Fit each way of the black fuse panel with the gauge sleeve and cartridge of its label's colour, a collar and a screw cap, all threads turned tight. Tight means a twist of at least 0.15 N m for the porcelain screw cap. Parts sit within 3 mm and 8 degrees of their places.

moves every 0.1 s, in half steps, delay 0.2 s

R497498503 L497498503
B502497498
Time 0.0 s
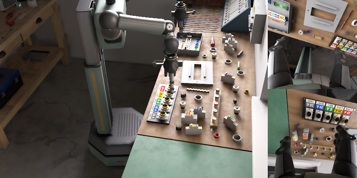C537 R529752592499600500502500600126t500425645i523574647m500574647r477574647e456662604 L555739709499600500498500400126t500576645i523426647m500426647r477426647e517657775

B505490491
B510480483
R500502494 B516469475
B520460468
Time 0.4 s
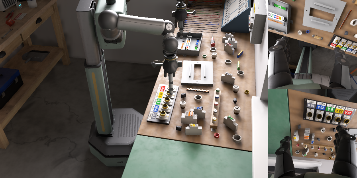C537 R527752589499600500504500600126t500425645i523574647m500574647r477574647e456662602 L556739706499600500496500400126t500576645i523426647m500426647r477426647e518656773

B523453461
L498500494 B526448457
B528444453
B528442452
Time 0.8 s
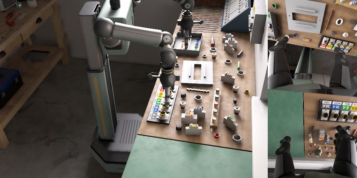C537 R522753565499600500513500599126t500425645i523574647m500574647r477574647e451662584 L561739678499600500488500401126t500576645i523426647m500426647r477426647e529657747

B527443452
B527444453
R498496505 B525447456
B523453461
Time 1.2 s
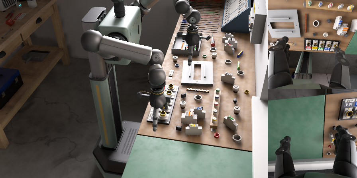C537 R505753524499600501529500596126t500425645i523574647m500574647r477574647e440662557 L562739629499600501472500404126t500576645i523426647m500426647r477426647e542657708

B520460467
B515470475
B511479482
B506490491
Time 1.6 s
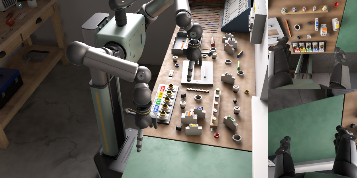C537 R490753496499600501539499592126t500425645i523574647m500574647r477574647e428662537 L558739595499600501461501408126t500576645i523426647m500426647r477426647e548656674

hold
hold
hold
hold
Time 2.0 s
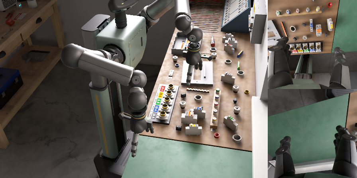C537 R487752492499600501541500591126t500425645i523574647m500574647r477574647e424662531 L557739589500600501459500409126t500576645i523426647m500426647r477426647e549656665

hold
hold
hold
hold
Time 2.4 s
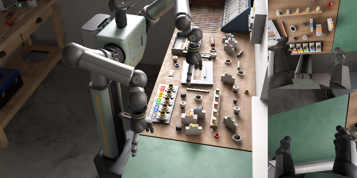C537 R487753492499600501541500591126t500425645i523574647m500574647r477574647e425662531 L557739589499600501459501409126t500576645i523426647m500426647r477426647e548657664

hold
hold
R498496501 L498496501
R498486501e506488498 L498486501e498490494
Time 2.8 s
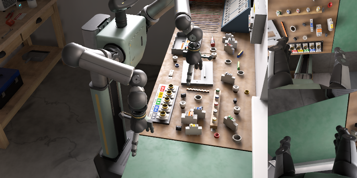C537 R487752492499600501541500591126t500425645i523574647m500574647r477574647e425662531 L557739589499600500459500409126t500576645i523426647m500426647r477426647e548657664

R499472503e505474496 L499472503e500474496
R500458504e503462497 L500460504e500462496
R498450507e504456500 L498452507e496458495
R498444505e505454502 L498444505e492456495
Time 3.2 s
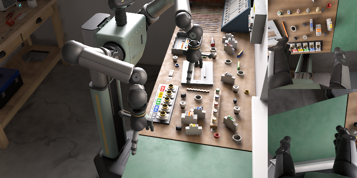C537 R487748492499600501541500591126t500425645i523574647m500574647r477574647e425659531 L557735589500600501459500409126t500576645i523426647m500426647r477426647e548653664

R499450503e506458500 L499450503e493460494
R499460503e506462498 L499462503e498464494
R499464503e505464496 L499464503e500464494
R499460503e505462496 L499460503e500462496
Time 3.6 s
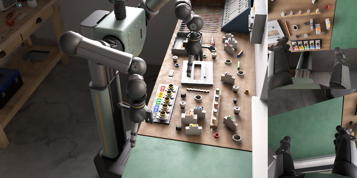C537 R487737492499600501541500591126t500425645i523574647m500574647r477574647e425649532 L557724589500600501459500409126t500576645i523426647m500426647r477426647e547644664

R499456503e506458498 L500456504e498460494
R497458503e506460498 L498458505e499462496
R498458505e506462498 L498460505e498464494
R500460504e505464496 L499462503e500464494
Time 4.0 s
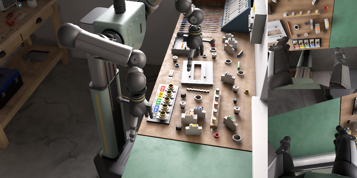C537 R487730492499600501541500591126t500425645i523574647m500574647r477574647e425640532 L557716589499600501459500409126t500576645i523426647m500426647r477426647e547635664

R499460503e505462496 L499462503e500462494
R499464503e504462494 L499466503e502464495
R499474503e504470494 L500474504e504470494
R498488505 L500488504e502488495
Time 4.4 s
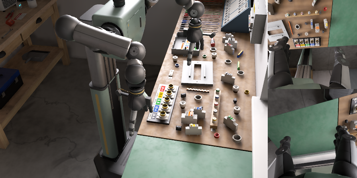C537 R487720492499600501541500591126t500425645i523574647m500574647r477574647e425631532 L557707589499600501459500409126t500576645i523426647m500426647r477426647e548626664

hold
R499496503
L497496503
hold
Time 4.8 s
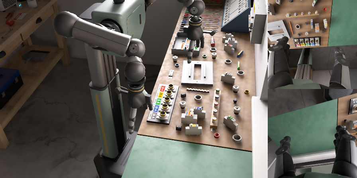C537 R487718492499600501541500591126t500425645i523574647m500574647r477574647e425628531 L557705589499600501459500409126t500576645i523426647m500426647r477426647e548622664

L498498505t500498500i500502500m500502500r500502500
L500510513500496500500t500495500i500505500m500505500r500505500
L504528522500490500500t500492500i500508500m500508500r500508500
L509554537500480500500t500490500i500510500m500510500r500510500
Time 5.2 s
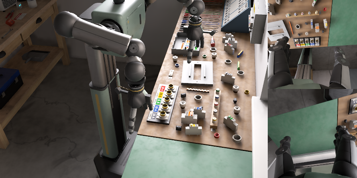C537 R486718492499600501541500591126t500425645i523574647m500574647r477574647e425627531 L557705589500600501459500409126t500575645i523427647m500427647r477427647e548622664

L517576551500472500500t500490500i500510500m500510500r500510500
L520582565498466501500t500491500i500511500m500511500r500511500
L521576575498460501500t500493500i500511500m500511500r500511500
L523562585500452500500t500494500i500511500m500511500r500511500
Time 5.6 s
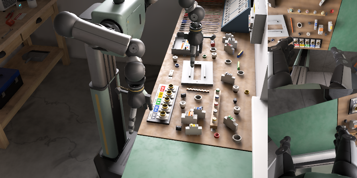C537 R487718492499600501541500591126t500425645i523574647m500574647r477574647e425627531 L560719598499600501475501403107t500564645i523439647m500439647r477439647e557628670

L527548595500448500500t500494500i500511500m500511500r500511500
L528540598500444500500t500493500i500511500m500511500r500511500e537526582
L529538600500444500500t500492499i500511500m500511500r500511500
L529540602502444499500t500491499i500512500m500512500r500512500
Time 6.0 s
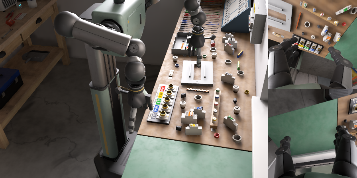C537 R487718492499600501541500591126t500425645i523574647m500574647r477574647e425627531 L565731614499600500507500400089t500558646i523450647m500450647r477450647e570637685

L529540602502444499500t500490500i500512500m500512500r500512500
L529538600500444500500t500490500i500511500m500511500r500511500
L529538600500444500500t500490500i500505500m500505500r500505500e505532590
L529538600500444500500t500490500i500504500m500504500r500504500e498530586
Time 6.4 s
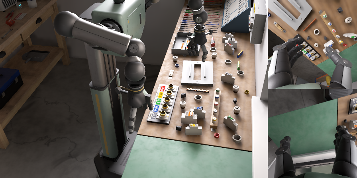C537 R487718492499600501541500591126t500425645i523574647m500574647r477574647e425627531 L572741638499600500553500415065t500548645i523465647m500465647r477465647e575643705

L529538602500442500500t500490500
L529538602502444499500t500493500i500501500m500501500r500501500
L530538600502446499500t500494499i500504499m500504499r500504499
L530540600499444498500t500499500i500501500m500501500r500501500
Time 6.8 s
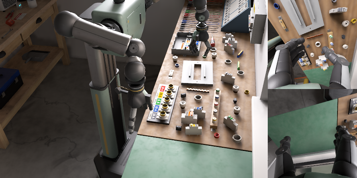C537 R487718492499600501541500591126t500425645i523574647m500574647r477574647e425627531 L578750660499600499584500445049t500537645i523470647m500470647r477470647e575651726

L529540600499444498500t500497500e469538582
L529540602500442500500t500495500i500502500m500502500r500502500
L531538601500444500500t500487498i500506499m500506499r500506499
R499498503 L529538600502444499500t500498500i500499500m500499500r500499500
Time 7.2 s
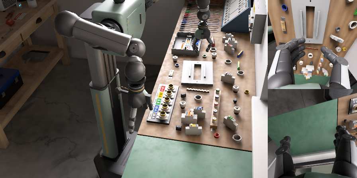C537 R487718492499600501541500591126t500425645i523574647m500574647r477574647e425627531 L585759681500600499599500485044t500534645i523471647m500471647r477471647e570661746

L528538598502444499500
L528538598502444499500
L529540600500444500500
L529540600499444498500
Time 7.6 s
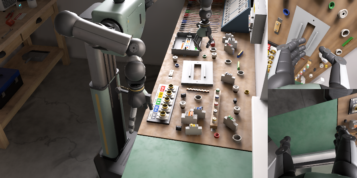C537 R487718492499600501541500591126t500425645i523574647m500574647r477574647e425627531 L591768703500600500596501528039t500529645i523472647m500472647r477472647e560670761

L528538598501444497500
L527540597502444499500
L528542592500448500500
L521548575500458500500
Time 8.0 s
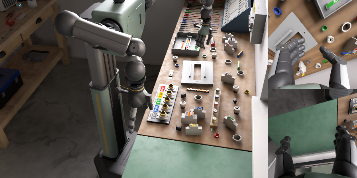C537 R487718492499600501541500591126t500425645i523574647m500574647r477574647e425627531 L598777725500600500575500566042t500530645i523471647m500471647r477471647e551678771

L514552555501468497500e498516501
L509544529501482497500e505514496
L502530510e510510492
L498516501
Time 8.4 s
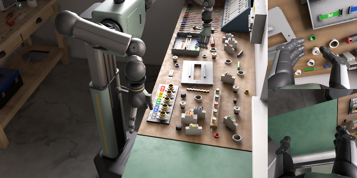C537 R487718492499600501541500591126t500425645i523574647m500574647r477574647e425628531 L602787739500600500554500584042t500530645i523471647m500471647r477471647e547682774

L497504499
hold
hold
hold
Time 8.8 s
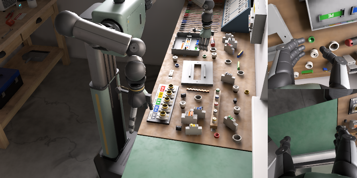C537 R487718492499600501541500591126t500425645i523574647m500574647r477574647e425628531 L603791740500600500552500585042t500530645i523471647m500471647r477471647e548683773

hold
hold
L496496500
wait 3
L498512501
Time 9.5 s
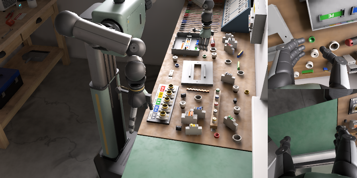C537 R487718492499600501541500591126t500425645i523574647m500574647r477574647e425628531 L602791740500600500552500585042t500530645i523471647m500471647r477471647e548683773

L497528499
L497546499
L497558499e521516482
L497554499e521518482
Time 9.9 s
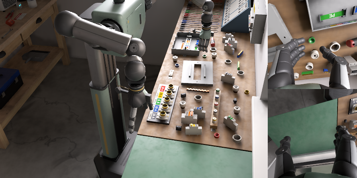C537 R487718492499600501541500591126t500425645i523574647m500574647r477574647e425628531 L602794740500600500552500585042t500530645i523471647m500471647r477471647e549683772

L497542499e516514486
L498526501
L496514501
L498504501
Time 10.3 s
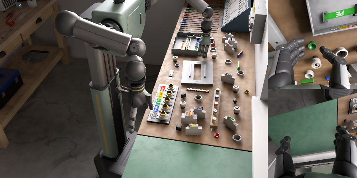C537 R487718492499600501541500591126t500425645i523574647m500574647r477574647e425627531 L602806739500600500552500585042t500530645i523471647m500471647r477471647e553686769

L498500501
hold
Lt500496500i500504500m500504500r500504500
Lt500493500i500507500m500507500r500507500
Lt500490500i500510500m500510500r500510500
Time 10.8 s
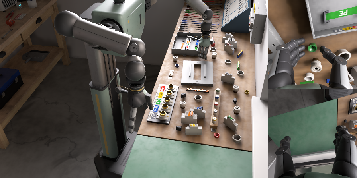C537 R487718492499600501541500591126t500425645i523574647m500574647r477574647e425628531 L602808740500600500552500585042t500530645i523471647m500471647r477471647e554687768

Lt500497500i500501500m500501500r500501500
Lt500494498i500503499m500503499r500503499
Lt500498500i500502500m500502500r500502500
Lt500499500i500501500m500501500r500501500
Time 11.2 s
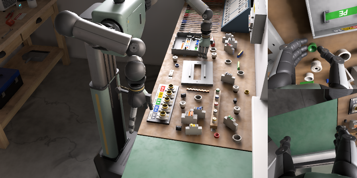C537 R487718492499600501541500591126t500425645i523574647m500574647r477574647e425628531 L602808740500600500552500585027t500523645i523478647m500478647r477478647e554687768

Lt500497500i500501500m500502500r500501500
Lt500494498i500503499m500503499r500503499
Lt500492498i500504499m500505499r500504499
hold
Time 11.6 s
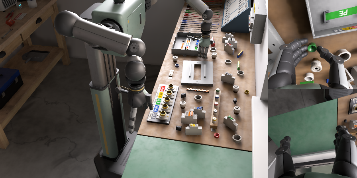C537 R487718492499600501541500591126t500425645i523574647m500574647r477574647e425628531 L602808740500600500552500585025t500521645i523479647m500479647r477479647e554687768

Li500503499m500506498r500503499
Lm500508498
Lt500495499i500502500r500502500
hold
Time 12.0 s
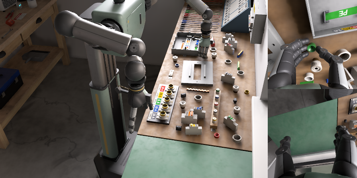C537 R487718492499600501541500591126t500425645i523574647m500574647r477574647e425628531 L602808740500600500552500585022t500518644i523483645m500478647r477483645e554687768

hold
L498496501t500494498i500501500m500508498r500501500
L498484501
L498466501
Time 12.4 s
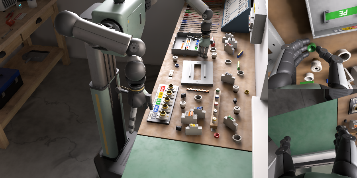C537 R487718492499600501541500591126t500425645i523574647m500574647r477574647e425628531 L602808740500600500552500585022t500518644i523485646m500479647r477485646e554687768

L498444501
L497420499
L493412494t500495499
L487418481
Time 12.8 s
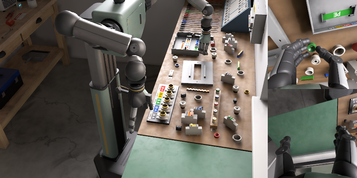C537 R487718492499600501541500591126t500425645i523574647m500574647r477574647e425628531 L602801740500600500552500585022t500518644i523485645m500478647r477485645e551685771

L472440459
L456466433
L443484415501498502500t500496498m500507498
L437494406t500496499
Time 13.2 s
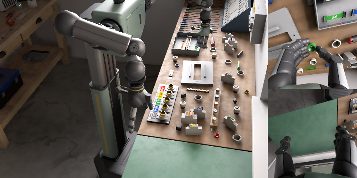C537 R487718492499600501541500591126t500425645i523574647m500574647r477574647e425628531 L598783733501600500552500585022t500518645i523485645m500479647r477485645e546683775

L433498401t500497499i500499500r500499500e539494473
L433500399e548492463
L435500400e555492454
L433500399498498501500e561496441
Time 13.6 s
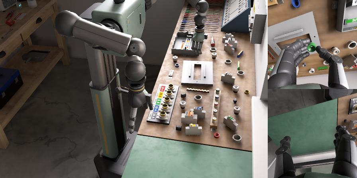C537 R487718492499600501541500591126t500425645i523574647m500574647r477574647e425627531 L585782712500600501552499586022t500519645i523485645m500479647r477485645e551682771

L433500399e567496428
L434500403t500496498i500501500m500508498r500501500
L433500401
L433498401
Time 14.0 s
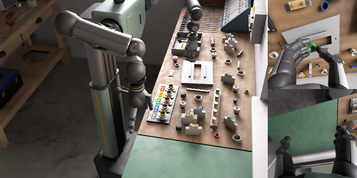C537 R487718492499600501541500591126t500425645i523574647m500574647r477574647e425627531 L570782690500600501551499586022t500519645i523484646m500479647r477484646e564681758

L433498401t500495499e558504374
L434498403t500494498i500501500m500508498r500501500e548502365
L434500403498498501500t500493498e538486354
L434500403e525488350
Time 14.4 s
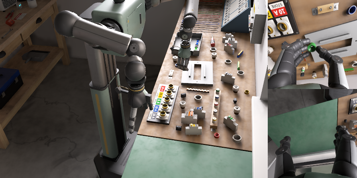C537 R487718492499600501541500591126t500425645i523574647m500574647r477574647e425627531 L556782668500600501551499586022t500519644i523485645m500479647r477485645e578682733

L434498403t500495499e509500356
L432498404t500496499i500499500m500507498r500499500e494488351
L432498404t500497499e479484352
L435498405500498500500t500497499m500506498e470496368
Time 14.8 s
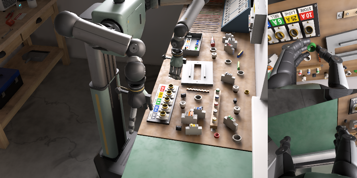C537 R487718492499600501541500591126t500425645i523574647m500574647r477574647e425627531 L542782646500600500550500587022t500518645i523486645m500479647r477486645e584681701

L440504411t500498500i500499501r500499501e469512392
L449514425e467520410
L465528451t500497499m500507498
L481542477m500505499
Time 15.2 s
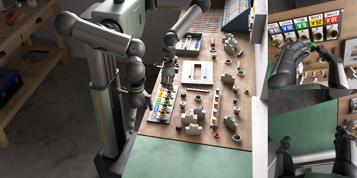C537 R486718492499600501541500591126t500425645i523574647m500574647r477574647e425627531 L529783625500600501549499587023t500519645i523484646m500479647r477484646e578680671

L493542494t500497499i500499500r500499500
L498532501t500498499m500504499
L501518502t500499500
Li500499500m500504499r500499500
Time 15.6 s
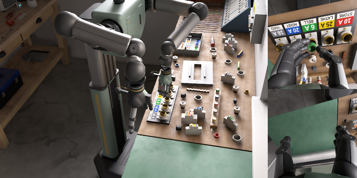C537 R487718492499600501541500591126t500425645i523574647m500574647r477574647e425627531 L525791620500600501549499587023t500519645i523484646m500479647r477484646e574686662

Lt500498499m500505499
hold
hold
Lt500496499i500501500r500501500
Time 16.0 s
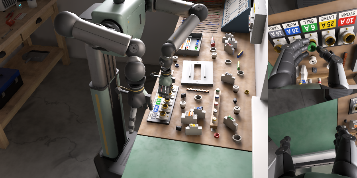C537 R487718492499600501541500591126t500425645i523574647m500574647r477574647e425627531 L525793620500600501549499587023t500520645i523483646m500479647r477483646e574688662

Lt500495499m500505499
L500498504t500494498i500502499r500502499
Lm500506498
L500500504t500496499
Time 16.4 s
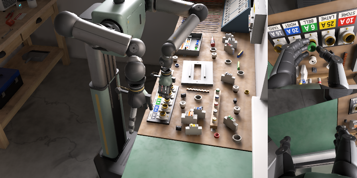C537 R487718492499600501541500591126t500425645i523574647m500574647r477574647e425627531 L525793620500600501549499587023t500520645i523483646m500479647r477483646e574688662

Lt500497499m500505498
Li500499500r500499500
Lm500506499
L498506501t500496499i500500501r500500501
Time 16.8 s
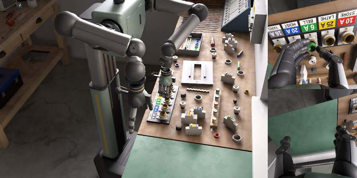C537 R487718492499600501541500591126t500425645i523574647m500574647r477574647e425627531 L525793620500600501549499587022t500519645i523485646m500479647r477485646e574688662

L498512501i500501500m500507498r500501500
L499512503t500495499
L501508502t500496499m500506498
L503506501t500497499i500499500m500505499r500499500
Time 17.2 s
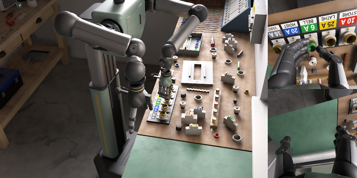C537 R487718492499600501541500591126t500425645i523574647m500574647r477574647e425627531 L525795620500600501549499587022t500519645i523484646m500479647r477484646e574689662

L503506501t500498499
L501506502m500504499
L499504503
L497502503m500505498
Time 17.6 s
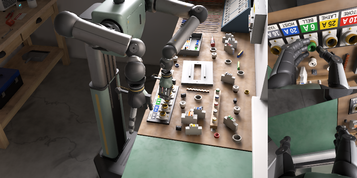C537 R487718492499600501541500591126t500425645i523574647m500574647r477574647e425627531 L526797620500600501549499587023t500519645i523484646m500479647r477484646e574691662

Lt500496499m500506498
Li500501500r500501500
Lt500495499
Lt500496499m500504499
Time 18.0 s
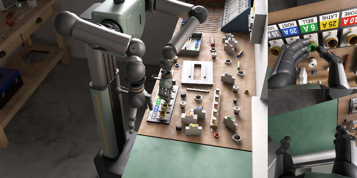C537 R487718492499600501541500591126t500425645i523574647m500574647r477574647e425627531 L526798620500600501549499587023t500520645i523484646m500480647r477484646e573691662

Lt500499500m500502500r500499500
Lt500501500i500499500m500499500
Li500498500r500498500
Lt500502500r500498500
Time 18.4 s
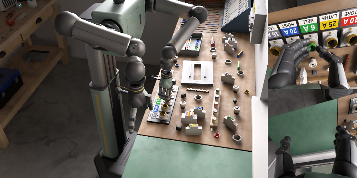C537 R487718492499600501541500591126t500425645i523574647m500574647r477574647e425627531 L526798620500600501549499587023t500520645i523485646m500479647r477484646e573691662

Li500497500m500499500r500498500
Lt500504500i500496500m500497500r500496500
Lt500505499i500493500m500495499r500494500
Lm500497500r500494501
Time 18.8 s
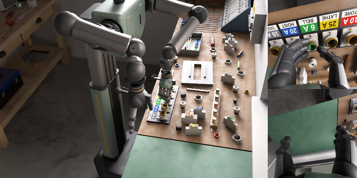C537 R487718492499600501541500591126t500425645i523574647m500574647r477574647e425627531 L526798620500600501549499587026t500521645i523483646m500478647r477482646e573691662

Lm500499500
Lt500502500i500498501
hold
Lr500499500
hold
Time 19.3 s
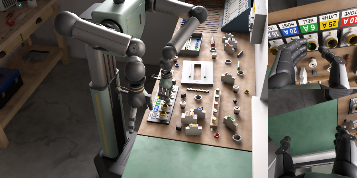C537 R487718492499600501541500591126t500425645i523574647m500574647r477574647e425627531 L526798620500600501549499587034t500526645i523475647m500475647r477476647e573691662

L499496503
L499488503
L499478503
L501458504
L505442509t500502500i500498500m500499500r500498500
L520444527t500504500i500496500m500496500r500496500e518454532
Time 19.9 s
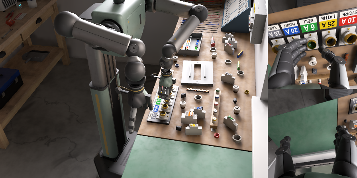C537 R487718492499600501541500591126t500425645i523574647m500574647r477574647e425627531 L526794620500600501549499587034t500527645i523475647m500475647r477475647e574690662

L540456545500498500500e528454558
L557474568500496500500
L566492586500496500500
L564500598500496500500
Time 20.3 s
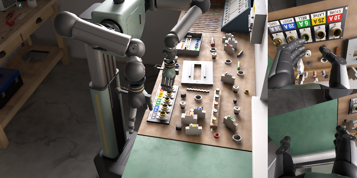C537 R487718492499600501541500591126t500425645i523574647m500574647r477574647e425627531 L532783626500600500549500587040t500530645i523472647m500472647r477472647e578680670

L557500607500496500500
L547498610e507488629
L537498610500498500500e496486627
L530498615502496499500
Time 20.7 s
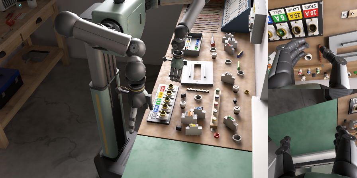C537 R487718492499600501541500591126t500425645i523574647m500574647r477574647e425627531 L546783648500600500546500589042t500530645i523472647m500471647r477471647e584678697

L523500619502496499500
L516500618500496500500
L509500622
L502500621502498499500
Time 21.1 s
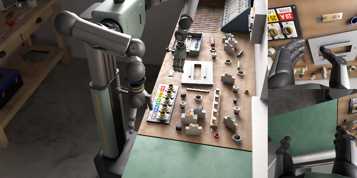C537 R487718492499600501541500591126t500425645i523574647m500574647r477574647e425627531 L552783673500600500544500590042t500530645i523472647m500471647r477471647e580677727

L498500620502496499500
L494500617
L490506610
L488520588500498500500
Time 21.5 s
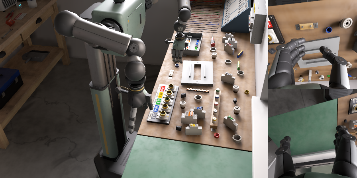C537 R487718492499600501541500591126t500425645i523574647m500574647r477574647e425627531 L552783699500600500542500591042t500530645i523472647m500471647r477471647e562680761

L489532564502498499500
L495534534
L500528511
L501516502
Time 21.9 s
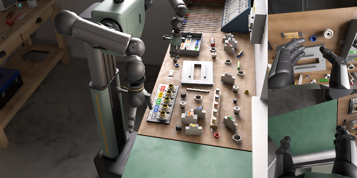C537 R486718492499600501541500591126t500425645i523574647m500574647r477574647e425627531 L550788716500600500541500591042t500530645i523472647m500471647r477471647e537685780

hold
hold
hold
hold
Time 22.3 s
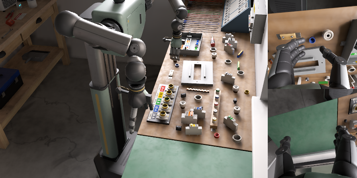C537 R487718492499600501541500591126t500425645i523574647m500574647r477574647e425627531 L550791716500600500541500591042t500530645i523472647m500471647r477471647e537686780

hold
hold
L499500498
hold
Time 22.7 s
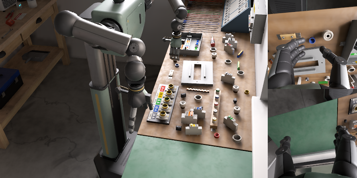C537 R487718492499600501541500591126t500425645i523574647m500574647r477574647e425627531 L550791717500600500541500591042t500530645i523472647m500471647r477471647e537686780

L498498501
hold
hold
L501514502
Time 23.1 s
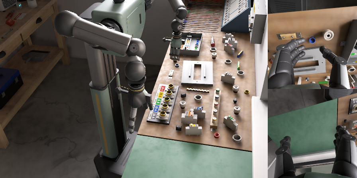C537 R487718492499600501541500591126t500425645i523574647m500574647r477574647e425627531 L550791716500600500541500591042t500530645i523472647m500471647r477471647e537686780

L503530501
L503546501
L503556501
L500552500e520514486
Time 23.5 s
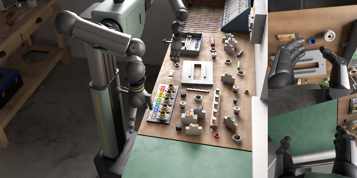C537 R487718492499600501541500591126t500425645i523574647m500574647r477574647e425627531 L550796716500600500541500591042t500530645i523472647m500471647r477471647e539686779

L498544501
L494532502
L498516501
hold
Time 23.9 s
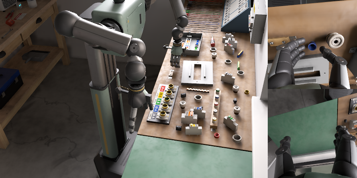C537 R487718492499600501541500591126t500425645i523574647m500574647r477574647e425627531 L551806716499600501541499591042t500530645i523472647m500471647r477471647e545688775

L500500500
hold
Lt500497500i500504500m500504500r500504500
Lt500493500i500508500m500508500r500508500
Lt500490500i500507500m500511500r500511500
Lt500495500i500506500m500506500r500506500
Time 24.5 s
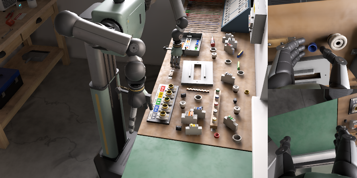C537 R487718492499600501541500591126t500425645i523574647m500574647r477574647e425627531 L551808716500600501541500591041t500530645i523472647m500471647r477472647e546689775

Lt500495500i500505500m500505500r500505500
Lt500499500i500502500m500502500r500501500
Lt500495499i500502499m500504499r500503499
Lt500493497i500503498m500505498r500504498
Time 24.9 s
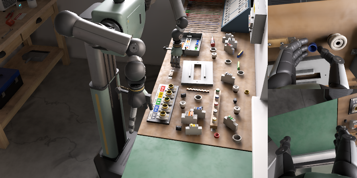C537 R487718492499600501541500591126t500425645i523574647m500574647r477574647e425627531 L551808716500600501541500591025t500523645i523480647m500480647r477481647e546689775

Lt500492497r500504498
Lt500492498i500503499m500506498r500504499
Lm500508498
Lt500495499
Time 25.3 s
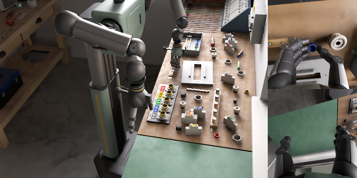C537 R487718492499600501541500591126t500425645i523574647m500574647r477574647e425627531 L551808716500600501541500591022t500520644i523483645m500480647r477484645e546689775

Li500501500
Lt500495498i500501500m500510497r500501500
L498496501
L498486501
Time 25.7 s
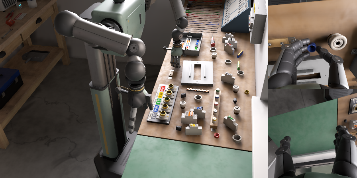C537 R487718492499600501541500591126t500425645i523574647m500574647r477574647e425627531 L551808716500600501541500591022t500519644i523485645m500479647r477487645e546689775

L498470501
L498448501
L496426501
L498416494
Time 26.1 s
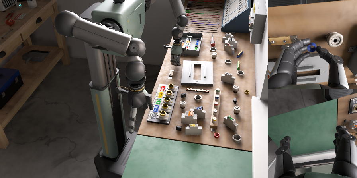C537 R487718492499600501541500591126t500425645i523574647m500574647r477574647e425627531 L551803716500600500541500591022t500519644i523485645m500479647r477487645e544688776

L500420483
L500438460500498500500
L502462431
L503482405
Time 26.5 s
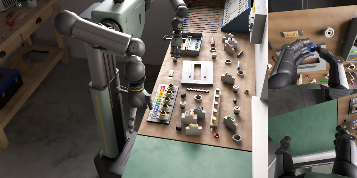C537 R486718492499600501541500591126t500425645i523574647m500574647r477574647e425627531 L551786713500600500541500591022t500519644i523486645m500479647r477487645e538685779

L502494390
L496498386e617506373
L491498384e606492360
L488498387e588476346
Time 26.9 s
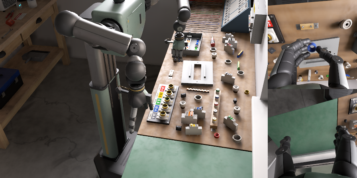C537 R487718492499600501541500591126t500425645i523574647m500574647r477574647e425627531 L552782692500600500540500592022t500519644i523486645m500480647r477487645e560686763

L486498386e569480346
L481498385498498501500e549478350
L477500387e531478354
L475500392e517490361
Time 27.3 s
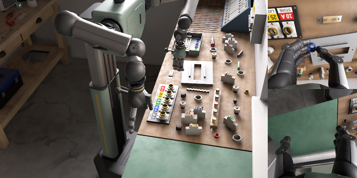C537 R487718492499600501541500591126t500425645i523574647m500574647r477574647e425627531 L550782667500600501540499592022t500519644i523486645m500480647r477487645e580683730

L469498392e503502371
L461498395e491500373
L457498394e482480370
L452498398e472488378
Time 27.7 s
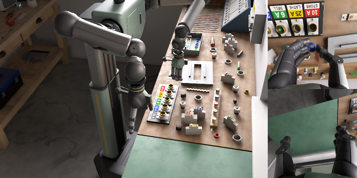C537 R487718492499600501541500591126t500425645i523574647m500574647r477574647e425627531 L544783642500600501539500592022t500519644i523486645m500480647r477487645e584681698

L447498402498498501500e463502390
L438500408
L436498415
L440510430
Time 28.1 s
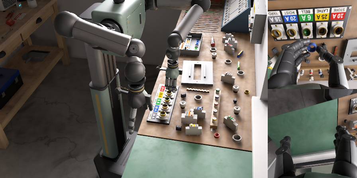C537 R487718492499600501541500591126t500425645i523574647m500574647r477574647e425627531 L533783619500600500538500592022t500519644i523486645m500480647r477487645e578679671

L453524449
L472538470
L490546489
L498542501
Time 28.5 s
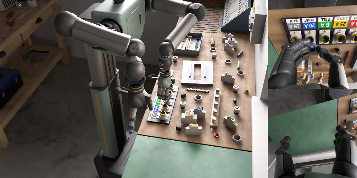C537 R486718492499600501541500591126t500425645i523574647m500574647r477574647e425627531 L522786605500600500538500592022t500519644i523486645m500480647r477487645e569683653

L500530504499498498500
L499516503
L499504503
hold
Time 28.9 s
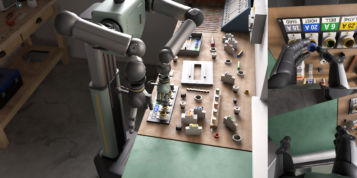C537 R487718492499600501541500591126t500425645i523574647m500574647r477574647e425627531 L521795604500600501538499593022t500519644i523486645m500480647r477487645e566690651

hold
hold
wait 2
L497498503
Lt500496499m500511496
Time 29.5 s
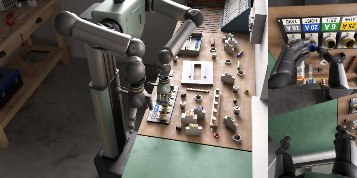C537 R487718492499600501541500591126t500425645i523574647m500574647r477574647e425627531 L521795604500600500538500593022t500519644i523486645m500480647r477487645e566690651

hold
hold
L501504502
L501508502e499498498
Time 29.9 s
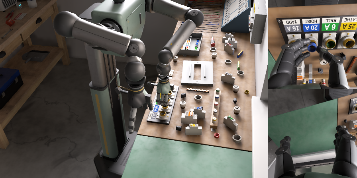C537 R487718492499600501541500591126t500425645i523574647m500574647r477574647e425627531 L521795604500600500538500593022t500520644i523486645m500480647r477487645e566690651

L501508502
L501504502
L501504502
L503506501
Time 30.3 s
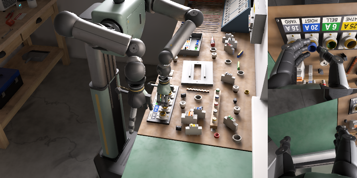C537 R487718492499600501541500591126t500425645i523574647m500574647r477574647e425627531 L521796604500600500538500593022t500520644i523486645m500480647r477487645e566690650

L501506502
L499506503
hold
hold
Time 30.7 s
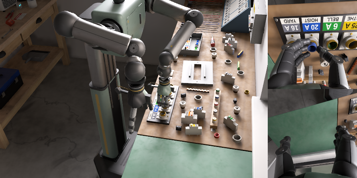C537 R487718492499600501541500591126t500425645i523574647m500574647r477574647e425627531 L522798604500600500538500593022t500520644i523486645m500480647r477487645e566691650

L500500504
hold
hold
hold
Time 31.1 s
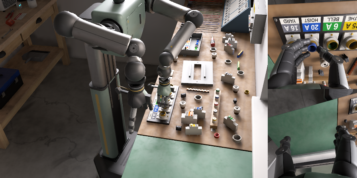C537 R487718492499600501541500591126t500425645i523574647m500574647r477574647e425627531 L522798604500600500538500593022t500520644i523486645m500480646r477487645e566691650

Lt500497499m500505499
Lt500501500m500501500
Li500499500m500499500r500499500
Lt500501500
Lt500501500i500498500m500499500r500498500
Lt500502500i500498500r500498500
Lt500505500i500494500m500495500r500494500
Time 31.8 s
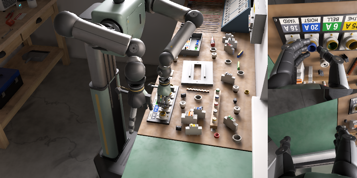C537 R487718492499600501541500591126t500425645i523574647m500574647r477574647e425627531 L522799604500600500538500593024t500521645i523485645m500479647r477487645e566692650

Li500493501r500491501
Li500493501m500494499r500491501
Li500495501m500499500
Lm500501500r500496501
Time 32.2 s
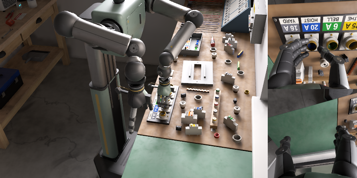C537 R487718492499600501541500591126t500425645i523574647m500574647r477574647e425627531 L522799604500600500538500593031t500524645i523480645m500475647r477482645e566692650

hold
hold
hold
L499492503
L499486503
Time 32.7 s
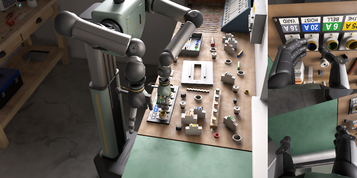C537 R487718492499600501541500591126t500425645i523574647m500574647r477574647e425627531 L522799604500600500538500593034t500526645i523476646m500475647r477475647e566692650

L499472503
L501452502
L510440505500508500500
L527442509500516500500
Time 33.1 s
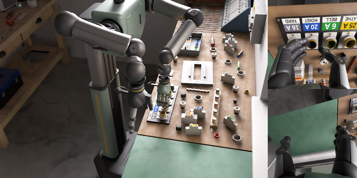C537 R487718492499600501541500591126t500425645i523574647m500574647r477574647e425627531 L522796604500600500538500593034t500526645i523476646m500475647r477475647e566690650

L554458512500530500500t500502500i500498500m500499500r500499500
L580476515500544500500e529456545
L597490520500552500500
L606496522500558500500r500499500
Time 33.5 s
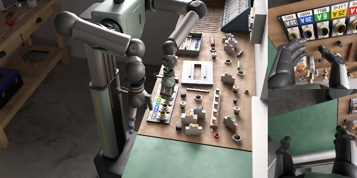C537 R486718492499600501541500591126t500425645i523574647m500574647r477574647e425627531 L530784606500600500553500585034t500527645i523475646m500475647r477475647e570681656

L606498522500560500500
L608498522500562500500
L606498522502560499500
L606498521501560497500e508476527
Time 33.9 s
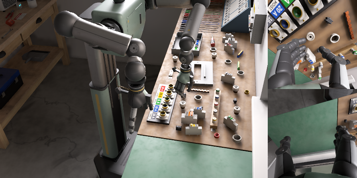C537 R487718492499600501541500591126t500425645i523574647m500574647r477574647e425627531 L554783610500600500584500554036t500528645i523474646m500474647r477474647e576674667

L608496522499560498500e503474520
L605498523500560500500e501478515
L602498522500558500500e504500511
L594500518499554498500e507514512
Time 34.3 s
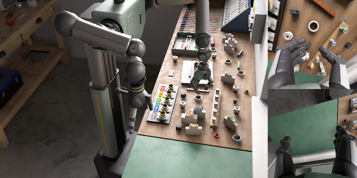C537 R487718492499600501541500591126t500425645i523574647m500574647r477574647e425627531 L577783614500600500599500512036t500528645i523474646m500474647r477474647e578668674

L572502516499542498500e507522512
L547504510500528500500e505520507
L524502508500516500500e501512497
hold
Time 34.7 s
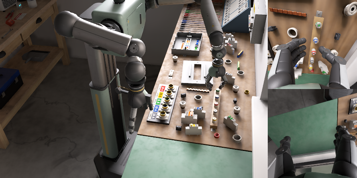C537 R487718492499600501541500591126t500425645i523574647m500574647r477574647e425627531 L596784618500600500597500476036t500528645i523474646m500474647r477474647e580670678

hold
hold
hold
L502508495
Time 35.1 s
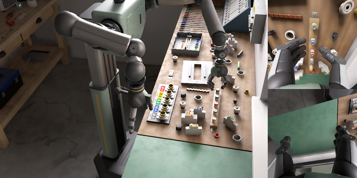C537 R487718492499600501541500591126t500425645i523574647m500574647r477574647e424627531 L598784618499600500596501471036t500528645i523474646m500474647r477474647e580671678

L504522488
L500540489
L500552494499500498500
L499552498e500556489
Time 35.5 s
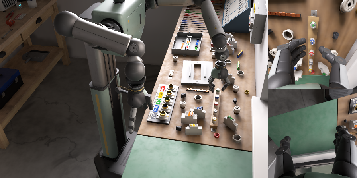C537 R487718492499600501541500591126t500425645i523574647m500574647r477574647e425627531 L599788616499600500596501472036t500528645i523474646m500474647r477474647e580673676

L501542502
L500528504
L499514503
L498506501
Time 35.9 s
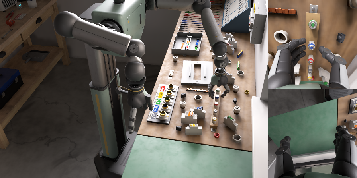C537 R487718492499600501541500591126t500425645i523574647m500574647r477574647e424627531 L599798615500600500596500472036t500528645i523474646m500474647r477474647e579683674

hold
hold
Lt500499500i500501500m500502500r500502500
Lt500495500i500504500m500505500r500505500
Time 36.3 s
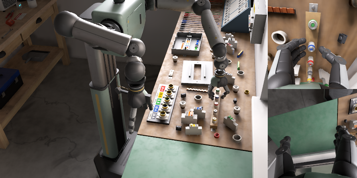C537 R487718492499600501541500591126t500425645i523574647m500574647r477574647e425627531 L599800615500600500596500472036t500528645i523474646m500474647r477474647e579684673

Lt500492500i500508500r500505500
Lt500491500i500509500m500505500r500505500
Lt500496500i500504500m500505500r500505500
Lt500496500i500504500m500505500r500505500
Lt500499500i500501500m500501500r500501500
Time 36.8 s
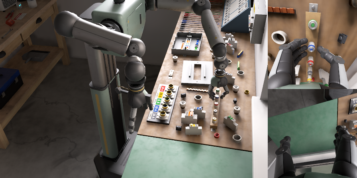C537 R487718492499600501541500591126t500425645i523574647m500574647r477574647e425627531 L599800615500600500596500472026t500522645i523480646m500478647r477479647e579684673

Lt500495499i500502500m500502499r500502499
Lt500493498i500503499m500503499r500502499
Lr500503499
Lt500493498i500504499m500505499r500504499
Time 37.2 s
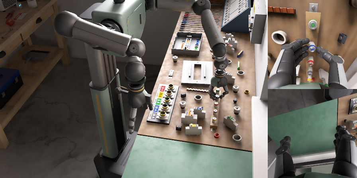C537 R487718492499600501541500591126t500425645i523574647m500574647r477574647e425627531 L599800615500600500596500472020t500519645i523483646m500481647r477482647e579684673

Lm500506498
Lm500507498
Lm500508498
Lt500496499
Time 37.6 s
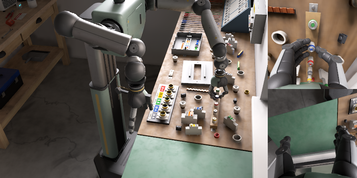C537 R487718492499600501541500591126t500425645i523574647m500574647r477574647e425627531 L599800615500600500596500472017t500516644i523486645m500481647r477485646e579684673

L500496504t500498499m500506498
L500490504t500498500i500500501r500500501
L499480503t500498500i500499501m500505499r500499501
L499460503t500498500m500506499
L497440503m500505499
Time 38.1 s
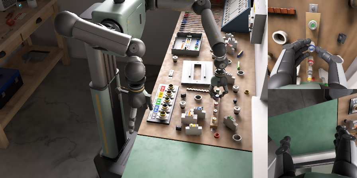C537 R487718492499600501541500591126t500425645i523574647m500574647r477574647e425627531 L599799615500600500596500472017t500516644i523487646m500481647r477486646e579684674

L495424504t500499500
L490414502i500499500m500504499r500499500
L467426497t500499500
L438448495t500499500m500503499
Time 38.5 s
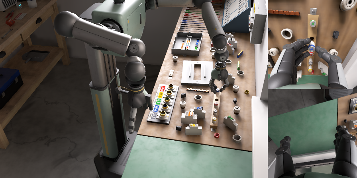C537 R487718492499600501541500591126t500425645i523574647m500574647r477574647e425627531 L598785615500600500596499472018t500517645i523487646m500481647r477486646e580676677

L409472491501498502500r500499500e495480493
L391490487t500499499i500499500e493492481
L382500486e492502473
L379500485500498500500
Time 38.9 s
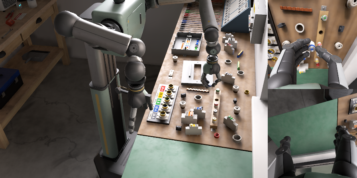C537 R487718492499600501541500591126t500425645i523574647m500574647r477574647e425627531 L586775613500600500596500472018t500517645i523486646m500481647r477485646e580668679

L379500485
L379500485m500503499
L382500486t500498499i500501500m500504499
L382500486501498502500t500497499r500501500e474508441
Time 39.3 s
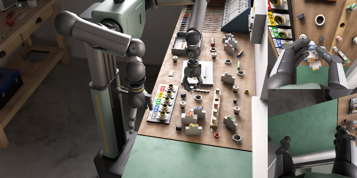C537 R487718492499600501541500591126t500425645i523574647m500574647r477574647e425627531 L557775609501600500596499473018t500518645i523485646m500481647r477484646e578669672

L384500485
L390504485t500497499
L416518491
L443532496
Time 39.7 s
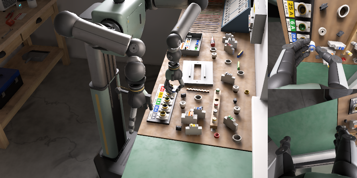C537 R487718492499600501541500591126t500425645i523574647m500574647r477574647e425627531 L532776605500600500597500474018t500517645i523486646m500482647r477485646e572671659

L472532500t500498500
L495524504
L501514504
Lm500503499r500499500
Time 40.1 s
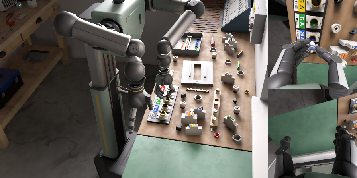C537 R486718492499600501541500591126t500425645i523574647m500574647r477574647e425627531 L521781604500600501597500474018t500517645i523486646m500482647r477485646e567677651

Lt500499499i500499500
hold
hold
Lt500499500
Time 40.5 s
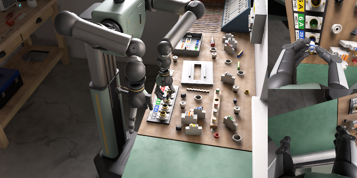C537 R487718492499600501541500591126t500425645i523574647m500574647r477574647e425627531 L521783604500600500597500474018t500518645i523486646m500482647r477485646e567678650

L499504503t500496499i500501500m500504499r500501500
L501514502t500495499i500502500r500502500
L501522502m500505499
L501526502t500497499i500501500m500504499r500501500
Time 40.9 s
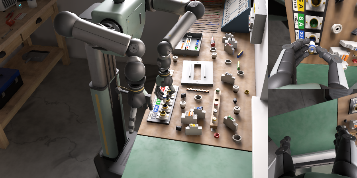C537 R487718492499600501541500591126t500425645i523574647m500574647r477574647e425627531 L521784604500600500597500474018t500518645i523486646m500482647r477485646e567679650

L501526502t500499500r500499500
L501522502i500499500
L499520503m500504499
L499520503t500499500m500503499
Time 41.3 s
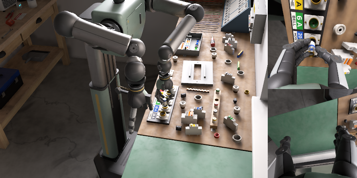C537 R487718492499600501541500591126t500425645i523574647m500574647r477574647e425627531 L522790603500600501597500474018t500517645i523487646m500481647r477486646e566683650

L499516503
L499512503t500499500i500499501
Lr500499500
L499502503i500499500
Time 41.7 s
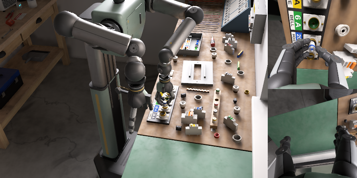C537 R487718492499600501541500591126t500425645i523574647m500574647r477574647e425627531 L522794603500600501597500474018t500518645i523486646m500481647r477485646e566686649

Lt500499499
hold
hold
Lt500499500m500501500
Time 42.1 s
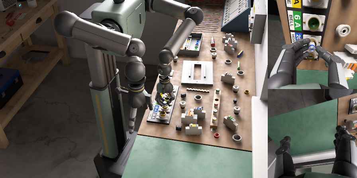C537 R487718492499600501541500591126t500425645i523574647m500574647r477574647e425627531 L522795603500600501597500474018t500518645i523485646m500482647r477484646e565686649

Lt500500501m500499500
hold
Lt500501500i500499500m500499500r500499500
Lt500502500i500498500m500499500r500498500
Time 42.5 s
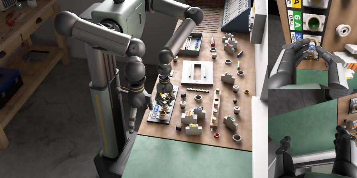C537 R487718492499600501541500591126t500425645i523574647m500574647r477574647e425627531 L522795603500600501597500474020t500518646i523485646m500481648r477484646e565686649

Lm500498500r500497500
Lt500506499i500494500m500495499r500494500
Lt500506499i500493500r500494500
Lm500497499
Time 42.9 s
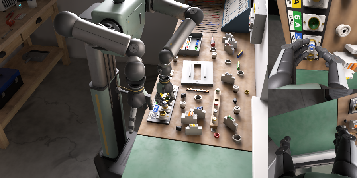C537 R487718492499600501541500591126t500425645i523574647m500574647r477574647e425627531 L522795603500600501597500474023t500520646i523483646m500479647r477482646e565686649

Lm500499500
Lt500501500
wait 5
L499492503
L499484503
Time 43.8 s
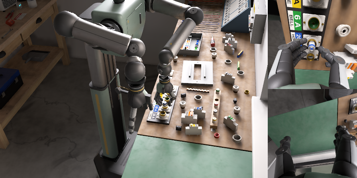C537 R487718492499600501541500591126t500425645i523574647m500574647r477574647e425627531 L522795603500600501597500474032t500525645i523477646m500476647r477477646e565686649

L502472506e503476501
L507456506
L525452510t500503500i500497500m500498500r500497500
L550460520
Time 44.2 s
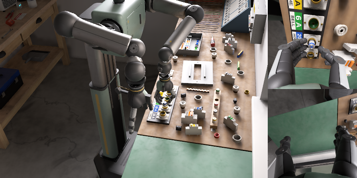C537 R487718492499600501541500591126t500425645i523574647m500574647r477574647e425627531 L522790604500600500597500474032t500525645i523477646m500476647r477477646e566684649

L572474529t500502500
L592488534
L604496538
L606498540499502498500
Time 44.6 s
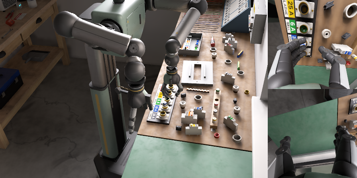C537 R487718492499600501541500591126t500425645i523574647m500574647r477574647e425627531 L535783608500600500597500474035t500527645i523474646m500474647r477474646e572677658

L606498540e527482567
L606498540e520484561
L606498538500502500500e516488554
L604500538
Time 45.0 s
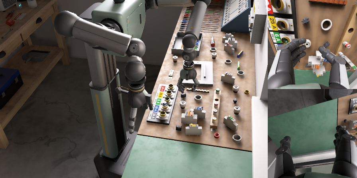C537 R487718492499600501541500591126t500425645i523574647m500574647r477574647e425627531 L558783616500600500596500473036t500527645i523474646m500474647r477474646e579673674

L604498538
L604498540
L601498537
L596500535499502498500
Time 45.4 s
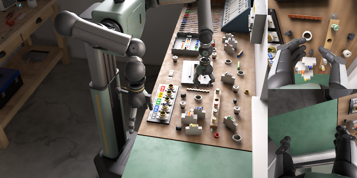C537 R487718492499600501541500591126t500425645i523574647m500574647r477574647e425627531 L579783623500600500596500472036t500527645i523474646m500474647r477474646e582671686

L572502529
L548504521
L523502511
L508500505
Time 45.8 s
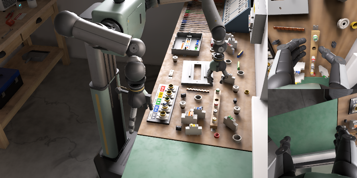C537 R487718492499600501541500591126t500425645i523574647m500574647r477574647e425627531 L600784631500600500596500472036t500527645i523474646m500474647r477474646e583672691

hold
hold
hold
hold
L498512501
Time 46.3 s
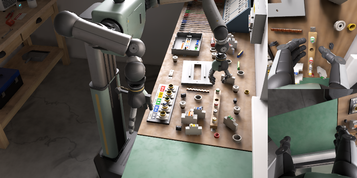C537 R487718492499600501541500591126t500425645i523574647m500574647r477574647e424627531 L602784631500600500596500472036t500527645i523474646m500474647r477474646e583672692

L500526500
L502542499
L504552499e497532475
L502550499
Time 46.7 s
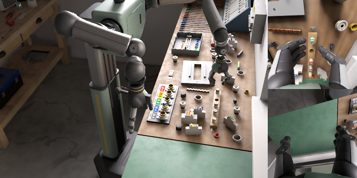C537 R487718492499600501541500591126t500425645i523574647m500574647r477574647e425627531 L603788631500600500596500472036t500527645i523474646m500474647r477474646e583674691

L498540501
L499524503
L499514503
hold
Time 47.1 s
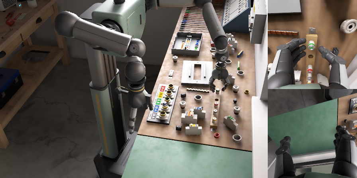C537 R487718492499600501541500591126t500425645i523574647m500574647r477574647e425628531 L603798630500600500596500472036t500527645i523474646m500474647r477474646e583680687

L499500503
Lt500498500i500501500m500502500r500501500
Lt500495500i500505500m500505500r500505500
Li500508500r500508500
Lt500495500i500504500m500505500r500504500
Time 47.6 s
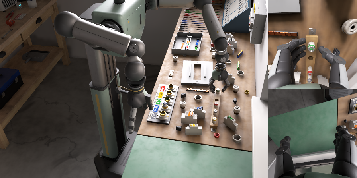C537 R487718492499600501541500591126t500425645i523574647m500574647r477574647e425628531 L603800630500600500596500472034t500527645i523474646m500475647r477474646e582682686

Lt500495500i500504500m500505500r500505500
Lt500495500i500504500m500505500r500505500
Lt500498500i500501500m500501500r500501500
Lt500495498i500503499m500503499r500502499
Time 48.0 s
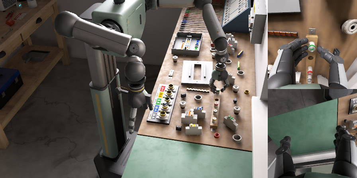C537 R487718492499600501541500591126t500425645i523574647m500574647r477574647e425628531 L603800630500600500596500472023t500521645i523480646m500481647r477480646e583682686

Lt500492497i500504499m500505498r500503499
Lt500492497r500504499
hold
Li500502500m500506499
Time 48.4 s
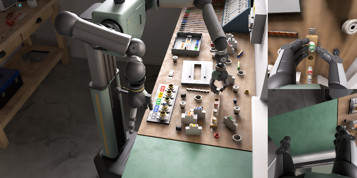C537 R487718492499600501541500591126t500425645i523574647m500574647r477574647e425628531 L603800630500600500596500472018t500517644i523484646m500482647r477484646e582682686

Lm500507498
Lt500496499m500508498r500501500
Li500501500
Lr500501500
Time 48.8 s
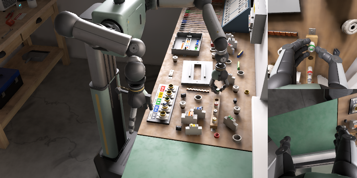C537 R487718492499600501541500591126t500425645i523574647m500574647r477574647e425628531 L603800630500600500596500472017t500516643i523486646m500481647r477486645e582682686

L499492503t500495499r500501500
L499480503
L499460503t500496499
L497440503m500507498
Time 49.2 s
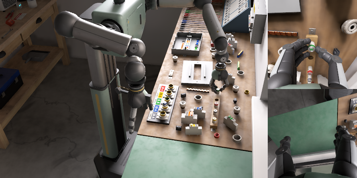C537 R487718492499600501541500591126t500425645i523574647m500574647r477574647e425628531 L603799630500600500596500472017t500516644i523487645m500481647r477487645e583682687

L495422504t500498499m500506498r500499500
L489416504t500499500i500499501
L468426499
L440450494t500499500e496466500
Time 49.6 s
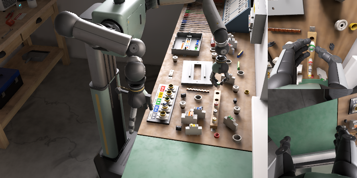C537 R487718492499600501541500591126t500425645i523574647m500574647r477574647e425628531 L603785630501600500596499472017t500516644i523487645m500481647r477487645e583674690

L411472490501498502500i500499500m500505499r500499501e496476495
L393490486t500499500
L382500486
L382500486t500499500i500499500m500504499r500499500
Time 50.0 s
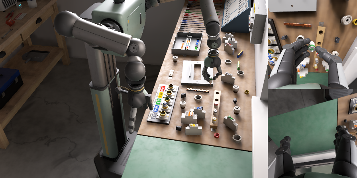C537 R487718492499600501541500591126t500425645i523574647m500574647r477574647e425627531 L587775628500600500596500473018t500517645i523486646m500482647r477486646e582665692

L378500488500498500500t500499500
L378500488m500503499e492508450
L379500485e485502437
L379500485501498502500t500499499i500499500
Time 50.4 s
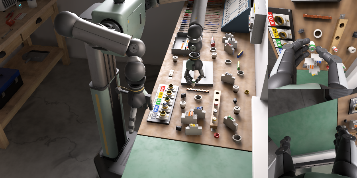C537 R487718492499600501541500591126t500425645i523574647m500574647r477574647e425627531 L562775625501600500596499473018t500518645i523485646m500482647r477485646e581667687

L382502486
L391506487
L418518492t500498499
L445530497498498501500t500495499i500502500m500504499r500501500
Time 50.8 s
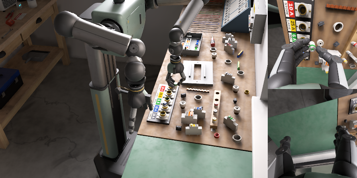C537 R487718492499600501541500591126t500425645i523574647m500574647r477574647e425627531 L536776621500600501597500474019t500518645i523484646m500482647r477485646e577669672

L473532502t500494498i500503499m500505498r500502499
L492526503t500494498m500506498
L501514504t500496499m500505499
Lt500497499
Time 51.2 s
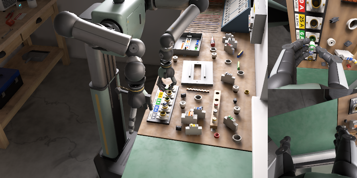C537 R487718492499600501541500591126t500425645i523574647m500574647r477574647e425627531 L526782620500600500597500475017t500517645i523486646m500482647r477486646e574675662

Li500499501r500500501
Lt500498500
L498500501t500499500r500499501
L498508501m500504498
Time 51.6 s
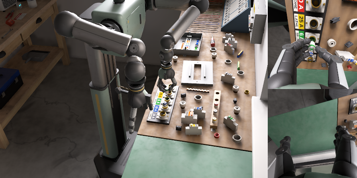C537 R487718492499600501541500591126t500425645i523574647m500574647r477574647e425627531 L526783620500600500597500475017t500517644i523486646m500481647r477486646e574676662

L499518498t500499500i500499500r500499500
L499522498m500503499
L500526500r500499500
L499524503t500499499
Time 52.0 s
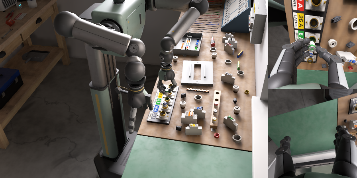C537 R487718492499600501541500591126t500425645i523574647m500574647r477574647e425627531 L526786619500600500597500475018t500518645i523485646m500482647r477485646e573678661

L499520503e497508492
L499518503
L499518503t500499500
L499514503t500498500m500504499
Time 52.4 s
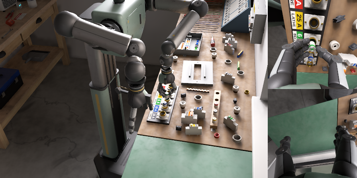C537 R487718492499600501541500591126t500425645i523574647m500574647r477574647e425627531 L526791619500600500597500475018t500518645i523485646m500482647r477485646e573681660

L499510503t500497499i500501500r500501500
hold
hold
Lt500498500
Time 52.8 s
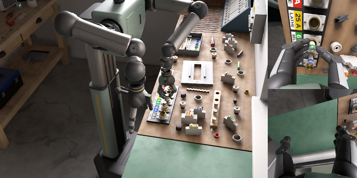C537 R487718492499600501541500591126t500425645i523574647m500574647r477574647e425627531 L526794619500600500597500475018t500518645i523485646m500482647r477485646e573683660

Lt500499500i500499500m500503499r500499500
Lm500502499
Lt500499500i500499500m500501500r500499500
Lt500500499m500499500
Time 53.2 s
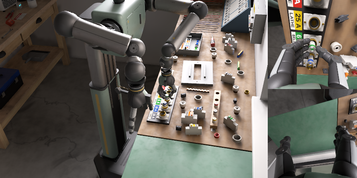C537 R487718492499600501541500591126t500425645i523574647m500574647r477574647e425627531 L526794619500600500597500475018t500518645i523485646m500482647r477485646e573683659

Lt500501500
Li500499500m500499500r500499500
Lt500502500i500498500m500499500r500498500
Lt500504500i500496500m500497500r500496500
Lt500506500i500493500m500495500r500493500
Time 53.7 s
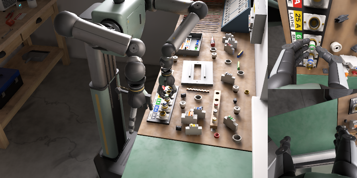C537 R487718492499600501541500591126t500425645i523574647m500574647r477574647e425627531 L526794619500600500597500475020t500519645i523484646m500481647r477484646e573683660

Lm500496499
hold
hold
Li500499500r500499500
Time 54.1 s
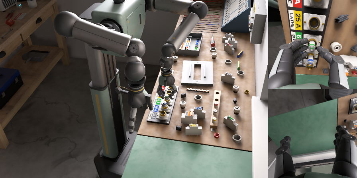C537 R487718492499600501541500591126t500425645i523574647m500574647r477574647e425627531 L526794619500600500597500475027t500523645i523480646m500478647r477480646e573683660

hold
hold
hold
hold
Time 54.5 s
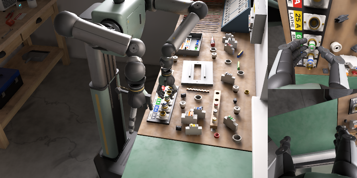C537 R487718492499600501541500591126t500425645i523574647m500574647r477574647e425627531 L526794619500600500597500475031t500525645i523477647m500476647r477477646e573683660

L499496503
L499488503
L501478504
L505464509
L514452516500496500500t500502500i500498500m500499500r500498500
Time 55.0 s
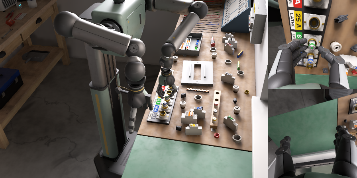C537 R487718492499600501541500591126t500425645i523574647m500574647r477574647e425627531 L526793619500600500597500475031t500525645i523477647m500476647r477477646e573683660

L537458536500490500500t500505500i500495500m500495500r500495500
L559470555500484500500t500509500i500492500m500492500r500491500
L577484570500480500500t500511500i500489500m500490500r500489500
L586494577500478500500t500511500i500489500m500490500r500489500e532480610
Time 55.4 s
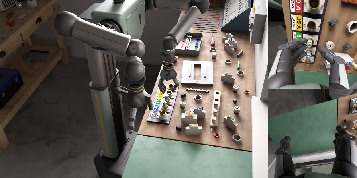C537 R486718492499600501541500591126t500425645i523574647m500574647r477574647e425627531 L530785622500600500598500478033t500526645i523475647m500475647r477475646e576677666

L589500580500478500500
L589500580500478500500
L587498581500478500500
L587498579500478500500
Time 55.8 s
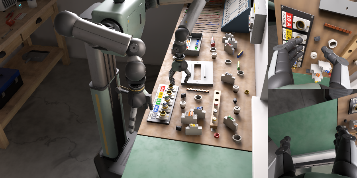C537 R487718492499600501541500591126t500425645i523574647m500574647r477574647e425627531 L548783638500600500600500494055t500537645i523464647m500464647r477464646e583673690

L589500580502476499500m500499500e491490597
L589500578502476499500e487492590
L588498576499478498500e480516597
L589498580499478498500
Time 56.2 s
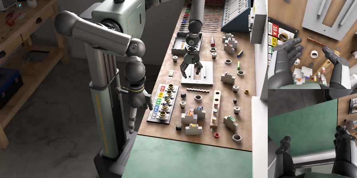C537 R487718492499600501541500591126t500425645i523574647m500574647r477574647e425627531 L568783655499600500599501512058t500539645i523462647m500463647r477462646e583671715

L588498583502478499500
L587496581502478499500
L587500579500476500500e479514553
L589500578499476498500e481516546
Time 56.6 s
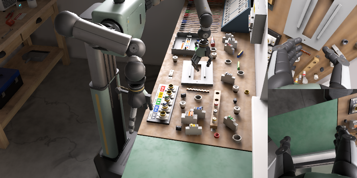C537 R487718492499600501541500591126t500425645i523574647m500574647r477574647e425628531 L585783670500600500596500527059t500539645i523462647m500462647r477462646e578673734

L587498579499482498500e485514529
L587498579502486499500e492506518
L585498575502492499500e500502500
L587498574e504500494
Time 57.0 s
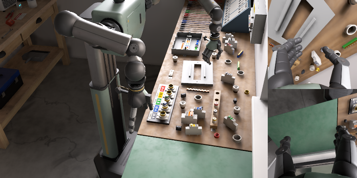C537 R487718492499600501541500591126t500425645i523574647m500574647r477574647e425627531 L607783689500600500590500544059t500539645i523462647m500462647r477462646e573676745

L585498575499498498500e507502489
L581502575
L568514562
L548526544e517532472
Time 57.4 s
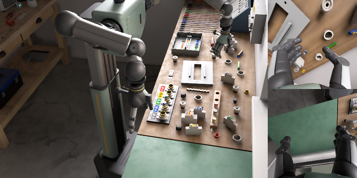C537 R487718492499600501541500591126t500425645i523574647m500574647r477574647e425627531 L626783706499600500588501548059t500539645i523462647m500462647r477462646e573677744

L526530524
L508528510
L498514501
hold
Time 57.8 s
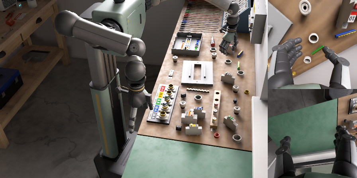C537 R487718492499600501541500591126t500425645i523574647m500574647r477574647e425627531 L638787716499600499588501548059t500539645i523462647m500462647r477462646e576682739

hold
hold
hold
hold
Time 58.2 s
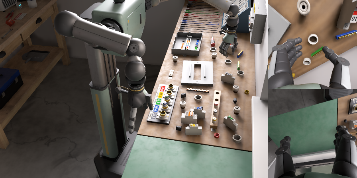C537 R487718492499600501541500591126t500425645i523574647m500574647r477574647e425627531 L638790716500600500588500548059t500539645i523462647m500462647r477462646e576683739

hold
L497500499
hold
hold
hold
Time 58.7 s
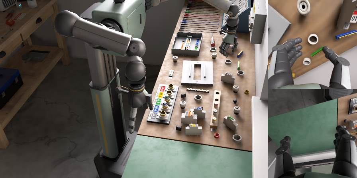C537 R487718492499600501541500591126t500425645i523574647m500574647r477574647e425627531 L638790716500600500588500548059t500539645i523462647m500462647r477462646e576683739

L501512502
L503528503
L503548503
L503560503
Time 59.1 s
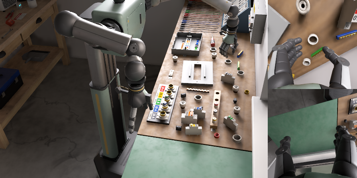C537 R487718492499600501541500591126t500425645i523574647m500574647r477574647e425627531 L638793716500600500588500548059t500539645i523462647m500462647r477462646e576684738

L501560502
L500546500
L498530501
L498516501
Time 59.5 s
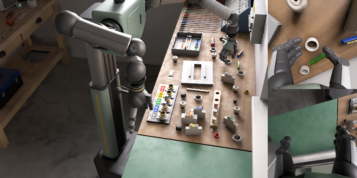C537 R487718492499600501541500591126t500425645i523574647m500574647r477574647e425627531 L639805717500600500588500548059t500539645i523462647m500462647r477462646e578691733

hold
hold
Lt500498500i500502500m500502500r500502500
Lt500495500i500505500m500505500r500505500
Lt500491500i500509500m500509500r500509500
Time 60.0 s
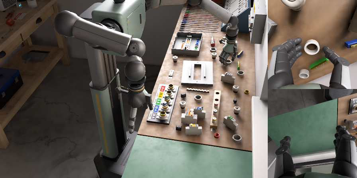C537 R487718492499600501541500591126t500425645i523574647m500574647r477574647e425627531 L639808717500600500588500548059t500539645i523462647m500462647r477462646e578694731

Lt500489500i500511500m500511500r500511500
Lt500497500i500501500m500501500r500501500
Lt500493498i500503499m500503499r500503499
Lt500489497i500505499m500506499r500505499
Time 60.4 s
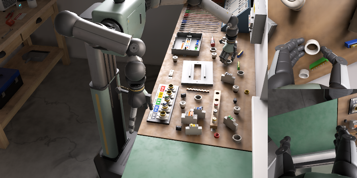C537 R487718492499600501541500591126t500425645i523574647m500574647r477574647e425627531 L639808717500600500588500548043t500531645i523471647m500471647r477471647e578694731

Lt500486496i500508498m500508498r500508498
Li500506499m500509498r500506499
Li500505499m500511498r500504499
Lt500491498m500514498r500503500
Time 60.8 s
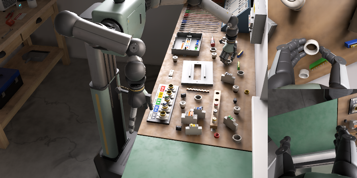C537 R487718492499600501541500591126t500425645i523574647m500574647r477574647e425627531 L639808717500600500588500548039t500526644i523476645m500469647r477476645e578694731

Li500503500
hold
Lt500490498m500514497r500502500
L498488501
L498474501
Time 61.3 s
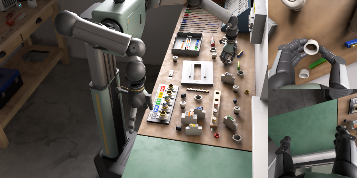C537 R487718492499600501541500591126t500425645i523574647m500574647r477574647e425627531 L639808717500600500588500548039t500526644i523478645m500469647r477479645e578694731

L498448501
L496426501m500514497r500501500
L494412500t500491497m500513497
L486414492t500492498r500500501e493450522
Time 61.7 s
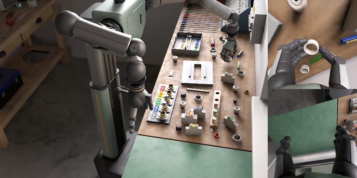C537 R487718492499600501541500591126t500425645i523574647m500574647r477574647e425627531 L639800717500600500588500548039t500526644i523478645m500469647r477479645e578690734

L471430474i500501500m500512498
L452454456m500513497
L432480438t500493498m500511498r500500499
L417492424t500494499i500501500m500510499
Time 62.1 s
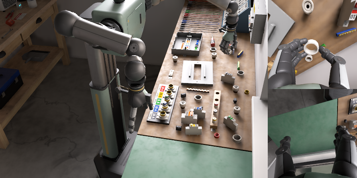C537 R487718492499600501541500591126t500425645i523574647m500574647r477574647e425627531 L635784713501600500588500548039t500526645i523478646m500469647r477479646e575680741

L413498419
Re504500499 L413500419m500513498e505496490
L412500417501502502500m500512497r500499500
L414498419501504502500m500510498
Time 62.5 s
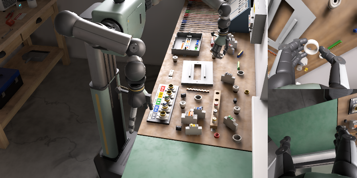C537 R487718492499600501541500591126t500425645i523574647m500574647r477574647e425627531 L617782696501600500588499548040t500527645i523478646m500469648r477478645e573679745

L413500419498506501500
L413500421498506501500t500494499i500499500m500509498r500499501
Re502500499 L413500421499506503500e523500447
L412498417498506501500t500495499e524496433
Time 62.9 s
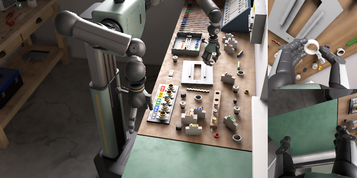C537 R487718492499600501541500591126t500425645i523574647m500574647r477574647e425627531 L599782678501600500589499545039t500527645i523478646m500470647r477478645e575679741

L413498419500506500500
L413500421501506502500m500508498
L413500419499508503500
L413498419498508501500t500495499
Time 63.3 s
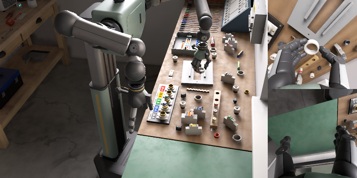C537 R487718492499600501541500591126t500425645i523574647m500574647r477574647e425627531 L580782660500600501591499541040t500527645i523477646m500470647r477477646e580679728

L414498423500506500500m500509498e511506398
Re504502500 L411500420498506501500e504492383
L415498421498506501500e495482382
L416498422500506500500e487496383
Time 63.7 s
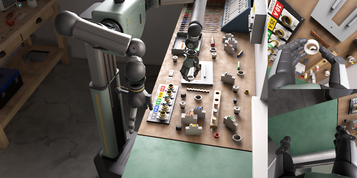C537 R487718492499600501541500591126t500425645i523574647m500574647r477574647e425627531 L563782644500600500593500537040t500527645i523477646m500470647r477477646e584681706

L413498421500508500500e478508384
L414498423498508501500e472508389
L413498421498506501500e457486384
L415500425498506501500e448486387
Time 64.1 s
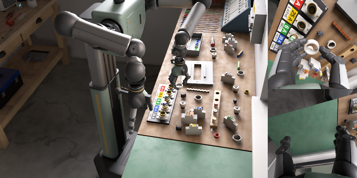C537 R487718492499600501541500591126t500425645i523574647m500574647r477574647e425627531 L542782624500600500595500531040t500527645i523477646m500470647r477477646e581680680

L425506436500506500500
L437510446
L462514467498502501500
L484514487498502501500
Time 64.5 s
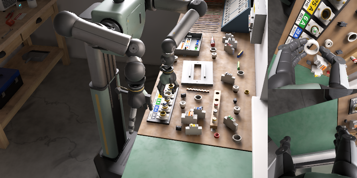C537 R486718492499600501541500591126t500425645i523574647m500574647r477574647e425627531 L525783607500600501596500527040t500527645i523477646m500470647r477477646e571679657

L495508498
L499502503
hold
hold
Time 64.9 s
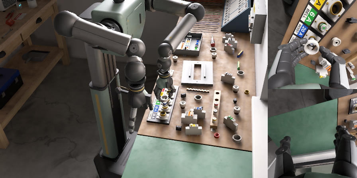C537 R487718492499600501541500591126t500425645i523574647m500574647r477574647e425627531 L522786604500600500596500526040t500527645i523477646m500470647r477477646e567682651

hold
hold
L500498504
hold
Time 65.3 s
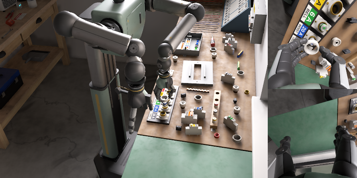C537 R487718492499600501541500591126t500425645i523574647m500574647r477574647e425627531 L522786604500600500597500526040t500527645i523477646m500470647r477477646e567682651

L500498504
hold
hold
L501508502
L500520500
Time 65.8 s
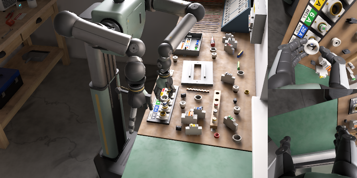C537 R487718492499600501541500591126t500425645i523574647m500574647r477574647e425627531 L522786604500600500597500526040t500527645i523477646m500470647r477477646e567682651

L500534500
L500540500
L499536503
L499528503
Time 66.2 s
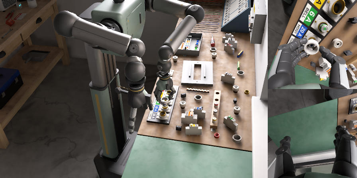C537 R487718492499600501541500591126t500425645i523574647m500574647r477574647e425627531 L522791604500600500597500526040t500527645i523477646m500470647r477477646e567685651

L499520503
L499518503
L501512502
L499506503
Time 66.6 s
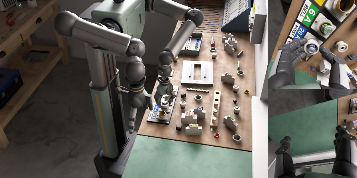C537 R487718492499600501541500591126t500425645i523574647m500574647r477574647e425627531 L522798604500600500597500526040t500527645i523477646m500470647r477477646e566690650

L499502503
L499500503
hold
hold
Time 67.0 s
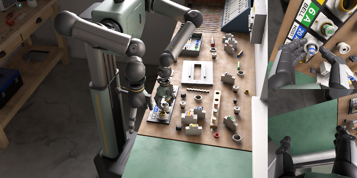C537 R487718492499600501541500591126t500425645i523574647m500574647r477574647e425627531 L522800604500600500597500526040t500527645i523477646m500470647r477477646e565691650

Lt500498499m500505499
Lt500499500m500500501
Lt500501500i500499500m500499500r500499500
Lm500499500
Lt500501500i500498500m500499499r500498500
Lt500502500i500498500m500499500r500498500
Lt500506500i500494500m500495500r500494500
Lt500508499i500491500m500493499r500491500
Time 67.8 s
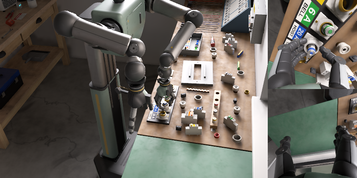C537 R487718492499600501541500591126t500425645i523574647m500574647r477574647e425627531 L522800604500600500597500526043t500529645i523477646m500468648r477476646e565691650

Li500491500m500495499r500491500
Lt500504499m500499499
Lt500501500m500502500
Lm500503500
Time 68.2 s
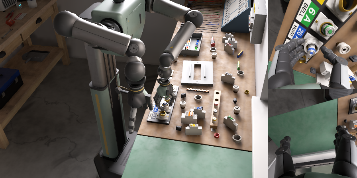C537 R487718492499600501541500591126t500425645i523574647m500574647r477574647e425627531 L522800604500600500597500526055t500535645i523469646m500463647r477468646e565691650

hold
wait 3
L500492504
L500484504
L499468503
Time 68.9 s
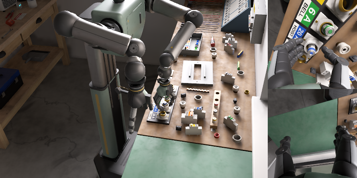C537 R487718492499600501541500591126t500425645i523574647m500574647r477574647e425627531 L522800604500600500597500526053t500536645i523466646m500465647r477466646e565691650

L499444503e504460499
L507434514
L519440534
L535458560t500504500i500496500m500497500r500496500
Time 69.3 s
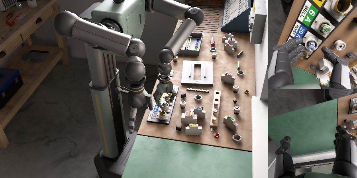C537 R487718492499600501541500591126t500425645i523574647m500574647r477574647e425627531 L522792604500600500597500526053t500536645i523466646m500465647r477466646e566686650

L552478583500498500500
L561494597
L563498600502498499500e541486600
L563498602t500501500e537482610
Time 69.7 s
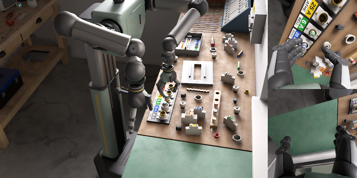C537 R487718492499600501541500591126t500425645i523574647m500574647r477574647e425627531 L529783616500600500596500527057t500538645i523463646m500463647r477463646e575679663

L562500603500498500500i500500501e530484621
L563500602500498500500
L564500604
L563500602502498499500
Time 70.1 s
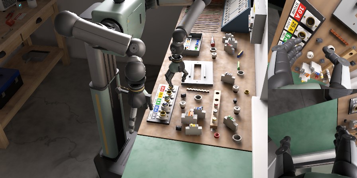C537 R487718492499600501541500591126t500425645i523574647m500574647r477574647e425627531 L542783635500600500596500528059t500539645i523462646m500462646r477462646e583676688

L563498602
L564498604500496500500
L563498600
L563500600e453514622
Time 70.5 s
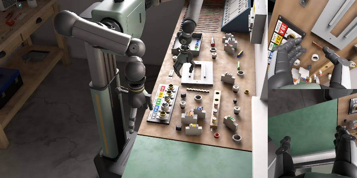C537 R487718492499600501541500591126t500425645i523574647m500574647r477574647e425627530 L556783657500600500596500529059t500539645i523462647m500462646r477462646e583674718

L564500604502498499500
L562498605
L563496602
L563500602502498499500
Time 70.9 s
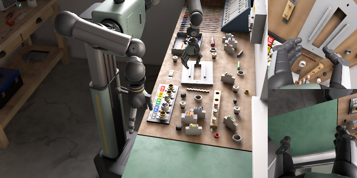C537 R487718492499600501541500591126t500425645i523574647m500574647r477574647e425628531 L571783682499600500595501531059t500539645i523462647m500462646r477462646e572676746

L563500602
L563498600499498498500
L563498602
L561498601502498499500
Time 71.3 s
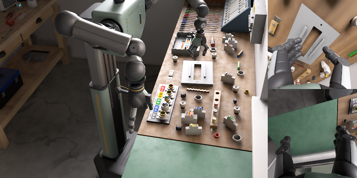C537 R487718492499600501541500591126t500425645i523574647m500574647r477574647e425627531 L586783704499600500595501532059t500539645i523462647m500462646r477462646e559678763

L560498599502498499500
L562498599
L563498600502498499500
L560500599
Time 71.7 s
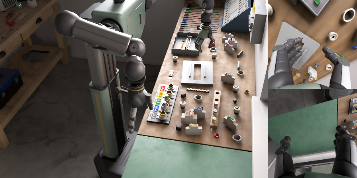C537 R487718492499600501541500591126t500425645i523574647m500574647r477574647e425627531 L600783726499600500594501534059t500539645i523462647m500462646r477462646e551681771

L562500599501498497500
L555506586
L542520568
L525530544502498499500
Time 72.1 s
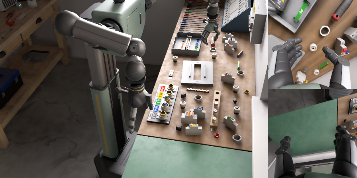C537 R487718492499600501541500591126t500425645i523574647m500574647r477574647e425627531 L614783749500600500594501535059t500539645i523462647m500462646r477462646e551681771

L511530517
L501520504
hold
hold
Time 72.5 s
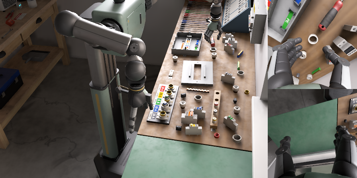C537 R487718492499600501541500591126t500425645i523574647m500574647r477574647e425627531 L620788759499600500593500536059t500540645i523462647m500462646r477462646e556683767

hold
hold
hold
hold
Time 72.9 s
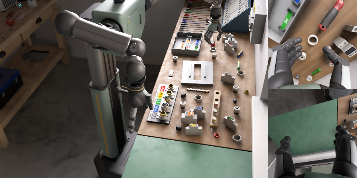C537 R487718492499600501541500591126t500425645i523574647m500574647r477574647e425627531 L620790759500600500593500536059t500540645i523462647m500462646r477462646e556683767

L497498497
L497498497
hold
hold
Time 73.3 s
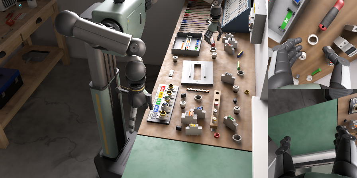C537 R487718492499600501541500591126t500425645i523574647m500574647r477574647e425627531 L620790759500600500593500536059t500540645i523462647m500462646r477462646e556683767

L500512500
L503530501
L504548500
L506558500
L502556499
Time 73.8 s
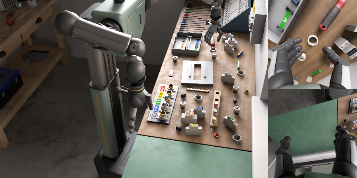C537 R487718492499600501541500591126t500425645i523574647m500574647r477574647e425627531 L621794759500600500593500536059t500540645i523462647m500462646r477462646e557684765

L498548501
L498528501
L498514501
hold
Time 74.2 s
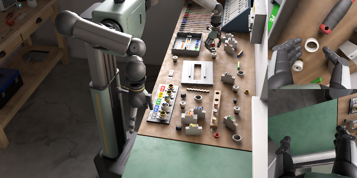C537 R487718492499600501541500591126t500425645i523574647m500574647r477574647e425627531 L622806759499600501593500536059t500540645i523462647m500462646r477462646e562689760

hold
Lt500498500i500502500m500502500r500502500
Lt500495500i500505500m500505500r500505500
Lt500491500i500509500m500509500r500509500
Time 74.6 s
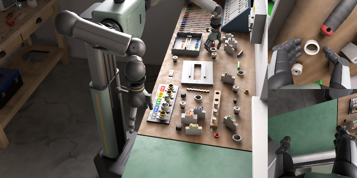C537 R487718492499600501541500591126t500425645i523574647m500574647r477574647e425627531 L622808759500600501593500536059t500539645i523462647m500462646r477462646e562690760

Lt500489500i500511500m500511500r500511500
Lt500498500i500501500m500501500r500501500
Lt500494499i500503499m500503499r500503500
Lt500490498i500505499m500505499r500504500
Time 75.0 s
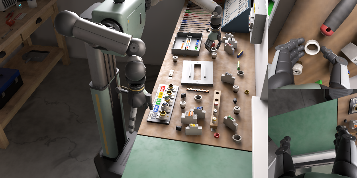C537 R487718492499600501541500591126t500425645i523574647m500574647r477574647e425627531 L622808759500600501593500536043t500532645i523471647m500471647r477471646e562690760

Lt500486497i500508499m500508499r500507499
Li500506499m500508499
Lt500489497i500506499m500512498r500505499
Lm500514497r500504499
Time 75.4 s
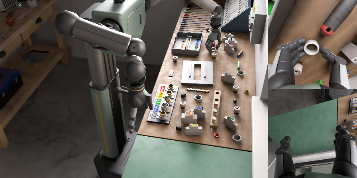C537 R487718492499600501541500591126t500425645i523574647m500574647r477574647e425627531 L622808759500600501593500536040t500527644i523476646m500469647r477475646e562690760

Lt500490497i500504499m500515497
Lr500503500
Lt500489497
L497490499
L498476501
L498450501
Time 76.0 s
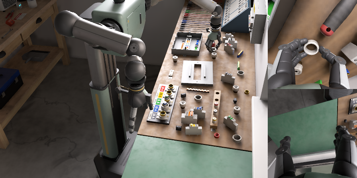C537 R487718492499600501541500591126t500425645i523574647m500574647r477574647e425627531 L622808759500600501593500536039t500526644i523479645m500469647r477479645e562690760

L496428501t500490498i500502500r500501500
L495416498t500491498
L492412490i500501500m500514497
L480430473t500491498m500512498r500500499
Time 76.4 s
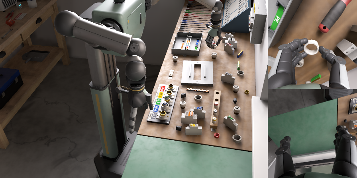C537 R487718492499600501541500591126t500425645i523574647m500574647r477574647e425627531 L622798759500600501593500536039t500526644i523479645m500469647r477479646e559686764

L465454451498502501500t500492498m500511498r500499500
L448474430498504501500
L438490414501504502500m500513497e485492512
L434498407501504502500t500493498i500500501
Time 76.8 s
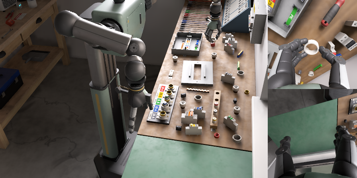C537 R487718492499600501541500591126t500425645i523574647m500574647r477574647e425627531 L618783753500600500594500535039t500527645i523479646m500469647r477479645e553682770

L434500407500504500500i500500501
L431500406498504501500i500501500
L431500406498506501500i500501499
L433500405m500511498
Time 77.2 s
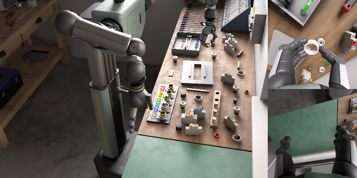C537 R487718492499600501541500591126t500425645i523574647m500574647r477574647e425627531 L604782733500600501595499532040t500527645i523478646m500470647r477478646e550681772

Re504502499 L433500405498504501500e534492470
L433498405498504501500m500512498
L433498405500506500500
L432500408
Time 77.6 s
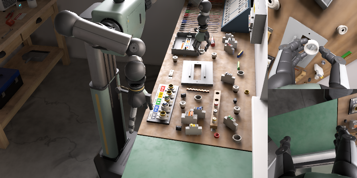C537 R487718492499600501541500591126t500425645i523574647m500574647r477574647e425627531 L590783712500600500596500529040t500527645i523479646m500470647r477478646e554681768

L434498407499504503500
L434498407499504503500e558498421
L434500407498504501500e560498409
L434500409498504501500e557500400
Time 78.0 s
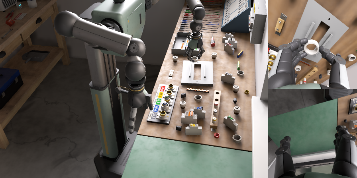C537 R487718492499600501541500591126t500425645i523574647m500574647r477574647e425627531 L575782691500600501597500526040t500527645i523479646m500470647r477478646e566680756

L432498408500506500500e554506386
L431498406e548508376
L432500408498504501500e536504374
L434498407498504501500e525500367
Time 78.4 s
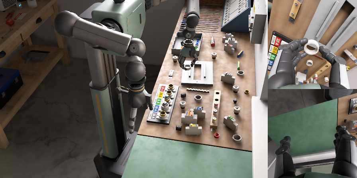C537 R487718492499600501541500591126t500425645i523574647m500574647r477574647e425627531 L561782671500600501598500522040t500527645i523479646m500470647r477478646e578681734

L431498406498504501500e512486355
L432498408498506501500e500490355
L432498408e488504364
L432498410498504501500e478508376
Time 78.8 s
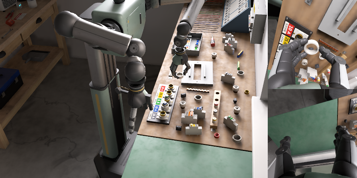C537 R487718492499600501541500591126t500425645i523574647m500574647r477574647e425627531 L547782650500600500598500519040t500527645i523479646m500470647r477478646e584680703

L435500411498504501500e467484376
L444506425500504500500e462488392
L454512438500504500500e469506422
L472514464e482516458
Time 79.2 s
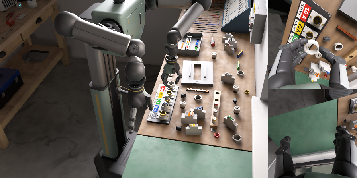C537 R487718492499600501541500591126t500425645i523574647m500574647r477574647e425627531 L532783629500600500599500516040t500527645i523479646m500470647r477478646e579679674

L489512487e491512482
L497508499m500513497e497506492
hold
L499498503
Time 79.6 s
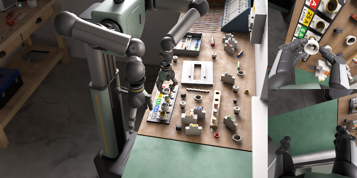C537 R487718492499600501541500591126t500425645i523574647m500574647r477574647e425627531 L526785619500600501599500514040t500527645i523479646m500470647r477478646e574681662

hold
hold
hold
L500500504
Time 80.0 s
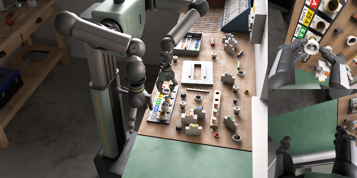C537 R487718492499600501541500591126t500425645i523574647m500574647r477574647e425627531 L526786619500600500599500514039t500527645i523479646m500470647r477478646e574681662

L500500506
hold
hold
hold
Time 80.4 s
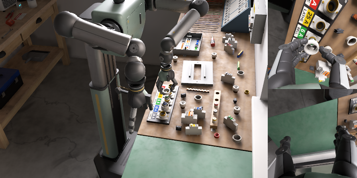C537 R487718492499600501541500591126t500425645i523574647m500574647r477574647e425627531 L526786620500600500599500514039t500527645i523479646m500470647r477478646e574681662

L500508500
L502518499
L502532499
L500540500
L499538503
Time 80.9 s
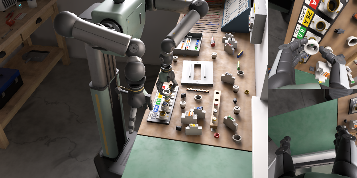C537 R487718492499600501541500591126t500425645i523574647m500574647r477574647e425627531 L526788620500600500599500514039t500527645i523479646m500470647r477478646e574683662

L499528503
L499520503
L500516504
L499512503
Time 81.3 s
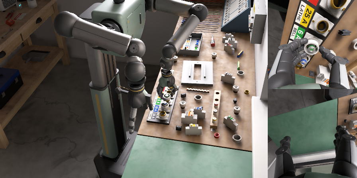C537 R487718492499600501541500591126t500425645i523574647m500574647r477574647e425627531 L526796619500600500599500514039t500527645i523479646m500470647r477478646e573688661

L501508502
L499504503
L499500503
hold
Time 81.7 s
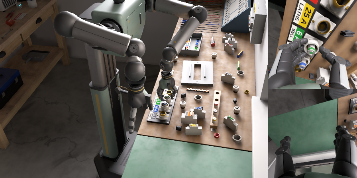C537 R487718492499600501541500591126t500425645i523574647m500574647r477574647e425627531 L526799619500600500599500514039t500527645i523479646m500470647r477478646e573691661

Lm500513497
Lt500494499m500510498
Lt500498500m500503499
Lt500501500i500499500m500499500
Lr500499500
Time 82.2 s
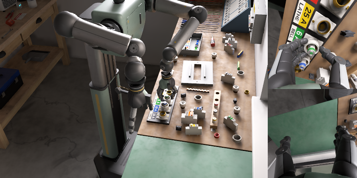C537 R487718492499600501541500591126t500425645i523574647m500574647r477574647e425627531 L526800619500600500599500514040t500528645i523479646m500470647r477478646e573691661

Lt500501500i500498500m500499500r500498500
Lt500501500i500498500m500499500
Lt500503500i500496500m500497500r500496500
Lt500507500i500491501m500494500r500491501
Li500490501r500490501
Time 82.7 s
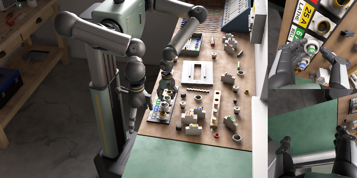C537 R487718492499600501541500591126t500425645i523574647m500574647r477574647e425627531 L526800619500600500599500514043t500529645i523477646m500468647r477477646e573691661

Lm500497500
Li500495500m500501500r500495500
hold
Lm500502500
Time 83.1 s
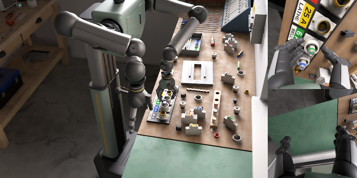C537 R487718492499600501541500591126t500425645i523574647m500574647r477574647e425627531 L526800619500600500599500514054t500535645i523468647m500463647r477467647e573691661

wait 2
L499498503
L499496503
L499488503
L499478503
L500456504
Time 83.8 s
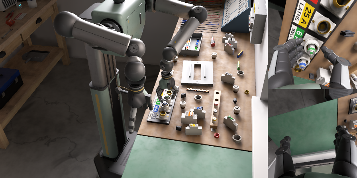C537 R487718492499600501541500591126t500425645i523574647m500574647r477574647e425627531 L526799619500600500599500514053t500536645i523466646m500465647r477466646e573691661

L503438508e507456508
Re504500499 L515436522e516448526
Re504500499 L530448542e524454549
L550468567500498500500
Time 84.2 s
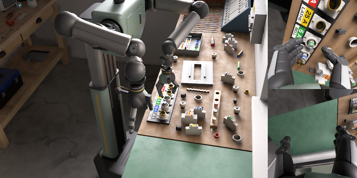C537 R487718492499600501541500591126t500425645i523574647m500574647r477574647e425627531 L527789620500600500599500514053t500536645i523466646m500465647r477465646e574684662

L564488585
L571496593500498500500
L573498594
L574500596500498500500e511484628
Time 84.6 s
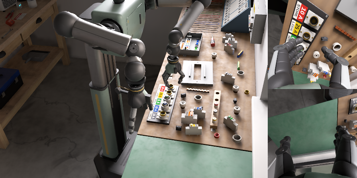C537 R487718492499600501541500591126t500425645i523574647m500574647r477574647e425627531 L537783633500600500599500515053t500536645i523466646m500465647r477465646e581677680

L569500594
L571498595502498499500
L571498595502496499500
L573500594
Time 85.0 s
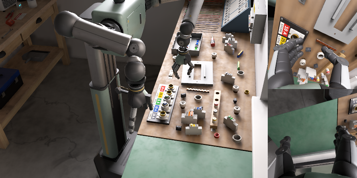C537 R487718492499600501541500591126t500425645i523574647m500574647r477574647e425627531 L553783653500600499599500516053t500536645i523466646m500465647r477465646e584674709

L571500595500498500500e461512619
L575498598e454512611
L572498597500498500500e451510593
L571500595e453504579
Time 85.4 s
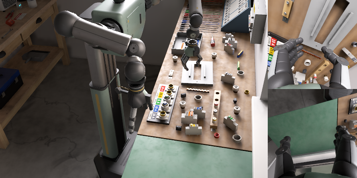C537 R487718492499600501541500591126t500425645i523574647m500574647r477574647e425627531 L571783676500600500598501518053t500536645i523466646m500465647r477465646e577675737

L570498591502498499500e456516565
L573498593501496497500
L571500595
L573496594
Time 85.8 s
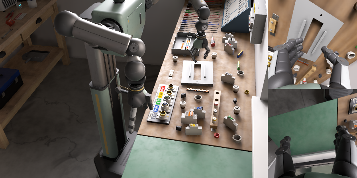C537 R487718492499600501541500591126t500425645i523574647m500574647r477574647e425627531 L587783696499600500598501520053t500536645i523466646m500465647r477465646e566677756

L571498593502498499500
L571498593
L570500591500498500500
L563504583e503496497
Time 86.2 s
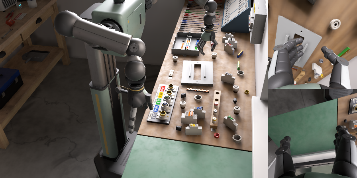C537 R487718492499600501541500591126t500425645i523574647m500574647r477574647e425628531 L601783715500600500598500521053t500536645i523466646m500465647r477465646e558679765

L554510570501498497500
L534514545
L515514524
L505506507
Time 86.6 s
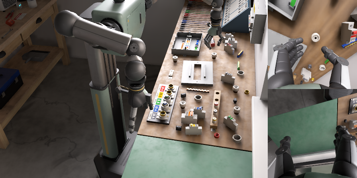C537 R487718492499600501541500591126t500425645i523574647m500574647r477574647e425627531 L616785734500600500597500523053t500536645i523466646m500465647r477465646e558679765

hold
hold
L498498501
L500500500
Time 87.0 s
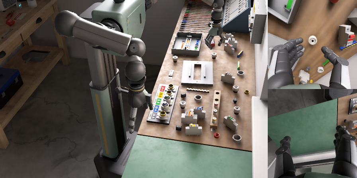C537 R487718492499600501541500591126t500425645i523574647m500574647r477574647e425627531 L617787736500600500597500523053t500536645i523466646m500465647r477465646e559680764

L502512499
L501528497
L503546497
L504558499
L502554499
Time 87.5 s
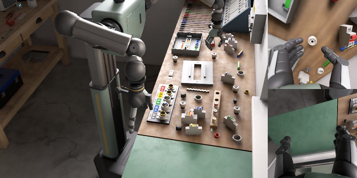C537 R487718492499600501541500591126t500425645i523574647m500574647r477574647e425627531 L618790736500600500597500523053t500536645i523466646m500465647r477465646e560681763

L498542501
L498528501
L498514501
L498504501
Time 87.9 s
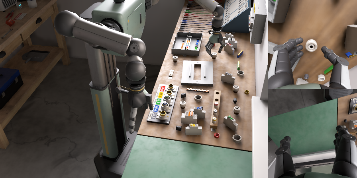C537 R487718492499600501541500591126t500425645i523574647m500574647r477574647e425627531 L619801735500600500597500523053t500536645i523466646m500465647r477465646e564685759

hold
hold
Lt500498500i500502500m500502500r500502500
Lt500495500i500505500m500506500r500505500
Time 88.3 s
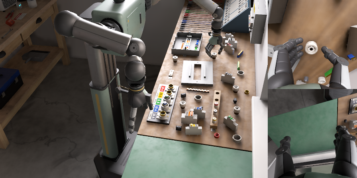C537 R487718492499600501541500591126t500425645i523574647m500574647r477574647e425627531 L619804736500600500597500523053t500536645i523466646m500465647r477465646e564686758

Lt500491500i500508500m500509500r500508500
Lt500489500i500511500m500511500r500511500
Li500508500r500508500
Lt500494499i500502500m500504499r500502500
Lt500487495i500505498m500508497r500505498
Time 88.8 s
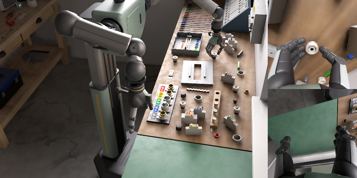C537 R487718492499600501541500591126t500425645i523574647m500574647r477574647e425627531 L619804736500600500597500523039t500529645i523473647m500472647r477472647e564686758

Lt500479492i500509497m500513496r500509497
Lt500479492i500510497m500514496r500510497
Lt500481493i500509498m500519495r500509498
Lm500523493
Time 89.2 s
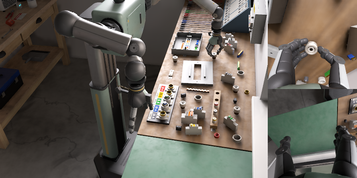C537 R487718492499600501541500591126t500425645i523574647m500574647r477574647e425627531 L619804736500600500597500523032t500523644i523479645m500473647r477479645e564686758

Lt500483494i500504499m500525493r500508498
hold
hold
hold
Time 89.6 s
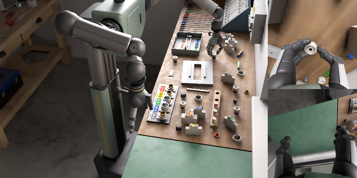C537 R487718492499600501541500591126t500425645i523574647m500574647r477574647e425627531 L619804736500600500597500523031t500521643i523487643m500471647r477483645e564686758

L497498499i500500501m500523493r500506498
L497498497
Lt500483494i500499500
Lt500484495m500522494r500505499
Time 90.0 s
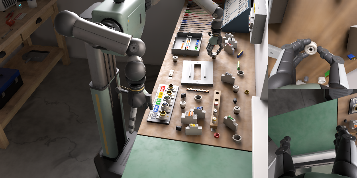C537 R487718492499600501541500591126t500425645i523574647m500574647r477574647e425627531 L619803735500600500597500523031t500521644i523487644m500472647r477483645e564686758

Lt500485495
hold
L498492501t500486495i500499501m500521494
L498482501r500504499
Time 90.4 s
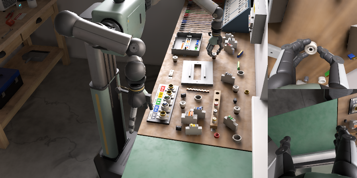C537 R487718492499600501541500591126t500425645i523574647m500574647r477574647e425627531 L619803735500600500597500523032t500521644i523487643m500472648r477483645e564686758

L498462501
L498436501t500487496
L496418500500498500500t500488496m500520495r500503499
L494410496
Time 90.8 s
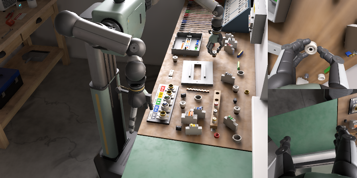C537 R487718492499600501541500591126t500425645i523574647m500574647r477574647e425627531 L619798735500600500597500523032t500521644i523486644m500472648r477483645e563684760

L482420481500494500500t500488496
L465444457501486502500t500489496i500499500m500519494
L450468433501478502500
L437486417500472500500
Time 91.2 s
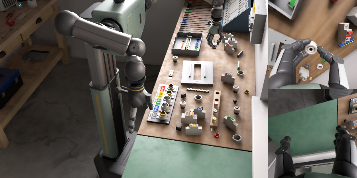C537 R487718492499600501541500591126t500425645i523574647m500574647r477574647e425627531 L616780732501600500596499527032t500522644i523486644m500472648r477483645e558680765

L428496409498470501500m500518495
L427500407498470501500t500488496m500519495
Re504502499 L427500406498468501500t500487496i500501500e528494471
L427500406498468501500
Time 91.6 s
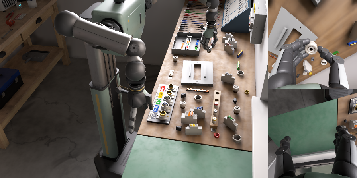C537 R487718492499600501541500591126t500425645i523574647m500574647r477574647e425627531 L602778714500600500589500546032t500522644i523485644m500472648r477483645e558679765

L427498406498468501500
L428500409499468503500
L427500406499468503500
L427500406500468500500e552496421
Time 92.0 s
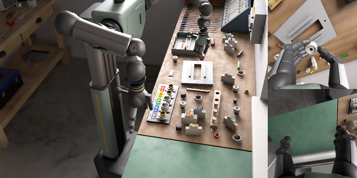C537 R487718492499600501541500591126t500425645i523574647m500574647r477574647e425628531 L587778693501600500575500566032t500522644i523486644m500472648r477483645e564679758

L427498407500468500500t500489496i500499500e551496413
L427498407498468501500e546494400
L425498406498468501500e543486386
L425498406498468501500e536488378
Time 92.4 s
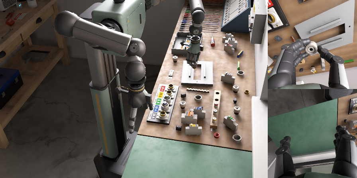C537 R487718492499600501541500591126t500425645i523574647m500574647r477574647e425627531 L571778672500600501558499582032t500522644i523486644m500472648r477483645e575679741

L425498408498468501500e526494373
L427498407498468501500e514484360
L428498409498468501500e503488364
L425500408500468500500e493506366
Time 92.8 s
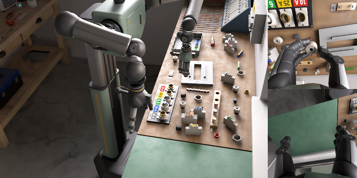C537 R487718492499600501541500591126t500425645i523574647m500574647r477574647e425628531 L555778651500600500537500593032t500522644i523485644m500472648r477483645e583676714

L425500406499468503500e482496370
L428498409498468501500e471484376
L426498410498468501500e459500379
L426498410498468501500e456518393
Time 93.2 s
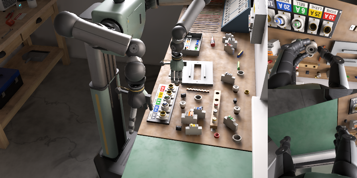C537 R487718492499600501541500591126t500425645i523574647m500574647r477574647e425627531 L542778633500600501516499599032t500522644i523485644m500472648r477483645e582675684

L433502416498470501500e455520406
L442508430498474501500
L458512449500482500500
L476514475500490500500
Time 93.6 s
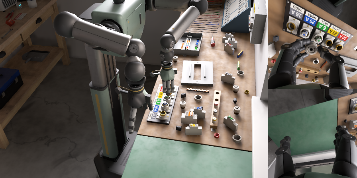C537 R487718492499600501541500591126t500425645i523574647m500574647r477574647e425628531 L524778610500600500490500600032t500522644i523485644m500472648r477483645e572676659

L490510491
hold
hold
hold
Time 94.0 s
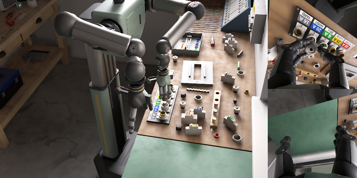C537 R487718492499600501541500591126t500425645i523574647m500574647r477574647e425627531 L520781604500600501483499599032t500522644i523485644m500472648r477483645e567680651

hold
L501508502498486501500
L503518501498470501500
L504526500500466500500
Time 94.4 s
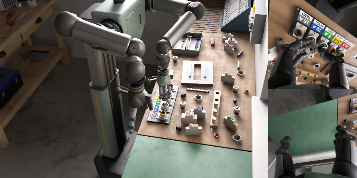C537 R487718492499600501541500591126t500425645i523574647m500574647r477574647e425627531 L520781604500600500482500598032t500522644i523485644m500472648r477483645e567680651

L504528500500470500500
L501524502499484498500
L499520503
L497518503
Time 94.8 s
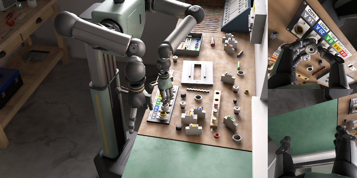C537 R487718492499600501541500591126t500425645i523574647m500574647r477574647e425627531 L521787604500600500460500592032t500522644i523485644m500473648r477483645e567686651

L499516503
L499512503
L499508503
hold
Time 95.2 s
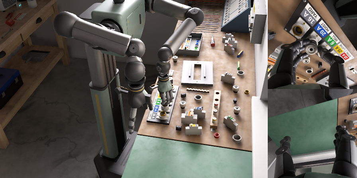C537 R487718492499600501541500591126t500425645i523574647m500574647r477574647e425627531 L521792604500600500460500592032t500522644i523485644m500473648r477483645e567689651

Lt500486496i500501500m500518495r500502499
hold
Lt500485495i500502499m500519494r500503498
L499502503500502500500
L501502502500518500500e499488496
L501500502500538500500
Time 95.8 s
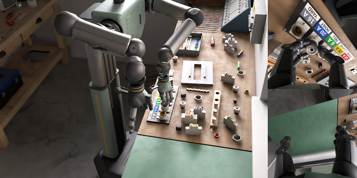C537 R487718492499600501541500591126t500425645i523574647m500574647r477574647e425627531 L521792604500600500460500592032t500523645i523486644m500474647r477484644e566689651

L501502502500568500500
L503502501500592500500t500483494i500501500
L503500501500606500500e490466485
L502502499500610500500
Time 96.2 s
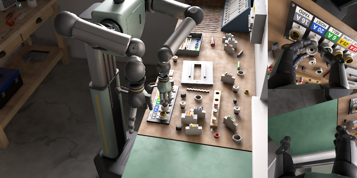C537 R487718492499600501541500591126t500425645i523574647m500574647r477574647e425627531 L521792604500600500497500600031t500523645i523487644m500474647r477485644e566686650

L503502497500610500500
L503500497499610498500e492482490
L500502496499610498500e490492489
L500502494500612500500e493506494
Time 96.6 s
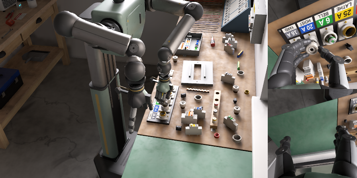C537 R487718492499600501541500591126t500425645i523574647m500574647r477574647e425627531 L521792604500600500563500577031t500523645i523488644m500474647r477485644e564679648

L500500494500608500500
L498500494500610500500e496504495
L495500493499612498500e496510495
L495502493498610501500e497508497
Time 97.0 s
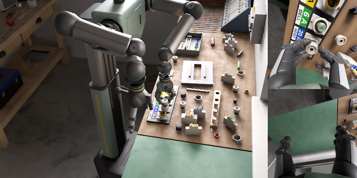C537 R487718492499600501541500591126t500425645i523574647m500574647r477574647e425628531 L522793604500600501600500496032t500523645i523487644m500474647r477485644e564678647

Re504500499 L493500494498608501500e496502495
Re504500500 L492500495500608500500e496506495
L490500495500610500500e495500493
L490500497498610501500e497504497
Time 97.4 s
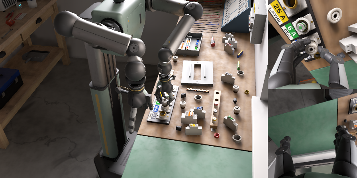C537 R487718492499600501541500591126t500425645i523574647m500574647r477574647e425627531 L522793603500600501565500424032t500523645i523487644m500473647r477484644e564679647

Re504500499 L489500498498610501500t500484495i500501500m500521494r500503500e500510500
L489500500498610501500e497504497
L490500502500612500500e499502496
Re506502498 L491500503500612500500t500486495m500519495e497502497
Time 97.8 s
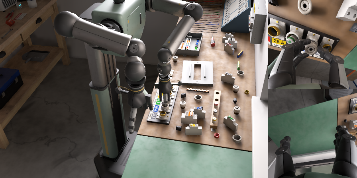C537 R487718492499600501541500591126t500425645i523574647m500574647r477574647e425627531 L522793603500600501489501401032t500522644i523487644m500472647r477484644e563679646

L491502503500610500500t500487496m500517496e499504498
L493500505498610501500t500488497r500503500e497502499
L494500507498612501500t500489497i500500499r500502500e504508505
L496502506500608500500t500490497i500499500m500518495e503502501
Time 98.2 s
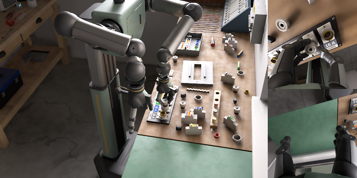C537 R487718492499600501541500591126t500425645i523574647m500574647r477574647e425627531 L521793603501600500419501441032t500522645i523487644m500472647r477484645e563679646

L498502505500606500500t500491497m500516496
L498502505500602500500t500494498m500512498r500501500
L500502504500582500500t500498499m500504499
L500502504500554500500t500499500m500499500r500499500
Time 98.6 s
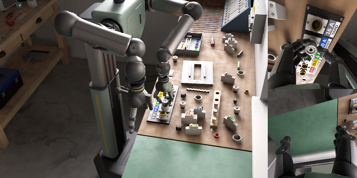C537 R487718492499600501541500591126t500425645i523574647m500574647r477574647e425627531 L520793604500600500402500518032t500522645i523487644m500472647r477483645e563678645

L499500503500528500500t500501500
Li500499500m500499500r500498500
L499500503500498500500t500501500i500498500m500499500r500498500
L499500503500490500500t500503500i500496500m500497500r500496500
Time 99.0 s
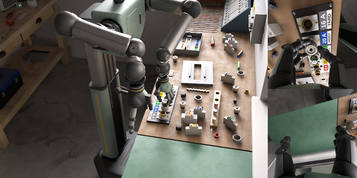C537 R487718492499600501541500591126t500425645i523574647m500574647r477574647e425627531 L520793604500600500414500551035t500523645i523487644m500470647r477483645e561674644

L498496501500468500500t500508500i500490501m500493500r500490501
L498492501500440500500t500509500i500487502m500493500r500486502
L498490501498414501500i500488502m500496499r500490501
L500490500498402501500t500504500i500491502m500500499r500495501
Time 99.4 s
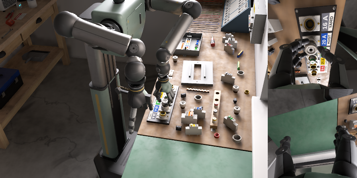C537 R487718492499600501541500591126t500425645i523574647m500574647r477574647e425627531 L520793604500600500406500534043t500528645i523481644m500466647r477477645e561675644

L500494500500394500500t500501500i500495501m500502500
L500498500500392500500m500503500
L500498500498392501500m500503500
L500498500498394501500m500503500
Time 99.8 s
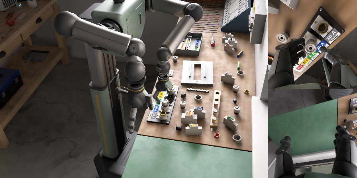C537 R487718492499600501541500591126t500425645i523574647m500574647r477574647e425627531 L520791603500600500408500461050t500533645i523470647m500465647r477469647e564680647

L501500502500394500500m500503500
L501500502500390500500m500502500
L503498501500392500500e501510502
L501498504500394500500e499496498
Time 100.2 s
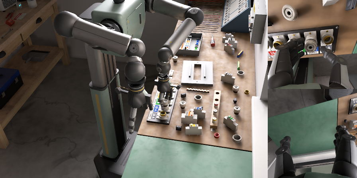C537 R487718492499600501541500591126t500425645i523574647m500574647r477574647e425627531 L521791603500600500465500406047t500533645i523470647m500468647r477469647e566688650

L501498504500392500500e500500500
L501498504500394500500e500498500
L501498504498392501500e500498500
L501498504498392501500e499494498
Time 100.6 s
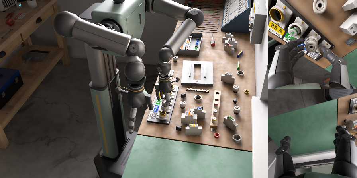C537 R487718492499600501541500591126t500425645i523574647m500574647r477574647e425627531 L521791603500600500544500410046t500533645i523470647m500469647r477469647e566690651

L500500504500394500500
L500500504500394500500e500502500
L500498506500392500500e499496498
L500498506500392500500e499496498
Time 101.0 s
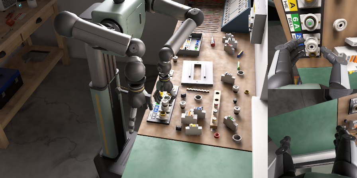C537 R487718492499600501541500591126t500425645i523574647m500574647r477574647e425627531 L521791603500600500596500470046t500533645i523470647m500469647r477469647e567690651

L498500507498392501500e501504502
L498498505498394501500e501504502
L498498505500394500500e500500500
L498498505500392500500e501506502
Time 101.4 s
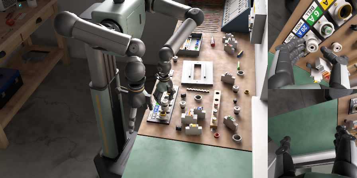C537 R487718492499600501541500591126t500425645i523574647m500574647r477574647e425627531 L522791604500600500587500550046t500533645i523470647m500469647r477469647e567689652

L495500504500392500500e499496498
L495500504498392501500e496500495
L496500501498396501500
L497502503500402500500t500498500i500502500m500502500r500502500e500504500
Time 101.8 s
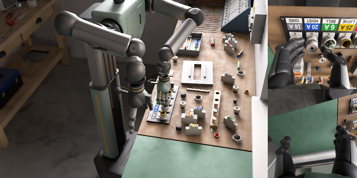C537 R487718492499600501541500591126t500425645i523574647m500574647r477574647e425627531 L521791604500600500523500597046t500533645i523470647m500469647r477469647e567689651

L497502503500420500500t500494500i500505500m500505500r500505500e495494491
L496500501500446500500t500491500i500509500m500509500r500509500
L496500501498474501500t500494500i500505500m500510500r500505500
Lt500494500i500505500m500500499r500505500
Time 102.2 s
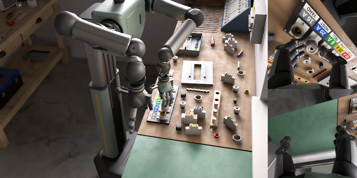C537 R487718492499600501541500591126t500425645i523574647m500574647r477574647e425627531 L521792604500600500463500593043t500531645i523471647m500470647r477471647e567690651

L500500504500500500500t500498499i500501500m500501499r500501500
Lt500490497i500504499m500506498r500504499
L500498504500502500500t500483493i500508497m500512497r500508497
L501498502500518500500t500477491i500511496m500516496r500511496
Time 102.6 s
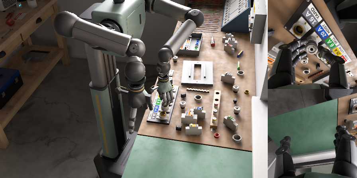C537 R487718492499600501541500591126t500425645i523574647m500574647r477574647e425627531 L521792604500600500452500588035t500525645i523478647m500472647r477477647e567691652

L501498502500540500500t500480492
L503498501500570500500t500479492i500506499m500518495r500508498e497476492
L504498500500594500500m500519495
L504498499499606498500t500480492
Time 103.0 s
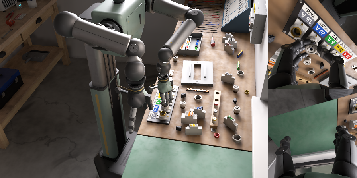C537 R487718492499600501541500591126t500425645i523574647m500574647r477574647e425627531 L521792604500600500472500596031t500521644i523487643m500472647r477482645e567690651

Re506502498 L503498497499610498500r500506498e490464485
L503498497500614500500t500481493i500499501m500518496r500505499
L502498495500612500500t500482493m500517496r500504499
L502498495500610500500t500483494
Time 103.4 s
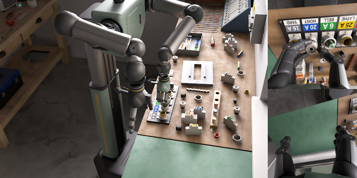C537 R487718492499600501541500591126t500425645i523574647m500574647r477574647e425627531 L521792605500600500550500587031t500522644i523490643m500473647r477483645e565684649

L500498494500610500500t500484494i500498500m500516496r500503499e492484490
L500498494500612500500e493492492
L497498492498612501500t500485494i500498500m500515496e493500494
L495498493497610499500t500486495r500502499e497508497
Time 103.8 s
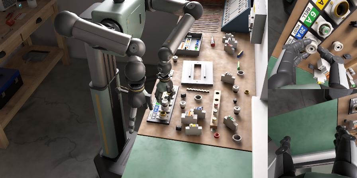C537 R487718492499600501541500591126t500425645i523574647m500574647r477574647e425627531 L522792604500600501598500521031t500522644i523488644m500473647r477483645e564678647

L495498493497610499500e493504494
L493498494500610500500t500485494m500516496r500503499e496502495
L492498495500612500500t500484494i500501500m500517496r500504499e493500492
L490498495500612500500e499506496
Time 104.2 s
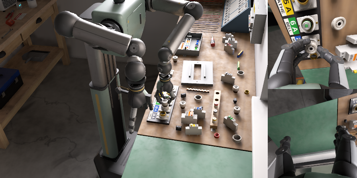C537 R487718492499600501541500591126t500425645i523574647m500574647r477574647e425628531 L522792604500600500582500443031t500522644i523487644m500473647r477483645e564678647

L490500497498612501500t500484494e500510500
L489498500498610501500m500518495e500506500
L490498502500610500500t500485495e496500495
L490500502500614500500t500486495e496502495
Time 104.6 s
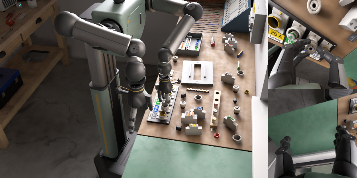C537 R487718492499600501541500591126t500425645i523574647m500574647r477574647e425627531 L522793603500600500522500402031t500521644i523487644m500472647r477483645e563679646

L491498503500612500500e499500498
L491498505500612500500t500487496i500499501m500517496r500503500e503502501
L493500505500610500500t500488496e503506501
L494498507500610500500i500499500e503500501
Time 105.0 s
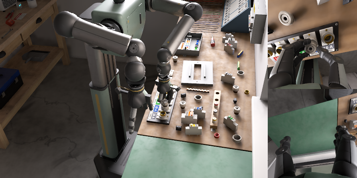C537 R487718492499600501541500591126t500425645i523574647m500574647r477574647e425627531 L521793603500600500434501424031t500521644i523487644m500472647r477483645e563679646

L496500506500610500500t500489496m500515496r500503499e503502501
L496500506500610500500t500490497i500499500m500514497r500502499e503500501
L498498507500604500500t500493498m500511498
L500500504500580500500t500498499m500504499r500501500
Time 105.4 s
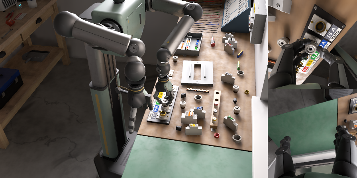C537 R487718492499600501541500591126t500425645i523574647m500574647r477574647e425627531 L520793603500600500401500487031t500521644i523486644m500472647r477483646e563679646

L500500504500554500500t500500499m500499500r500500501
L499498503500528500500t500501500r500499500
Li500499500m500499500r500499500
L501500502500498500500t500501500i500498500m500499500r500498500
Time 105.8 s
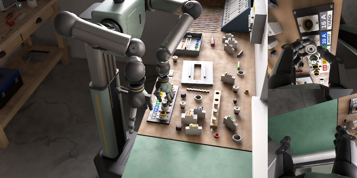C537 R487718492499600501541500591126t500425645i523574647m500574647r477574647e425627531 L520793604500600500412500547034t500522645i523486645m500471647r477482646e562676645

L501498502500490500500t500503500i500496500m500497500r500496500
L498496501500466500500t500508500i500490501m500494500r500489501
L498496501498440501500t500511500i500487502r500487501
L498496501498416501500t500508500i500488501m500497499r500491500
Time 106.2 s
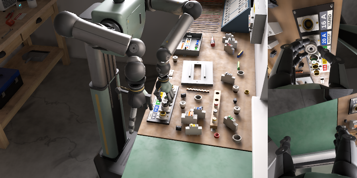C537 R487718492499600501541500591126t500425645i523574647m500574647r477574647e425627531 L520793604500600500410500545038t500524645i523483645m500468647r477480646e562676645

L500496500500400500500t500504500i500492501m500500499
L500498500500396500500m500502499r500499500
L500498500500394500500m500502500
L500498500500392500500i500499500m500503500
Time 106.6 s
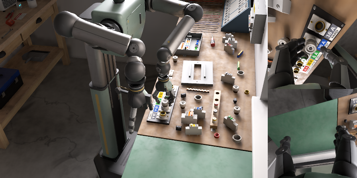C537 R487718492499600501541500591126t500425645i523574647m500574647r477574647e425627531 L520792603500600500402500480050t500533645i523471646m500465647r477469646e564681647

L501500502500394500500m500503500
L501500502500392500500i500499500
L503498501498394501500e501512504
L501498502500394500500e500502500
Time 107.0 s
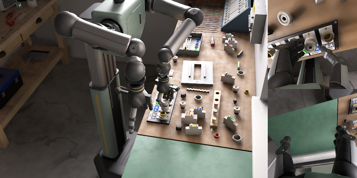C537 R487718492499600501541500591126t500425645i523574647m500574647r477574647e425627531 L521792603500600500447500415047t500533645i523470646m500468647r477469646e566688650

L501498504500394500500e500502500
L501498504500392500500e500500500
L501498504500392500500e500500500
L501498504500394500500e499494498
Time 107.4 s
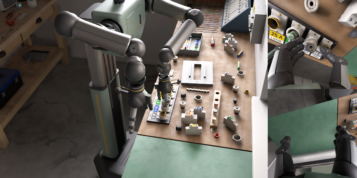C537 R487718492499600501541500591126t500425645i523574647m500574647r477574647e425627531 L521792603500600500526500403046t500533645i523469646m500469647r477469646e566691651

L501500504500392500500
L500500504500394500500e499496498
L500498506500392500500
L500498506499392498500e500500500
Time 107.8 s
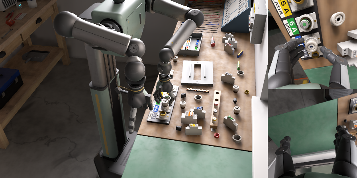C537 R487718492499600501541500591126t500425645i523574647m500574647r477574647e425627531 L522792603500600500588501453046t500533645i523469646m500469647r477469646e567691651

L498500507500392500500e499496498
L498498505498394501500e499492498
L498498505498392501500e500498500
L498498505500390500500e501506502
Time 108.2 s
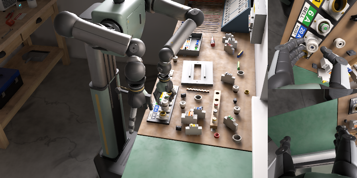C537 R487718492499600501541500591126t500425645i523574647m500574647r477574647e425627531 L522792604500600500595500531046t500533645i523469646m500469647r477469646e567690651

L498500505500392500500e499498498
L497500503500392500500
L497500503500394500500e499496498
L497500503498394501500
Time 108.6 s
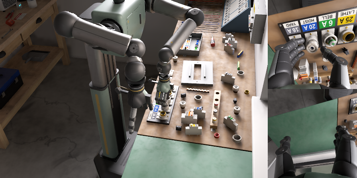C537 R487718492499600501541500591126t500425645i523574647m500574647r477574647e425627531 L521792604500600500550500586046t500533645i523469646m500469647r477469646e567690652

L496500501498400501500t500499500i500501500m500502500r500501500e499518503
L497502503500422500500t500495500i500505500m500505500r500505500
L497500503500448500500t500492500i500508500m500508500r500508500
L499500503500472500500t500489500i500510500m500510500r500510500
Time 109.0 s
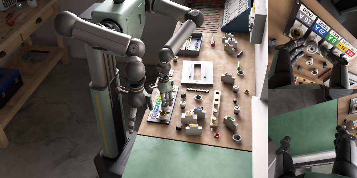C537 R487718492499600501541500591126t500425645i523574647m500574647r477574647e425627531 L521793604500600500475500597046t500533645i523469646m500469647r477469646e567692652

L499500503t500496499i500501500m500502500r500501500
Lt500491497i500502499m500506498r500502499
Lt500484493i500505497m500510496r500505497
L500498504500504500500t500482493i500508497m500512496r500508497
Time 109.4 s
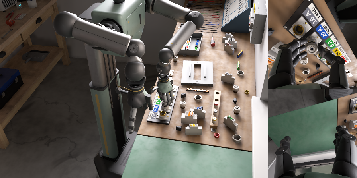C537 R487718492499600501541500591126t500425645i523574647m500574647r477574647e425627531 L521793604500600500451500587034t500525645i523477646m500473647r477477646e567694653

L501498502500520500500t500481493i500510498m500517496r500510498
L503498501500540500500m500519496
L503498501500568500500e496474489
L503498501500592500500t500481493i500503499m500520495r500507498
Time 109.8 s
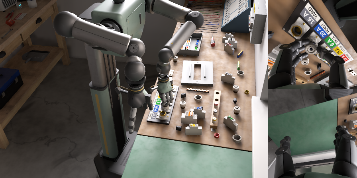C537 R487718492499600501541500591126t500425645i523574647m500574647r477574647e425627531 L520793604500600500461500592031t500521643i523485644m500472646r477482644e567694652

L504498500500606500500
L504500499499610498500i500502500
L503500497499610498500e489466483
L503498497500610500500
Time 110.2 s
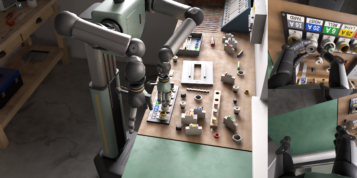C537 R487718492499600501541500591126t500425645i523574647m500574647r477574647e425627531 L521793605500600500530500595031t500521644i523488643m500473647r477484645e567688651

L502498495500610500500e487464483
L502500493500612500500
L500500494500610500500e492488490
L497498492500610500500e495494493
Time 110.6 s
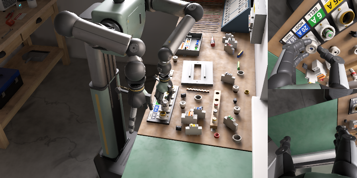C537 R487718492499600501541500591126t500425645i523574647m500574647r477574647e425627531 L522793605500600500590500543031t500522644i523489643m500473647r477484645e565681648

L495498493500612500500e499502496
L495500493497612499500e497510497
Re504498499 L493500494498610501500e496504495
L492500495500610500500e495502493
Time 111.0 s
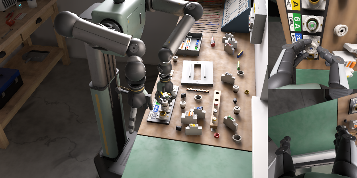C537 R487718492499600501541500591126t500425645i523574647m500574647r477574647e425627531 L522793604500600501593500462031t500521644i523489643m500473647r477484645e564679647

L490498495499610498500e495502493
L490498497500612500500e499506496
L489500498500612500500e495500493
L489500500498610501500e499504498
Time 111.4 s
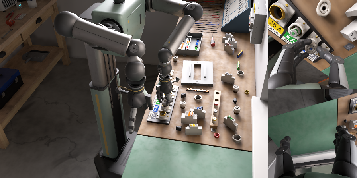C537 R487718492499600501541500591126t500425645i523574647m500574647r477574647e425627531 L522793603500600501534500406031t500521644i523489643m500472647r477484645e563679646

L490498502498610501500t500482493m500522494e500504500
L491500503500612500500e499506498
L491500505500612500500e499502498
L491498505500608500500e502502499
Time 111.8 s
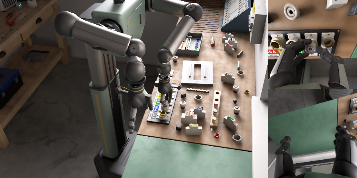C537 R487718492499600501541500591126t500425645i523574647m500574647r477574647e425627531 L522793603500600500464500407031t500520644i523489643m500472647r477483645e563680646

L494500507500610500500e499498498
L494500507501612502500e502500499
L496500508500608500500e499490498
L500500504498602501500t500482493i500504499m500524493r500504499
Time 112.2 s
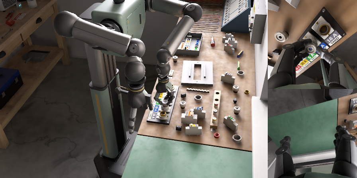C537 R487718492499600501541500591126t500425645i523574647m500574647r477574647e425627531 L520793603500600501403501474031t500520644i523489643m500472647r477485644e563680646

L500500500500582500500i500508497r500501500
L499500498500556500500m500525492r500498501
L499500498500530500500t500481493i500509496r500495502
hold
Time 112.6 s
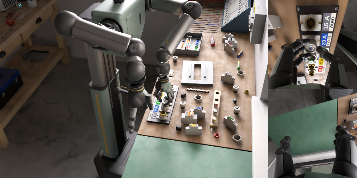C537 R487718492499600501541500591126t500425645i523574647m500574647r477574647e425627531 L520793604500600500408500539031t500520644i523485645m500471648r477492642e562676645

hold
Lt500485495i500507498m500519495r500499501
Lt500495499i500502500m500506499r500501500
Lt500500499i500499500m500499500
L497500497498502501500t500501500r500500499
Li500499500m500499500
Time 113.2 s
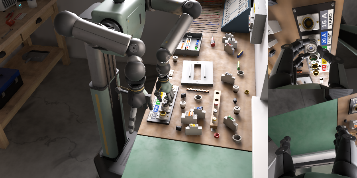C537 R487718492499600501541500591126t500425645i523574647m500574647r477574647e425627531 L521793604500600501411500546032t500521644i523485645m500471648r477488644e561675644

Lt500501500i500499500r500499500
Lt500502500i500497500m500497500r500496500
Lt500507500i500489501m500494499r500487502
Lt500511500i500486501m500494499r500480503
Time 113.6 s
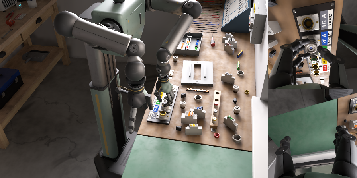C537 R487718492499600501541500591126t500425645i523574647m500574647r477574647e425627531 L521793604500600501412500547036t500523644i523484645m500470648r477489643e561675644

Lt500508500i500489501m500497499r500476504
Lm500500499r500485502
Li500497501m500503500r500496501
Lm500503500r500502500
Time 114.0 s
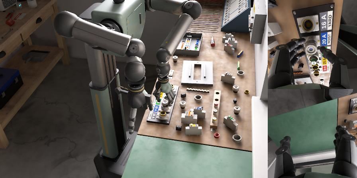C537 R487718492499600501541500591126t500425645i523574647m500574647r477574647e425627531 L520794604500600500412500547050t500532644i523471646m500464647r477469646e561675644

Lm500503500
Lm500503500
Lm500502500
L499496503
L499490503
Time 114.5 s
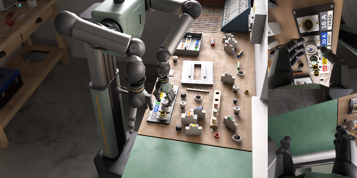C537 R487718492499600501541500591126t500425645i523574647m500574647r477574647e425627531 L520794604500600500412500547047t500533644i523469647m500467647r477468646e561675644

L501480504
L501466504500494500500
L504456505500486500500t500502500i500498500m500498500r500498500
L515458505500464500500t500504500i500496500m500497500r500497500
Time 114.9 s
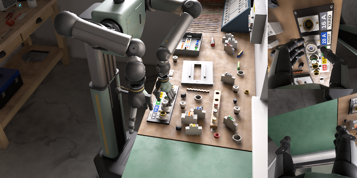C537 R487718492499600501541500591126t500425645i523574647m500574647r477574647e425627531 L521791604500600500412500547046t500533644i523469647m500469647r477468646e562673645

L524470508500442500500
L535484508500424500500
L540496509500412500500i500499500
L540500511498408501500m500499500
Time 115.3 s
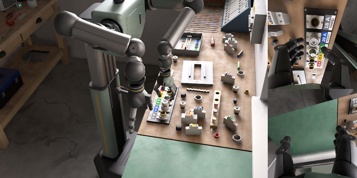C537 R487718492499600501541500591126t500425645i523574647m500574647r477574647e425627531 L524783604500600500402500522050t500535644i523466647m500467647r477466646e565670649

L540498511498406501500
L540498511500406500500
L540498511500408500500
L540500511500406500500
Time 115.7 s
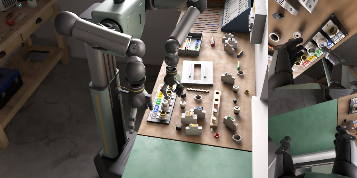C537 R487718492499600501541500591126t500425645i523574647m500574647r477574647e425627531 L532783606500600500407500463052t500536644i523466647m500466647r477466646e571674657

L540500509500408500500
L535506508500420500500
L531512508499432498500
L517514506499456498500
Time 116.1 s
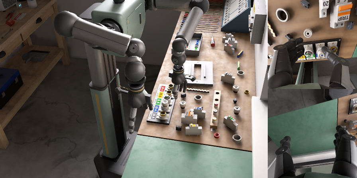C537 R487718492499600501541500591126t500425645i523574647m500574647r477574647e425627531 L542783608500600500461500408053t500536644i523466647m500466647r477466646e575679664

L508512504500478500500
L503508503500492500500
hold
hold
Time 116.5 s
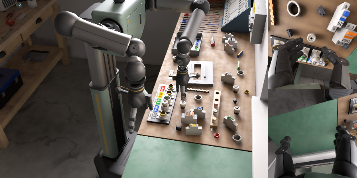C537 R487718492499600501541500591126t500425645i523574647m500574647r477574647e425627531 L547786608500600500497500400053t500536644i523466647m500466647r477466646e576683667

hold
hold
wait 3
L501512504
L503528503
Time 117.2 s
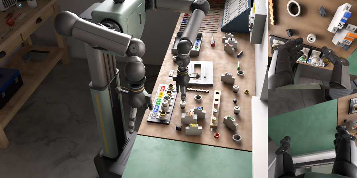C537 R487718492499600501541500591126t500425645i523574647m500574647r477574647e425627531 L547786609500600500497500400053t500536644i523466647m500466647r477466646e576683667

L505546502
L508556504
L505552502e493530492
L501544504e493524492
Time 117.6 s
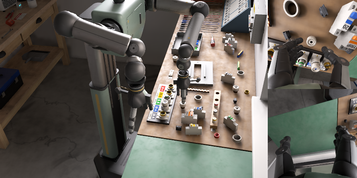C537 R487718492499600501541500591126t500425645i523574647m500574647r477574647e425627531 L548794609500600501497501400053t500536644i523466647m500466647r477466646e576687666

L499528503e497514497
L497514503
L499504503
hold
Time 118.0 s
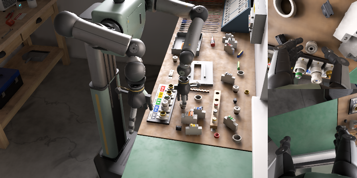C537 R487718492499600501541500591126t500425645i523574647m500574647r477574647e425627531 L548803609500600501497501400053t500536644i523466647m500466647r477466646e575692665

hold
Lt500499500i500502500m500502500r500501500
Lt500495500i500505500m500505500r500505500
Lt500492500i500509500m500509500r500508500
Lt500489500i500511500m500511500r500511500
Lt500489500i500511500m500511500r500511500
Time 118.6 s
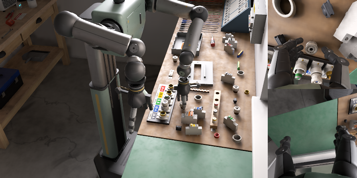C537 R487718492499600501541500591126t500425645i523574647m500574647r477574647e425627531 L548803609500600500497500400051t500536644i523467647m500467647r477467646e575693665

Lt500494500i500505500m500505500r500505500
Lt500501500i500504500m500500499r500505500
Lt500493498i500503499m500506498r500502499
Lt500484495i500507498m500511497r500506498
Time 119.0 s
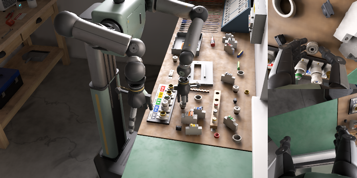C537 R487718492499600501541500591126t500425645i523574647m500574647r477574647e425627531 L548803609500600500497500400034t500527645i523478647m500475647r477478646e575693665

Lt500476491i500510496m500515496r500509497
Lt500479492
Lt500480493i500507498m500521494r500508498
Lt500482493m500523493r500509497
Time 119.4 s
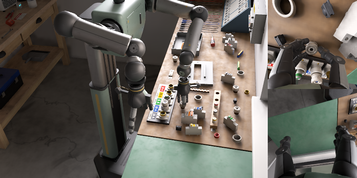C537 R487718492499600501541500591126t500425645i523574647m500574647r477574647e425627531 L548803609500600500497500400032t500523644i523484645m500473647r477482645e575693665

Lt500488496i500499501m500520494r500506498
Lt500490497i500497501m500519495r500505499
L499496503t500491497r500504499
L499488503m500518495
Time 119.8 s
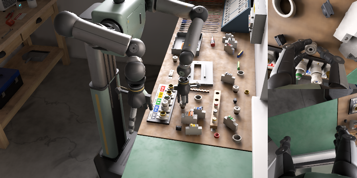C537 R487718492499600501541500591126t500425645i523574647m500574647r477574647e425627531 L548803609500600500497500400031t500521643i523490643m500472647r477483645e575693665

L499474503t500490497r500503499
L499448503i500499501m500516496
L499424503498498501500
L497412503500494500500
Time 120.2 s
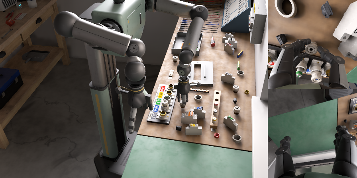C537 R487718492499600501541500591126t500425645i523574647m500574647r477574647e425627531 L548800609500600500497500400032t500523644i523487644m500473647r477483645e575691666

L495414504500486500500
L489434506500464500500t500487496i500501500m500518495r500504499e501452502
L485460510501440502500t500485495i500502499r500505499e497462497
L479482512501420502500t500484495m500519495e495474493
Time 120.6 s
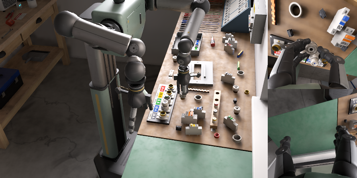C537 R487718492499600501541500591126t500425645i523574647m500574647r477574647e425627531 L548783609500600500502500400032t500523644i523486645m500473648r477483645e577681668

L475494513500404500500i500503499m500520494r500506498e495494491
L475498513500400500500t500485495i500502500e499508496
L471500515500398500500t500486495i500501500m500520494r500505498e497502492
L473498514500396500500t500487496i500499500m500519494e497498492
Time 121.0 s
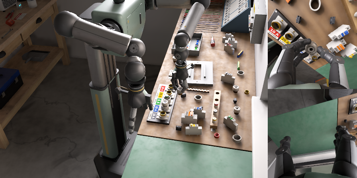C537 R487718492499600501541500591126t500425645i523574647m500574647r477574647e425627531 L544777611500600500557500418031t500522644i523488644m500473648r477483646e577675668

L473498514498398501500t500488496m500517495e499502496
L473500514498398501500t500489497i500498501m500518495r500504499e495496491
L475500513500398500500r500503499e497502492
L473498514501400502500e498500494
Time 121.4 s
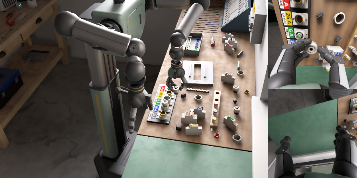C537 R487718492499600501541500591126t500425645i523574647m500574647r477574647e425627531 L538778613500600500598500480032t500523644i523489644m500473648r477483645e576676667

L474498516499398503500e495492493
L474498516500396500500e497502492
L473500514500398500500t500490497m500516495e493496488
L473500514500398500500i500499500r500502499e493496488
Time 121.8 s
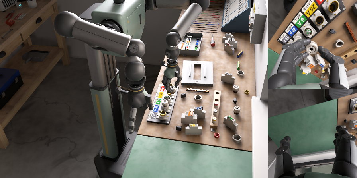C537 R487718492499600501541500591126t500425645i523574647m500574647r477574647e425627531 L533778616500600500584500554032t500523645i523487645m500474648r477483645e575674666

L475498513500400500500e497508492
L477504513498410501500e499522496
L481512511498426501500
L488514509500450500500
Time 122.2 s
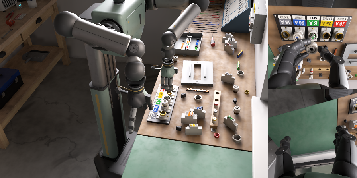C537 R487718492499600501541500591126t500425645i523574647m500574647r477574647e425627531 L527778618500600501522499597032t500523645i523487645m500474647r477483645e574675663

L493514505500476500500
L497508503500492500500
hold
hold
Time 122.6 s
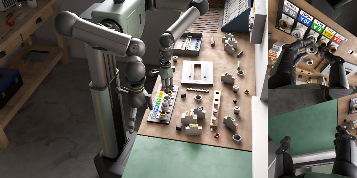C537 R487718492499600501541500591126t500425645i523574647m500574647r477574647e425627531 L524781620500600500484500599032t500523645i523486645m500474647r477483645e574680663

L501508502500486500500
L501518502500474500500
L503526501500472500500
L503528501498474501500
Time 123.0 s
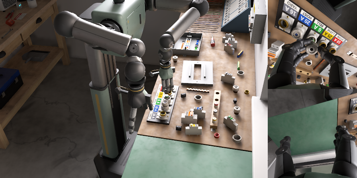C537 R487718492499600501541500591126t500425645i523574647m500574647r477574647e425627531 L524782619500600500479500598032t500523645i523486645m500474647r477483645e574681663

L501524502497484499500
L499518503
L497518503
L499518503
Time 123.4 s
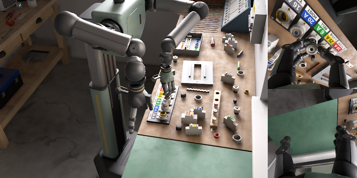C537 R487718492499600501541500591126t500425645i523574647m500574647r477574647e425627531 L525788619500600500462500592032t500523645i523486645m500474647r477483645e574686663

L501514502
L499508503
L498502501t500488497i500501500m500516496
Lt500487496r500503500
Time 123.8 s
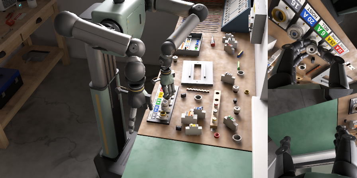C537 R487718492499600501541500591126t500425645i523574647m500574647r477574647e425627531 L525792619500600500461500592032t500524645i523486645m500474647r477483645e574689663

Lm500517496
hold
L499502503m500516496
L499502503500504500500t500488497r500501500
L499502503500518500500t500489497i500499500m500514497e498490494
L499502503500540500500m500514496
L501504502500570500500t500490497m500515496
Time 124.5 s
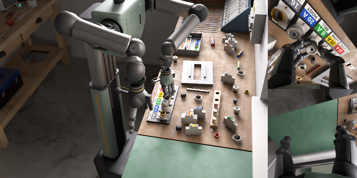C537 R487718492499600501541500591126t500425645i523574647m500574647r477574647e425627531 L525792619500600500462500593032t500524645i523487645m500474647r477484646e574689663

L501502502500594500500
L501502502502604499500e495476487
L500504500502608499500t500488496
L502502499500612500500e492470484
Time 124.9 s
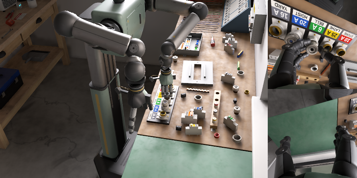C537 R487718492499600501541500591126t500425645i523574647m500574647r477574647e425627531 L525792620500600500510500600032t500524645i523486645m500475647r477484646e574686662

L502502499500610500500
L501502497500612500500t500486495i500501499r500501499
L499502496500610500500m500515496e486470480
L499502496500608500500t500485495
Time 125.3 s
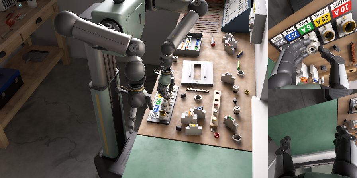C537 R487718492499600501541500591126t500425645i523574647m500574647r477574647e425627531 L525792620500600500572500569032t500525645i523486645m500475647r477484646e572679659

L499502496500610500500t500484495i500501500m500516496r500502500
L496502495500612500500t500483494i500502500m500517495r500503499
L496502495500610500500t500482494e481472477
L494502496500612500500e488486485
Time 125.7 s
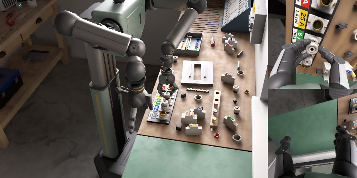C537 R487718492499600501541500591126t500425645i523574647m500574647r477574647e425627531 L526792620500600500600500494032t500524645i523487644m500475647r477484645e570673655

L494502496498612501500t500483495e493498492
L492502496498612501500t500484495e499506498
L491502499500608500500e499508496
L491502499500610500500t500487496i500499500m500516496r500503499e499510496
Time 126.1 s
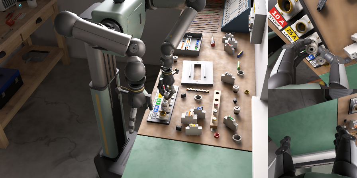C537 R487718492499600501541500591126t500425645i523574647m500574647r477574647e425627531 L526792619500600501554500416031t500523644i523489644m500474647r477484645e567669653

L490502502500610500500r500502499e499506498
L490502502498612501500t500488496e496500495
L491502503500612500500m500518495e503504501
L493502505500612500500e499506498
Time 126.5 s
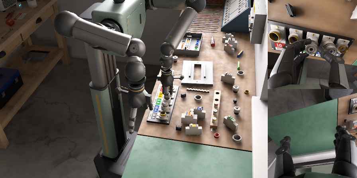C537 R487718492499600501541500591126t500425645i523574647m500574647r477574647e425627531 L526792618500600501476501403032t500523644i523488644m500474647r477484645e567670652

L493502505500610500500e503508501
L493502505500610500500e499500498
L496502506501610502500e501504502
L496502506501608502500e500500500
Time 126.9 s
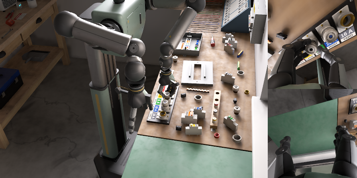C537 R487718492499600501541500591126t500425645i523574647m500574647r477574647e425627531 L525793618501600500412501452032t500523644i523488644m500473647r477483645e567670652

L498502505500602500500t500490497m500514497
L498502505500582500500t500497499m500505499r500501500
L500502504502554499500t500501500m500499500r500499500
L499502503500528500500i500499500
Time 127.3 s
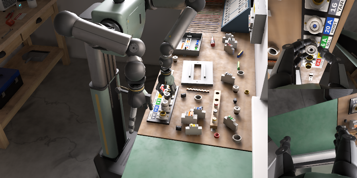C537 R487718492499600501541500591126t500425645i523574647m500574647r477574647e425627531 L525793619500600500405500530032t500523644i523488644m500474647r477484645e566668652

L499500503t500501500i500498500m500499500r500499500
L499498503500498500500t500501500r500498500
L499496503500490500500t500503500i500496500m500497500r500496500
L499488503500468500500t500507500i500490501m500494500r500489501
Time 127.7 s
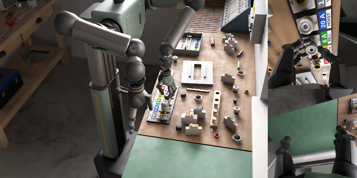C537 R487718492499600501541500591126t500425645i523574647m500574647r477574647e425627531 L525793619500600500415500553035t500525644i523487644m500472647r477483645e565667650

L497480503500440500500t500509500i500485502m500493500r500487501
L496478501498416501500t500506500i500487502m500497499r500490501
L498480501498402501500i500491501m500500499
L500486500500394500500i500495501m500502500
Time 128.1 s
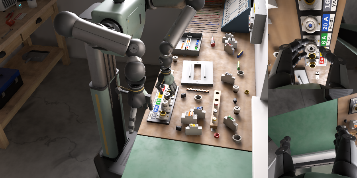C537 R487718492499600501541500591126t500425645i523574647m500574647r477574647e425627531 L525791619500600500405500530045t500530645i523479645m500467647r477474646e566667652

L500494500500394500500m500503500
L500498500498392501500e511522513
L500498500498392501500
L501498502500392500500
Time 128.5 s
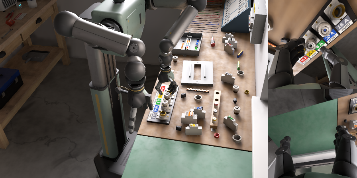C537 R487718492499600501541500591126t500425645i523574647m500574647r477574647e425627531 L525788619500600500411500454048t500533645i523470647m500467647r477469646e570671656

L501498502500394500500
L501500502500392500500
L501500502498390501500
L501500504500394500500e507520508
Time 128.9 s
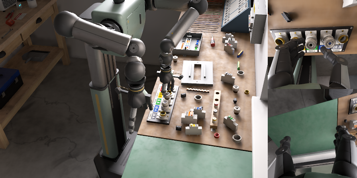C537 R487718492499600501541500591126t500425645i523574647m500574647r477574647e425627531 L525788618500600500471500404046t500533645i523470647m500469647r477469646e572677659

L501498504500394500500
L499498503500394500500
L501498504500392500500
L502500506500392500500e501508504
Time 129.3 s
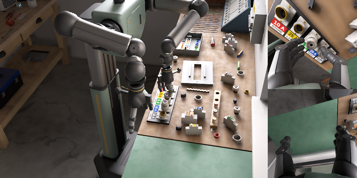C537 R487718492499600501541500591126t500425645i523574647m500574647r477574647e425627531 L526788618500600500551500414046t500533645i523470647m500469647r477469646e574682661

L500500506498394501500e500490500
L498498507500394500500
L498498505500392500500e499498498
L498500505500392500500e499494496
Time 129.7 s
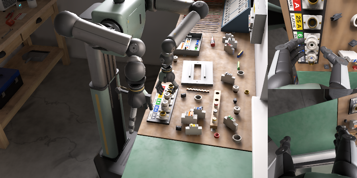C537 R487718492499600501541500591126t500425645i523574647m500574647r477574647e425627531 L526788619500600500595500469046t500533645i523470647m500469647r477469646e574684663

L500498504500392500500
L498498505498392501500e501500502
L498500505498392501500e499492498
L495502504500394500500
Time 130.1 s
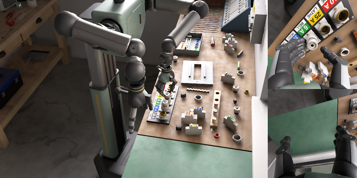C537 R487718492499600501541500591126t500425645i523574647m500574647r477574647e425627531 L526788619500600501583500556046t500533645i523470647m500469647r477469646e574685663

L495506504500392500500e496510495
L496512501500394500500e495504491
L496516501498402501500t500499500i500502500m500502500r500501500e497514497
L497516503498424501500t500495500i500506500m500505500r500504500e499522503
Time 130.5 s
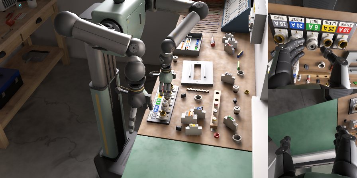C537 R487718492499600501541500591126t500425645i523574647m500574647r477574647e425627531 L525788620500600500516500599046t500533645i523470647m500469647r477469646e574685663

L500510504500446500500t500492500i500509500m500508500r500508500
L499504503500474500500t500489500i500505500m500510500r500510500
L497502503500492500500t500496501i500505500m500499500r500504501
Lt500496501i500504500m500499500r500504501
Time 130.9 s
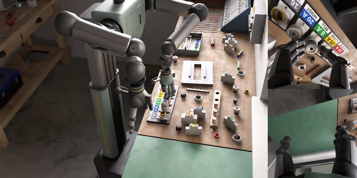C537 R487718492499600501541500591126t500425645i523574647m500574647r477574647e425627531 L525792620500600500458500591040t500530645i523474647m500472647r477472646e574689663

Lt500497499i500502499m500504499r500501500
Lt500488496i500506498m500510498r500505498
Lt500480492i500509497m500515497r500509497
L501498502500510500500t500480492i500509497m500516496r500509497
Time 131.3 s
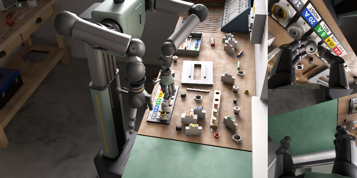C537 R487718492499600501541500591126t500425645i523574647m500574647r477574647e425627531 L525792620500600500455500589035t500524645i523479647m500471647r477478647e574689663

L501498502500528500500t500480492i500508498m500518496r500509498
L501498502499554498500m500519495
L503498501499584498500t500482493i500502500m500518496r500507498
L502498499500602500500t500484494i500500501m500517496r500506498e496472489
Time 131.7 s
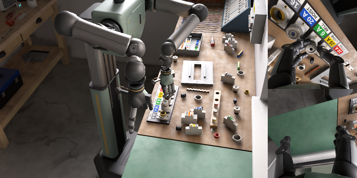C537 R487718492499600501541500591126t500425645i523574647m500574647r477574647e425627531 L525792620500600500460499592031t500521644i523487644m500472647r477482645e574689663

L504498499500608500500t500486495i500498501m500516496r500505498
L503498497500612500500r500504499
L501498497500610500500t500488496i500497501m500514497r500503499e492470484
L500498496500608500500r500502500
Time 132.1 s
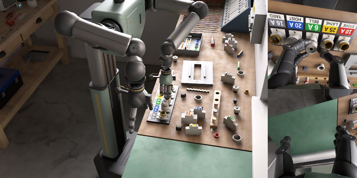C537 R487718492499600501541500591126t500425645i523574647m500574647r477574647e425627531 L525792620500600500533500594031t500521644i523489644m500473647r477482646e573684661

L500500496500612500500t500489496m500513497
L500500494500610500500m500512497e486468480
L498498494500610500500i500499500r500501499
L496498495500610500500t500489496
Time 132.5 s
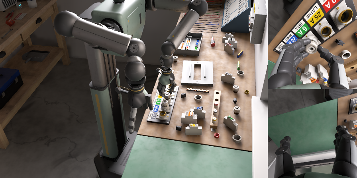C537 R487718492499600501541500591126t500425645i523574647m500574647r477574647e425627531 L526792620500600500592500539032t500522645i523487645m500473647r477482646e572678658

L495500493500610500500
L493500494498612501500e482470479
L492498495498612501500t500487496m500513497r500502500e489486487
L492498496500612500500i500501500m500514497r500503500e495498493
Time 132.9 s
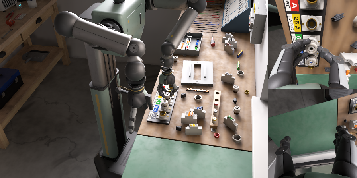C537 R487718492499600501541500591126t500425645i523574647m500574647r477574647e425627531 L526792619500600501591500458032t500522645i523486645m500473647r477482645e569671654

L490500497500610500500t500486495e503508501
L490500497500610500500m500515496r500503499e499502496
L489498500500608500500t500488496e503506501
L490500502500612500500t500489497m500514497r500502499e499502498
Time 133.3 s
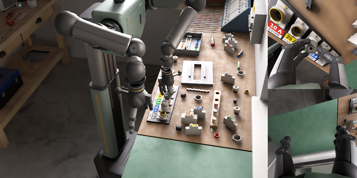C537 R487718492499600501541500591126t500425645i523574647m500574647r477574647e425627531 L526792619500600501539500408032t500522644i523486645m500472647r477482646e567670653

L491498503501610502500t500490497i500499500m500513497e503506503
L491498503501612502500t500491497m500514496e499502498
L491500505500612500500e499498498
L494500507500612500500t500492498m500513497r500501500e500500500
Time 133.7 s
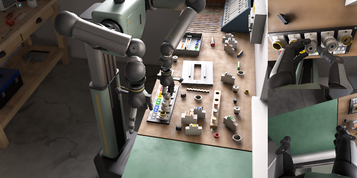C537 R487718492499600501541500591126t500425645i523574647m500574647r477574647e425627531 L525792618500600500449501414032t500521645i523487645m500472648r477482646e567670652

L494498507500610500500m500514497e497494497
L496498506500608500500e500502500
L498500507500608500500i500499500
L498500507500594500500t500496498m500507498
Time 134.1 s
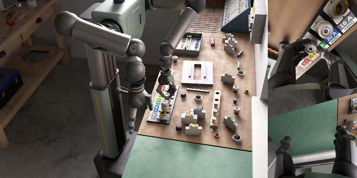C537 R487718492499600501541500591126t500425645i523574647m500574647r477574647e425627531 L525793618500600500405500470032t500521645i523486645m500472647r477482646e567669652

L500500504500568500500t500500499i500501500m500499500r500501500
L500500504502540499500t500501500i500499500r500499500
L499498503500516500500m500499500
Lt500501500i500498500r500498500
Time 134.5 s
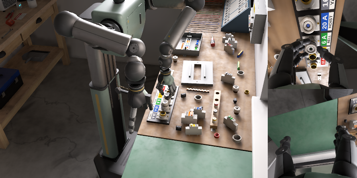C537 R487718492499600501541500591126t500425645i523574647m500574647r477574647e425627531 L524793619500600500412500547033t500522645i523486645m500471648r477482646e566667651

L501498502500496500500t500501500i500498500m500499500r500498500
L498494501500478500500t500506500i500494500m500495500r500493500
L498488501500454500500t500511500i500487501m500493499r500489500
L498482501500428500500i500487501m500495499
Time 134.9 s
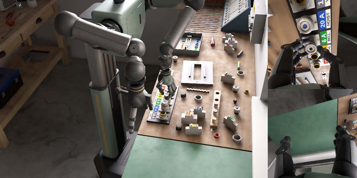C537 R487718492499600501541500591126t500425645i523574647m500574647r477574647e425627531 L525792619500600500415500552036t500523645i523484645m500469648r477480646e565667651

L500480500500406500500t500506500i500490501m500499499
L500484500498396501500t500502500m500502500
L500492500498392501500i500497501m500503500
L500498500500392500500m500503500
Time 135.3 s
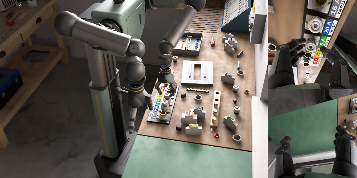C537 R487718492499600501541500591126t500425645i523574647m500574647r477574647e425627531 L524790619500600500401500513050t500532645i523473646m500464647r477471646e568668653

L500500500500394500500m500503500
L500498500500394500500e508526510
L501498502500392500500m500502500
L501498502500394500500
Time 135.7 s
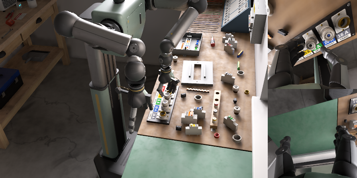C537 R487718492499600501541500591126t500425645i523574647m500574647r477574647e425627531 L525788618500600500429500430048t500533645i523469647m500467647r477469646e571675657

Re505500496 L501498502499394498500e505522509
L501500504499394498500
L501500504498392501500
L501500504498394501500
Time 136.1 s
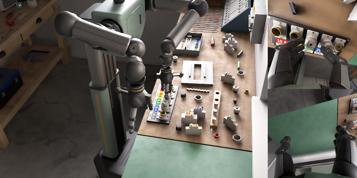C537 R487718492499600501541500591126t500425645i523574647m500574647r477574647e425627531 L525788618500600500492500400046t500533645i523469647m500469647r477469646e573680660

L501498504500394500500e503522508
L502498506500392500500e501504502
L500498504500392500500e499490496
L500500504500394500500
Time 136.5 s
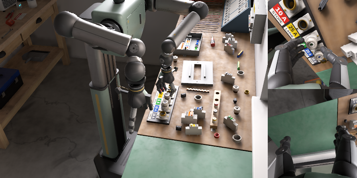C537 R487718492499600501541500591126t500425645i523574647m500574647r477574647e425627531 L526788618500600500574500433046t500533645i523469647m500469647r477469646e574686663

L500500504498392501500e501504504
L498500507498392501500e500496500
L498498507500392500500
L498498505500394500500e500504500
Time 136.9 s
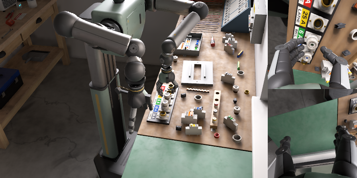C537 R487718492499600501541500591126t500425645i523574647m500574647r477574647e425627531 L526789619500600500600500508046t500533645i523469647m500469647r477469646e574686663

L497498503498392501500e499488496
L495500504498392501500
L495504504500392500500e499506498
L498510505500392500500e498500494
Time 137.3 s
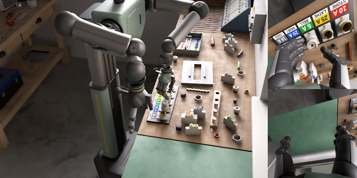C537 R487718492499600501541500591126t500425645i523574647m500574647r477574647e425627531 L526788619500600500563500578046t500533645i523469647m500469647r477469646e574685663

L497514503500396500500e499510498
L496516501500412500500t500496500i500504500m500504500r500503501
L496512501498436501500t500493500i500507500m500507500r500506501
L499506503498462501500t500490500i500510500m500510500r500509501
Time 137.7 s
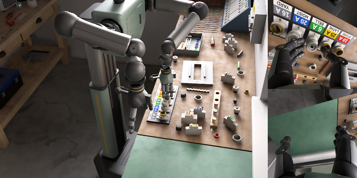C537 R487718492499600501541500591126t500425645i523574647m500574647r477574647e425627531 L525790620500600500496500600046t500533645i523469647m500469647r477469646e574687662

L499502503500484500500t500495500i500505500m500506500r500505500
L500500504t500495500i500505500m500500499r500506500
Lt500496499i500502499m500504499r500503499
Lt500488496i500506498m500509498r500507498
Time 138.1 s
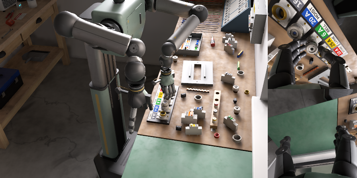C537 R487718492499600501541500591126t500425645i523574647m500574647r477574647e425627531 L525792619500600500455500589034t500526645i523477647m500474647r477476647e574691663

L500500504500510500500t500480492i500509496m500515496r500510496
L500500504500528500500t500479491i500510497m500516496r500510497
L501500502500554500500t500479492i500508498m500519495r500509497
L503500501500582500500r500508498e499476492
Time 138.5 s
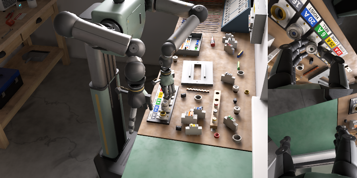C537 R487718492499600501541500591126t500425645i523574647m500574647r477574647e425627531 L525793620500600500458500591031t500522644i523482645m500473647r477482645e574691663

L504500500500600500500t500482493i500501500m500518495r500506498
L504500499499606498500t500480492i500501500m500520495r500507498
L504500499499610498500e492468484
L503500497500610500500
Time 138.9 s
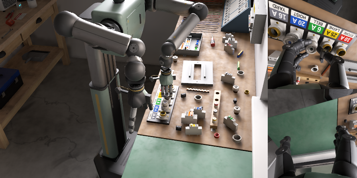C537 R487718492499600501541500591126t500425645i523574647m500574647r477574647e425627531 L525793620500600500502500600031t500521644i523490643m500473647r477483645e574687662

L502500495502610499500
L502500493500610500500
L500500494500610500500e485468478
L497500492499608498500
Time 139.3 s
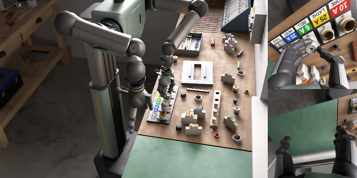C537 R487718492499600501541500591126t500425645i523574647m500574647r477574647e425627531 L526793620500600500575500566030t500521644i523490643m500473647r477483645e572680659

L497500492499608498500
L495500491500610500500
L493500492500612500500e480470475
L492498495498608501500e489488487
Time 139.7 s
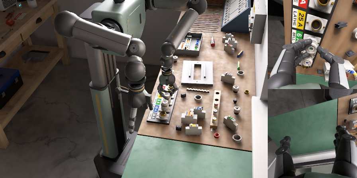C537 R487718492499600501541500591126t500425645i523574647m500574647r477574647e425627531 L527793620500600501598500480031t500521644i523490643m500473647r477484645e570674656

L490500495498608501500e496498495
L490500495498608501500e495500493
L489500498498612501500e495502493
L487500500498608501500e499506498
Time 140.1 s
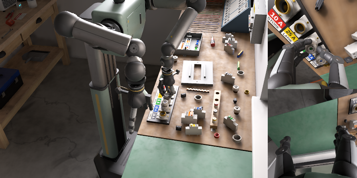C537 R487718492499600501541500591126t500425645i523574647m500574647r477574647e425628531 L527793619500600501560501420031t500521644i523490643m500473647r477484645e568670653

L487500500500608500500e499504496
L488500502500612500500e499504496
L489500504498610501500e503510503
L491500505498608501500e497500497
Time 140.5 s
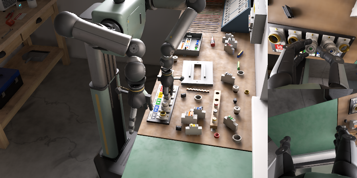C537 R487718492499600501541500591126t500425645i523574647m500574647r477574647e424627531 L526793618500600501471501404031t500521644i523490643m500472647r477483645e567670652

L492500507500610500500e499502498
L492500507500612500500e500502500
L496500508501608502500e507506508
L498500505501606502500i500502499m500522493
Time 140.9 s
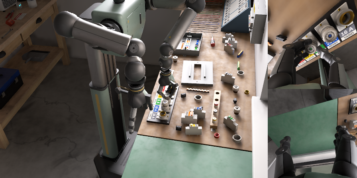C537 R487718492499600501541500591126t500425645i523574647m500574647r477574647e424627531 L525793618501600500409501458031t500521644i523490643m500472647r477483645e567671652

L499500503500592500500i500505498m500523493r500502499
L500502500498568501500t500482493i500508497r500498501
L500502500499542503500
L499502498501520502500r500495502
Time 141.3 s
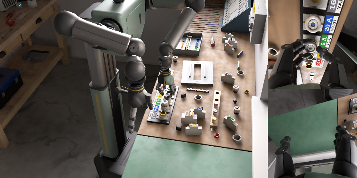C537 R487718492499600501541500591126t500425645i523574647m500574647r477574647e425627531 L524793620501600500405501531030t500520644i523486644m500472647r477489643e566669651

hold
hold
L497502499498502501500i500509496m500522493r500499500
hold
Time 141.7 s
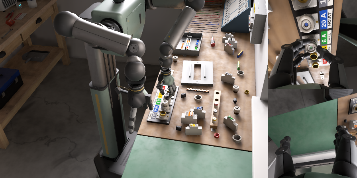C537 R487718492499600501541500591126t500425645i523574647m500574647r477574647e425627531 L525793620500600501412500548031t500521644i523486644m500472647r477487645e566668651

hold
Lt500490497i500504499m500511498
Lt500499500i500499500m500500501
Lt500501500i500499501m500499500r500499500
Li500498500
Lt500501499m500500499r500498500
Lt500501500i500498500m500499500r500497501
Lt500505500i500494501m500495500r500492501
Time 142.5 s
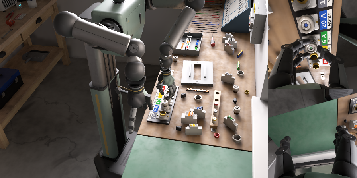C537 R487718492499600501541500591126t500425645i523574647m500574647r477574647e425627531 L525793620500600500413500549035t500523644i523485644m500470648r477486644e566668651

Lt500510501i500485502m500492500r500483502
L498498501t500511500m500495499r500481501
Lt500507500m500499499r500489501
Lt500503500i500495501m500502499r500497500
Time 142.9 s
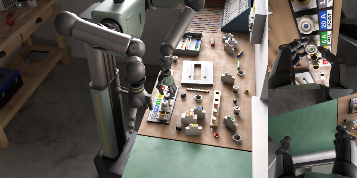C537 R487718492499600501541500591126t500425645i523574647m500574647r477574647e425627531 L525793619500600500413500549045t500528645i523477645m500465647r477475646e566668651

Lm500503500
Lm500503500
Lm500503500
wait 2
L499494503m500501500
L499486503
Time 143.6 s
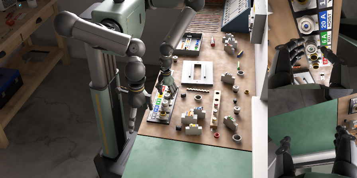C537 R487718492499600501541500591126t500425645i523574647m500574647r477574647e425627531 L525793619500600500413500549047t500533645i523470646m500468647r477469646e566668651

L499474503
L499460503
L500458504
L498464505
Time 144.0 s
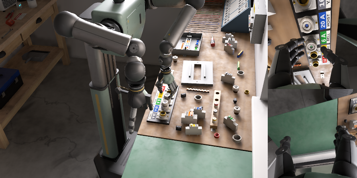C537 R487718492499600501541500591126t500425645i523574647m500574647r477574647e425627531 L525790619500600500413500549047t500533645i523470646m500469647r477469646e566665652

L499476503
hold
hold
hold
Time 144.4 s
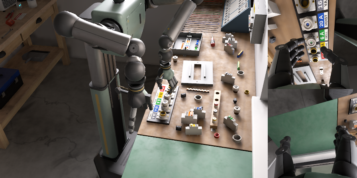C537 R487718492499600501541500591126t500425645i523574647m500574647r477574647e425627531 L524783619500600500413500549047t500533645i523470646m500469647r477469646e566659654

hold
B500500499
B499504491
B498512477
B498521461
B497528449
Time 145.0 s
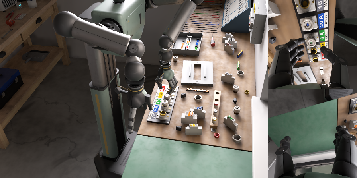C537 R485718492499600501542500591126t500425645i523574647m500574647r477574647e424627532 L524783619500600500413500550047t500533645i523470646m500469647r477469646e566659653

B496534438
B496536433
B497536432
B497535435
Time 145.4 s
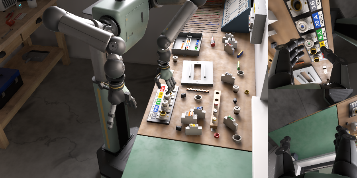C537 R464718500499600501555500583126t500425645i523574647m500574647r477574647e409627549 L522783620500600500422500562047t500533645i523470646m500469647r477469646e568659648

B497531440
B498525451
B498518466
B499510482
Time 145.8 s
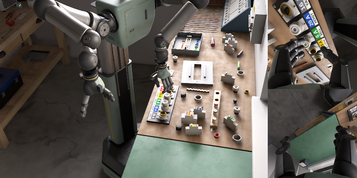C537 R439718516500600501571500571126t500425645i523574647m500574647r477574647e395627574 L519783622500600500436500577047t500533645i523470646m500469647r477469646e570659640

hold
hold
hold
hold
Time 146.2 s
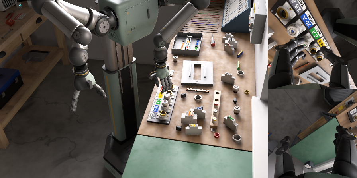C537 R431718523500600501575500566126t500425645i523574647m500574647r477574647e391627584 L518783623500600500441500581047t500533645i523470646m500469647r477469646e570660637

hold
hold
hold
hold
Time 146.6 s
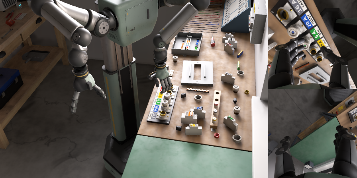C537 R431718522500600501575500566126t500425645i523574647m500574647r477574647e391627583 L518783623500600500441500581047t500533645i523470646m500469647r477469646e570659637

hold
hold
L510500505500486500500t500498500i500501500m500502500r500502500
L524500506500466500500t500495499i500502500
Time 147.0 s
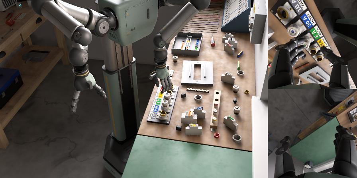C537 R431718522500600501575500566126t500425645i523574647m500574647r477574647e391627583 L518783623500600500441500581047t500533645i523470646m500469647r477469646e570659637

L541500506500440500500t500499500i500501500m500501500r500500501
L553502506500420500500t500497500i500502500m500502500r500501500
L562502507502406499500t500492498i500505499m500505499r500505499
L564500506502402499500t500499500i500501500m500501500r500501500
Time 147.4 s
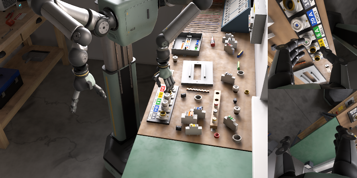C537 R431718522500600501575500566126t500425645i523574647m500574647r477574647e391627583 L523783623500600500422500563043t500531644i523471646m500470647r477470646e575661640

L565500508502400499500t500501500i500499500e553510544
L565500508500400500500e546510545
L565498508500400500500t500503501
L565498508501400502500
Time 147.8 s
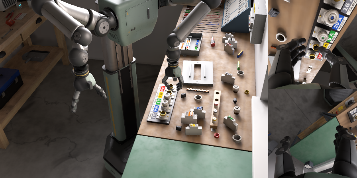C537 R431718522500600501575500566126t500425645i523574647m500574647r477574647e391627583 L537784624499600502400499494038t500528644i523473646m500472646r477472646e588664649

L565498508501402502500
L567498507503400501500
L567500507501400502500e535512555
L564500506500400500500
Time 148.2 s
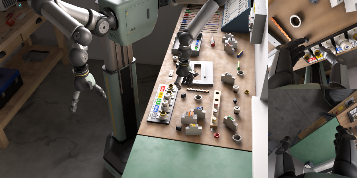C537 R431718523500600501575500566126t500425645i523574647m500574647r477574647e391627583 L551783625497600502432499427041t500531645i523471646m500472646r477471647e599667662

L562498507500402500500
L565498508499400503500
L567498509499398503500e522514554
L565498508499402503500e518510549
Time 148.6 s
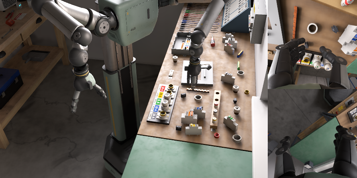C537 R431718522500600501575500566126t500425645i523574647m500574647r477574647e391627583 L566784626496600500501500400041t500531645i523471646m500472646r477471647e606670674

L565498508498400501500e515516546
L563500509498400501500e515514546
L565500508498398501500e510516539
L565498508498400501500e508514533
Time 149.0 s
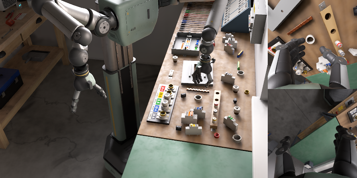C537 R431718523500600501575500566126t500425645i523574647m500574647r477574647e391627584 L580783628496600496570500429041t500531645i523471646m500471646r477471647e611673687

L565498508498398501500e507516530
L562498507497402499500e507510525
Re502500495 L561500509497402499500e504512518
L564498506497400499500e503508514
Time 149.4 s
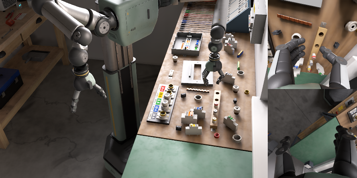C537 R431718522500600501575500566126t500425645i523574647m500574647r477574647e391627584 L595783629500600493600500499041t500531645i523471646m500471646r477471647e613676695

L567500507497408499500
L575496506497418499500
L587498510500442500500
L600498510500468500500
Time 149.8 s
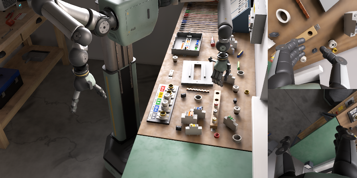C537 R431718522500600501575500566126t500425645i523574647m500574647r477574647e391627583 L609783630506600494575500566041t500531645i523471646m500471646r477471647e614679699

L610500508499486498500
L610504510e501500485
L588516508
L568528505
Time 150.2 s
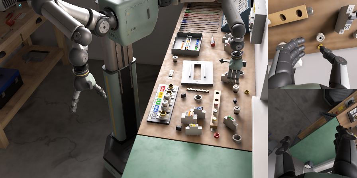C537 R431718523500600501575500566126t500425645i523574647m500574647r477574647e391627583 L631784631507600496552500586041t500531645i523471646m500471646r477471647e614680700

L536534504
L511530500
L501514502
L499504503
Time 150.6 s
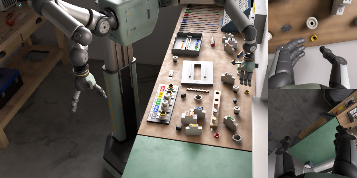C537 R431718523500600501575500566126t500425645i523574647m500574647r477574647e391627583 L646790632507600496552500586041t500531645i523471646m500471646r477471647e613683695

hold
hold
L501508508
L502522512
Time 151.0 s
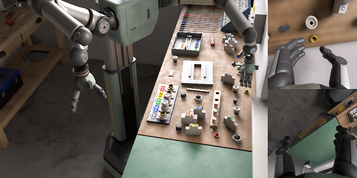C537 R431718523500600501575500566126t500425645i523574647m500574647r477574647e391627584 L646792632508600496552500586041t500531645i523471646m500471646r477471647e613684695

L503542514
L503556509
L503556503
L503544501
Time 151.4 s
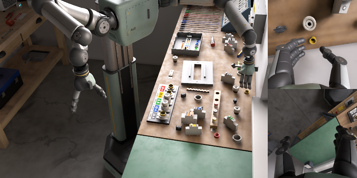C537 R431718523500600501575500566126t500425645i523574647m500574647r477574647e391627583 L647797634508600496552500586041t500531645i523471646m500471646r477471647e613687695

L501528502
L501516502
hold
L499500503
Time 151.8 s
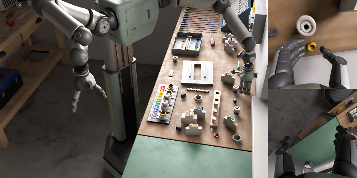C537 R431718522500600501575500566126t500425645i523574647m500574647r477574647e391627583 L648807634508600496552500586041t500531645i523471646m500471646r477471647e612693691

Lt500498500i500501500m500501500r500502500
Lt500495500i500505500m500505500r500505500
Lt500492500i500508500m500508500r500508500
Lt500490500i500510500m500510500r500510500
Lt500497499i500501500m500501500r500502500
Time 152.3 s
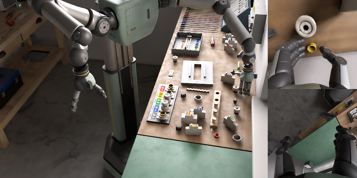C537 R431718523500600501575500566126t500425645i523574647m500574647r477574647e391627583 L648808634508600496552500586039t500529645i523472646m500473646r477473647e612694691

Lt500499500i500500501m500501500r500501500
Lt500498500i500502500m500502500r500502500
Lt500499500i500501500m500501500r500501500
Lt500496499i500503499m500502499r500503499
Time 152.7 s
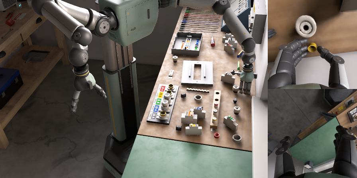C537 R431718523500600501575500566126t500425645i523574647m500574647r477574647e391627583 L648808634508600496552500586026t500523645i523479646m500479647r477479647e612694691

Lt500493498i500503499m500504499r500504499
Lt500492498i500504499
Lm500505499r500503499
Lm500507498r500503499
Li500502500m500508498
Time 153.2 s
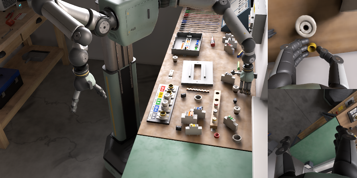C537 R431718523500600501575500566126t500425645i523574647m500574647r477574647e391627583 L648808634508600496552500586023t500519644i523482646m500479647r477483646e612694691

Lr500502500
Lt500495499
L501496502m500509498
L499492503t500494498i500501500
L497474503
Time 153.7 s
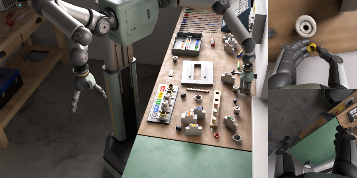C537 R431718523500600501575500566126t500425645i523574647m500574647r477574647e391627583 L648808634508600496552500586022t500519644i523484646m500479647r477486645e612694691

L497454503e505470509
L495430504e508458516
L489414506t500495499e507450525
L475416507e508454527
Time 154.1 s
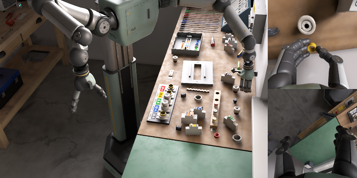C537 R431718523500600501575500566126t500425645i523574647m500574647r477574647e391627583 L647803634508600496552500586022t500519644i523485646m500479647r477486645e612690693

Re505500496 L455432506e504464528
L427456506e503478526
L403478502t500496499m500507498e503488520
L388494503501504502500i500499500e502496512
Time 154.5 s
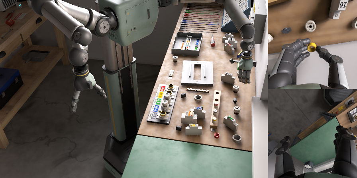C537 R431718523500600501575500566126t500425645i523574647m500574647r477574647e391627583 L642786635508600495552500586022t500519645i523485646m500479647r477486645e614681700

L383500501501510502500t500497499r500499500
L379500502501518502500m500506498
L381500501500528500500t500498499
L381500501500534500500t500497499m500507498r500499501
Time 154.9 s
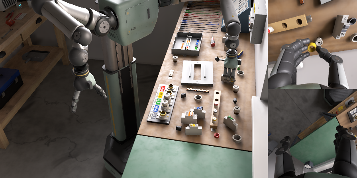C537 R431718523500600501575500566126t500425645i523574647m500574647r477574647e391627583 L618783635508600495555500584022t500519645i523485646m500479647r477486645e615679704

Re504500499 L382500503501538502500t500496499m500508498r500500501e496498465
L379500502501540502500t500494498i500501500r500501500e493498453
L379500502500540500500e491502441
L379500502501540502500
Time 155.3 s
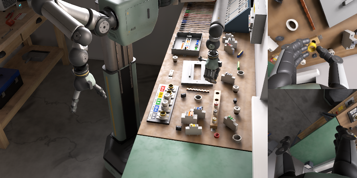C537 R431718523500600501575500566126t500425645i523574647m500574647r477574647e391627583 L592783635506600494574500568023t500520645i523484646m500480647r477485646e614679700

L379498502501540502500t500495499m500507498
L381498501500538500500t500496499i500499500
L382500503500538500500
L382502503501540502500m500506498e456510403
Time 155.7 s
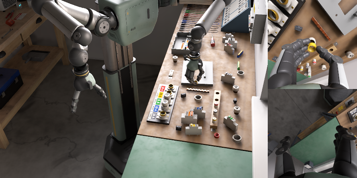C537 R431718522500600501575500566126t500425645i523574647m500574647r477574647e391627583 L566783635504600492591500542022t500519645i523485646m500479647r477486646e611681685

L386502502501538502500t500497499r500499500e447510402
L407512502501530502500e447520421
L430528502499522503500m500507498
L464540501498512501500t500496499
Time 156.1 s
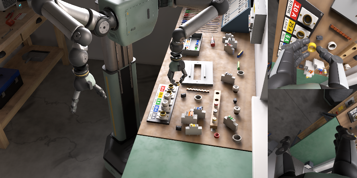C537 R431718522500600501575500566126t500425645i523574647m500574647r477574647e391627583 L540783635501600492599500514022t500520645i523484646m500479647r477486645e601683664

L488548502t500495499r500501500
L499538503500502500500i500501500m500508498
L501526502
L501512502m500507498
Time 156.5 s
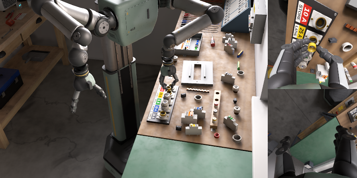C537 R431718522500600501575500566126t500425645i523574647m500574647r477574647e391627583 L530791634500600491600500503023t500520645i523484646m500479647r477485646e595691656

Lt500496498i500499500m500506498
Lt500497499r500499500
Lt500498500m500505499
Lr500499501
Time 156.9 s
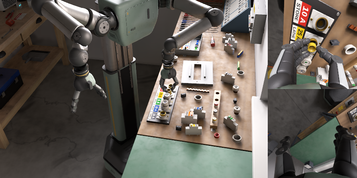C537 R431718522500600501575500566126t500425645i523574647m500574647r477574647e391627583 L530795634500600492600500502022t500520645i523485646m500480647r477486645e594694656

L501498508t500497499m500506498
L503500514
L503504509m500505499
L501506504t500498499i500499501m500504499r500499500
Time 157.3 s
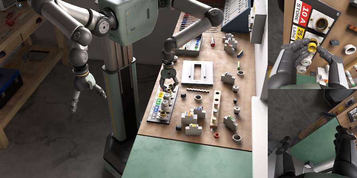C537 R431718522500600501575500566126t500425645i523574647m500574647r477574647e391627583 L530795634500600491600500502023t500521646i523484646m500480647r477485646e595694656

L502506499
L501506497
L500506500t500497499m500505499
L500506504t500496499r500501500
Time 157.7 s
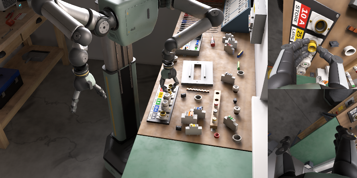C537 R431718523500600501575500566126t500425645i523574647m500574647r477574647e391627583 L530796635500600492600500502023t500521645i523483646m500480647r477484646e595695657

Li500501500
L501500502
hold
Lt500497500
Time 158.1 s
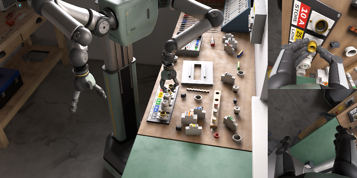C537 R431718522500600501575500566126t500425645i523574647m500574647r477574647e391627583 L530798635500600492600500502023t500521645i523483647m500480647r477484646e595696657

Lt500498500m500503499r500499500
Lt500499500m500501500r500499500
Lt500500499i500499500m500499500
Lt500501499
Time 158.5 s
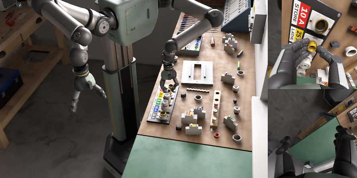C537 R431718522500600501575500566126t500425645i523574647m500574647r477574647e391627583 L530798635500600492600500503023t500521646i523484647m500480647r477485646e595696657

Li500498500m500499500r500499500
Lt500502500i500498500m500499500r500498500
Lt500503500i500496500m500497500r500496500
Lt500506500i500493500m500495499r500492500
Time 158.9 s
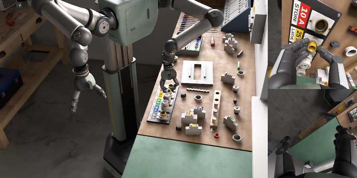C537 R431718522500600501575500566126t500425645i523574647m500574647r477574647e391627583 L530798635500600492600500502025t500521645i523483647m500478648r477484646e595696657

Lt500505500m500497499
Lt500503500
hold
hold
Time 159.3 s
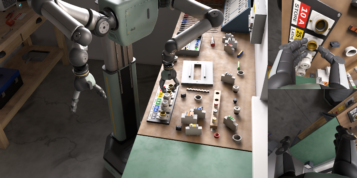C537 R431718522500600501575500566126t500425645i523574647m500574647r477574647e391627583 L530798635500600492600500502033t500526645i523477647m500475647r477478646e595696657

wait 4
L501496504
L501488504
L501478502
L501458504
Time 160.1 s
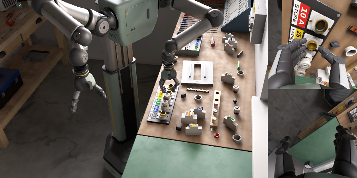C537 R431718522500600501575500566126t500425645i523574647m500574647r477574647e391627583 L531797635500600492600500502034t500527645i523475647m500474647r477475647e595696657

L507442508t500502500i500498500m500499500r500498500e512454504
L532446516500506500500t500504500i500496500m500497500r500496500e528446528
L559458527502510499500r500496500e546458562
L585476539502514499500e559468596
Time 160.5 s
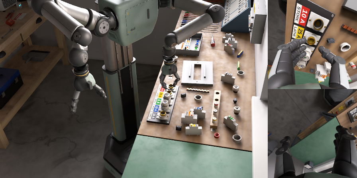C537 R431718522500600501575500566126t500425645i523574647m500574647r477574647e391627583 L532788636500600491600500502035t500527645i523474647m500474647r477475647e596689657

L603492547503518501500
L610498549504518500500m500499500
L610500549504518499500
L610500549504518499500
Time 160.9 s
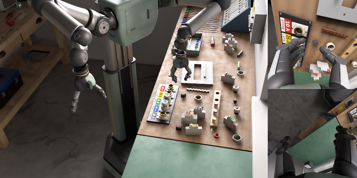C537 R431718523500600501575500566126t500425645i523574647m500574647r477574647e391627584 L551784644499600493600501490041t500530645i523471647m500472647r477471647e608682678

L610498549502518499500
L607498548501520497500e503484612
L608500550503520497500
L610498549504518499500
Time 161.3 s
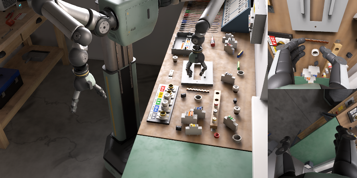C537 R431718523500600501575500566126t500425645i523574647m500574647r477574647e391627583 L575783654498600495597501477042t500530645i523471647m500471647r477471647e615679708

L607498548504518499500
L610498549503520497500
L608500550503520497500
L605500548503518497500e489498534
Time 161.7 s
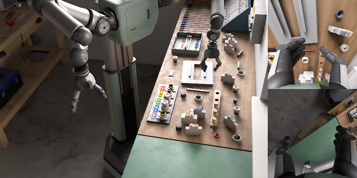C537 R431718523500600501575500566126t500425645i523574647m500574647r477574647e391627583 L599783665499600498593500463042t500530645i523471647m500471647r477471647e613678729

L600504544503516497500e494496524
L582518536501514497500e497508510
L557530526502510499500e500520496
L528534513502506499500e504516488
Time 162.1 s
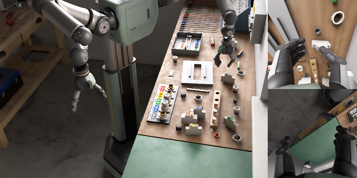C537 R431718523500600501575500566126t500425645i523574647m500574647r477574647e391627583 L622785675500600499587500452042t500530645i523471647m500471647r477471647e610678738

L508528505
L501514502
L498504501499500498500
hold
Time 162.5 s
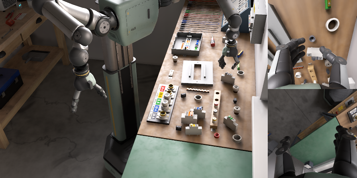C537 R432718523500600501575500566126t500425645i523574647m500574647r477574647e391627583 L628791677499600500585501448042t500530645i523471647m500471647r477471647e611681737

hold
L500512504
L501528504
L503544503
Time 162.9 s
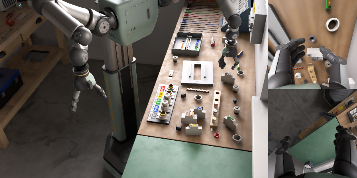C537 R431718523500600501575500566126t500425645i523574647m500574647r477574647e391627583 L628792677500600500585500448042t500530645i523471647m500471647r477471647e611681737

L503554503
L501550502
L499542503e503526484
L498526501
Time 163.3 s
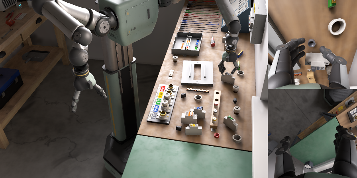C537 R431718523500600501575500566126t500425645i523574647m500574647r477574647e391627583 L629802678500600501585500448042t500530645i523471647m500471647r477471647e611684734

L499514503
L499504503
hold
hold
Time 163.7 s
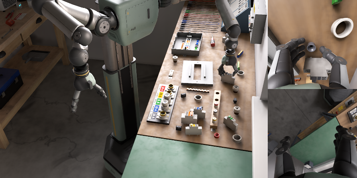C537 R431718523500600501575500566126t500425645i523574647m500574647r477574647e391627583 L629808678500600500585500448042t500530645i523471647m500471647r477471647e612688732

Lt500498500i500502500m500502500r500502500
Lt500494500i500505500m500506500r500505500
Lt500491500i500509500m500509500r500509500
Lt500495500i500505500m500505500r500506500
Lt500494500i500505500m500505500r500505500
Lt500499500i500501500m500501500r500501500
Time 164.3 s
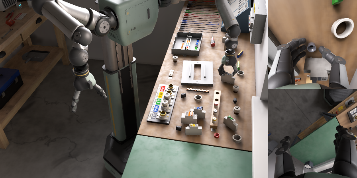C537 R431718523500600501575500566126t500425645i523574647m500574647r477574647e391627583 L629808678500600500585500448033t500526645i523475647m500476647r477475647e612688732

Lt500496498i500502499m500503499r500502499
Lt500493498i500504499m500504499r500504499
Lt500491497i500505499m500506499
hold
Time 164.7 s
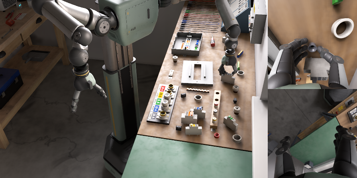C537 R431718523500600501575500566126t500425645i523574647m500574647r477574647e391627583 L628808678500600500585500448026t500522645i523479647m500479647r477479646e612688732

Lm500507498r500502499
Li500502500m500508498r500502500
Lt500495499
Lm500509497
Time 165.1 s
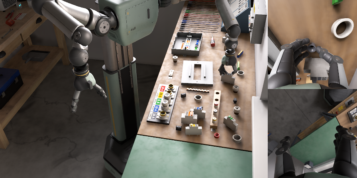C537 R431718523500600501575500566126t500425645i523574647m500574647r477574647e391627583 L629808678500600500585500448023t500519644i523484646m500478647r477483646e612688732

L498498501r500501500
L498492501t500494499i500501500
L500476500
L499456503
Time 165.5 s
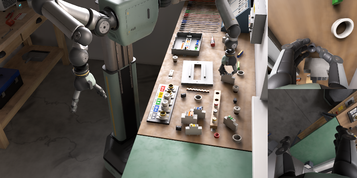C537 R431718523500600501575500566126t500425645i523574647m500574647r477574647e391627583 L628808678500600500585500448022t500519644i523485646m500479647r477484646e612688732

L499430503
L497412499t500495498m500508498
L484416491t500496499i500499500m500507499
L468428478t500497499
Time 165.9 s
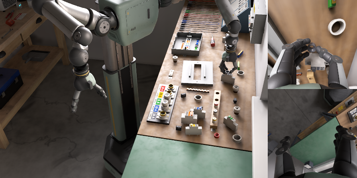C537 R431718523500600501575500566126t500425645i523574647m500574647r477574647e391627583 L629798678500600500585500448022t500519645i523486646m500479647r477485646e611685736

L446458458t500498499r500499500
L427480440i500499500m500507498
L412494430501502502500m500506498e520494433
L405498427m500507497e521494420
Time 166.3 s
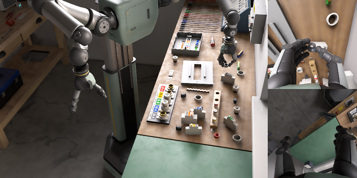C537 R431718523500600501575500566126t500425645i523574647m500574647r477574647e391627583 L622784672501600500585499448023t500519645i523485646m500479648r477485646e610681737

L404498425t500496499m500507498e518498410
L405500427t500494498i500501500m500508498r500501500e513504402
L403500427t500493498m500508498r500502500e505506398
L405500428i500502500e498506392
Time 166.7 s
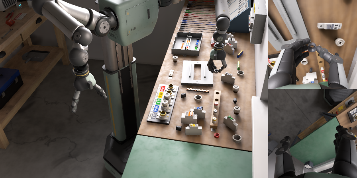C537 R431718523499600501575500566126t500425645i523574647m500574647r477574647e391627583 L603783656500600500585500447023t500520645i523484646m500480647r477484646e614680721

L407498428498502501500i500501500e490504386
L407498428t500495499m500507498
L405498428t500496499i500499500r500499500
L405498428t500497499m500506498e462492380
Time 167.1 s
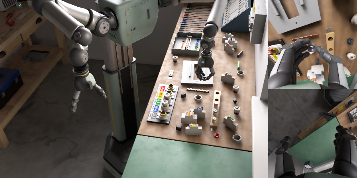C537 R431718523500600501575500566126t500425645i523574647m500574647r477574647e391627584 L584783642500600501585500447022t500519645i523486646m500479647r477485646e614681697

L407498428500502500500t500498499i500498500r500498500e451484379
L407498428r500498501e444498389
L406500430e439510399
L406498430t500495499i500501500m500507498r500501500e432510404
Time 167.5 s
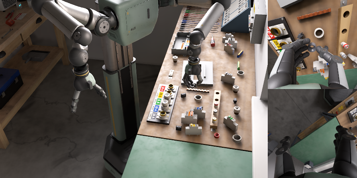C537 R431718522500600501575500566126t500425645i523574647m500574647r477574647e391627583 L564783625500600500584500446023t500520645i523485646m500479647r477485646e606680671

L410498431498502501500t500493498m500508498e424492411
L410498429e417482414
L408498430e410494423
L409502433t500495499m500507498
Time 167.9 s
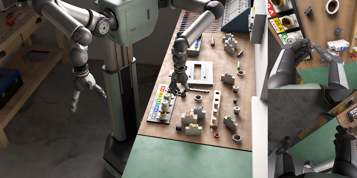C537 R431718522500600501575500566126t500425645i523574647m500574647r477574647e391627584 L541783607500600501584500445022t500520645i523485646m500480647r477484646e590681650

L427512446t500497499i500499500
L447524460m500506498r500499500
L471538479t500498499
L489546493
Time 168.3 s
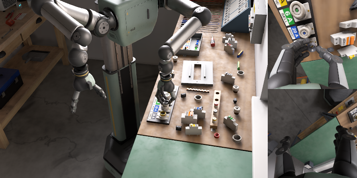C537 R431718522500600501575500566126t500425645i523574647m500574647r477574647e391627584 L523784593500600501584500445022t500519645i523485646m500479647r477485646e571682635

L498538501e491536499
L501524504t500495499m500507498
L501510504t500494498i500501500r500501500
Lt500493498m500508498
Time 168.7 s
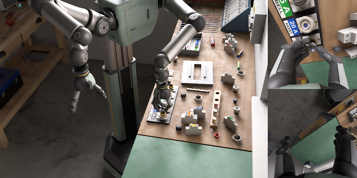C537 R431718522500600501575500566126t500425645i523574647m500574647r477574647e391627584 L518793588500600500584500445023t500520645i523484646m500480647r477484646e566689632

hold
Lt500494499
Lt500496499m500507498
L502502506t500497499i500499500m500506498r500499500
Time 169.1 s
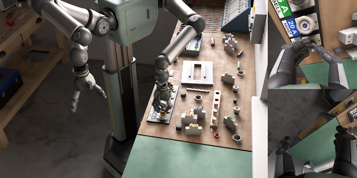C537 R431718522500600501575500566126t500425645i523574647m500574647r477574647e391627584 L518795588500600500584500445022t500519645i523485646m500479647r477485646e566690632

L503504508t500498499
L500504506r500498500
L499504503t500498500i500499501m500505499
L498506501t500496499m500506498
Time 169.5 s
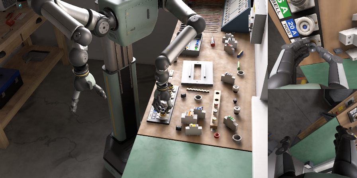C537 R431718522500600501575500566126t500425645i523574647m500574647r477574647e391627584 L518796589500600500584500445023t500520645i523485646m500479647r477484646e566691633

L497506499t500494498i500501500m500507498r500501500
L498506501
L501504504t500495499m500506499
L501502504t500496499
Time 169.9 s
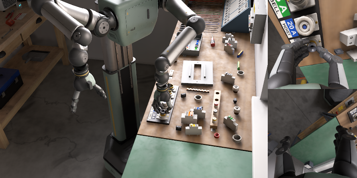C537 R431718522500600501575500566126t500425645i523574647m500574647r477574647e391627584 L518797588500600500584500445023t500520645i523484646m500480647r477483646e565692632

Li500499500
Lt500497499m500506498r500499500
Lt500498499m500505498
Lt500499499m500504499
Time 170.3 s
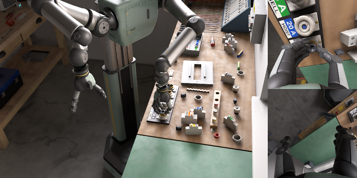C537 R431718522500600501575500566126t500425645i523574647m500574647r477574647e391627584 L518798588500600500584500445023t500520645i523485646m500479647r477484646e565692632

Lt500499500m500501500
Lt500499500m500499500
Lt500501500m500499500
Li500499500m500499500r500499500
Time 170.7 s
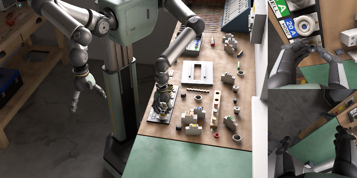C537 R431718522500600501575500566126t500425645i523574647m500574647r477574647e391627584 L518798588500600500584500445024t500521645i523484646m500479647r477483646e565692632

Li500498500m500499500
Lt500503500i500496500m500497500r500496500
Lt500506500i500493500m500495500r500493500
Li500493500m500497499
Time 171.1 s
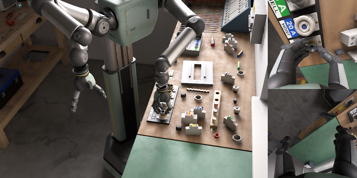C537 R431718522500600501575500566126t500425645i523574647m500574647r477574647e391627584 L518798588500600500584500445026t500521645i523484646m500478648r477483646e565692632

Lm500499499
hold
Lm500501500r500499501
Lr500499501
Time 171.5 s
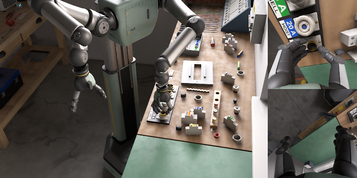C537 R431718522500600501575500566126t500425645i523574647m500574647r477574647e391627584 L518798588500600500584500445035t500526645i523476646m500474647r477477646e565692632

hold
Lt500499500
hold
L501496504
L501488504
L501478502
L501460502
L508444504500498500500t500501500i500499501m500499500r500499500
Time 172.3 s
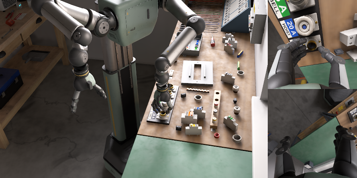C537 R431718522500600501575500566126t500425645i523574647m500574647r477574647e391627584 L518796588500600500584500445034t500527645i523475646m500475647r477475647e566692633

L530444502500492500500
L555456499501486502500e533460515
L584474497500478500500e540458521
L607488495500472500500e549474529
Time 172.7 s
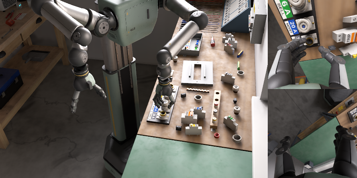C537 R431718522500600501575500566126t500425645i523574647m500574647r477574647e391627584 L522786588500600500586500449035t500527645i523474647m500474647r477474647e569686634

L615496494500468500500e550492533
L612498493500468500500
L615500494500468500500
L613498494500468500500
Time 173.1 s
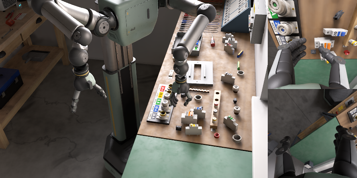C537 R431718522500600501575500566126t500425645i523574647m500574647r477574647e391627584 L545784586500600500595500468035t500527645i523474647m500474647r477474647e580679640

L613498494500468500500
L611498495500470500500
L607500495499472498500
L597500496499474498500
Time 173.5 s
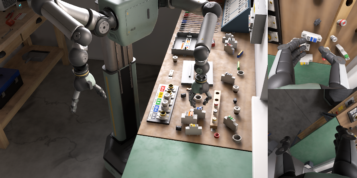C537 R431718522500600501575500566126t500425645i523574647m500574647r477574647e391627584 L570784584500600501600500492035t500527645i523474647m500474647r477474647e588680647

L570502498498480501500
L540502500498488501500
L518500502
L503500503499498498500
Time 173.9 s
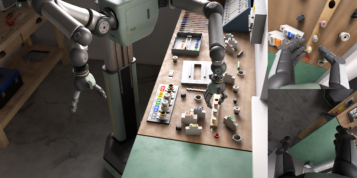C537 R431718522500600501575500566126t500425645i523574647m500574647r477574647e391627584 L588784583499600500600501510035t500527645i523474647m500474647r477474647e591682650

hold
L499498503
L501500504
L503508508
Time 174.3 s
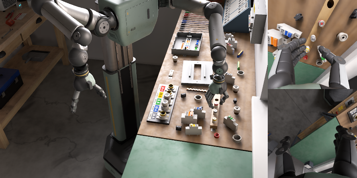C537 R431718522500600501575500566126t500425645i523574647m500574647r477574647e391627584 L590785583500600500599500511035t500527645i523474647m500474647r477474647e591682650

L505520513
L503538514
L502552510
L501548504
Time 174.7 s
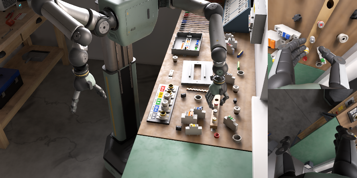C537 R431718522500600501575500566126t500425645i523574647m500574647r477574647e391627584 L590788584500600500599500511035t500527645i523474647m500474647r477474647e591684651

L501538502
L500526504
L500514504
hold
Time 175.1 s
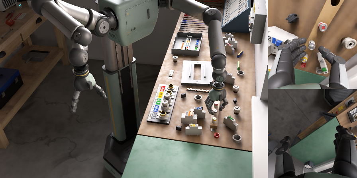C537 R431718522500600501575500566126t500425645i523574647m500574647r477574647e391627584 L590798585500600500599500511035t500527645i523474647m500474647r477474647e590690650

L500500504
Lt500497500i500503500m500502500r500503500
Lt500494500i500506500m500506500r500506500
hold
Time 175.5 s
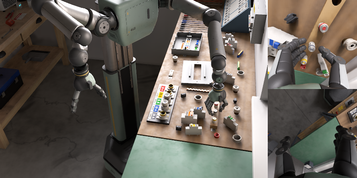C537 R431718523500600501575500566126t500425645i523574647m500574647r477574647e391627584 L591800585500600500599500511035t500527645i523474647m500474647r477474647e589691650

Lt500494500i500506500m500506500r500506500
Lt500494500i500505500m500506500r500506500
Lt500496499i500503499m500502499r500502499
Lt500498500i500502500m500502500r500502500
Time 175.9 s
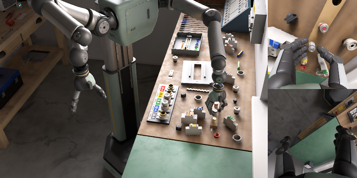C537 R431718522500600501575500566126t500425645i523574647m500574647r477574647e391627584 L590800585500600500599500511023t500521645i523481647m500480647r477481647e589692650

Lt500498500m500502500r500501500
Lm500501500
Lt500496498i500502499m500502499r500502499
Lt500493497i500503498m500504498r500503498
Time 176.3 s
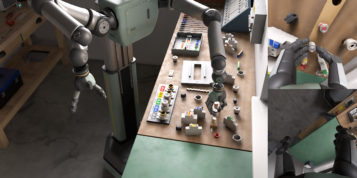C537 R431718522500600501575500566126t500425645i523574647m500574647r477574647e391627584 L590800585500600500599500511019t500519645i523483647m500482647r477483647e589692650

Lt500495498i500502499m500503499r500502499
Li500502500m500504499
Lt500495499i500502500m500506498r500502500
L499492503e495490493
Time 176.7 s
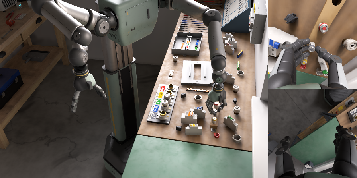C537 R431718522500600501575500566126t500425645i523574647m500574647r477574647e391627584 L590800585500600500599500511017t500516644i523485646m500481647r477485645e589692650

L499482503t500496499r500501500
L501462502t500498499m500505499
L501444504t500499500i500499500m500504499r500499501
L500428504r500498501
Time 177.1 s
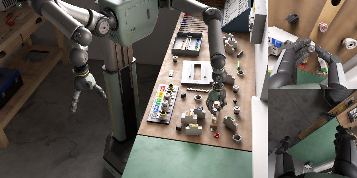C537 R431718522500600501575500566126t500425645i523574647m500574647r477574647e391627584 L590797585500600500599500511016t500516644i523487646m500481647r477487645e590689650

L493418505t500499500m500503499
L472428506t500499500
L449444506t500500499i500499501r500499500
L419468506502502499500t500500499
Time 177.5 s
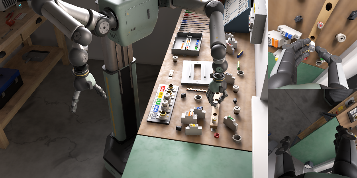C537 R431718522500600501575500566126t500425645i523574647m500574647r477574647e391627584 L589781585500600500599500511018t500517645i523486646m500481647r477485646e593681652

L396488507r500499500e476480475
L388498507501502502500t500499500e472480472
L386498508t500497500i500501499m500504499r500501500e467492468
L386500510500502500500t500495499i500502499m500505499
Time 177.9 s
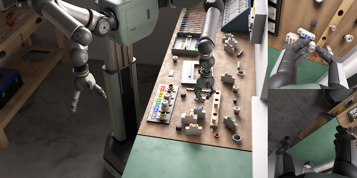C537 R431718522500600501575500566126t500425645i523574647m500574647r477574647e391627584 L570776586501600500599499510018t500518644i523485647m500482647r477485646e591675651

L389500511500502500500
L384498509501502502500t500497499m500504499e451494460
L386498508501502502500t500499500i500499500m500503499e439484456
L390502509r500499500
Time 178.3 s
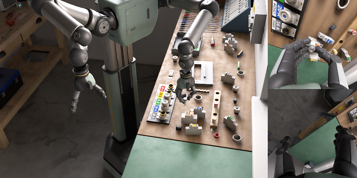C537 R431718522500600501575500566126t500425645i523574647m500574647r477574647e391627584 L545776587500600500600500509017t500516645i523486646m500482647r477485646e584675644

L398506508500502500500
L424520507
L455530506t500499499
L479532506m500502499
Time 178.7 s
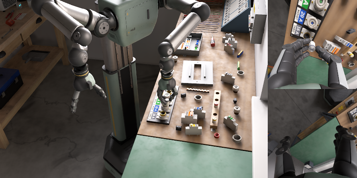C537 R431718522500600501575500566126t500425645i523574647m500574647r477574647e391627584 L522777588500600501600500507018t500517645i523486646m500482647r477485646e571674635

L497522503
L501512504t500499500
L501502502498500501500t500498500m500503499
L499498503t500497499i500501500m500504499r500501500
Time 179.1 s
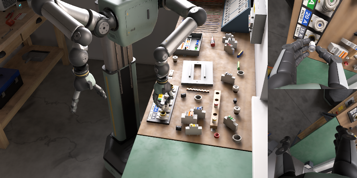C537 R431718522500600501575500566126t500425645i523574647m500574647r477574647e391627584 L518783588500600501600500507018t500517645i523485646m500482647r477485646e566679632

hold
Lt500498499m500503499
L501508504t500499500i500499501
L500518504r500499500
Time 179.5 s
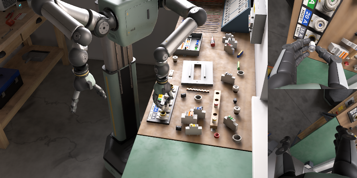C537 R431718522500600501575500566126t500425645i523574647m500574647r477574647e391627584 L518784588500600500600500507017t500517645i523486646m500482647r477485646e567679632

L500524504i500499500m500502500
L500524504t500499500
L499522503
L499520503
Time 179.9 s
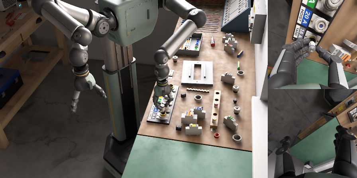C537 R431718522500600501575500566126t500425645i523574647m500574647r477574647e391627584 L518788588500600500600500507018t500518645i523485647m500482647r477485646e566682632

L500518504
L501518504
L501514502
L499508503
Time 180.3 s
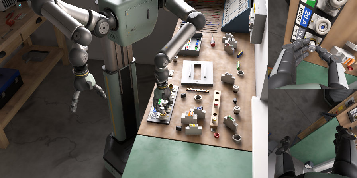C537 R431718522500600501575500566126t500425645i523574647m500574647r477574647e391627584 L518793588500600500600500507018t500518645i523485646m500482647r477484646e565685632

L499504503
hold
hold
hold
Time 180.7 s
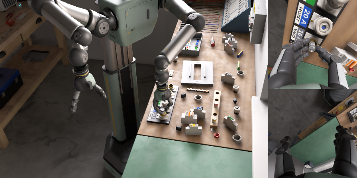C537 R431718522500600501575500566126t500425645i523574647m500574647r477574647e391627584 L518795588500600500600500507018t500518645i523485646m500482647r477484646e565687632

Lt500499500m500501500
Lt500501500m500501500
Li500499500m500499500r500499500
hold
Lt500501500i500498500m500498500r500498500
Lt500502500i500498500m500498500r500498500
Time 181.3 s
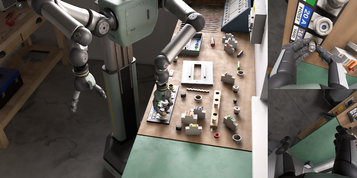C537 R431718522500600501575500566126t500425645i523574647m500574647r477574647e391627584 L518795588500600500600500507020t500519645i523485646m500481647r477484646e565687632

Lt500506500i500494500m500495500r500494500
Lt500506499i500493500r500494500
Lm500497499
Lr500497500
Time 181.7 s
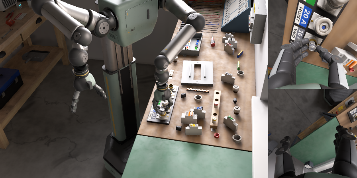C537 R431718522500600501575500566126t500425645i523574647m500574647r477574647e391627584 L518795588500600500600500507026t500521645i523481646m500478647r477481646e565687632

hold
Lt500501500
hold
hold
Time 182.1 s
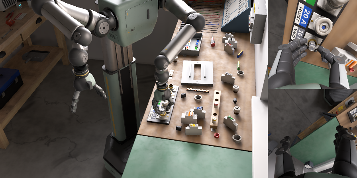C537 R431718522500600501575500566126t500425645i523574647m500574647r477574647e391627584 L518795588500600500600500507031t500525645i523477646m500476646r477477646e565687632

hold
hold
L500492504
L500484504
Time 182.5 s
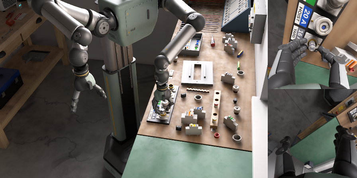C537 R431718522500600501575500566126t500425645i523574647m500574647r477574647e391627584 L518795588500600500600500507031t500525645i523477646m500476646r477477646e565687632

L505470507
L510456511500496500500e512466504
L529452521500486500500t500504500i500496500m500496500r500496500e532466516
L553464538498472501500t500508500i500492500m500493500r500492500e559478533
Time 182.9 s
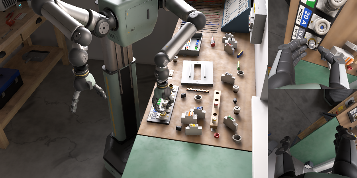C537 R431718522500600501575500566126t500425645i523574647m500574647r477574647e391627584 L518790589500600500600500508031t500525645i523477646m500476646r477477646e566685632

L573480554498462501500t500511500i500489500m500490500r500489500
L591490567497456499500t500512500i500488500m500489500r500488500
L596496569497454499500
L596500569497452499500r500495500
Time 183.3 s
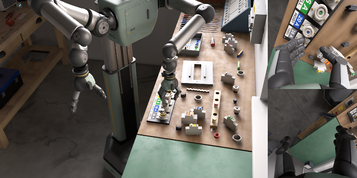C537 R431718522500600501575500566126t500425645i523574647m500574647r477574647e391627584 L531784598500600499595500530046t500532645i523469646m500469647r477468647e578679639

L596500569499450498500e572500580
L597500571499450498500e566498586
L594500570499452498500e561496590
L596500569499452498500e554496595
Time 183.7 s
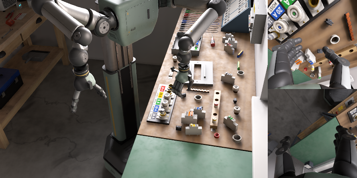C537 R431718523500600501575500566126t500425645i523574647m500574647r477574647e391627584 L552783612502600497578500563059t500539645i523462646m500463646r477462647e597680657

L596498569499452498500e543496593
L596498569499452498500e539500599
L596498569499452496500e532500599
Re502498495 L594498570499452496500e522496594
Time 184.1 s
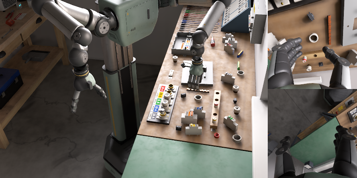C537 R431718523500600501575500566126t500425645i523574647m500574647r477574647e391627584 L573784628504600498549500587059t500539645i523462646m500463646r477462647e609679678

L594500570499452498500e516498594
L596500569499452498500e510500590
L595496567500454496500
L597500571500454496500
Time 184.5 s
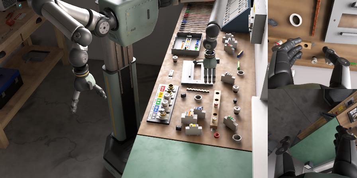C537 R431718523500600501575500566126t500425645i523574647m500574647r477574647e391628583 L594784642506600499515500599059t500539645i523462646m500463646r477462647e614679701

L596500569501460497500
L598498568499468498500
L596498569499480498500e490498559
L594498570e490498555
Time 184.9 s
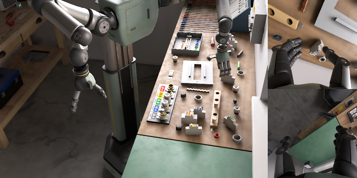C537 R431718523500600501575500566126t500425645i523574647m500574647r477574647e391627583 L615784657508600502482500598059t500539645i523462646m500463646r477462647e614679719

L593498568e490502547
L593500568e491500533
L584508561
L564522547
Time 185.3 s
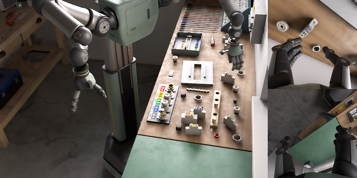C537 R431718523500600501575500566126t500425645i523574647m500574647r477574647e391627583 L636784672508600502476500597059t500539645i523462646m500463646r477462647e612679732

L542530532
L520528514
L506520504
hold
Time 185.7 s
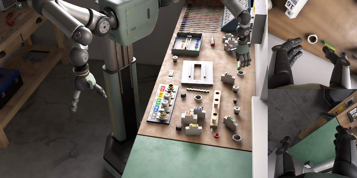C537 R432718523500600501575500566126t500425645i523574647m500574647r477574647e391627583 L649789681508600502477500597059t500539645i523462646m500463646r477462647e611681735

hold
L498498501
hold
L498506501
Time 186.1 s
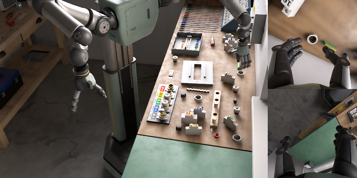C537 R431718523500600501575500566126t500425645i523574647m500574647r477574647e391627583 L650791681509600502477500597059t500539645i523462646m500463646r477462647e611682735

L499520503
L500536506
L500552506
L500558506
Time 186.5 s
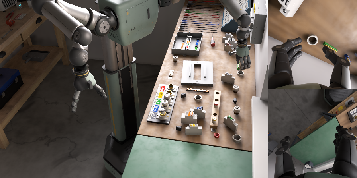C537 R431718523500600501575500566126t500425645i523574647m500574647r477574647e391627583 L650794681509600502477500597059t500539645i523462646m500463646r477462647e612683734

L501550504e507518472
L503534503
L500520500
L499510503
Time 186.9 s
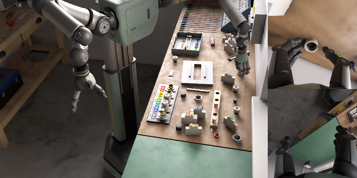C537 R431718523500600501575500566126t500425645i523574647m500574647r477574647e391627583 L650806682508600502477500597059t500539645i523462646m500463646r477462647e612687729

L498502501
hold
Lt500498500i500502500m500502500r500502500
Lt500495500i500505500m500505500r500505500
Lt500491500i500509500m500509500r500509500
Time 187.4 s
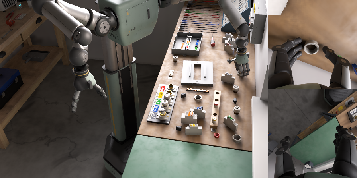C537 R431718523500600501575500566126t500425645i523574647m500574647r477574647e391627583 L650808682509600502477500597059t500539645i523462646m500463646r477462647e613688728

Lt500489500i500511500m500511500r500511500
Lt500498500i500501500m500501500r500501500
Lt500494499i500503500m500503500r500503500
Lt500490498i500504499m500505499r500504499
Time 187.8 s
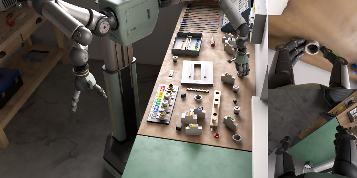C537 R431718523500600501575500566126t500425645i523574647m500574647r477574647e391627583 L650808682509600502477500597043t500532645i523471646m500471647r477471647e613688728

Lt500486497i500507499m500508499r500507499
Lm500508498
Lt500489497i500505499m500511498r500505499
Li500504499m500514497r500505499
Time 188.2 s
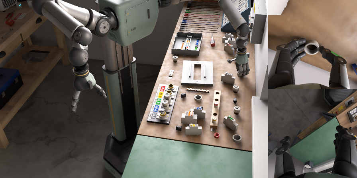C537 R431718523500600501575500566126t500425645i523574647m500574647r477574647e391627583 L650808682509600502477500597040t500527644i523475646m500469647r477475646e613688728

Lt500490498m500515497
Li500502500
L499496503m500515497
L499488503
L498476501
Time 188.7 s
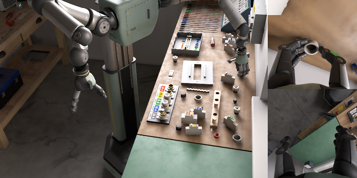C537 R431718523500600501575500566126t500425645i523574647m500574647r477574647e391627583 L650808682509600502477500597040t500526644i523479645m500469647r477478646e613688728

L494452500
L492428501
L489416498t500491497m500514497r500501500
L480414492
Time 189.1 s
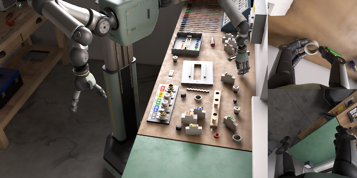C537 R432718523499600501575500566126t500425645i523574647m500574647r477574647e391627583 L650802682509600502477500597040t500527645i523479645m500469647r477478646e612686731

Re501500497 L461434480i500499500m500513497e498474507
L442458464t500491498
L423480447
L408494436
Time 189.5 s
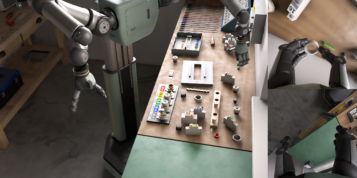C537 R431718523500600501575500566126t500425645i523574647m500574647r477574647e391627583 L645786679509600502477501597040t500527644i523479645m500469647r477477646e611680737

L402498432
L404500435501502502500e513496438
L404500435501510502500e512494429
L404500435500516500500e510496428
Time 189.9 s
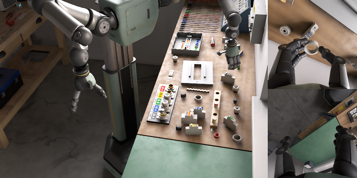C537 R431718523499600501575500566126t500425645i523574647m500574647r477574647e391627583 L627783666509600502477500597040t500527645i523479645m500469647r477477646e613679730

L404500435498524501500e506500423
L406498437498530501500e502502414
L405496435500534500500e497500405
L404500437500534500500e492502403
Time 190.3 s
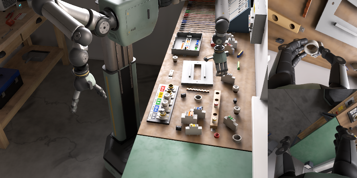C537 R431718523500600501575500566126t500425645i523574647m500574647r477574647e391628583 L606783652509600501488500599040t500527645i523479645m500469647r477477646e615678714

L404500435501534502500e484506399
L406498437499534503500e478504399
L404498437498534501500e471506398
L404496435498534501500e461504395
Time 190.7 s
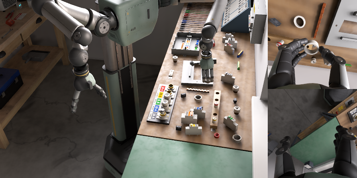C537 R431718522500600501575500566126t500425645i523574647m500574647r477574647e391628584 L585783637509600499514500599040t500527645i523479645m500469647r477477646e613679692

L404500437500534500500e453506396
L407498439500532500500e450506405
L406498437499532503500e443506410
L404498437499534503500
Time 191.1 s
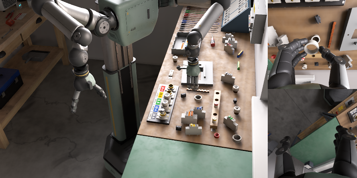C537 R431718522500600501575500566126t500425645i523574647m500574647r477574647e391628583 L564783622509600497539499592040t500527645i523479645m500469647r477477646e605680669

L405500439498534501500
L404498437498534501500
L406498437500534500500
L409498438500534500500e416496433
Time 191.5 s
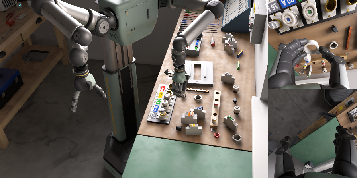C537 R431718522500600501575500566126t500425645i523574647m500574647r477574647e391627583 L543783607507600495561500579040t500527645i523479645m500469647r477477646e591681650

L420504446498528501500
L435510458498522501500
L463514475498514501500
L486514490498508501500
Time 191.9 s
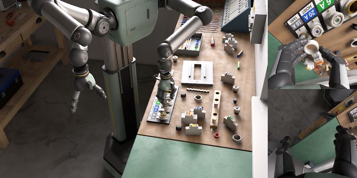C537 R431718522500600501575500566126t500425645i523574647m500574647r477574647e391627583 L523784593505600494579500562040t500527645i523479645m500469647r477477646e574681636

L497508499
hold
hold
L499498503
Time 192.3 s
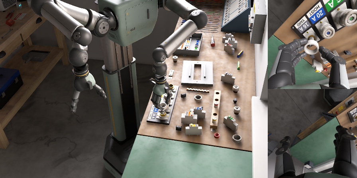C537 R431718522500600501575500566126t500425645i523574647m500574647r477574647e391627584 L518787589505600493583500556040t500527645i523479645m500469647r477477646e568684633

L499500503
L497508503
L497518503
L498530505
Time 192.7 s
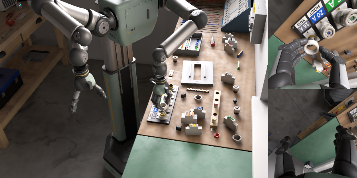C537 R431718522500600501575500566126t500425645i523574647m500574647r477574647e391627583 L518787589504600493583500556040t500527645i523479645m500469647r477477646e568684633

L500538504
L499536503
L499526503
L501520504
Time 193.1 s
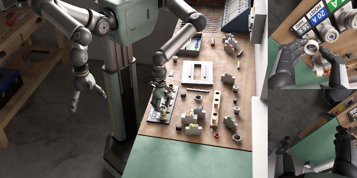C537 R431718522500600501575500566126t500425645i523574647m500574647r477574647e391627583 L518793589504600493583500556040t500527645i523479645m500469647r477477646e567688633

L501516504
L499510503
L499506503
L499502503
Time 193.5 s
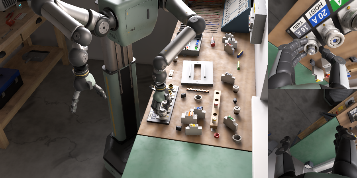C537 R431718522500600501575500566126t500425645i523574647m500574647r477574647e391627584 L518799589504600493583500556040t500527645i523479645m500469647r477477646e566692633

hold
hold
Lt500495499m500507499r500501500
Lt500499500m500500501r500499500
Lt500501500i500499500m500499500
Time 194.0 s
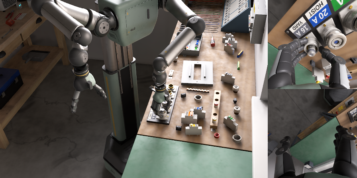C537 R431718522500600501575500566126t500425645i523574647m500574647r477574647e391627583 L517800589505600493583500556040t500527645i523479645m500469647r477477646e566692633

hold
Lt500501500i500498500m500499500r500498500
Lt500501500i500498500m500499500
Lt500505500i500494500m500495500r500494500
Lt500508500i500490501m500494500r500491501
Li500490501m500496499
Lt500504500m500499499r500494500
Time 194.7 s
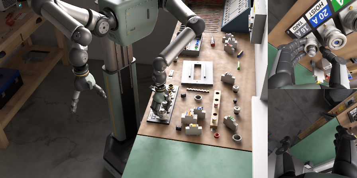C537 R431718522500600501575500566126t500425645i523574647m500574647r477574647e391627584 L517800589504600493583500556045t500530645i523476645m500467647r477474646e566692633

Lm500501500r500497500
Lm500502500
hold
hold
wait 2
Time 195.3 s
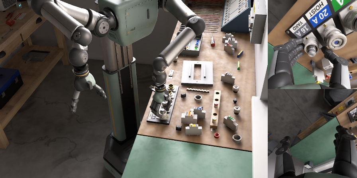C537 R431718522500600501575500566126t500425645i523574647m500574647r477574647e391627583 L517800589504600493583500556053t500536645i523466646m500465647r477466647e566692633

L501492504
L501484504
L501466504
L501446504e503462497
L514436510
L537442518502498499500
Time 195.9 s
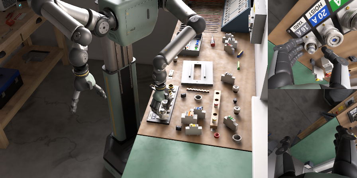C537 R431718522500600501575500566126t500425645i523574647m500574647r477574647e391627583 L518796589504600492583501556053t500536645i523466646m500465647r477466647e567690633

L567458531
L592480541503496501500
L607494546503494501500
L612498548503494501500e578490567
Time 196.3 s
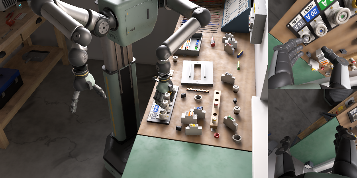C537 R431718522500600501575500566126t500425645i523574647m500574647r477574647e391627584 L525784593505600493582500557053t500536645i523466646m500465647r477466647e575681637

L612498550e574484573
L610500549503496501500e569486577
L607500548503494501500e558490575
L610498549503496501500e553492579
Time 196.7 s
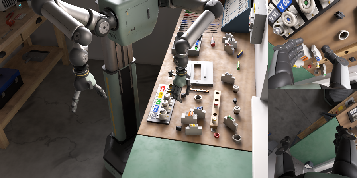C537 R431718522500600501575500566126t500425645i523574647m500574647r477574647e391627583 L550784603504600495580500560053t500536645i523466646m500465647r477466647e593679652

L610498549503496501500e546492579
L612498550503494501500e539494577
L612498548e535492577
L610498549501496502500e526492569
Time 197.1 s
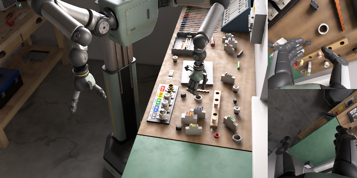C537 R431718522500600501575500566126t500425645i523574647m500574647r477574647e391628584 L573784613503600497578500562053t500536645i523466646m500465647r477466647e605676670

L608500550503494501500e522494564
L610498549503494501500e515494556
L612498548
L610498549503496501500
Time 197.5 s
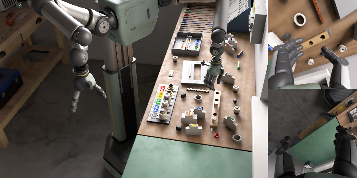C537 R431718523500600501575500566126t500425645i523574647m500574647r477574647e390627583 L597784623501600498576500565053t500536645i523466646m500465647r477466647e611675687

L602500545502494499500
L590510541502496499500
L569514532500498500500
L539514518500498500500
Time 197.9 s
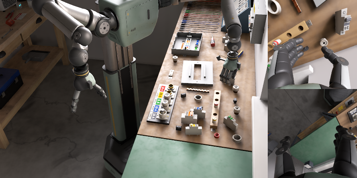C537 R431718523500600501575500566126t500425645i523574647m500574647r477574647e391628584 L621784634500600500573500568053t500536645i523466646m500465647r477466647e614675697

L517512511
hold
hold
hold
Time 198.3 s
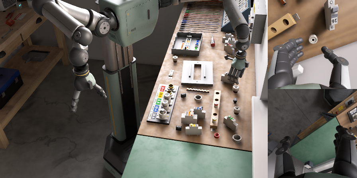C537 R431718523500600501575500566126t500425645i523574647m500574647r477574647e391628584 L632787638500600500572500569053t500536645i523466646m500465647r477466647e614677699

L501512504e500502489
L502528506
L500544504
L500556506
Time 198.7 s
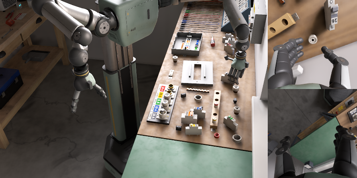C537 R431718523500600501575500566126t500425645i523574647m500574647r477574647e391627583 L632788638500600500572500569053t500536645i523466646m500465647r477466647e614677699

L501552504
L500542504
L499526503
L499514503
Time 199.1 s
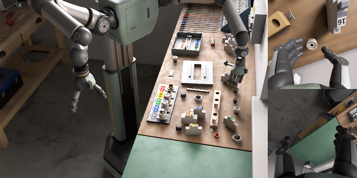C537 R431718522500600501575500566126t500425645i523574647m500574647r477574647e390627583 L632799639500600500572500569053t500536645i523466646m500465647r477466647e614683696

hold
hold
Lt500498500i500501500m500502500r500502500
Lt500495500i500505500m500505500r500505500
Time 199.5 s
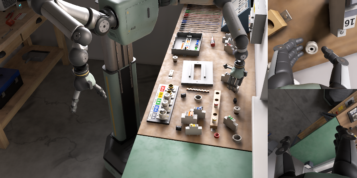C537 R431718523500600501575500566126t500425645i523574647m500574647r477574647e390627583 L632803639500600500572500569053t500536645i523466646m500465647r477466647e613686695

Lt500491500i500508500m500509500r500509500
Lt500489500i500511500m500511500r500511500
Lt500489500i500511500m500512500r500511500
Lt500494498i500502500m500503499r500503499
Lt500487496i500504499m500507498r500505498
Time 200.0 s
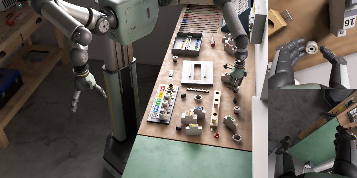C537 R431718523500600501575500566126t500425645i523574647m500574647r477574647e390627583 L632803639500600500572500569039t500529645i523473646m500472647r477473647e613686695

Lt500479492i500507498m500512496r500508497
Lt500480492i500509497m500514496
Lt500481493i500509498m500519495r500509498
Li500506498m500523493r500508498
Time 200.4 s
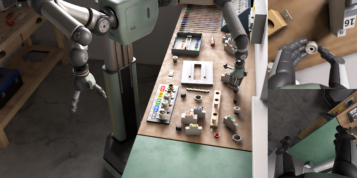C537 R431718523500600501575500566126t500425645i523574647m500574647r477574647e390627583 L632803639500600500572500569033t500524644i523478646m500473647r477479645e613686695

Lt500483494i500504499m500524493
Lm500525493r500508498
Lt500483494i500501500m500523493r500507498
L499488503
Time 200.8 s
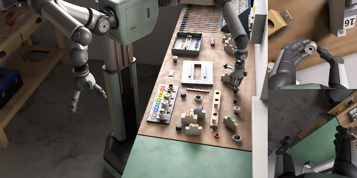C537 R431718523500600501575500566126t500425645i523574647m500574647r477574647e390627583 L632803639500600500572500569031t500520643i523486644m500471647r477484645e613686695

L499474503t500484494r500505498
L498448501t500485495i500500501m500521494r500504499
L498426501t500486495
L494414500i500499500
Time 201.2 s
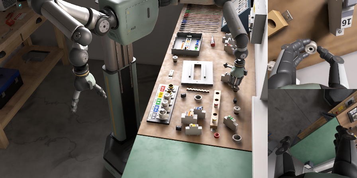C537 R431718523500600501575500566126t500425645i523574647m500574647r477574647e390627583 L632801639500600500572500569031t500521644i523486644m500472647r477484645e613684696

L484416497500496500500t500487496r500504499
L460434485500492500500m500520495r500503499e498466501
L435460473501488502500t500488496e498478482
L412482464501484502500m500519495e495494470
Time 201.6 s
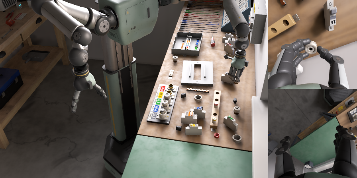C537 R431718523500600501575500566126t500425645i523574647m500574647r477574647e390627583 L631784638500600500571500570031t500521644i523486644m500472647r477484645e614676701

L394494456500480500500t500488496e494500455
L388502456500478500500
L388496452499478503500
L391502459501478502500t500489496i500499500r500502499
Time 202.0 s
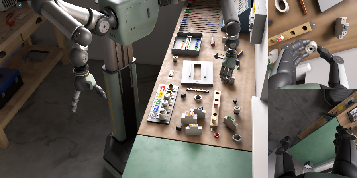C537 R431718523500600501575500566126t500425645i523574647m500574647r477574647e390627583 L616779632500600500564500576032t500521644i523486644m500472648r477484645e613673696

L392498457500480500500e477510427
L392500457500480500500t500489497m500518495e474508424
L392498455499478503500e467512423
Re505496496 L390498457499478503500e463512422
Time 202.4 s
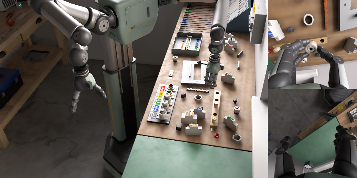C537 R431718523500600501575500566126t500425645i523574647m500574647r477574647e390626583 L589778620500600500549500587032t500522644i523485644m500472648r477484645e610675682

L390498457498478501500t500487496i500501500m500519495r500503499e455506419
L392500457500478500500e447494413
L392496457500480500500e438496414
L393498459500480500500t500489497m500518495e437510421
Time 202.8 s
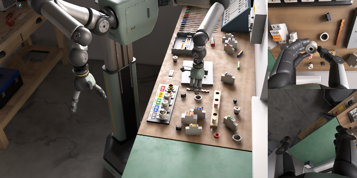C537 R431718522500600501575500566126t500425645i523574647m500574647r477574647e390627583 L565779610500600500534500594032t500522645i523485644m500472648r477484645e602677665

L391500459499478503500e429510424
Re502502495 L392498455498478501500r500502500e418492424
L397500457498480501500t500489497i500500501e413494432
L408506466498482501500t500490497i500499501m500516496r500501500
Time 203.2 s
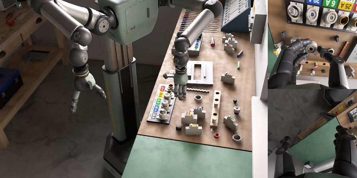C537 R431718522500600501575500566126t500425645i523574647m500574647r477574647e390626583 L541778600500600501519499598032t500522645i523485644m500472647r477484645e588677647

L425506470498486501500t500491497m500514497
L451512484501490502500t500492497i500499500m500513497
L478514493t500493498i500499500r500500499
L494508500498498501500i500498500m500512497r500499500
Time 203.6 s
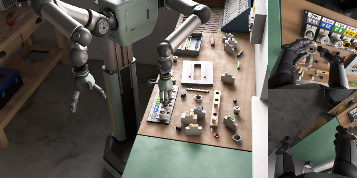C537 R431718522500600501575500566126t500425645i523574647m500574647r477574647e391627584 L520780590500600500505500600032t500522645i523485645m500472648r477484645e571679635

L499502503m500516496
Li500499500m500516495r500501500
Lt500491497i500501500m500517495
L501498502500498500500
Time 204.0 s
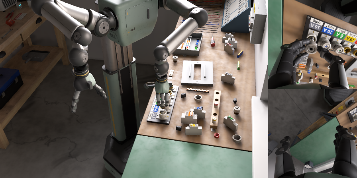C537 R431718522500600501575500566126t500425645i523574647m500574647r477574647e391627583 L517782589499600500503500600032t500522645i523483645m500472648r477483645e568681633

L501504502500484500500
L499512503500468500500
L499520503500460500500m500515496
L499526503500460500500
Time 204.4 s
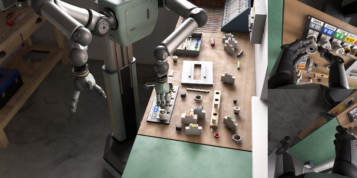C537 R431718522500600501575500566126t500425645i523574647m500574647r477574647e391627583 L517782589499600500498500600032t500523645i523484645m500473647r477484645e568682633

L499524503500476500500
L500520504
L500518504
L501516502497500499500
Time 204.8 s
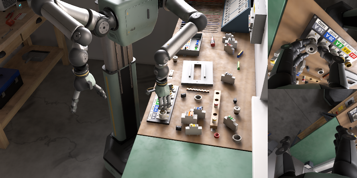C537 R431718522500600501575500566126t500425645i523574647m500574647r477574647e391627583 L517788589500600500472499596032t500523645i523484645m500473647r477484645e568687633

L501512502
L500508504
L500504504
hold
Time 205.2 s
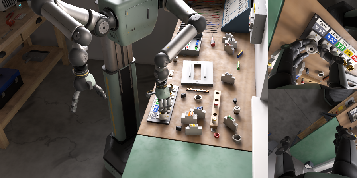C537 R431718522500600501575500566126t500425645i523574647m500574647r477574647e391627583 L517791589500600500472500596032t500523645i523484645m500473647r477484645e567690633

hold
L501502502500518500500
L501502502500542500500e491484493
L503502503502570499500
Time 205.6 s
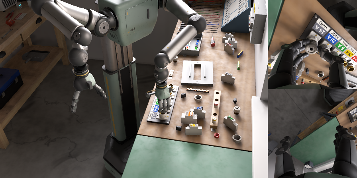C537 R431718523500600501575500566126t500425645i523574647m500574647r477574647e391627583 L517792589500600499472501596032t500523645i523484645m500473647r477484645e567690633

L503500501502592499500
L504502500500606500500t500489497m500516496e485466488
L504502499500610500500
L503502497500610500500i500501500r500501500
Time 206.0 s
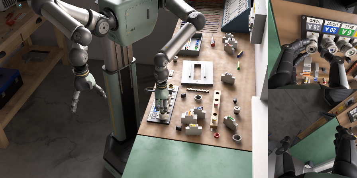C537 R431718523500600501575500566126t500425645i523574647m500574647r477574647e391628583 L517792589500600500529500596032t500523645i523484645m500474647r477484645e565686632

L503500497500610500500t500488496
L501500497500612500500e490490495
L500502496499612498500e492504496
L499502496499610498500e494506496
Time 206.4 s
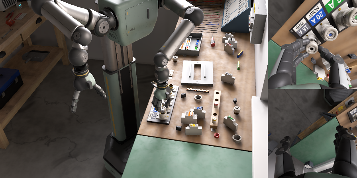C537 R431718523500600501575500566126t500425645i523574647m500574647r477574647e391627583 L518792589500600500590500543032t500524645i523485645m500474647r477485645e562678630

L498500494500612500500t500489497i500499500m500514496e494502496
L496500495500610500500e492502496
L494500496500612500500e490508497
L494500496500612500500e497510497
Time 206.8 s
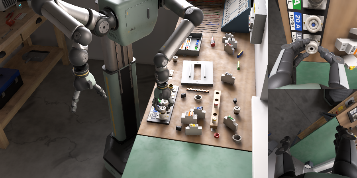C537 R431718523500600501575500566126t500425645i523574647m500574647r477574647e391627583 L518792588500600501593500463032t500523645i523485645m500474647r477485645e562678630

L492500496498610501500e497502497
L491500499498612501500e490500497
L489500500498610501500e495504498
L490500502500610500500e494502496
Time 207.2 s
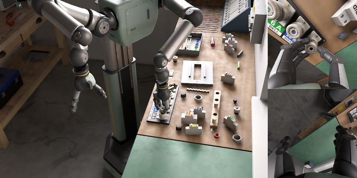C537 R431718522500600501575500566126t500425645i523574647m500574647r477574647e391628583 L518792588500600501535500406032t500523645i523484645m500473647r477485645e562679630

L491500503500612500500e497506497
L491502503500612500500e494502496
L491500505498612501500t500492498m500514497e499498498
L492500507498612501500m500514497e502500499
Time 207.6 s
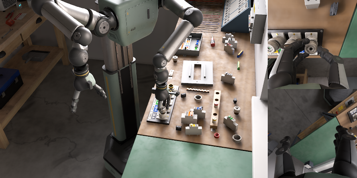C537 R431718522500600501575500566126t500425645i523574647m500574647r477574647e391627583 L517793587501600501456501410032t500522645i523484645m500472647r477484645e561679630

L495500508500610500500r500502499e502504499
L495500508502612499500t500493498e497502497
L496502508500610500500e500504500
L498500507500610500500r500501500
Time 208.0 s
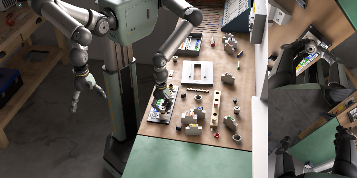C537 R431718522500600501575500566126t500425645i523574647m500574647r477574647e391627583 L517793588501600500404500472032t500522645i523484645m500472647r477484645e561678630

L498500507500602500500t500495499m500511498
L500502506500580500500t500498499m500504499
L500500504500556500500t500501500m500499500r500500499
L500500504503528501500i500499500r500499500
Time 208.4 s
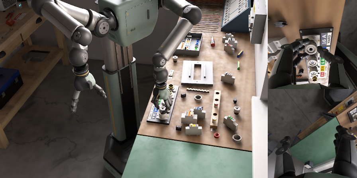C537 R431718523500600501575500566126t500425645i523574647m500574647r477574647e391628584 L516793589500600499412501548033t500522645i523484645m500472647r477484645e559675629

Lt500501500i500498500m500499500
L499498503500498500500t500501500r500498500
L499496503498490501500t500504500i500496500m500497500r500496500
L499490503498468501500t500508500i500491501m500494500r500488501
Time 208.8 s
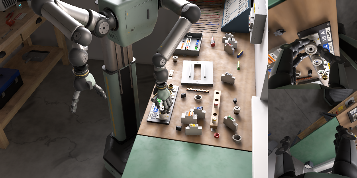C537 R431718522500600501575500566126t500425645i523574647m500574647r477574647e391628584 L516793589500600501422500563036t500523645i523483645m500470647r477484645e558673629

L498484501500440500500t500509500i500489501m500492499r500484501
L500480500500416500500i500490501m500495500r500488501
L500482500500400500500m500499500r500495501
L500488500500394500500m500502500
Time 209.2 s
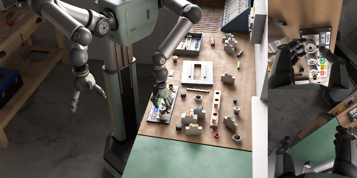C537 R431718522500600501575500566126t500425645i523574647m500574647r477574647e391628584 L516791589500600500406500534049t500530645i523474646m500464647r477472646e560674630

L500494500500394500500m500504500
L502498499498394501500
L502498499498392501500m500504500
L503498501500392500500
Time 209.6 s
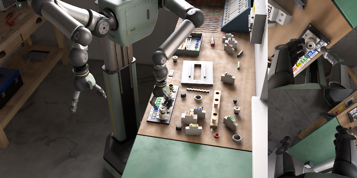C537 R431718522500600501575500566126t500425645i523574647m500574647r477574647e391628584 L516789588500600500410500457050t500533645i523470646m500465647r477469647e563680631

L503498501500394500500m500503500
L503500501500392500500e501520504
L503500503500392500500e501508504
L503498503500394500500e497502499
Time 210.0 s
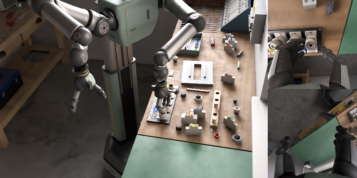C537 R431718522500600501575500566126t500425645i523574647m500574647r477574647e391628584 L517789587500600500460500408047t500533645i523470646m500468647r477469647e566688632

L503498503498392501500e500502500
L504498505498394501500e499496498
L502498506500392500500e497498499
L502498506500390500500e497498499
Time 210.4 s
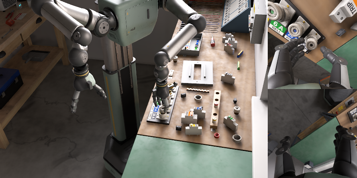C537 R431718522500600501575500566126t500425645i523574647m500574647r477574647e391627583 L517789587500600500549500413046t500533645i523470646m500469647r477469647e567689633

L502498506500392500500e501504502
L502498506500394500500e501502502
L500500506498392501500e497496497
L498498505498392501500e501498502
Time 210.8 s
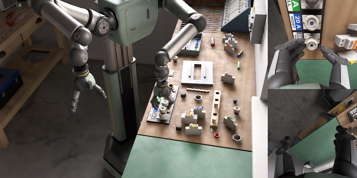C537 R431718522500600501575500566126t500425645i523574647m500574647r477574647e391627583 L518789588500600500597500476046t500533645i523470646m500469647r477469647e567689633

L498498505501394502500e501502502
L500498506501392502500e500504500
L500500504500392500500e494498496
L498502505500390500500e495502498
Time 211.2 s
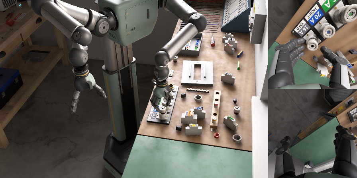C537 R431718523500600501575500566126t500425645i523574647m500574647r477574647e391627583 L517789589500600500584500554046t500533645i523470646m500469647r477469647e567689633

L498506505498392501500e497504499
L497512503498396501500
L499516503500400500500t500498500i500501501m500502500r500502500e497528503
L500514504500422500500t500494500i500505501m500506500r500506500
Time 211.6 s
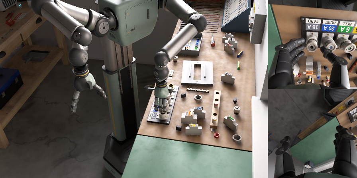C537 R431718522500600501575500566126t500425645i523574647m500574647r477574647e391627584 L517790589500600500528500596046t500533645i523470646m500469647r477469647e567689633

L499508503500450500500t500491500i500508500m500509500r500509500
L499504503500474500500t500494500i500506500m500506500r500505500
Lt500494500i500506500m500500499r500505500
Lt500499500i500501500m500502499r500501500
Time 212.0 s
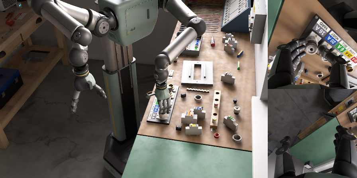C537 R431718522500600501575500566126t500425645i523574647m500574647r477574647e391627583 L517793589500600500467500595037t500528645i523475647m500473647r477475647e567694634

Lt500491497i500504499m500507498r500505499
Lt500483493i500508497m500513497r500508497
Lt500477490i500511496m500516496r500511496
L501498504500510500500t500480492
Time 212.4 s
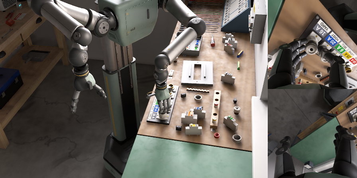C537 R431718522500600501575500566126t500425645i523574647m500574647r477574647e391627583 L517793589500600500466500594034t500524645i523479646m500472647r477479646e567695634

L501498504500528500500t500480492i500506498m500519495r500508498
L503498501500554500500
L503498501500582500500
L504498500500600500500t500484494i500499501m500518496r500506499e493466492
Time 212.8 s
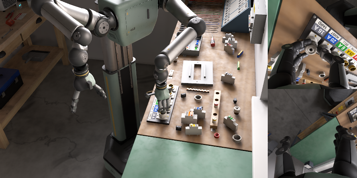C537 R431718522500600501575500566126t500425645i523574647m500574647r477574647e391627583 L517793589500600500481500598031t500521644i523489643m500472647r477482645e567694634

L504498499500606500500t500482493r500506498
L503498497500608500500t500483494
L503498497500608500500t500483494m500517496r500505498e483462489
L500498496500610500500t500484494m500516496
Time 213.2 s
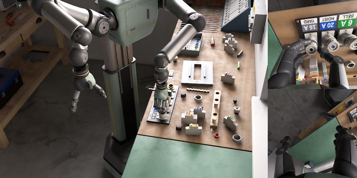C537 R431718523500600501575500566126t500425645i523574647m500574647r477574647e391627583 L517793589500600500553500585031t500522644i523488644m500473647r477483645e566688632

L500498496499610498500i500499500r500504499
L500498494500610500500t500485494m500515496e484480491
L498498494500610500500t500485495r500503499
L496498495498610501500i500499500e488492496
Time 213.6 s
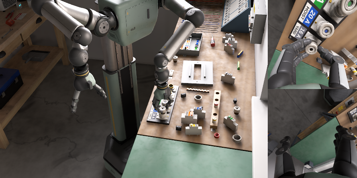C537 R431718523500600501575500566126t500425645i523574647m500574647r477574647e391627583 L518793589500600500596500528032t500522644i523488644m500473647r477483645e563680631

Re503504497 L494498496498610501500e495508498
Re500502496 L493498494500608500500e495510498
L492498496500608500500e492504495
L490498497498610501500e493506498
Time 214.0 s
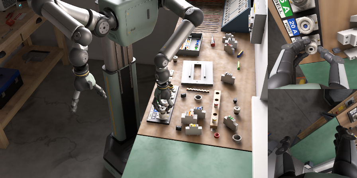C537 R431718523500600501575500566126t500425645i523574647m500574647r477574647e391628583 L518793588500600501585500448032t500522644i523487644m500473647r477483645e562679630

L489498500498610501500e495502498
Re505502496 L489498500498608501500e492500496
L490498502500608500500e492504496
L489498504500608500500t500487495e497510497
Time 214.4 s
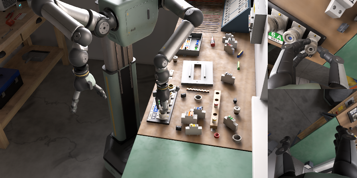C537 R431718522500600501575500566126t500425645i523574647m500574647r477574647e390628583 L518793588500600501519501402032t500522644i523487644m500472647r477482645e562679630

Re502498495 L489498506498610501500e495502498
L491498505498610501500e497496497
L492498507500610500500e497506499
Re506504493 L493498509500610500500e500508500
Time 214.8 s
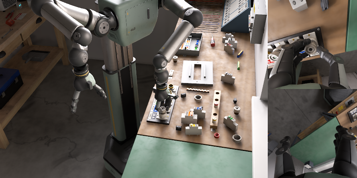C537 R431718522500600501575500566126t500425645i523574647m500574647r477574647e390628583 L517793587501600500441500419032t500521644i523487644m500472647r477482645e561679630

L495498508500608500500e499500498
L496498508500610500500e499500498
L498498507500608500500e497496499
L498498507500590500500t500494498m500508498r500502499
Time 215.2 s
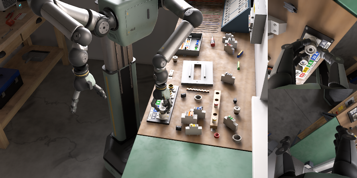C537 R431718522500600501575500566126t500425645i523574647m500574647r477574647e390628583 L516794588501600500400501500032t500521644i523487644m500472647r477482645e561679630

L500498506500566500500t500499500m500500501r500501500
L501498504500540500500t500501500i500499500m500499500r500499500
L501498504500516500500t500501500
L501498504500502500500t500501500i500498500r500499500
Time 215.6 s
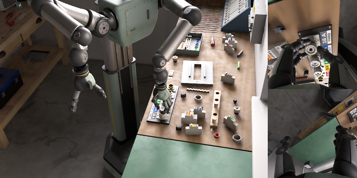C537 R431718522500600501575500566126t500425645i523574647m500574647r477574647e390628584 L516794589500600500418500557034t500522645i523487644m500470648r477481646e560677629

L501498502500496500500t500501500i500498500m500499500r500498500
L501494502501480502500t500505500i500494501m500495500r500494500
L499486503501452502500t500510500i500487502m500493500r500489501
L498482501500426500500i500487502m500495499
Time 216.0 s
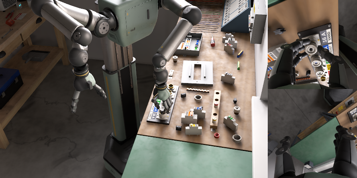C537 R431718522500600501575500566126t500425645i523574647m500574647r477574647e390628583 L516793589500600500418500557037t500524645i523485644m500469647r477480646e559676629

L498480501500408500500t500506500i500489501m500498499
L500484500500398500500i500494501m500501499
L503492501500394500500i500496501m500502500
L501498502500392500500m500503500
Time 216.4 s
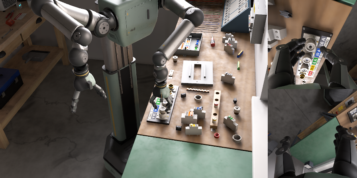C537 R431718522500600501575500566126t500425645i523574647m500574647r477574647e390628583 L516790588500600500401500511050t500532645i523473646m500464647r477471647e563679630

L502498499500394500500m500503500
L502498499498392501500m500503500
L503498501498392501500
L503498503500394500500e498508501
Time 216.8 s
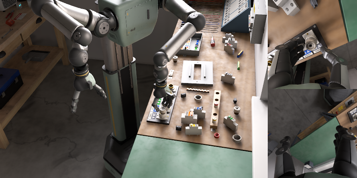C537 R431718522500600501575500566126t500425645i523574647m500574647r477574647e390628583 L517789587500600500431500428048t500532645i523469647m500467646r477470647e565686632

L503498503500392500500m500501500
L501498504500392500500e494498496
L502500506500392500500e497494499
L503498503500394500500e497496499
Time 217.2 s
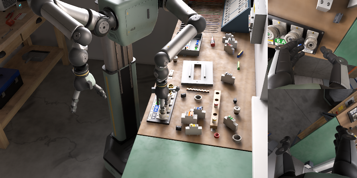C537 R431718522500600501575500566126t500425645i523574647m500574647r477574647e390628583 L517789587500600500505500400046t500532645i523469647m500468647r477470647e567690633

L503498503500394500500e498504501
L502498506500392500500e501504502
L502498506498392501500e499496498
L500500506498394501500e500498500
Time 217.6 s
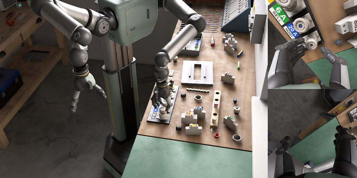C537 R431718522500600501575500566126t500425645i523574647m500574647r477574647e390628583 L518789587500600500576500435046t500532645i523469647m500469647r477470647e567690633

L500498506500392500500e497496499
L500498506501390502500e500504500
L500498506499392503500e499504498
L500498504500394500500e498498501
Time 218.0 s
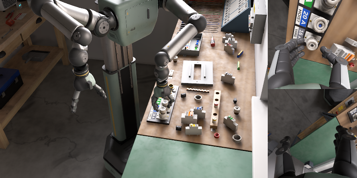C537 R431718523500600501575500566126t500425645i523574647m500574647r477574647e390628583 L518789588500600500599500511046t500532645i523469647m500469647r477470647e567689633

L498498505500392500500e495498498
L498502505500394500500e498506501
L498504505500392500500e498506501
L498508505500394500500
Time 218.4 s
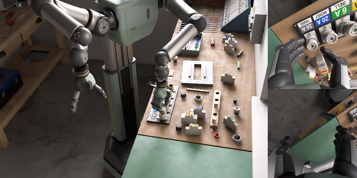C537 R431718522500600501575500566126t500425645i523574647m500574647r477574647e390628583 L517789589500600500560500580046t500532645i523469647m500469647r477470647e567689633

L497514503498394501500e497534503
L499516503498408501500t500497500i500504500m500503500r500504500e498536505
L499512503500434500500t500493500i500507500m500507500r500507500e498526505
L499506503500462500500t500490500i500510500m500510500r500510500e496514501
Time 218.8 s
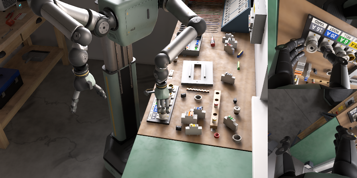C537 R431718522500600501575500566126t500425645i523574647m500574647r477574647e390628583 L517792589500600500486500599046t500532645i523469647m500469647r477470647e567694634

L499502503t500495500i500505500m500503500r500505500
L500500504500496500500t500495500i500505500m500499500r500505500
L500500506500500500500t500499500i500501500m500502500r500501500
Lt500491498i500505499m500507499r500504499
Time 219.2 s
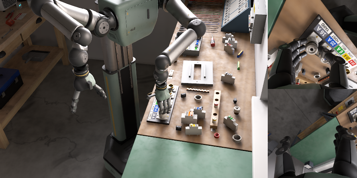C537 R431718522500600501575500566126t500425645i523574647m500574647r477574647e390628583 L517793589500600500462500593035t500526645i523477647m500473647r477478647e567697634

L501500504500510500500t500483494i500508497m500513497r500508497
L501500504500528500500t500478491i500511496m500516496r500511496
L503498503500554500500
L503498501500584500500t500485494i500503499m500515496r500507498
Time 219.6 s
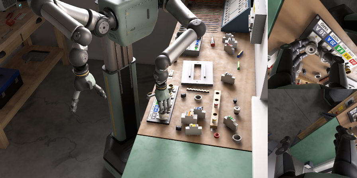C537 R431718522500600501575500566126t500425645i523574647m500574647r477574647e390628583 L517794589500600500467500595032t500522644i523483645m500472647r477481646e567697634

L504498499500600500500i500500501r500506499e492464490
L504498499500606500500t500483493i500501500m500517496r500507498
L503498497500610500500t500480492i500502500r500508498
L501498497500612500500t500479491i500503499m500518495
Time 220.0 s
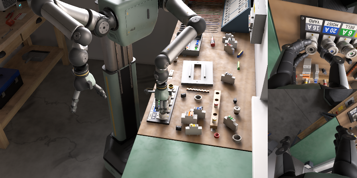C537 R431718523500600501575500566126t500425645i523574647m500574647r477574647e390628583 L517794589500600500530500595032t500522644i523488644m500472647r477483646e567692633

L500498496500610500500e481462490
L500498496500608500500
L498498494498610501500
Re504502499 L498498494498610501500e482478492
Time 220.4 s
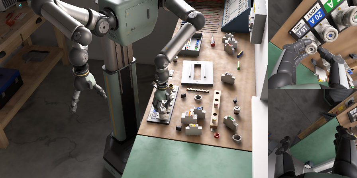C537 R431718522500600501575500566126t500425645i523574647m500574647r477574647e390628583 L518794589500600501591500541031t500522644i523490643m500473647r477483646e565685632

Re504502499 L496498495499612498500e485490493
L494498496499610498500e489500493
Re504502494 L492498496500608500500e492504496
L492498496500610500500e492502495
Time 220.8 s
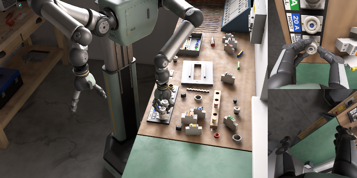C537 R431718523500600501575500566126t500425645i523574647m500574647r477574647e390628583 L518794588501600501592500460031t500522644i523490643m500473647r477484646e562680630

L490498497498612501500e490500497
L489498500498610501500e494500496
Re506500493 L489498500500612500500e495506498
Re505500496 L490498502500610500500e495508498
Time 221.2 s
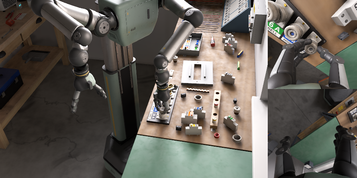C537 R431718522500600501575500566126t500425645i523574647m500574647r477574647e390628583 L518794588500600501543500410031t500521644i523490643m500472647r477484646e561680630

L491498503498610501500e496502500
Re508494499 L491498505498612501500e495500498
Re509492497 L491498505500610500500e495502498
L492498507500610500500e495502498
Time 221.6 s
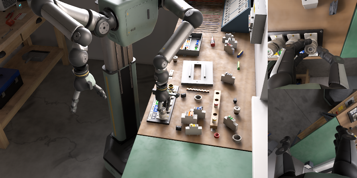C537 R431718522500600501575500566126t500425645i523574647m500574647r477574647e390628583 L517794587500600500452500412031t500521644i523490643m500472647r477483646e561680630

L495498508500612500500e499504498
L495498508500610500500e499502498
Re504504494 L496498508500610500500e497496499
L500498506498610501500
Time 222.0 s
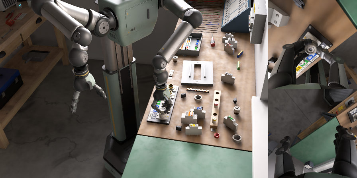C537 R431718522500600501575500566126t500425645i523574647m500574647r477574647e391627584 L516794588501600500403501476031t500521644i523490643m500472647r477484646e561680630

L501498504500594500500t500481493i500506498m500521494r500503499
L500498500500568500500t500482493i500509496r500498500
L501498497500542500500i500512495m500522494r500495501
L499498498500520500500i500513495r500492503
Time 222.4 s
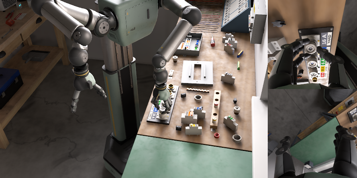C537 R431718523500600501575500566126t500425645i523574647m500574647r477574647e391627584 L516794589501600500412500547032t500520643i523484645m500471647r477491644e559677629

L499498496498508501500
Li500514495r500489504
hold
Lt500491497i500507498m500511498r500495502
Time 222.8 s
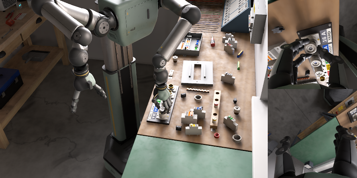C537 R431718523500600501575500566126t500425645i523574647m500574647r477574647e391628583 L517794589500600500418500557031t500520643i523484645m500471647r477493643e558675629

Lt500500499i500499500m500501500r500500499
Lt500501500m500499500r500499500
Li500499500
Lt500500499i500499500m500499500r500497501
Lt500501500i500499500m500499500r500496501
Lt500504500i500494500m500495500r500491502
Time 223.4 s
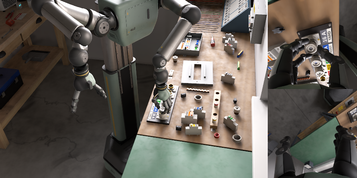C537 R431718523500600501575500566126t500425645i523574647m500574647r477574647e391628583 L517794589500600500419500558035t500522644i523482645m500469647r477494642e558675629

Lt500510501i500487501m500493500r500478504
Lt500510501i500485501m500495499r500474505
Lt500507501i500491501m500498499r500471506
Lm500501500r500474503
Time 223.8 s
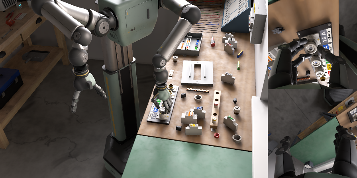C537 R431718523500600501575500566126t500425645i523574647m500574647r477574647e391628583 L517794589500600500419500559045t500527644i523475646m500465647r477489641e558675629

Li500501500m500502500r500493501
Li500501500m500503500r500503500
Lm500503500
Lm500503500
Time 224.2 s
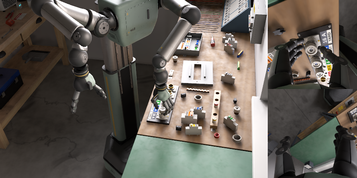C537 R431718522500600501575500566126t500425645i523574647m500574647r477574647e391628583 L516794588500600500419500559050t500532645i523468647m500464647r477462647e558675629

Lm500503500r500503500
L501494502
L500486504
L500472504
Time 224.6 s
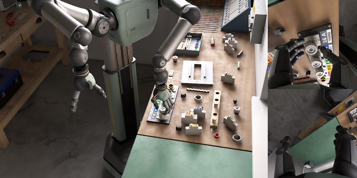C537 R431718522500600501575500566126t500425645i523574647m500574647r477574647e391627584 L516794589500600500419500558046t500532645i523469647m500468647r477468647e558675629

L500458504
L501456504
L501462504
L501474502
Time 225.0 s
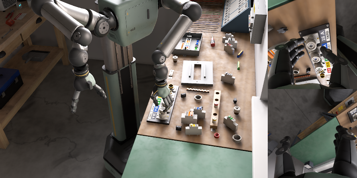C537 R431718522500600501575500566126t500425645i523574647m500574647r477574647e391627584 L516789589500600500419500559046t500532645i523469647m500469647r477469647e559671630

hold
hold
hold
B501497503
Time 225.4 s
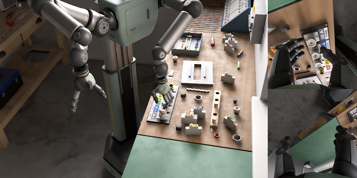C537 R431718522500600501575500566126t500425645i523574647m500574647r477574647e391628583 L516783589500600500419500558046t500532645i523469647m500469647r477469647e560667631

B503488512
B505475525
B508464536
B510456544
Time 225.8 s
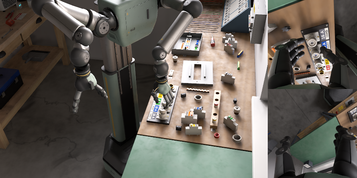C537 R434717520499600500574500568126t500425645i523574647m500574647r477574647e391628581 L517783588500600499417500556046t500532645i523469647m500469647r477469647e559667630

B512452548
B511454546
B510459541
B508467534
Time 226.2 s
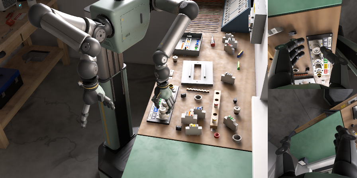C537 R444719498500600501564499577126t500425645i523574647m500574647r477574647e395628556 L518784577500600500411500545046t500532645i523469647m500469647r477469647e555667626

B505479523
hold
B500499501
B500500500
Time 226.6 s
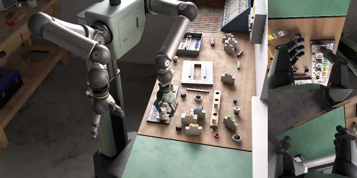C537 R454718486499600501557499582126t500425645i523574647m500574647r477574647e399627536 L520784571500600500407500537046t500532645i523469647m500469647r477469647e553667623

B500498502
B501497503
B501495504
B501494505
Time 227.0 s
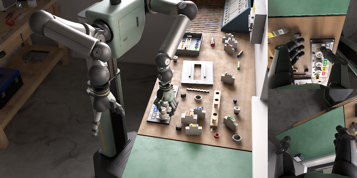C537 R454717488499600500557500582126t500425645i523574647m500574647r477574647e400627536 L521783573500600499407500536046t500532645i523469647m500469647r477469647e552667623

B501494506
L498496507500500500500 B501494507
B501493507
B502492508
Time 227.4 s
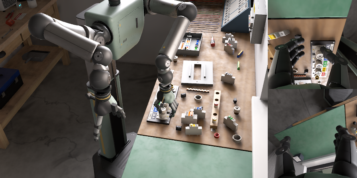C537 R456718484499600501555500583126t500425645i523574647m500574647r477574647e401628533 L521783570500600500406500535046t500532645i523469647m500469647r477469647e552667622

B502492508
B502491509
B502491509
B502490510
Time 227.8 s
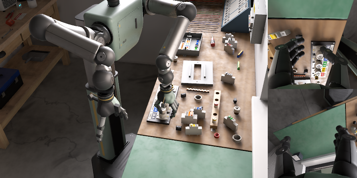C537 R458718482499600501553500585126t500425645i523574647m500574647r477574647e402627528 L521783569500600500406500533046t500532645i523469647m500469647r477469647e551667622

B502490510
B502490510
B502490510
B502490511
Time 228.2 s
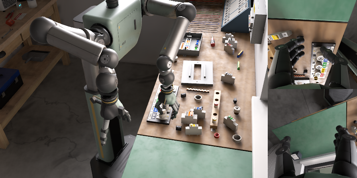C537 R462718477499600501551500586126t500425645i523574647m500574647r477574647e404628523 L522783567500600500405500530046t500532645i523469647m500469647r477469647e550667620

B502490511
B502489510
B502490510
B502490510
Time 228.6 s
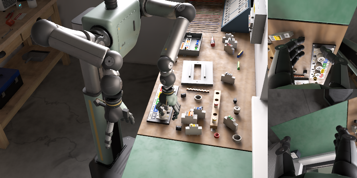C537 R466718473499600501548500588126t500425645i523574647m500574647r477574647e407628517 L523783565500600500404500527046t500532645i523469647m500469647r477469647e549667619

B502490510
B502490509
B502492508
B502492508
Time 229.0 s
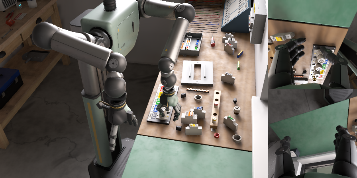C537 R470718470499600501545500589126t500425645i523574647m500574647r477574647e409627511 L524783563500600500403500524046t500532645i523469647m500469647r477469647e549667618

B502493508
B501493507
B501494506
B501494506
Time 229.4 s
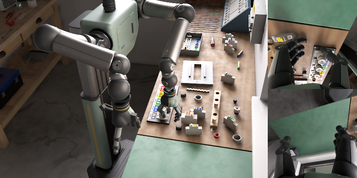C537 R473718467499600501543500590126t500425645i523574647m500574647r477574647e411627507 L525783561500600500402500522046t500532645i523469647m500469647r477469647e548667617

B501495505
B501496504
B501498503
B500498502
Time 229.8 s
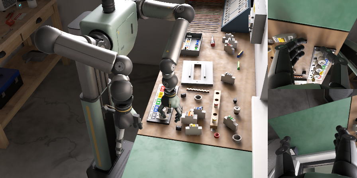C537 R475718465499600501541500591126t500425645i523574647m500574647r477574647e413627504 L525783560500600500402500520046t500532645i523469647m500469647r477469647e548667617

hold
hold
hold
hold
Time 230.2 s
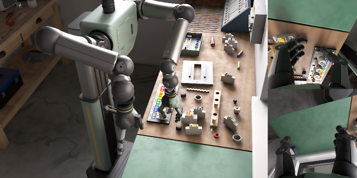C537 R476718464499600501541500591126t500425645i523574647m500574647r477574647e413627503 L526783560500600500402500519046t500532645i523469647m500469647r477469647e548667616

hold
hold
hold
hold
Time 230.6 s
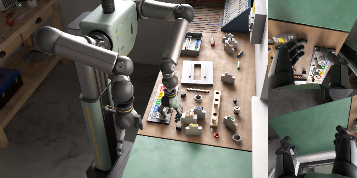C537 R476718464499600501541500591126t500425645i523574647m500574647r477574647e413627503 L526783560500600500402500519046t500532645i523469647m500469647r477469647e548667616

hold
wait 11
L509498514500496500500t500503500i500498500m500498500r500498500
L522498530500490500500
L540496551500482500500
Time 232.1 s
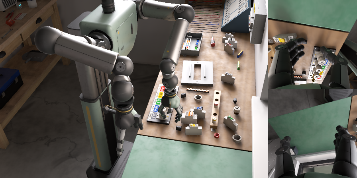C537 R476718464499600501541500591126t500425645i523574647m500574647r477574647e413628503 L525783560500600500402500519046t500532645i523469647m500469647r477469647e548667616

L557496568500474500500
L567494582500470500500
L571494589500468500500
L571494589500468500500
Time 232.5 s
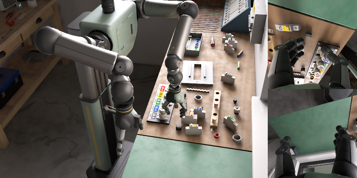C537 R476718464499600501541500591126t500425645i523574647m500574647r477574647e413627503 L534783570500600500400500506049t500534645i523467646m500467647r477467647e555666625

L570494585500470500500
L570494585500470500500
L570494585500468500500
L567496582500470500500
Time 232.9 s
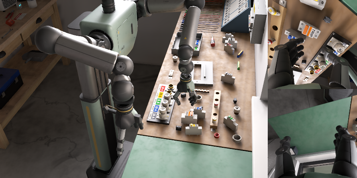C537 R476718465499600501541500591126t500425645i523574647m500574647r477574647e413628503 L550782589500600500402500482050t500534645i523467646m500467647r477467647e565664645

L560496576500474500500
L547496557500480500500
L528496535502486499500
L512496515
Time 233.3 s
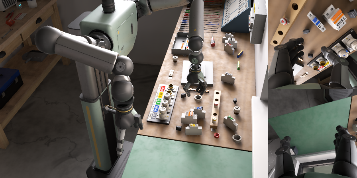C537 R476718464499600501541500591126t500425645i523574647m500574647r477574647e413628503 L562781604500600500407500463050t500534645i523467646m500467647r477467647e570663665

L502498506
hold
hold
hold
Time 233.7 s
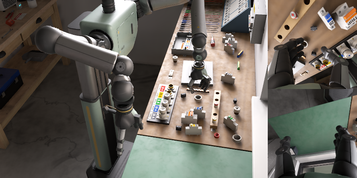C537 R476718464499600501541500591126t500425645i523574647m500574647r477574647e413628503 L568781610500600500411500455050t500534645i523467646m500467647r477467647e570663669

hold
hold
L499500503
hold
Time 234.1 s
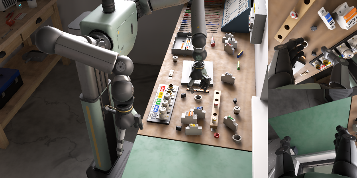C537 R476718465499600501541500591126t500425645i523574647m500574647r477574647e413628503 L568781611500600501411500455050t500534645i523467646m500467647r477467647e570663669

hold
hold
B500501503
B500503512
B500507525
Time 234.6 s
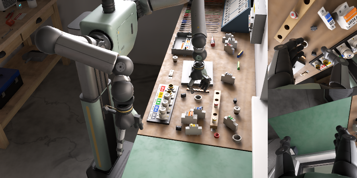C537 R476718464499600501541500591126t500425645i523574647m500574647r477574647e413628503 L568781611500600501411500455050t500534645i523467646m500467647r477467647e570663669

B500510538
B501513549
B501516559
B500518566
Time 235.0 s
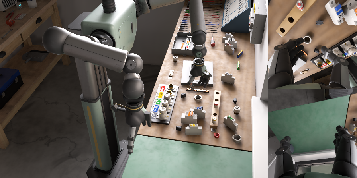C537 R488718469499600501535499594126t500425645i523574647m500574647r477574647e423628503 L570781621500600501414500449050t500534645i523467646m500467647r477467647e568663680

B500519572
B500520575
B500520573
B500519572
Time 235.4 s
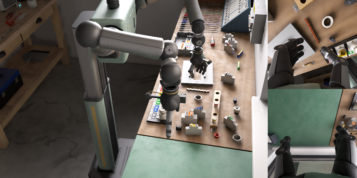C537 R522718488499600501515500599126t500425645i523574647m500574647r477574647e452628509 L572781654500600501426500433050t500534645i523467646m500467647r477467647e558663710

B500517567
L498498501 B500516560
B500514550
B500510539
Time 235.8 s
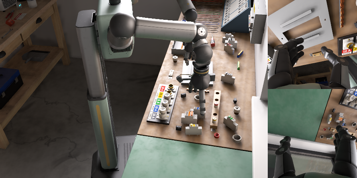C537 R554718516499600500494500600126t500425645i523574647m500574647r477574647e481628521 L567781688500600500442500419050t500534645i523467646m500467647r477467647e542663741

B501507528
B501504514
hold
hold
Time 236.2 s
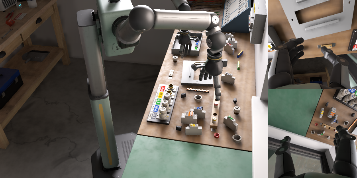C537 R569718535499600500481500598126t500425645i523574647m500574647r477574647e496628530 L560781708500600500453500412050t500534645i523467646m500467647r477467647e529663756

hold
hold
hold
hold
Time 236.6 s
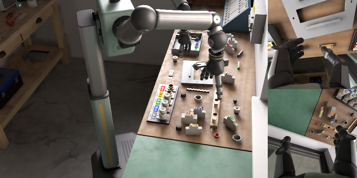C537 R570718536499600500481500598126t500425645i523574647m500574647r477574647e497628531 L560781708500600500453500412050t500534645i523467646m500467647r477467647e528663757

R496498501
R495500498
R493500492 L497498499
R491502488501502497500
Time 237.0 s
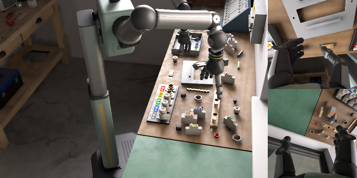C537 R570718536499600500481500598126t500425645i523574647m500574647r477574647e497628531 L560781709500600500453500412050t500534645i523467646m500467647r477467647e528663757

R488504485503502497500
R486506484
R484508480504500499500
R483510477505502496500
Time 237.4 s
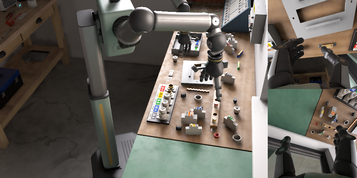C537 R569719533500600501481499598126t500425645i523574647m500574647r477574647e494629529 L560781708500600500453500412050t500534645i523467646m500467647r477467647e528663757

R480516475505502496500e479528478
R478520476506500498500e480532475
R476524477508500497500e480534475
R477530479508500497500e478536476
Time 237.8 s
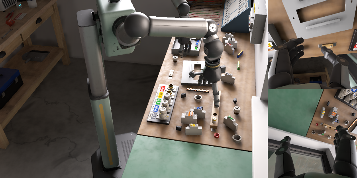C537 R565722528502600505482496598126t500425645i523574647m500574647r477574647e490633526 L560781708500600500453500412050t500534645i523467646m500467647r477467647e528663757

R476536481508498497500e480540475
R478538487508496497500e483544477
R480544492509494497500e485550476
R482550498509492497500e489554476
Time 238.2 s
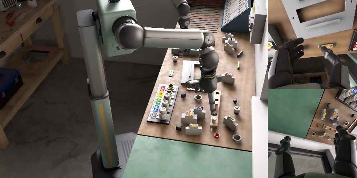C537 R561729523505599511481490598126t500425645i523574647m500574647r477574647e484641520 L560781708500600500453500412050t500534645i523467646m500467647r477467647e528663757

R484552504509490497500e494556479
R489554510510488498500e499556481
R494554519509486497500e506562483
R498556529509484497500e512562485
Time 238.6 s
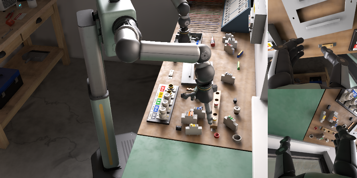C537 R558740522506598519475483595126t500425645i523574647m500574647r477574647e480652515 L560781708500600500453500412050t500534645i523467646m500467647r477467647e528663757

R502556533509482497500e515558488
R505554537508478497500e524560491
R510550543506476498500e530554493
R513544546505474496500e533552496
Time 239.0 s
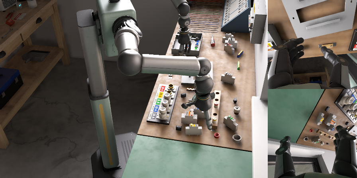C537 R558751527505596526465477591126t500425645i523574647m500574647r477574647e482665512 L560781708500600500453500412050t500534645i523467646m500467647r477467647e528663757

R515540548505474496500e536546499
R522532547502472495500e543536501
R519530546500472496500e548532508
R524522547498470494500e550524507
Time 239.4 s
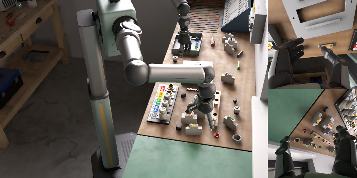C537 R561763537502595532446474580126t500425645i523574647m500574647r477574647e488676511 L560781708500600500453500412050t500534645i523467646m500467647r477467647e528663757

R524518542495470493500e550518509
R524514536495470493500
R524508531493470494500
R524502525492470495500e545506513
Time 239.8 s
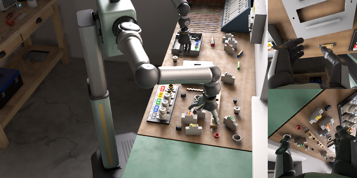C537 R567769547498595531428477566126t500425645i523574647m500574647r477574647e498681513 L560781708500600500453500412050t500534645i523467646m500467647r477467647e528663757

R525496521491472493500e546492515 Le501500497
R525492514489474493500e542484516 Le501502497
R525490510487474494500e540482517
R523486504487476494500e536482517
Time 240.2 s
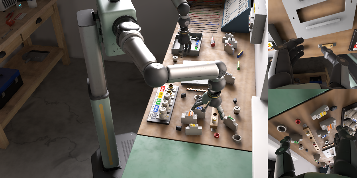C537 R572770552496597525414483549126t500425645i523574647m500574647r477574647e506682515 L560781708500600500453500412050t500534645i523467646m500467647r477467647e528663757

R522484501487478494500e531478514
R518484498488480496500e532478516
R517482494488484496500e527476516
R514482493488486496500e521480511
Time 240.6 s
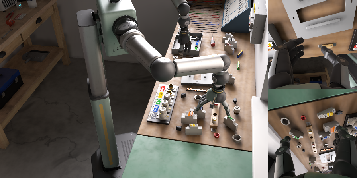C537 R578768553496599515406491533126t500425645i523574647m500574647r477574647e514678518 L560781708500600500453500412050t500534645i523467646m500467647r477467647e528663757

R514480493490486495500e519482512
R512482491490488495500e517482511
R510484492490490497500e514480510
R506488493493492498500e512480508
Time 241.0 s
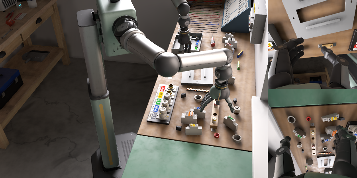C537 R582765550498600507403496522126t500425645i523574647m500574647r477574647e518674520 L560781708500600500453500412050t500534645i523467646m500467647r477467647e528663757

R504488494495494498500
R501490497
R499494498497498499500
hold
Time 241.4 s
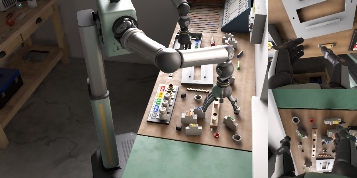C537 R585762548500600501401500516126t500425645i523574647m500574647r477574647e519670522 L560781708500600500453500412050t500534645i523467646m500467647r477467647e528663757

hold
hold
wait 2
R495496504
R493496505
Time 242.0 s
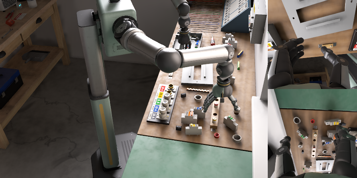C537 R585762548500600500401500515126t500425645i523574647m500574647r477574647e519670522 L560781708500600500453500412050t500534645i523467646m500467647r477467647e528663757

R494496502
hold
hold
R498500501t500501500i500499500m500499500r500499500
R498502501t500505500i500495500m500495500r500495500
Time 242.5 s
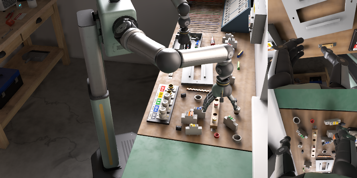C537 R584761548500600500401500515126t500425645i523574647m500574647r477574647e519670521 L560781708500600500453500412050t500534645i523467646m500467647r477467647e528663757

R496506501t500508500i500492500m500492500r500492500
R497510503t500510500i500490500m500490500r500490500
R497512503t500510500i500490500m500490500r500490500
R498512501t500508500i500489500m500489500r500489500
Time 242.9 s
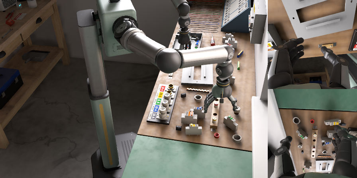C537 R584763548500600500401500515119t500431645i523567647m500567647r477567647e519670522 L560781708500600500453500412050t500534645i523467646m500467647r477467647e528663757

R498512501t500507499i500489499m500489499r500489499
R496512501t500506499i500489499m500489499r500489499
R496510501t500506500i500490500m500490500r500490500
R496510501t500507499i500489500m500489500r500489500
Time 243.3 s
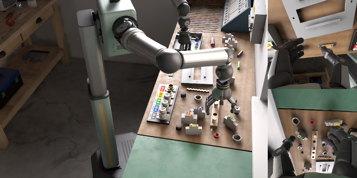C537 R585766548500600500401500515096t500440645i523554647m500554647r477554647e520671522 L560781708500600500453500412050t500534645i523467646m500467647r477467647e528663757

R497512503t500508499i500489500m500489500r500489500
R497512503t500510500i500488500m500488500r500488500
R498512501t500510500i500488500m500488500r500488500
R498512501t500510500i500489500m500489500r500489500
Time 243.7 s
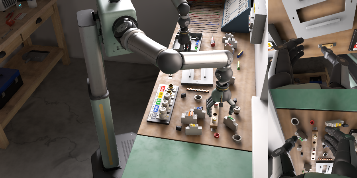C537 R584769548500600500401500515076t500448645i523542646m500542646r477542646e520672522 L560781708500600500453500412050t500534645i523467646m500467647r477467647e528663757

R496512501t500510500i500495500m500495500r500495500
R496510501t500510500i500496500m500496500r500496500
R499510503t500511500
R499512503t500501500i500499500m500499500r500499500
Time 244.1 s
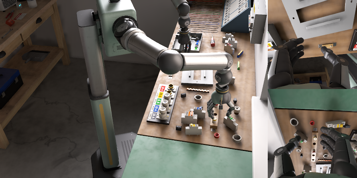C537 R584773548500600500401500515056t500458645i523531647m500531647r477531647e521673522 L560781708500600500453500412050t500534645i523467646m500467647r477467647e528663757

R498512501t500506499i500495499m500495499r500495499e508512504
R498512501t500501500i500499500m500499500r500499500e508516504
R496512501t500505500e508510505
R496512501t500502500i500500501m500500501r500500501e508506505
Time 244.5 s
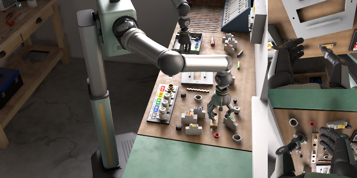C537 R585776548500600500401500515046t500464645i523528646m500528646r477528646e521674523 L560781708500600500453500412050t500535645i523467646m500467647r477467647e528663757

R496510501500500500500t500511498i500495499m500495499r500495499e508508504
R496510501t500501500i500501500m500501500r500501500
R496514501t500501500
R498514501
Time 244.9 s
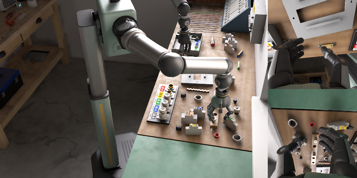C537 R584779548500600500401500515039t500470644i523526646m500526646r477526646e522676523 L560781708500600500453500412050t500534645i523467646m500467647r477467647e528663757

R499512503
R499514503
R496526501e511516507
R496536501
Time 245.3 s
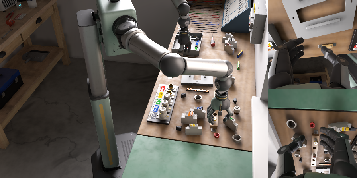C537 R584782548500600500401500515042t500469644i523529646m500529646r477529646e523677523 L560781708500600500453500412050t500534645i523467646m500467647r477467647e528663757

R496538501
R498528501
R498514501
hold
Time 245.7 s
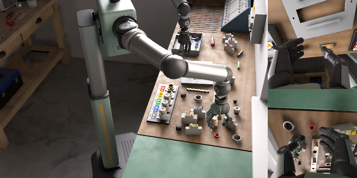C537 R584790548500600500401500515042t500469644i523529646m500529646r477529646e525680524 L560781708500600500453500412050t500534645i523467646m500467647r477467647e528663757

hold
R496510501
R497528499
R499544498
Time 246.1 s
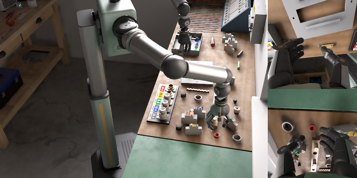C537 R585792548500600500401500515042t500469644i523529646m500529646r477529646e525681525 L560781708500600500453500412050t500534645i523467646m500467647r477467647e528663757

R499554498
R497552499e518526515
R496542501e515530512
R496524501e512520508
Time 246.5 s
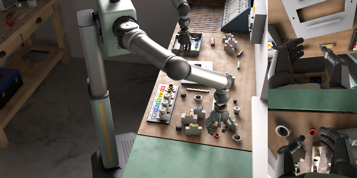C537 R585802547499600500401499515042t500469644i523529646m500529646r477529646e528684527 L560781708500600500453500412050t500534645i523467646m500467647r477467647e528663757

R496512501
hold
R498500501
R498498501t500501500i500499500m500499500r500499500
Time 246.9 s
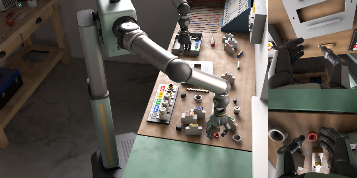C537 R584808547500600500401500515042t500469644i523529646m500529646r477529646e530688528 L560781708500600500453500412050t500534645i523467646m500467647r477467647e528663757

Rt500504500i500495500m500495500r500495500
Rt500508500i500492500m500492500r500492500
Rt500511500i500490500m500490500r500489500
Rt500502500i500499500m500499500r500499500
Ri500499500m500499500r500499500
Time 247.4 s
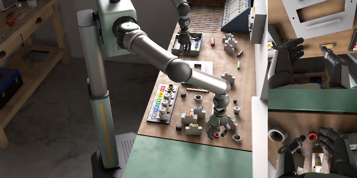C537 R585808547500600500401500515036t500472644i523525646m500525646r477525646e530688528 L560781708500600500453500412050t500534645i523467646m500467647r477467647e528663757

Rt500501500i500498500m500498500r500498500
Rt500504500i500495500m500495500r500496500
Ri500496500m500496500r500496500
Rt500504500
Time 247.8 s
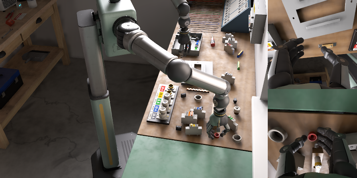C537 R584808547500600500401500515029t500476645i523522647m500522647r477522647e530688528 L560781708500600500453500412050t500534645i523467646m500467647r477467647e528663757

Rt500501499
Rt500504498i500499499m500496498r500498499
Rt500507498i500497499m500495498r500497499
hold
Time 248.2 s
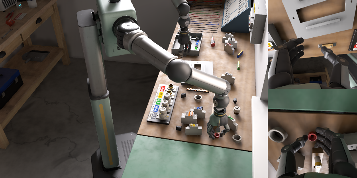C537 R584808547500600500401500515024t500478645i523518646m500520647r477518646e530688528 L560781708500600500453500412050t500534645i523467646m500467647r477467647e528663757

Rm500494498
Ri500498499m500492498r500498499
hold
Ri500498500r500498500
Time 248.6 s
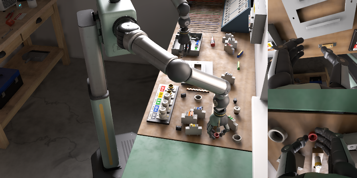C537 R584808547500600500401500515022t500481644i523515646m500520647r477515646e530688528 L560781708500600500453500412050t500534645i523467646m500467647r477467647e528663757

hold
R498492501
R498474501
R497454503
R497432503
R497414503
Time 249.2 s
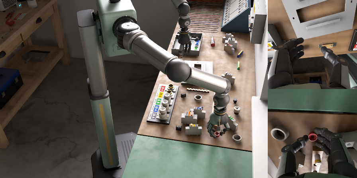C537 R585805547500600500401500515022t500480644i523513645m500520647r477513645e529687527 L560781708500600500453500412050t500534645i523467646m500467647r477467647e528663757

R490414514
R483426530
R472450557498502501500
R460476581e510490505
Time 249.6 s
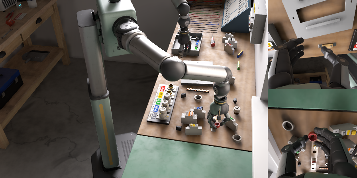C537 R583788549500600500401500515022t500480644i523513645m500520647r477513645e523682523 L560781708500600500453500412050t500534645i523467646m500467647r477467647e528663757

R451490599t500504499e519492512
R448496607e530498517
R445500610501502502500e539500524
R447500605e546498532
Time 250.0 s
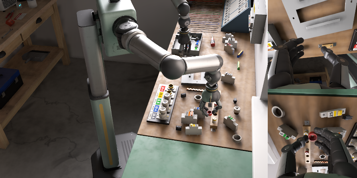C537 R575783567500600499401500516022t500480644i523513645m500520647r477513645e524680523 L560781708500600500453500412050t500534645i523467646m500467647r477467647e528663757

R448498607e553500540
R448498607i500501500r500501500e558504547
R446498607e565506559
R446498607500502500500e569504571
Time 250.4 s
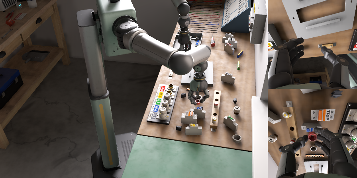C537 R563783591500600499401500517022t500480644i523513645m500520647r477513645e533680530 L560781708500600500453500412050t500534645i523467646m500467647r477467647e528663757

R446498607e570504581
R446498607e568508592
R447498605503502501500t500505499i500499500r500499500e560508604
R446498607m500492498e562490620
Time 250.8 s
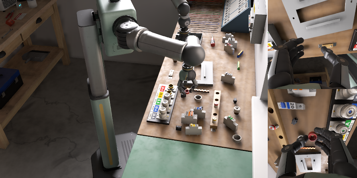C537 R552783614500600499402500518022t500480644i523514645m500520647r477514645e548681546 L560781708500600500453500412050t500534645i523467646m500467647r477467647e528663757

R448498607e552488630
R446500603500502500500e541502628
R455510587m500493498
R465524566t500503499i500501500r500501500
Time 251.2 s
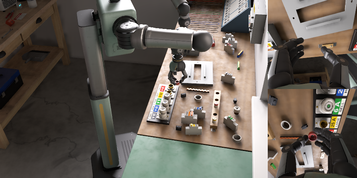C537 R541783637500600500402500519022t500480645i523513645m500520647r477513645e561680572 L560781708500600500453500412050t500534645i523467646m500467647r477467647e528663757

R478538538m500494499
R490544514t500502500i500502501r500502501
R498538501
R499524498
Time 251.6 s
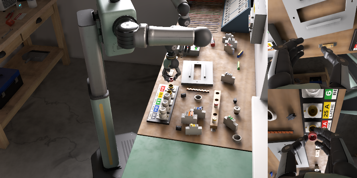C537 R534789650500600499402500519023t500480645i523514645m500520647r477514645e564686591 L560781709500600500453500412050t500534645i523467646m500467647r477467647e528663757

R497510499t500502499m500495498
Rm500496499
Rt500502499i500501500r500501500
Rt500502499
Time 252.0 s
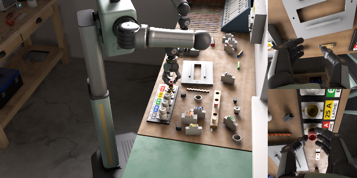C537 R534794650500600500402500519023t500479645i523515646m500519647r477515646e564690591 L560781708500600500453500412050t500534645i523467646m500467647r477467647e528663757

hold
hold
R499498498t500504499i500499500m500495499r500499500
R501500497t500505499
R499500498m500494498
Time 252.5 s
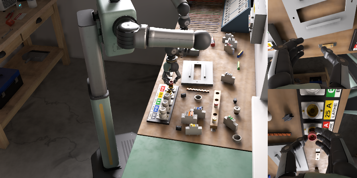C537 R534794650500600500402500519023t500479645i523516646m500519647r477516646e564690591 L560781708500600500453500412050t500534645i523467646m500467647r477467647e528663757

hold
R497498499t500503499m500495498
Rt500502500
R496502495t500501500i500501500r500501500
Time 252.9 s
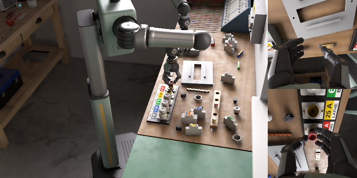C537 R535794650500600500402500519022t500479645i523515646m500520647r477515646e564690591 L560781708500600500453500412050t500534645i523467646m500467647r477467647e528663757

R492506490m500496499
R492508490
R495508498
R498508501
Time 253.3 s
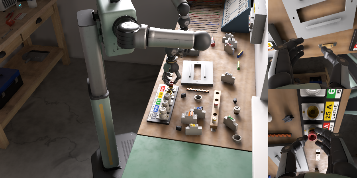C537 R534795649500600500402500519023t500479646i523515646m500519647r477515646e564691590 L560781709500600500453500412050t500535645i523467646m500467647r477467647e528663757

R499506503
R499506503
R498506501
R497504499
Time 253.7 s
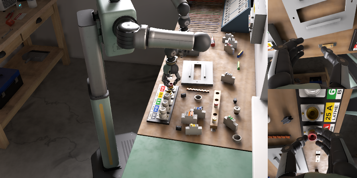C537 R534797648500600500402500519023t500479646i523516646m500520647r477516646e564692590 L560781708500600500453500412050t500534645i523467646m500467647r477467647e528663757

hold
hold
hold
Rt500501500m500498500 L498500501
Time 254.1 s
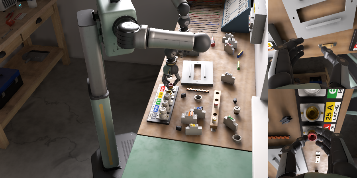C537 R534798649500600500402500519023t500479646i523516646m500520647r477516646e563693590 L560781708500600500453500412050t500534645i523467646m500467647r477467647e528663757

Rt500501500m500499500 L500500504
Rt500499500i500501500m500501500r500501500 L498498507
Rt500499500
Rt500498500i500502500m500501500r500502500 L499498503
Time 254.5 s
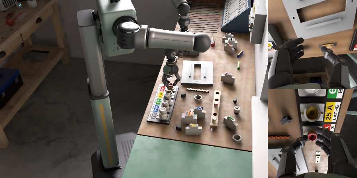C537 R534798649500600500402500519024t500478646i523516646m500520647r477516646e563693590 L560781709500600500453500412050t500534645i523467646m500467647r477467647e528663757

R497496499t500498500i500502500m500501500r500502500 L498498501
R497490499t500495500i500506500m500505500r500506500
R498480501t500496499i500507500m500505499r500508500
R499460498m500503499
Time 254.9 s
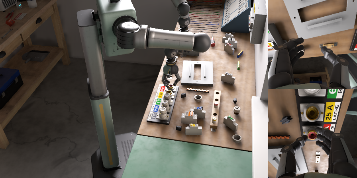C537 R534798649500600500402500519026t500477646i523517646m500521647r477517646e563693590 L561781710500600500453500412050t500534645i523467646m500467647r477467647e528663758

R502446493i500504500e503456490
R513444476500502500500
R525454457500504500500t500499500i500502500m500501500r500502500
R541472432500506500500r500501500
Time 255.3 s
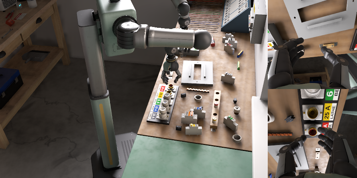C537 R534790648500600500402500519034t500473645i523524646m500525647r477524646e564687589 L561781710500600500453500412050t500534645i523467646m500467647r477467647e528663758

R553488412500506500500
R559496401500508500500
R558500404500508500500e458488398
R559500406500508500500e453488409
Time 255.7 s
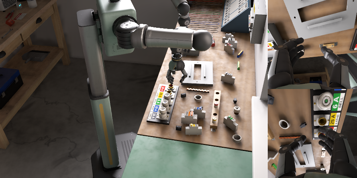C537 R543783635500600500403500523035t500473645i523526646m500526647r477526646e560681571 L560781710500600500453500412050t500534645i523467646m500467647r477467647e528663758

R557498406498508501500e450492418
R556498404497508499500e449496425
R559496406499508498500e450494435
R559496406500508500500
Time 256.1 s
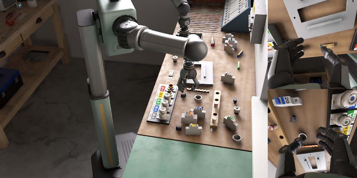C537 R555783616499600500404499529035t500473645i523526646m500526647r477526646e550678549 L561781709500600500453500412050t500534645i523467646m500467647r477467647e528663758

R556502404500506500500
R558500404499506498500
R558496408499508498500
R552498415497508499500
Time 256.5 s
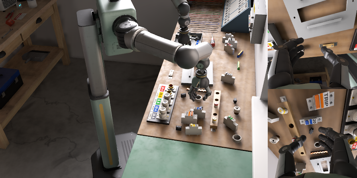C537 R570784592499600500406499535035t500473645i523526646m500526647r477526646e538678535 L560781709500600500453500412050t500534645i523467646m500467647r477467647e528662757

R546502423497506499500
R534502443500504500500
R520502467500504500500
R507500489
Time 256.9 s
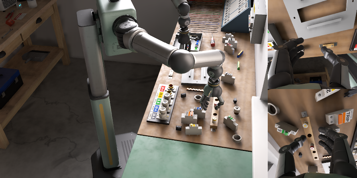C537 R582784573500600500408500539035t500473645i523526646m500526647r477526646e533678530 L560781709500600500453500412050t500534645i523467646m500467647r477467647e528662757

R499498498
hold
hold
hold
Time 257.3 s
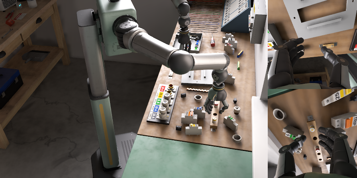C537 R585785568499600500409499541036t500473645i523526646m500526647r477526646e532679530 L561781709500600500453500412050t500534645i523467646m500467647r477467647e528662758

hold
R497498503
R498498505 L498498501
hold
hold
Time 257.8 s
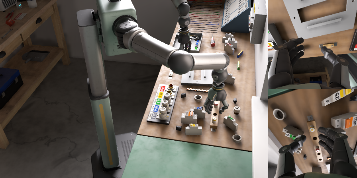C537 R585785569499600500409499541036t500473645i523526646m500526647r477526646e532679530 L561781709500600500453500412050t500534645i523467646m500467647r477467647e528662757

hold
R498510501
R497524499e510502511
R497538499
R499546498
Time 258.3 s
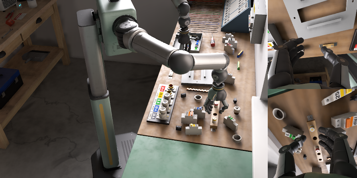C537 R585786569499600500409499541036t500473645i523526646m500526647r477526646e533679530 L561781709500600500453500412050t500534645i523467646m500467647r477467647e528662757

R497546499
R497536499
R496524501
R496512501
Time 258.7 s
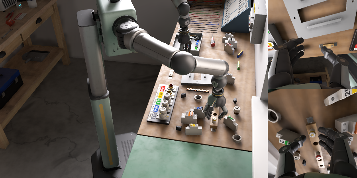C537 R585795568499600500409499541036t500473645i523526646m500526647r477526646e535682532 L561781709500600500453500412050t500535645i523467646m500467647r477467647e528662757

R498504501
hold
hold
Rt500502500i500499500m500498500r500498500
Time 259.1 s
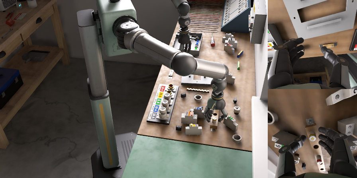C537 R585799568499600500409499541036t500473645i523526646m500526647r477526646e536684533 L561781709500600500453500412050t500534645i523467646m500467647r477467647e528663758

Rt500505500i500495500m500495500r500495500
Ri500492500
Rt500505500i500495500m500495500r500495500
Rt500505500i500495500m500495500r500495500
Rt500505500i500496500m500495500r500495500
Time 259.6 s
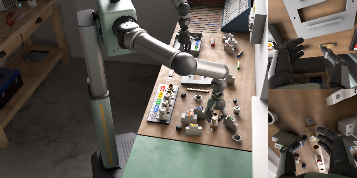C537 R585799568499600500409499541028t500476645i523521647m500522647r477522646e536684533 L561781709500600500453500412050t500534645i523467646m500467647r477467647e528663758

Rt500501500i500499500m500499500r500499500
Rt500505498i500497499m500498499r500498499
Rt500508498i500496499m500496499r500496499
Rt500509497i500495499m500495499
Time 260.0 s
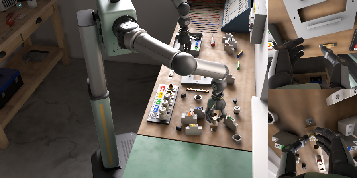C537 R585799568499600500409499541020t500480645i523517647m500518647r477518646e536684533 L561781709500600500453500412050t500534645i523467646m500467647r477467647e528663757

Rt500507498
Rm500493498r500498500
Rt500504499m500492498
R496496501t500502500m500493498
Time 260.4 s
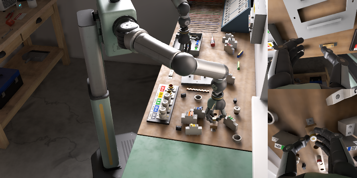C537 R585799568499600500409499541017t500485644i523513645m500519647r477514645e536684533 L561781709500600500453500412050t500534645i523467646m500467647r477467647e528663757

R496490501m500494498
R498480501t500501500i500501501r500501501
R498462501t500501500m500496499
R497446503t500501500i500502501r500502500
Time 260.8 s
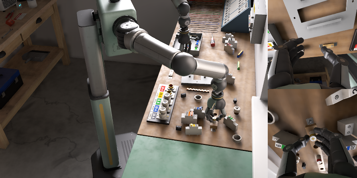C537 R585798568499600500409499541017t500484644i523512645m500518647r477513646e536683533 L561781709500600500453500412050t500535645i523467646m500467647r477467647e528663757

R495428504t500500499
R492416507t500500499m500497499r500501500
R480428522t500500499e492472495
R467444542t500501500m500496499
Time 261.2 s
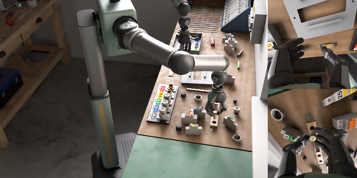C537 R585785568500600500409500541018t500482645i523514646m500518647r477515646e533680530 L561781709500600500453500412050t500534645i523467646m500467647r477467647e528663758

R446468563498498501500t500504499i500499499r500499499
R432488581t500506498i500498499m500495498r500498499
R426496589500498500500
R424498590t500505499e531498525
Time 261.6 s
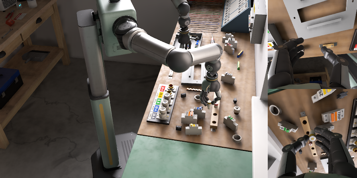C537 R576776578500600499408500540017t500482644i523514646m500517647r477515646e530675528 L561781709500600500453500412050t500534645i523467646m500467647r477467647e528663758

R424498590e542492540
R426498589501498502500m500494498
R425500592t500503499
R424500590t500502499m500495499
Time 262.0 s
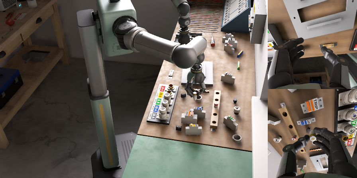C537 R560775598500600499408500539017t500484644i523513646m500518647r477514645e537675534 L561781709500600500453500412050t500534645i523467646m500467647r477467647e528663757

R421498591500498500500t500501500i500501501m500496499r500501501e564500581
R426498589e564498598
R428502587t500501500e560502606
R433508578501498502500t500501500i500501500r500501500
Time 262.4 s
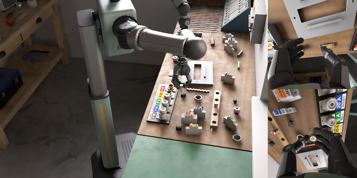C537 R544776617500600499407500538017t500483645i523513646m500518647r477514646e549675549 L561781709500600500453500412050t500535645i523467646m500467647r477467647e528662757

R449520559t500501500m500497499
R466530536502500499500
R484530514t500500499i500501500
R494524502
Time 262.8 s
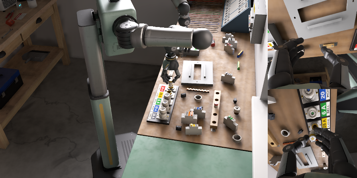C537 R531779632500600499407500537018t500482645i523514646m500518647r477515646e561678572 L561781710500600500453500412050t500534645i523467646m500467647r477467647e528663757

R499512498
Rt500502499
Rt500505499i500498500m500496499r500498500
Rt500508498i500497499m500495499r500497499
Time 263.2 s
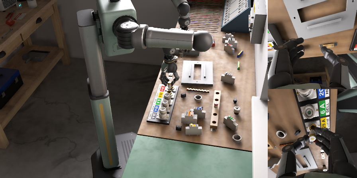C537 R530783633500600500407500537018t500481645i523515646m500517647r477515646e562682575 L561781709500600500453500412050t500534645i523467646m500467647r477467647e528663757

R497500499m500494499
R495508498t500505498m500494498
R493518498t500502499m500494498
R493524498t500501500i500501501m500495499r500501501
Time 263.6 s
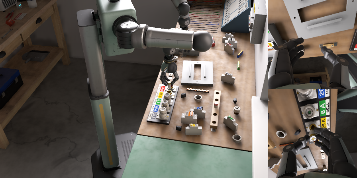C537 R530784633500600500407500537016t500484644i523512646m500518647r477513645e562682575 L561781710500600500453500412050t500534645i523467646m500467647r477467647e528662757

R494528500t500500501
R496524500i500502501m500496499r500502501
R496522500
R497518499t500501499
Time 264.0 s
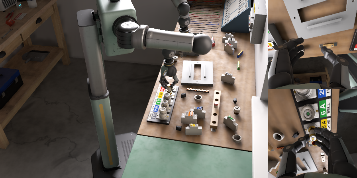C537 R529789633500600500407500537017t500483645i523513646m500518647r477514646e562687575 L561781709500600500453500412050t500534645i523467646m500467647r477467647e528663757

R497518499m500497499
R498514501t500501499r500501500
R498510501
hold
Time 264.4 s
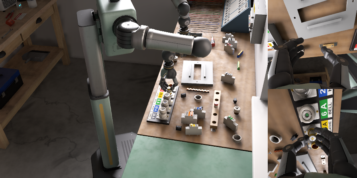C537 R529794633500600500407500537018t500482645i523514647m500517647r477515646e561690575 L561781709500600500453500412050t500534645i523467646m500467647r477467647e528663757

Rm500498499
hold
Ri500501500
Rt500501500
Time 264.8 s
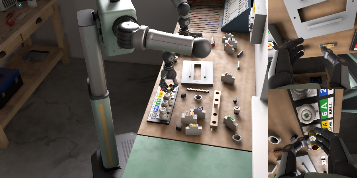C537 R529795633500600500407500537018t500482645i523514647m500517647r477515646e561692575 L561781710500600500453500412050t500534645i523467646m500467647r477467647e528663757

hold
R499500498
hold
hold
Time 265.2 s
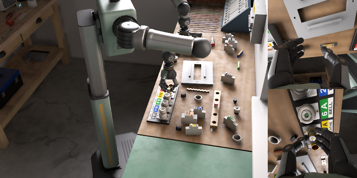C537 R529795633500600500407500537018t500482645i523515647m500517647r477515646e561692575 L561781710500600500453500412050t500534645i523467646m500467647r477467647e528663757

hold
Rt500501500m500499500
Rt500500499m500500501
Rt500499500i500501500m500501500r500501500
hold
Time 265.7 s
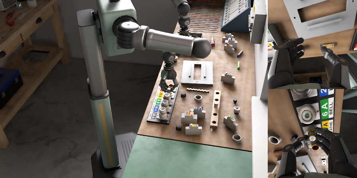C537 R529795633500600500407500537019t500481645i523515647m500518647r477515646e561692575 L561781709500600500453500412050t500534645i523467646m500467647r477467647e528663757

Rt500498500i500502500m500501499r500502500
Rt500498500i500502500m500502500r500502500
Rt500495500i500506500m500505500r500505500
Rt500494500i500507500m500505500r500506500
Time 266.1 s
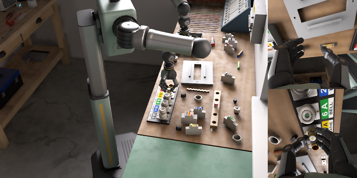C537 R529795633500600500407500537020t500481645i523516647m500518647r477516646e561692575 L561781709500600500453500412050t500534645i523467646m500467647r477467647e528663757

Rt500496500
hold
Rr500502500
hold
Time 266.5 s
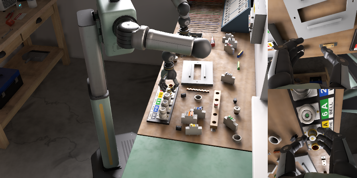C537 R529795633500600500407500537031t500475645i523523647m500523647r477522646e561692575 L561781710500600500453500412050t500534645i523467646m500467647r477467647e528663757

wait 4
R497494499
R497486499
R499472498e503472501
R505456496e502460493
R522452490t500497500i500503500m500502500r500502500
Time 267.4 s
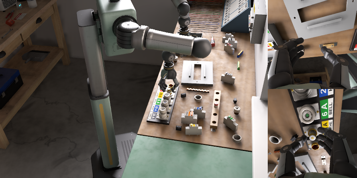C537 R529794633500600500407500537031t500475645i523523647m500524647r477524646e561691575 L561781710500600500453500412050t500534645i523467646m500467647r477467647e528663757

R545460477500498500500
R567476462500496500500r500502500
R587488453500496500500
R596496449500496500500
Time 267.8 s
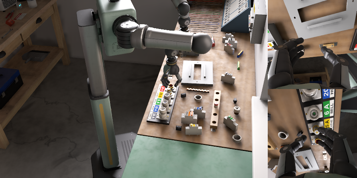C537 R535785630500600500407500537034t500474645i523525647m500525647r477525647e560682569 L560781710500600500453500412050t500534645i523467646m500467647r477467647e528662757

R598498449500496500500
R597498451500496500500e479486467
R595498452499496498500
R595496450499496498500
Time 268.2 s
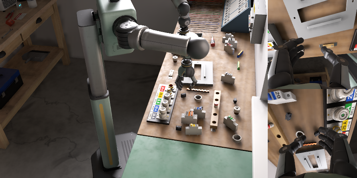C537 R556783620499600500406499534036t500472645i523526647m500526647r477526647e553679554 L561781709500600500453500412050t500534645i523467646m500467647r477467647e528662757

R596496449499496498500
R593500453499496498500
R585502458e509496512
R568502466500498500500
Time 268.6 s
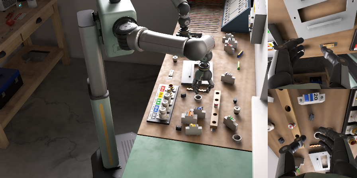C537 R578783609500600500405499531036t500472645i523526647m500526647r477526647e550677549 L561781709500600500453500412050t500534645i523467646m500467647r477467647e527663758

R545504477
R521504488497498499500
L498498501499500498500
R498496501
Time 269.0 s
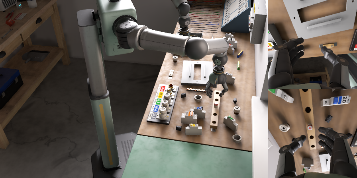C537 R593785601499600501404499529036t500472645i523526647m500526647r477526647e551677551 L561781709499600500453500412050t500534645i523467646m500467647r477467647e528662757

L496498501
hold
R497504499
R495514493
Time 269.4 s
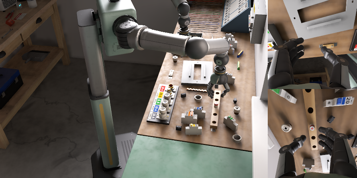C537 R594784600500600500404500528036t500472645i523526647m500526647r477526647e552677552 L561781709500600500453500412050t500534645i523467646m500467647r477467647e528662758

R494530489
R495546493
R496550495
R497546499
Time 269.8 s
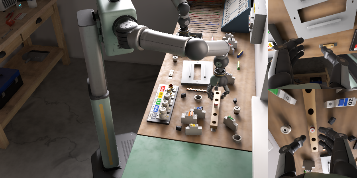C537 R594788599500600499404500529036t500472645i523526647m500526647r477526647e551678551 L561781709500600500453500412050t500534645i523467646m500467647r477467647e528662758

R498534501
R496518501
R496506501
hold
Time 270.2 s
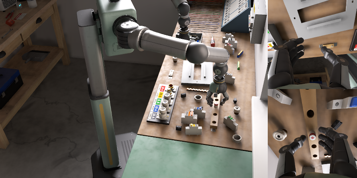C537 R594798598499600499404500529036t500472645i523526647m500526647r477526647e553684553 L561781709500600500453500412050t500534645i523467646m500467647r477467647e528662758

R498498501
Rt500503500i500498500m500497500r500498500
Rt500506500i500495500m500494500r500495500
hold
Rt500506500i500495500m500494500r500495500
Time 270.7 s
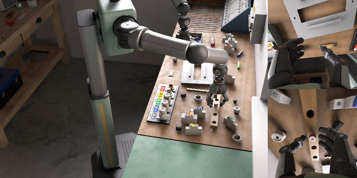C537 R594800598500600500404500529035t500473645i523526647m500525647r477526647e553685554 L561781709500600500453500412050t500534645i523467646m500467647r477467647e528662758

Rt500506500i500495500m500495500r500495500
Ri500495500r500495500
Rt500503499i500499500m500498499r500499500
Rt500506498i500497499m500496499r500498499
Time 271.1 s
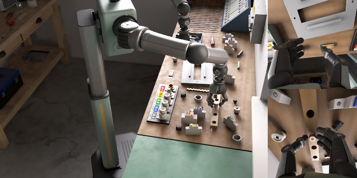C537 R594800598500600500404500529022t500479645i523520647m500519647r477520647e553685554 L561781709500600500453500412050t500534645i523467646m500467647r477467647e528662758

Rt500506498r500498499
Rt500503499i500499500m500497499r500499500
Ri500499500m500495499
Rt500502499
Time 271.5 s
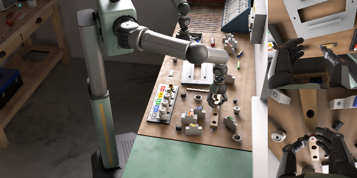C537 R594800598500600500404500529017t500483645i523517646m500518647r477517646e553685554 L561781709500600500453500412050t500535645i523467646m500467647r477467647e528662758

Rr500499500
hold
R498490501
R498480501
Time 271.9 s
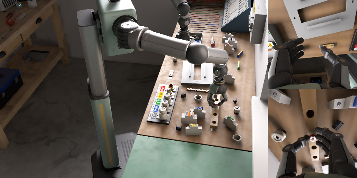C537 R594800598500600500404500529017t500483644i523516646m500517647r477516646e553685554 L561781709500600500453500412050t500534645i523467646m500467647r477467647e528662758

R496460501
R496442501e497468492
R495422504e494458489
R490414508e491458488
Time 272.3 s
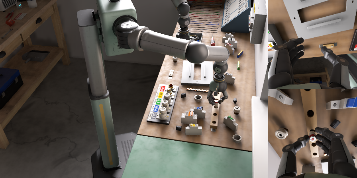C537 R594794598500600500404500529017t500482644i523516646m500517647r477516646e552682552 L561781709500600500453500412050t500534645i523467646m500467647r477467647e528662758

R472428523t500503499m500495498e493464492
R451452540t500504499i500499500
R430474560500502500500
R416490574t500505499r500499500
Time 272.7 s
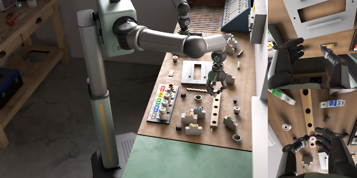C537 R589778602500600500404500529017t500482644i523516646m500517647r477516646e550674549 L561781709500600500453500412050t500535645i523467646m500467647r477467647e528663758

R409498576501502502500m500494498
R405500578
R407500577500502500500t500503499m500494499e530500553
R404498580t500502500m500495499
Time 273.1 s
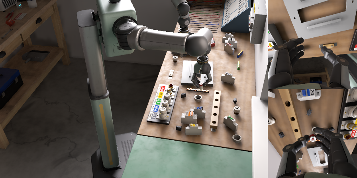C537 R574776615500600500405500530017t500483645i523515646m500517647r477515646e552673552 L561781709500600500453500412050t500534645i523467646m500467647r477467647e528663758

R408498579501502502500t500501500i500501500r500501500
R406500580501502502500m500496498
R411502576e530506598
R415506570t500501499m500497499r500501500e524486606
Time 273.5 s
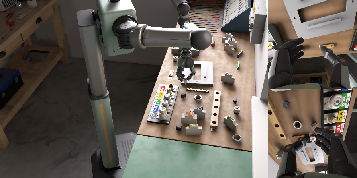C537 R551776634500600500405500531017t500482645i523516646m500517647r477515646e558674566 L561781709500600500453500412050t500534645i523467646m500467647r477467647e528663758

R434518552501502502500i500501500e515496586
R456530536
R480532514t500502499m500496499
R492526503t500505499i500498500m500495499r500499500
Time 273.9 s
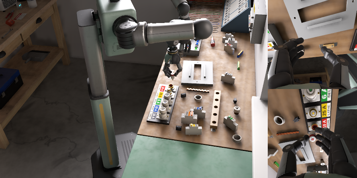C537 R535779648500600500405500532018t500482645i523516646m500517647r477516646e564674588 L560781710500600500453500412050t500534645i523467646m500467647r477467647e528663758

R499514498t500506498m500494498r500498499
hold
R497498499
R496498500499500498500t500503499m500495498
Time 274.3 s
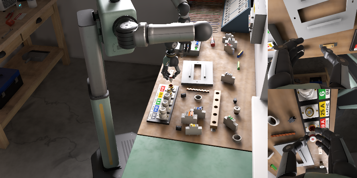C537 R534784649499600500405499532017t500483645i523516646m500517647r477516646e564678591 L561781709500600500453500412050t500535645i523467646m500467647r477467647e528663758

R497498499t500502500r500501501
Ri500501500m500495499
Rt500502500
Rt500502499m500496499
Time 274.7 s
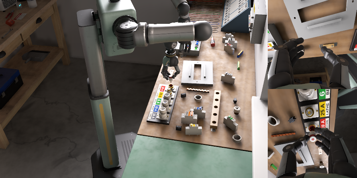C537 R534784649500600500405500532017t500483645i523515646m500517647r477515646e564678592 L561781710500600500453500412050t500534645i523467646m500467647r477467647e528663758

R497504499t500501499i500501500
R499514498r500501500
R499522496t500501500m500497499
R499526496t500502500
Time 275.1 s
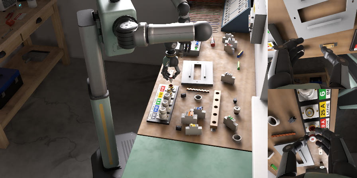C537 R534784649500600500405500532017t500482645i523516646m500517647r477516646e564679592 L561781709500600500453500412050t500535645i523467646m500467647r477467647e528663758

R499526498t500504499m500496499r500499500
R497522499i500499500
R497520499
R497520499t500502499i500500501
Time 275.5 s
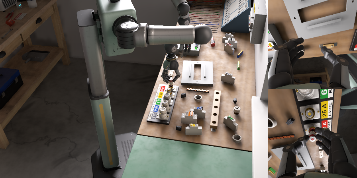C537 R534790648500600500405500532017t500482645i523516646m500517647r477516646e564683592 L561781710500600500453500412050t500534645i523467646m500467647r477467647e528663758

R497516499i500501500m500496499r500501500
R497512499t500501500
Rm500497499
R499502498
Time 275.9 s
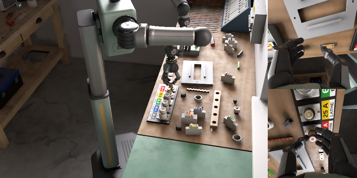C537 R534794648500600500405500532017t500482645i523516647m500517647r477516646e564686592 L561781710500600500453500412050t500534645i523467646m500467647r477467647e528663758

hold
hold
hold
Rt500501500m500499500
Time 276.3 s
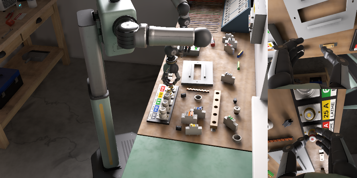C537 R534795648500600500405500532018t500482645i523516646m500517647r477517646e564687592 L561781710500600500453500412050t500534645i523467646m500467647r477467647e528663758

R498498501t500500499m500500501
Rt500499500i500501500m500501500r500501500
hold
Rt500498500i500502500m500501499r500502500
Rt500498500i500502500m500502500r500502500
Rt500494500i500505500m500505500r500505500
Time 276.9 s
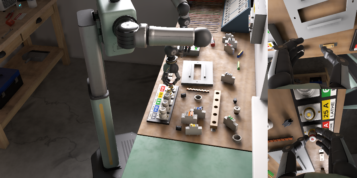C537 R534795648500600500405500532020t500481645i523517646m500518648r477517646e564687592 L561781710500600500453500412050t500534645i523467646m500467647r477467647e528663758

Ri500506500m500506500r500506500
Ri500504500m500504499r500504500
hold
Rr500501500
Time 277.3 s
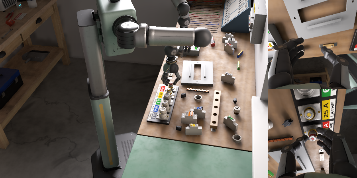C537 R534795648500600500405500532027t500477645i523521646m500522647r477521646e564687592 L561781710500600500453500412050t500535645i523467646m500467647r477467647e528663758

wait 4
R497498499
R497494499
R497486499
R500472496e500474496
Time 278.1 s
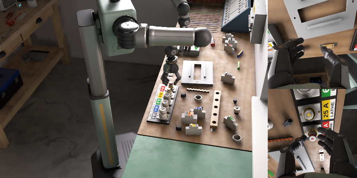C537 R534795648500600500405500532031t500475645i523523646m500524646r477524647e564687592 L561781710500600500453500412050t500534645i523467646m500467647r477467647e528663758

R504456492500498500500
R513452478498492501500t500497499i500504500m500503500r500503500
R528460455498486501500t500494499i500507500m500506500r500507500
R543474433496482501500t500490499i500510500m500510500r500510500
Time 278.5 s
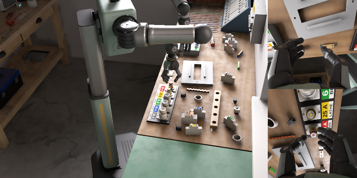C537 R535788647500600500405500531031t500475645i523523646m500524646r477524647e564682591 L561781710500600500453500412050t500534645i523467646m500467647r477467647e528662758

R554490414494476502500t500488500i500511500m500511500r500511500
R563498406494472500500t500490500i500509500m500509500r500509500
R563500406494472500500i500506500m500506500e471480415
R563498406496472500500e466480425
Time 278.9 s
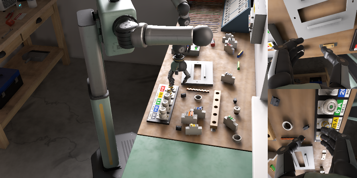C537 R545784631499600496401499516051t500465645i523533646m500534646r477534647e561675575 L561781709500600500453500412050t500534645i523467646m500467647r477467647e528663758

R561496407496472500500
R560496409493472498500e466504436
R560498408493472498500e464512439
R561500405493470498500
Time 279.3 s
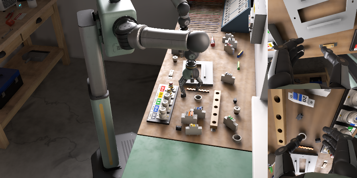C537 R560783611500600493400500495059t500461645i523537646m500538646r477538647e554672556 L561781709500600500453500412050t500534645i523467646m500467647r477467647e528663758

R561500407493472498500
R562498409495472498500e468506459
R560496409495472498500e469514462
R561498407494472496500
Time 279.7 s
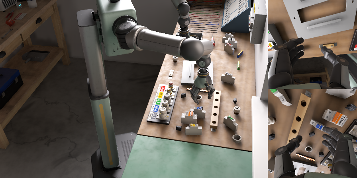C537 R572784592502599489403499476059t500461645i523537646m500538646r477538647e546673544 L561781709500600500453500412050t500534645i523467646m500467647r477467647e528663758

R561498407494476496500
R560496409495482498500e482516481
R560498409497490499500
R558500410499494498500
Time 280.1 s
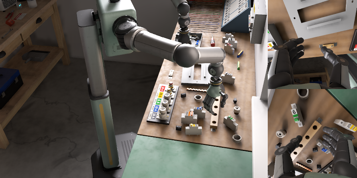C537 R588783569507599486410500456059t500461645i523537646m500538646r477538647e538675535 L561781709500600500453500412050t500534645i523467646m500467647r477467647e528663758

R561498411
R553506423
R541520438e519524516 Le501500497
R525528459
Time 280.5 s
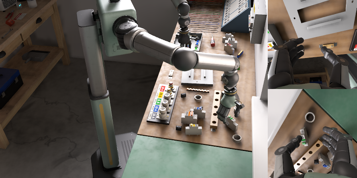C537 R602784549507599487412500452059t500461645i523537646m500538646r477538647e536677533 L561781709500600500453500412050t500534645i523467646m500467647r477467647e528663758

R510528481
R500518496
hold
R496498501
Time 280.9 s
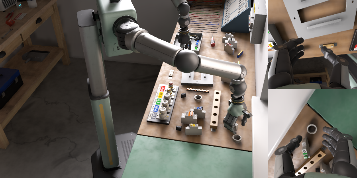C537 R607790541507599486412500452059t500461645i523537646m500538646r477538647e539682536 L561781709500600500453500412050t500534645i523467646m500467647r477467647e528662758

hold
hold
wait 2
R498496505
hold
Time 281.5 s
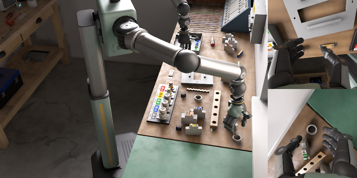C537 R607791541508599486412500452059t500461645i523537646m500538646r477538647e539682536 L561781709500600500453500412050t500534645i523467646m500467647r477467647e528662758

hold
hold
R498512501
R501528502
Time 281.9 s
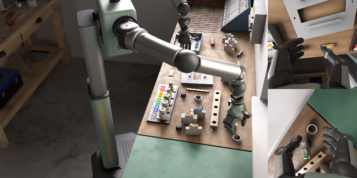C537 R607791542508599486412500452059t500461645i523537646m500538646r477538647e539682536 L561781709500600500453500412050t500534645i523467646m500467647r477467647e528662758

R503544501
R504556499
R503554497
R501542497
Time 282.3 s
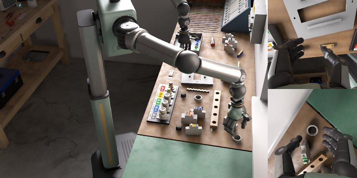C537 R608797542507599486412500452059t500461645i523537646m500538646r477538647e541685538 L561781709500600500453500412050t500534645i523467646m500467647r477467647e528662758

R499526498
R497512499
R497502499
hold
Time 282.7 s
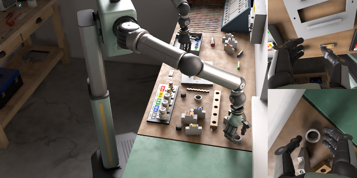C537 R609807541507599486412500452059t500461645i523537646m500538646r477538647e544691542 L561781709500600500453500412050t500534645i523467646m500467647r477467647e528662758

hold
Rt500502500i500498500m500498500r500498500
Rt500505500i500495500m500495500r500495500
Rt500509500i500492500m500491500r500491500
Rt500511500i500489500m500489500r500489500
Rt500502500i500499500m500499500r500499500
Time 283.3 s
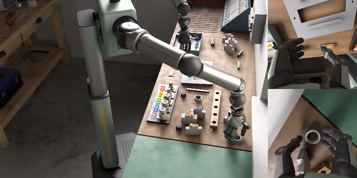C537 R609808541508599486412500452055t500463645i523535646m500535647r477535647e544691542 L561781709500600500453500412050t500534645i523467646m500467647r477467647e528662758

Rt500506499i500497500m500497500r500497500
Rt500510498i500495499m500495499r500495499
Rt500514497i500492499m500492499r500492499
Rm500492498
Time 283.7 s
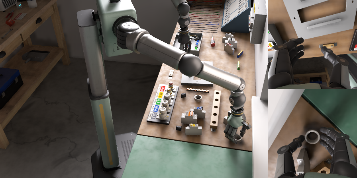C537 R609808541508599486412500452043t500469645i523529646m500530647r477530647e544691542 L561781709500600500453500412050t500534645i523467646m500467647r477467647e528662758

Rt500511497i500495499m500489498r500495499
Ri500496499m500486497r500496499
Rt500510497i500496499m500485497
hold
Rr500498500
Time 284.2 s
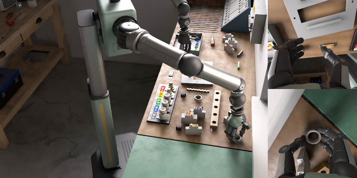C537 R609808541508599486412500452039t500474644i523522645m500531647r477521645e544691542 L561781709500600500453500412050t500535645i523467646m500467647r477467647e528662758

R497488503
R496476506
R495452508
R493430511
R490418514
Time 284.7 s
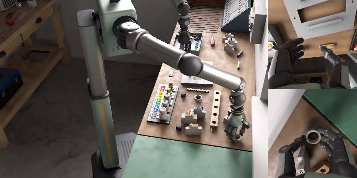C537 R609806541508599486412500452039t500474644i523522645m500531647r477520645e543690541 L561781709500600500453500412050t500534645i523467646m500467647r477467647e528662758

R486416520t500509498i500498500m500486497r500499500
R473430538
R463450554
R450474572r500500499e497484499 Le503504497
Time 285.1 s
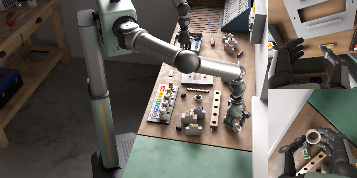C537 R607789544508599486412500452039t500474644i523522645m500531647r477520646e539682535 L561781709500600500453500412050t500534645i523467646m500467647r477467647e528662758

R441490588t500509498m500487498
R435496596t500508498i500499500r500501500
R434500593501502502500
R433500595501504502500m500488497
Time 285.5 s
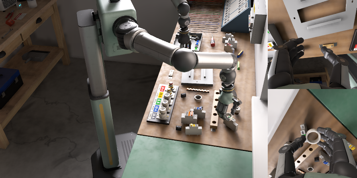C537 R599783556508599486412500452039t500473644i523522646m500530647r477520645e536678533 L561781709500600500453500412050t500534645i523467646m500467647r477467647e528663758

R435498595500504500500
R435498595500506500500e535498538
R434498593501506502500e544500550
R435498596501506502500e548492559
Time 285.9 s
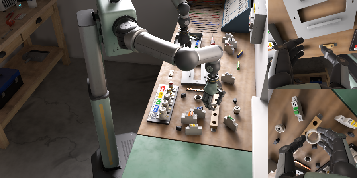C537 R583783579508599486411500454039t500473644i523522646m500530647r477521645e539679536 L561781709500600500453500412050t500534645i523467646m500467647r477467647e528663758

R435500595500506500500e551488569
R434498593500506500500e551488581
R434496597500506500500e554480593
R435498595501506502500e549486597
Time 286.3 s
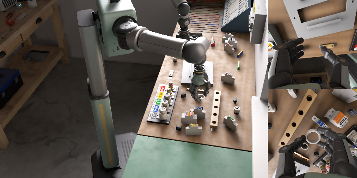C537 R571783597507599485409500458039t500473644i523522646m500530647r477521645e549677548 L561781709500600500453500412050t500534645i523467646m500467647r477467647e528663758

R434498597501506502500e544486607
R434502593501506502500e535490617
R434498593500506500500e527494620
R434496593500506500500e518492623
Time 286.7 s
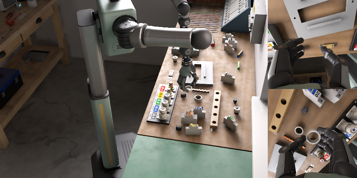C537 R555783620506599485407500462039t500473644i523522646m500530647r477521645e560674570 L561781709500600500453500412050t500534645i523467646m500467647r477467647e528663758

R433500591502506499500e508492621
R444506578502506499500e500502604
R458512558
R475514535501502502500
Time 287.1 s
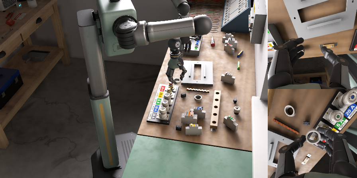C537 R540783641506599485406500466039t500473644i523522646m500530647r477521645e564672598 L561781709500600500453500412050t500534645i523467646m500467647r477467647e528663758

R488514513
R496508501
hold
hold
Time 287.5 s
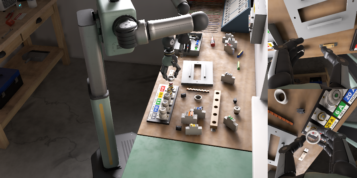C537 R535786650505599484405500468039t500473644i523522646m500530647r477521645e564675610 L560781710500600500453500412050t500535645i523467646m500467647r477467647e528663758

hold
hold
hold
R499500496
R498500494
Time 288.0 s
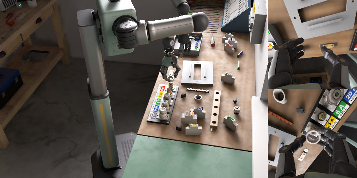C537 R534786650505599485405500468039t500473644i523522646m500530647r477521645e564676610 L561781710500600500453500412050t500534645i523467646m500467647r477467647e528662758

hold
R499498498
hold
hold
R497508499
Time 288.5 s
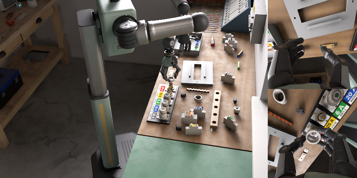C537 R534786649505599485405500468039t500473644i523522646m500530647r477521645e564676609 L561781710500600500453500412050t500534645i523467646m500467647r477467647e528662758

R499518498
R499532498
R499540498
R497536497
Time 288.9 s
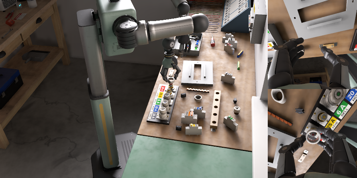C537 R535789649505599485405500468039t500473644i523522646m500530647r477521645e564678609 L561781710500600500453500412050t500534645i523467646m500467647r477467647e528662758

R497526499
R497520499
R499516498
R497510499
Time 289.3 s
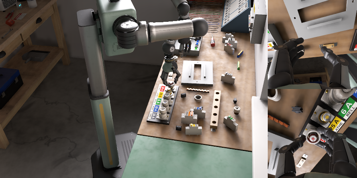C537 R535797649505599485405499468039t500473644i523522646m500530647r477521645e564683610 L561781710500600500453500412050t500534645i523467646m500467647r477467647e528662758

R497506499
hold
R499500498
hold
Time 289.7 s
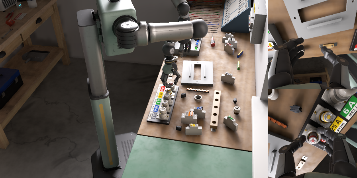C537 R534799649505599485405499468039t500473644i523522646m500530647r477521645e563686611 L561781710500600500453500412050t500534645i523467646m500467647r477467647e528662758

Rt500507499
Rt500505499m500490498
Rt500502500i500499500m500497500
Rt500500499i500501500m500501500
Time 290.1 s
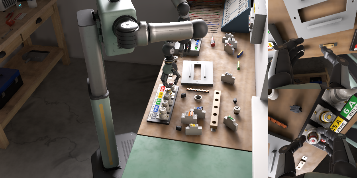C537 R535799649505599485405500468040t500473645i523522646m500530647r477521645e563686611 L561781710500600500453500412050t500534645i523467646m500467647r477467647e528662758

Rr500501500
Rt500499500i500502500m500501500r500502500
Rt500499500i500502500m500501500
Rt500497500i500504500m500503500r500504500
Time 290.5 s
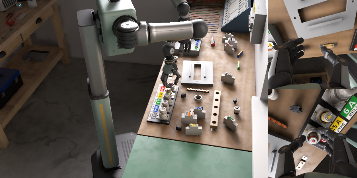C537 R535799649505599485405500468042t500472644i523523646m500532647r477522645e563686611 L561781710500600500453500412050t500534645i523467646m500467647r477467647e528662758

Rt500492500i500509500m500506499r500509500
Ri500510500r500510501
Rm500502499r500508501
Rm500499500r500505501
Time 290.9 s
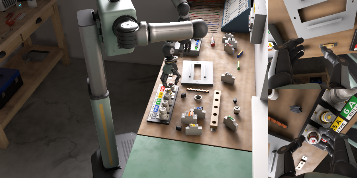C537 R535799649505599485405500468050t500468644i523528646m500536647r477527646e563686611 L561781710500600500453500412050t500534645i523467646m500467647r477467647e528662758

Rm500498500
Rm500498500
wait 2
Rm500499500
R497496499
R497490499
R497480499
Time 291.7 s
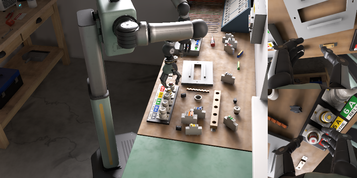C537 R535799649505599485405500468054t500464644i523534646m500535647r477534647e563686611 L561781710500600500453500412050t500534645i523467646m500467647r477467647e528662758

R497462499
R501446497
R515440488502502499500
R531446476504502500500t500498501i500502501m500502500r500503500e503452444
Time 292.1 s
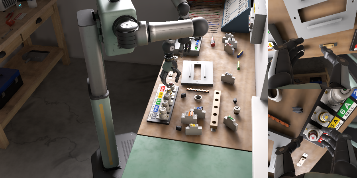C537 R535793649505599485405500468053t500464644i523534646m500535647r477534647e564683610 L561781710500600500453500412050t500534645i523467646m500467647r477467647e528662758

R555466458505504502500t500496501i500504501m500503500r500504500e502458414
R574482445508506504500t500497500
R584494439510506503500t500498500i500502500
R587498436511506502500
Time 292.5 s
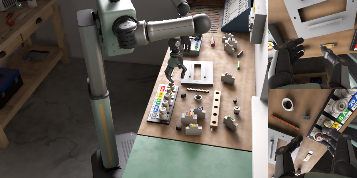C537 R544784643504599488404500470057t500462645i523536647m500536647r477536647e564673598 L560781710500600500453500412050t500534645i523467646m500467647r477467647e528663758

R588500438511506502500
R581504442510506503500
R566516452507504502500
R544528469506502500500
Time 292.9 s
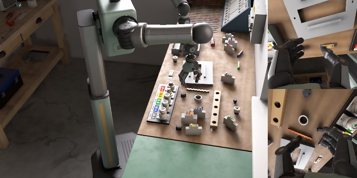C537 R561784631501600495403500474059t500461645i523538647m500537647r477537647e561671573 L561781709500600500453500412050t500534645i523467646m500467647r477467647e528663758

R522530483e496528484
R506524493e499532492
R500512500
hold
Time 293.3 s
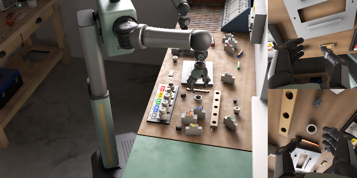C537 R572789624500600500403500476059t500461645i523538647m500537647r477537647e558675564 L561781709500600500453500412050t500534645i523467646m500467647r477467647e528663758

hold
hold
hold
hold
R496498501
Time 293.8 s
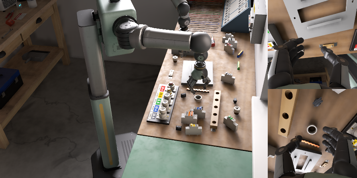C537 R572791623500600500403500476059t500461645i523538647m500537647r477537647e558677564 L561781709500600500453500412050t500534645i523467646m500467647r477467647e528663758

hold
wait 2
R499512503
R500530504
R500548504
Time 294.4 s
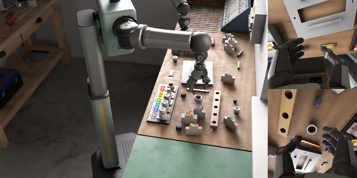C537 R572791624500600500403500476059t500461645i523538647m500537647r477537647e558677564 L561781709500600500453500412050t500534645i523467646m500467647r477467647e528663758

R502558506
R501556504
R498544501
R497528499
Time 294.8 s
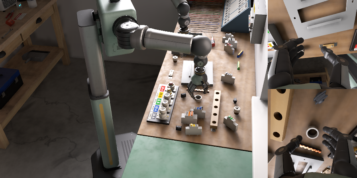C537 R573802625500600500403500476059t500461645i523538647m500537647r477537647e559684567 L561781709500600500453500412050t500534645i523467646m500467647r477467647e528663758

R498514501
hold
R497500499
Rt500502500i500498500m500498500r500498500
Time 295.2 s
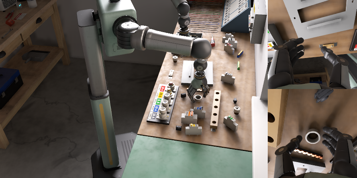C537 R573808625500600500403500476059t500461645i523538647m500537647r477537647e559688569 L561781709500600500453500412050t500534645i523467646m500467647r477467647e528663758

Rt500505500i500495500m500495500r500495500
Rt500509500i500491500m500491500r500491500
Rt500511500i500489500m500489500r500489500
Rt500503500i500498500m500499500r500499500
Rt500507498i500496499m500496499r500496499
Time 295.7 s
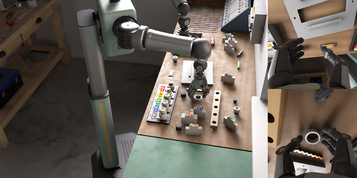C537 R573808625500600500403500476054t500463645i523535647m500535647r477535647e559689569 L561781709500600500453500412050t500534645i523467646m500467647r477467647e528663758

Rt500511497i500495499m500494499r500495499
Rt500514496i500493498m500492498r500493498
Rt500511498r500495499
Rt500510498i500495499m500488498r500495499
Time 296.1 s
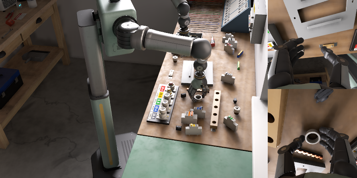C537 R573808625500600500403500476041t500471644i523527646m500530647r477528646e559689569 L561781709500600500453500412050t500534645i523467646m500467647r477467647e528663758

Rm500486498
Rt500509498m500485497r500496500
Rt500510498i500498500m500485497
R498498501
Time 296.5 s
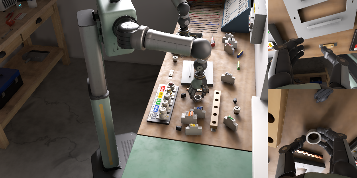C537 R573808625500600500403500476040t500474644i523522645m500531647r477522645e559689569 L561781709500600500453500412050t500534645i523467646m500467647r477467647e528663758

R498490501
R498476501
R498452501t500510498i500499500m500488498r500499500
R496430501t500509498m500489498e498456490
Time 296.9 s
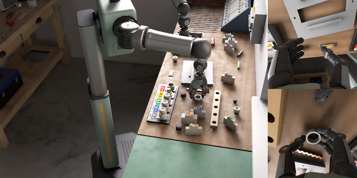C537 R573807625500600500403500476040t500474645i523521645m500531647r477521646e559688569 L561781709500600500453500412050t500534645i523467646m500467647r477467647e528663758

R494414500t500508498i500501500m500490498e496446489 Le503502497
R486416503t500507498e494452489
R466432506500504500500t500506498m500490498r500500499e493464488
R440452511t500505499
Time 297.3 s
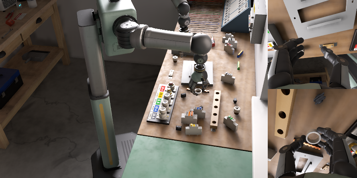C537 R573796625500600500403500476040t500474645i523521646m500531647r477522646e559679566 L561781709500600500453500412050t500534645i523467646m500467647r477467647e528662758

R415474519500506500500
R395492522499508503500t500507498m500488497
R388498525499506503500t500508498i500499500m500487497r500499500
R389502524500506500500e517512545
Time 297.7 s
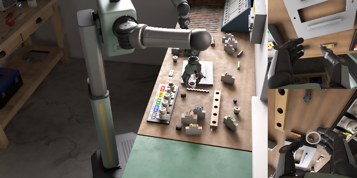C537 R560783627501600500402501480040t500473645i523522645m500531647r477522645e557674564 L561781709500600500453500412050t500534645i523467646m500467647r477467647e528663758

R401508520500506500500t500509498e517512547
R425512515500504500500i500499500r500499500
R450516510
R476516505501502502500t500508498m500488498
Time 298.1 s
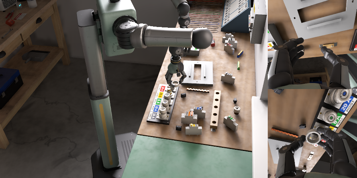C537 R537783632500600500401500484040t500473645i523521645m500531647r477522645e561677572 L561781709500600500453500412050t500534645i523467646m500467647r477467647e528662758

R492508501m500489498
Rt500507498
hold
hold
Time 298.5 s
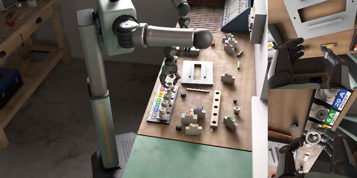C537 R531786633500600500401500486040t500473645i523521646m500531647r477522645e562680577 L561781709500600500453500412050t500534645i523467646m500467647r477467647e528662758

R496508500m500488498
R493520498i500501500
R495532498
R497540497
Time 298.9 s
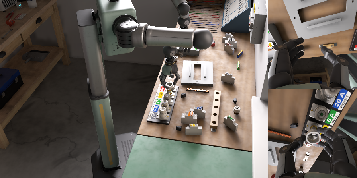C537 R531787633500600500401500486040t500473645i523521646m500531647r477522645e562681577 L561781709500600500453500412050t500534645i523467646m500467647r477467647e528662758

R497536499
R497528499
R497520499
R496516501
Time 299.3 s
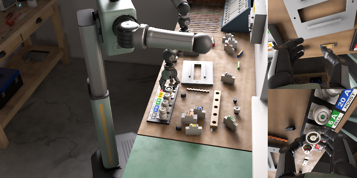C537 R530795633499600500401499486040t500473645i523522646m500531647r477522645e562687577 L561781709500600500453500412050t500534645i523467646m500467647r477467647e528662758

R498512501
R497508499
R497502499
hold
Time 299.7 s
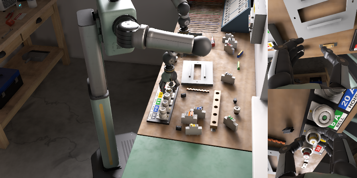C537 R530799633499600500401499486040t500473645i523522646m500530647r477522645e561691577 L561781709500600500453500412050t500534645i523467646m500467647r477467647e528662758

hold
Rt500504499m500494499r500500501
Rt500501500m500499500r500499500
Rt500499500i500501500m500501500r500501500
hold
Rt500499500i500502500m500501500r500502500
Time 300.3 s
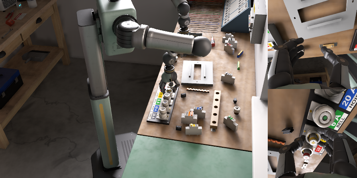C537 R530799633499600500401499486041t500472645i523522646m500531647r477522646e561691577 L561781710500600500453500412050t500534645i523467646m500467647r477467647e528662758

Rt500499500i500502500m500501500r500502500
Rt500495500i500506500m500505500r500506500
Rt500491500i500510501m500506500r500510501
Rt500493500m500504500
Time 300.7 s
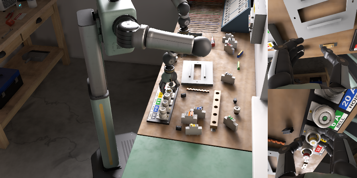C537 R530800633499600500401499486044t500471645i523524646m500533647r477524646e561691577 L561781709500600500453500412050t500534645i523467646m500467647r477467647e528662758

Ri500507501m500501500r500507501
Rm500499499
Rm500498499r500502500
hold
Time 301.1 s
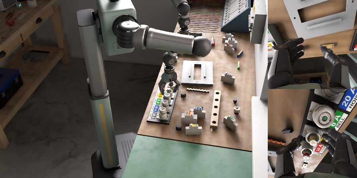C537 R530800633499600500401499486055t500464645i523534647m500537647r477533647e561691577 L561781709500600500453500412050t500534645i523467646m500467647r477467647e528662758

Rm500499500
hold
R498498501
R498494501
R498486501
R498470501
R500450500
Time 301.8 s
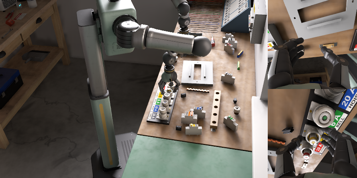C537 R530799633499600500401499486054t500464645i523534647m500535647r477534647e561691577 L561781709500600500453500412050t500534645i523467646m500467647r477467647e528662758

R508440493499506498500
R525440487500516500500
R549454476498532501500
R572476463500546500500
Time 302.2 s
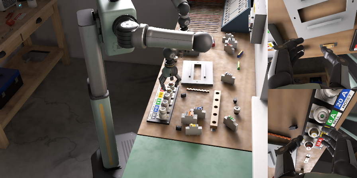C537 R532788632500600500401500489054t500464645i523534647m500535647r477534647e562684576 L561781710500600500453500412050t500534645i523467646m500467647r477467647e528662758

R590490454500556500500e472480429
R597496451500560500500e472486442
R599498451500564500500e474490448
R597498451500564500500
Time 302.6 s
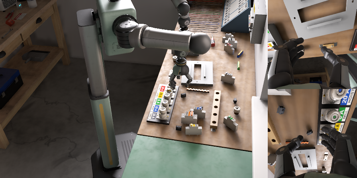C537 R549783624500600500403500525054t500464645i523534647m500535647r477534647e557677562 L561781709500600500453500412050t500534645i523467646m500467647r477467647e528662758

R600496452499564498500
R597500451499562498500
R600498452500562500500
R600498452500562500500
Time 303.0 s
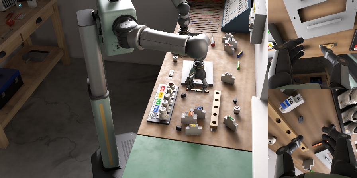C537 R571783613499600500426500568054t500464645i523534647m500535647r477534647e552676552 L561781709500600500453500412050t500534645i523467646m500467647r477467647e528662758

R595498452499556498500
R597498451499550498500e512502521
R596498454499536498500
R599496455499520498500
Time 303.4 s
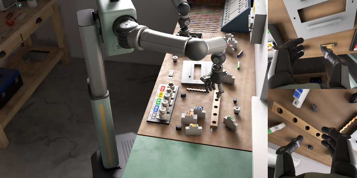C537 R593784603499600500463499593054t500464645i523534647m500535647r477534647e551678551 L561781709500600500453500412050t500534645i523467646m500467647r477467647e528662758

R589500458499508498500
R580506462
R557512470
R532514484
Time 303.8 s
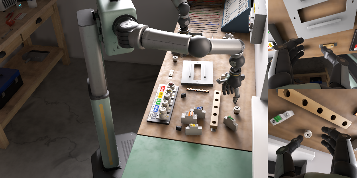C537 R612784594499600500477499597054t500464645i523534647m500535647r477534647e555679558 L561781709500600500453500412050t500535645i523467646m500467647r477467647e528662758

R511510494
hold
hold
hold
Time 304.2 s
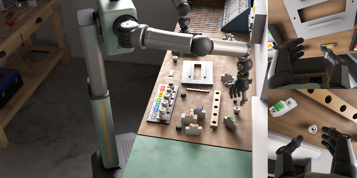C537 R621787589499600500477500597054t500464645i523534647m500535647r477534647e558682565 L561781709500600500453500412050t500535645i523467646m500467647r477467647e528662758

R498498501
R498506501
R496518501
R496534501
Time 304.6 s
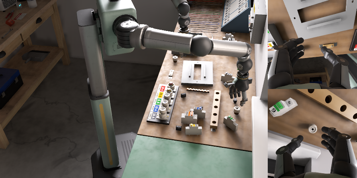C537 R621787589500600500477500597054t500464645i523534647m500535647r477534647e558682565 L561781709500600500453500412050t500535645i523467646m500467647r477467647e528662758

R497552499
R497556499
R496550501
R496534501
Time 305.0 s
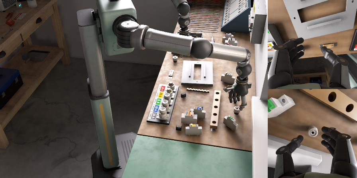C537 R621795589500600500477500597054t500464645i523534647m500535647r477534647e559687567 L561781709500600500453500412050t500535645i523467646m500467647r477467647e528662758

R496518501
R496508501
hold
hold
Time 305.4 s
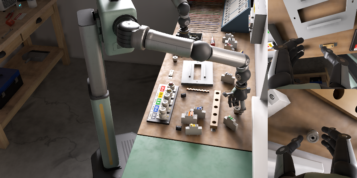C537 R621803590500600500477500597054t500464645i523534647m500535647r477534647e559692570 L561781709500600500453500412050t500534645i523467646m500467647r477467647e528662758

Rt500502500i500498500m500498500r500498500
Rt500505500i500494500m500495500r500495500
Rt500509500i500491500m500491500r500491500
Rt500511500i500489500m500489500r500489500
Ri500493500m500492500r500492500
Rt500507498i500496499m500497499r500497499
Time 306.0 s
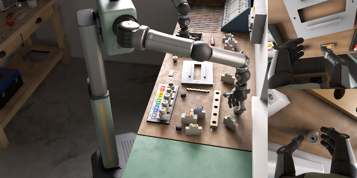C537 R621804589500600500477500597046t500467645i523530647m500531647r477530647e559693570 L561781709500600500453500412050t500534645i523467646m500467647r477467647e528662758

Rt500514495i500493498m500493498r500494498
Rt500522492i500489497m500487496r500490497
Rt500521492i500490497m500485496r500490497
Ri500492498m500481495r500492498
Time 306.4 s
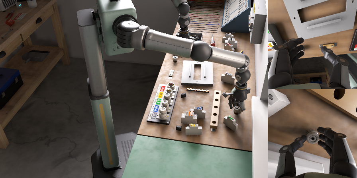C537 R621804589500600500477500597034t500475644i523522646m500527647r477523646e559693570 L561781709500600500453500412050t500535645i523467646m500467647r477467647e528662758

Rt500518493i500494498m500476493r500492498
Ri500496499
Rr500492498
Ri500499500
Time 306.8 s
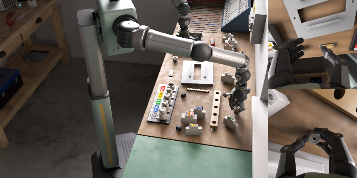C537 R621804589500600500477500597032t500479643i523512644m500529647r477517645e559693570 L561781709500600500453500412050t500535645i523467646m500467647r477467647e528662758

Rt500517494r500493498
R496496500
Rt500516494m500477493r500494498
Rt500516494i500500501
Rt500515495i500501500m500478494r500495498
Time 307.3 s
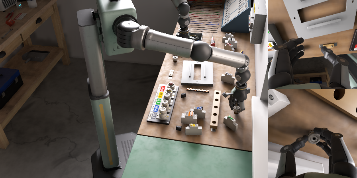C537 R621804589500600500477500597032t500479644i523512644m500528647r477516645e559693570 L561781709500600500453500412050t500535645i523467646m500467647r477467647e528662758

hold
Rt500514495m500479494
R496492501
R496482501t500514496i500501501r500496499
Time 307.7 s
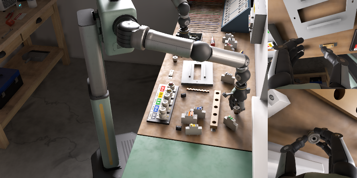C537 R621804589500600500477500597032t500478644i523513644m500528647r477516645e559692570 L561781709500600500453500412050t500535645i523467646m500467647r477467647e528662758

R496464501
R496440501
R496422501
R494412502500496500500t500512496i500501500m500481495r500497499
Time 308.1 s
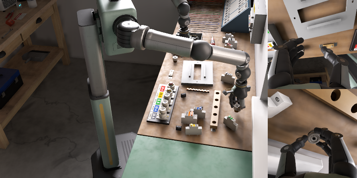C537 R621798589500600500477500597032t500478644i523513645m500528647r477516645e559690568 L561781709500600500453500412050t500534645i523467646m500467647r477467647e528662758

R483418506500482500500m500484496
R469438514501462502500t500511496i500502500r500498499
R454462521498440501500t500510497m500482495
R442484528498422501500e491470482
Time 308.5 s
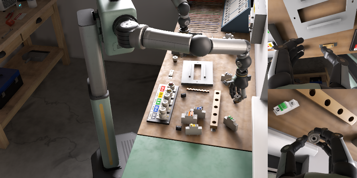C537 R619781590500600500467500594032t500478645i523513644m500528647r477516645e557680562 L561781709500600500453500412050t500534645i523467646m500467647r477467647e528662758

R433494533500410500500e491472486
R433498533500406500500i500499500
R430500535500404500500
R432496534500404500500
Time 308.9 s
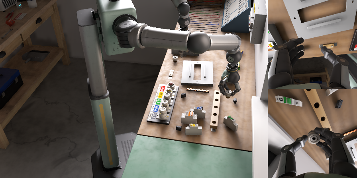C537 R606778596500600500419500558032t500478645i523515645m500528647r477517645e554673556 L561781709500600500453500412050t500535645i523467646m500467647r477467647e528662758

R431498532498406501500
R432498534500406500500
R430500535501404502500e500500500
R432498534500404500500
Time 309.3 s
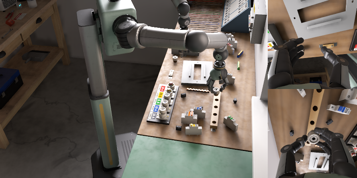C537 R592778603500600499401500490032t500478645i523514645m500528647r477517645e552669553 L561781709500600500453500412050t500534645i523467646m500467647r477467647e528662758

R430498535500404500500
R429498533500404500500e503508508
R432498534500404500500e505510507
R431498532500406500500
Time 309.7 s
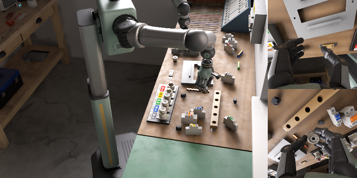C537 R576778611500600500433500426032t500478645i523514645m500528647r477517645e551668552 L561781709500600500453500412050t500534645i523467646m500467647r477467647e528662758

R432498534500406500500t500509497r500499500
R432500534498404501500
R432498534500404500500e516490532
R431498532500406500500m500483495e516488539
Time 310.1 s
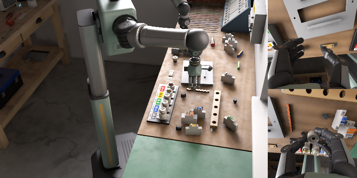C537 R562778618500600500500500400032t500478645i523514645m500528647r477517645e552668554 L561781709500600500453500412050t500534645i523467646m500467647r477467647e528662758

R432498534500406500500
R432498534500404500500
R429498533500404500500
R431500532500406500500
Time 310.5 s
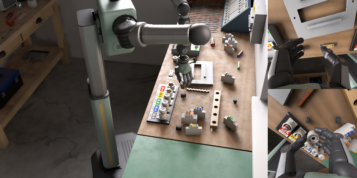C537 R547778625501600500567500425032t500477645i523514645m500527647r477517645e556666563 L561781709500600500453500412050t500534645i523467646m500467647r477467647e528662758

R436502530500414500500e518502561
R446508526500426500500e516506560
R460514519501446502500e510512545
R478514510501472502500e505512526
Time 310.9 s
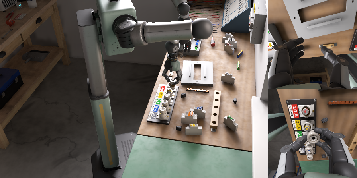C537 R535778631501600500597500477032t500477645i523514645m500527647r477517645e561666575 L561781709500600500453500412050t500534645i523467646m500467647r477467647e528662758

R491510503500488500500e503512509
Re501510502
hold
R497498499
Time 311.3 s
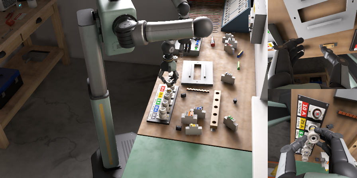C537 R529781634500600500600500505032t500477645i523514645m500527647r477517645e563669582 L561781710500600500453500412050t500535645i523467646m500467647r477467647e528662758

hold
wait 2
R499500498
hold
hold
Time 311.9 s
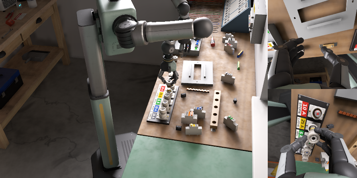C537 R529781634500600500600500505032t500477645i523514645m500527647r477517645e563669582 L561781709500600500453500412050t500534645i523467646m500467647r477467647e528662758

hold
R496508501500492500500
R496518501500484500500
R496524500499482498500
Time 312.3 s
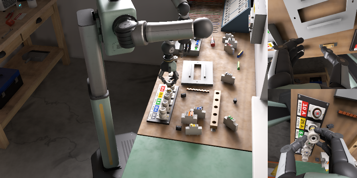C537 R529782633500600500600500505032t500477645i523514645m500527647r477517645e563669582 L561781709500600500453500412050t500534645i523467646m500467647r477467647e528662758

R496526500499484498500
R496524500500490500500
R497520499
R497518499
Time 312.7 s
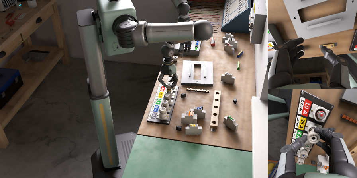C537 R529787634500600500598500518032t500477645i523514645m500527647r477517645e563674584 L561781709500600500453500412050t500534645i523467646m500467647r477467647e528662758

R497516499
R498512501
R498508501
R497504499
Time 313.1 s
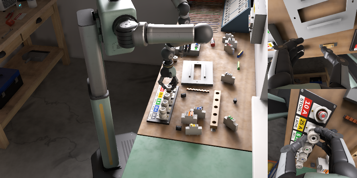C537 R528792633500600500598500518032t500477645i523514645m500527647r477517645e563677584 L561781709500600500453500412050t500535645i523467646m500467647r477467647e528662758

hold
Rt500511497m500483495r500498499
hold
R498500501500502500500
R498500501500518500500
R496502501500540500500
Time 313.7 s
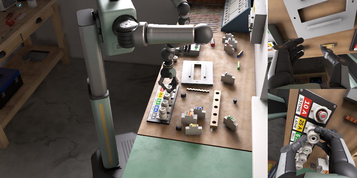C537 R529792633500600500598500518032t500477645i523514645m500527647r477516645e563678584 L561781709500600500453500412050t500535645i523467646m500467647r477467647e528662758

R496502501500570500500
R498502501500596500500
R498502501503610501500e498514490
R498502501502612499500 Le501500497
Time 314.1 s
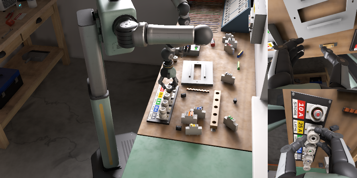C537 R529792634500600500599500489032t500477645i523514645m500527647r477516645e563680583 L561781709500600500453500412050t500535645i523467646m500467647r477467647e528662758

R498500501500614500500
R497502499501612502500
R497500499501612502500
R496502500500610500500
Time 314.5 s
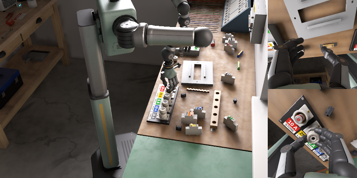C537 R529792634501600500567500425032t500477645i523514645m500527647r477516645e563682582 L561780709500600500453500412050t500535645i523467646m500467647r477467647e528662757

R496502500500612500500
R496500500500612500500
R495500498500610500500e497514491
R495502498500614500500
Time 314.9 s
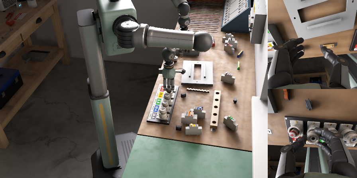C537 R530793634500600500489500401032t500477645i523514645m500527647r477516645e562686579 L561781709500600500453500412050t500535645i523467646m500467647r477467647e528662757

R494502500501614502500e497512486
R494500500503610501500t500510497r500499500
R494500500502612499500
R494500500500612500500e498510494
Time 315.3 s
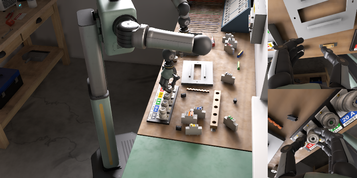C537 R530793633500600499413500452032t500477645i523514645m500527647r477516644e562689576 L561781709500600500453500412050t500535645i523467646m500467647r477467647e528662757

R494500500500610500500t500512496
R494500500500610500500
R494500502501612502500
R494500502503612501500e493512494
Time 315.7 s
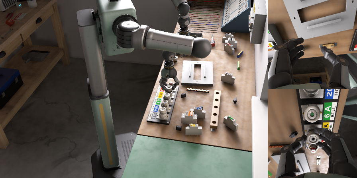C537 R530793633500600500406500533032t500476645i523514645m500526646r477516645e561691575 L561781709500600500453500412050t500535645i523467646m500467647r477467647e528662757

R494500502502614499500
R494500502500610500500e505488507
R494500502500612500500e505486509
R494500502500612500500
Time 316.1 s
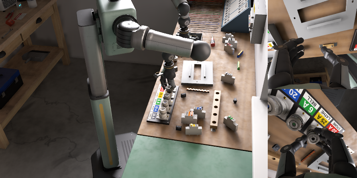C537 R529793633500600500462500592032t500476645i523514645m500526646r477516645e560694573 L561781709500600500453500412050t500535645i523467646m500467647r477467647e528662757

R496500501502608499500e496510495
R496500501502602499500t500510497m500488497
R496500501500582500500t500503499m500496499
R496500501500558500500t500499500m500499500r500501500
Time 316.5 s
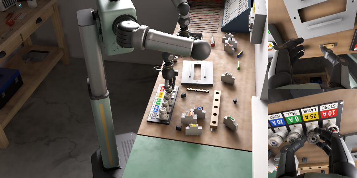C537 R529793633500600500544500590032t500476645i523514645m500526646r477516645e560693574 L561781710500600500453500412050t500535645i523467646m500467647r477467647e528662757

R496500501500528500500i500501500m500500499
R497500499t500499500i500502500m500501500r500501500
R497498499500498500500t500499500r500501500
R497496499500490500500t500496500i500504500m500502500r500504500
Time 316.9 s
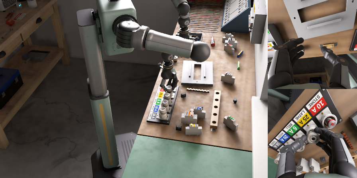C537 R529793633500600500578500562035t500475645i523514645m500528647r477517645e560695573 L561781709500600500453500412050t500535645i523467646m500467647r477467647e528662757

R497490499500468500500t500493500i500510501m500506500r500511501
R497482499500440500500t500493500i500513501m500508500r500515501e504478500
R500478500500416500500i500512501m500505500r500511501e505472502
R500480500500400500500i500508501m500501500r500505501e504474500
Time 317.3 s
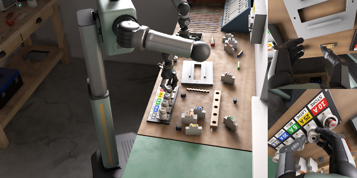C537 R529792633500600500571500571041t500472645i523518645m500530647r477520645e560695573 L561781709500600500453500412050t500534645i523467646m500467647r477467647e528662757

R500488500500396500500m500498500e503480501
R502494499500392500500m500497500
R500498500500392500500m500497500
R500498500500392500500m500497500
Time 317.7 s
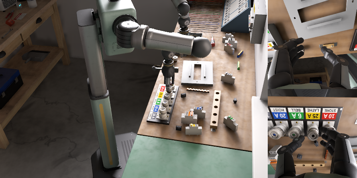C537 R529789633500600500508500600050t500468645i523530646m500535647r477531646e561689574 L561781709500600500453500412050t500534645i523467646m500467647r477467647e528662757

R500498500499394498500e503488508
R501498502499392498500
R499498503500392500500
R499500503500392500500r500501500e502490506
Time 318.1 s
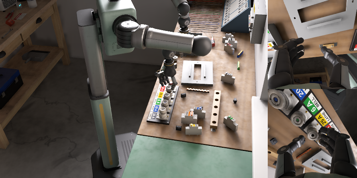C537 R529788633499600500441499580047t500467645i523530646m500532647r477530647e561687574 L561781709500600500453500412050t500535645i523467646m500467647r477467647e528662757

R499500503500394500500
R496498501499394498500
R496498501499392498500e506484511
R497498503500392500500
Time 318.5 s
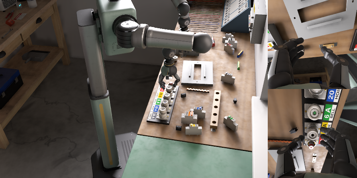C537 R530789634499600500400499502046t500467645i523530646m500531647r477531647e562685576 L561781709500600500453500412050t500535645i523467646m500467647r477467647e528662757

R497498503500390500500
R496500501500392500500
R496500500500394500500e502488510 Le502502499
R496498500499394498500
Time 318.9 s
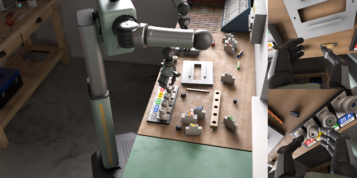C537 R529788634500600500431500427046t500467645i523530646m500531647r477531647e562682579 L561781709500600500453500412050t500534645i523467646m500467647r477467647e528662757

R496498501499394498500
R496500500500392500500
R496498500500394500500e501488504
R495498498500392500500
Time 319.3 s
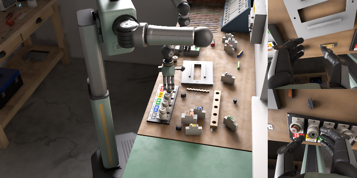C537 R529788634500600500506500400046t500467645i523530646m500531647r477531647e563680581 L561781709500600500453500412050t500535645i523467646m500467647r477467647e528662757

R497502497500392500500
R497508499500394500500e502494506
R497512499500396500500e502496510 Le502500495
R497516499500400500500t500502500i500499500m500498500r500498500e503502508
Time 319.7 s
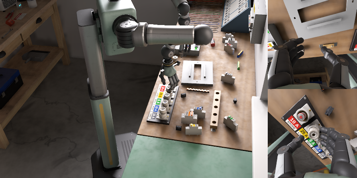C537 R528789634500600500576500435046t500467645i523530646m500531647r477531647e563678582 L561781709500600500453500412050t500535645i523467646m500467647r477467647e528662757

R497514499500424500500t500506500i500495500m500495500r500495500e502504506
R497510499500448500500t500509500i500492500m500491500r500492500
R497504497500472500500t500505500i500490500m500497500r500490500
Rt500505500i500496500m500501500r500495500
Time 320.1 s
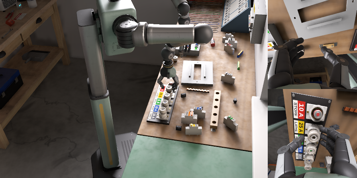C537 R528792634500600500600500500044t500469645i523529646m500530647r477530647e564678584 L561781710500600500453500412050t500535645i523467646m500467647r477467647e528662757

Rt500505500i500496500r500495500
Rt500506499i500499500m500495499r500499500
Rt500512496i500495499m500490498r500495499
R498500501500504500500t500519492i500492497m500485497r500492497
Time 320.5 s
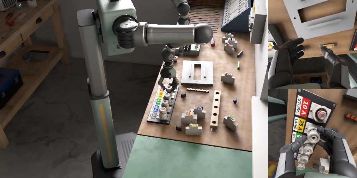C537 R528793633500600500599500513037t500475645i523522646m500530647r477522647e564678584 L561781709500600500453500412050t500534645i523467646m500467647r477467647e528662757

R498500501500518500500t500519491i500491497m500484496r500491497
R498498501500540500500t500519492i500492498m500482496r500491497
R501498502500570500500t500518493i500496499r500493498
R501498502500594500500t500517494i500498500
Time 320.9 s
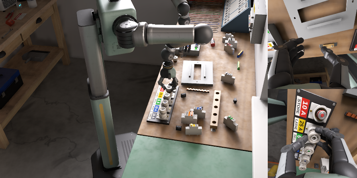C537 R528793633500600500600500506032t500480644i523515644m500529647r477518645e564679584 L561781709500600500453500412050t500534645i523467646m500467647r477467647e528662757

R501498502500606500500t500516494r500495499e501508491
R500498500500608500500i500499500m500483496r500496499
R497500499500610500500t500514495m500484497r500497499
R497500499500610500500t500513495i500501500m500485497
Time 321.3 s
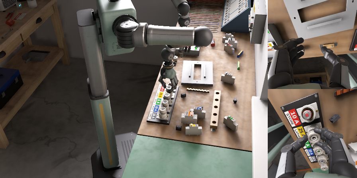C537 R529793634500600500583500445032t500480644i523513644m500529647r477517645e563681583 L561781710500600500453500412050t500535645i523467646m500467647r477467647e528662757

R497498499500610500500t500512496r500498499e499510492
R497498497500610500500
R497500497500610500500t500511496m500486497
R495500498501610502500r500499500
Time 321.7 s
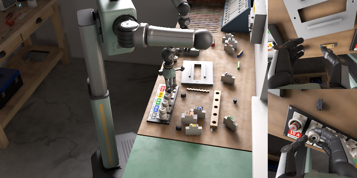C537 R529793635500600500516500401032t500480644i523514645m500529647r477517646e563684581 L561781710500600500453500412050t500534645i523467646m500467647r477467647e528662757

R494498496503612501500e494510485
R492498496502610499500t500511496m500487497
R493500498500610500500
R493500498501612502500
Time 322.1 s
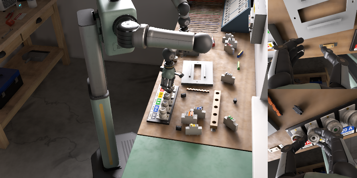C537 R530793634500600500437500423032t500479644i523514644m500529647r477517646e562687578 L561781709500600500453500412050t500534645i523467646m500467647r477467647e528662757

R491498499501610502500e495510487
R491500499500610500500e497512491
R492500501500610500500e497514491
R492498501502610499500e496512489
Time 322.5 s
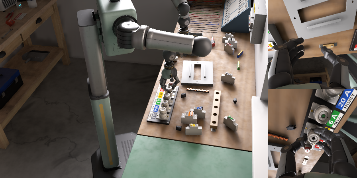C537 R530793633500600500400500495032t500478645i523514644m500528647r477517646e561690576 L561781709500600500453500412050t500535645i523467646m500467647r477467647e528662757

R492498501502610499500e495510493
R492500503501608502500e495512493
R492500503501610502500e495514493
R492498503502612499500e498506494
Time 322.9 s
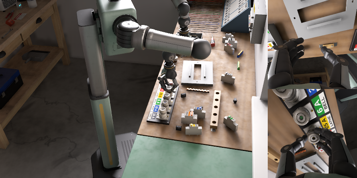C537 R530793633500600500429500570032t500478645i523514644m500528647r477517646e560692574 L561781709500600500453500412050t500534645i523467646m500467647r477467647e528662757

R493498505502610499500e503488508
R493500505500610500500e504490511
R495498504500608500500e500504500
R495498504500604500500t500510497m500491498
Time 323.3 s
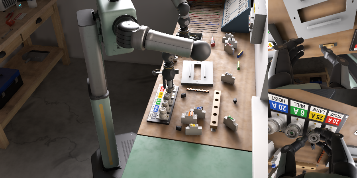C537 R529793632500600500505500600032t500478644i523514644m500528647r477517646e560693573 L561781709500600500453500412050t500535645i523467646m500467647r477467647e528662757

R495498504502582499500t500503499m500497499
R497498503502554499500t500499500m500501500r500501500
R496498501500528500500i500501500
Rt500499500i500502500r500501500
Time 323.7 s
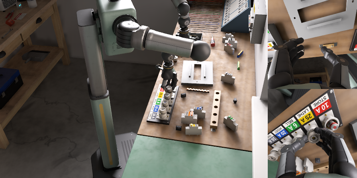C537 R529793633500600500571500571033t500478645i523514644m500528647r477517646e560695573 L561781709500600500453500412050t500535645i523467646m500467647r477467647e528662757

R498498501500498500500t500499500m500501500r500502500
R498496501500490500500t500497500i500504500m500503500r500504500
R498490501500466500500t500492500i500510501m500506500r500511500e504484505
R498484501500440500500t500490500i500513502r500512501e506476504
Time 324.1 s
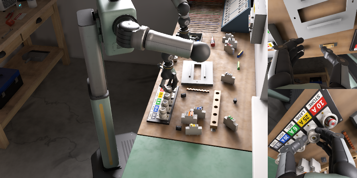C537 R529793633500600500578500562036t500476645i523516644m500530647r477518646e560695573 L561781709500600500453500412050t500534645i523467646m500467647r477467647e528662757

R500482500500418500500t500493500m500503499e503478503
R499482498500400500500i500507501m500500499e502480499
R499488498500394500500t500499500i500504500m500498499e503480501
R500494500499394498500m500498500
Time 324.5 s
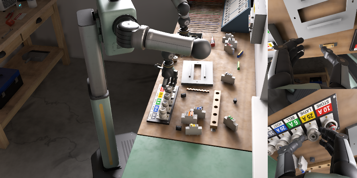C537 R529791633500600500546500589049t500468645i523527646m500535647r477529647e560691574 L561781709500600500453500412050t500535645i523467646m500467647r477467647e528662757

R500498500499392498500m500497500
R500498500500392500500
R501498502500392500500e502486506
R501500502500392500500
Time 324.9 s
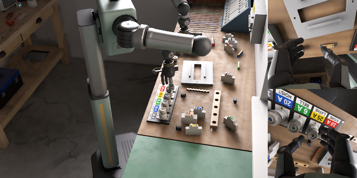C537 R529789633500600500468500595048t500467645i523530646m500533646r477531647e561688575 L561781709500600500453500412050t500535645i523467646m500467647r477467647e528662757

R499500503500394500500
R498498501499392498500
R498498501499392498500e503488509
R497498503500392500500
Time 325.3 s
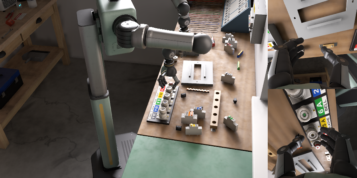C537 R530789633499600500409499542047t500467645i523531646m500532646r477531647e562686576 L561781709500600500453500412050t500535645i523467646m500467647r477467647e528662757

R497500503500394500500e503486509
R496500501500392500500
R496498501500392500500
R496498501499392498500
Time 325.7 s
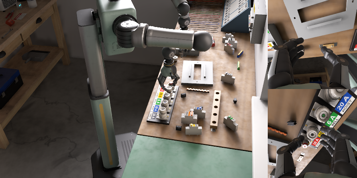C537 R529789634500600500407500463047t500467645i523531646m500532646r477531647e562683578 L561781709500600500453500412050t500534645i523467646m500467647r477467647e528662757

R496498501499392498500e503486514
R496498501500392500500
R496498500500394500500
R496500500500392500500e503488508
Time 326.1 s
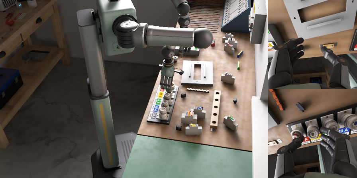C537 R529789634500600500464500407047t500467645i523531646m500532646r477531647e563681581 L561781709500600500453500412050t500535645i523467646m500467647r477467647e528662757

R496500500500392500500
R497498499500392500500
R497502497500390500500
R495508498500394500500e502506499
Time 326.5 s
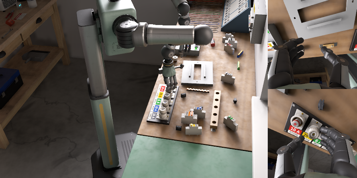C537 R529789634500600500543500410047t500467645i523531646m500532646r477531647e563678582 L561781709500600500453500412050t500535645i523467646m500467647r477467647e528662757

R497512499499396498500e500522494
R497516499499400498500t500502500i500499500m500499500r500498500e500520494 Le501500497
R497514497500420500500t500505500i500495500m500495500r500494500e499508498
R497510497500446500500t500508500i500492500m500492500r500491500 Le501508502
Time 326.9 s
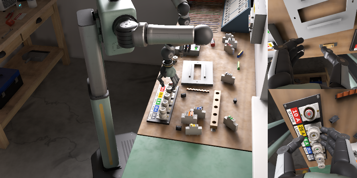C537 R528791634500600500595500469047t500467645i523531646m500532646r477531647e563680582 L561781710500600500453500412050t500535645i523467646m500467647r477467647e528662757

R497504499500474500500t500510500i500490500r500495500
R498500501500492500500t500505500i500496500m500501500r500494500
Rt500505500i500496500r500495500
R496500500t500504499i500499500m500496499r500497499
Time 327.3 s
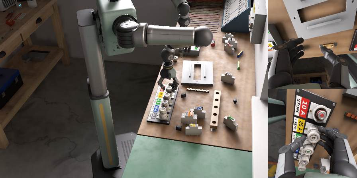C537 R529793633500600500599500511038t500474645i523524646m500529647r477524647e563681583 L561781709500600500453500412050t500535645i523467646m500467647r477467647e528662758

R496500500500504500500t500512496i500495499m500491498r500494498
R498500501500518500500t500520492i500491497m500486497r500491497
R498498501500538500500t500520492i500491497m500485497r500491497
R500498500500566500500t500520491i500492497m500482496r500490497
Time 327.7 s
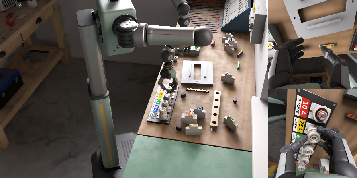C537 R528793634500600500599500511034t500478644i523521646m500530647r477520646e563681583 L561781709500600500453500412050t500534645i523467646m500467647r477467647e528662758

R500498500500590500500i500495499m500481496
R500498500500604500500t500520492r500490497e499508492
R500498500500608500500i500498500
R499498498500606500500i500499500m500481495
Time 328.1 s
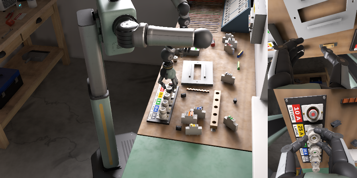C537 R528794634500600500594500466032t500480644i523512643m500529647r477518646e563683582 L561781710500600500453500412050t500535645i523467646m500467647r477467647e528662758

R497498497500606500500
R497500497501608502500e497510486
R497500497501608502500
R494498496500606500500
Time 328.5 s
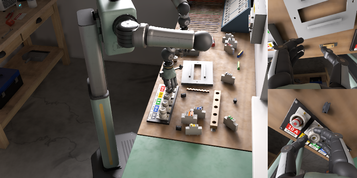C537 R529794635501600500540499408032t500480644i523512644m500529647r477517646e563686580 L561781710500600500453500412050t500535645i523467646m500467647r477467647e528662758

R494498496500606500500
R492500496503606501500e493512488
R492498496503608501500
R490498497501606502500
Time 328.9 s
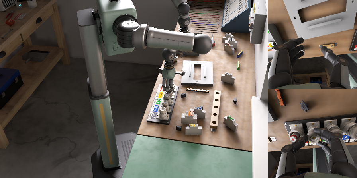C537 R530794634501600499461500408032t500480644i523512644m500529647r477517646e562689578 L561781709500600500453500412050t500535645i523467646m500467647r477467647e528662758

R491500499501608502500
R489498500500608500500e498512490
R489498500500608500500e498508494
R490500502501604502500e497510491
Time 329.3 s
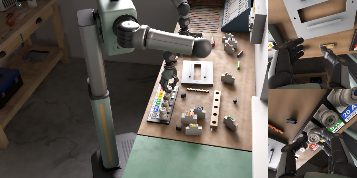C537 R531794633500600500406500465032t500479644i523511644m500529647r477517646e561692575 L561781709500600500453500412050t500535645i523467646m500467647r477467647e528662758

R490500502503606501500e494512489
R491498503502608499500
R491498503500606500500e501500502
R491498505500608500500e507488506
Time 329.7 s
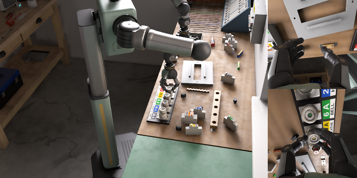C537 R530794633500600500410500544032t500479645i523511644m500528647r477516645e560694573 L561781709500600500453500412050t500535645i523467646m500467647r477467647e528662758

R491498505502608499500e501496504
R493498505502606499500e498506494
R494498507503606501500e495510493
R494498507500606500500e499510498
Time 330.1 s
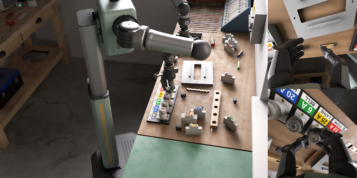C537 R529794632500600500460500592032t500479645i523511644m500528647r477516646e560693573 L561781709500600500453500412050t500535645i523467646m500467647r477467647e528662758

R494498507500602500500t500521491i500504501r500494498e505492509
R498500505500580500500e506484511
R498500505502554499500
R498498505502530499500
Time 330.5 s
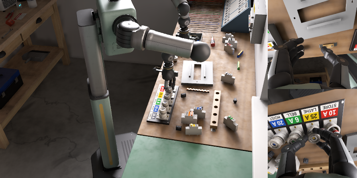C537 R529794632500600500545500589031t500480644i523509643m500529647r477517646e560694574 L561781709500600500453500412050t500535645i523467646m500467647r477467647e528662758

Rm500481495r500492497
R501500502500504500500i500500501r500491497
hold
Rt500516494i500499500m500486497r500493498 L497500503500498500500t500502500i500498500m500499500r500498500
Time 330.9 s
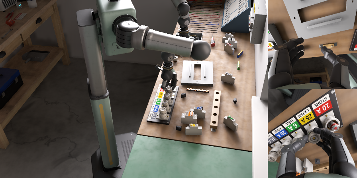C537 R528794633500600500565500576031t500480644i523512644m500529647r477518646e560693574 L561781709500600500453500412050t500535645i523467646m500467647r477467647e528662758

R501498502t500505498i500500499m500495499r500498499 L493504509500486500500
Rt500499500m500501500r500501500 L488510519500470500500e489528528
Ri500501500 L480510537500448500500m500499500e474538550
Ri500502500m500501500r500501500 L471510555498426501500
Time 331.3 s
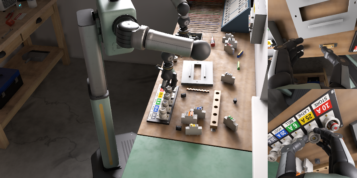C537 R528794633500600500565500576033t500479645i523512644m500529647r477518646e560693574 L560782711500600500460500408051t500536645i523466646m500466647r477466647e528663758

Rt500500499i500503501m500501500r500501500 L464506564497412499500
R499496503t500498500i500505501m500503500r500504500 L465502566499410498500
R498490501t500493500i500513502m500506500r500509501 L468506559500418500500
R497480499t500490500i500516502m500507500r500511501 L473510548501430502500
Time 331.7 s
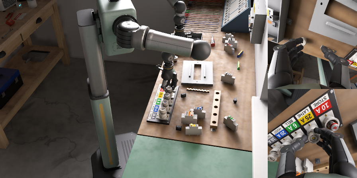C537 R529794633500600500566500575037t500476645i523513644m500531647r477519646e560693574 L554784723500600499516499401052t500536644i523466646m500466647r477466647e519670771

R501464491m500504500 L481514530500454500500
R503452480t500495500i500508501m500501500 L488514515500476500500e495506504
R510456453m500498500 L495508504e502500499
R520468427 L499500498502498499500
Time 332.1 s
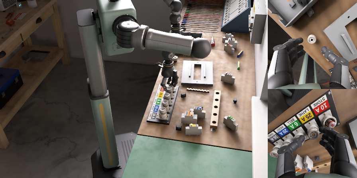C537 R529790633500600500566500575050t500469645i523527646m500536647r477528647e560690573 L549786732500600499555499417052t500536644i523466646m500466647r477466647e511674780

R527482405m500497500r500501500e444470382
R531490393m500497500
R531494388m500497500
R531494388i500501500m500497499
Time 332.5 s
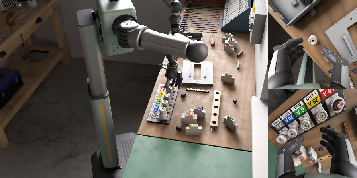C537 R534782616500600500566500575050t500467645i523530646m500534647r477530647e553683554 L549787732500600500559500419052t500536644i523466646m500466647r477466647e511674780

R529494395
R525494407
R520494428
R511496455
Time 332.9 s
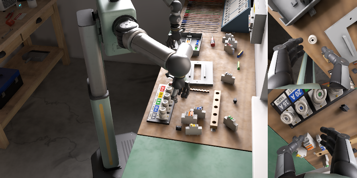C537 R540781595500600501566499575047t500467645i523530646m500531646r477531647e530681528 L549787732500600500559500419052t500536644i523466646m500466647r477466647e511674780

R506498481
R500498496
hold
hold
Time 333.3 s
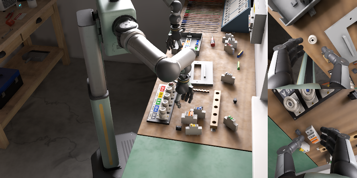C537 R544781584500600501566500575046t500467645i523531646m500531646r477531647e519681521 L549787732500600500559500419052t500536644i523466646m500466647r477466647e511674780

L499512498
L501526497
Re503500503 L501544497e509540495
L501554497e508552493
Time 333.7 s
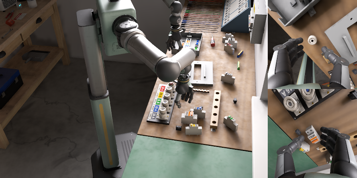C537 R544781584500600501566500575046t500467645i523531646m500531646r477531647e519681521 L549788732500600500559500419052t500536644i523466646m500466647r477466647e511674779

L499552498
L500542500
L496526500
L497512499
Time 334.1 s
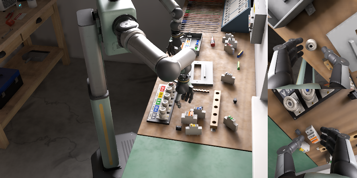C537 R544781584500600500566500575046t500467645i523531646m500531646r477531647e519681521 L550800731500600500559500419052t500536644i523466646m500466647r477466647e513683778

L498506501
hold
hold
Lt500499500i500502500m500502500r500502500
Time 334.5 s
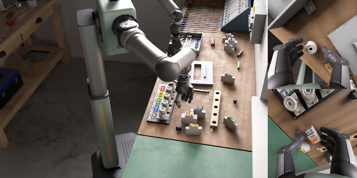C537 R544781584500600501566500575046t500467645i523531646m500531646r477531647e519681521 L550803731500600500559500419052t500536644i523466646m500466647r477466647e514686777

Lt500495500i500505500m500506500r500506500
Lt500492500i500508500m500509500r500509500
Lt500489500i500511500m500511500r500511500
Lt500489500i500511500m500507500r500507500
Lt500496500i500505500m500506500r500506500
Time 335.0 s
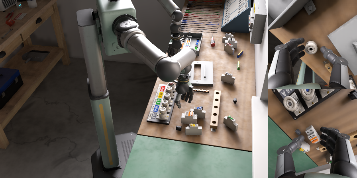C537 R544781584500600501566500575046t500467645i523531646m500531646r477531647e519681521 L550803731500600500559500419045t500533645i523469647m500470647r477470647e514686777

Lt500502500i500505500m500501499r500505499
Lt500493498i500502499m500507498
Lt500483495i500507498m500511497r500507498
Lt500475491i500509496m500514496r500510496
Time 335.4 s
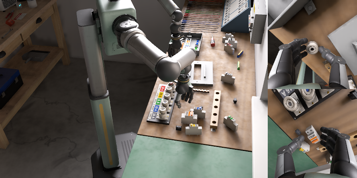C537 R544781584500600501566500575046t500467645i523531646m500531646r477531647e519681521 L550803731500600500559500419035t500528645i523479647m500475647r477479647e514686777

Lt500478492i500508497
Lt500480492i500507498m500521494r500508497
Lt500482493m500523493
Li500502500
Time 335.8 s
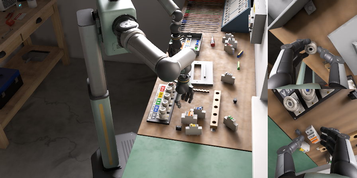C537 R544781584500600501566500575046t500467645i523531646m500531646r477531647e519681521 L550803731500600500559500419031t500521643i523487643m500472647r477483645e514686777

Lt500483494r500508498
L498496501t500484494r500507498
L498488501t500485495i500501500m500522494
L498474501i500500501m500521494
L497450499t500485495r500506498
L497426499t500486495i500499500m500520494
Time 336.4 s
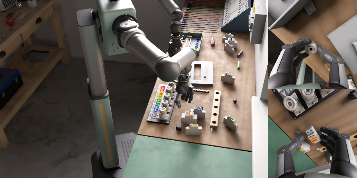C537 R544781584500600501566500575046t500467645i523531646m500531646r477531647e519681521 L550801731500600500559500419031t500522644i523488644m500473647r477484645e514685777

L496412495500494500500r500505499
L494416489498484501500t500487496m500519495r500504499
L491438469498464501500e507468491
L487460447500438500500t500488496
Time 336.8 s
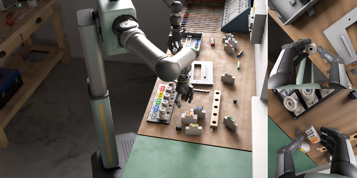C537 R544781584500600501566500575046t500467645i523531646m500531646r477531647e519681521 L550785730501600500562500421031t500522644i523488644m500473647r477484645e511677780

L484482429501418502500
L483496419498406501500
L481500413498400501500
L481500413500398500500e550522445
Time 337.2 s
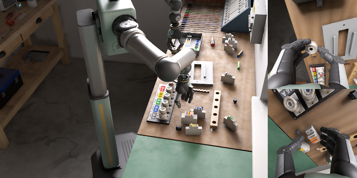C537 R544781584500600500566500575046t500467645i523531646m500531646r477531647e519681521 L547778718500600500592500461032t500522644i523487644m500473648r477484645e515674777

Re507494502 L480498416500400500500e549516441
L479498414498398501500t500489496m500518495r500503499e547520438
L480498416498398501500e546508434
L481500420500402500500i500499500e542496429
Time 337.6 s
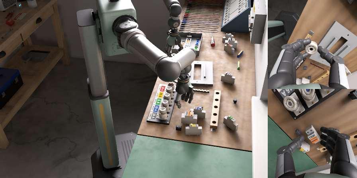C537 R544781583500600500566500575046t500467645i523531646m500531646r477531647e519681521 L543778699500600500594500535032t500522644i523487644m500473648r477484645e525679765

Re504500500 L481498420500400500500t500488496e542482418
Re504500500 L480498418497400499500e536486418
Re504500500 L480498418497400499500e531486416
L480500418498400501500e526486414
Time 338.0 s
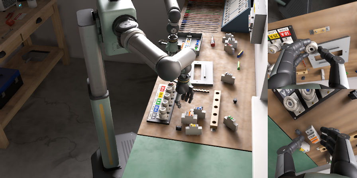C537 R544781583500600501566500575046t500467645i523531646m500531646r477531647e519680521 L540778681500600500544500590032t500523644i523487644m500473648r477484645e535678749

L480498416498398501500e521492411
L481498420500400500500e516506415
L483502425500408500500t500487496r500504499e512502423
L484512440497426499500e507504438
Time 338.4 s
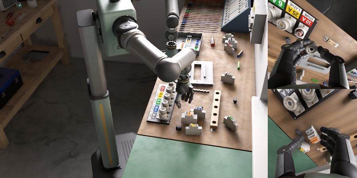C537 R544781583500600501566500575046t500467645i523531646m500531646r477531647e519681521 L536778662500600500470500595032t500523644i523486644m500473648r477484645e541675730

Re503502501 L489516464497452499500
L494514483498474501500
hold
L498500501499498498500
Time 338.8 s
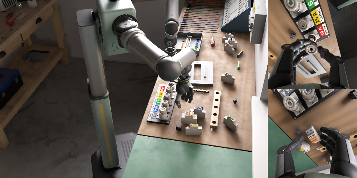C537 R544781583500600501566500575046t500467645i523531646m500531646r477531647e520680521 L534781650500600500430500571032t500523644i523486644m500473648r477484645e542677716

hold
hold
Re500510500 L496506501500484500500
L496514501500468500500
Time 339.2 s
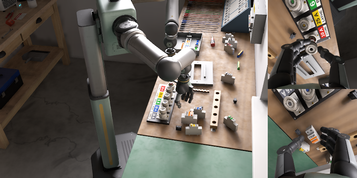C537 R544781584500600501566500575046t500467645i523531646m500531646r477531647e519680521 L534782650500600500428500569032t500523644i523486644m500473648r477484645e542679715

L494520502500464500500
L496522500500466500500t500488497
L496524500500480500500
L496520501
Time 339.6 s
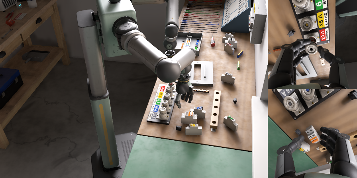C537 R544781583500600501566500575046t500467645i523531646m500531646r477531647e519682521 L533786650500600500414500552032t500523644i523486644m500473648r477484645e542683715

L497518503
L499516503t500489496i500499501r500502499
L498512501t500490496m500517495
L496508501t500491497
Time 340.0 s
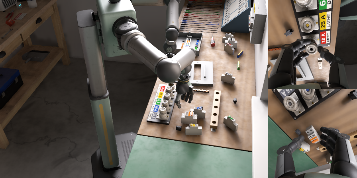C537 R544781583500600501566500575046t500467645i523531646m500531646r477531647e519681521 L533790650500600500412500547032t500523645i523486644m500473648r477484645e542688715

L496504501m500516495
hold
Lt500489497
hold
L496500501500502500500
L496500501500518500500
L496500501500540500500e501486491
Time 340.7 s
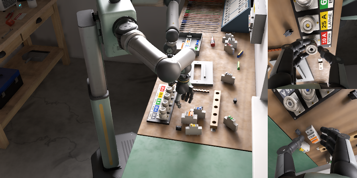C537 R544781583500600501566500575046t500467645i523531646m500531646r477531647e519681521 L533792650500600500412500547032t500523645i523485645m500473647r477484645e542689715

L499502503500570500500
L499502503500594500500
L501500502500604500500e502468482
L502500499500610500500
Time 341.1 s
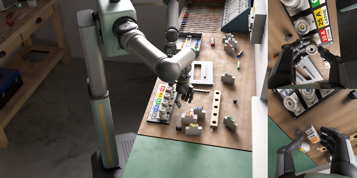C537 R544781584500600501566500575046t500467645i523531646m500531646r477531647e519681521 L533792650500600500424500565032t500523645i523485645m500473647r477484645e542686714

L502502499500610500500
L502502499500610500500e498468477
L503500497500610500500e498478484
L502500495499610498500e498492490
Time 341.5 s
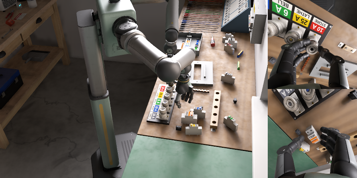C537 R544781584500600500566500575046t500467645i523531646m500531646r477531647e519681521 L534792650500600500503500600032t500524645i523485645m500474647r477485645e542679710

L502500495499608498500e499504492
R499498503 L502500493500610500500t500487496i500501500r500501500e500504494
L499500492500610500500m500516496e500506496
L499500492499610498500e500504496
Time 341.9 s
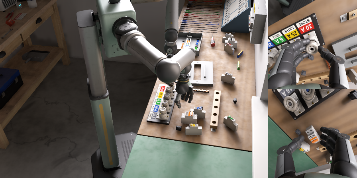C537 R544781584500600500566500575046t500467645i523531646m500531646r477531647e519682521 L534792650500600500568500573032t500524645i523485645m500474647r477485645e542676708

L498502490499608498500e500508496
L497500491500608500500e500502494
L495500491498610501500e499506498
L492500490498612501500t500489496m500516496e499502498
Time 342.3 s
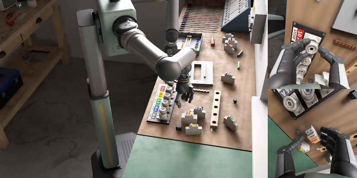C537 R544781584500600500566500575046t500467645i523531646m500531646r477531647e519681521 L535792650500600501599500489032t500523645i523486645m500474647r477485645e542677708

L490500491500610500500m500514497r500501500e500504494
L491500493500610500500t500490497e500508496
L489500493498608501500m500517496e501508502
L488500496498612501500t500491497m500518495e500504500
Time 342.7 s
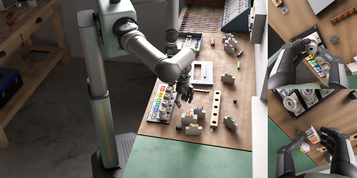C537 R544781584500600500566500575046t500467645i523531646m500531646r477531647e519682521 L534792649500600501558501419032t500523645i523486645m500473647r477484645e542677707

L489500498498610501500m500515496e499502496
L489502498500610500500e501506502
L489500500500610500500e500502500
L490500502500610500500m500518495e500500500
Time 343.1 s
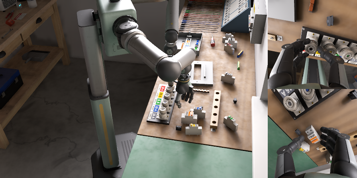C537 R544781584500600500566500575046t500467645i523531646m500531646r477531647e519681521 L534792649500600501490501400032t500522645i523486645m500473647r477484646e542677707

L492500501501610502500e501504502
L492500503501602502500t500494498m500514496e499494498
L492500503498580501500t500498499m500505499r500501500e498482494
L494500502498554501500t500501500i500499500m500499500r500499500
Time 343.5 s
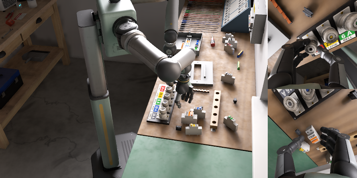C537 R544781584500600501566500575046t500467645i523531646m500531646r477531647e519681521 L533793649501600501414501448032t500522644i523486645m500472647r477484646e542677707

L494500502501528502500
Lt500501500i500498500m500499500r500499500
L498498501500498500500t500501500r500499500
L497496499498490501500t500503500i500496500m500498500r500496500
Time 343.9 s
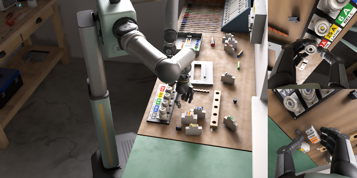C537 R544781583500600501566500575046t500467645i523531646m500531646r477531647e519682521 L533793649500600500401500488035t500523644i523485645m500471647r477483646e542674706

L497490499498466501500t500507500i500490501m500495500r500489500
L497482499500440500500t500508500i500487501m500493499r500485500
L497478499500416500500i500489501m500496499r500487500
L497480499500400500500i500493501m500500499r500494501
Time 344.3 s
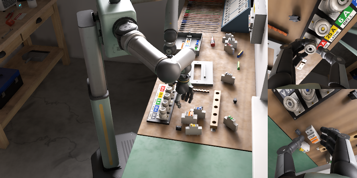C537 R544781584500600501566500575046t500467645i523531646m500531646r477531647e519682521 L533792649499600500402499478040t500526644i523481645m500468647r477479646e542674707

L500488500500394500500m500503500r500500501
L502494499499392498500i500498500m500503500
L500498500499394498500t500501500m500503500
L500498500500392500500i500499500m500503500
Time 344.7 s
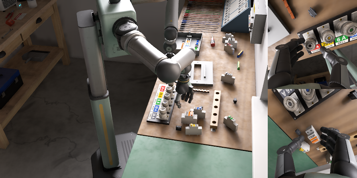C537 R544781584500600501566500575046t500467645i523531646m500531646r477531647e519682521 L533788649500600500441500419049t500532644i523470647m500465646r477467647e542678711

L500498500500392500500
L501498502500392500500
L501500502498390501500e500502504
L501500504499392498500
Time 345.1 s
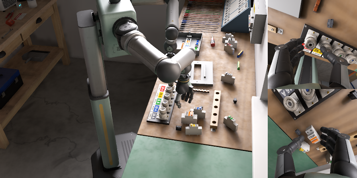C537 R544781584500600501566500575046t500467645i523531646m500531646r477531647e519682521 L534788648500600500517500401046t500532644i523469646m500468646r477469647e542685713

L500498504499394498500e500494496
L497500503500394500500e500498500
L500498504500394500500e500502500
L498498505498392501500e500498500
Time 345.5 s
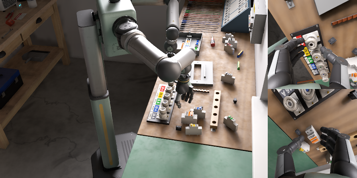C537 R544781584500600500566500575046t500467645i523531646m500531646r477531647e519681521 L534788649500600500584500446046t500532644i523469647m500469647r477469647e542686714

L498498505498394501500e500500506
L497498503500394500500e500494496
L495500504500392500500e500502500
L497498503500394500500e500498500
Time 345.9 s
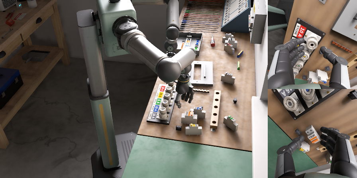C537 R544781584500600501566500575046t500467645i523531646m500531646r477531647e519681521 L535788649500600500597500524046t500532644i523469647m500469647r477469647e542686715

L495498504500394500500e500498500
L494498502499394498500e500502500
L494500502497394499500e500500500
L494500502498394501500
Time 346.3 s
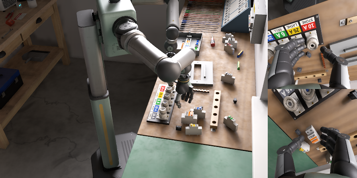C537 R544781584500600501566500575046t500467645i523531646m500531646r477531647e519681521 L534788650500600501558500582046t500532644i523469647m500469647r477469647e542685714

L496502501498392501500e500502500
L494506502500390500500e500504494
L496510500500396500500
L495516498498402501500t500499500i500502500m500502500r500503499e497534503
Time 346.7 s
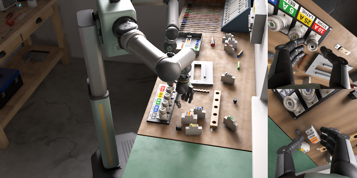C537 R544781584500600500566500575046t500467645i523531646m500531646r477531647e519681521 L533789650500600500470500595046t500532644i523469647m500469647r477469647e542686715

L496516501500422500500t500496500i500505500m500505500r500506499e497526499
L499510503500448500500t500492501i500508500m500508500r500509500
L496504501499474498500t500490500m500510500r500505500
Lt500496500i500505500m500499500r500504500
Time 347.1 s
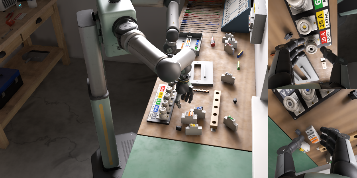C537 R544781584500600501566500575046t500467645i523531646m500531646r477531647e519681521 L533792649499600500415499553044t500532644i523471647m500470647r477471646e542691715

L496500501500500500500t500495500i500505500r500504500
L497500503t500496499i500502500m500504499r500502500
L497498503500504500500t500487496i500505498m500510498r500506498
L499498503500518500500t500480492i500508497m500515497r500510497
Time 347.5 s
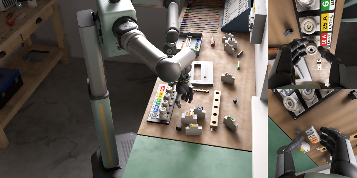C537 R544781584500600501566500575046t500467645i523531646m500531646r477531647e519681521 L533792649500600500409500542035t500525645i523478647m500471647r477478646e542693715

L499498503500540500500t500479491i500509497m500516496r500511496
L499498503500568500500t500479492i500508498m500517496r500511497
L501498504500592500500t500480492m500518496e503468486
L503498501500606500500t500481492r500510497
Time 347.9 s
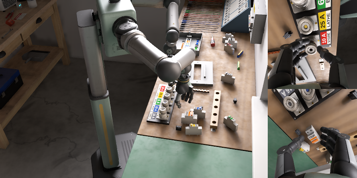C537 R544781584500600501566500575046t500467645i523531646m500531646r477531647e519681521 L533792649500600500414500551031t500521644i523484645m500472647r477480646e542692715

L504498500499612498500t500482493i500499500m500517496r500509497
L504498499499612498500t500483494m500516496r500508498
L505498496500610500500t500484494i500498501m500515496r500507498e501466478
L504498494500610500500t500485494i500498501m500514496r500506498
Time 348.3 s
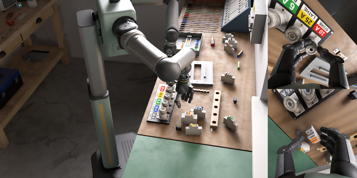C537 R544781584500600501566500575046t500467645i523531646m500531646r477531647e519681521 L533793650500600500478500598031t500521644i523489643m500473647r477481646e542685713

L504498492499610498500
L504498492499612498500t500485495m500513497r500505499
L501498491500612500500t500485495i500499500e499486485
L500498489500612500500e500502496
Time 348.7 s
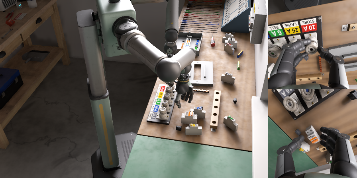C537 R544781584500600500566500575046t500467645i523531646m500531646r477531647e519681521 L534793651500600501557500582031t500522644i523487644m500473647r477482646e542678710

L500498489498612501500e500500494
Re503502501 L498500488498612501500e500502496
L495500487498610501500e499502492
L491498488498610501500e500510500
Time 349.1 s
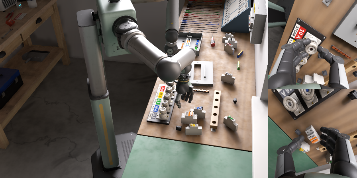C537 R544781584500600500566500575046t500467645i523531646m500531646r477531647e519681521 L535793651500600501599500513031t500522644i523487644m500473647r477482646e542676708

L491500488498610501500t500487496r500504499e500502494
L490498489498610501500i500499501e500502494
L488498492498612501500t500488496e500506500
L486500492498610501500t500489496e500510500
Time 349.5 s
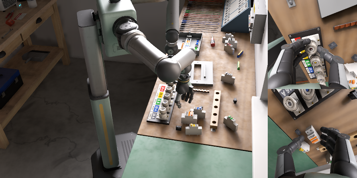C537 R544781584500600501566500575046t500467645i523531646m500531646r477531647e519682521 L535793650500600501577501436031t500521644i523486644m500472647r477481646e542676707

L485498495500610500500i500499500m500513497r500503499e500500494
L486500497500612500500t500490497e500502496
L487500499500612500500t500491497i500499500e500504500
L487500500501612502500e501504502
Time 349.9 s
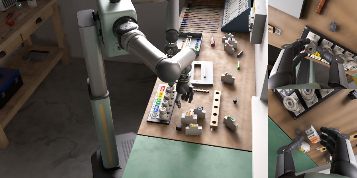C537 R544781584500600501566500575046t500467645i523531646m500531646r477531647e519681521 L535793649500600501504500400032t500521644i523485645m500472647r477481647e542677707

L488498502501612502500e501506504
Re503496503 L491500503501608502500e501502502
L491500503500602500500t500493498m500510498r500503499e499492496
Re500506500 L493498505500582500500t500498499m500503499r500501499e498480488
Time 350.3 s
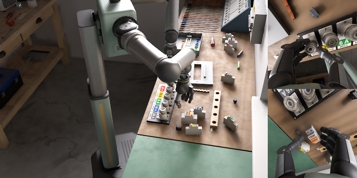C537 R544780583500600501566500575046t500467645i523531646m500531646r477531647e519681521 L534793648500600500428500431032t500521644i523485645m500471648r477481647e542677707

L495498504500556500500t500501500m500499500r500499500e498482490
L497500503500528500500i500499500
Lt500501500i500498500m500499500r500499500
L496498501500498500500t500501500r500499500
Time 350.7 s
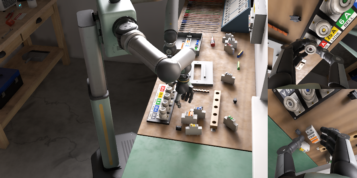C537 R544780584500600501566500575046t500467645i523531646m500531646r477531647e519681521 L533793649500600500401500485034t500522644i523485645m500470648r477480646e542674706

L498496501500490500500t500503500i500496500m500497500r500496500
L498490501500468500500t500508500i500490501m500494499r500490500
L497484499500440500500t500509500i500488501m500493499r500489500
L497482499498416501500i500490501m500497499r500493500
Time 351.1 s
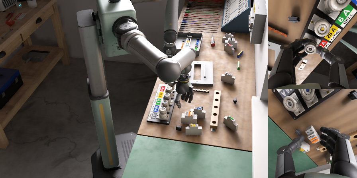C537 R544781584500600501566500575046t500467645i523531646m500531646r477531647e519682521 L533793649500600500401500486036t500523645i523483645m500469648r477479647e542674706

L500482500498402501500i500493501m500501500
L500488500500392500500m500503500
L500494500500394500500m500504500
L499498498499392498500t500501500
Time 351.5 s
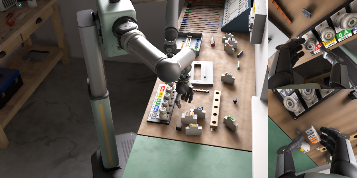C537 R544781584500600501566500575046t500467645i523531646m500531646r477531647e519682521 L533789649499600500426499432050t500531645i523471646m500464647r477469647e542678710

L500498500499392498500m500503500
L501498502500392500500
L501498502500392500500m500502500e499518509
L499500503500394500500e500500500
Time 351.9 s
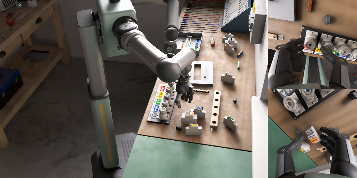C537 R544781584500600501566500575046t500467645i523531646m500531646r477531647e519682521 L534789648500600500499500400047t500532645i523469647m500467647r477469647e542684713

L501500502500394500500e500502500
L501498502500392500500e500496496
L500498504500392500500e500500500
L498498505499392498500e500498500
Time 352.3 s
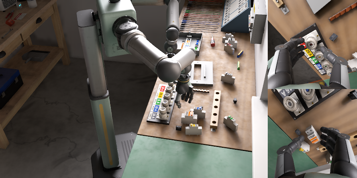C537 R544781584500600501566500575046t500467645i523531646m500531646r477531647e519682521 L534789648500600500572500431046t500532645i523469647m500469647r477469647e542687714

L498500505499394498500e500498500
L498498505498392501500e500500500
L497498503498392501500e501496502
L497498503500392500500
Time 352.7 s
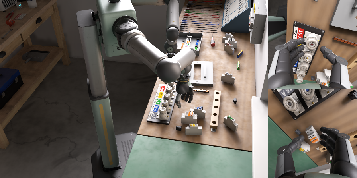C537 R544781584500600501566500575046t500467645i523531646m500531646r477531647e519681521 L534789649500600500600500494046t500532645i523469647m500469647r477469647e542686714

L495498504500392500500e500498500
L495498504500392500500e500496500
L494500502500394500500e500498500
L492500503498394501500e500500500
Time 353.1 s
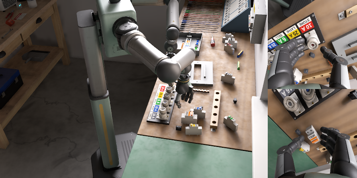C537 R544781584500600501566500575046t500467645i523531646m500531646r477531647e519682521 L534789650500600500565500576046t500532645i523469647m500469647r477469647e542686715

L494498502499392498500e500508504
L494502502499392498500e500504500
L496506500500392500500e500504500
L496512500498396501500
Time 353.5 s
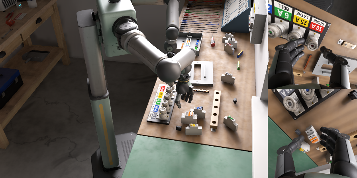C537 R544781584500600501566500575046t500467645i523531646m500531646r477531647e519681521 L534789650500600500499500600046t500532645i523469647m500469647r477469647e542687715

L496518500498402501500t500499500i500502500m500502500r500502500
L496514501500422500500t500495500i500505500m500506500r500505500e496532501
L498508501500448500500t500492500i500508500m500509500r500509500e499512496
L496504501500474500500t500490500i500506500m500505500r500510500e499506498
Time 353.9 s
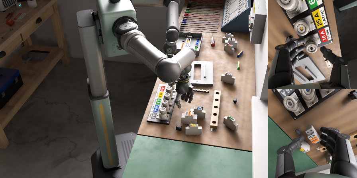C537 R544781583500600501566500575046t500467645i523531646m500531646r477531647e519682521 L533792649499600500422500562045t500532645i523469647m500469647r477469647e542692716

Lt500496500i500505500m500499500r500505500
Lt500496500i500505500r500504500
L497500503i500502500m500505499
L498500501499502498500t500488496i500505498m500511498r500506498
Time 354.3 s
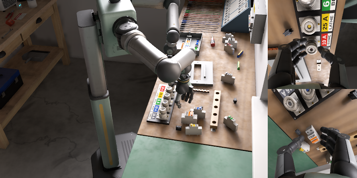C537 R544781583500600501566500575046t500467645i523531646m500531646r477531647e519682521 L533793649500600500409500541035t500525645i523477647m500472647r477478647e541694715

L498498501499518498500t500481493i500508497m500515497r500510497
L497498503500540500500t500487496i500504499m500510498r500505498
L499498503500568500500i500502499m500511497r500505498
L501498502500594500500t500487495m500512497
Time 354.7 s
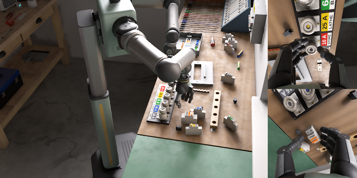C537 R544781584500600501566500575046t500467645i523531646m500531646r477531647e519682521 L533793649500600500410500543032t500523644i523481646m500472647r477481646e541693715

L501498502500606500500t500485495i500503500m500514497r500507498e503466486
L503498501500610500500t500483493i500504499m500515496r500508498
L504498499500608500500t500481492i500505499m500516496r500509497
L503498497499608498500t500478491i500504499m500517496r500510497e501466480
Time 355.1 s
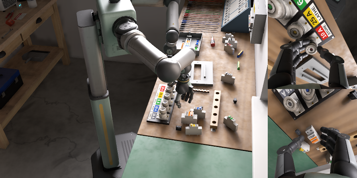C537 R544781584500600501566500575046t500467645i523531646m500531646r477531647e519682521 L533793650500600500457500590032t500522644i523484644m500472647r477481646e542688714

L503498497499608498500r500509497
L504498494500610500500
L504498492500608500500
L501498491499608498500e499486485
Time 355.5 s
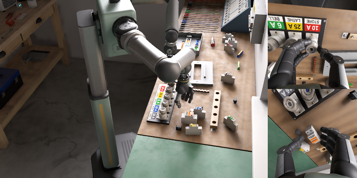C537 R544781584500600500566500575046t500467645i523531646m500531646r477531647e519682521 L534793651500600500537500593031t500522644i523489643m500473647r477482646e542681711

L500498489497608499500e499494492
L498498490498608501500e499502498
Re503498503 L496498489500610500500e500508496
L494498489500610500500e500508496
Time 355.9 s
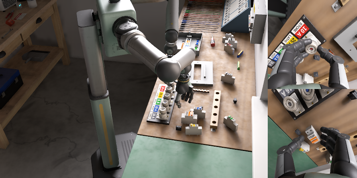C537 R544781584500600500566500575046t500467645i523531646m500531646r477531647e519682521 L534793651500600501593500536031t500521644i523490643m500473647r477483646e542677708

L493500488498608501500e500504494
L492498490498610501500m500519495e499498492
L490498491498610501500e500510500
L488500492500608500500e500504496
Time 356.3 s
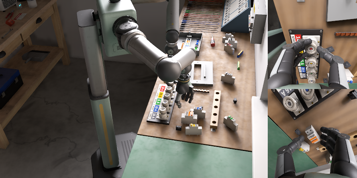C537 R544781584500600501566500575046t500467645i523531646m500531646r477531647e519681521 L535793650500600501590500456031t500521644i523490643m500472647r477483646e542678708

L487498494500610500500e501502497
L487500494498610501500e500496494
Re503504501 L486500497498610501500e501504502
L487498499500608500500e500506500
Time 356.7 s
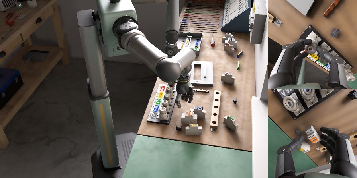C537 R544781584500600501566500575046t500467645i523531646m500531646r477531647e519681521 L535793649500600501528501404031t500520644i523490643m500472648r477482646e542678707

L487498500500610500500t500481492m500520494e500510506
Re503496501 L490500502501608502500e501504504
L491498503501608502500e501502502
L495500504500604500500t500481492i500504499m500524493r500507499e500490494
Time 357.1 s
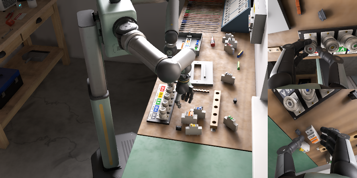C537 R544781583500600501566500575046t500467645i523531646m500531646r477531647e519682521 L534794648500600500449500414031t500519644i523490643m500471648r477482646e542679707

L498500501498582501500i500508497r500501500
L499500498500556500500i500511496r500498501
L499500498500530500500t500482493r500494503
Lt500483493r500491504
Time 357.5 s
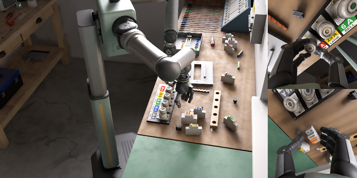C537 R544781584500600500566500575046t500467645i523531646m500531646r477531647e519681521 L532793649500600500405500469031t500519644i523485645m500470648r477491644e542677707

hold
hold
L500502496497502499500t500488495i500507497m500518495r500493503
Lt500496499i500502499m500506499r500498501
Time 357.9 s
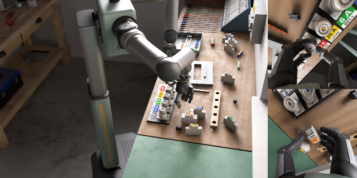C537 R544781584500600501566500575046t500467645i523531646m500531646r477531647e519681521 L532793650500600501402500481031t500519644i523486645m500470648r477492643e542675706

Lt500501500i500499500m500499500r500499500
hold
L499500496i500499500m500499500r500498501
L499500496t500501500i500499500m500499500r500497501
Lt500502500i500497500m500497500r500495501
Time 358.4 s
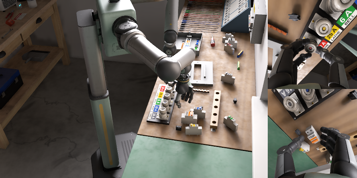C537 R544781584500600500566500575046t500467645i523531646m500531646r477531647e519681521 L533794650500600501402500482034t500521644i523484645m500469648r477492643e542675706

Lt500507500i500489501m500494499r500485502
Lt500512500i500483501m500493499r500476503
Lt500510500i500483501m500496499r500471504
Lt500506501i500492501m500500499r500472504
Li500499501m500502500r500490502
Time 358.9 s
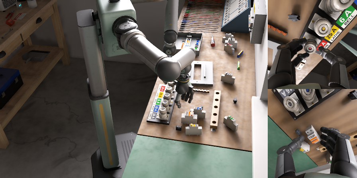C537 R544781584500600501566500575046t500467645i523531646m500531646r477531647e519681521 L533794649500600500402500482048t500528644i523473646m500463647r477479644e542675706

Lm500503500r500502501
Lm500503500r500508500
Lm500503500
Lm500504500
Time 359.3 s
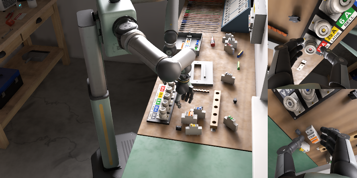C537 R544781583500600501566500575046t500467645i523531646m500531646r477531647e519681521 L533794649500600500402500482051t500532645i523468647m500464647r477463647e542676706

L498496501
L498490501
L496482501
L497464503
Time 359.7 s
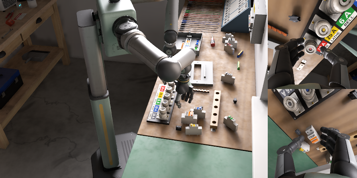C537 R544781584500600501566500575046t500467645i523531646m500531646r477531647e519681521 L533793649500600500402500482047t500533645i523469647m500468647r477469647e542675706

L499446503
L498434501
L496430500
L496444501
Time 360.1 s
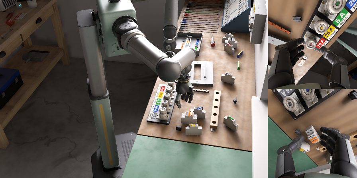C537 R544781584500600501566500575046t500467645i523531646m500531646r477531647e519681521 L533784649500600500402500482046t500533645i523469647m500469647r477469647e541670708

L498464501
L499482503
hold
hold
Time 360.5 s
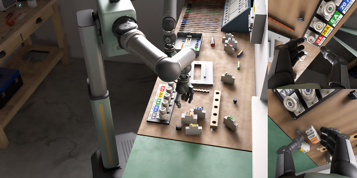C537 R544781584500600501566500575046t500467645i523531646m500531646r477531647e519681521 L533774649500600500402500482046t500533645i523469647m500469647r477469647e540662710

hold
hold
hold
hold
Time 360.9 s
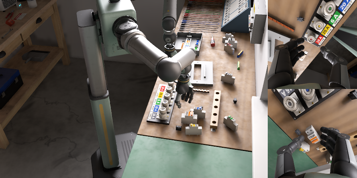C537 R544781584500600501566500575046t500467645i523531646m500531646r477531647e519681521 L533774649500600500402500482046t500533645i523469647m500469647r477469647e540661710

hold
hold
hold
hold
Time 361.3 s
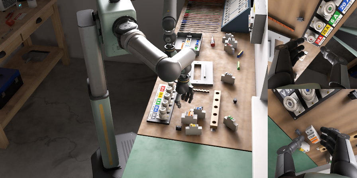C537 R544781584500600501566500575046t500467645i523531646m500531646r477531647e519681521 L533774649500600500402500482046t500533645i523469647m500469647r477469647e540661710

done
